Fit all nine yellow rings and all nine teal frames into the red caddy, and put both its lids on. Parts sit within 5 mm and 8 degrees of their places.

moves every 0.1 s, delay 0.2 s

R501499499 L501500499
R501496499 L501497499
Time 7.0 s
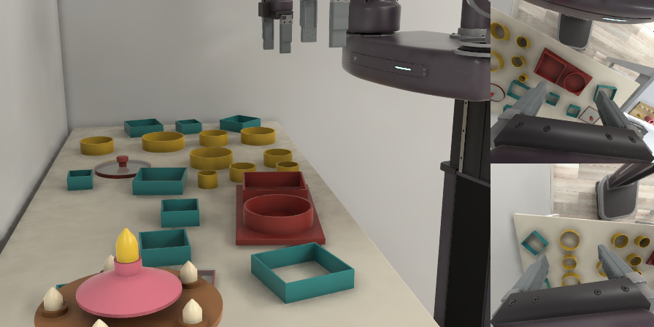C516 R521551688501600499538499407094e545442648 L534531544500600501537501407094e586429529

R500489499e500491500 L501489499e500491500
R500481499e499482501 L500481499e500482500
R501478499e499478501 L500478499e499478500
R501480499e500480501 L501480499e498479500
R500485499e499485501 L501486499e498484501
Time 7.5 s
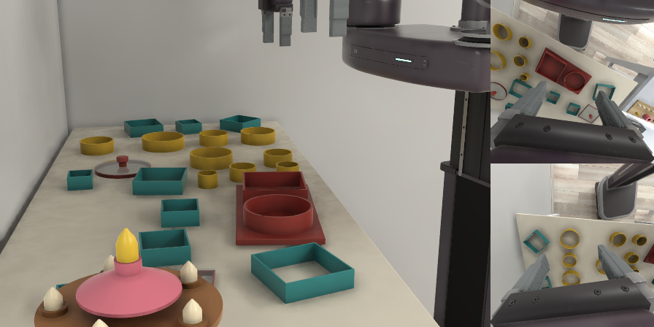C516 R521545688501600499538499407094e546438648 L534526544500600501537501407094e586425529

hold
hold
R501499499
hold
hold
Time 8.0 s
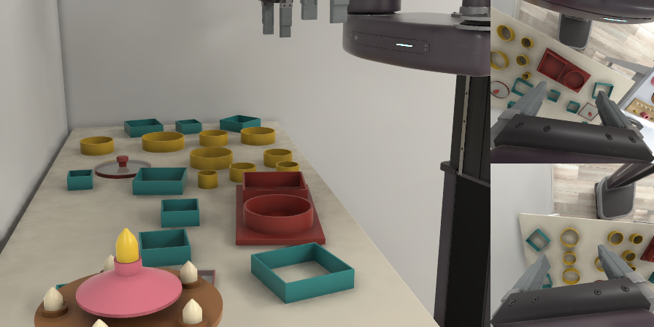C516 R521541688501600499538499407094e545431648 L534521544500600501537501407094e586419529

R494509498 L500511493
R485520497500500500477 L498524487500500500481
R476529495 L496536481500499500500
R470534495 L495544476
R469537494 L496547473
R468536493 L496546472
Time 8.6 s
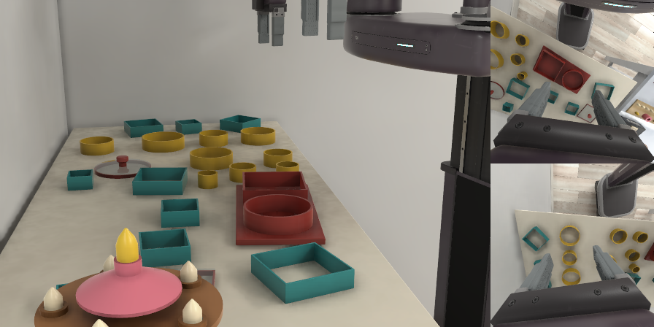C516 R516548687501600499538498408071e540436652 L534530540500600501538501407075e579421529

R467535493 L496545471
R466534493 L496545470500499501500
R465533493 L495544469
R464532493 L495543468
R462530493 L495541466
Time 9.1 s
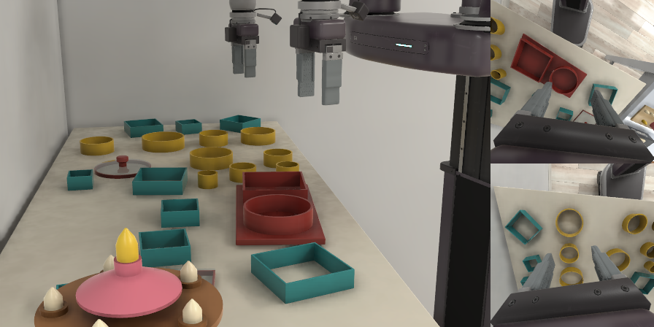C516 R498568684502600499538498407071e524452657 L531555525500600501539501408075e558433524

R461527493 L495540464500499500500
R460525493 L494538462
R458523493 L494536460
R456519492 L493532458499499501500
R455517492 L493529455
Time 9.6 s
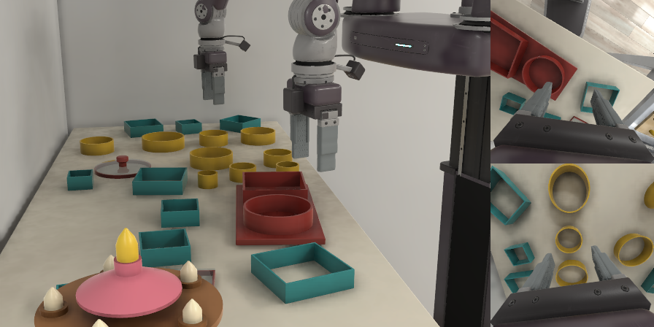C516 R478584680502600499538498407071e510470656 L527578507501600501540501408075e543452509

R455514492500500502500 L492525452
R456513493 L492522452
R463514494 L493520459499499501500
R474515495 L495518469
R485513498 L498515481
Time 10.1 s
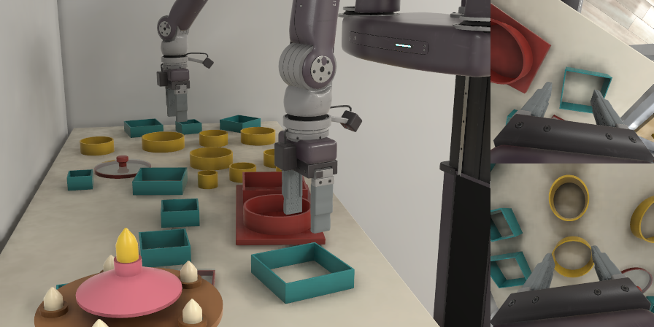C516 R454594676502600499538498408071e499491651 L523593483501600501541501409075e540468491

R494509499 L500510491
R499504500 L501505497
L501501499
hold
hold
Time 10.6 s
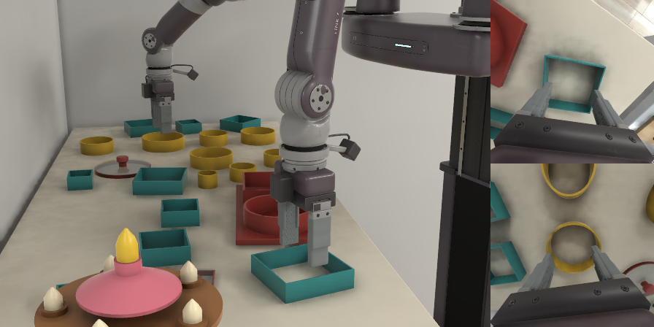C516 R446601675501600499538498408071e497505649 L521600474500600501542501409075e540476485

hold
hold
R502497499 L502499499
L502498499
hold
hold
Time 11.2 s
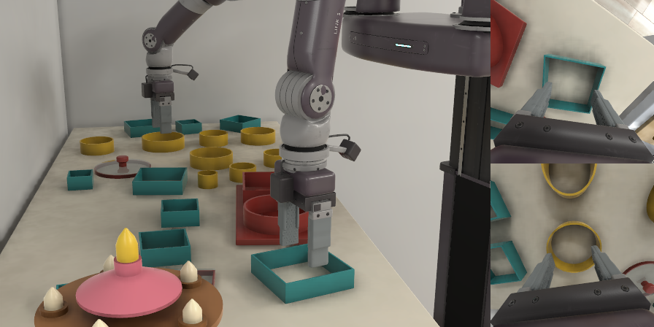C516 R446600675500600499538499408071e497504649 L521600474500600500542500409075e540476485

hold
R503507498 L500507501
R504515496 L499514503
R503518497 L499517502
R502516499 L500516500
R502511499 L501512500
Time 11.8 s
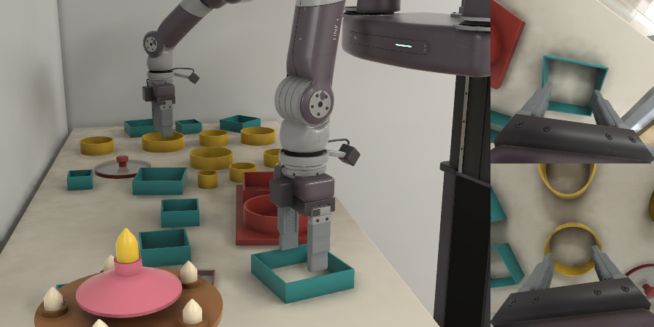C516 R447603674501600499538499408071e497507648 L521603475500600500542500409075e540479485

R502505499501500500514 L502506500500500500514
hold
R501497500 L501497499
R501493500 L501494500
R501488499 L501489500
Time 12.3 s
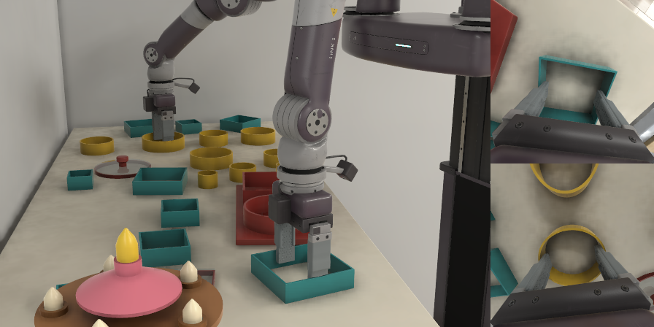C516 R447609674501600500538499408082e498513648 L520608475500600500542500409086e539484485

R502475499 L501476499
R503465498 L501466501
R505468493 L501470512500503500500
R508480486 L500481525500505500500
R511489477 L498490538500506500500
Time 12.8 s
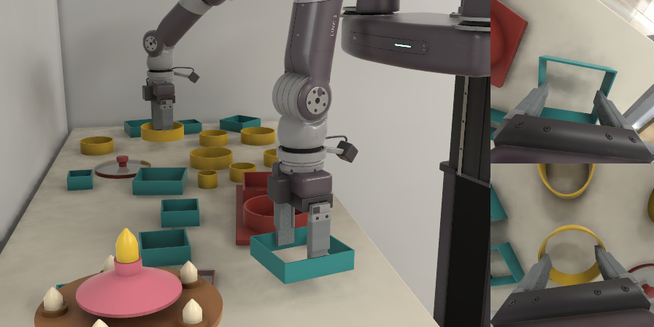C516 R447600674501600500538500408082e497501648 L520599475500600500542500409086e540475486

R513493470 L497495549500507500500
R516496467 L497498555500507500500
R516498466 L498500555501507500500
R517498466 L498500556501507500500
R517498466499500500500 L498499555501507500500
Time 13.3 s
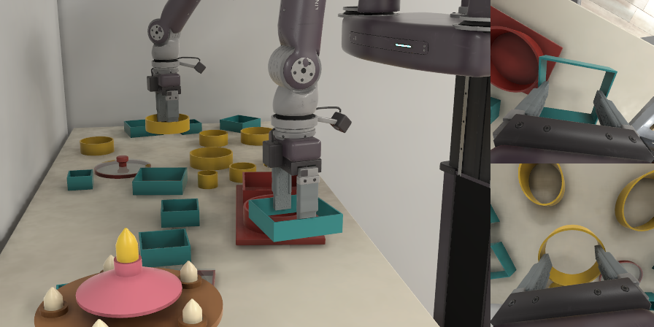C516 R452594662500600500538500408082e496486643 L519594497500600499531499405086e536468502

R516499466 L498499556501507500500
R516499466 L497500556501506500500
R516499466 L496500556500506500500
R516499467 L496499555500507500500
R516499466 L497499556501507501500
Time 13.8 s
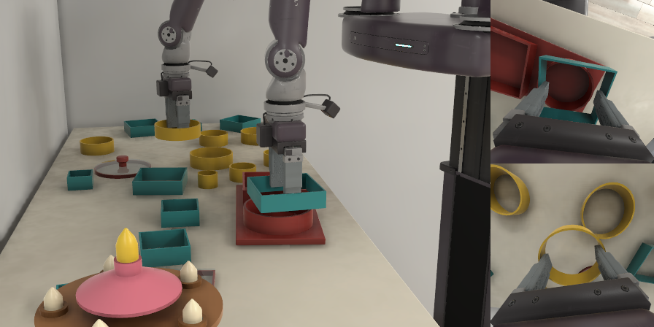C516 R461594644500600500538500407082e497477633 L517594527501600500519500402086e533468526

R516499467 L497500554501507501500
R514499471 L498501547501507500500
R511498477 L498501537501506500500
R508499485 L499502525501505500500
R505499491 L500503515501504500500
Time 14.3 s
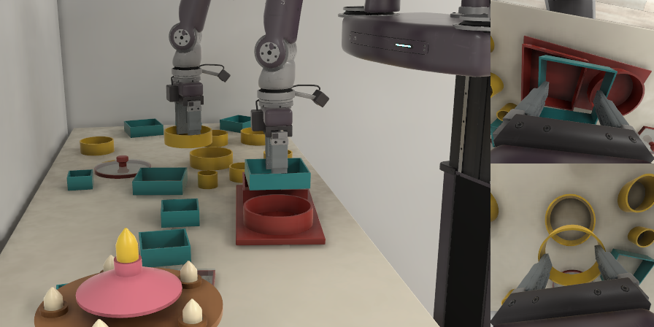C516 R468594627500600500538500407082e497472623 L515594555500600499507499400086e535470548

R503499495 L501502506
hold
hold
hold
L501499501
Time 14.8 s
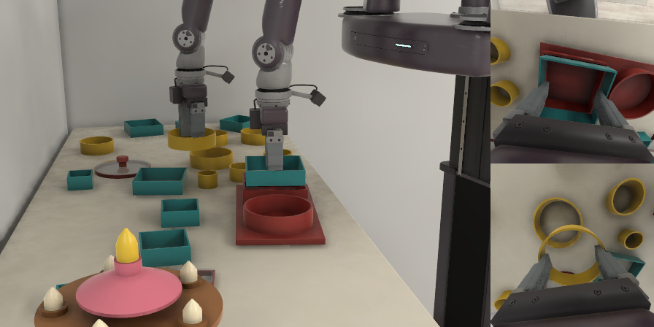C516 R470594623501600500538499407082e497472620 L514595563501600500501500400086e536472553

L500500503
L500501503
L501501501
L502501500
L502502499
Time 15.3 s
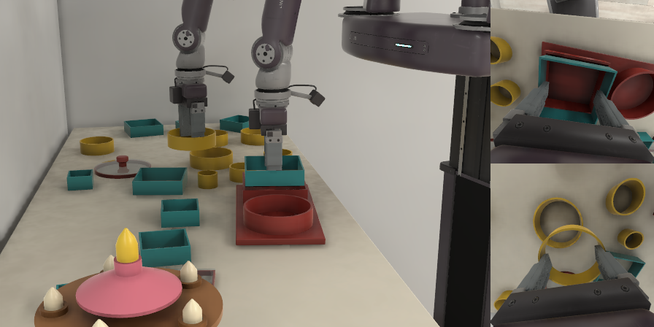C516 R470594623501600500538499407082e497472620 L514596564501600500501500400086e536472553

L501503499
L501504499
L501502500
hold
hold
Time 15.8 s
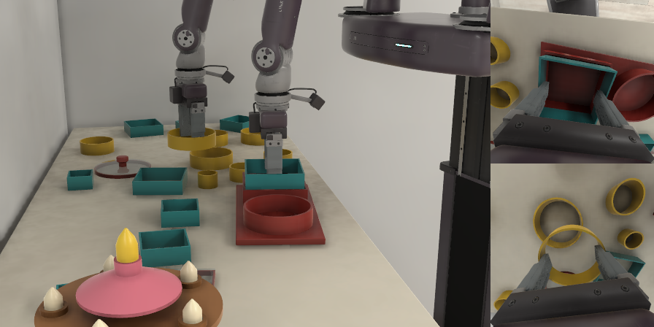C516 R470594623501600500538499407082e497472620 L514597564501600500501500400086e536474554

hold
L502509499
L502519499
L502518499
L501511499
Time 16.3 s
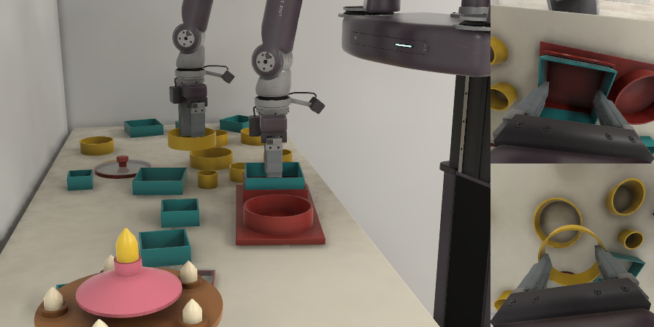C516 R471594623501600500538499407082e497472620 L514600564501600500501500400086e535476554

hold
L502501500
L501500500
L501499500500500501493
L501499499
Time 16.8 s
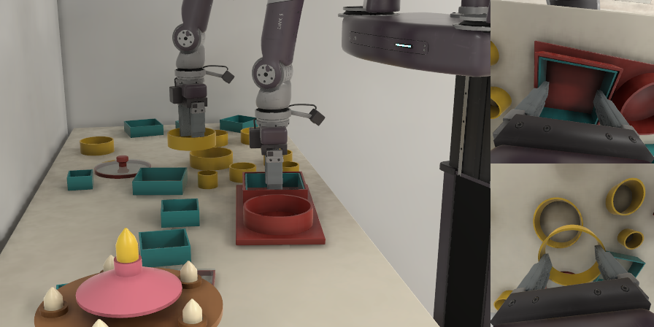C516 R470594623501600500538499407082e497472620 L514605564501600500501500400086e534481554

hold
hold
R503498497
R507498487 L501496500
R512499475 L501491500
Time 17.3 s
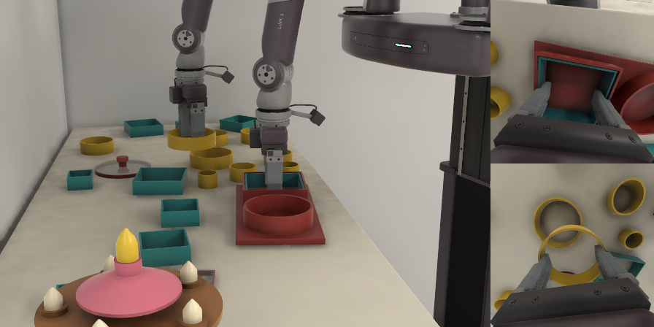C516 R470594623501600500538499407082e497472620 L514605564500600500501500400079e534481554

R518499463 L502479499
R522499454 L503470497
R523498450 L509475489500498500500
R523499450 L516487479500495499483
R523499450 L523495470500494499500
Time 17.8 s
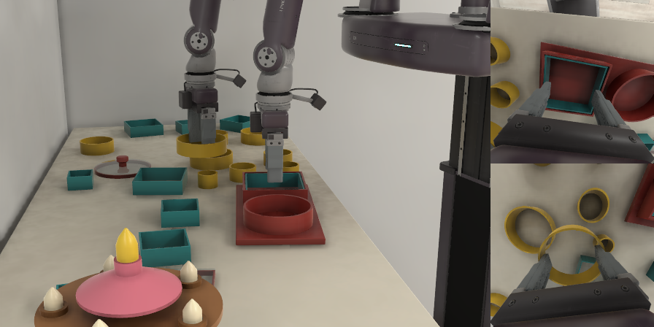C516 R478594606501600500538500407082e499469609 L515596563499600500501500400079e536473554

R523499450 L529498463500494500500
R523499450499500500500 L531499459500494500500
R524499451 L532499459500494500500
R524499450 L532499459500494500500
R524499449 L532499459500494500500
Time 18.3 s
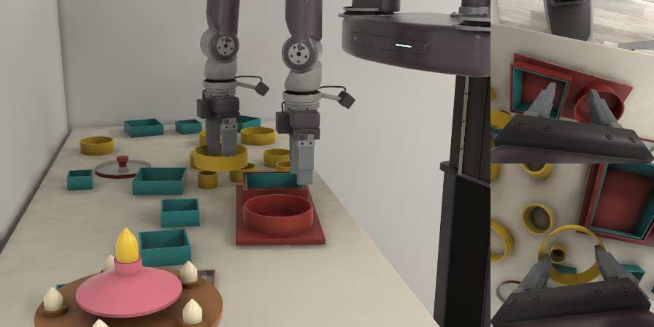C516 R490594580500600500538500407082e504468588 L528594545500600500512500401062e537467544

R523499450 L531499459500494500500
R523499450499500499500 L531500459499494500500
R523498450 L531500460499494500500
R524499450 L531500460499494499500
R523499450 L531499459499494500500
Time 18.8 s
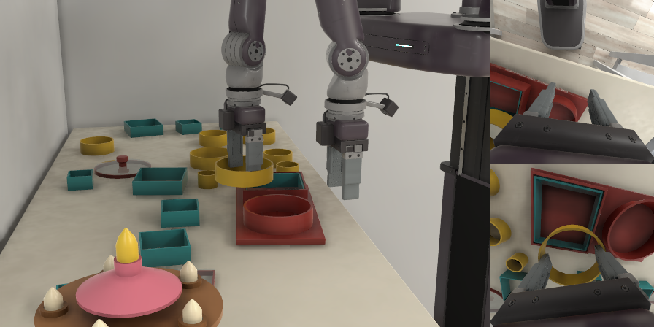C516 R502594554501600501538500407082e515469568 L544594523500600500523500403062e537466524

R523499452e513504486 L530499460499493500500e508506442
R520500458 L527500466499493500500
R516501467499500500500 L520500474499494500500
R510502478 L514500482499496500500
R506502488 L508499490499497499500
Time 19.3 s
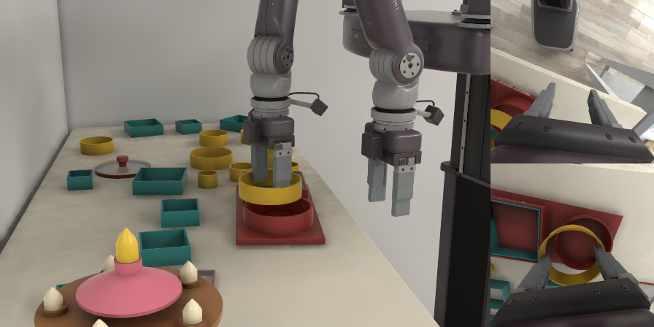C516 R513594530501600501538501407082e527472554 L559594503500600501535501406062e542468496

R503501496 L503500497
L501500500
hold
hold
hold
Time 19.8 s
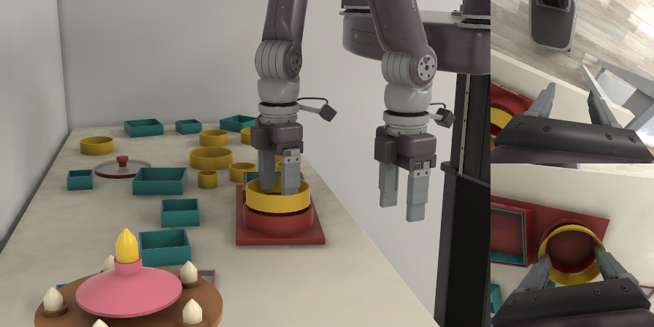C516 R516595525501600500538499407082e531474551 L562594498501600500538500407062e546469488

hold
R500499502 L500499502
hold
R500500502e496498495 L500499502e500500499
hold
hold
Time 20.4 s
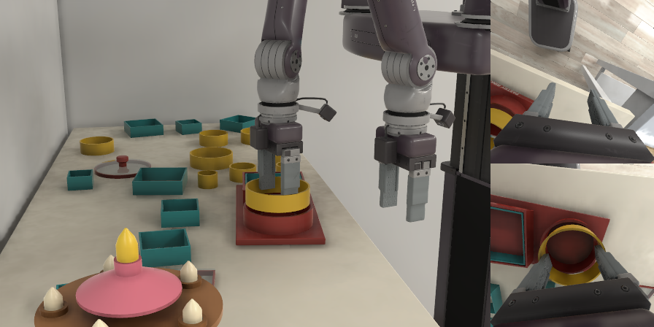C516 R516595525501600500538499407082e530474551 L562594498501600500538500407062e546469488

hold
hold
R501499503
R502500505
R502501505500500501500
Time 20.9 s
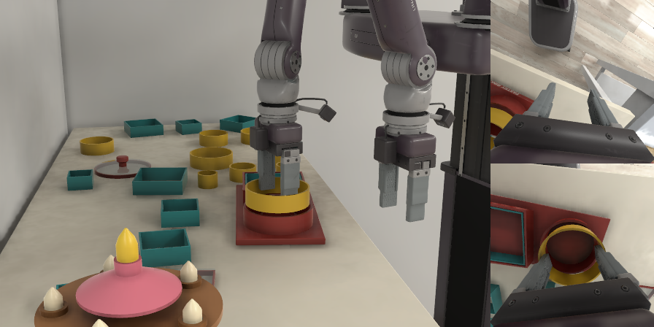C516 R515595526501600500538499407082e530474550 L562594499501600500538500407062e546469488

R502501504
R501501502
R501502501
R500503501
R500504501
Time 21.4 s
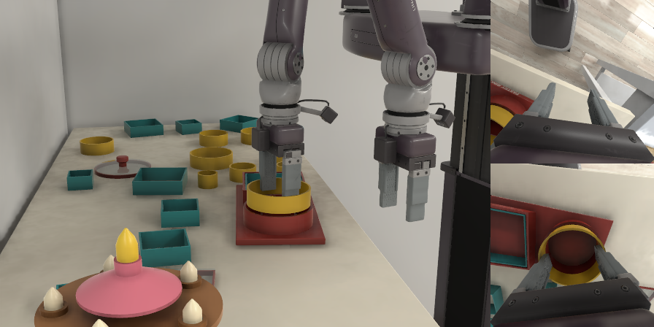C516 R516596527500600500538500407082e530474550 L562594499501600500538500407062e546469488

hold
hold
hold
R501509502
R501519502
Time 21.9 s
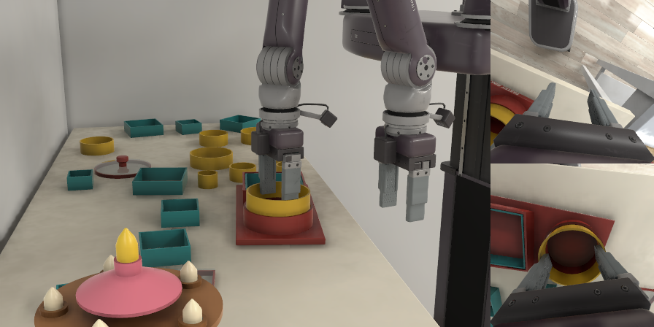C516 R516598527500600500538500407082e529475549 L562594499501600500538500407062e546469488

R501518501 L500499501
R501511501
R501504501
R501501502
hold
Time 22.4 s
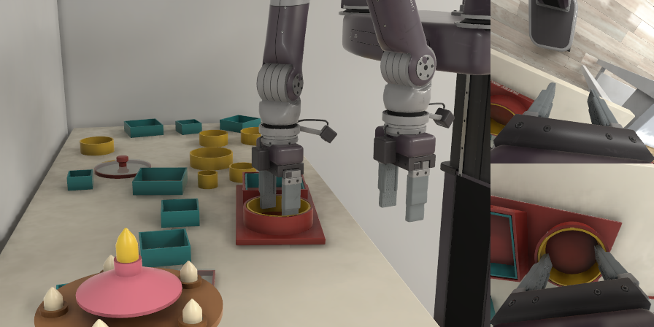C516 R516605527500600500538500407082e529482548 L562594498501600500538500407062e546469488

R501499502500500500493
hold
R500499501
hold
R500497501
R500495501
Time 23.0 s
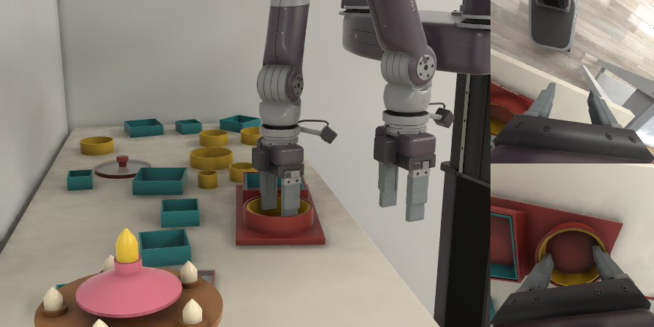C516 R516605527500600500538500407075e529482548 L562594499501600500538500407062e546469488

R501486501
R501473501
R500470508
R500481521
R499492535500500500477 L497499508
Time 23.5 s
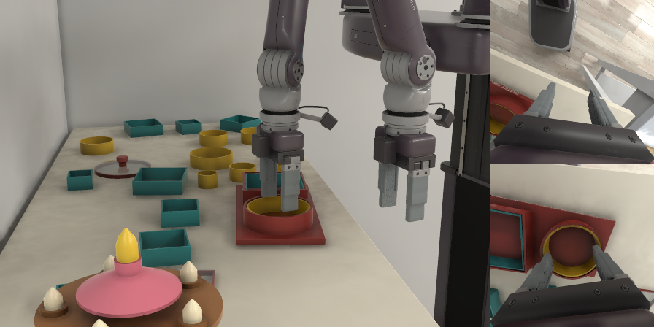C516 R516597527500600500538500407075e529476549 L562594498501600500538500407062e546469488

R498497547 L491499519
R498499554 L485499532
R499499557 L480498543
R500499553501500500500 L479498545
R502499548 L481499542
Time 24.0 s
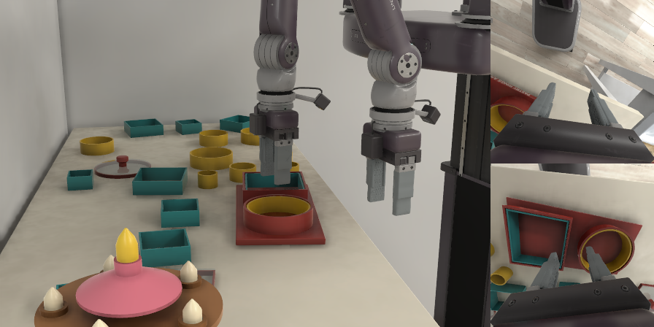C516 R515594549500600499538499407052e524468558 L557594508501600500538499408062e541469499

R504500544 L483499539
R504500546 L480499541
R504499551 L477499545
R505499555 L476499548
R507500555e484502544 L476498548
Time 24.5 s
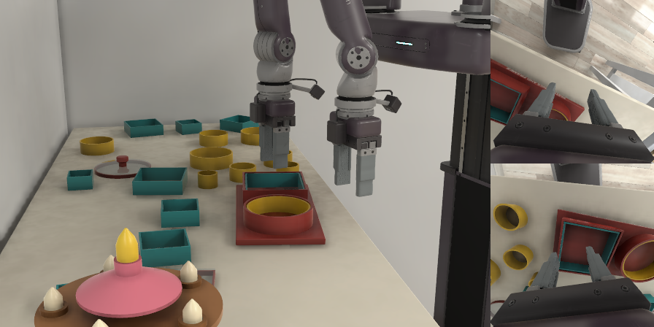C516 R516594574500600500538499407052e516466572 L546593531501600499538499408062e536467529

R509500554e486503549 L476498548
R511499554 L477499547
R513498553 L476499546500500501500
R515499553 L476499547
R517499552 L477499547
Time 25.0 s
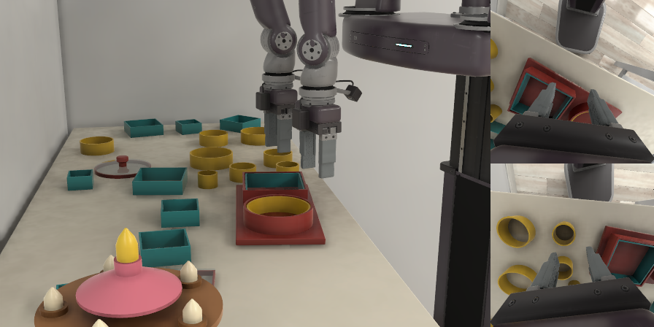C516 R520593603501600499538498407052e506467598 L533593557501600500538500408062e539466551

R519500552502500500500 L477499548
R523499551 L476499548
R526499549 L477498546
R530499547502500500500 L480498540
R532499545 L484499532
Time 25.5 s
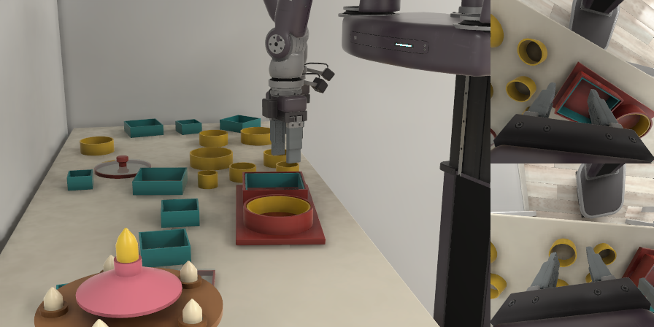C516 R529593630500600498538498408052e510468635 L520593583500600499538499408062e542470565

R531499537 L489499522
R527499528 L494499513
R519500519 L497499505
R512500511
R506499505501500499500
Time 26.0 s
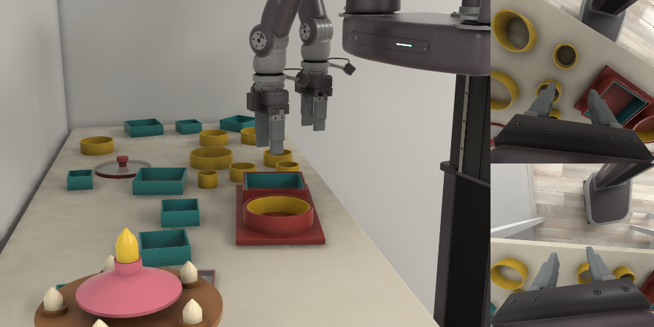C516 R544593649499600499538499408052e533468663 L514592596500600500538500408062e543476571

R502499502501500499500
hold
hold
hold
hold
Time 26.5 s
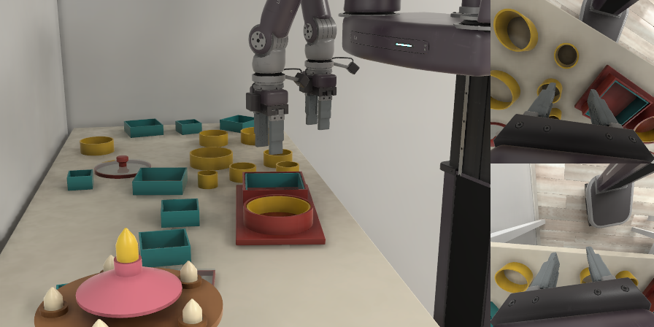C516 R545593651500600500538500408052e537467666 L513592596500600500538500408062e543477571

R501499498
L501500498
R500500498
hold
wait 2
B501498500
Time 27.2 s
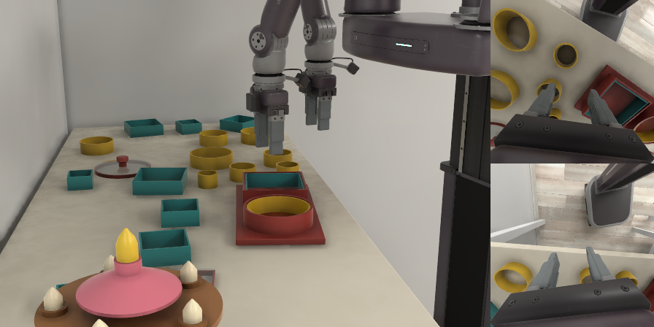C516 R545593651500600500538500408052e537468666 L513593596500600500538500408062e543477571

B503490502
L500499499 B505479504
B508467506
R498501503 B511457507
B513450508
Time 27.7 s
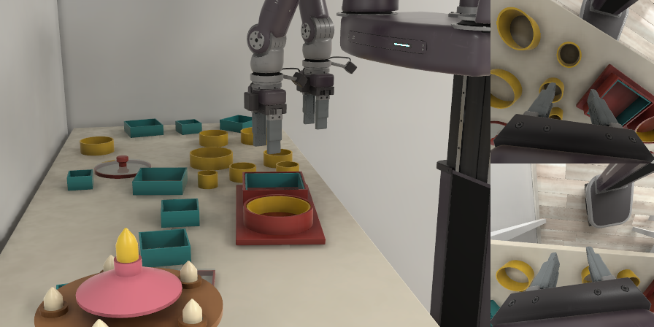C516 R543593653500600500539500408052e534468669 L511592598500600501539501408062e540477574

B514447509
B515445509
B514447509
B512453508
B510460507
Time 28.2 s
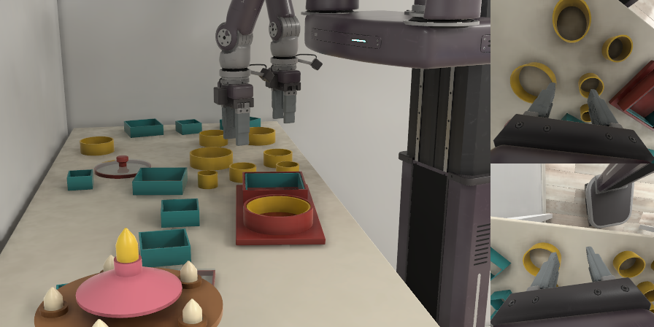C516 R523593674500600500541500409052e514468688 L493593618500600500541500409062e524477594

B508469505
B505481504
hold
hold
hold
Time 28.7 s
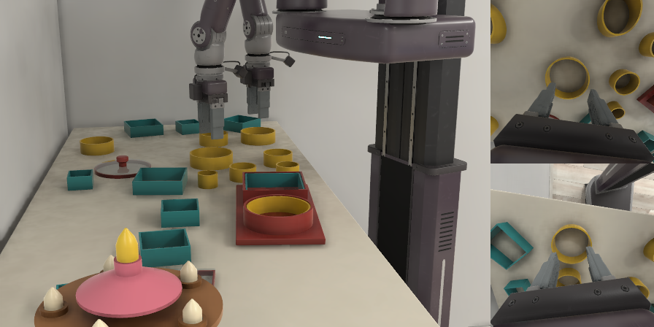C516 R509593688501600499544499410052e500468702 L480593631500600500544500410062e511476608

hold
hold
hold
hold
hold
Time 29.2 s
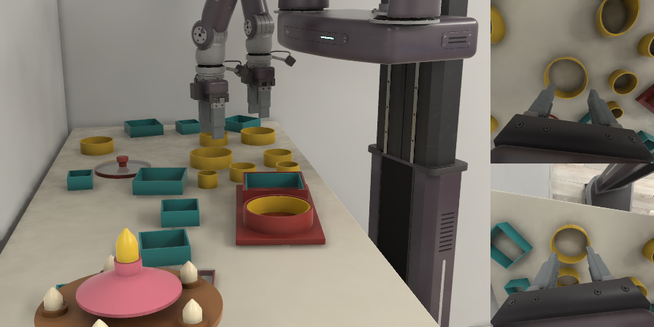C516 R509593687500600500544500410052e500468702 L481592630500600500544500410062e511476608

hold
hold
R501512500 L500505506
R501524500 L499513511
R501526500 L500524509
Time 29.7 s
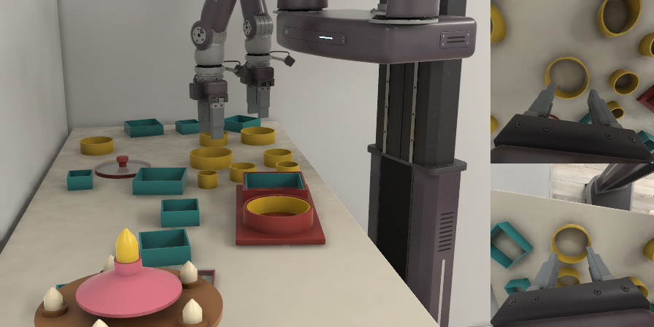C516 R509593687500600500544500410052e500468702 L481592630500600500544500410062e511476608

R501520500 L500530503
R501517499500500500500 L501528499
R501516498 L501520498
R501511498 L501512499
R501505499500500500515 L501505499500500500514
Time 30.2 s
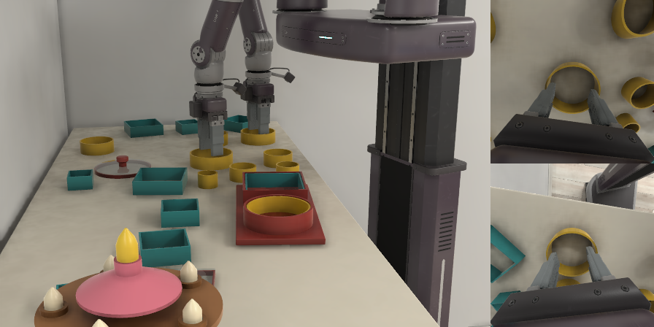C516 R509605688500600499544499410052e498481705 L480605634501600500544500410062e510489611

R501500500
R501497500 L500497500
R501494499 L500494500
R501489499 L501488499
R501476499 L502476499
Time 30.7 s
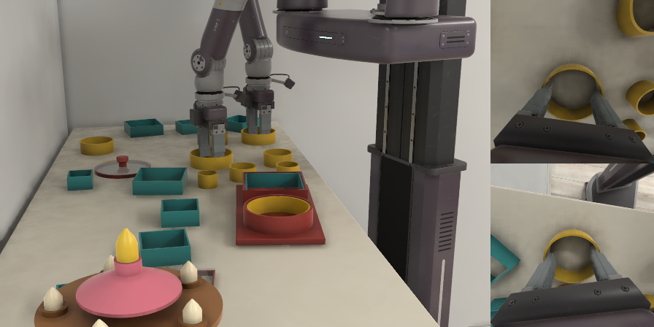C516 R509608688501600499544499410064e498484706 L480608634501600500544499410073e510492611

R501466499 L502466497
R501474499 L505470487
R501488499 L509481475
R500494500 L514490462
R500494500 L516495452
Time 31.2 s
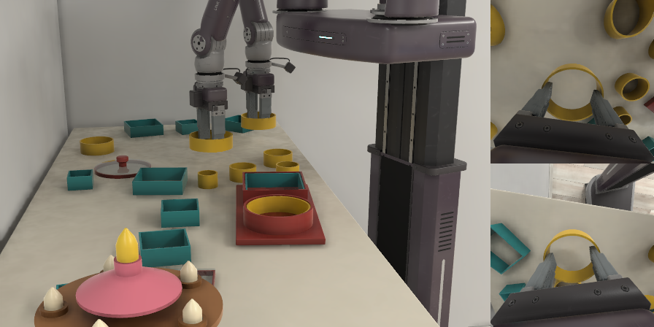C516 R510597688500600499544499410064e499472703 L481596632500600500544500410073e511480609

R500494499 L518498447
R501495499 L519499445
R501497499 L520500445
R501498499 L520500446
L519500446
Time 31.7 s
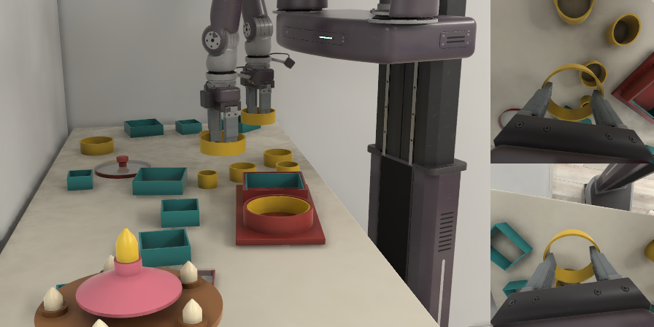C516 R509594688501600499544499410064e500469703 L489593608500600500544500410073e509470597

L518499447500500500500
L518499447
L518500447
L517500447
L517499447
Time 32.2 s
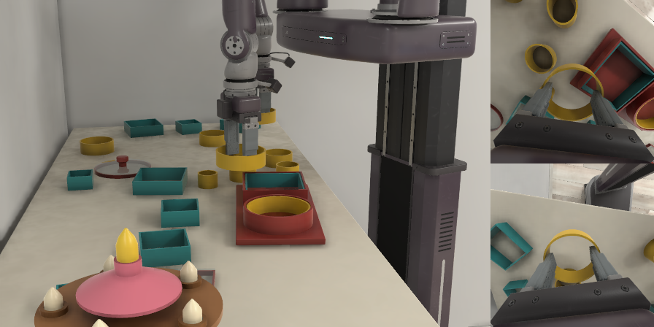C516 R509594688501600499544499410064e500469703 L499593579500600500544500410073e506466577

L518499447
L518500447
L518500446
L518500447
L516501454
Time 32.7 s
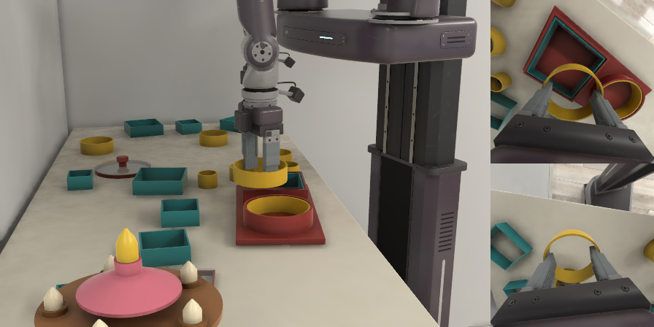C516 R509594688501600499544499410064e500469703 L508593551500600500543500410073e510466550

L512502465
L508503476
L505503486
Le489502486
L501500498
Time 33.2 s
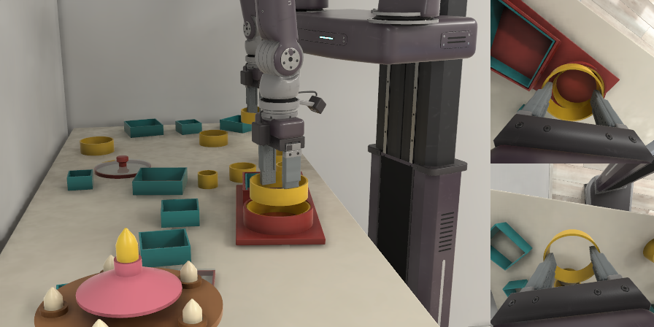C516 R509594687501600499544499410064e500469703 L515594529500600500544500410073e518467530

L501500499500500500500
hold
hold
L499501497
L497503495
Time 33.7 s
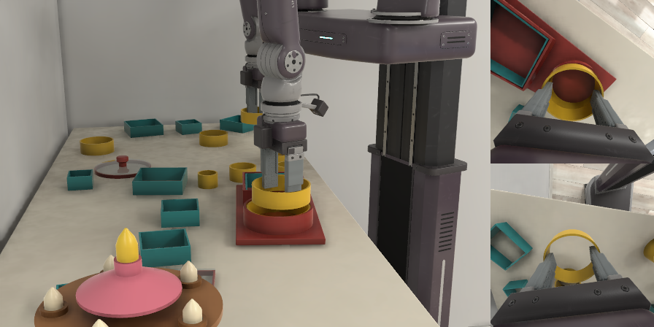C516 R509594688501600499544499410064e500469703 L516595528500600500544500410073e518468529

L498503495
L499502496
L500502497
L501502499
L501503500
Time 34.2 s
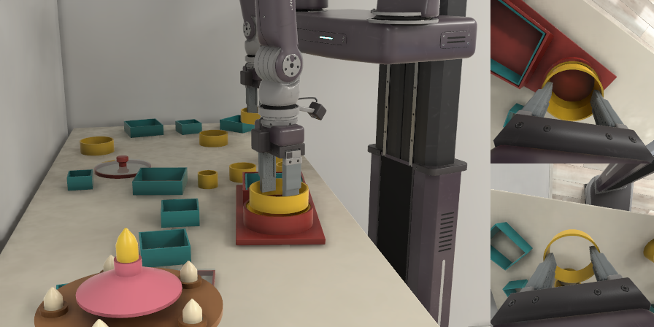C516 R509594688501600499544499410064e500469703 L514596526500600500544500410073e518469528

L501504500
L501503500
hold
hold
L501498500
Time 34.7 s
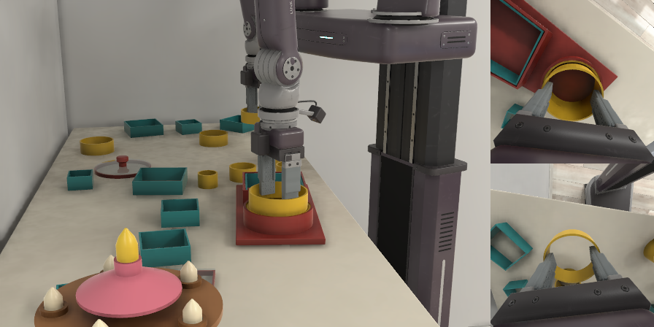C516 R509594688501600499544499410064e500469703 L514597526500600499544499410073e518470527

L501494500
L501494499
hold
hold
L501499500
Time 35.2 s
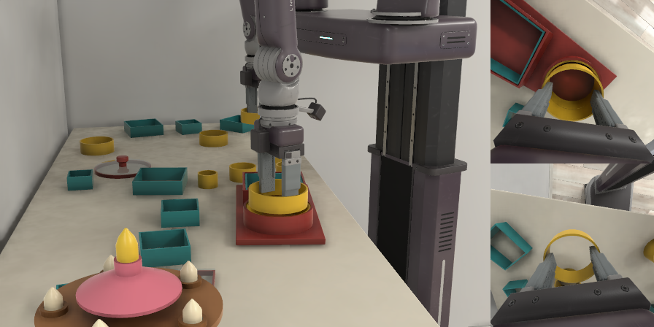C516 R509594688501600499544499410064e500469703 L514596526500600500544500410073e518469528

hold
hold
L501500501
hold
L501501500
L501502499
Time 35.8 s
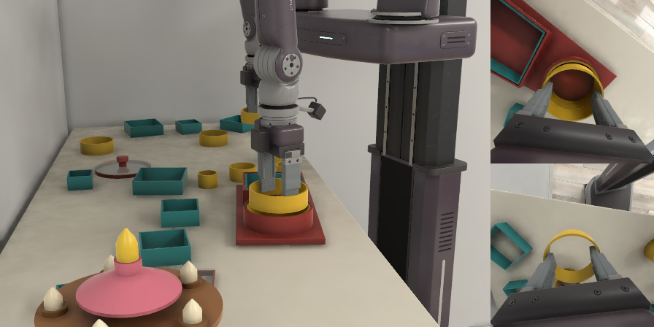C516 R509594688501600499544499410064e500469703 L514596526500600500544500410073e518469528

L501502499
L501503500
L501504500
L501503500
hold
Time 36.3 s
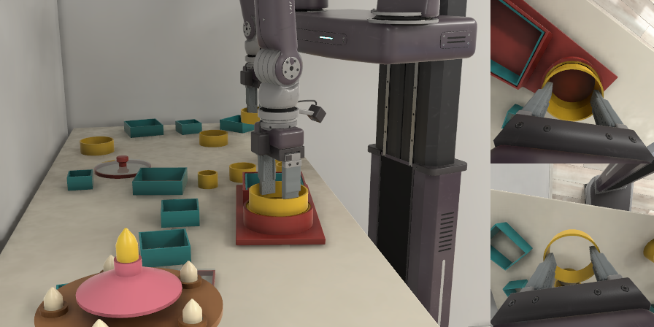C516 R509594688501600499544499410064e500469703 L514598526500600500544500410073e518470527

hold
hold
R490499490 L501508499
R479499479 L500517499
R471499466 L499517499
R469499457500500501500 L499511499500500500493
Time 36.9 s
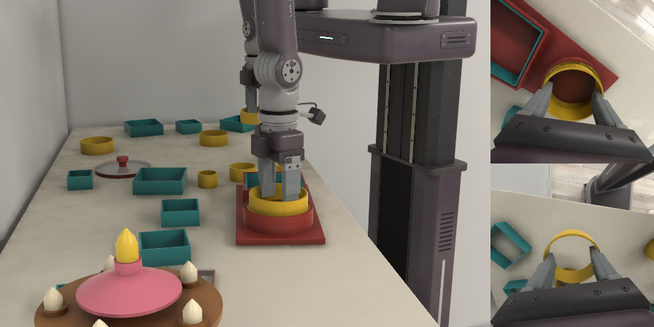C516 R508594686501600499544499410064e497469701 L515599526500600500544500410073e517472527

R472499451 L501505499
R477499448 L502500499
R483499445 L502496500
R488499443498500501500 L502491500
R492499442 L501480500
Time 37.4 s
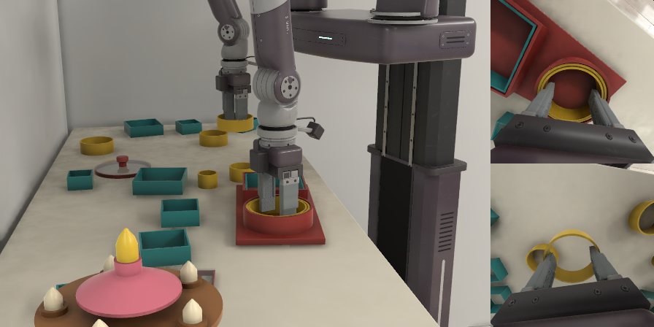C516 R493594664501600501544500410064e475469670 L514605526501600500544499410066e516477526

R495499442 L502470500
R498499443 L510475499501503500500
R502499442 L519487498501506500500
R504499442 L528495498500508500500
R505499442498500500500 L533497497500508500500
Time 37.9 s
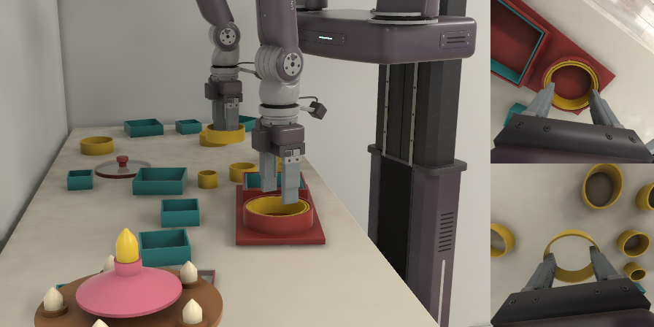C516 R489594635500600501543501410064e475468629 L516595526500600500542500409066e519467527

R506499443 L536498497500507500500
R508499444 L537499497500507500500
R510498445 L536499497500507500500
R510498446 L535499497500507500500
R510499452 L531500498500506500500
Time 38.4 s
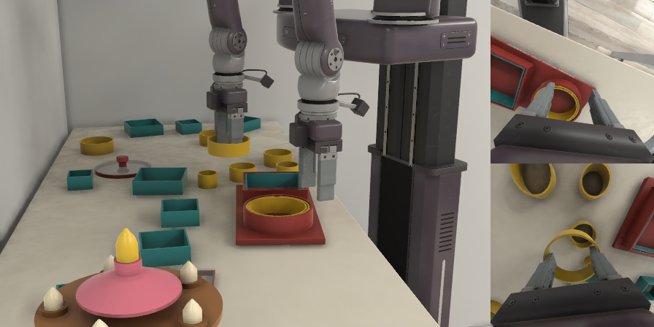C516 R492594605500600501543501410064e491467603 L533594523500600500529500404066e529466519

R508499460 L526499499499505500500
R508499463e514502481 L524499499499505499500e511501495
R510498457e508501489 L528499498499506499500e526502485
R513498451 L533500498500507500500
R516499447499500500500 L536500497500507500500
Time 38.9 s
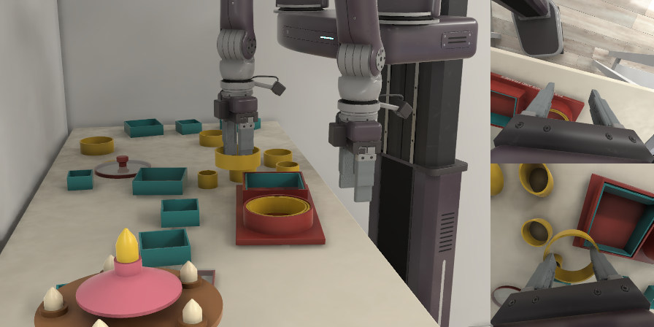C516 R497594581500600500543500410064e502467590 L549593522500600500518500402066e542467511

R517498446 L536499496500507500500
R517498447 L531499498500507500500
R517498447 L525498499499507499500
R517499448 L516498500499506499500
R517499449 L510499500500504499500
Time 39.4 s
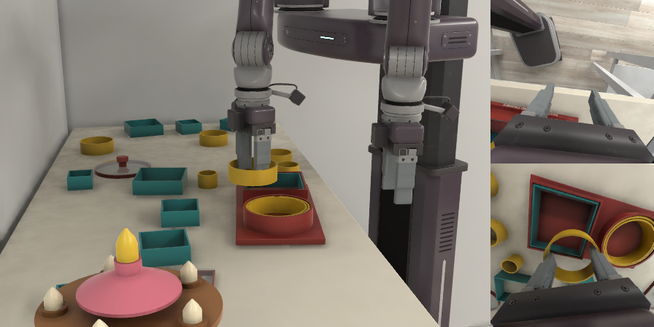C516 R505594553500600500543500410064e514473581 L567594520499600501505501400066e565469503

R515500456
R513501464
R509502476
R505502486 L501499502
R502501494
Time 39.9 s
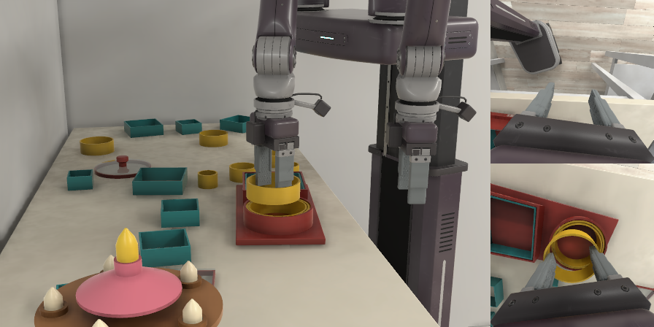C516 R514594528500600500543501410064e521485574 L571594519500600500499500400066e571468502

hold
hold
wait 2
R500499502 L500499502
R500499503 L499499503
hold
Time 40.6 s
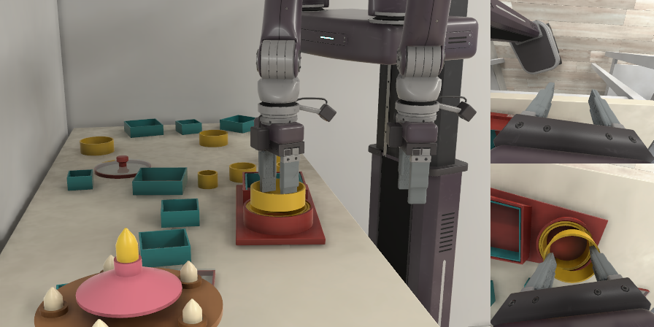C516 R515595524500600500543500410064e522488573 L572594519500600500499500400066e571468502

hold
hold
R501501505
R501503509
R501503509
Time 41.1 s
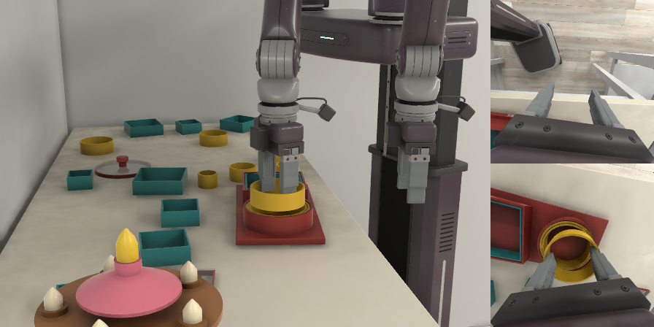C516 R515595524500600499543499410064e522488573 L571594520500600500499500400066e570468502

R501502507
R501501504
R501502502
R500503501
R500503501
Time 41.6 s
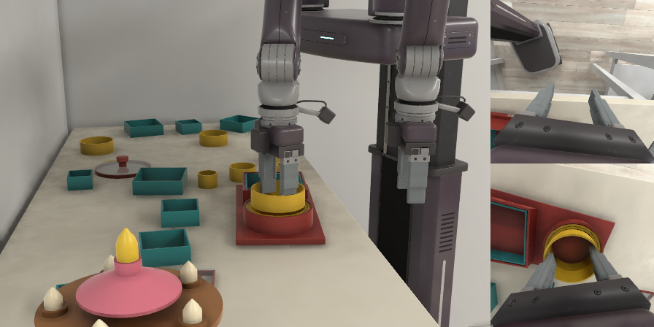C516 R515597527500600499543499410064e522487574 L571594520500600500499500400066e570468502

R500502501
hold
hold
hold
R501508501
R501517501
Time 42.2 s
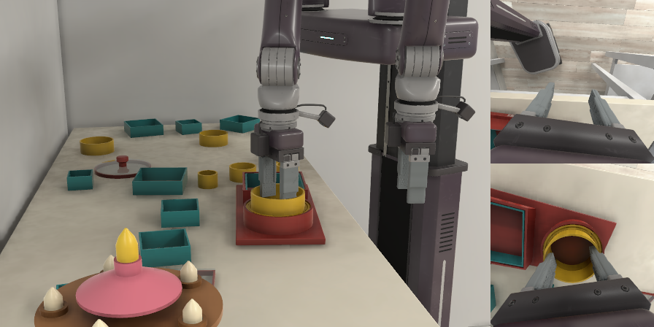C516 R515599527500600499543500410064e522489573 L571594519500600500499500400066e570468502

R501517501
R501510501500500500500
R501504501
hold
hold
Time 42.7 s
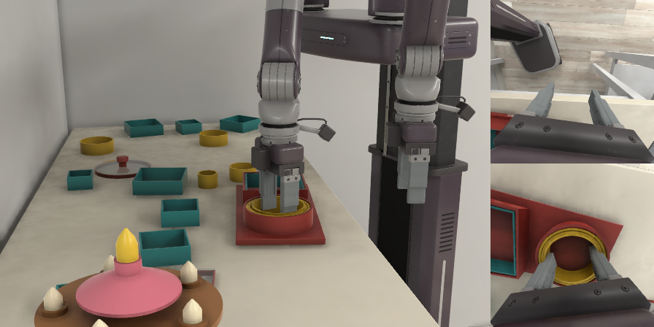C516 R515605527500600500543500410064e522495573 L571594519500600500499500400066e570468502

R500500502500500500493
hold
R500499501
hold
R500498501
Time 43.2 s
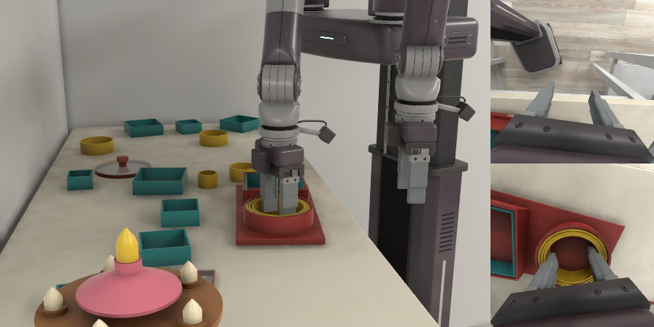C516 R515606527500600500543500410057e522496573 L571594519500600500499500400066e570469502

R500496501
R500491501
R501479502
R500469504 L499499502
R495474514 L488499507
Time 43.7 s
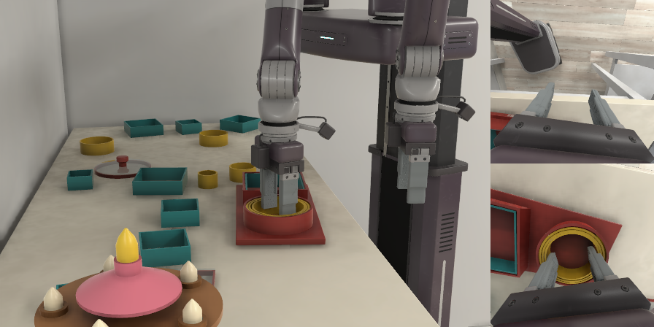C516 R515603527500600500543500410057e522494573 L571594519500600500499500400066e570468502

R489486527 L475499513
R482494540 L461499520
R477497549500501500500 L453499525
R475499553 L450499529
R476500553 L452499530
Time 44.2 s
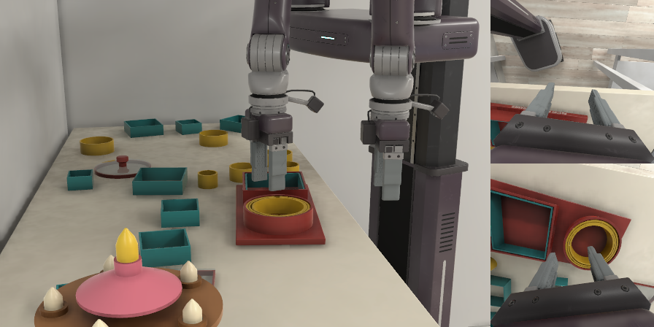C516 R510594539500600499543499410057e519479577 L559594525501600500499500400066e555469505

R477500554 L453499529
R478499553501501501500 L453499529
R477499553 L452499530
R477500554 L452499530
R476500554501501500500 L452499530
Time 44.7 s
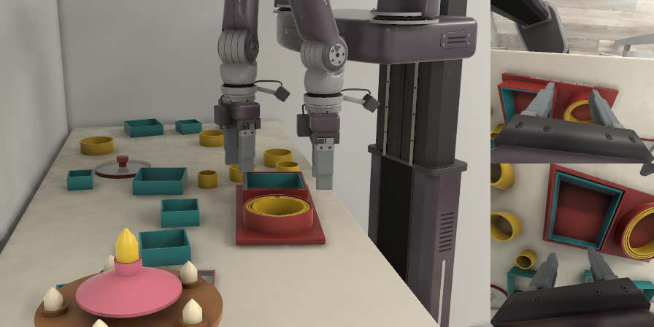C516 R497594567500600499542499409057e507470586 L533594540501600500499500400066e522468530

R476500554 L452499530
R476500553 L452499530
R477500553 L452499530
R478500549 L456499527
R480500543501501500500 L461499524
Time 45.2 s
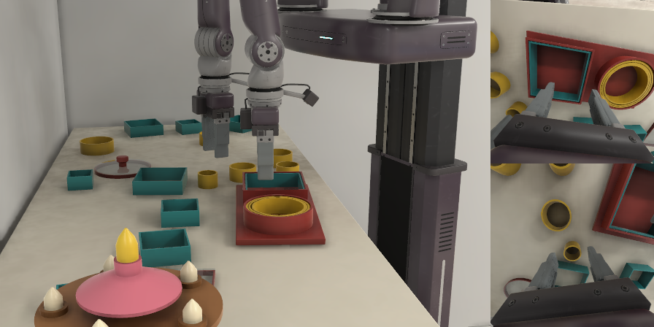C516 R484594595500600500541500409057e491467599 L507594557500600500499500400066e510466554

R479499542 L461500525
R477499547501501501500 L458500527
R476499551 L454499530500500500500
R475499553 L452498531
R476499554501501500500 L452499531
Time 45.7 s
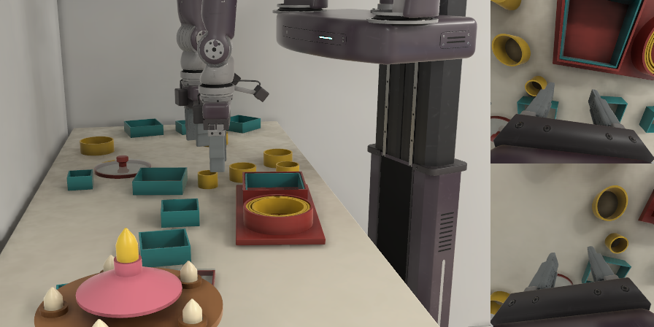C516 R473594619500600499540499408057e478466619 L484594571500600500499500400066e504468568

R475499554 L453501531
R475499552 L458505527
R474498553501501501500 L467511521
R473498553e494502545 L478514514
R474498553e498504541 L489512507
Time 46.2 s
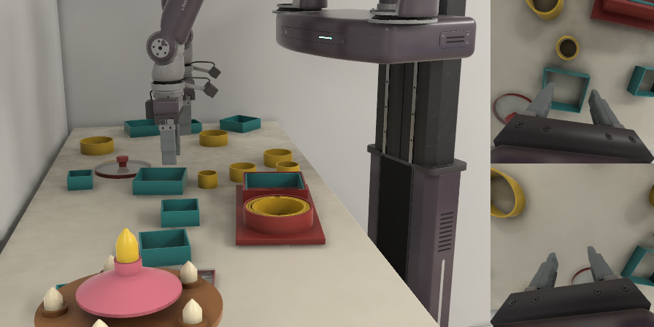C516 R460594647500600499539499408057e468467645 L460595587501600500499500400066e499479578

R474497552 L497508502
R475497554500501500500 L500504499
R477499554501501500500 L501501499
R477499554 L501499499500500501500
R477499553
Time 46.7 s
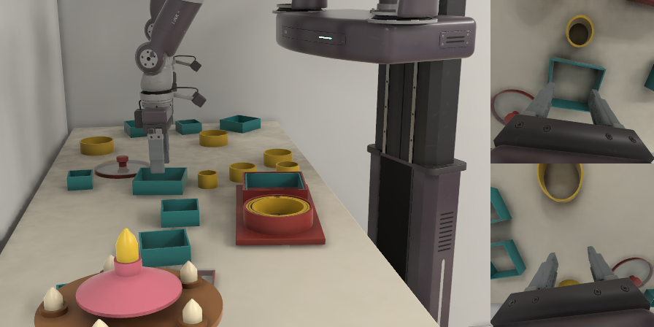C516 R447594675501600499538499407057e466468668 L455600590501600500499500400066e498488580

R476498553501501501500
R476499554
R477500554501501500500
R480504548
R484510537
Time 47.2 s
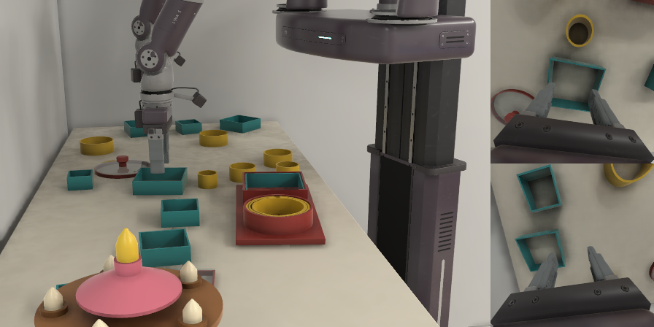C516 R434594702500600499537499407057e467476684 L455600590500600500499500400066e498488580

R489514526502501501500
R494513515
R498508506
R500503501
hold
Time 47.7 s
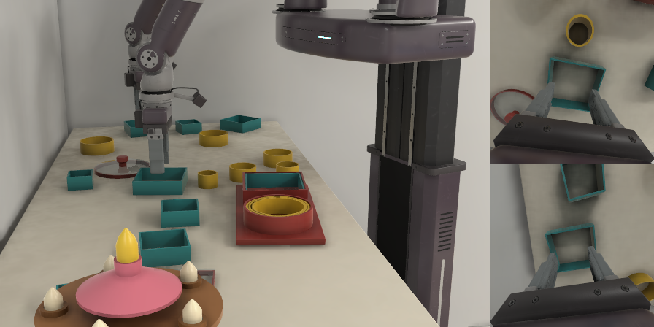C516 R427600717500600500536500407057e467490692 L455600590500600500499500400066e498488580

R501499499500500500500
hold
hold
hold
hold
R503498498 L502499498
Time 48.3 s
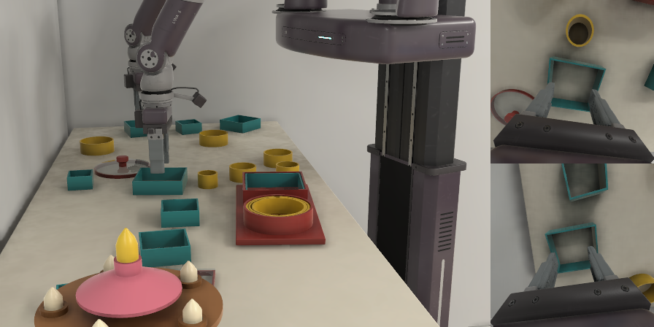C516 R427601717500600500536500407057e467491692 L455600590500600500499500400066e498488580

hold
hold
hold
R501506498 L501506500
R501513497 L501512500500501500500
R501517497 L501516500
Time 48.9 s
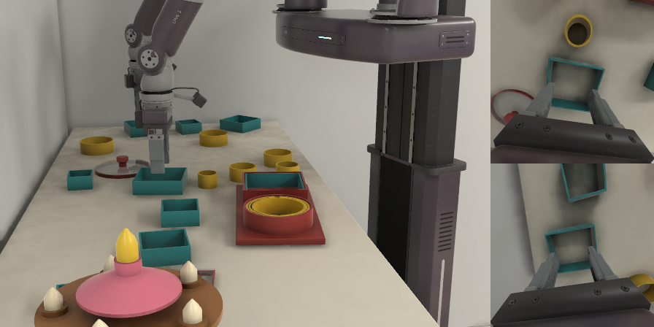C516 R427600717500600500536500407057e467491692 L455600589500600500499500400066e498488580

R501516499 L500516500
R501511499 L501512500
R502505499500500500515 L502505499500500500515
hold
R502497500 L502497499
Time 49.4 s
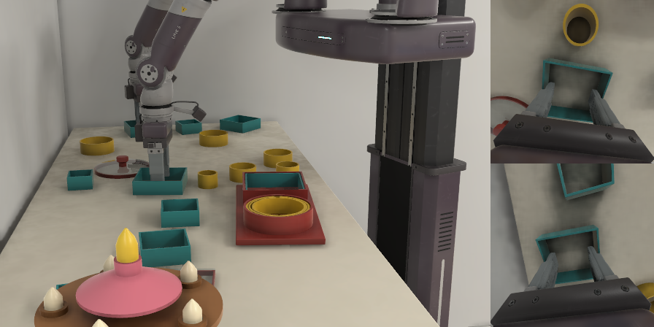C516 R427609716501600500536500407057e467498692 L455608590500600500498500400066e497495580

R501493500 L502494500
R501488500 L502489500
R502476499 L501476500
R503465498 L502465499
R509468490500502500500 L509470496
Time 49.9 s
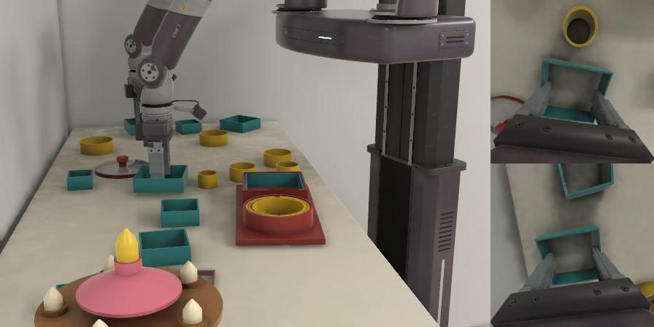C516 R427607716501600500536500407069e467497692 L455606590500600500498500400078e497493580

R516479480499504500500 L519481492
R524489468499505500500 L528490487500499500500
R530494459500505500500 L535494484
R533497455500505500500 L539497483
R534498455499505500500 L540498483
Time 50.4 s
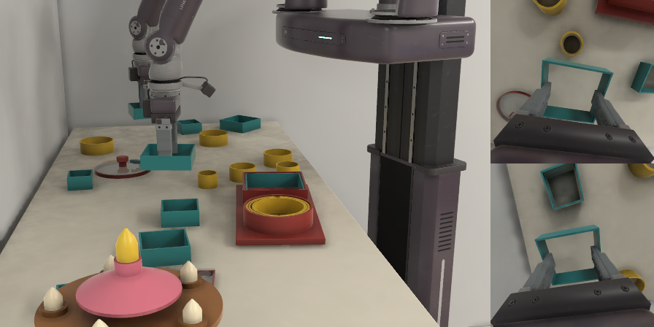C516 R433595709500600499531499405069e468479688 L461594587500600500499500400078e500478578

R534499456499505499500 L540499483
R534500455499505499500 L540499483
R533500455500505500500 L539499483
R533499455500505500500 L539499482500499499500
R533499455499505500500 L539499483
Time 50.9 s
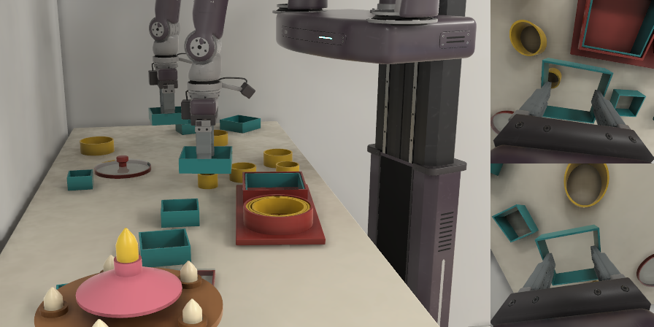C516 R450594685500600500522500402069e469469677 L482594578499600500499500400078e504469574

R534499455499505500500 L540500483
R534499455499505500500 L540500483
R533499455499505500500 L538500483
R534500454499505499500 L533501486500499500500
R533500455499505499500 L526502489
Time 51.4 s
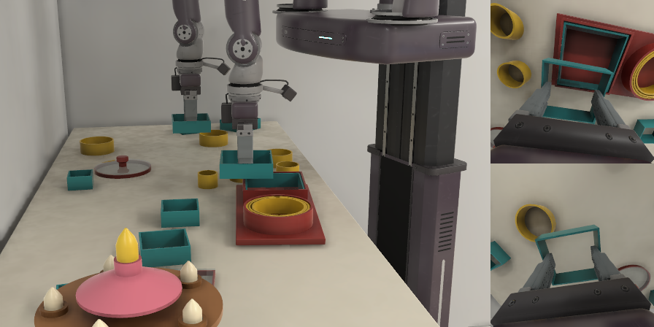C516 R468594662500600500513500401069e470466662 L502594568500600500500500400078e507466567

R528500462499505500500e503502474 L518502492e497504492
R523500470499504500500 L511502496
R516500479499503500500 L505501499
R510500487499503500500
R504499494
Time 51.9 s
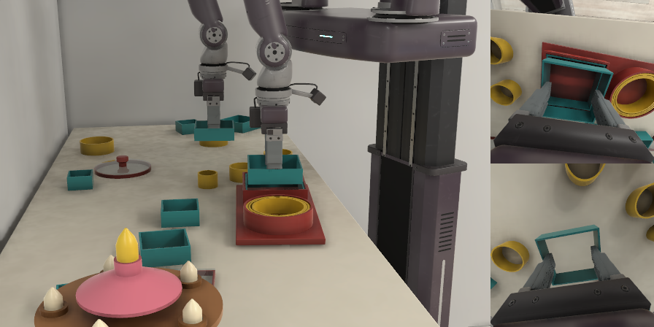C516 R483594642500600500503500400069e472467640 L514595563500600500500500400078e507468562

hold
hold
hold
hold
hold
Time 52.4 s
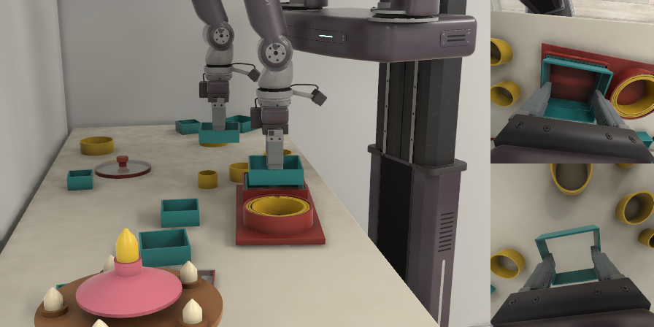C516 R486594638500600500501500400069e473468635 L514595563500600500500500400078e507468562

R501500500
hold
R501500500
Re550495511
Re589498520 Le499500500
Re569499515 L503499500
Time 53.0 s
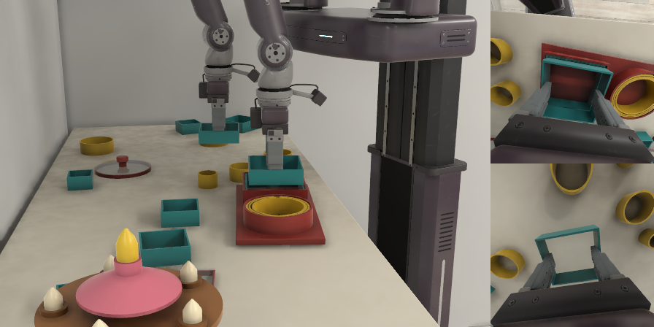C516 R486594638501600499501499400069e472468635 L514595563500600500500500400078e507468562

Re545500510
Re538503508
R499500499
hold
hold
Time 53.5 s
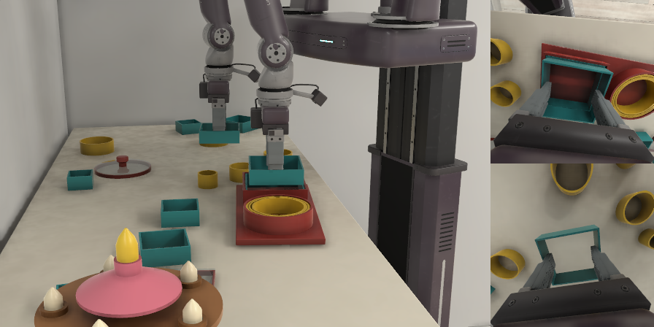C516 R486594638500600499501499400069e485467638 L514595563500600500500500400078e507468562

hold
hold
hold
L499502501
L499504501500499500500
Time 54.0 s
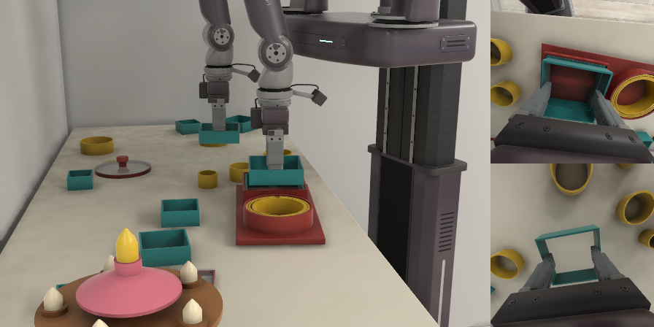C516 R486594638500600499501499400069e485467638 L514595563500600500500500400078e507468562

L500504501
L501503500
L501503500
L501503500
L501502500
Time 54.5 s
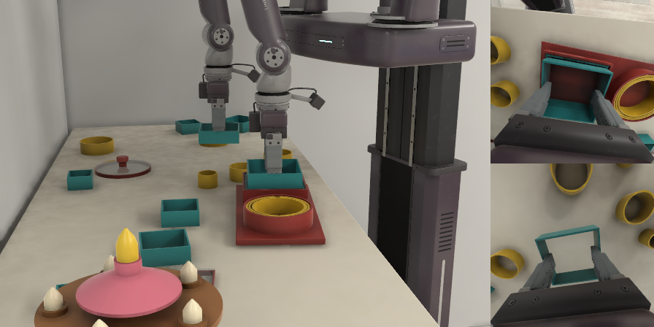C516 R486594638500600499501499400069e485467638 L513597563500600500501500400078e506470562

hold
hold
hold
L501508500
L501517500
L501517499
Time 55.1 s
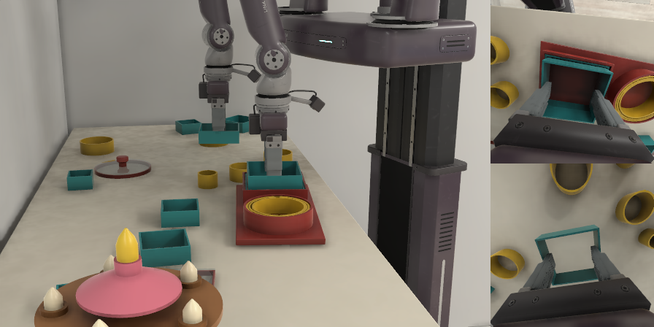C516 R486594638500600499501499400069e485467638 L513598563500600500501500400078e505471562

R502499498 L500510499500500500493
R506499488 L501504500
R511499476
R515499464 L502496500
R518499455 L501491499
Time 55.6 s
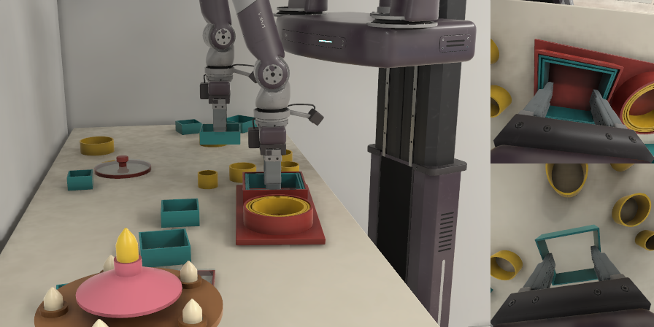C516 R487594635500600500501500400069e486467636 L513605563501600500501500400071e503478562

R519499451 L501480499
R520499452 L503471498
R520499453 L510475490500499500500
R520499453e522500463 L518487479500497500470
R519499452e520500462 L527495467500496500500
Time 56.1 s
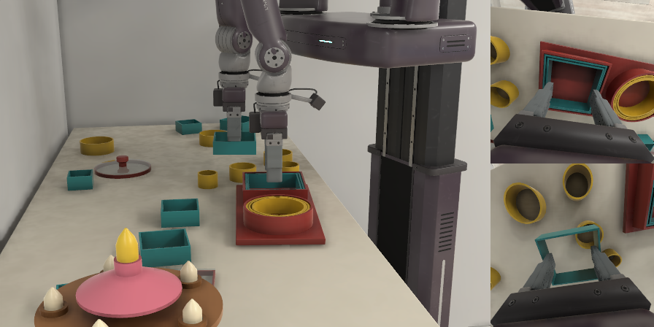C516 R496594612500600501501501400069e496467614 L514596562500600500501500400071e506470562

R519499451 L533499459500496500500
R519500451 L536500455500496500500
R520499451 L537499455500496500500
R520498452 L537499457499496500500
R519498453 L537499457499496500500
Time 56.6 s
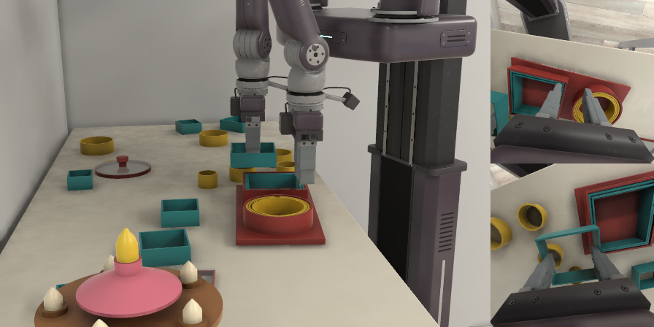C516 R506594587500600500501500400069e508467596 L529594542500600501508501400041e513468537

R516500461 L536499457499496500500
R513501469 L534499457499497499500
R509502479499500499500 L530499463499497499500
R505502488 L524499471499496499500
L516499481
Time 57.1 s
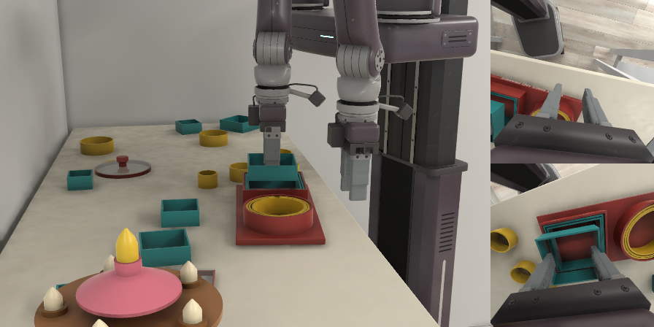C516 R514595566499600501501501400069e519470587 L548594519499600501515501401041e540468508

L510499489499498499500
L505499496
hold
L500500500
hold
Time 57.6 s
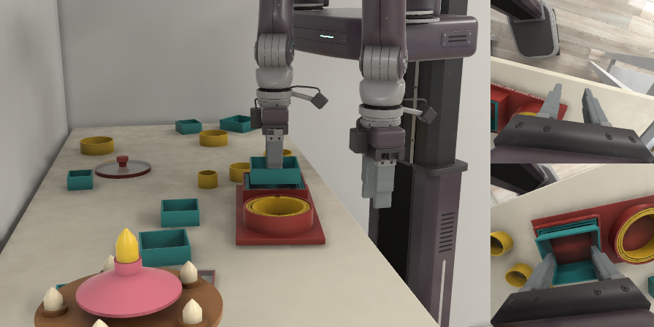C516 R515595564500600500501500400069e520472586 L555594511500600501519501402041e552467502

hold
R501499501
L500499502
R500498502 L499499503
hold
R500499502
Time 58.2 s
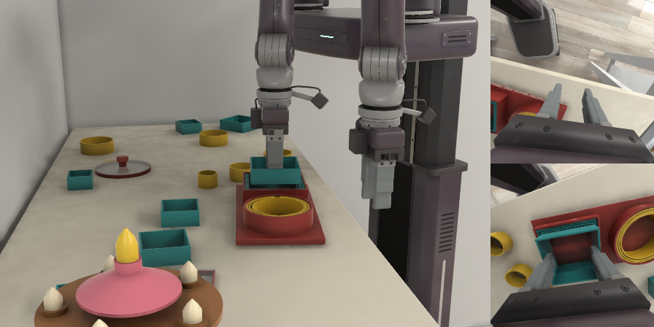C516 R515595564500600500501500400069e520472586 L554594511500600501519501402041e552467502

hold
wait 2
R500503502500499500500
R500506502
R500507502
R500505501
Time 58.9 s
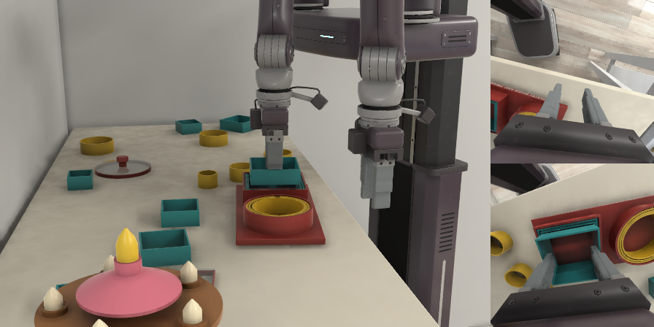C516 R515596564500600500502500400069e519472586 L554594511500600501519501402041e551467502

hold
hold
hold
R500509501 L490499500
R500517501 L478499498
R500516501 L466499496
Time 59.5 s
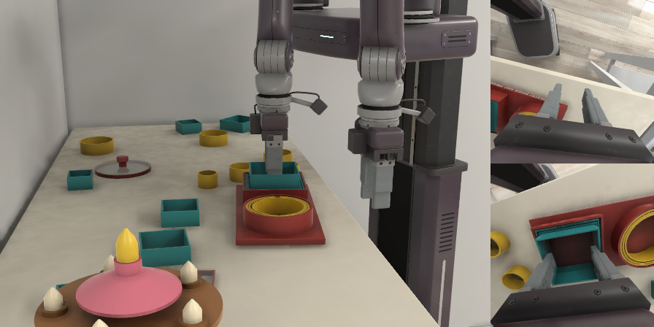C516 R515598564500600500502500400069e519474585 L554594511500600501519501402041e551467502

R499510501500500500493 L459499495
R500504501 L457499495
L457499494
R501496501 L457499494
R501491502 L457499494e478503515
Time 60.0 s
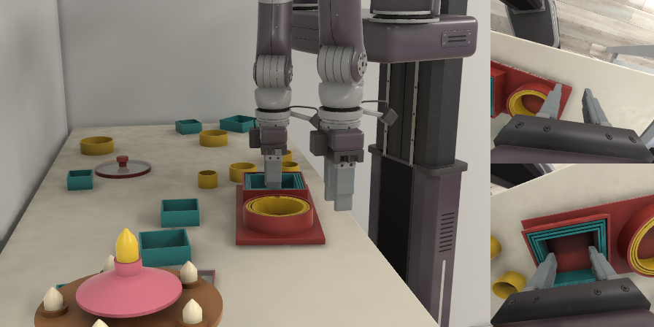C516 R514605564500600501502501400062e519481584 L536594509500600501519500402041e536466508

R501479502e500480501 L457499494499500500500e481505516
R500470504e500471504 L457499495e482506513
R495475513500497500500e496475509 L456498495e481508510
R490487527500494500487 L456499495e482509509
R485495540500492500500 L456499495e483512508
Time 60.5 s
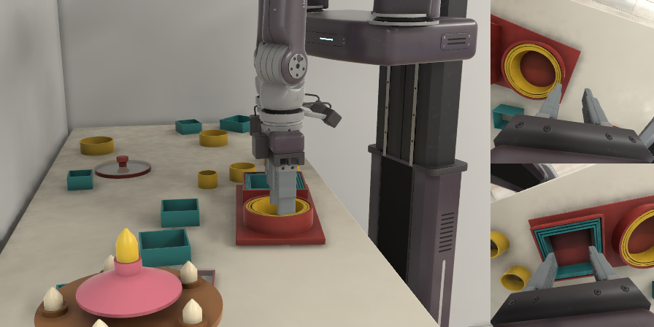C516 R514597564500600500502500400062e519473585 L512594505501600500519500402041e524468516

R482498549500492500500 L456499495e484514507
R481500553501492500500 L456499494e485516507
R481500555501492500500 L456499494
R483500555500492500500 L456501494
R484499555500493501500 L458504494
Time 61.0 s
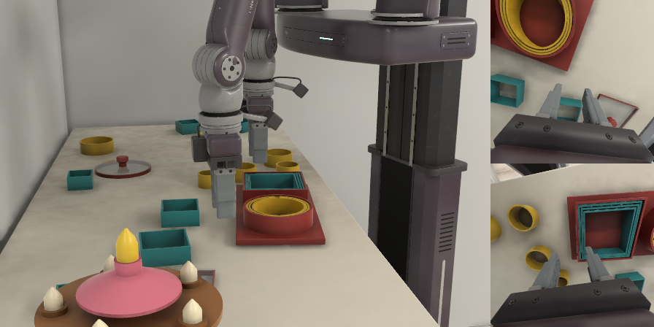C516 R506594584500600500515500401049e510467593 L489594502501600500519500402041e515474521

R485500555501493501500 L466510496
R486500554501493501500 L476513498
R491500542501494501500 L488510499
R495500528501496501500 L496505499
R497500520501497501500 L500502500
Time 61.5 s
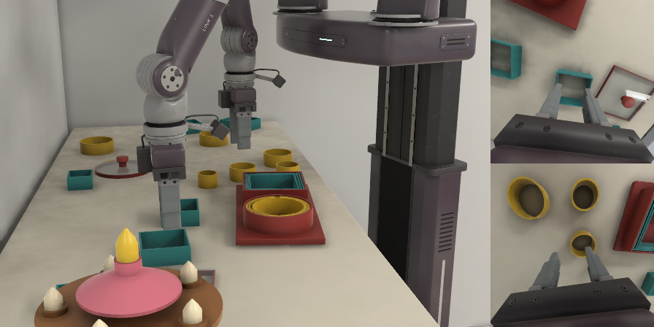C516 R498594613501600499528499404049e494467610 L469598499501600501519501402041e509488523

R497499519501498500500 L501502500
R496499519501498500500 L501503500
R495500523501497500500
R493500536501495501500 L500500501
R492500550501493501500
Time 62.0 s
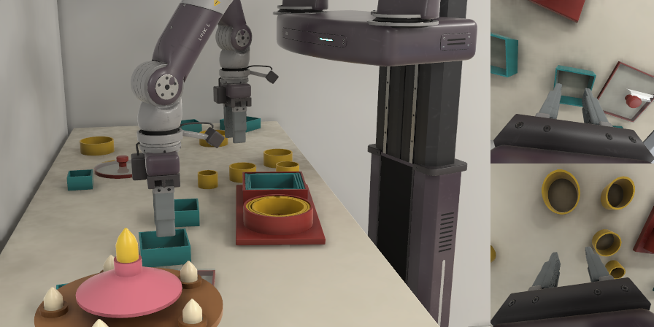C516 R495594624501600500534500406049e487467620 L467600499500600501519501402041e508491523

R493499557501493501500 L501499501
R494499559501492501500
R496500559501492500500
R497500557502493500500
R498499558502493500500
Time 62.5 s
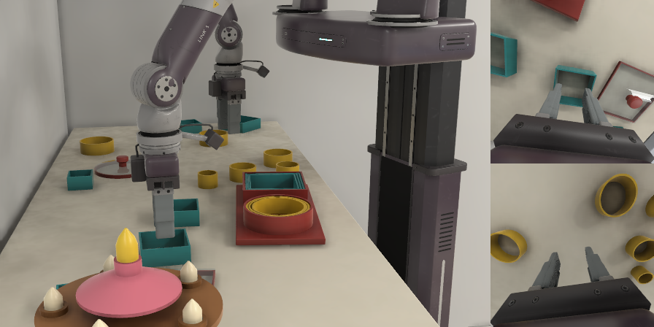C516 R491594649500600499545499411049e478468649 L467600499500600500519500402041e508492523

R500499557502492500500
R502499557502492500500
R503499557502492500500
R504499557501492500500
R506499556501493500500
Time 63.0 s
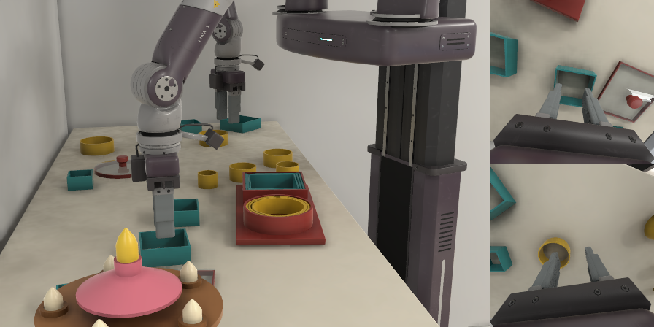C516 R490594678500600499557499418049e486467682 L467600499500600500519500402041e508492523

R508499556501493500500
R510499556501492500500
R511500556501492500500
R511502554501493500500
R510508545501492500500
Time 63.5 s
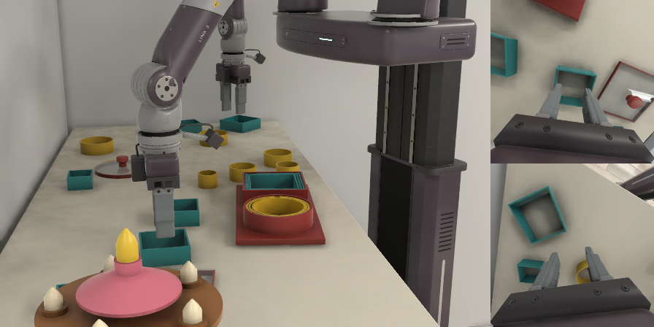C516 R493594708500600499569499427049e497467702 L467600499500600500519500402041e508492523

R509513533501492500500
R506512518501494500500
R503509508501497500500
R502505502
R501501500500499500500
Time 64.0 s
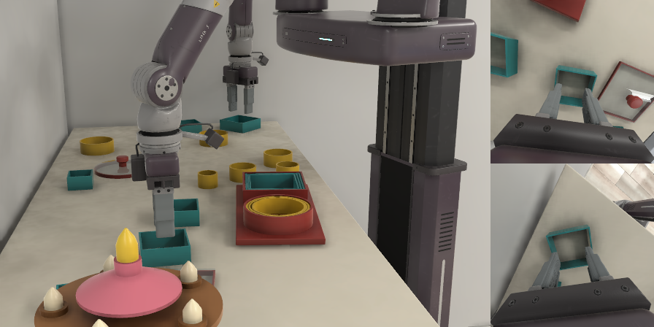C516 R497599728500600500578500437049e504474713 L467600499500600500519500402041e508492523

hold
hold
hold
hold
hold
hold
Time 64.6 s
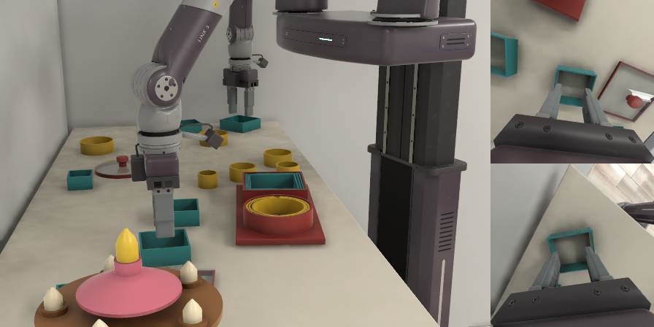C516 R497601728500600500579499438049e504475714 L467600499500600500519500402041e508492523

hold
R502499499 L502499499
R502499498 L502499498
hold
L502500499
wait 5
R501505498 L500505499
R500512497500501500500 L499512499500499500500
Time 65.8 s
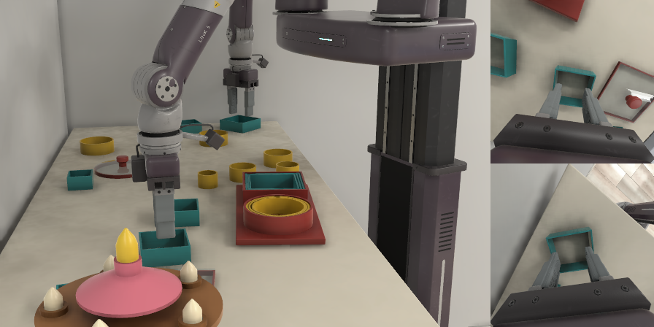C516 R497601728500600500579499438049e504475714 L467601499500600500519500402041e508492523

R500516497 L499516499
R500516498 L500516499
R501511499 L501511500
R501505500500500501515 L502506500499500500514
R502500500 L502501500
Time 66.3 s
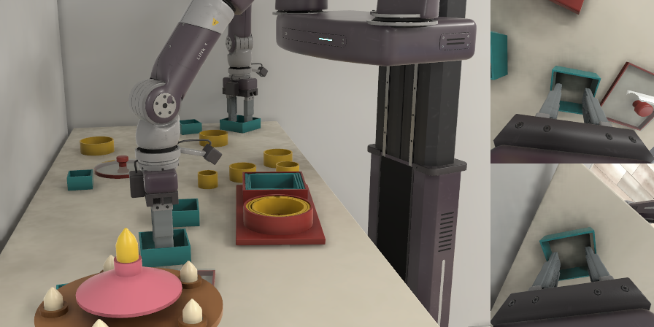C516 R496608727501600500578499437049e503481715 L467608498501600500519500402041e508499523

R502497500 L502498500
R501494500 L501494499
R501489500 L501489499
R501476499 L501476499
R501465497 L503465499
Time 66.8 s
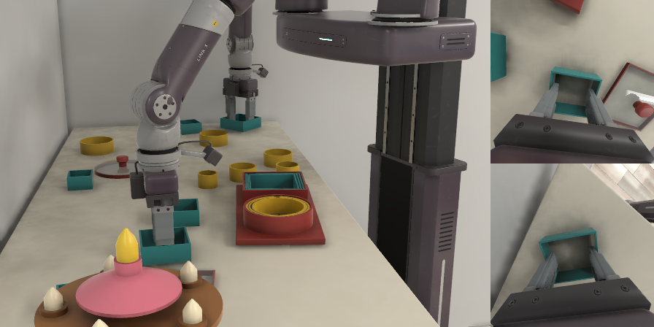C516 R497607727500600499578500437060e503481715 L467607498501600500519499402052e508499523

R499470488500503500500 L510470498501501500500
R495481476500506500500 L519482496501502500500
R491490461500507500500 L530490494500503500500
R489495451500508500500 L537494493500503500500
R489498446500508500500e473495478 L542497491501503500500e510488494
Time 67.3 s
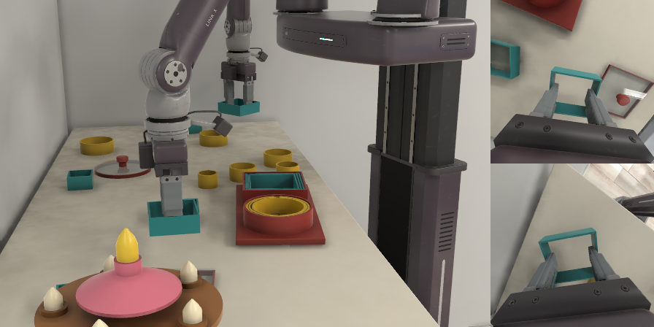C516 R495595720500600500574500433060e502469710 L472595497500600500518500402052e510486522

R491499446499507500500 L542499491
R493499445499507501500 L543499492500502500500
R495500445499508501500 L543499493500503499500
R497500444499508501500 L542499492500503499500
R498499444499508501500 L542499491500503500500
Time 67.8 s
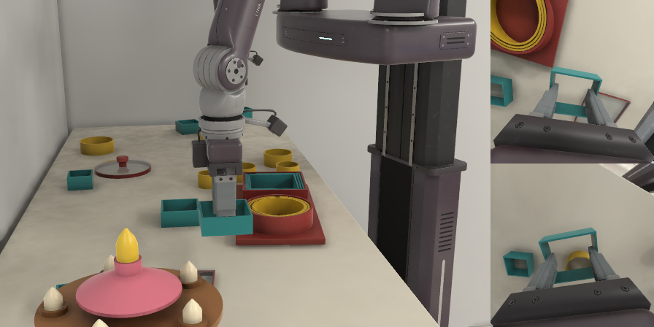C516 R490594692500600501564500423060e489466696 L494594493500600500513500401052e519476516

R499499443499508501500 L542499491500503500500
R501500443499507500500 L543500492
R503500444498507500500 L542500492500502499500
R505500444498508501500 L542499492500503500500
R506499444498508501500 L542499493500503500500
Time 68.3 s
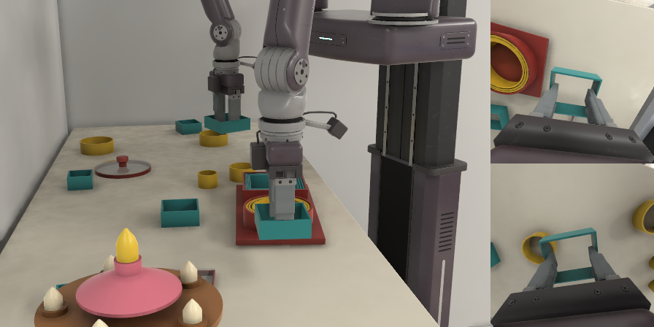C516 R490594662501600501553501415060e474468670 L516594488500600500508500400052e531471509

R507499443498507500500 L541499493500502499500
R509500444498507500500 L535499493500502499500
R510500445498507500500 L527499495500502500500
R511500445498508500500 L519499497500502500500
R512499445498508500500 L512499499
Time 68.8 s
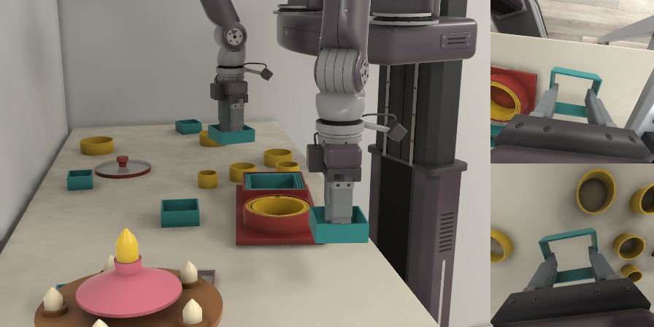C516 R493594633500600501540501408060e475469630 L536594484500600500503500400052e544469503

R514499446498507499500 L506499500500501499500
R514499447498507499500
R515500448499508499500
R516500447499508499500
R517499447499508499500e518499486 Le498499496
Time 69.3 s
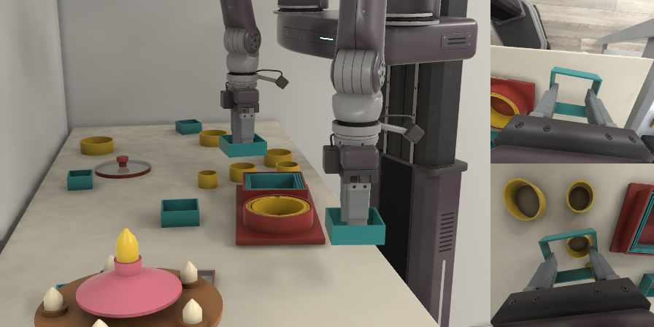C516 R500594605500600501527501404060e494467601 L540594483500600500501500400052e548469501

R517499448499507500500
R518499449499507501500
R519500451499508500500
R518501458499508500500
R515501466499507500500
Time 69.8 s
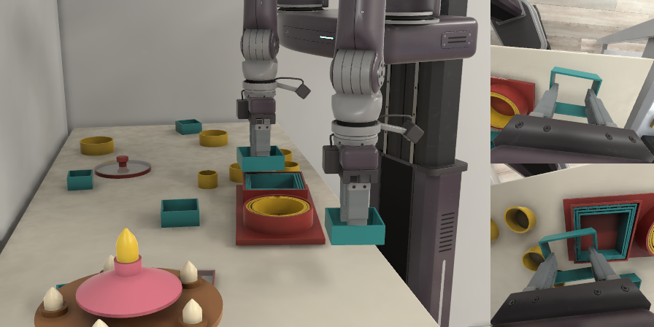C516 R509594577500600501512501401060e512467590 L540594483501600500501500400052e548469500

R510502477499505500500
R506503488499504499500
R503501495
R501500499
hold
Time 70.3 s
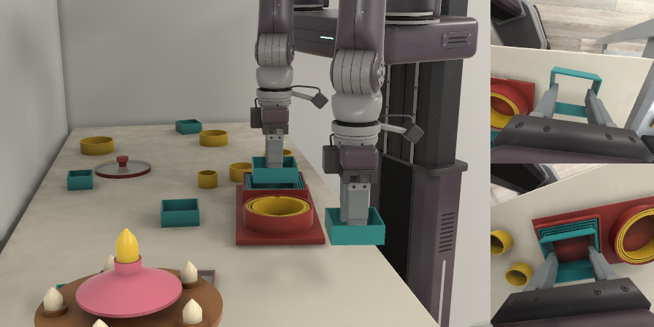C516 R515595564500600500502500400060e519471584 L540594483501600500501500400052e548469500

hold
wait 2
R500499502 L500498502
R499499503 L499498503
hold
R500499502
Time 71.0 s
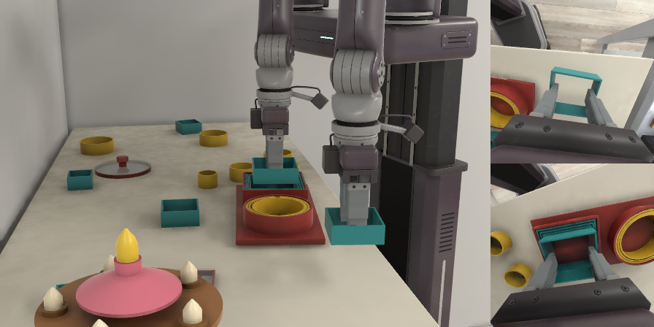C516 R515596563500600500502500400060e519471584 L540594483501600500501500400052e548469500

hold
hold
R500503502
R500506502
R500506502
R500505502
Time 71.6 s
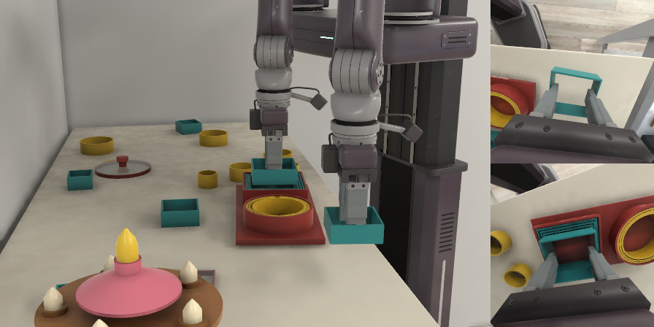C516 R515597564500600500502500400060e519471584 L540594484501600500501500400052e547468501

hold
hold
hold
R501508501
R501516501
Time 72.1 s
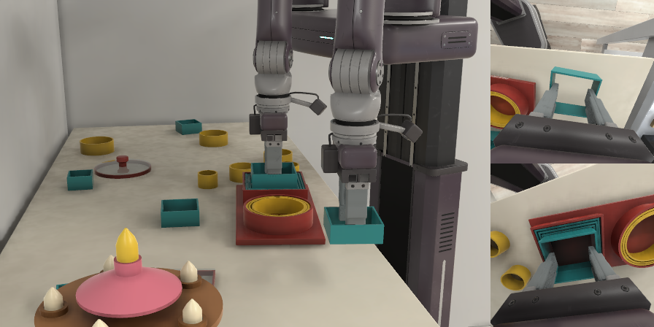C516 R514599564500600500502500400060e518474583 L540594484501600500501500400052e547468501

R501516501
R500511500500500501493 L500499503
L497499514
L492498527500500501500
R501496502499500500504 L488498540
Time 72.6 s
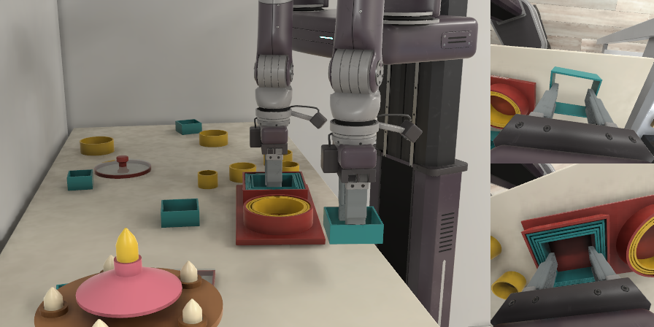C516 R514605564500600501502501400060e518480581 L540594484501600500501500400052e547468501

R500491502 L485498548
R500479502 L484499551
R499470503 L484499551
R491475511500499500500 L484499551
R480486520501497500489 L485499552
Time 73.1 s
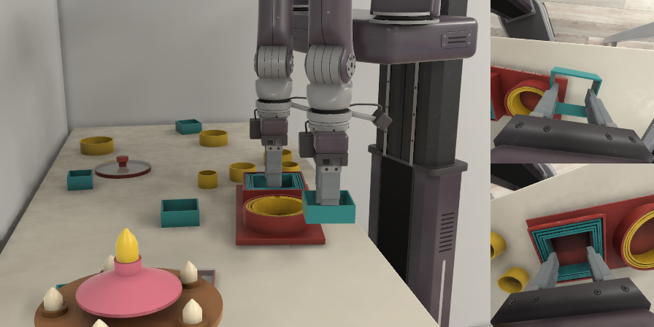C516 R514599564500600500502500400054e519476582 L532594507500600500501500400052e537466510

R468495531501496500500 L484499552
R460499537500496500500 L483499551
R457500541500495500500 L484499552
R458500541500495500500 L485499551
R458499541500496501500 L485499551
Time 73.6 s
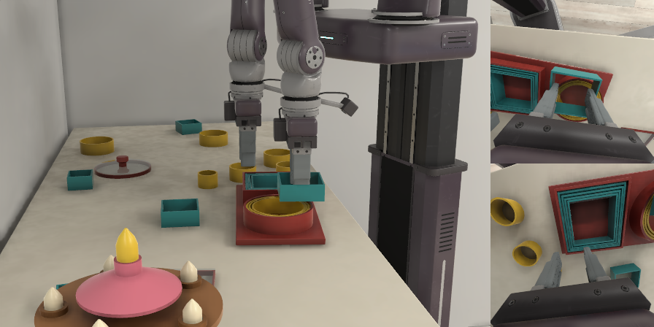C516 R500594577500600500508500400043e508468589 L523594533500600499501499400052e521466529

R458499541500496501500 L485500549
R457499541501496500500 L487501543501500500500
R457499540501496500500 L489502535
R456499539500495500500 L492503523
R456499538500495500500 L496503513
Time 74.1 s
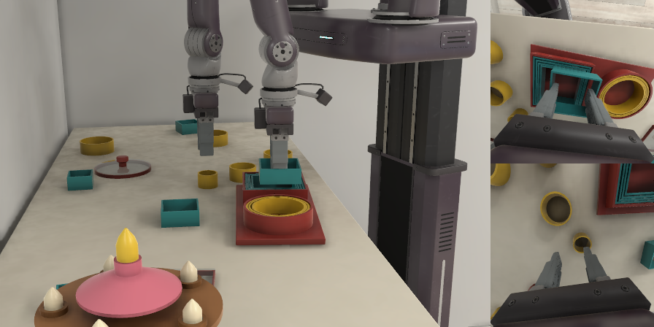C516 R478594599500600500516500401043e486467603 L515594558500600499501499400052e511467556

R456498538501496500500
R456498539501496501500 L500500501
R455498539500496501500e489502523 Le488501499
R456498540500496500500
R456498541500496500500
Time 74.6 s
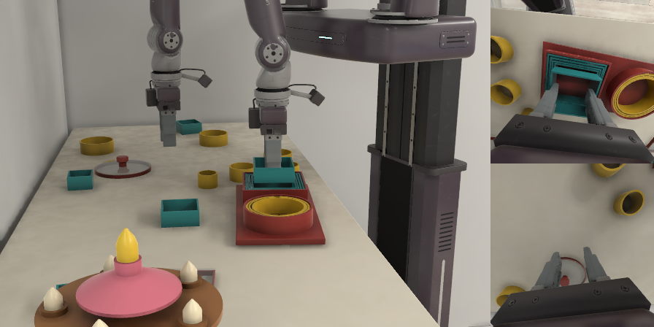C516 R455594619500600500524500403043e468467621 L513595563500600500501500400052e509468563

R457499541500495501500
R458498540501495501500
R459498540501496501500
R458499540501496501500
R458499540501496501500
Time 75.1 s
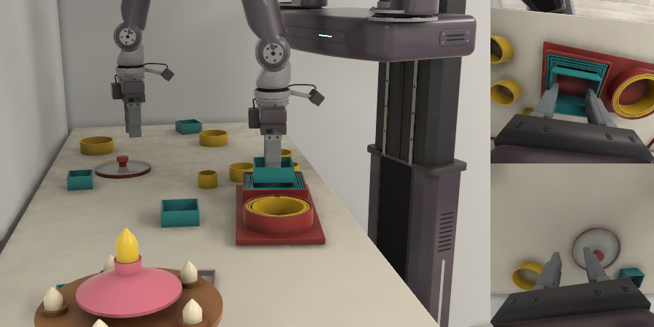C516 R432594640501600499532499405043e460471641 L513595563500600500501500400052e506468562

R458500540501496501500
R460502538501496501500
R467508532501495501500
R476512523501495501500
R486513514501497501500
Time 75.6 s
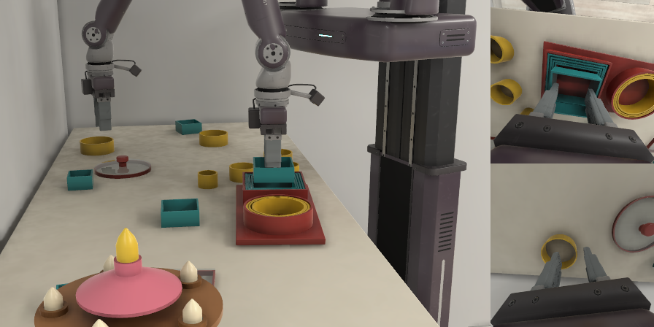C516 R410595660500600499539499408043e455483656 L513595564500600500501500400052e506468562

R494510506501498501500
R499506501
hold
hold
R501498500500500500500
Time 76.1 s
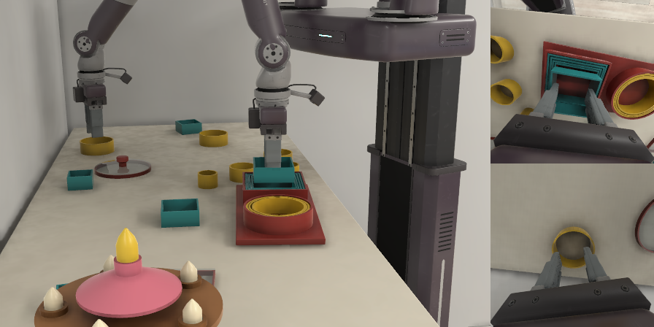C516 R404601665500600500543500410043e454495659 L513595563500600500501500400052e506468562

hold
hold
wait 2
R502499498 L502500499
R502498497 L502500498
R502498498
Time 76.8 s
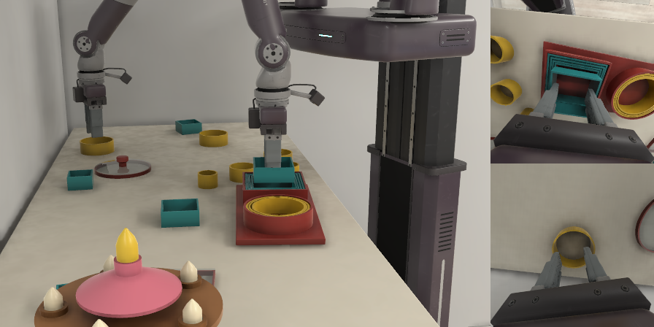C516 R404601665500600500543500410043e454495659 L513595563500600500501500400052e506468562

hold
hold
L501502500
L501505499
L501506499
L501505499
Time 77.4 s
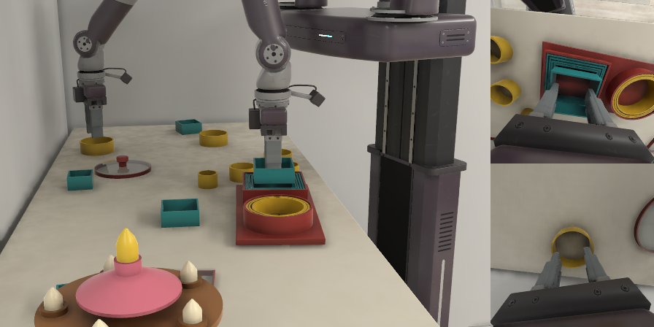C516 R404601665500600500543500410043e454494659 L513596563500600500501500400052e506469562

hold
L502500500
hold
hold
R503506500 L501509500
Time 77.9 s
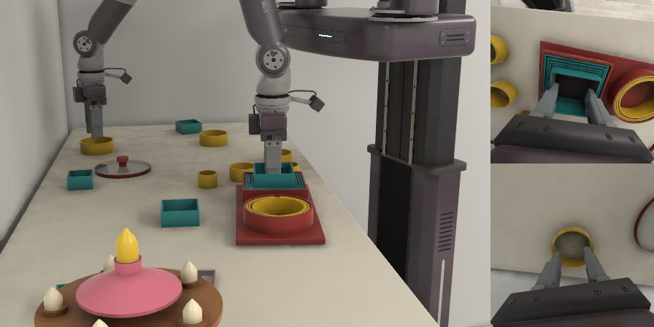C516 R404601665500600500543500410043e454494659 L513598563500600500501500400052e505471562

R504513500 L501517500500499500500
R504517500 L501516500
R502515500 L500510499500500500493
R502510500 L501504499
R501504499500500500515
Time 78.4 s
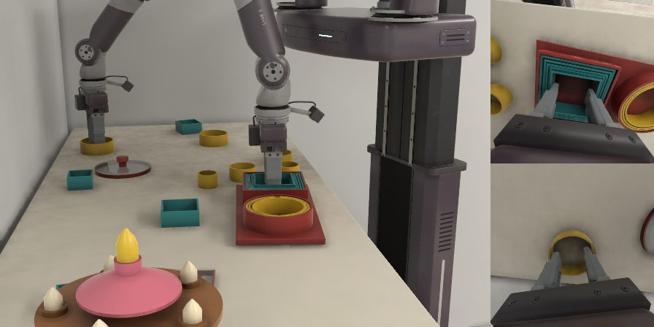C516 R405607665500600500543500410043e454499659 L514604563501600500502500400052e504477562

L502496500500500501504
R502497499 L501492500
R502493500 L501480500500500500505
R502488500 L502470498
R502476500 L508476492
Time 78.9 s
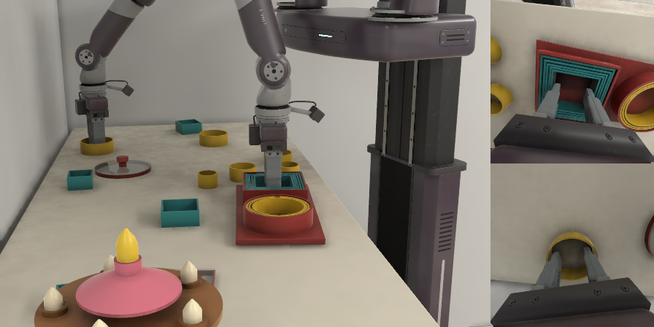C516 R405608665500600500543500410048e455502659 L513602563500600500502500400046e504477562

R502465498 L515488485500499500487
R509469489 L522495477
R517479478 L526497472500499500500
R527489466 L529499470500498500500
R533495458 L530500470
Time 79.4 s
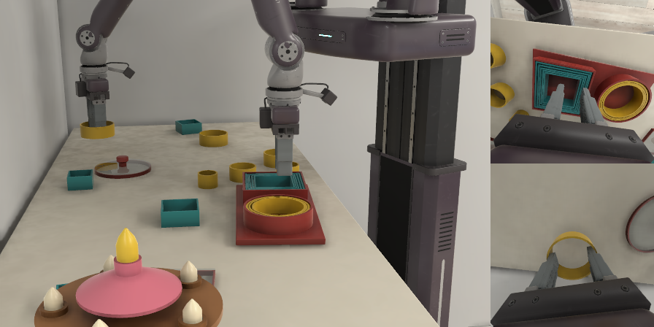C516 R407596662500600500543500410056e455489658 L520594556500600500503500400032e508467555

R537498455499500500500 L531500471
R537498454 L531499472499499500500
R537499454 L532499473499498500500
R537499454 L532500474
R537500454 L533500475499498499500
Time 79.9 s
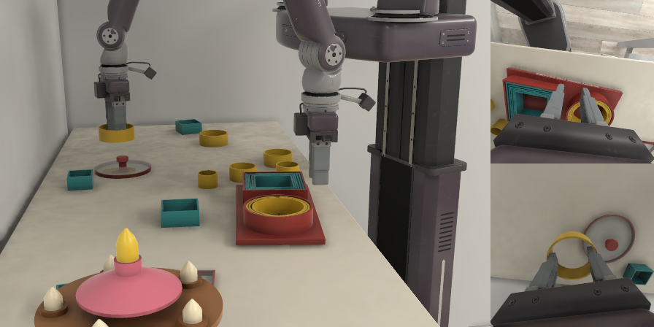C516 R425594640499600500543500410056e458476645 L535594540499600500505500400032e518469531

R537500453 L533500475
R537499453 L534499477
R537499454 L536499478500499500500
R537500454 L537500480500498500500
R537500454 L536500483
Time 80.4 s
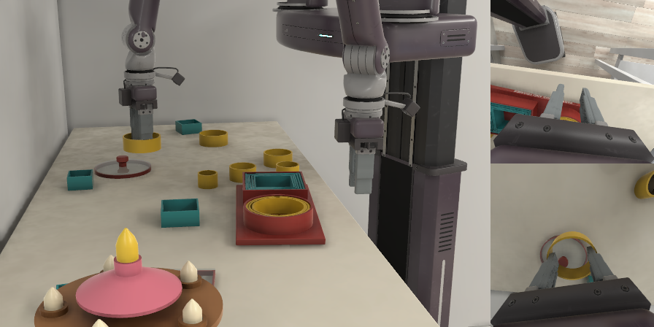C516 R444594616500600501543501410056e465470626 L553594527500600500507500400032e540470509

R537500453 L532499487499499499500
R537500454 L527499491499499499500
R536500455499500499500 L518499495
R536499455 L511499498499499499500
R536499455e527500465 Le502500500
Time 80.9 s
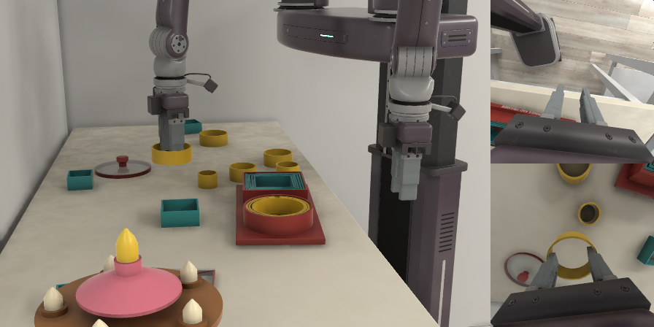C516 R464594592499600501543501410056e477469606 L569594520500600500510500400032e567469500

R536500454 L502499501
R537500454
R537499454
R538499455
R537499454
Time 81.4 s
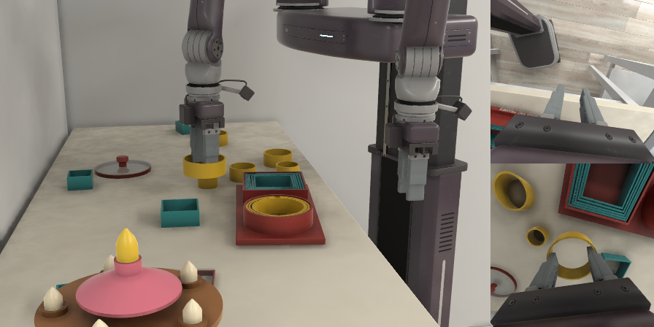C516 R483594568499600501543501410056e493470589 L571594519500600500510500401032e570469500

R537499454
R536499454498500499500
R536500455
R536500456
R531501462
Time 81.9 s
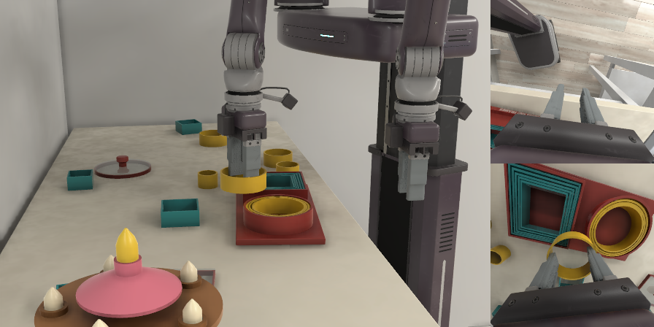C516 R502594543500600500543501410056e510475578 L571594519500600500510500401032e570469500

R525502469
R517503480
R510503489
R504502496
hold
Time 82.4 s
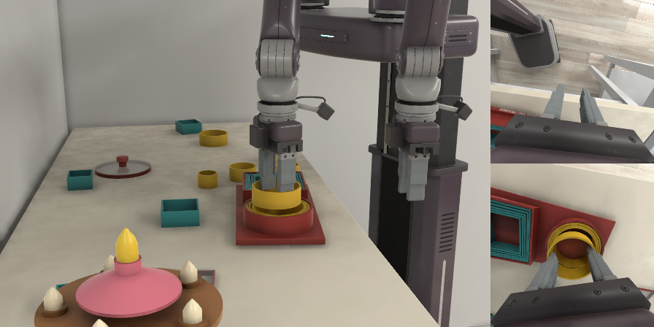C516 R515595527500600500543500410056e521484573 L571594519500600500510500401032e570469500

hold
R501499501
hold
R500499502
L499499502
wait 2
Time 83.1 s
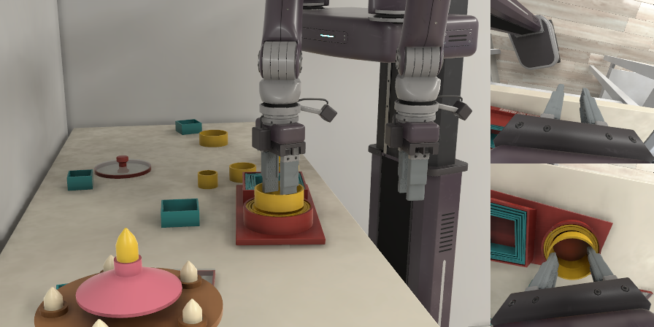C516 R516596527500600500543500410056e522486572 L571594519500600500510500401032e570469500

hold
R501500502
R501500503
R501501503
R501501502
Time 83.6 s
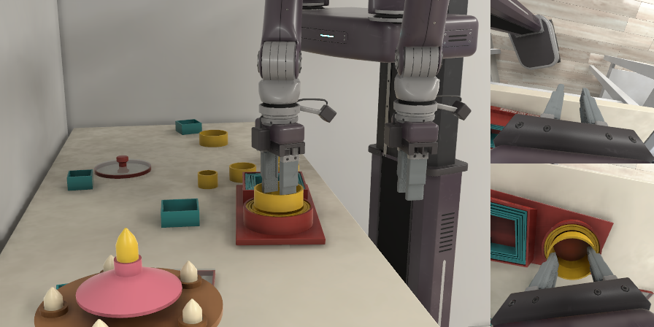C516 R516596527500600500543500410056e522486572 L571594519500600500510500401032e570469500

R501503501
R500503501
R500502501
hold
hold
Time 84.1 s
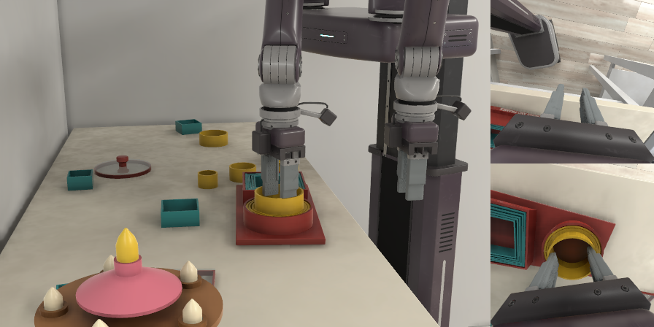C516 R516598527500600500543500410056e522487572 L571594519500600500510500401032e570469500

hold
R500508501
R499516501
R499516501
R500510501500500500500
R501504501
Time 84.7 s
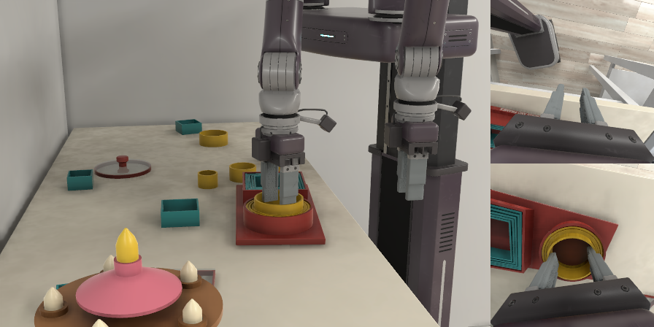C516 R516602527500600500543500410056e522491572 L571594519500600500510500401032e570469500

R501501501
hold
R500500502500500500492
hold
R500499501
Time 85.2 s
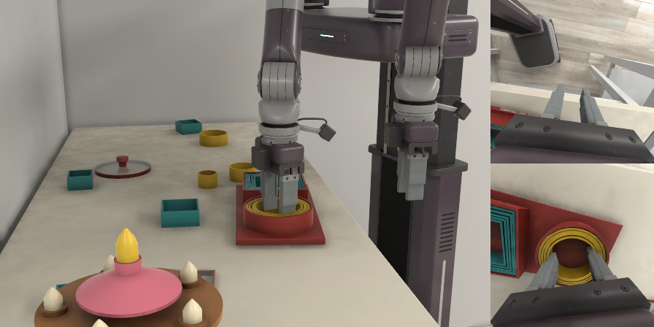C516 R515605527500600500543500410055e522494572 L571594519500600500510500401032e570469500

hold
R501498501
R501496502
R501491502
R500479501
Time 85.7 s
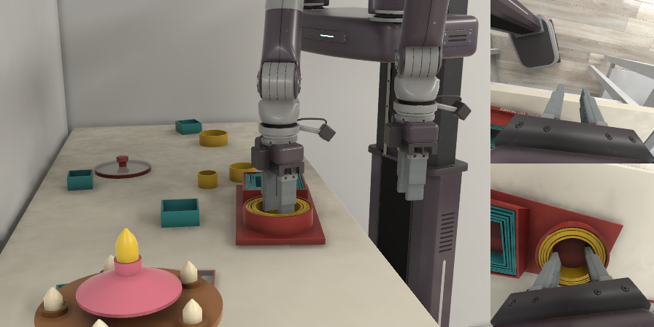C516 R515604527500600500543500410047e522494572 L571594519500600500510500401032e570469500

R499470503 L498500502
R496476515 L488499504
R493489530500500500476 L475499507
R488496544 L461499510
R485499552 L453499511
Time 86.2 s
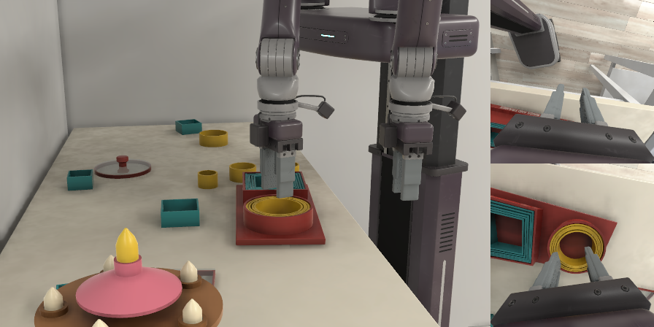C516 R514595531500600500543500410043e521483573 L568594520500600500510500401032e566469500

R484500556 L449499511501500501500
R484500558 L449499511
R485499557 L450499512
R486499557501501501500 L449499511500500501500
R485500556 L450499511
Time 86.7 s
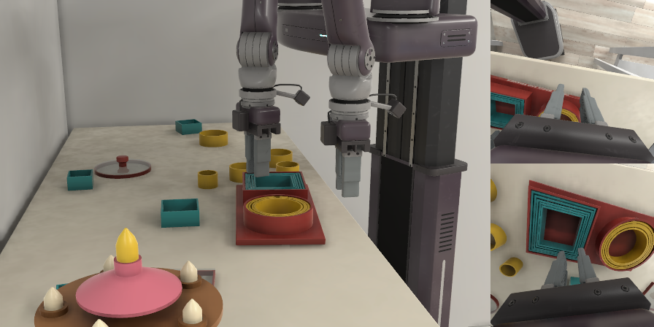C516 R506594558500600499543499410023e514471580 L542594525501600500511500401032e536468512

R484501557 L449499511
R484500557 L448499510
R484500556 L449499510500500500500
R484500557 L449499510
R484500557 L449499510
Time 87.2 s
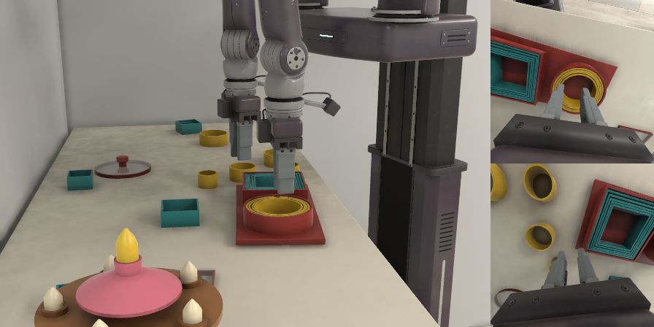C516 R498594588500600499542499409023e501467590 L514594531500600500511500401032e517466530

R484500557 L449499510
R484500557501501501500 L449500511
R484500558 L448501511
R484500558 L450503510
R484500558 L459508508
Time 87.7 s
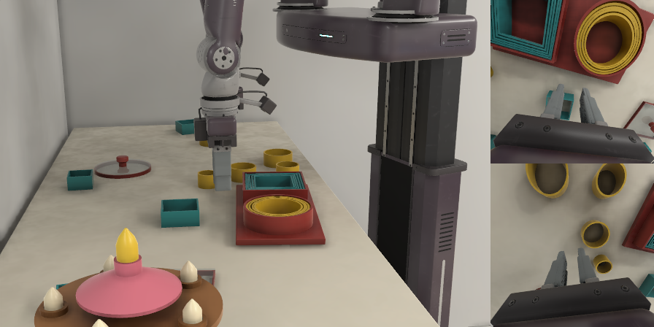C516 R489594618500600499542499409023e483467609 L487594536501600500511500401032e507469541

R485500558 L471513506
R484500557502500501500 L484513503
R484500557 L494510500
R485500557 L499505499
R485499557502501500500
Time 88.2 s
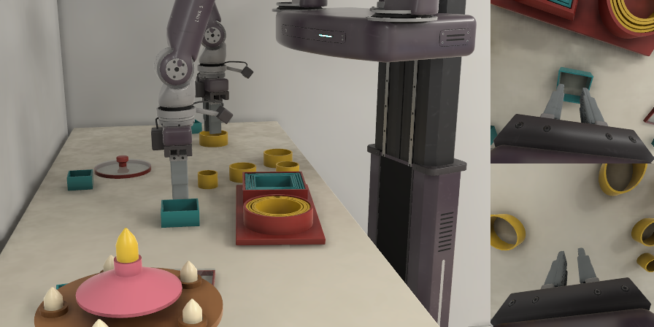C516 R480594647500600499542499409023e469468644 L470599540501600501511500401032e501479546

R484499557
R484499556
R484499557
R484499557
R484499557
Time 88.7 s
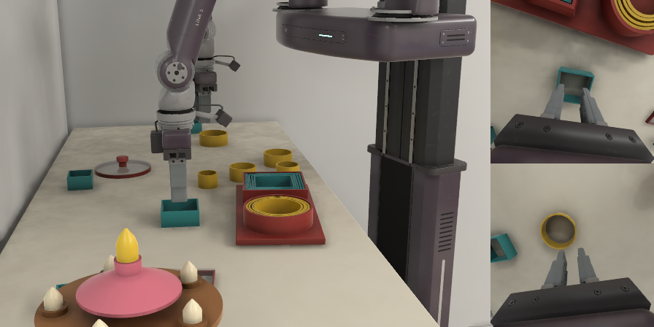C516 R472594677500600499541499409023e472466675 L469600540500600501511501401032e501481546

R484499556
R484500557
R486502555501501501500
R488508546
R491513535
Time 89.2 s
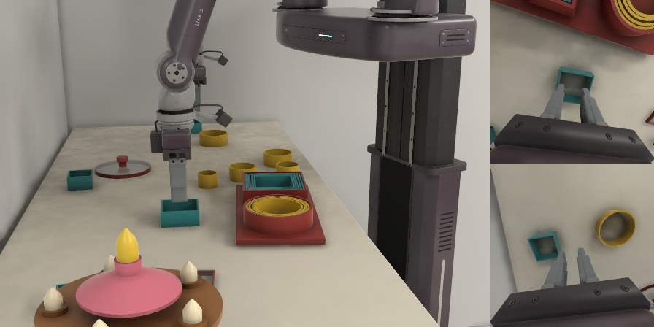C516 R463595706500600499541499409023e478469693 L469600540500600501511501401032e501481546

R495513521501500500500
R497510510
R499505503 L502500499
hold
R501499500
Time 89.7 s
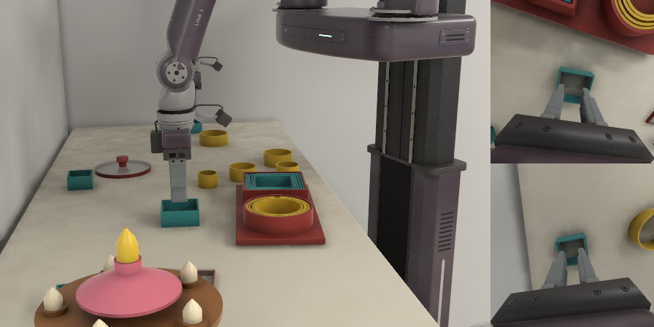C516 R460601719500600499540499408023e479478701 L469600540500600501511501401032e501481546

L501499500
R501501500 L499499500
R500506499 L490500497499500500500
R500511497 L480502494
R500515497 L476503492
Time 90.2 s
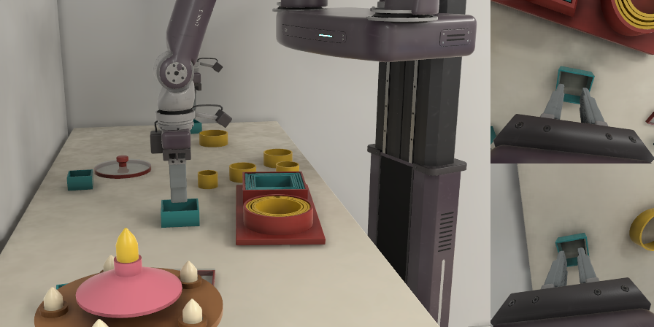C516 R460601719500600500540500408023e479479701 L469600540500600500511500401032e501481546

R501516499 L475503492
R501511500500500500500 L475502492
R502504500500500500514 L476503492
L486505495
R502497499 L496508498
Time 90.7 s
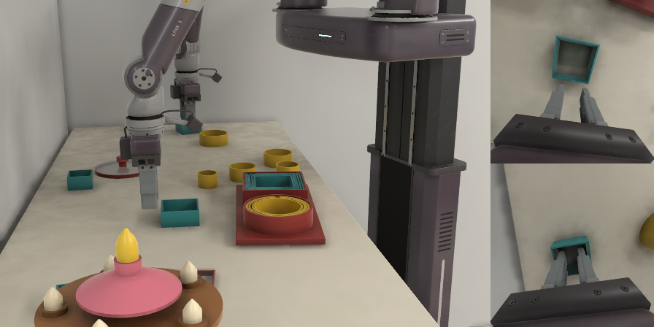C516 R459609719500600500540500409023e478486702 L455602536501600500511500401032e499490546

R501494499 L501512499
R501489499 L501515500
R501476499 L501511500
R502465498 L501505499500500501514
R506469488500502500500
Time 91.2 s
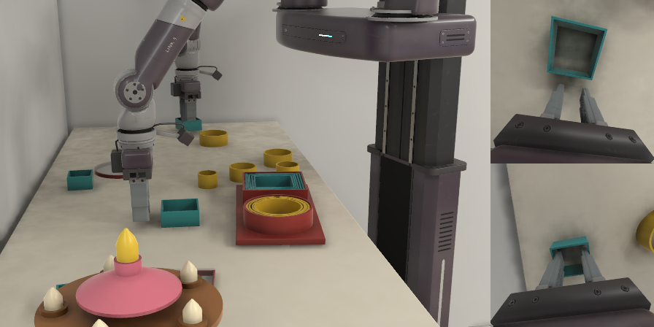C516 R459606719500600500540500409034e478484701 L452609535501600500511500401032e498499545

R510480476500504500500 L502498500500500500500
R514490463500505500500 L502494500
R517495453499506500500 L501489500
R519498448499506500500 L501476499
R519499448499505500500 L503465500
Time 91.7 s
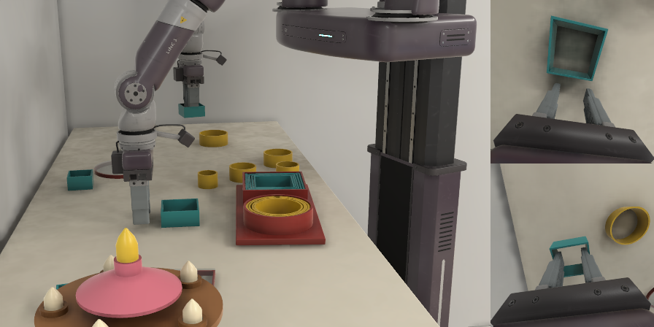C516 R464594707500600500535500406034e479470696 L453608535500600500511500401046e498499546

R520499447500505500500 L510468504500501500500
R520499448500505500500 L521479509
R519500447499505500500 L533487514500501500500
R519500447498505500500 L542493519500502500500
R519499447499505500500 L547497521
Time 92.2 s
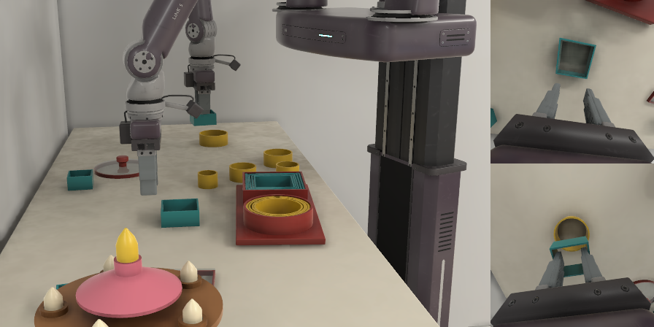C516 R474594679500600501525501403034e475466680 L458595537500600499510499400046e499483546

R519499447499505500500 L548498522501502499500
R520500446499505500500 L547499521501502499500
R519500446498505501500 L546500521
R519499446498505501500 L547500521500501499500
R520499448498505500500 L546499521501502500500
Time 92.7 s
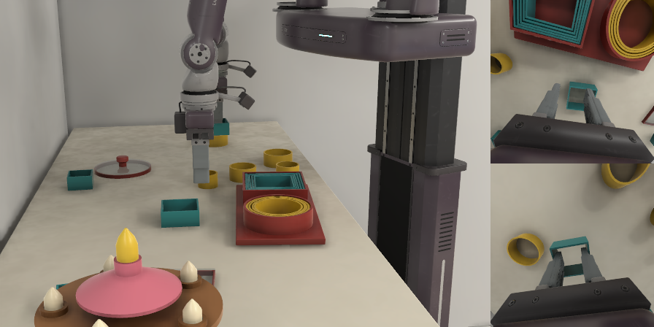C516 R484594652501600501516501401034e471468655 L482594549500600499506499400046e504470552

R517500455499504500500e502505438 L540499518501502500500e513496511
R514500462499504500500 L534500514e510498510
R512500466498503499500 L529500513500501499500
R511500467498504499500 L528501513
R512500468499505500500 L529502513500502500500
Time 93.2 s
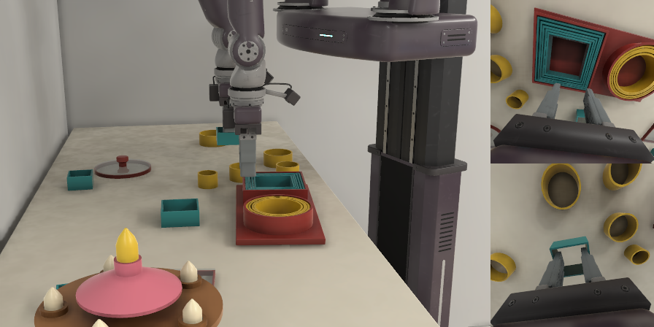C516 R492594629500600501508501400034e475469621 L502593558500600500504500400046e509467558

R510499474499504500500 L523502510
R507499482499503500500 L515503506
R503500490 L507502504
hold
hold
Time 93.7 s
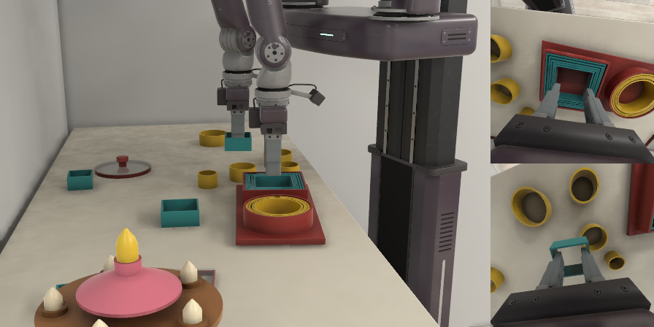C516 R497594616500600501501501400034e486468605 L514595563500600500502500400046e510468562

L501500500
hold
L500499499
L490496494
L478494488500499500486
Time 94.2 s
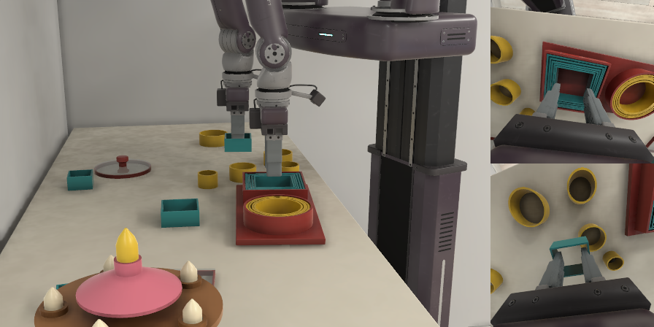C516 R497594615500600500501500400034e486469604 L514595563500600500502500400046e510468563

L465495482500498500500
L456498477500498500500
L452499474500498500500
L451499473500497500500
L452500473
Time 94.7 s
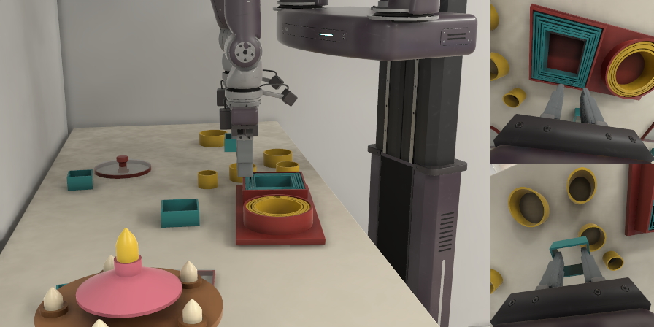C516 R497594615500600500501500400034e486469605 L497594554500600500504500400032e509467556

L453502474499498501500
L461508478499498501500
L471513484499497501500
L483514491
L493511496
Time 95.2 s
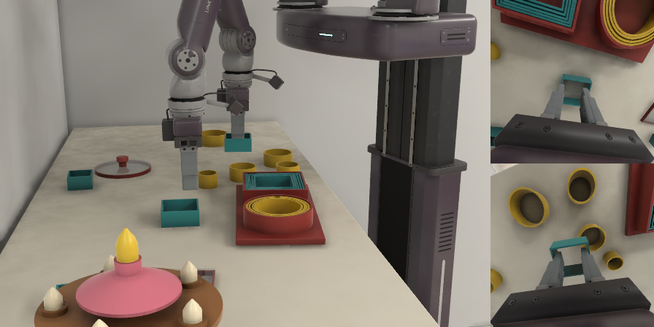C516 R497594615500600500501500400034e486469604 L473596541501600500509500400032e504475548

L499506500
L501502501
hold
hold
L500505500500499500500
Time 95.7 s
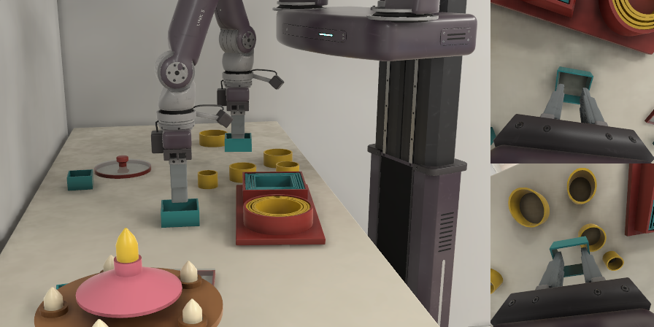C516 R497594615500600500501500400034e486469604 L470600539500600500510500400032e502481547

L500512500
L500516500
L501516501
L501511501
L501505500500500500514
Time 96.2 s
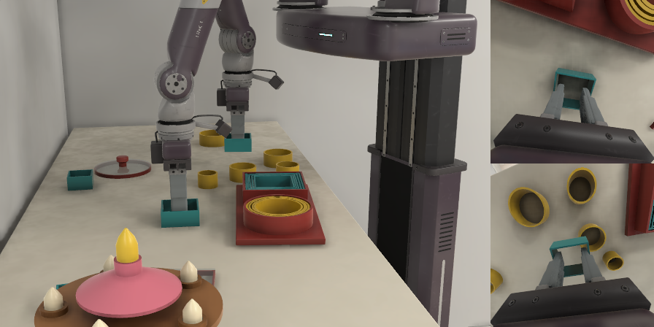C516 R497594615500600500501500400034e486469605 L469606539500600500511500401032e501486547

L501500500
L501497500
L501494501
L501489501
L501476501
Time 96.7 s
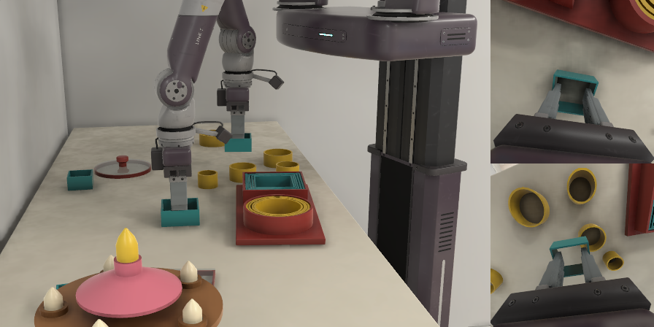C516 R497594615500600500501500400034e486469604 L469608539500600500511500401043e501489546

L502466501
L511470506500501500500
L522480512500502500500
L535489519500502500500
L544495524500502500500
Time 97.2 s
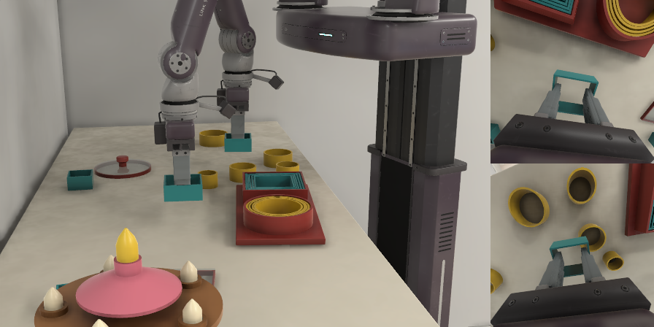C516 R497594615500600500501500400034e486469604 L472595541500600500510500400043e503477547

L548498526500503500500
L549499526
L547499525501502499500e513494516
L545500524501502499500
L540501521500502499500
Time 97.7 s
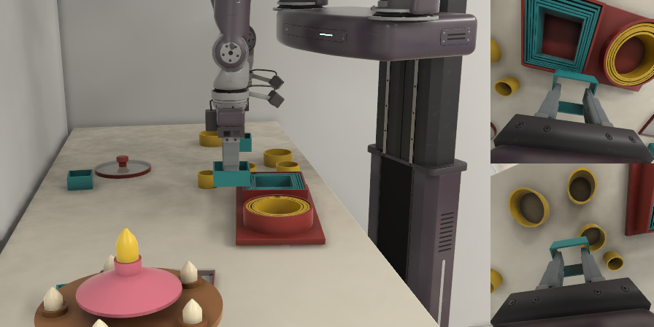C516 R497594615500600500501500400034e486469605 L496594553499600500506500400043e508468554

L534502518500502500500
L525503513
L514503508500501499500
L507502504500501499500
hold
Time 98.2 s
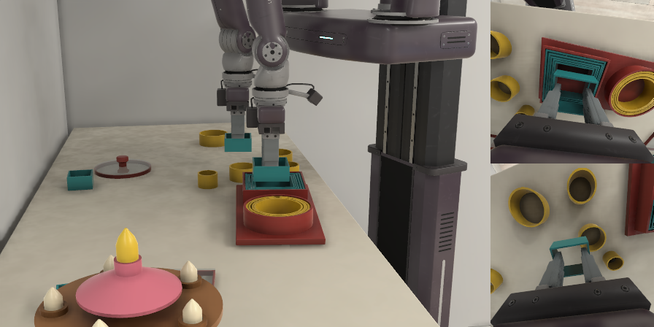C516 R497594615500600500501500400034e486468605 L513595563500600500503500400043e512467562

Le517499498
Le517499498
Le515500498
hold
hold
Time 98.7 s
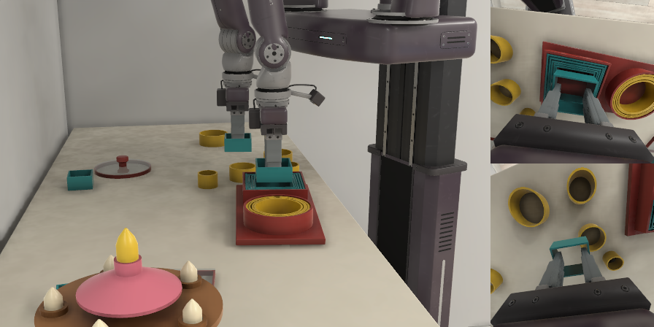C516 R497594615500600500501500400034e486468605 L514595563500600500502500400043e513468563

L501503500
L501506500
L501506500
L501504501
L501502501
hold
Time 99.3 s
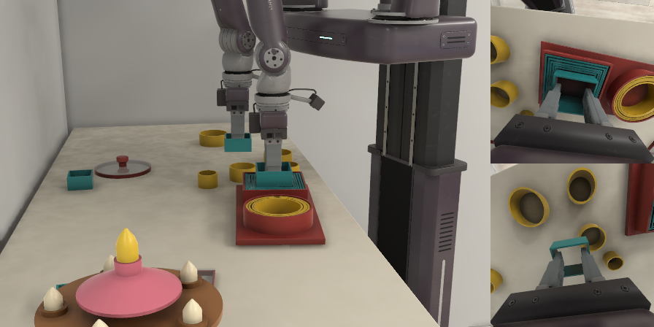C516 R497594615500600500501500400034e486468605 L514598563500600500502500400043e512470563

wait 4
L501499499
hold
hold
hold
L501509501
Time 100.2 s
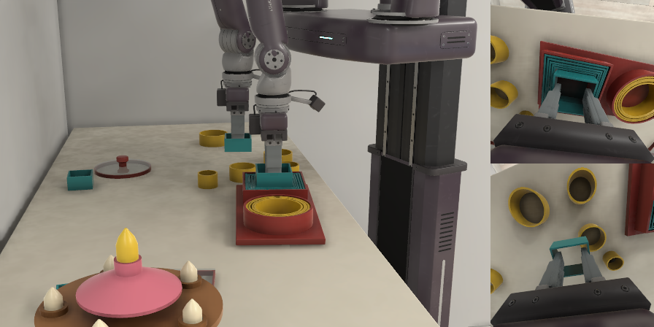C516 R497594615500600500501500400034e486468605 L514598563500600500502500400043e512471563

L500517502
L501517501
L501511500
hold
L501500501
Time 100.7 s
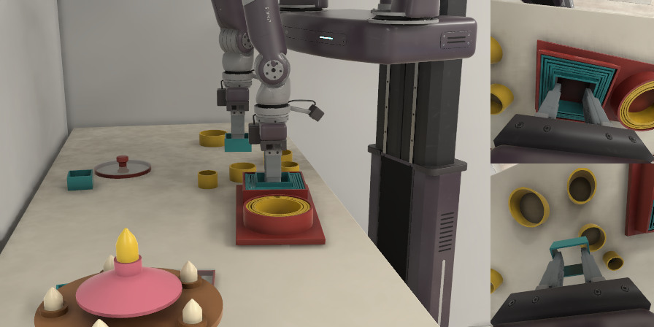C516 R497594615500600500501500400034e486468605 L513604563501600500502500400043e510476563

hold
L501500500501500500493
L501499500
hold
hold
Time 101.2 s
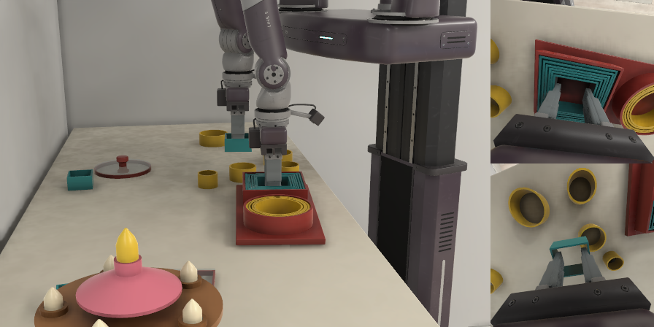C516 R497594615500600500501500400034e486468605 L513605563500600500502500400036e510478563

hold
L501496500
L501492500
L501480500
R502499499 L500470498
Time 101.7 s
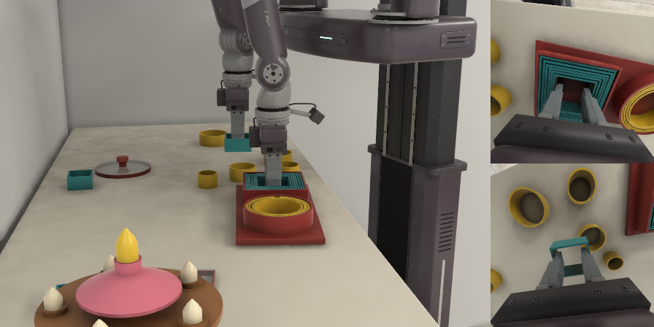C516 R497594615500600500501500400034e486468605 L514604563501600500502500400036e510477562

R505499489 L498475488499496500500
R509499477 L496487476499492500472
R513499465 L494496462500490500500
R515499457499500499500 L492499453500490500500
R516499454e516498488 L491499449500490500500e499500455
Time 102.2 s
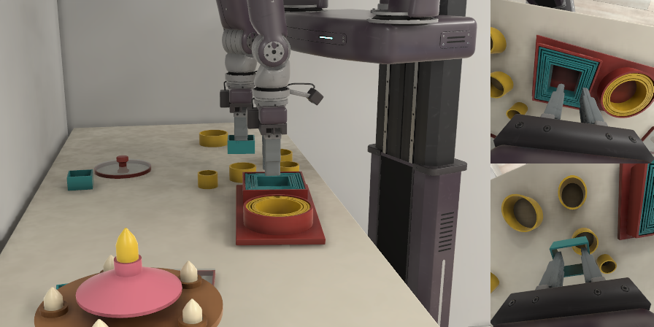C516 R499594609500600500501500400034e491468601 L512594556500600500510500400016e514467558

R516498455 L491499450500489500500
R517498456 L491500451499489500500
R517499457 L491499452499490500500
R514499460 L491498455500491500500
R512499464 L492499458500492500500
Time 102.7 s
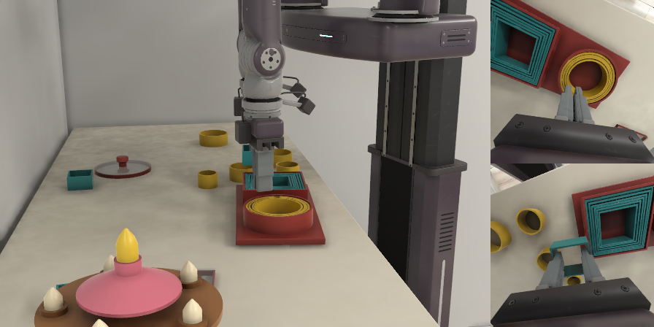C516 R508594585500600500501500400034e508467589 L507594529501600500528500404006e516467535

R512500468 L492499458499491500500
R511501472 L492499456499490500500
R509501476 L490499451499490500500
R507502484 L490499450499490500500
R504501492 L491499450499490500500
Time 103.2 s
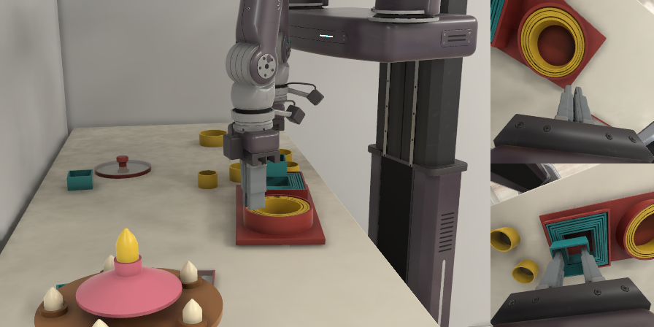C516 R514595567500600500501500400034e517468582 L503594505500600501544501410006e521470521

L491499451499490500500
L491499451498490500500
L490499450498489500500
L491499454499490500500
L493499461499490500500
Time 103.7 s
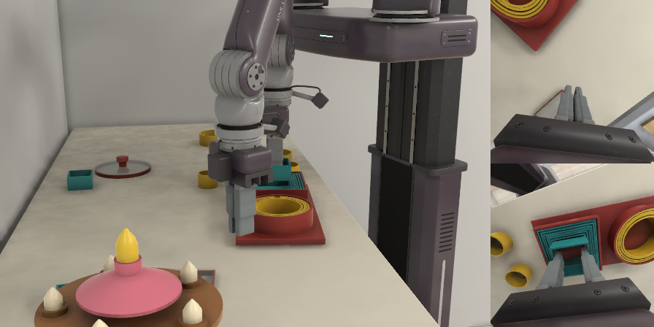C516 R515595563500600500501500400034e519470581 L498594478501600501560500420006e525479510

Re500500501 L495499471499491501500e502519488
L496499482499493501500
L498499492499495500500
L499498498
hold
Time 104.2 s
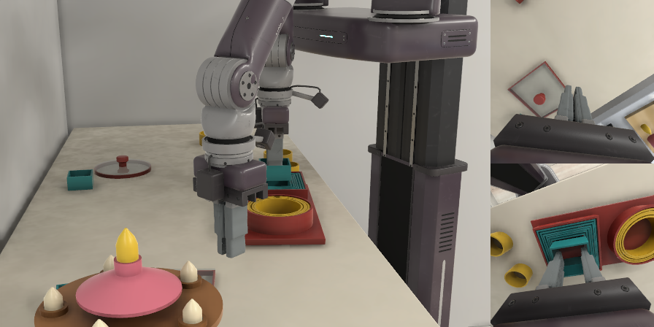C516 R515595563500600500501500400034e519470581 L495594461500600501572500431006e527490502

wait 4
L500499502
hold
hold
hold
R499503502500499500500
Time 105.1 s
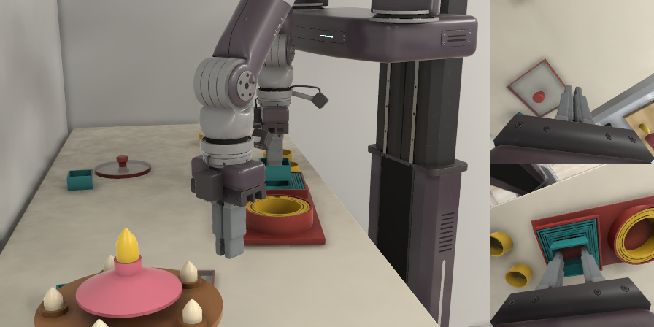C516 R515595564500600500501500400034e519470581 L494594461500600500573500431006e527491502

R499505503
R499504503500499500500
R500502502
R500503501
R500504501 L501498502
hold
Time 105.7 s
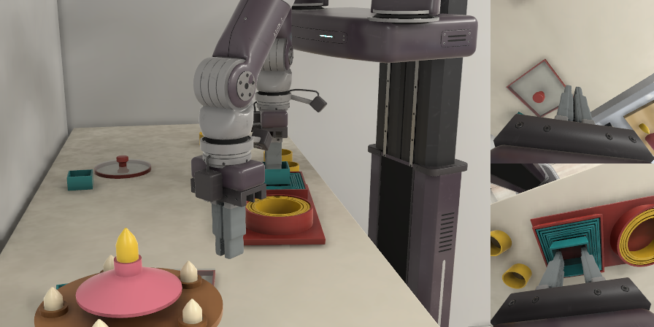C516 R515597564501600500502500400034e518472581 L494594461500600500573500431006e527491502

hold
hold
R501509501
R502517501500501501500
R501516501
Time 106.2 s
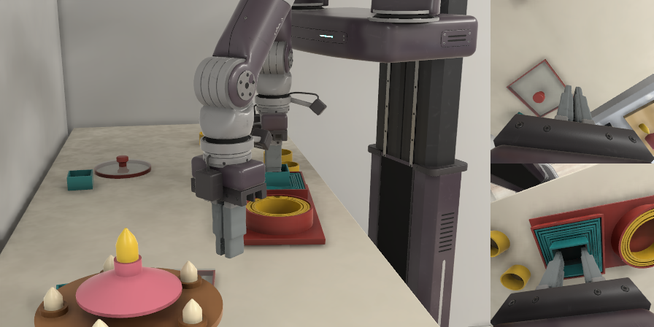C516 R514599564500600500502500400034e518473580 L494594461500600500573500431006e527490502

R501510500
R500505501
hold
hold
R501500502500500500493
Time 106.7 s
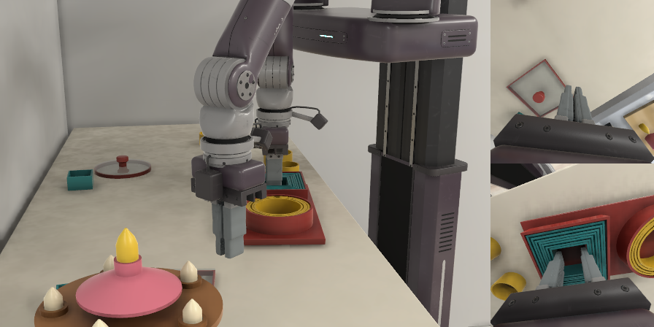C516 R515605564500600500502500400034e518479579 L494594461500600500573500431006e527490502

hold
hold
hold
R500498501
R500496501
R500492501
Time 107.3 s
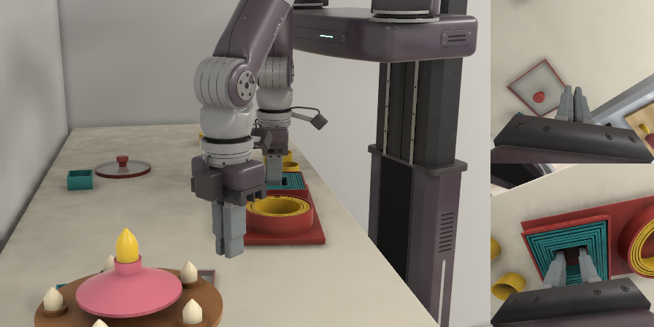C516 R515605564500600500501500400027e518479579 L494594461500600500573500431006e527490502

R501480502
R499469502
R488475505500499500500
R474487508500498500487
R460495512500498500500
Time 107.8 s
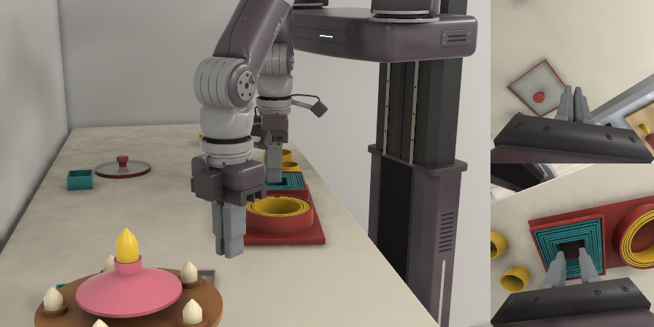C516 R514598564500600500502500400027e518472581 L494594461500600500573500431006e527490502

R451498514500498500500
R447499515500498500500
R447499516
R448499516500498501500
R448499516
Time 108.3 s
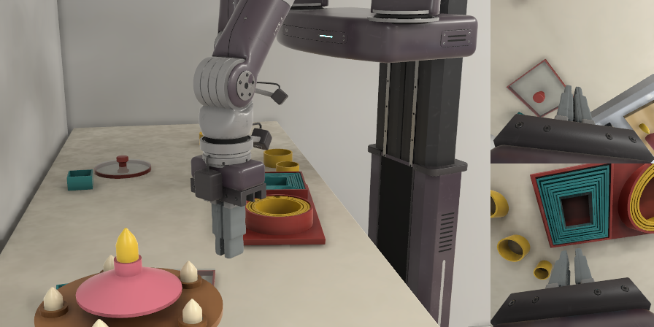C516 R494594569501600500505500400014e502469587 L494594461500600500573500431006e527491502

R447499516500498501500
R447499515501498501500
R446499515501498501500
R447499515500498501500
R447499516500498501500
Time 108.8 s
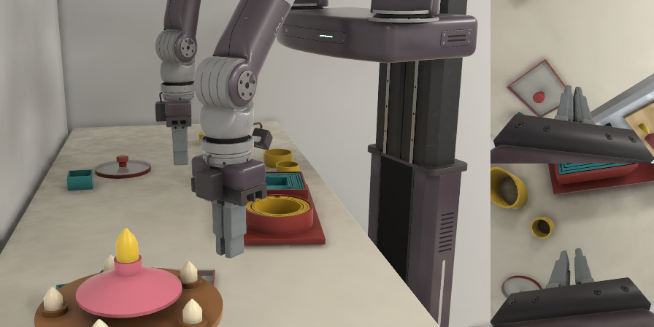C516 R466594576501600500509500400014e484472597 L494594461500600500573500431006e527490502

R447498516500498502500
R448498516500498502500
R447499515500498501500
R447501515501498501500
R448503515501498501500
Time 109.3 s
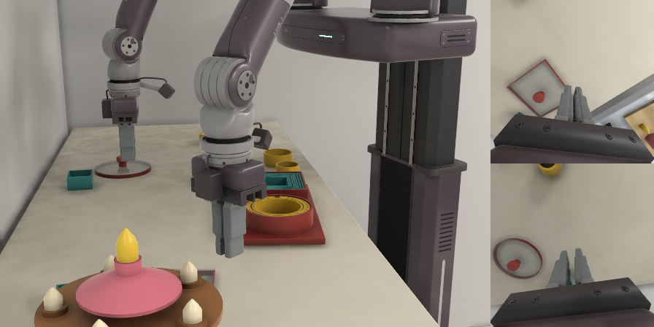C516 R438594584501600500513500401014e471479607 L494594461500600500573500431006e527490502

R458508513500498501500
R469513509
R483514506500499501500
R493511503
R498505501500499502500
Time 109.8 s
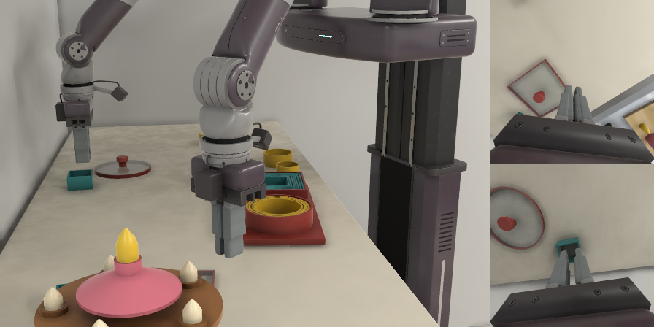C516 R414598590501600500516500401014e463497615 L494594461500600500573500431006e527490502

R500501501
hold
hold
R502506503
R504513504
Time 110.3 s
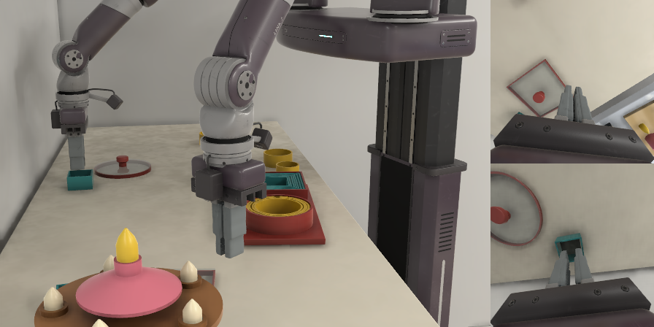C516 R412601590500600500517500401014e462502615 L494594461500600500573500431006e527490502

R503516504
R501515502e501520501
R501511501e501517501
R502505501500500500515e501510501
hold
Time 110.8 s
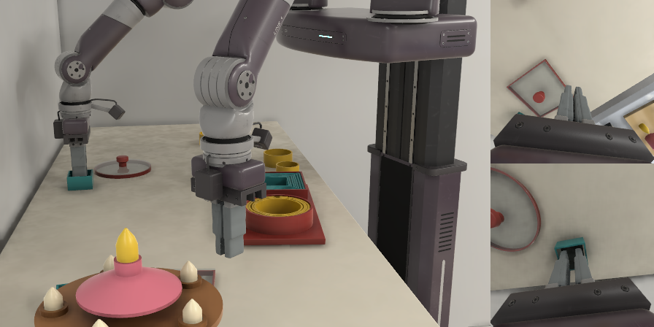C516 R412607591500600500517500401014e463508616 L494594461500600500573500431006e527490502

R501498501
R501494501
R501488501
R501476502
R503466501
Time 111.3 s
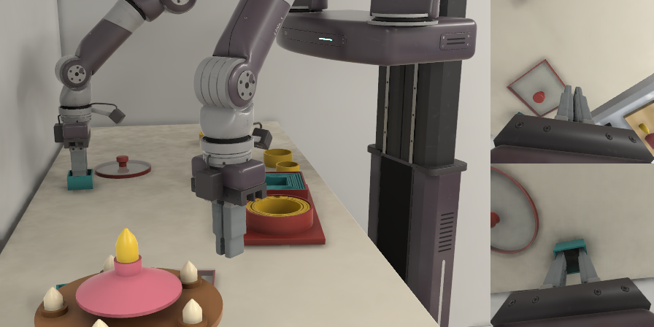C516 R412608591500600500517500401026e463509616 L494594461500600500573500431006e527490502

R512469498
R525480495500501499500
R538489491500502499500
R547494488500502499500
R552497487500502500500
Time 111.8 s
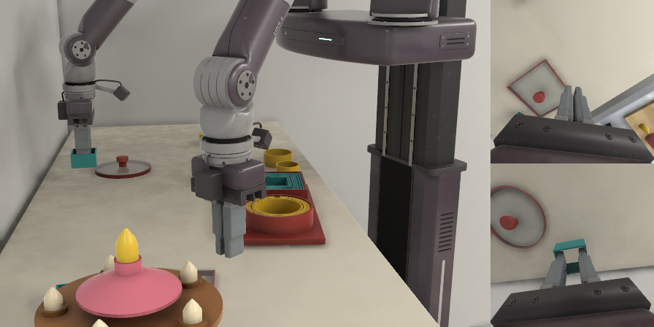C516 R417596590500600500517500401026e464491614 L494594461500600500573500431006e527490502

R553499487500502500500
R553500487500503499500
R552500487
R553500486499502499500
R553499486499502499500
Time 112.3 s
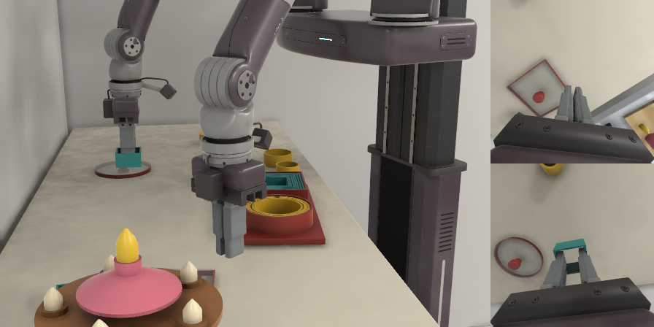C516 R443594583499600500512501401026e474478606 L494594461500600500573500431006e527491502

R552499486500502499500
R552500487500502499500
R552500487499502499500
R553500486499502499500
R553500487500502499500
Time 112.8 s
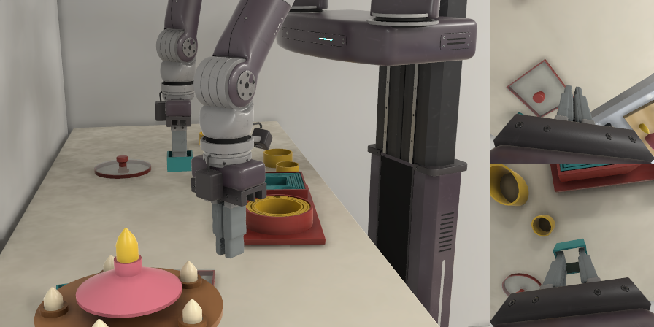C516 R471594576500600500509501400026e488472596 L494594461500600500573500431006e527491502

R553500487500502499500
R552499486499502499500
R552500486499502499500
R545501489500502499500
R537502492500502499500
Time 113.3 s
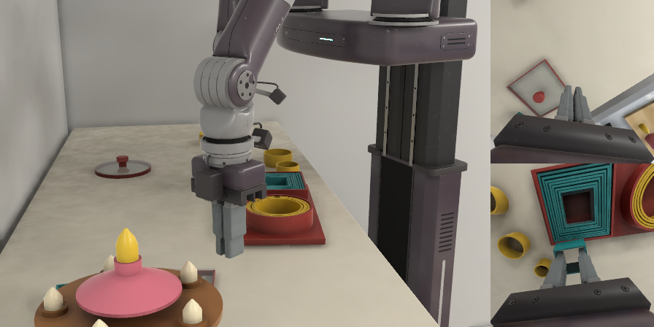C516 R498594568500600500505500400026e506469587 L494594461500600500573500431006e527491503

R524503495500502499500
R514503497
R507501499
hold
hold
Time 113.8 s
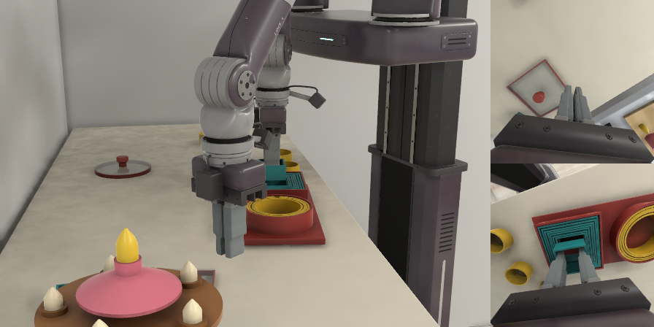C516 R514596564500600500502500400026e518470583 L494594461500600500573500431006e527491503

hold
R500503501
R500505500
R500506501500501501500
R500505501
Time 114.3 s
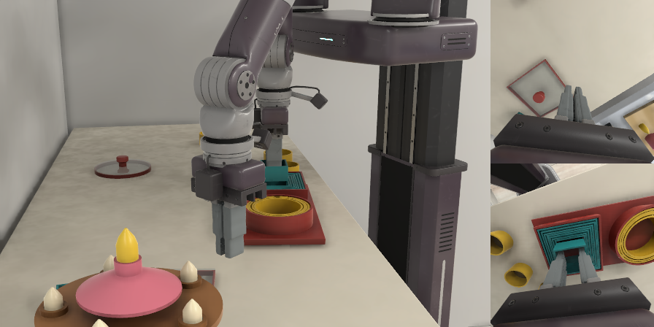C516 R515596564500600500502500400026e519471582 L494594461500600500573500431006e527491503

hold
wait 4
R500499502
hold
hold
hold
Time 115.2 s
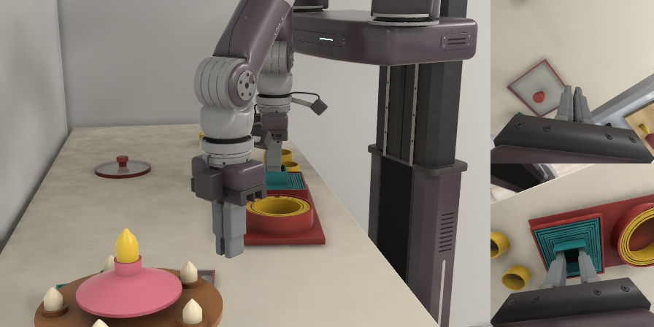C516 R514598564500600500501500400026e519473582 L494594461500600500573500431006e527491503

R501509502
R501517502
R501517502
R500511501499499499500
R500505501
hold
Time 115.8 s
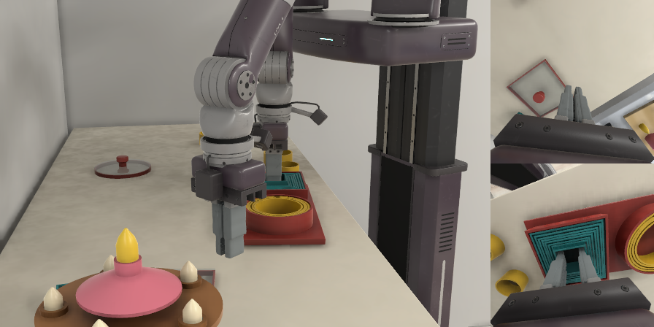C516 R515604564500600501501501400026e518478580 L494594461500600500573500431006e527491503

R501500502500500500493
hold
hold
hold
R500497501
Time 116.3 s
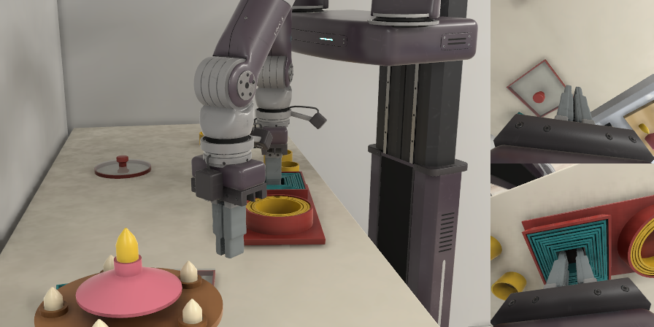C516 R515605564501600500502500400019e518479580 L494594461500600500573500431006e527491503

R500494501
R500486501
R501473502
R496471507
R487482516500498500500
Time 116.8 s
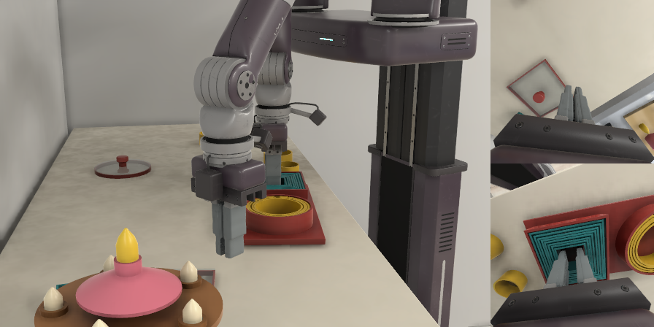C516 R514603564501600500502500400019e518477581 L494594461500600500573500431006e527491503

R477493527500496500515
R469498535500496500500
R465499540501496501500
R464499543501496501500
R465500543500496500500
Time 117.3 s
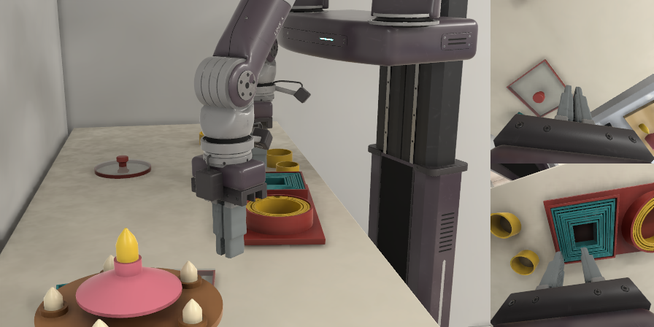C516 R506594573501600500506499400034e510468587 L494594461500600500573500431006e527491503

R465500542500496500500
R463499542500496500500
R462498541500496500500
R462498541501496501500
R462498541501496501500
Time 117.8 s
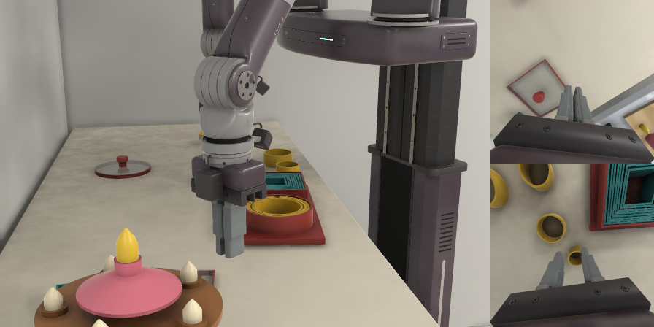C516 R487594595501600499514499401034e490467600 L494594461500600500573500431006e527491502

R462498541501496501500
R462498541501496501500
R461498541501496501500
R461498542501496500500
R462498542501496500500
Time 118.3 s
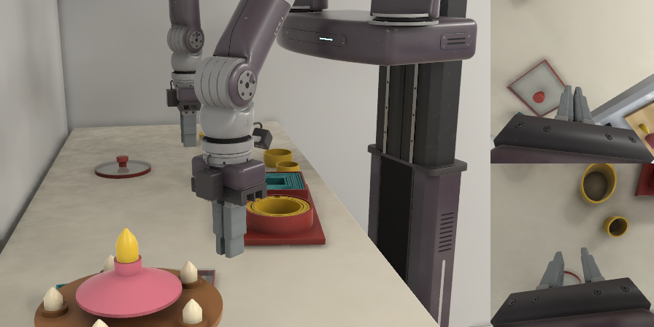C516 R467594616501600499521499402034e474467620 L494594461500600500573500431006e527491502

R461499542501496501500
R461498542501496501500
R461497542500496500500
R461497541499496500500 L501499501
R462498541500496500500
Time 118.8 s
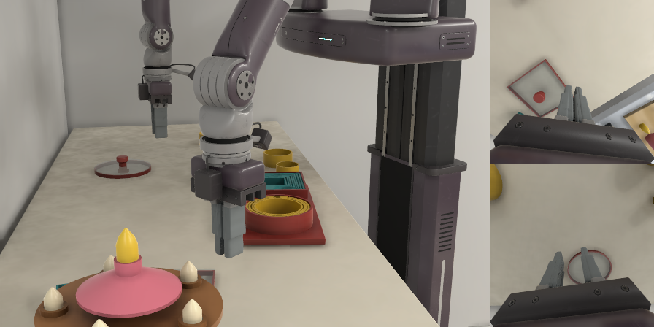C516 R448594638500600501529501404034e460467639 L494594461500600500573500431006e527491502

R463499543501496500500
R464499542501496501500
R464499542501496501500
R464499542501496501500
R467499538501496501500
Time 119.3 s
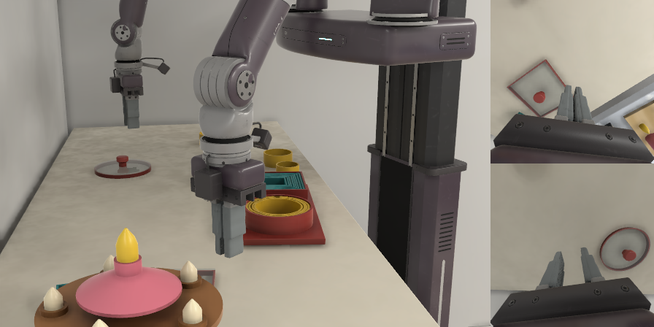C516 R428593659501600499536499407034e457472657 L494594461500600500573500431006e527491502

R473499532501496501500
R480499523501497500500
R487499515501498500500
R494499508
R498498503500499501500e515518498
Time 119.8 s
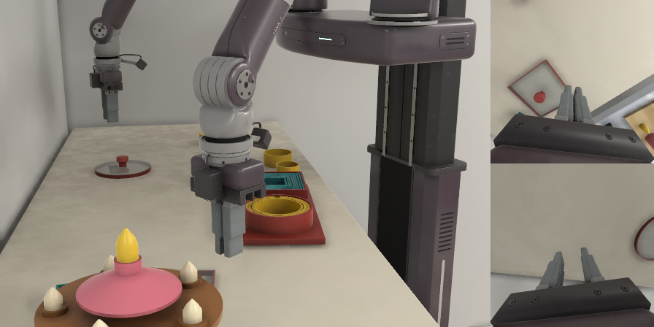C516 R412594677501600500542499409034e456483667 L494594461500600500573500431006e527491502

Re500501500
Re513514496
Re513513496
Re514519496
hold
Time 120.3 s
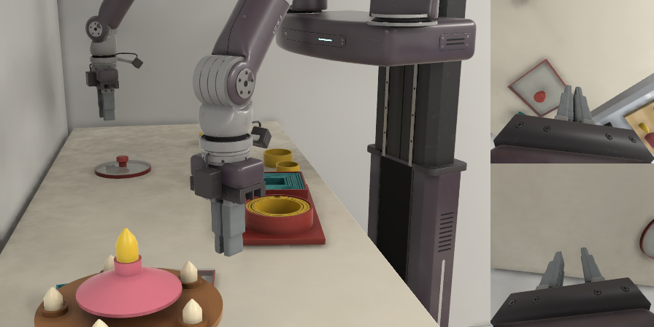C516 R410593679500600500544500410034e456484668 L494593461500600500573500431006e527490502

hold
B500503497
B500511488
B499523475
B499536461
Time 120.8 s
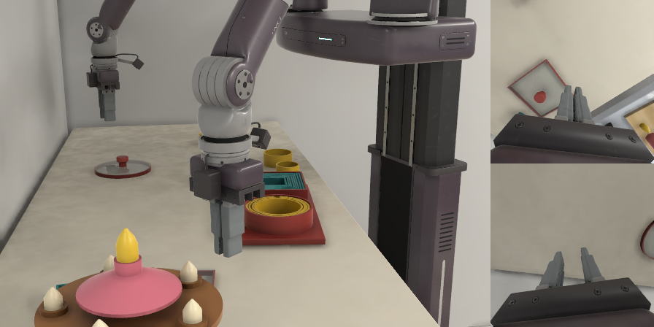C516 R411594679501600500543500410034e456484668 L493594461500600500572500431006e527491502

B500547449
B501556441
B501562434
B501564430
B501565429
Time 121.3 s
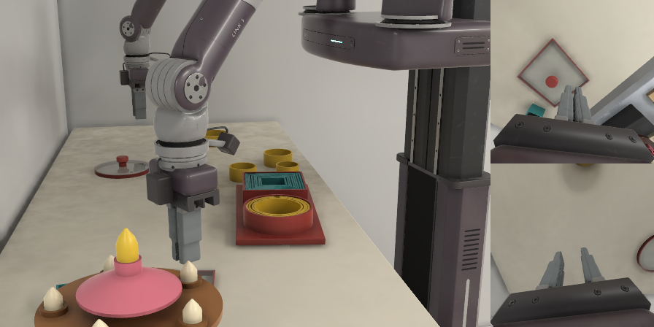C516 R433593684500600500527500404034e474484666 L478594455500600500559500420006e519491491

R501500501 B501563432
B501559436
B501552443
B500543453
B499532466
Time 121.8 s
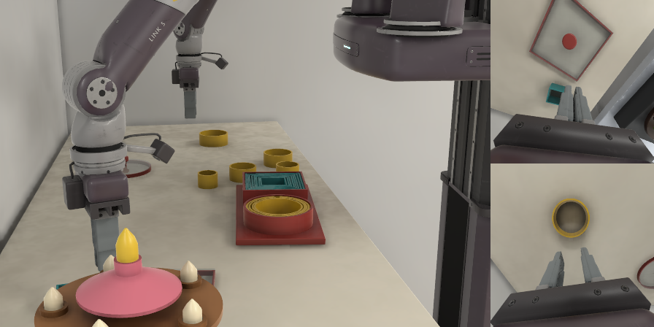C516 R467593684500600500502500400034e502485657 L453594451500600500537500407006e501491476

B499520478
hold
hold
hold
hold
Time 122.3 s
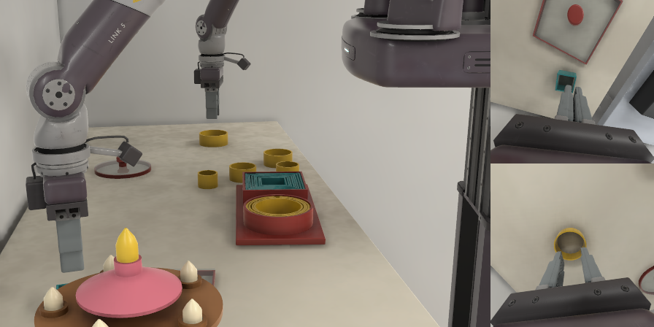C516 R479593682500600500493500400034e514485650 L443594451500600500529500404006e492491471

hold
R501500497 L501501498
R502511498 L498505503500501500500
R503522499 L494511507
R502524500 L495521506
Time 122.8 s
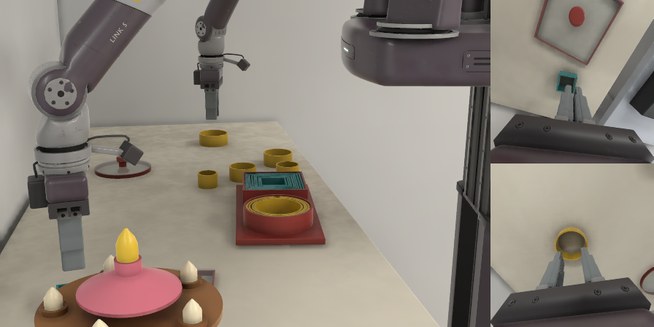C516 R479594682500600500493500400034e514485651 L443594452500600500529500404006e493491471

R501522500 L499528503
R501518499 L501527500
R501515499 L501520499
R501510499 L502512499
R501505499500500500515 L501505500500500501514
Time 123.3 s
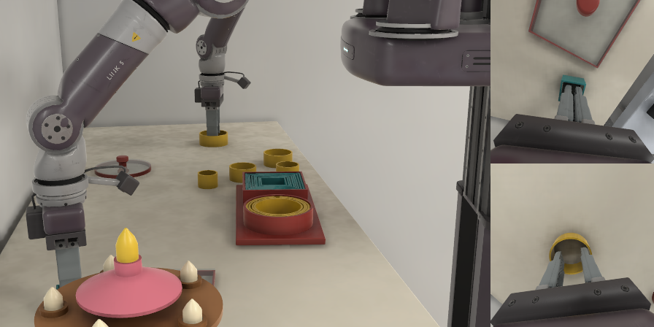C516 R479606682501600499493499400034e513495651 L442606454501600500528499404006e492503473

L501500500
R501498500 L501497500
R501494500 L501494500
R501488500 L501489500
R501475499 L501476499
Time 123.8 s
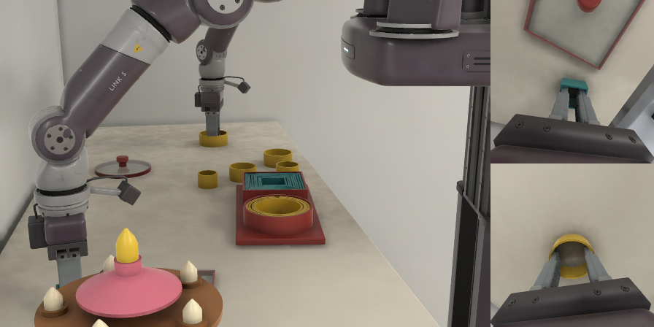C516 R479608682501600499493499400046e513498651 L442608454500600500528500404017e492507473

R502465497 L503465500
R504470488 L511470501500502500500
R507480475 L520481502500503499500
R510490460 L530490503500503499500
R511495449 L538494504500503500500
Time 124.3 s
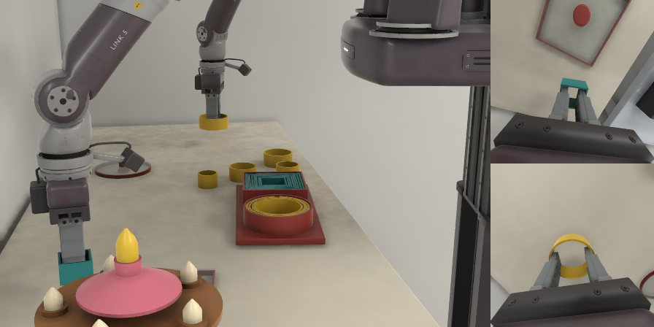C516 R480596679500600500493500400046e513485650 L444596454500600499526499404017e492493473

R512498444499500500500 L542497504501503500500
R513498444 L542498505501503499500
R513499444 L542499505500503499500
R512500444 L543499505500503499500
R512500445 L543499505501503499500
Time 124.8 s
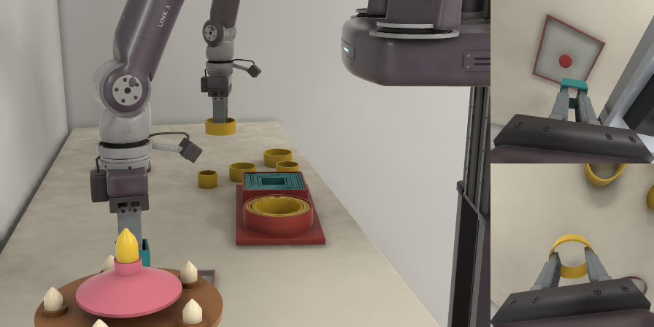C516 R486594652500600500493500400046e509472639 L464594456500600499521499402017e497478471

R512500446 L541499505501503500500
R511500452 L536500505500503500500
R509500459 L531500504500503499500
R508499462 L530499504500502499500
R509499456 L534499505500502500500
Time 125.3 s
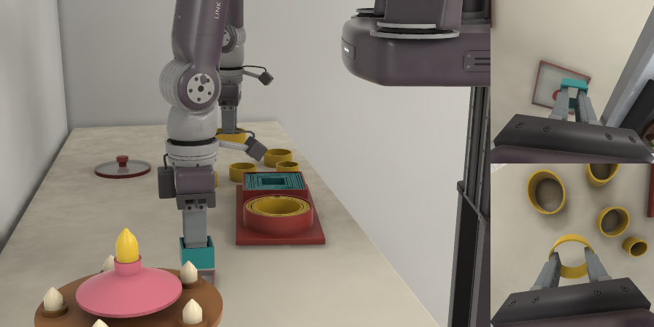C516 R492594625500600500493500400046e502467623 L485594459500600500515500401017e504470469

R510499449 L539499504500503500500
R512499445 L542499504500503500500
R513499444 L542499505500503500500
R513500444 L542499506500503499500
R513500445 L542499506500503499500
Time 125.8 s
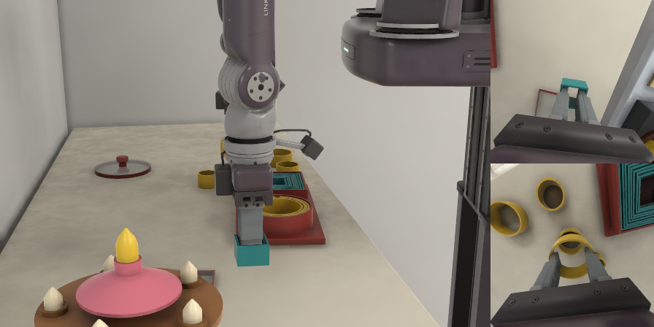C516 R498594599501600501493501400046e499466602 L504594461500600500511500401017e511467466

R513500445498500500500 L542499506500503499500
R513500444 L541500506500503499500
R512500444 L536500506500503500500
R512500444 L529499505500503500500
R513500445 L520499503500503499500
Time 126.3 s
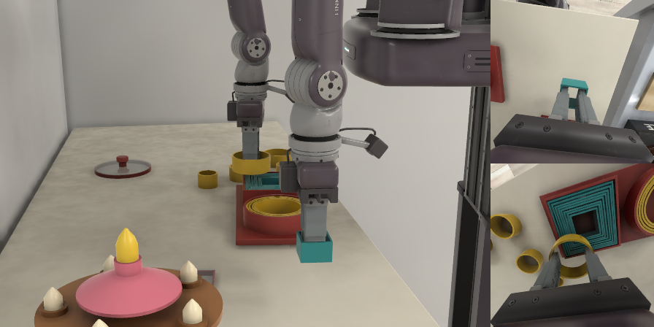C516 R505594570501600501493501400046e503466572 L526594463500600500505500400017e531467470

R512499447 L512499502
R509500459 L506499502
R506500473
R505500480
R506500481
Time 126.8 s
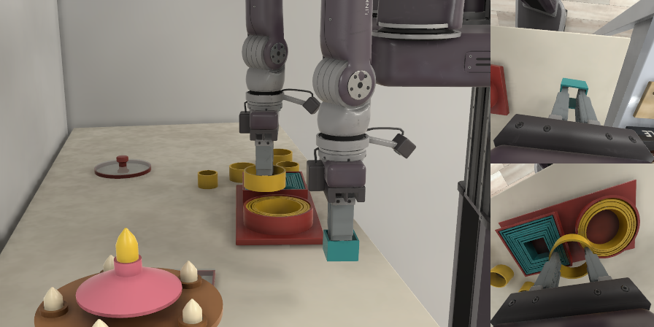C516 R511594544500600500493501400046e515466550 L533594464500600500501500400017e540467472

R506500480
R506500482498500500500
R505500486
R504500489
R503500489
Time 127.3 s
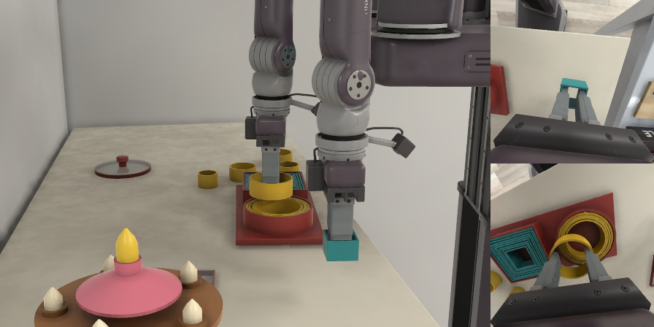C516 R513594534500600500493500400046e521467543 L533594464501600500501500400017e540467472

R503500488500500500500
R503500489
R503501490
R502502491
R501501495
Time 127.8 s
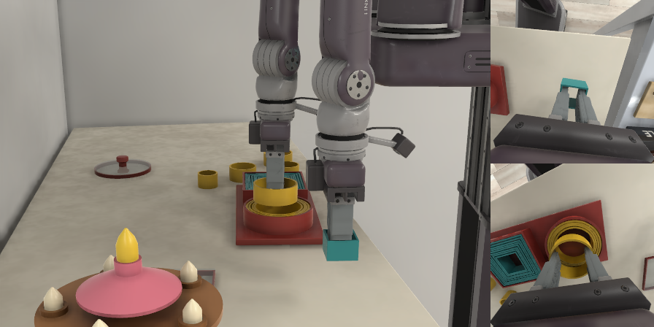C516 R515595528500600500493500400046e524468539 L533594464501600500501500400017e540467472

hold
hold
hold
hold
R503500502
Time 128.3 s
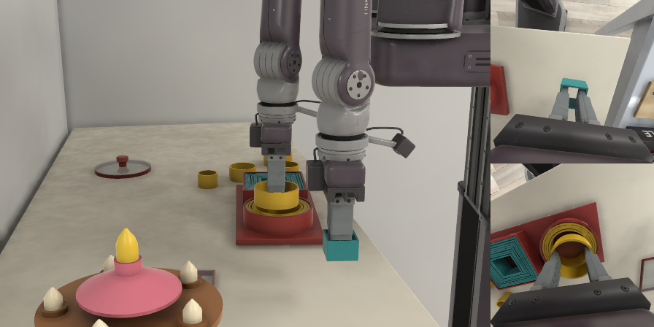C516 R515595526500600500493500400046e525469538 L533594464501600500501500400017e540467472

R504501504
R503502504
R502502503
R502502502
R501502501
R501503501
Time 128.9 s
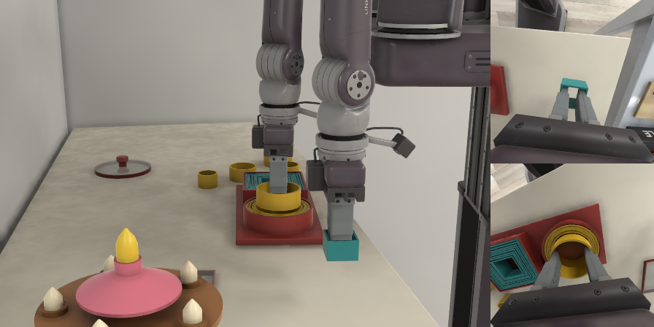C516 R516596527500600500493500400046e525470538 L533594464500600500502500400017e540467472

R501503501
R501502501
hold
hold
hold
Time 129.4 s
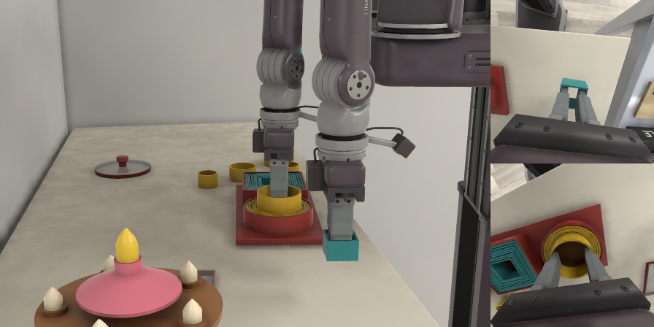C516 R516598527500600500493500400046e525472537 L533594464501600500502500400017e540467472

R500509501
R500517501
R500516501
R500510501
R500505501
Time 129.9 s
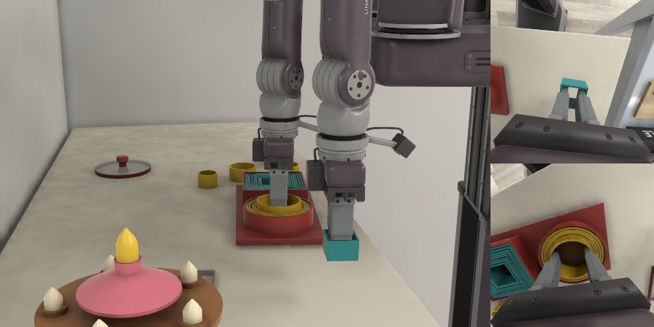C516 R516603527500600500493500400046e524475537 L533594464500600500501500400017e540467472

hold
hold
R501500501500500500492
hold
hold
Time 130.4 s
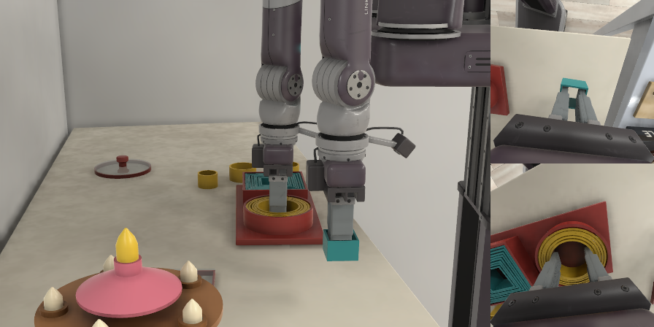C516 R516605527500600500493500400046e523478536 L533594464500600500501500400017e540467472

R500499500
R500498500
R501496501
R501492501 L500499503
R501480501 L494499513
R501470503 L488499525
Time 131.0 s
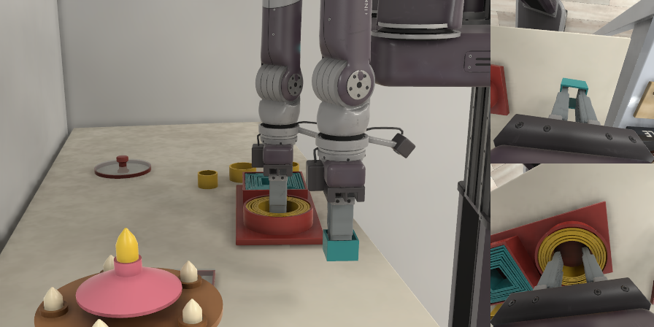C516 R516604527500600500493500400038e523478536 L533594464501600500501500400017e540467472

R501476511 L486499534
R502489520 L487499539
R501497524500500500487 L490500540e476499520
R501499526 L500503540
R502500528 L503504535
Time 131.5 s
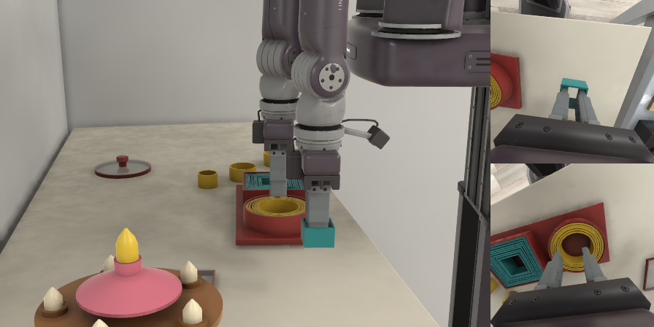C516 R516594531500600500493500400038e524468540 L525593476499600499502499400017e536467483

R503500529 L510506535
R503499533 L501501536
R503499543 L493498544
R503500552 L491498553
R503500555 L491498557
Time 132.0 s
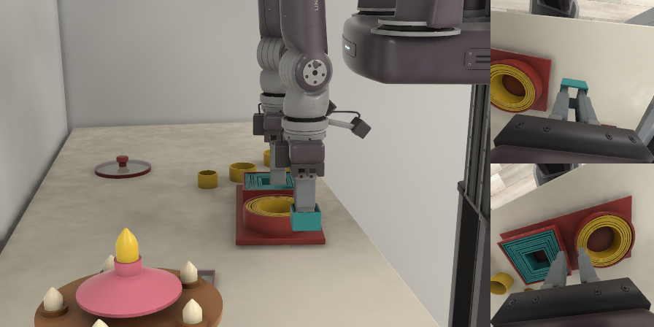C516 R517594546500600499493499400025e518467547 L523594495500600499502499400017e527467496

R503500555 L492498558
R504500555 L492498558
R504500554 L492498558
R503500555502500500500 L492498558
R503499556 L493498559501501500500e508502537
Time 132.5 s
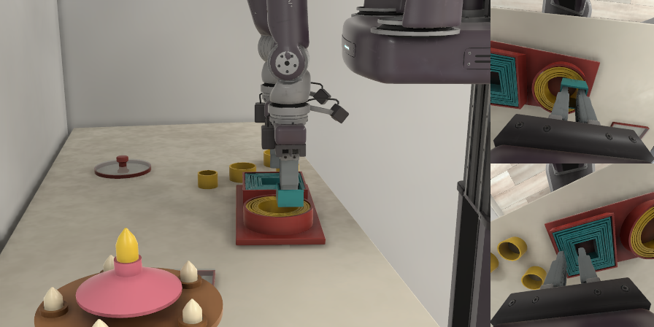C516 R518594574500600498493498400025e505468569 L519594524500600499501499400017e524467522

R504499556 L494498560e517505529
R504499554 L494498554500500501500
R504499554 L497499546
R504500554 L498501533
R503502555502500500500 L498503521
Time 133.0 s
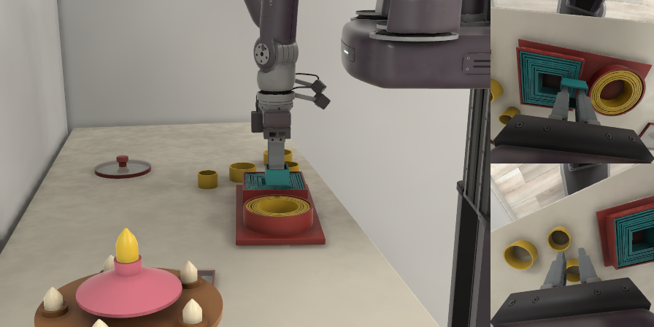C516 R519594602501600498493498400025e501469605 L515594554500600499501499400017e528469541

R503505549 L499502511
R503511538 L501501504
R502513525 L501499500
R501512513
R500508504
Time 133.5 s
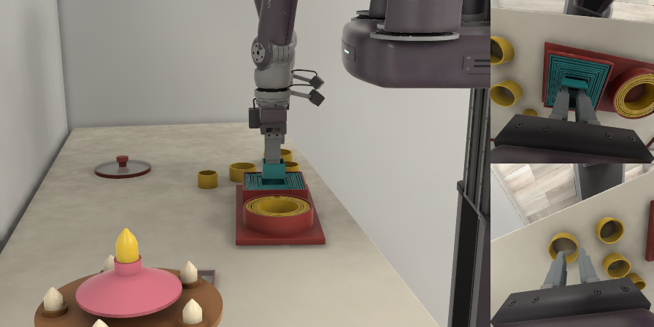C516 R521597628500600498493499400025e511471635 L514595565500600499501499400017e529472547

hold
R500500499
hold
hold
hold
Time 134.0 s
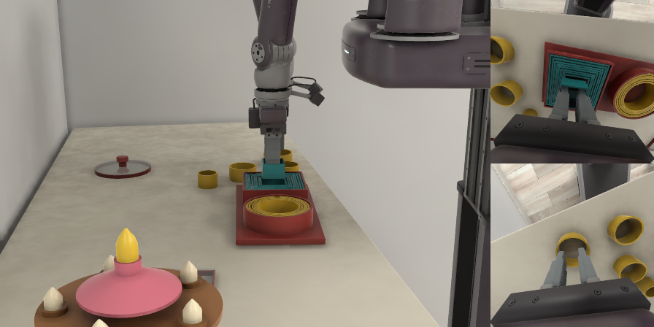C516 R521601632500600499493499400025e511474638 L514595565500600500501500400017e529472546

hold
R501499498 L500500498
L500500497
R501499498
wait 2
L502501498
L502504496
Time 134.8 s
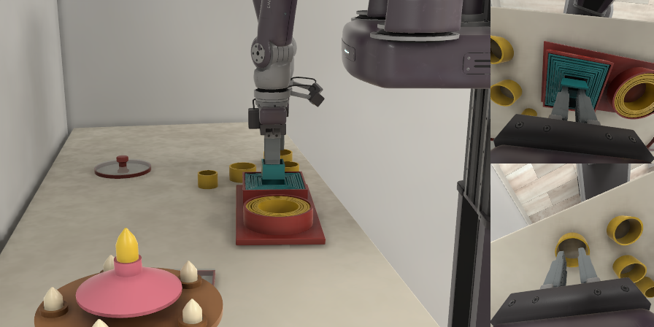C516 R521601631500600500493500400025e511474638 L514595565500600500501500400017e528472546

L502504496
L501503498
L501503499
L501504499
hold
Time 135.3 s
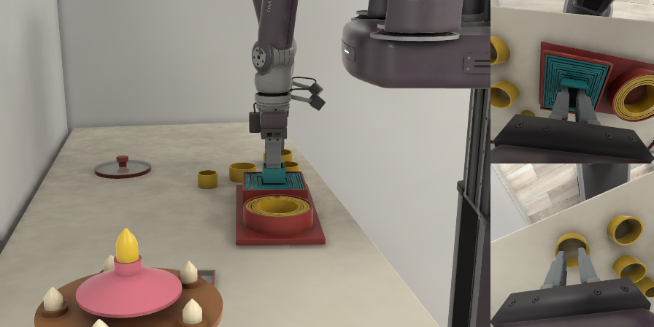C516 R521601631500600500493500400025e511474638 L514597564500600500501500400017e528473546

hold
hold
R500505499 L500508499
R500510498 L500517499500499500500
R500514499 L501517498
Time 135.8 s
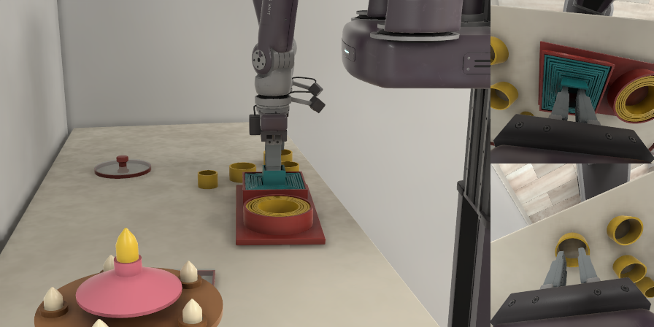C516 R521601631500600500493500400025e511474638 L514599564500600500501500400017e528474547

R501515499 L501511499500500500493
R501511499
R502505498500500500514
L501496498
R501497499 L501491498
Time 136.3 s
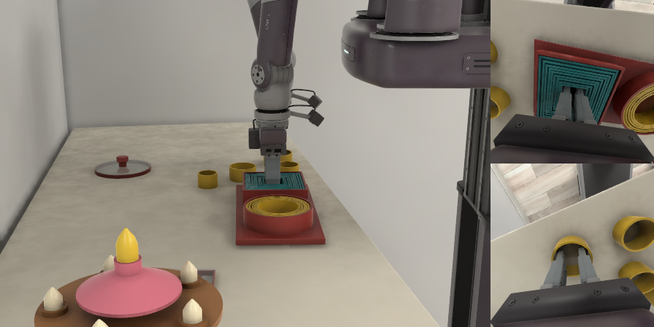C516 R520608631500600499493500400025e509482639 L514605564500600499501499400010e526481548

R501494499 L501479499
R501489499 L500470501
R501476499 L496475510500501500500
R501466501 L492487521500502500504
R501470510 L487494533
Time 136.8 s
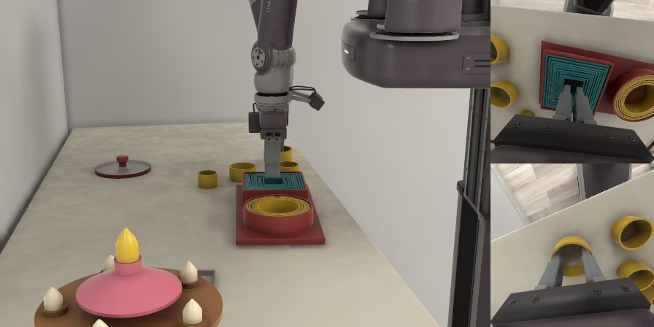C516 R521605631501600499493499400037e510480638 L514596564500600500501500400010e528473547

R502482521 L484498541500502500500
R503491535 L483499545500502500500
R504495544 L483499545500502500500
R504497547 L483501544500502501500
R504498546 L484504542501502501500
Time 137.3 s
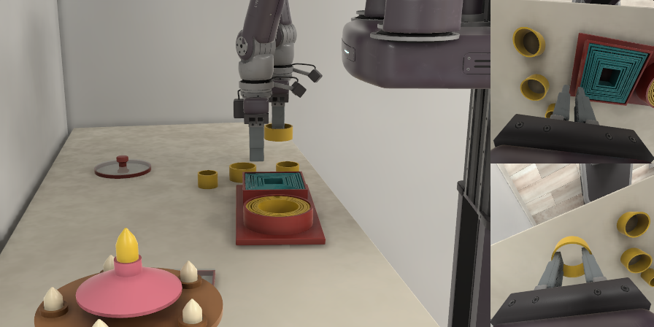C516 R521594643500600499493499400037e518467643 L506594585501600499498499400014e527476553

R503498540501500500500 L487509534501502500500
R502499531 L491513524501502500500
R501498521 L495513513
R501498513 L498509505501501501500
L500504500
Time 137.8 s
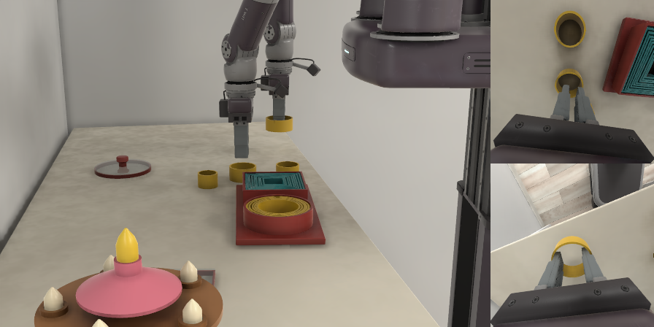C516 R522594664501600499493499400037e528467654 L499599603501600499494499400014e525490562

R502499501 L500501499
hold
hold
R508499499 L503505499
R517499500 L505511499
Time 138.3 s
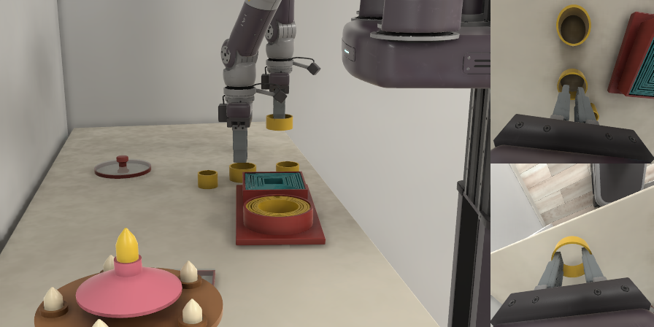C516 R522594666500600499493499400037e530467656 L498601604500600499493499400014e525493563

R525499501 L505515499
R530499502 L503515499
R532499502 L501512499
R532499502 L500506499500500500515
R531499502 L501500499
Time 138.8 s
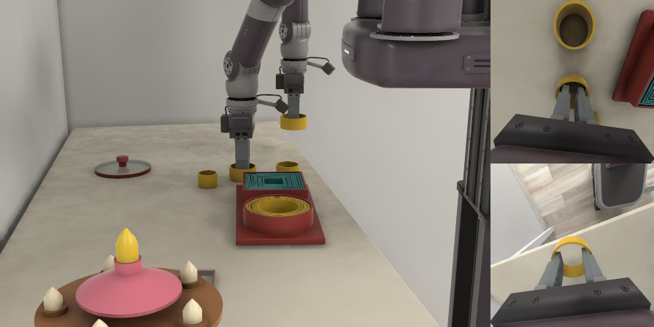C516 R533594667500600500493500400037e536467659 L500607604500600499493499400014e525498563

R531498502 L501497499
R527498502 L501494499
R522499502 L501489498
R515499500500500499500 L501476498
R508498500 L501465497
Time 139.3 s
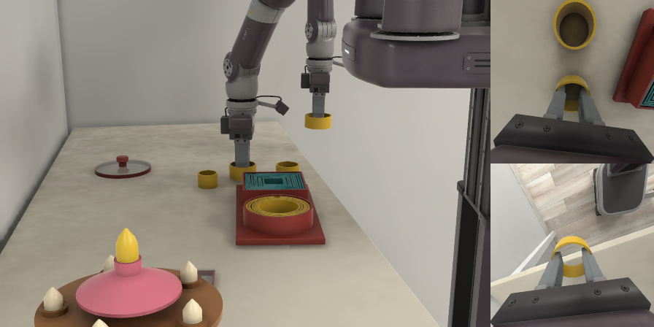C516 R548594669500600499493499400037e549466664 L500607604500600499493499400027e525499563

R504498500 L502469487
L505480474
L508490460
L510495451
L511498446
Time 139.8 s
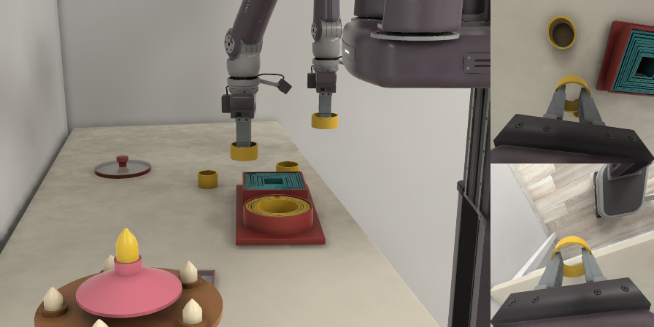C516 R552594669500600499493499400037e553466665 L501594597500600500494500400027e526485560

L511499445
L511500445
L511500444500500499500e498488473
L511500445
L512500445
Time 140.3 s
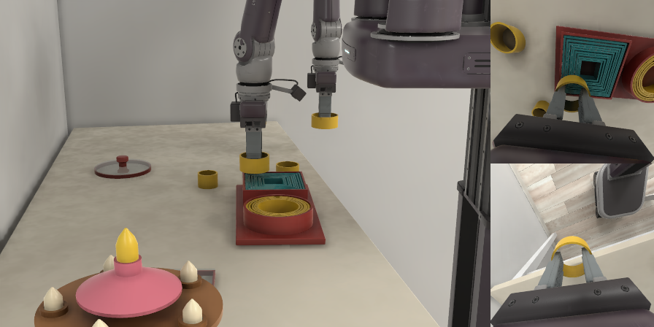C516 R552594669500600499493499400037e553466665 L506594569500600500494500400027e525473548

L512499445
L512499445
L512500445
Re500500501 L512500445e499497465
Re501500501 L513500446e495498464
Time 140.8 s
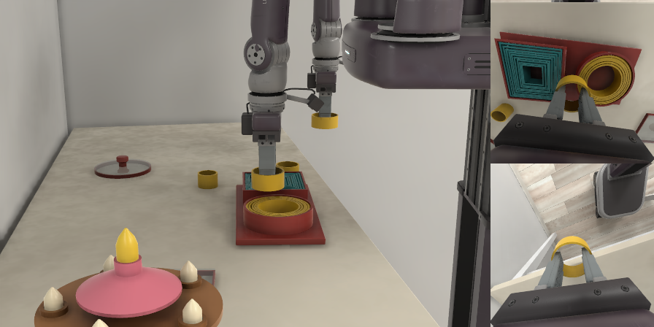C516 R552594669500600499493499400037e553466665 L511593540500600500494500400027e523468533

Re500500499 L513500446e490498463
L512499447e492499459
L511499446
L514500447
L515500447499500500500
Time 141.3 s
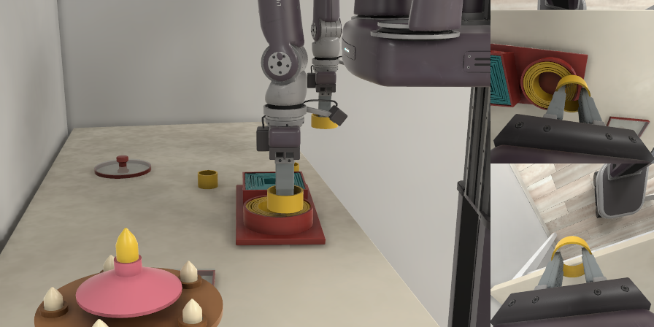C516 R551594669500600499493499400037e553466665 L517593512501600500493500400027e518466513

L515500447
L516500448
L517500448499500500500
L517500449
L517500457
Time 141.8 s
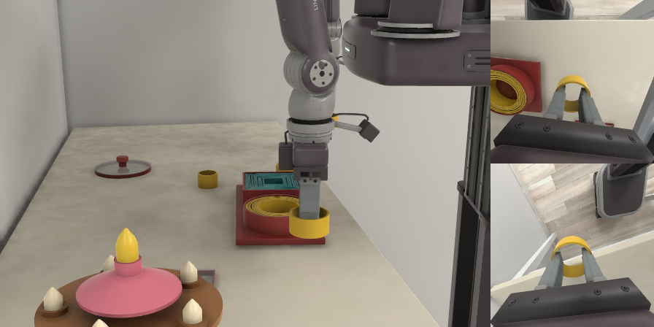C516 R551594669500600499493499400037e553467665 L525593484500600501493501400027e520466484

L515500466
L511500477
L507500487
L503500494
hold
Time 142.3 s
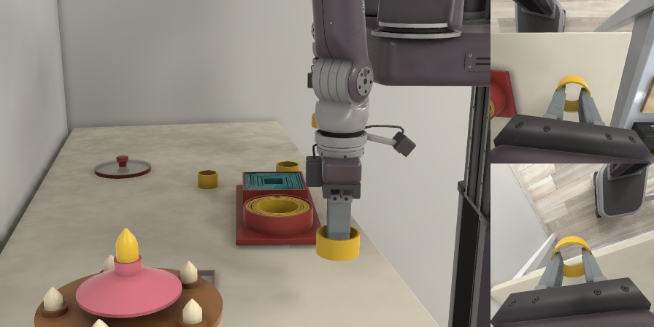C516 R552594669500600499493499400037e553467665 L533594466500600500493500400027e532466464

hold
hold
hold
hold
hold
L500500499
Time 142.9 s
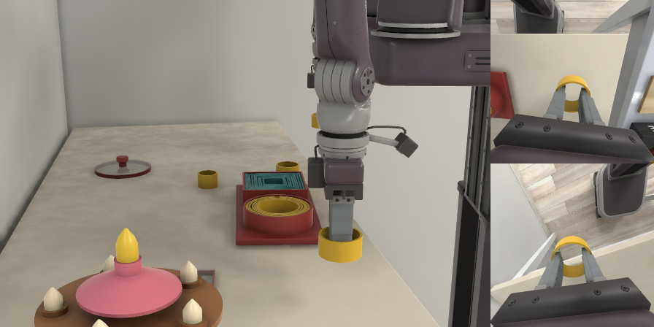C516 R552594669500600499493499400037e553467665 L533594465500600499493499400027e533466463

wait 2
R495500487
R488500473
R483499459
R481499451
R480499448
R481500446500500501500
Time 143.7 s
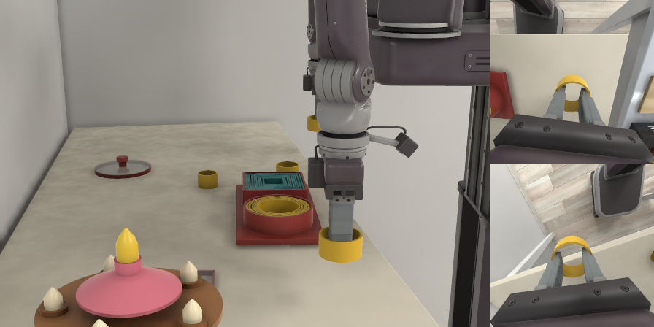C516 R547594659501600499493499400037e546467662 L533594465500600499493499400027e533467463

R482500446
R483500446
R484499445
R485499444
R485500444
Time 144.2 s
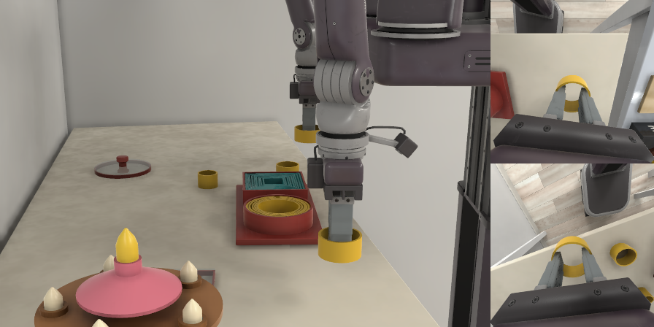C516 R538594631501600501493501400037e522470646 L533594465500600499493499400027e532467463

R486500444498500501500
R487499444
R488499444
R488500444
R488499444
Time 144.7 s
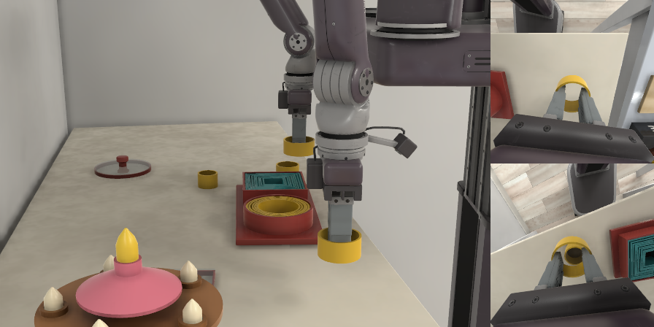C516 R530594603501600501493501400037e503472606 L533594464501600499493499400027e532467463

R489499444498500500500
R489499445
R489499445
R490499445
R490499445
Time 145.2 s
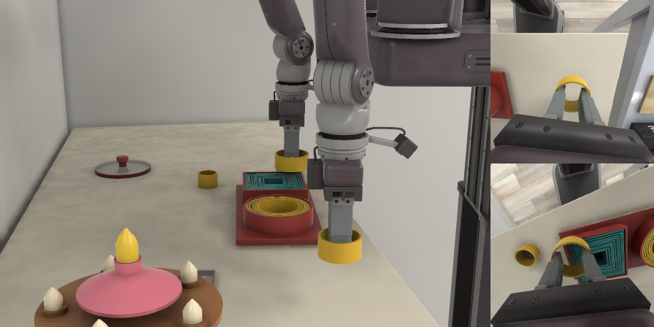C516 R524594573500600501493501400037e510469566 L533594464501600499493499400027e532467463

R489499445
R489499445
R490499447
R492500454
R493501463
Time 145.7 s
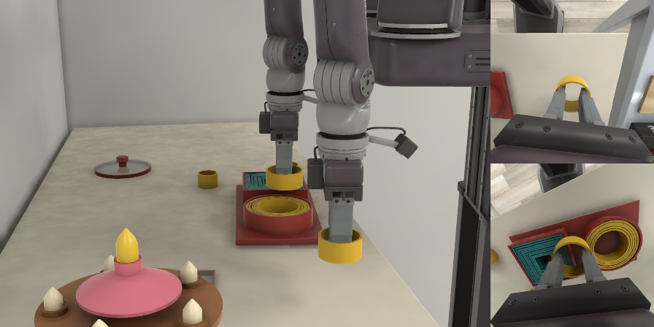C516 R519594544500600501493501400037e522467547 L533594464501600499493500400027e532467464

R496502475
R498503486
R499501494
R501500499499500500500
hold
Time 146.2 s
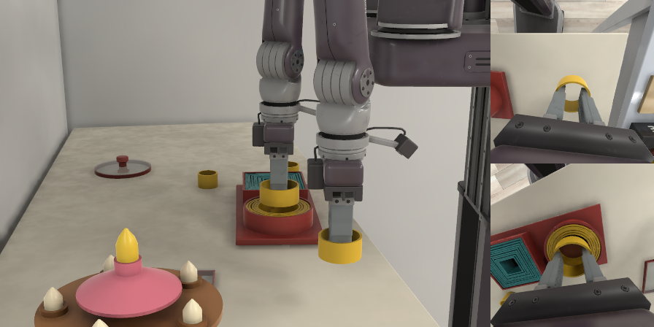C516 R516595527500600501493501400037e526470539 L533594464500600500493500400027e532466464

hold
hold
hold
R500499502
R500499503
hold
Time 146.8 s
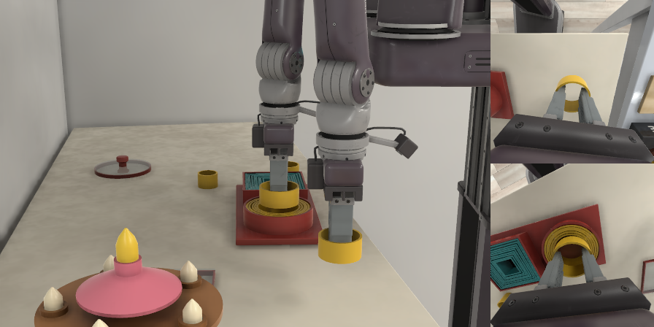C516 R516596526500600500493500400037e526470539 L533594464500600500493500400027e532467464

hold
hold
R501503501
R501506501
R500506501
R500504501
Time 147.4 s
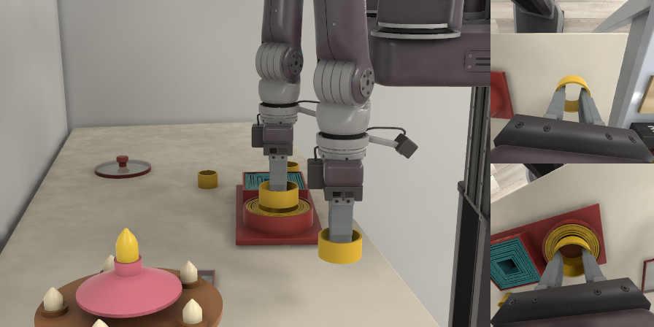C516 R516596527500600500493500400037e526470539 L533594464500600500493500400027e532466464

R501503501
hold
R501499501
hold
hold
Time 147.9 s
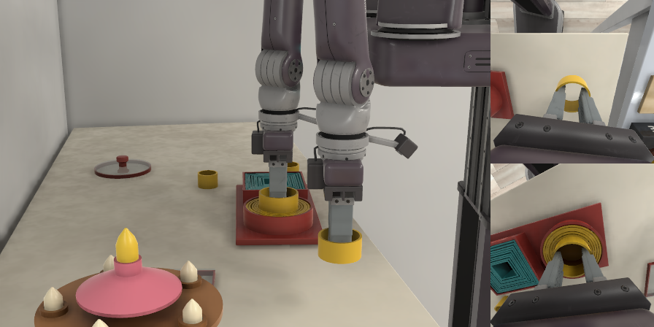C516 R516599527500600500493500400037e525473539 L533594464500600500493500400027e532466464

hold
R501508501
R500517501
R500517501
R501510501
R501505501
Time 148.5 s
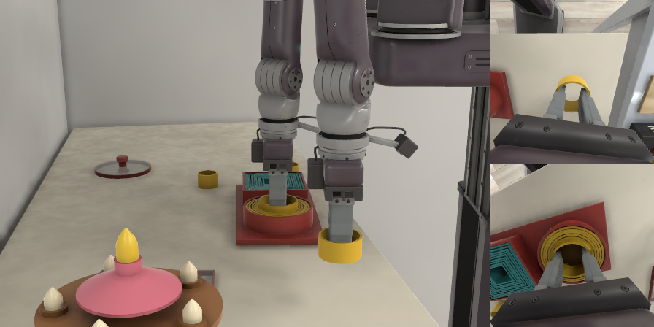C516 R516603527501600500493500400037e525476538 L533594464500600500493500400027e532467464

hold
hold
R501500501500500500492
hold
R500499501
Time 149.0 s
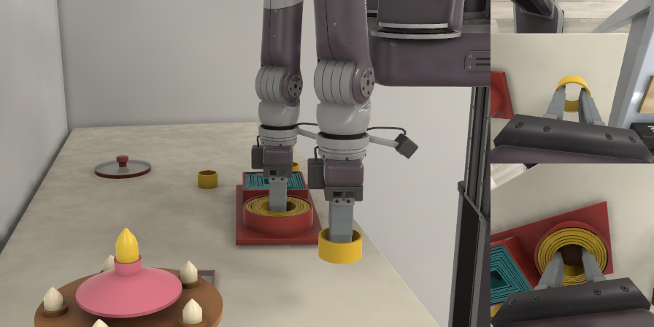C516 R516605527500600500493500400035e524479538 L533594464500600500493500400027e532467464

hold
R501498501
R501496501
R501492500 L500499503
R501480501 L493499513
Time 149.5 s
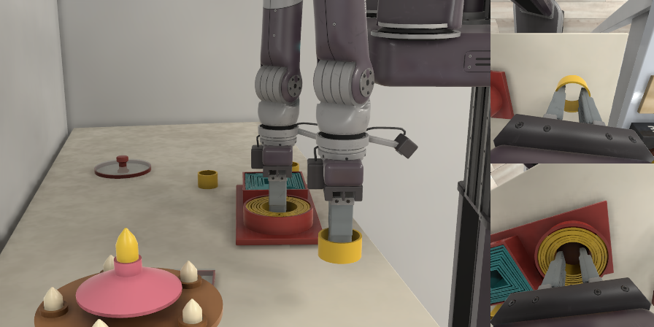C516 R516605527500600500493500400029e524479538 L533594464501600500493500400027e532466464

R501470503 L486499525
R502475514 L481499538
R504488527500500500479 L479499548501500501500
R505496540 L481499553
R506498548 L484499555
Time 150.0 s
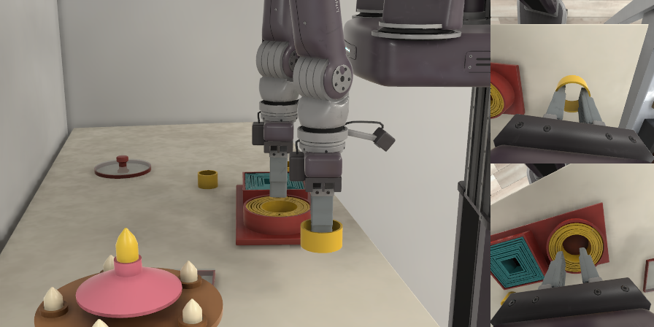C516 R516595530500600500493500400029e525469541 L527594476501600499493499400027e525467473

R507499551 L487499555
R507500552 L488499556
R507500552 L490499556501500500500
R507500552 L492500554
R508500553 L493501548
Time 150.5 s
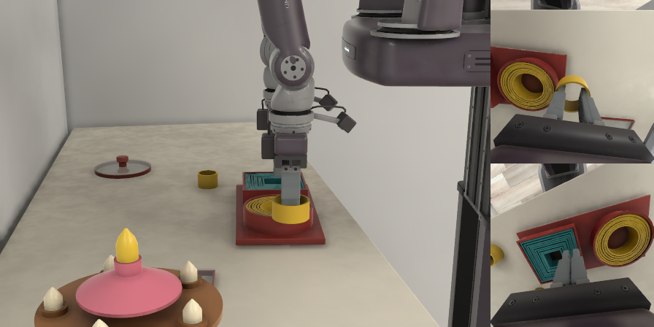C516 R519594555501600499493499400006e518466553 L518594506500600499494499400027e515467503

R508500553 L495502537
R507500553502500501500 L497503525
R507500552 L499503514
R507502552 L500501506
R507504551 L501500502
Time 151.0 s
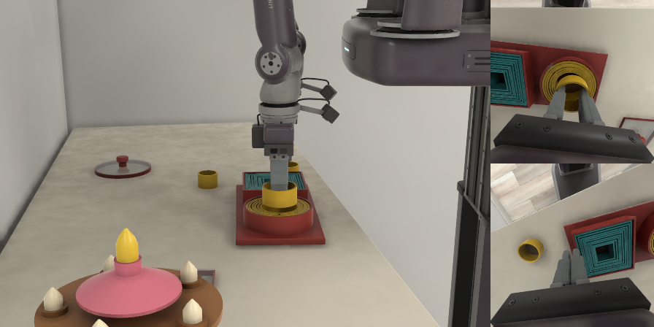C516 R522594583500600499493499400006e507468576 L515595526500600500494500400027e516468524

R506510541
R505514531
R503513518
R501510507
R500506501
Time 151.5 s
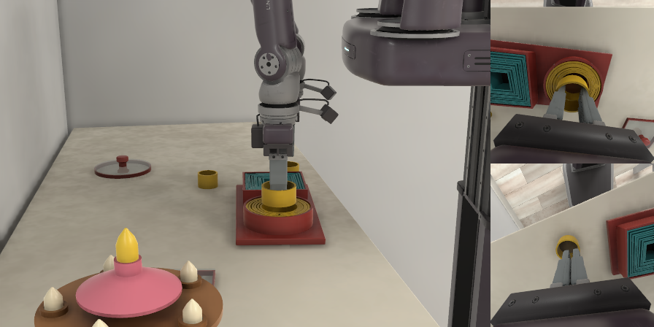C516 R525599604500600499493499400006e503474607 L515595527500600500494500400027e516468525

hold
hold
hold
hold
hold
hold
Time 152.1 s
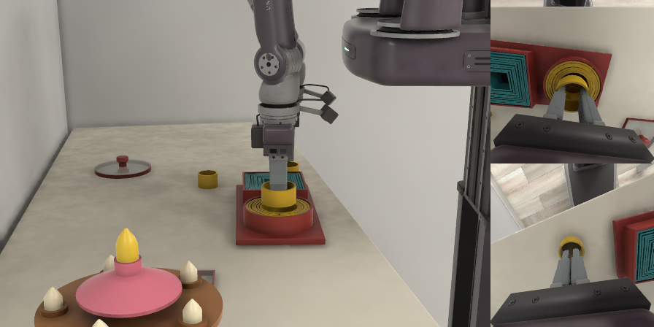C516 R525601605500600500493500400006e503477609 L515595527500600500494500400027e516468525

R501499499
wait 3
L502500498
L502501497499500501500
L502502498
L501502499
L501502499
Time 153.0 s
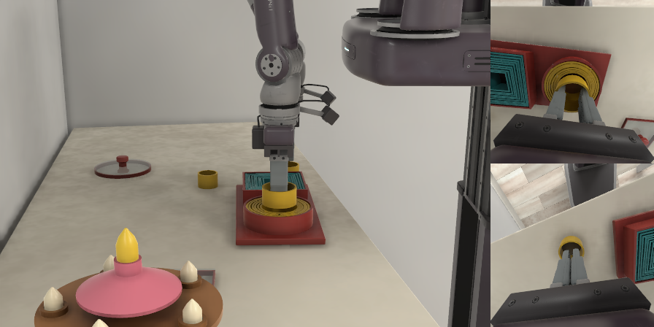C516 R525601605500600500493500400006e503477609 L515596526500600500494500400027e517468525

L501502500
L501503500
L501503500
L501502499
hold
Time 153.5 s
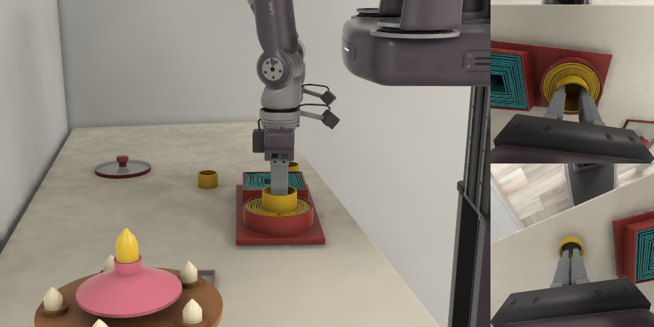C516 R525601605500600500493500400006e503477609 L515598526500600499494499400027e516470526

R500500499
hold
hold
hold
R503504501 L501508500
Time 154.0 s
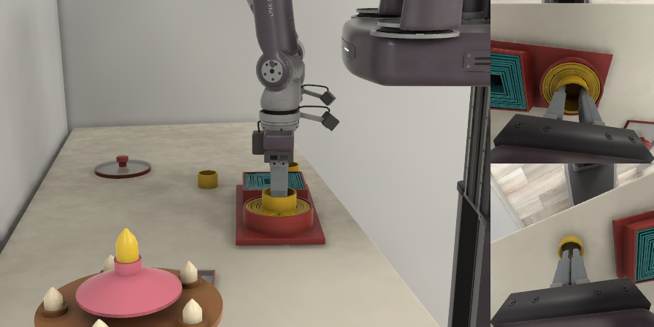C516 R524601605500600500493500400006e503477609 L515598526500600500494500400027e516471526

R503510501 L500517500
R502515501 L500517500
R501515500 L500511500501500500492
R501511500
R501505499500500500514 L501500499500500500500
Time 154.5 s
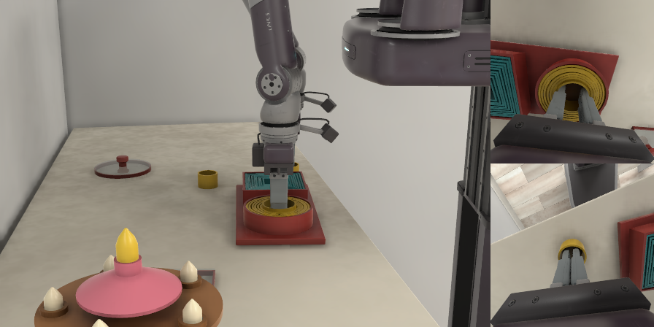C516 R525606605500600500493500400006e502482610 L515604526500600499494499400022e514476527

L501496500
R501498500 L500491500
R501494500 L500479500
R501489500 L501470498
R501476499 L503476489
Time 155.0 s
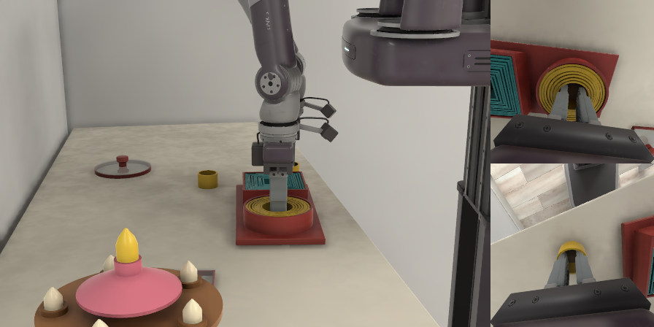C516 R525608605500600500493500400017e502485610 L515602526500600500493500400019e515476526

R501466497 L505488479500499500526
R500470488 L506495469
R498482476 L507498462500499500500
R496491462 L507499459500499500500
R495495452 L509499458
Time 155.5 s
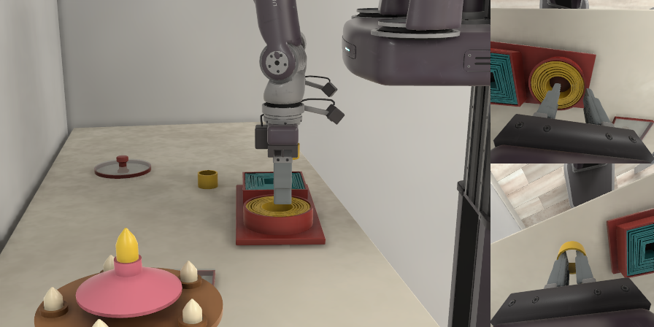C516 R525595602500600500493500400017e504472607 L516594517500600500494500400045e516467518

R495497448e504496433 L510500459499499500500e500500476
R496499448 L511500460499499500500e507501458
R496500449 L511499460500499500500e510500454
R495499449 L512499461500499500500e512500456
R494499448 L513499461499499500500e514500459
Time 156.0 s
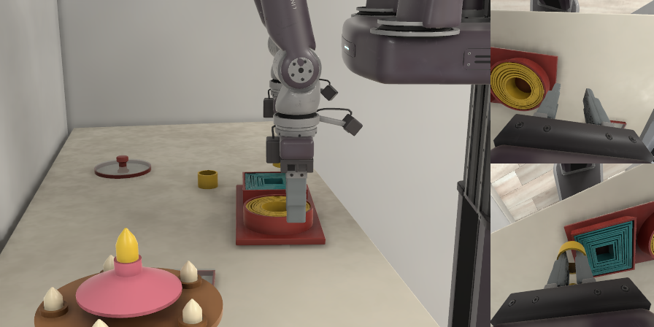C516 R522594578500600501493501400017e507468574 L521594495500600501496501400045e516467496

R494499449498500500500 L514500461499498500500e517501460
R495499450 L516500463e519500462
R495499450 L517499465499499500500
R495500450 L516499470
R495500452 L514499477498499500500
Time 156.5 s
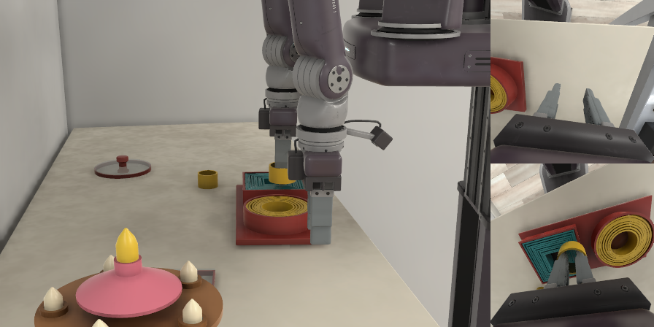C516 R519594551500600501493501400017e518466552 L528594474500600501498501400045e525467473

R495501458 L510499485
R496502467 L507499492499499500500
R497502478 L503499497
R499503487
R500502495
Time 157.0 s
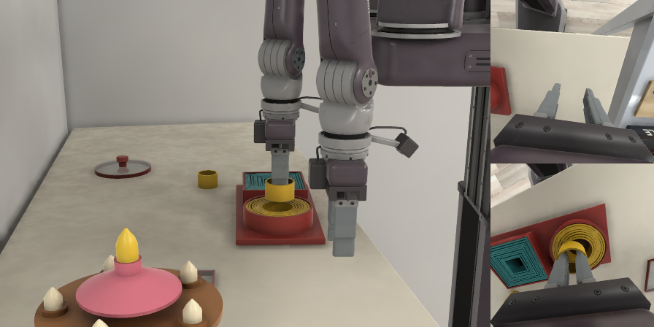C516 R517595529500600501493501400017e526468541 L534594464499600500500500400045e533466463

L501499501
hold
hold
hold
hold
R500499502
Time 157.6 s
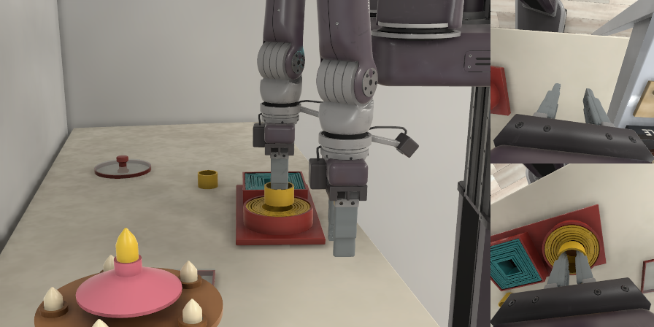C516 R516595526500600500493500400017e527470539 L534594464500600500500500400045e533466463

L500499502
hold
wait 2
R500502500
R500504499
R500504500
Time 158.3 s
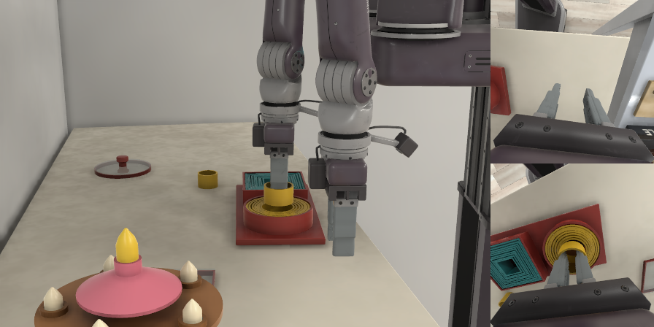C516 R516595527500600500493500400017e526470540 L533594464500600500500500400045e533466463

R501503501
R501503501
R501503501
R500502501
hold
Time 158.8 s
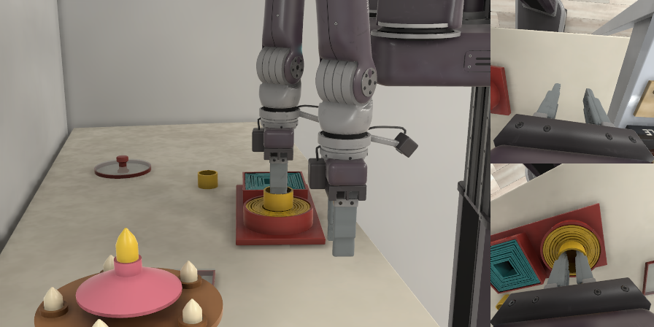C516 R516598526500600500493500400017e526472539 L533594464500600500500500400045e533466463

hold
R500498501
R501494501
R501494501
R501497501500500500500
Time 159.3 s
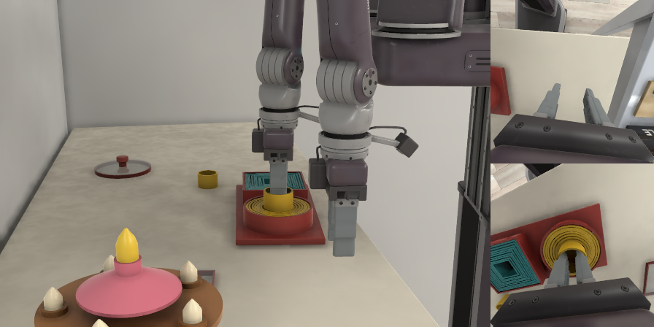C516 R516597526500600500493500400017e526472539 L534594464500600500500500400045e533466463

hold
hold
R500499500
hold
R500500501
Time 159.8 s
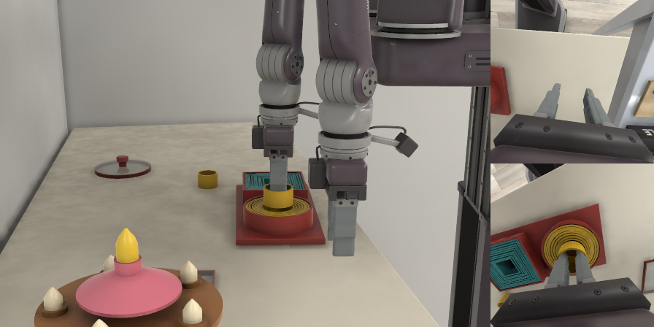C516 R516596526500600500493500400017e526471539 L533594464500600500500500400045e533466463

R501501501
R501502501
R501502501
R500503501
R500504501
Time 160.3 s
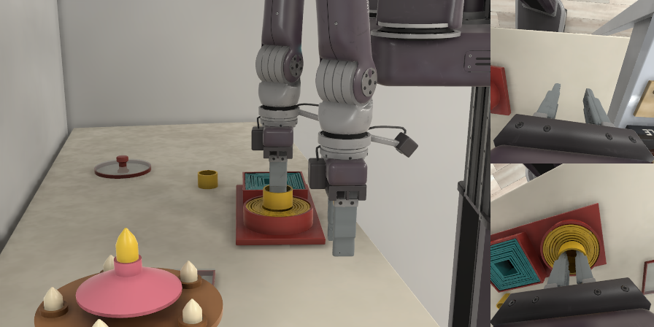C516 R516597526500600500493500400017e526471539 L533594464500600500500500400045e533466463

hold
R501500501
hold
hold
R502509501 L491500501
R502517502 L480500501500500499500
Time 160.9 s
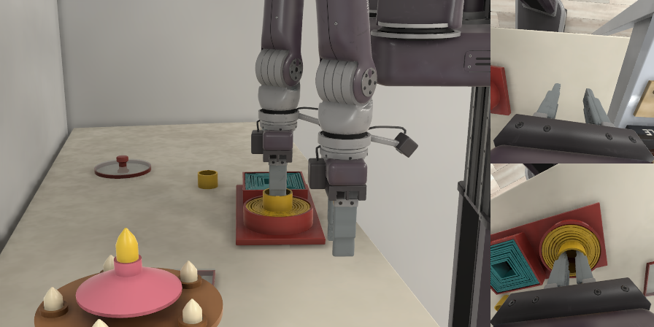C516 R516598526500600500493500400017e526473539 L533594464500600500500500400045e533466463

R501517502 L470499501
R500511501500500500493 L464499501
Re500505500 L461499501e474501507
L462499500e475502506
R501496501 L462499499e482503510
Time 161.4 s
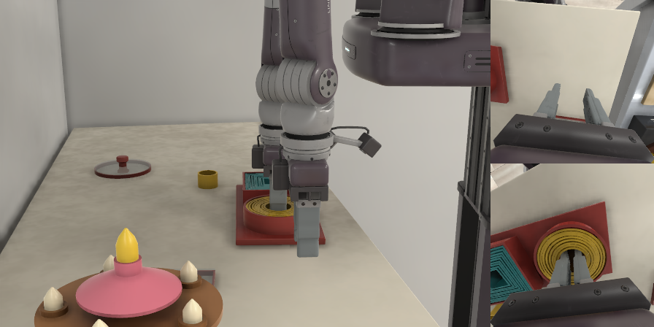C516 R516605526500600501493501400010e525479538 L519594464501600500500500400045e525466467

R502492501 L461499499
R501479501 L460498500
R500469503 L461498501
R495475513 L461499501
R488487525500500500490 L461499501
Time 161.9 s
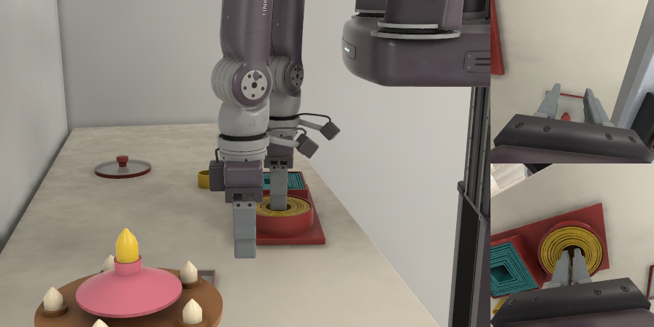C516 R516599526500600500493500400010e526475539 L498594464501600500500500400045e514468472

R480495537 L461502501
R476498545 L463506501
R475499549 L471510501
R475500551 L480512500499500501500
R475500550 L490511500
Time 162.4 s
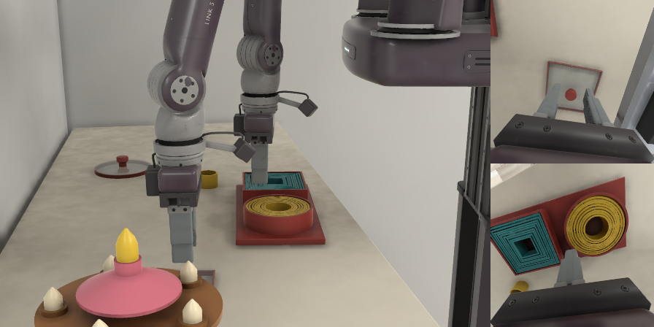C516 R507594543500600500493500400000e519468550 L477596464501600500500500400045e505474475

R475499551 L497508501
R474499551
R474500551
R474501550
R475503549 L501499500
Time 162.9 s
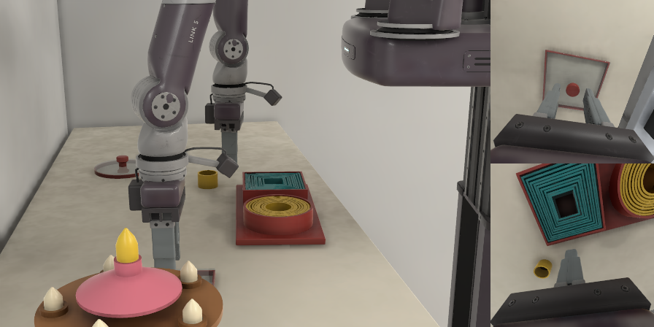C516 R492594569500600500493500400000e506467571 L473600464500600500500500400045e502480476

R481509541
R486514531
R492513518
R496510508
R499506502501500501500
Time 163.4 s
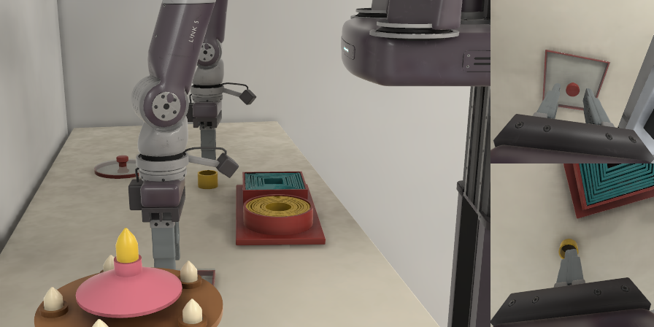C516 R482598589501600499493499400000e499472590 L473600464500600500500500400045e502480476

hold
hold
hold
R502502502 L500504501
R503505502 L499510500
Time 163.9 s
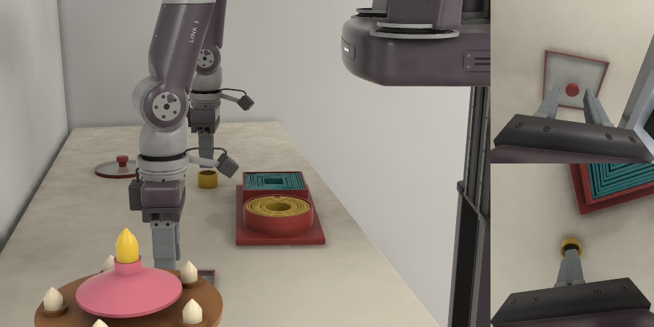C516 R481601590500600500493500400000e498475591 L473600464500600500500500400045e502480476

R502507501 L499515500
R501508501 L500515500
R501512501500500500500 L501511500
R501515501 L501505500500500500472
R501511501 L501500501
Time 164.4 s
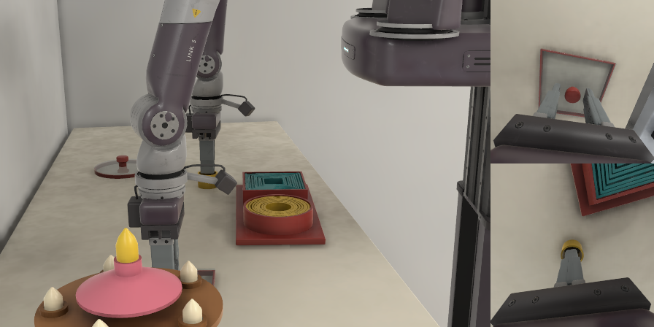C516 R481604590500600500493500400000e498478591 L472607464501600500500500400045e501486475

R501505500500500500510 L501497501
L501493501
R501498501 L501488501
R502494501 L501476501
R501489501 L502465501
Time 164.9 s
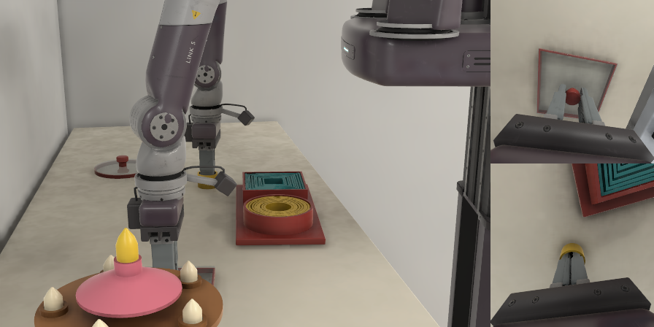C516 R481609590501600500493500400006e497483591 L472606464501600500500500400026e501486475

R501476501 L510470501500501500500
R503466499 L519483502500502500500
R507469490 L529491504500502500500
R512480479 L536494504500502500500
R519490467 L539497504500503499500
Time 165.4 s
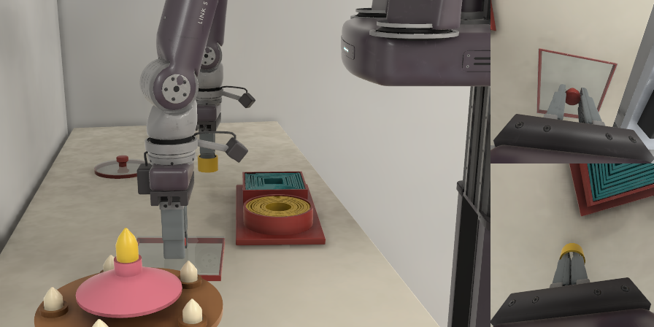C516 R482598589500600500493500400006e499474591 L477594465500600500498500400026e504474476

R524496457 L540499504501503499500
R526498453 L540499505501502500500
R526499452 L540499505500502500500
R527500453 L540499505500503499500
R527500453499500500500e516499458 L540499506500503499500e523498499
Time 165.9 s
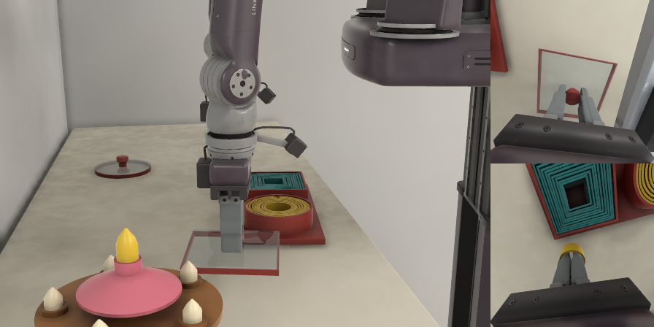C516 R493594569500600501493501400006e505468576 L498594466500600500494500400026e512468474

R527499452e517499458 L540499505500502500500e532500504
R528499452 L540499505500502500500e534500504
R527500452 L540499505500502500500
R525500453 L539499505500503499500
R522500460 L533499504500503499500
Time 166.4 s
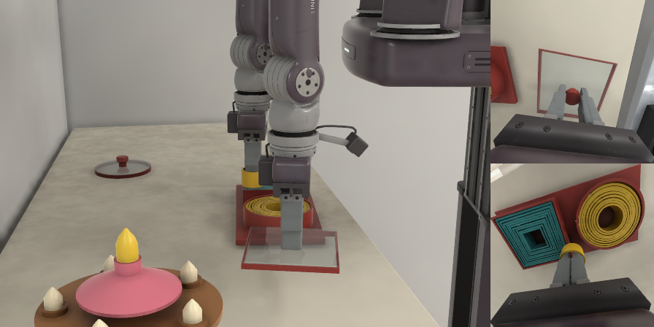C516 R507594544500600500493501400006e514467554 L519594469500600500489500401026e525467473

R518502468 L526499503500502500500
R512503479 L517498503500502500500
R507503488 L509498502
R503502495 L504499501
hold
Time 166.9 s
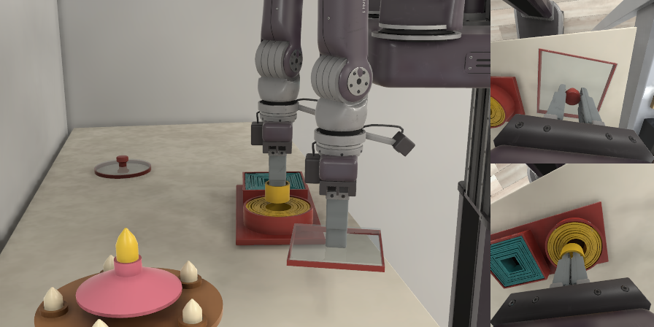C516 R516595527500600501493501400006e526469540 L533594470500600500485500401026e539467475

L501499501
hold
Le498500498
R501502500
R501506500
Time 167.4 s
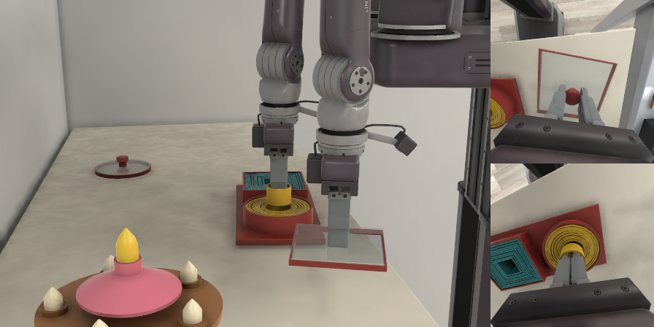C516 R516596526500600500493500400006e526470539 L534594470500600500484500401026e540467476

R501507500
R500504500
R500502501
hold
hold
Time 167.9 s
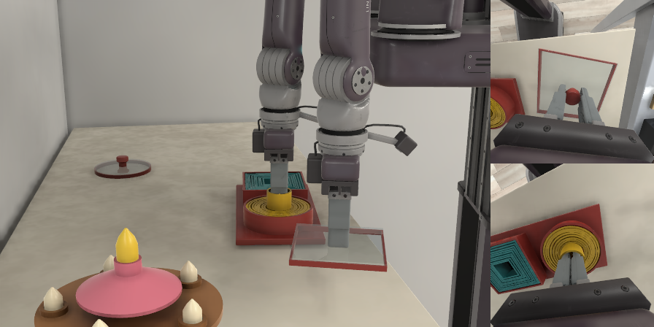C516 R516598526500600501493501400006e526472539 L534594470500600500484500401026e540467476

hold
R500498501
R501494501
R501494501
hold
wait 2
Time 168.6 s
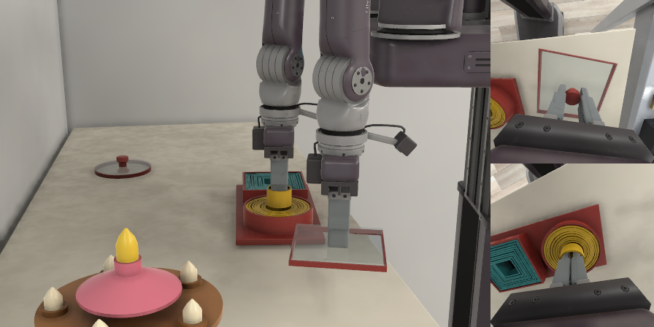C516 R516596526500600501493501400006e526471539 L533594470500600500484500401026e540467476

R500498500
hold
R500500500
hold
R501501501
R501502501
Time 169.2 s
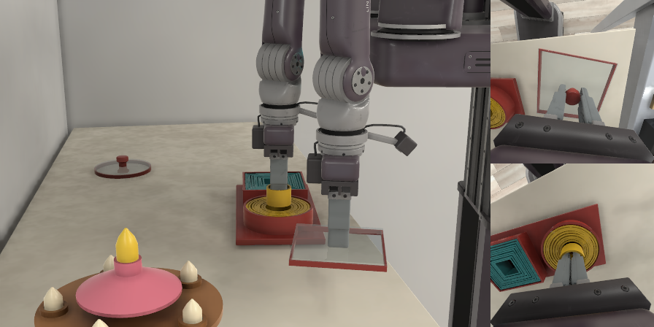C516 R516596526500600500493500400006e526471539 L534594470500600500484500401026e540467476

R500504501
R500504501
hold
hold
R501500501
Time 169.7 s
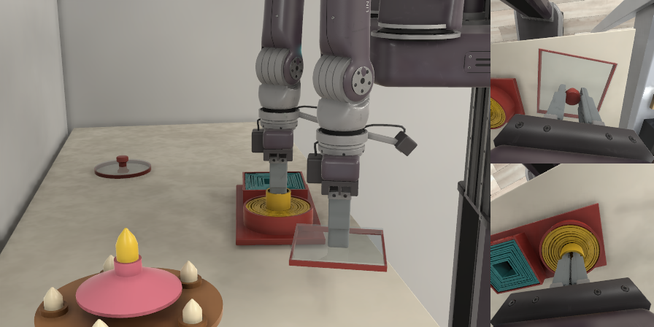C516 R516598526500600500493500400006e526472539 L534594470500600500484500401026e540467476

hold
hold
hold
R501508502
R501517503
R500517502
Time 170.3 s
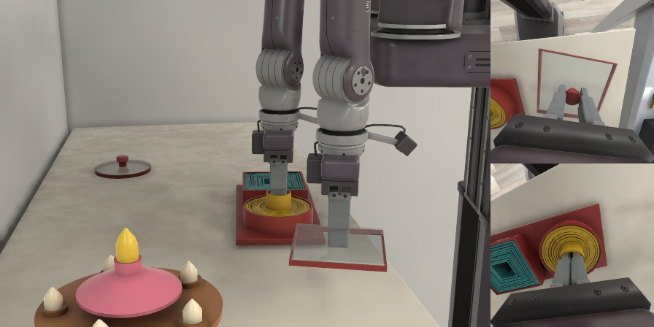C516 R516598526500600500493500400006e526473538 L534594470500600500484500401026e540467476

R500511501
hold
R501500501
R501499501499500500495
hold
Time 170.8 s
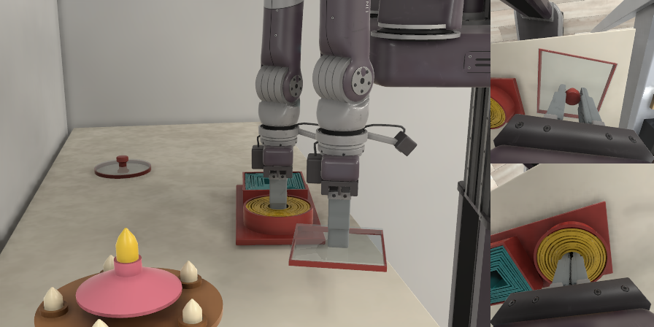C516 R516605526500600501493501400006e525479537 L533594470500600500484500401026e540467476

R500499501500500500500
hold
R501499501
R501496501
R501492501
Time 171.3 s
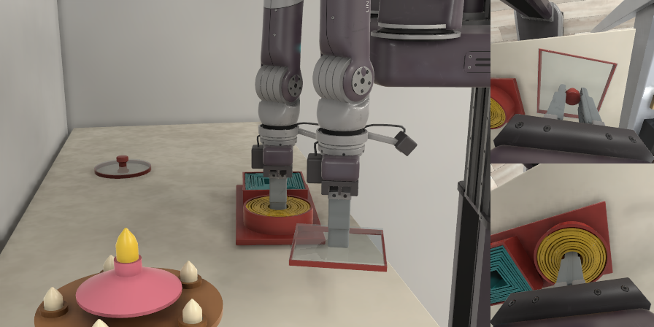C516 R516605526500600500493500400000e524479538 L534594470500600500484500401026e540467476

R501480501
R499470503e503486504 L499499503e495500498
R493475512e496477513 L493498512
R484487523500500500540 L485498524
R474495535500500500540 L482497538499500500500
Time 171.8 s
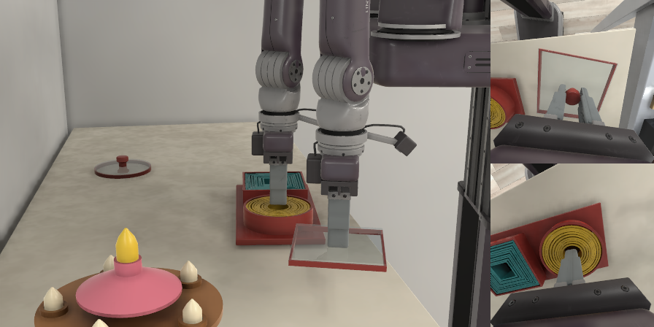C516 R516597527500600500493500400000e526472539 L533594470500600500485501401026e539467476

R468498544500500500539 L486497552
R467499547 L487495554
R467499547 L490493556
R467499547 L493492556
R467498547 L494491556
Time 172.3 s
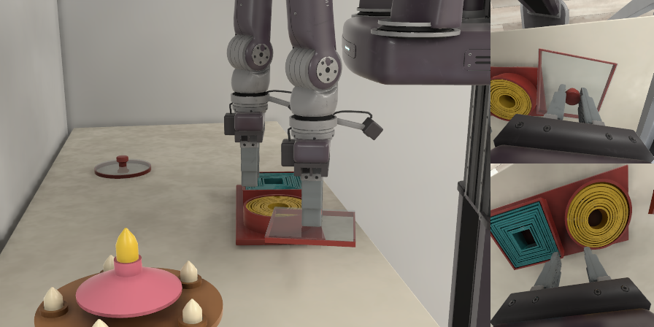C516 R502594544501600499493500400045e514468554 L525593491501600498485498401026e528465493

R467498547 L495491557
R467499546 L496492558
R466499546 L497493558
R466499547 L498493557
R467499547502500501500 L499494550
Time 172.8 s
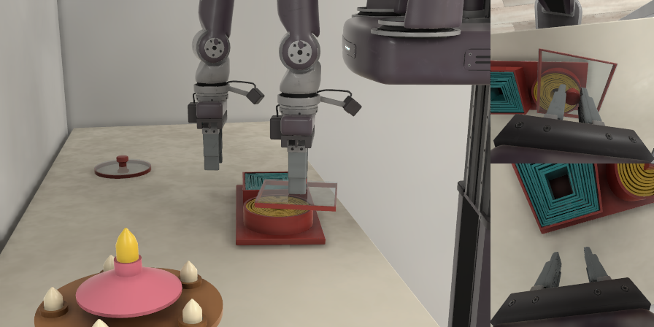C516 R484593568501600499493499400045e503469575 L522589521500600499485499401026e528463519

R467498546 L500496540
R467498545 L500497527
R466498546 L501498516
R466498546 L500499508
R468498544 L500499502500500500500
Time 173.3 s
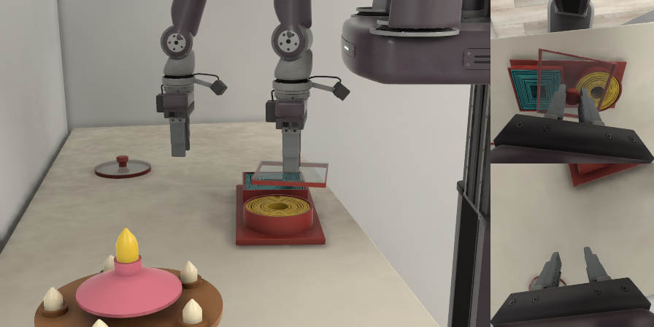C516 R466593592501600499493499400045e497473593 L522588544500600500485500401026e528461538

R472499538
R478499530
R485498520
R491498511
R497499504
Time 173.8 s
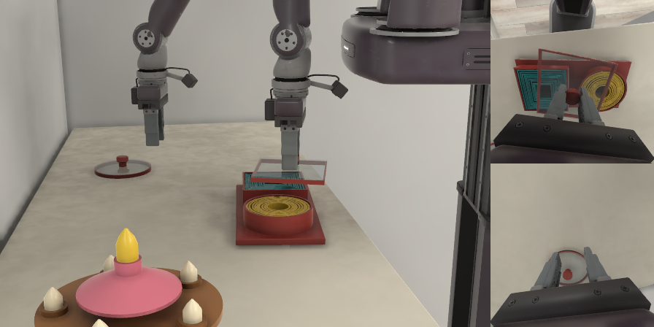C516 R450593613501600499493499400045e494482607 L522588546500600500485500401026e528461539

hold
hold
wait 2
R501499498
L501499498
R501499498
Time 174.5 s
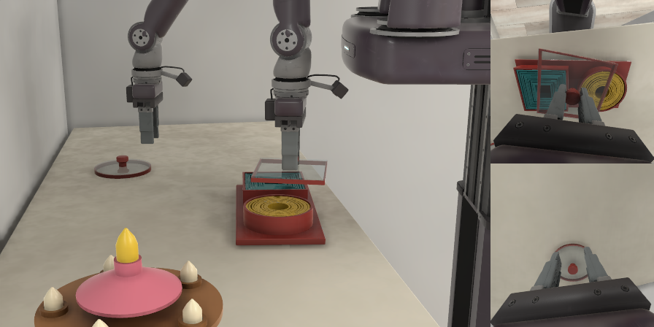C516 R447593617500600500493500400045e494484609 L522588546500600500485500401026e528461539

hold
hold
hold
B501496503
B504484513
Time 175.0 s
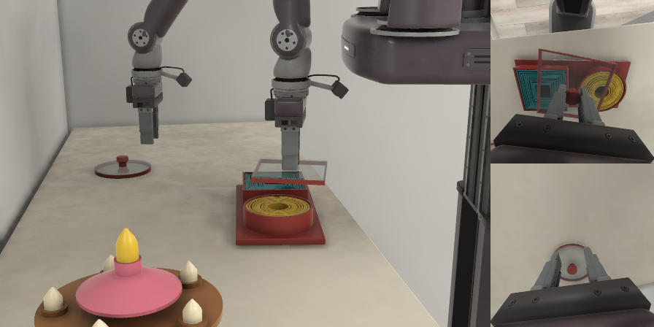C516 R447593616500600500493500400045e494484609 L522588546500600500485500401026e528461539

B509469526
B513458536
B515451541
B515452540
B512460534
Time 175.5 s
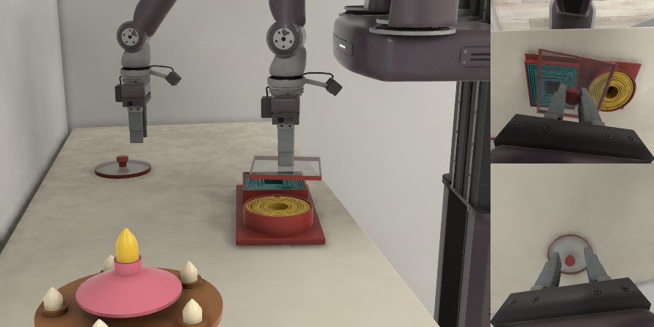C516 R439593618500600500501500400045e488485614 L519588554500600500493500400026e526461547

B508474523
R503496494501500500500 B503489509
hold
hold
hold
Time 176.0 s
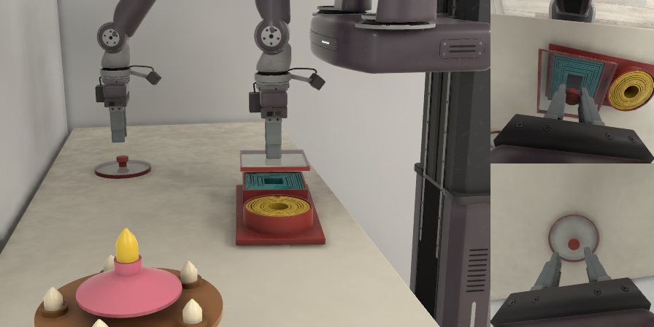C516 R429593622501600500510500400045e477484621 L514588565501600500501500400026e522461558

L500500503
hold
hold
hold
hold
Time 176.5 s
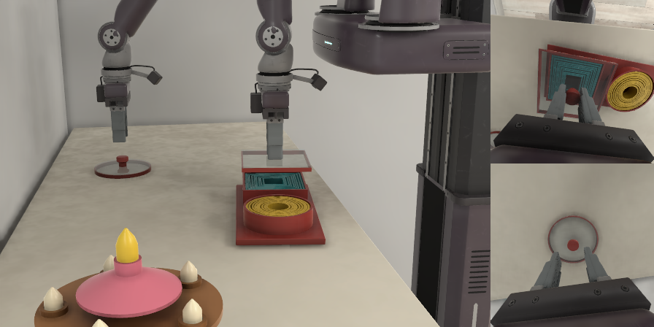C516 R429593622501600500510500400045e477485621 L515588564500600500501500400026e522461559

hold
L500509498
L499519498
L499518498
L500510498
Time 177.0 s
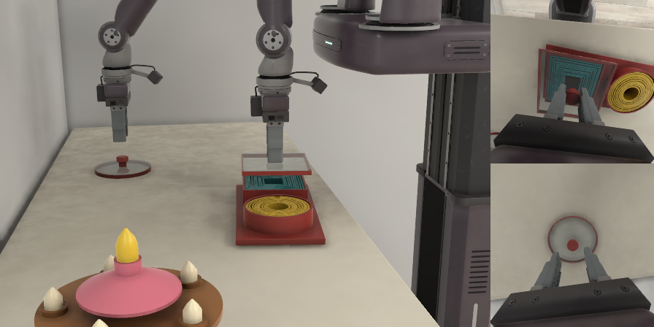C516 R429593621501600500510500400045e477485622 L515591564501600500501500400026e522462559

hold
L501500499
hold
hold
L501501500
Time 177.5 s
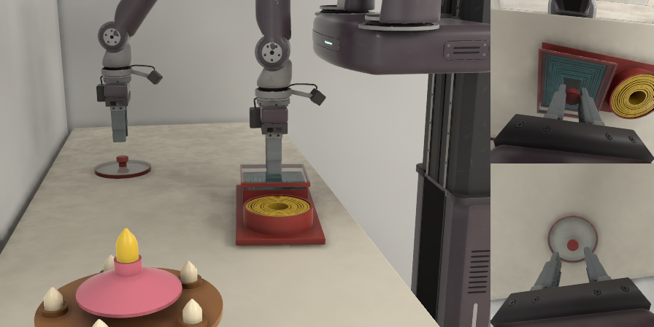C516 R429593621501600500510500400045e477484622 L514595563500600500501500400026e521468558

L500504500
L500507500
L501507500
L502504499
hold
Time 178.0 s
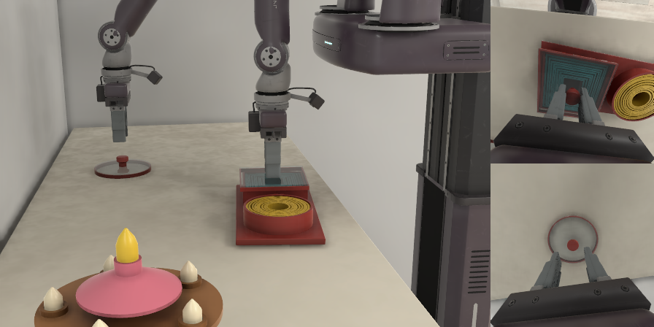C516 R429593621501600500510500400045e477485622 L514597564501600500501500400026e521470558

hold
L502496499
L502491499
L501491499
hold
hold
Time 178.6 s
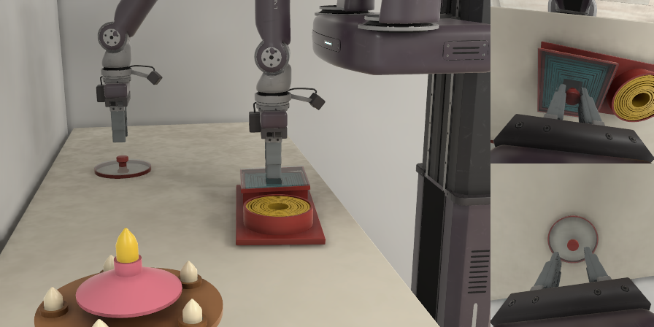C516 R429593621501600500510500400045e477485622 L514596563500600500501500400026e521470558

hold
L500499500500500502500
L500499499500500503500
hold
L501501499
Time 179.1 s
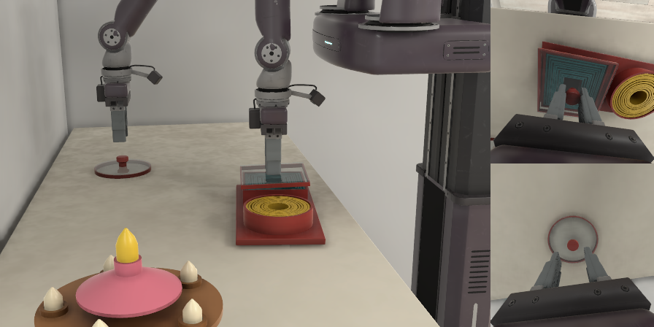C516 R429593621501600500510500400045e477485622 L514595564499600500501500400026e521468558

L501502500
L501502500
L501504499
L501506499
L501504499
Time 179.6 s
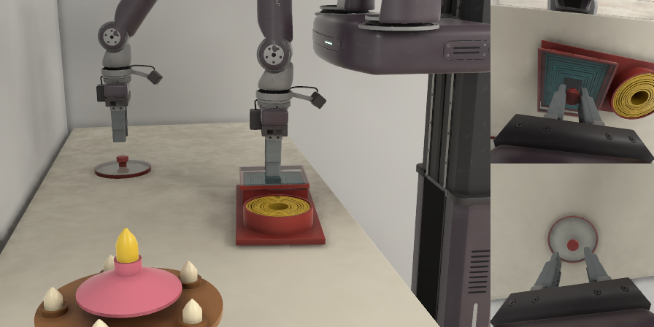C516 R429593621501600500510500400045e477485622 L514596564498600500501500400026e522469559

hold
hold
L501495499
L501490499
L501490500
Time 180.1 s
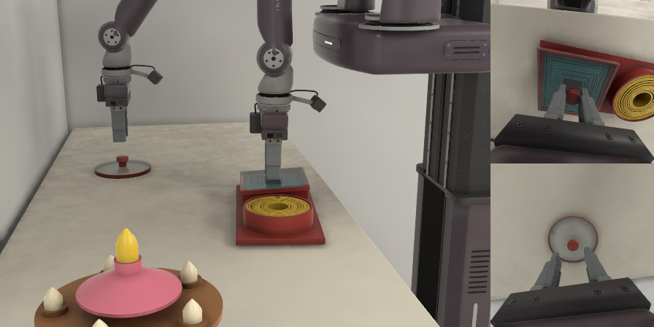C516 R429593621501600500510500400045e477485622 L514598563498600500501500400026e522471558

L502494499
hold
hold
L500500500500500503500
L499500499500500504500
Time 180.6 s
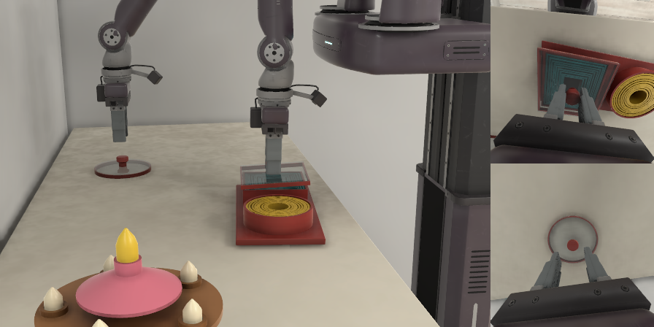C516 R429593621501600500510500400045e477485622 L514595563498600500501500400026e522468558

L500500499500500503500
L501501500
L501502500
L501502499
L501504499
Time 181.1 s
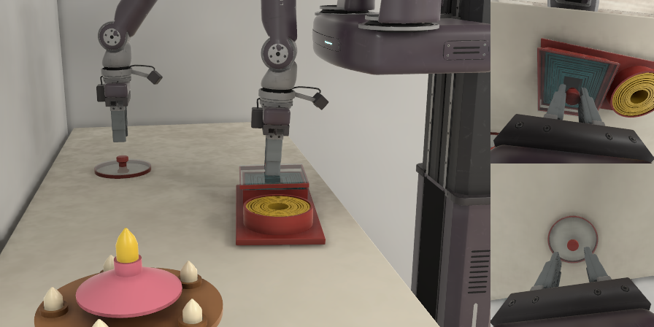C516 R429593621501600500510500400045e477485622 L513596563494600500501500400026e523469559

L501506500
hold
L501502499
hold
hold
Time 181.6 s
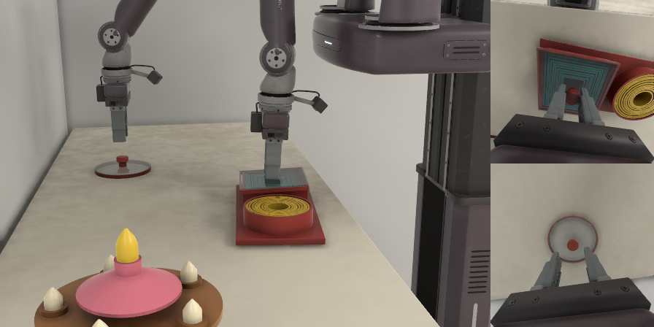C516 R429593621501600500510500400045e477485622 L513597563495600500501500400026e523471559

L501496499
L501491499
L501491499
hold
hold
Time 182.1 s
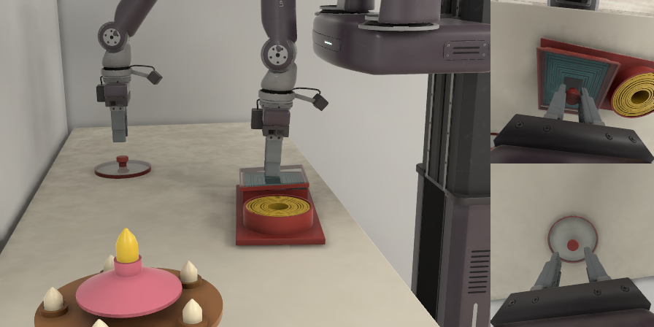C516 R429593621501600500510500400045e477485622 L513595563494600500501500400026e523469559

hold
L500499500500500502500
L500500501501500504500
hold
L501501499
L501501499
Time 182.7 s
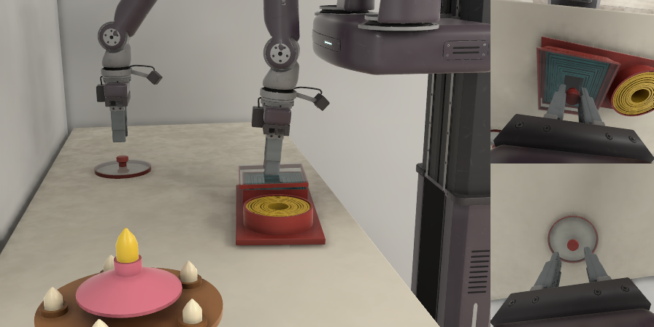C516 R429593621501600500510500400045e477485622 L513595564491600500501500400026e524468559

L501502499
L501505500
L501506499
L502504499
L501503499500500502500
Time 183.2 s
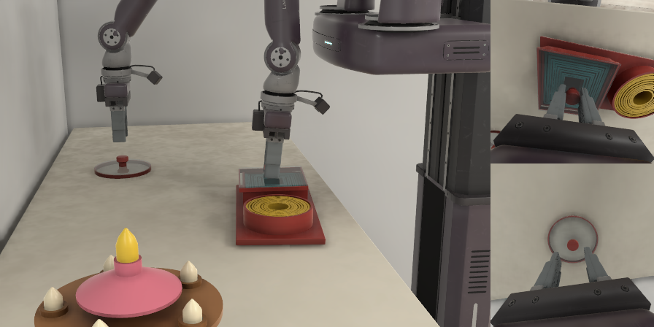C516 R429593621501600500510500400045e477485622 L513597564491600500501500400026e525470558

hold
hold
L501497499
L501492499
L502492499
L502496499
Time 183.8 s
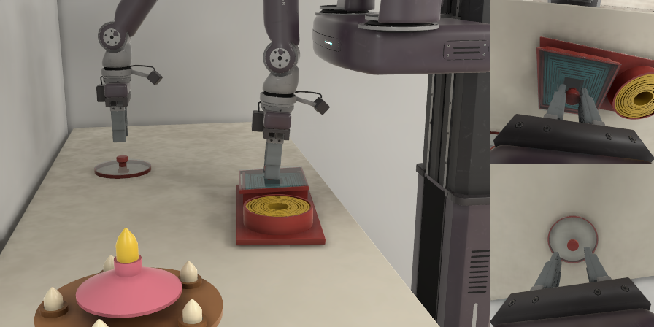C516 R429593621501600500510500400045e477485622 L513597563491600500501500400026e524470559

hold
hold
hold
L501499500500500501500
hold
L502500499
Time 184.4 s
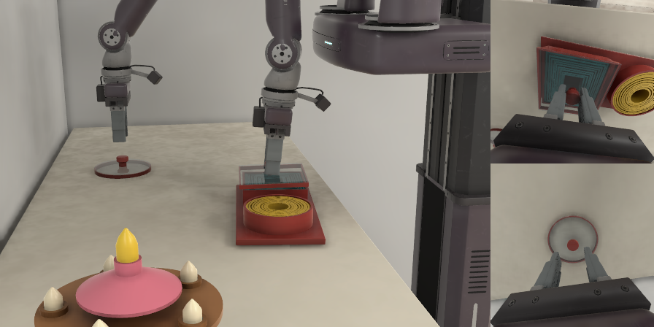C516 R429593621501600500510500400045e477485622 L513595563490599500501500400026e525468559

L502502499
L501503500
L501504500
L501506499
L501504499
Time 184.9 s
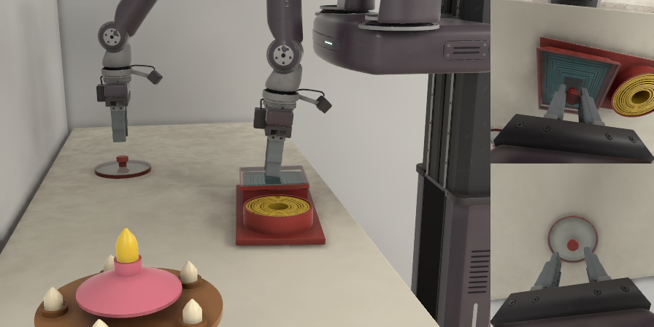C516 R429593621501600500510500400045e477485622 L513596563489599500501500400026e525469559

hold
hold
L501496499
L502492499
L502492499
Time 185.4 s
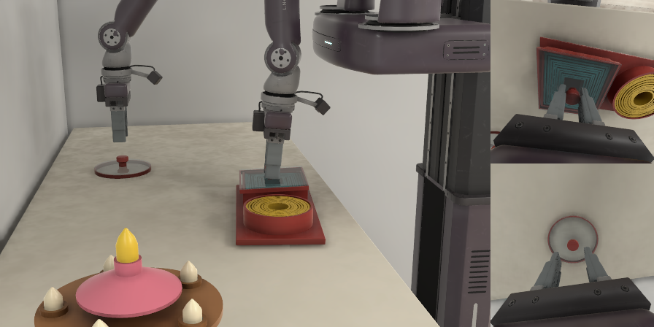C516 R429593621501600500510500400045e477485622 L513597564491600500501500400026e525470559

hold
hold
hold
L500499500500500501500
hold
L500500499500500501500
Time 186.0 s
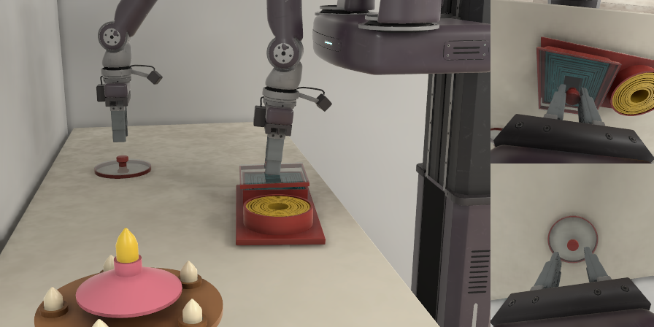C516 R429593621501600500510500400045e477485622 L513595563489599500501500400026e525468559

L500501499
L501502500
L501502500
L501504499
L501506499
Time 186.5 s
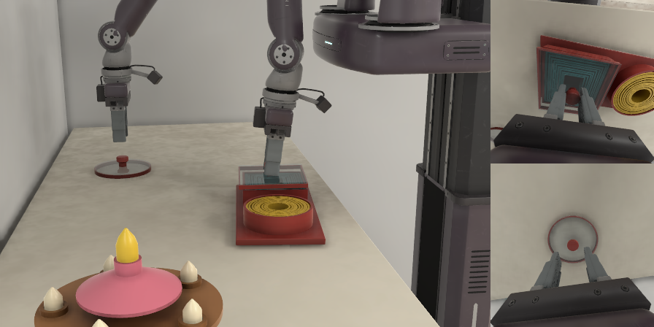C516 R429593621501600500510500400045e477485622 L513596563488599500501500400026e525469559

L502504499
L502503499
hold
hold
L502497499
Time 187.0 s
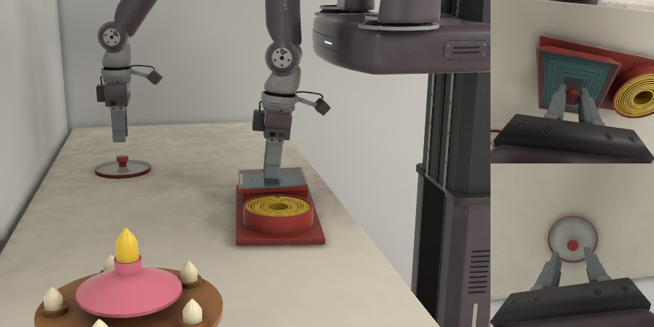C516 R429593621501600500510500400045e477485622 L513597564489599500501500400026e525470559

L502492499
L502492499
hold
hold
hold
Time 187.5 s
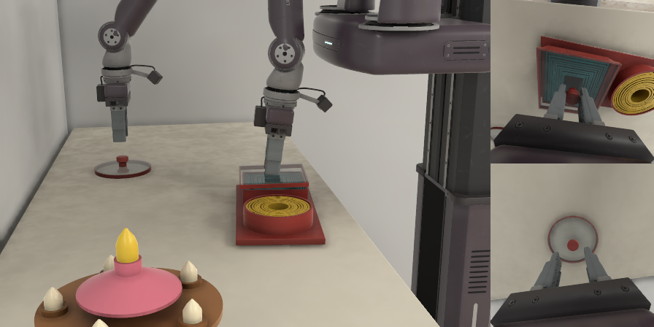C516 R429593621501600500510500400045e477485622 L513595563488599500501500400026e526468559

L501500500500501502500
L502500500
L503500500500500502500
L502501500
hold
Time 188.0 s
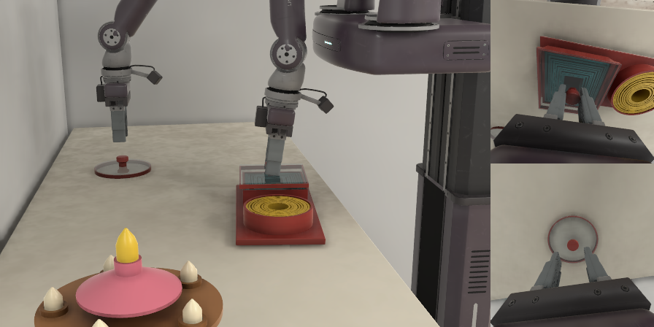C516 R429593621501600500510500400045e477485622 L513595563486599500500500400026e526469559

hold
hold
L502500499
hold
L502500499
hold
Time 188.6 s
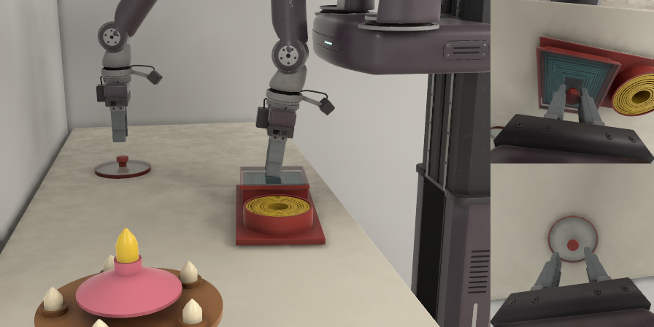C516 R429593621501600500510500400045e477485622 L514596563485599500501500400026e526469560

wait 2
L501500499500499499500
L501502499
L501503500
L501504500
hold
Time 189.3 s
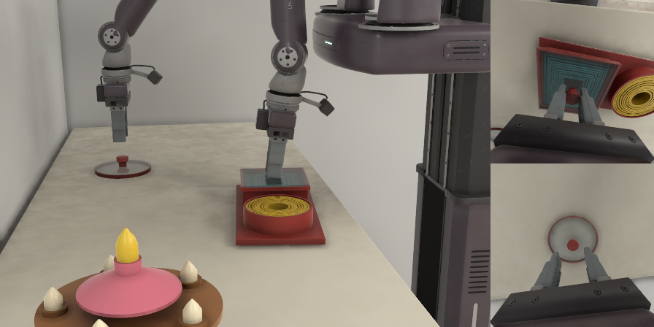C516 R429593621501600500510500400045e477485622 L514597563486599500502500400026e526470560

hold
hold
L501506499
L501511499
L501511499
L501510499
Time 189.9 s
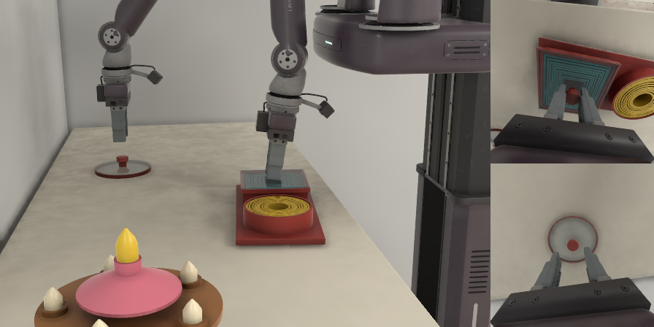C516 R429593621501600500510500400045e477485622 L514598563486599500502500400026e526471560

hold
hold
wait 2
L501506499
L501502499
L501500499
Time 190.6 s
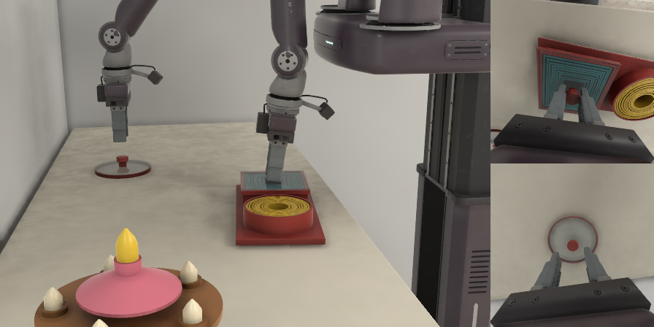C516 R430593621501600500510500400045e477485622 L514598563486599500502500400026e526472560

L501498499
hold
hold
hold
R503513498 L501499499500500500514
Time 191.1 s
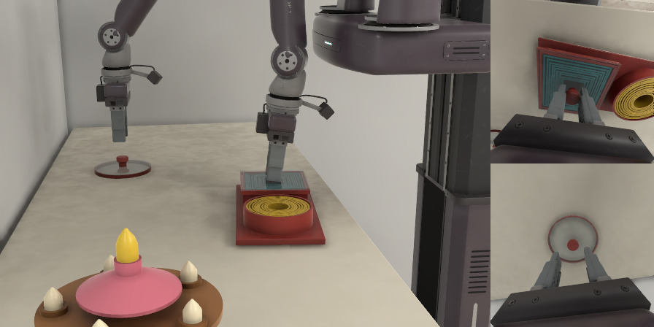C516 R429593621501600500510500400045e477485622 L514598563487599500502500400026e526472560

R504526497 L501500499
R503527498
R501521499
R501518500 L501499500
R501516500 L501495500
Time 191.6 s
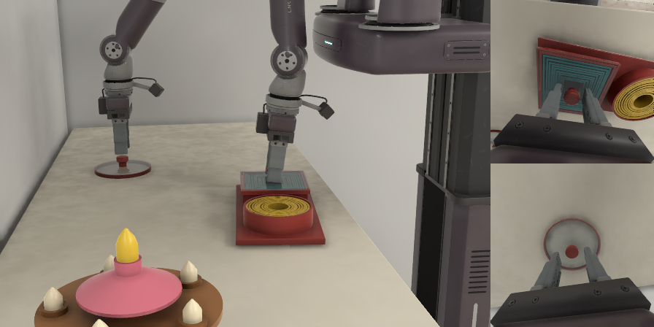C516 R430601621501600500510500400045e477492621 L514598563487599500502500400040e526472560

R501511500 L501482499
R501505499500500500472 L501470497
L502477488500500497500
R501497499 L503493476500499493540
R501494499 L502501463500499492540
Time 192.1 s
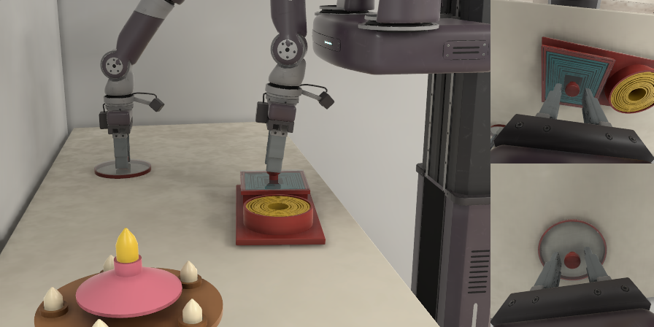C516 R430609621501600500510500400037e476499621 L514591563487599500502500400040e527465559

R501488499 L503501456500499492540
R501476499 L506501452500499494520
R502463499 L508501452500499497500
R507462495 L510501454
R512468488 L512501454499499500500
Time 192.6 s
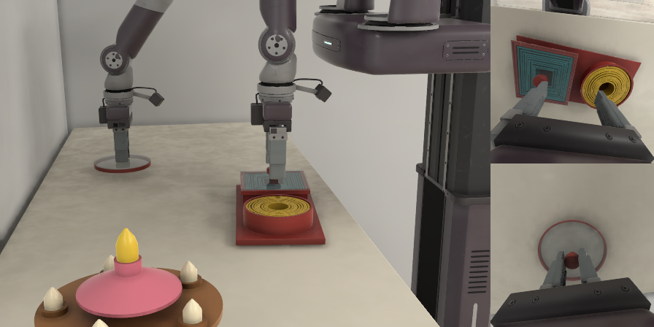C516 R430603621501600500510500400026e477494621 L514590544500600501503501400090e526463540

R521477476 L514501455
R530484465 L516502455499499500500
R536492460 L519502457
R538497457499500500500e507489484 L523501459500499500500e491498457
R538499457e508494486 L526500462500499500500e497499455
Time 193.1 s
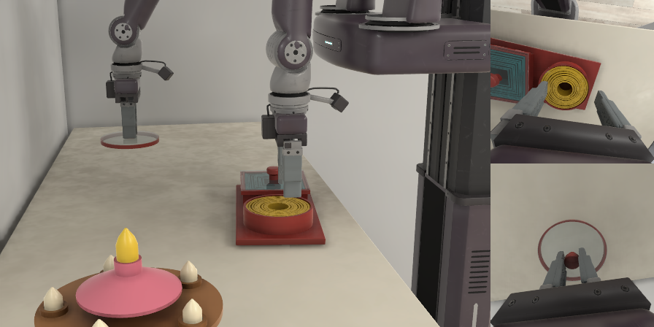C516 R438589612500600500510500400026e480475615 L520590520501600500504500400090e532464522

R538499457e510495484 L527500463499498501500e511500457
R539499458e510496484 L531500467e520501462
R540499457 L535500470
R540499457 L538499472499499499500
R539500457 L540500475
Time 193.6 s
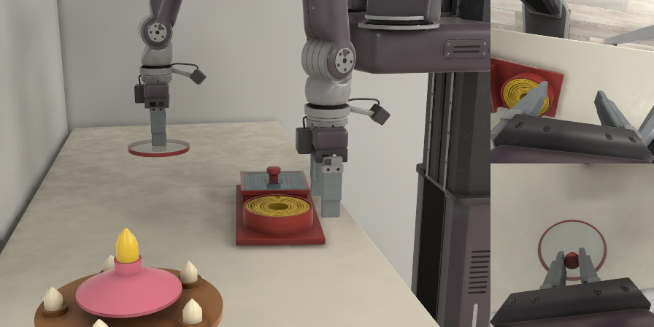C516 R458588589500600500509500400026e488468600 L534591499500600501507501400090e535464498

R538500457 L541500479499499499500
R538500458499500499500 L542500483
R538499459 L543500486498499500500
R538499458 L544500489
R539500458 L539502493499499499500
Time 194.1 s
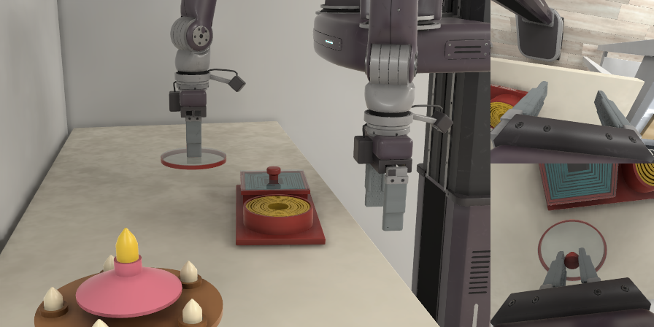C516 R478588567500600501509501400026e500466582 L555591486500600501508501400090e556464485

R539500458 L531504495
R538500458 L520505497500499499500
R538500457 L511505498
R537501458 L504503500499499499500
R536503460
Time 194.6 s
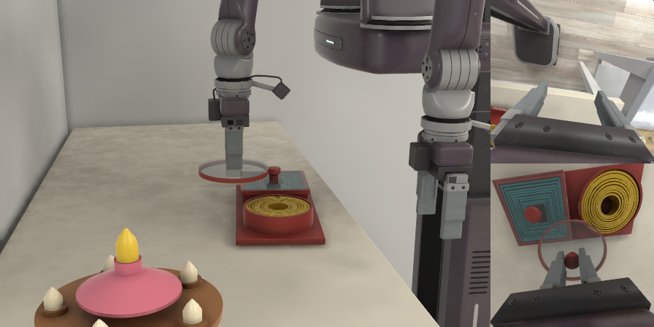C516 R498588545500600501509501400026e514466567 L573593482500600500509500400090e574465483

R530509467
R523514475
R513515486498500499500
R506512494
hold
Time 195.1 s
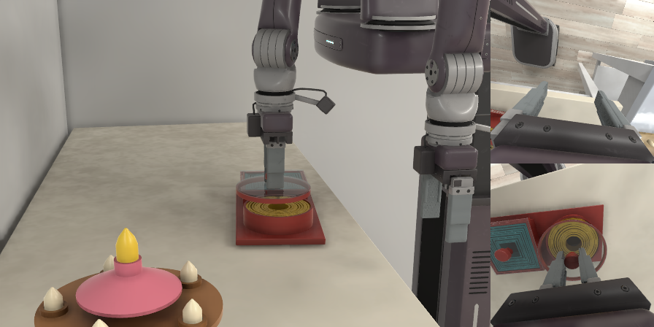C516 R515592526500600501509501400026e527472556 L574594481500600499510499401090e574466482

R500501500
hold
hold
hold
hold
R499500502 L499499501
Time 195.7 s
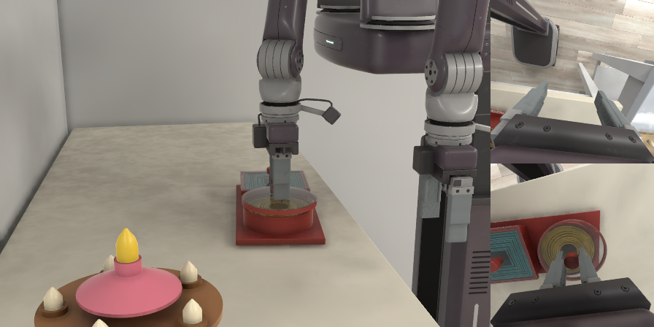C516 R516595525501600500509500400026e528475555 L574594481500600499510499401090e574466482

hold
hold
hold
R500500504501500500500
R500500507502500499500
R500501506
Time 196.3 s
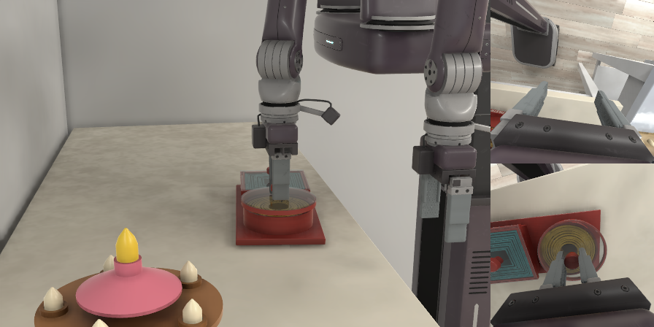C516 R516595525501600500509500400026e528475555 L574594481500600499510499401090e574466482

R499502504
hold
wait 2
R501499501
R501500501
R501501501
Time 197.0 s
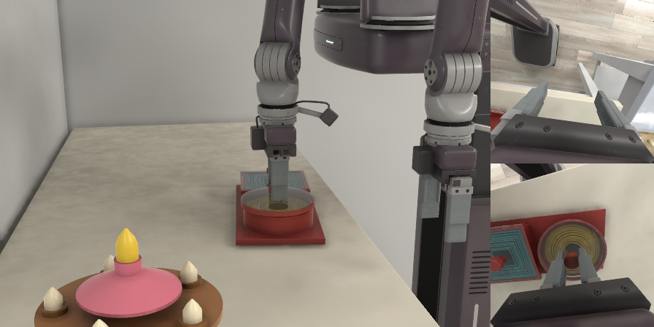C516 R516596527502600501509501400026e527476555 L574594481500600499510499401090e574466482

R500502501
R500504501
R500506501
hold
hold
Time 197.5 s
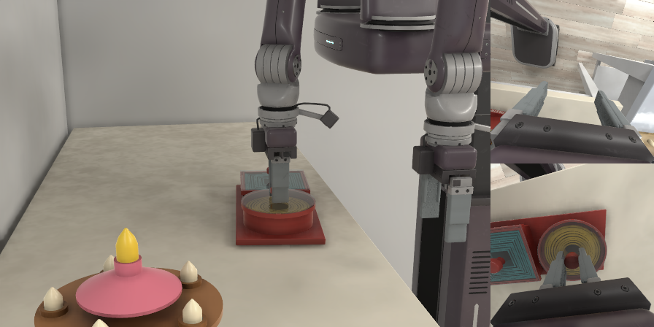C516 R516597527502600501509501400026e527477555 L574594481500600499510499401090e574466482

hold
R500507501
R500511501 L500499501
R500512501
R500511501
hold
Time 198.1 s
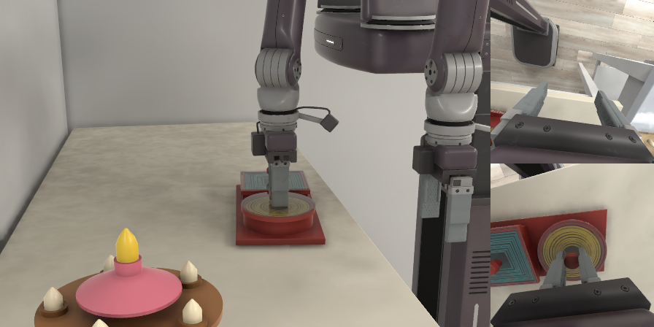C516 R516599527501600501509501400026e527479554 L574594481500600499510499401090e574466482

hold
R501506502
R501502502
R501499502
R501498502
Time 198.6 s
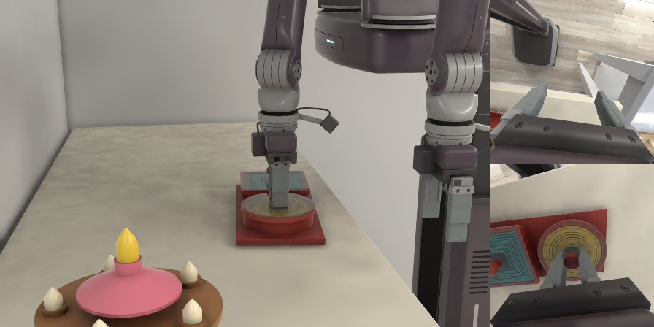C516 R516599527501600501509501400026e527479554 L574594482500600499510499401090e574467482

R500497501
hold
hold
hold
R500499501500500500514
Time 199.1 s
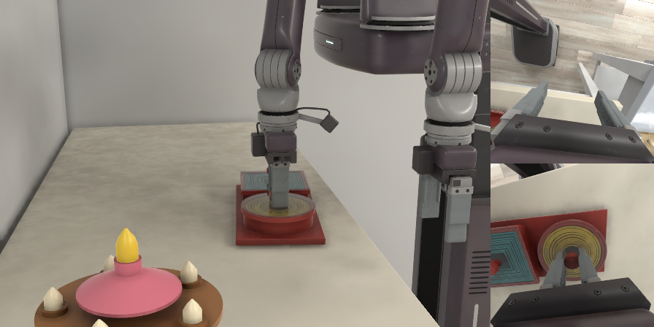C516 R516599527502600501509501400026e527478554 L574594481500600499510499401090e574466482

hold
R501500502
hold
R500499501
R500495501
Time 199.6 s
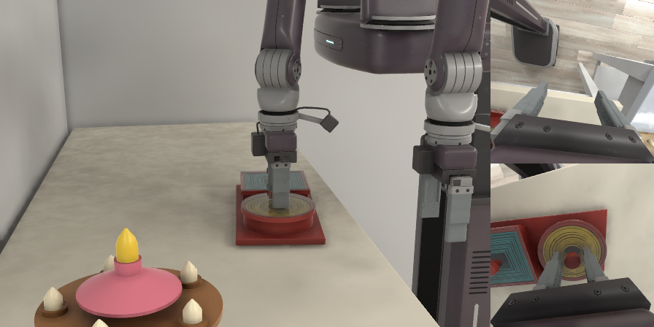C516 R516599527502600501509501400040e527478554 L574594481500600499510499401090e574466482

R500481501
R500470504
R498478514499500501500
R496493527499500502540
R494501539500500501540
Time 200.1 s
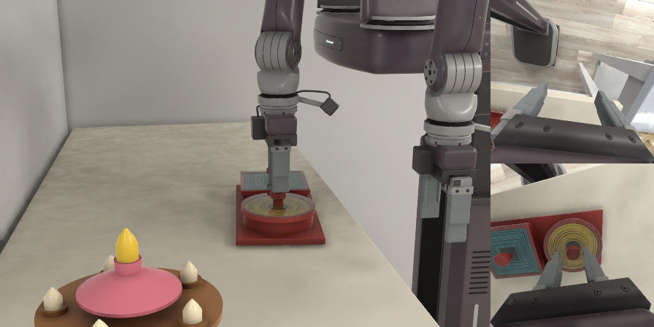C516 R516590528501600501509500400040e527472556 L574594481500600499510499401090e574466482

R493502548500500500538
R492501552
R492501553
R492501553
R493502552
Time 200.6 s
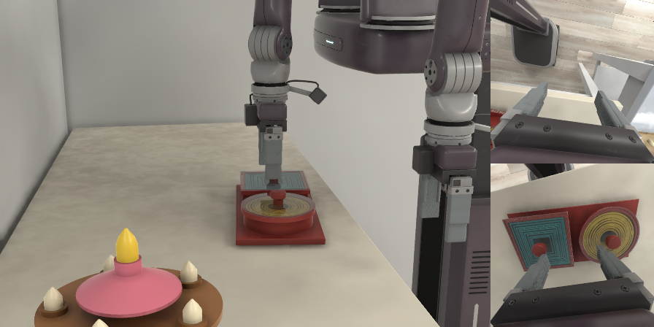C516 R512590550500600499509499400089e522465564 L574594481500600499510499401090e574466482

R493502552501499500500
R493501553
R492501553
R492501552
R492501553
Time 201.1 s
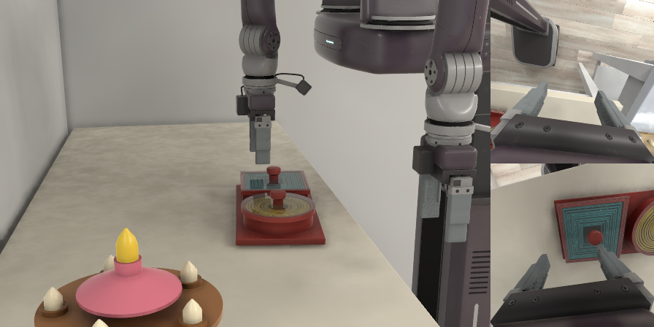C516 R508591577500600500511500401089e511464578 L574594481500600499510499401090e574466482

R492501551e476503541
R493503544e479505538
R495505535e485507531
R497506524e490507521
R498506513e494507511
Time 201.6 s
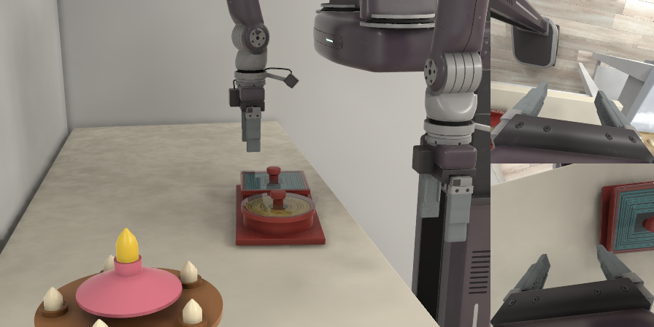C516 R504592602501600499510499401089e497465599 L574594481500600499510499401090e574466482

R499504505e497505503
Re500502499
hold
hold
hold
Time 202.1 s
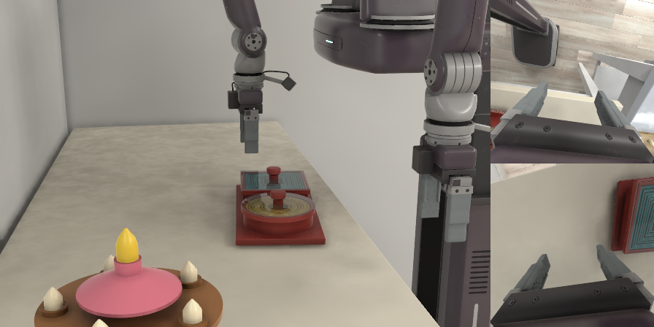C516 R504594607500600500510500401089e494467605 L574594481500600499510499401090e574466482

hold
hold
hold
hold
hold
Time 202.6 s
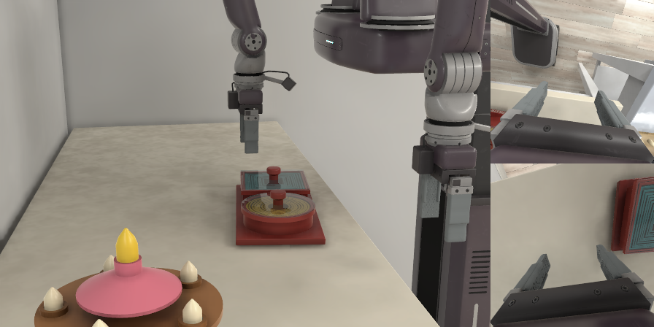C516 R503594607500600500510500401089e495467605 L574594481500600499510499401090e574466482

hold
hold
hold
hold
hold
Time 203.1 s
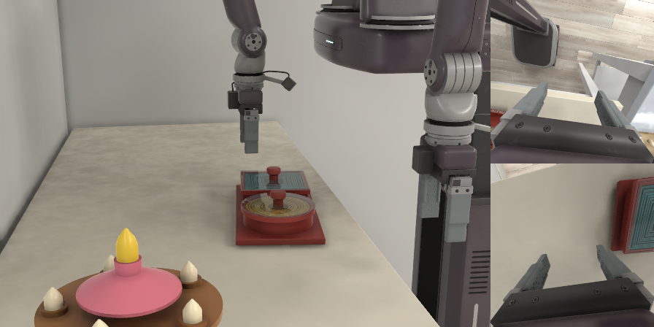C516 R503594607500600500510500401089e495467605 L574594481500600499510499401090e574466482

done
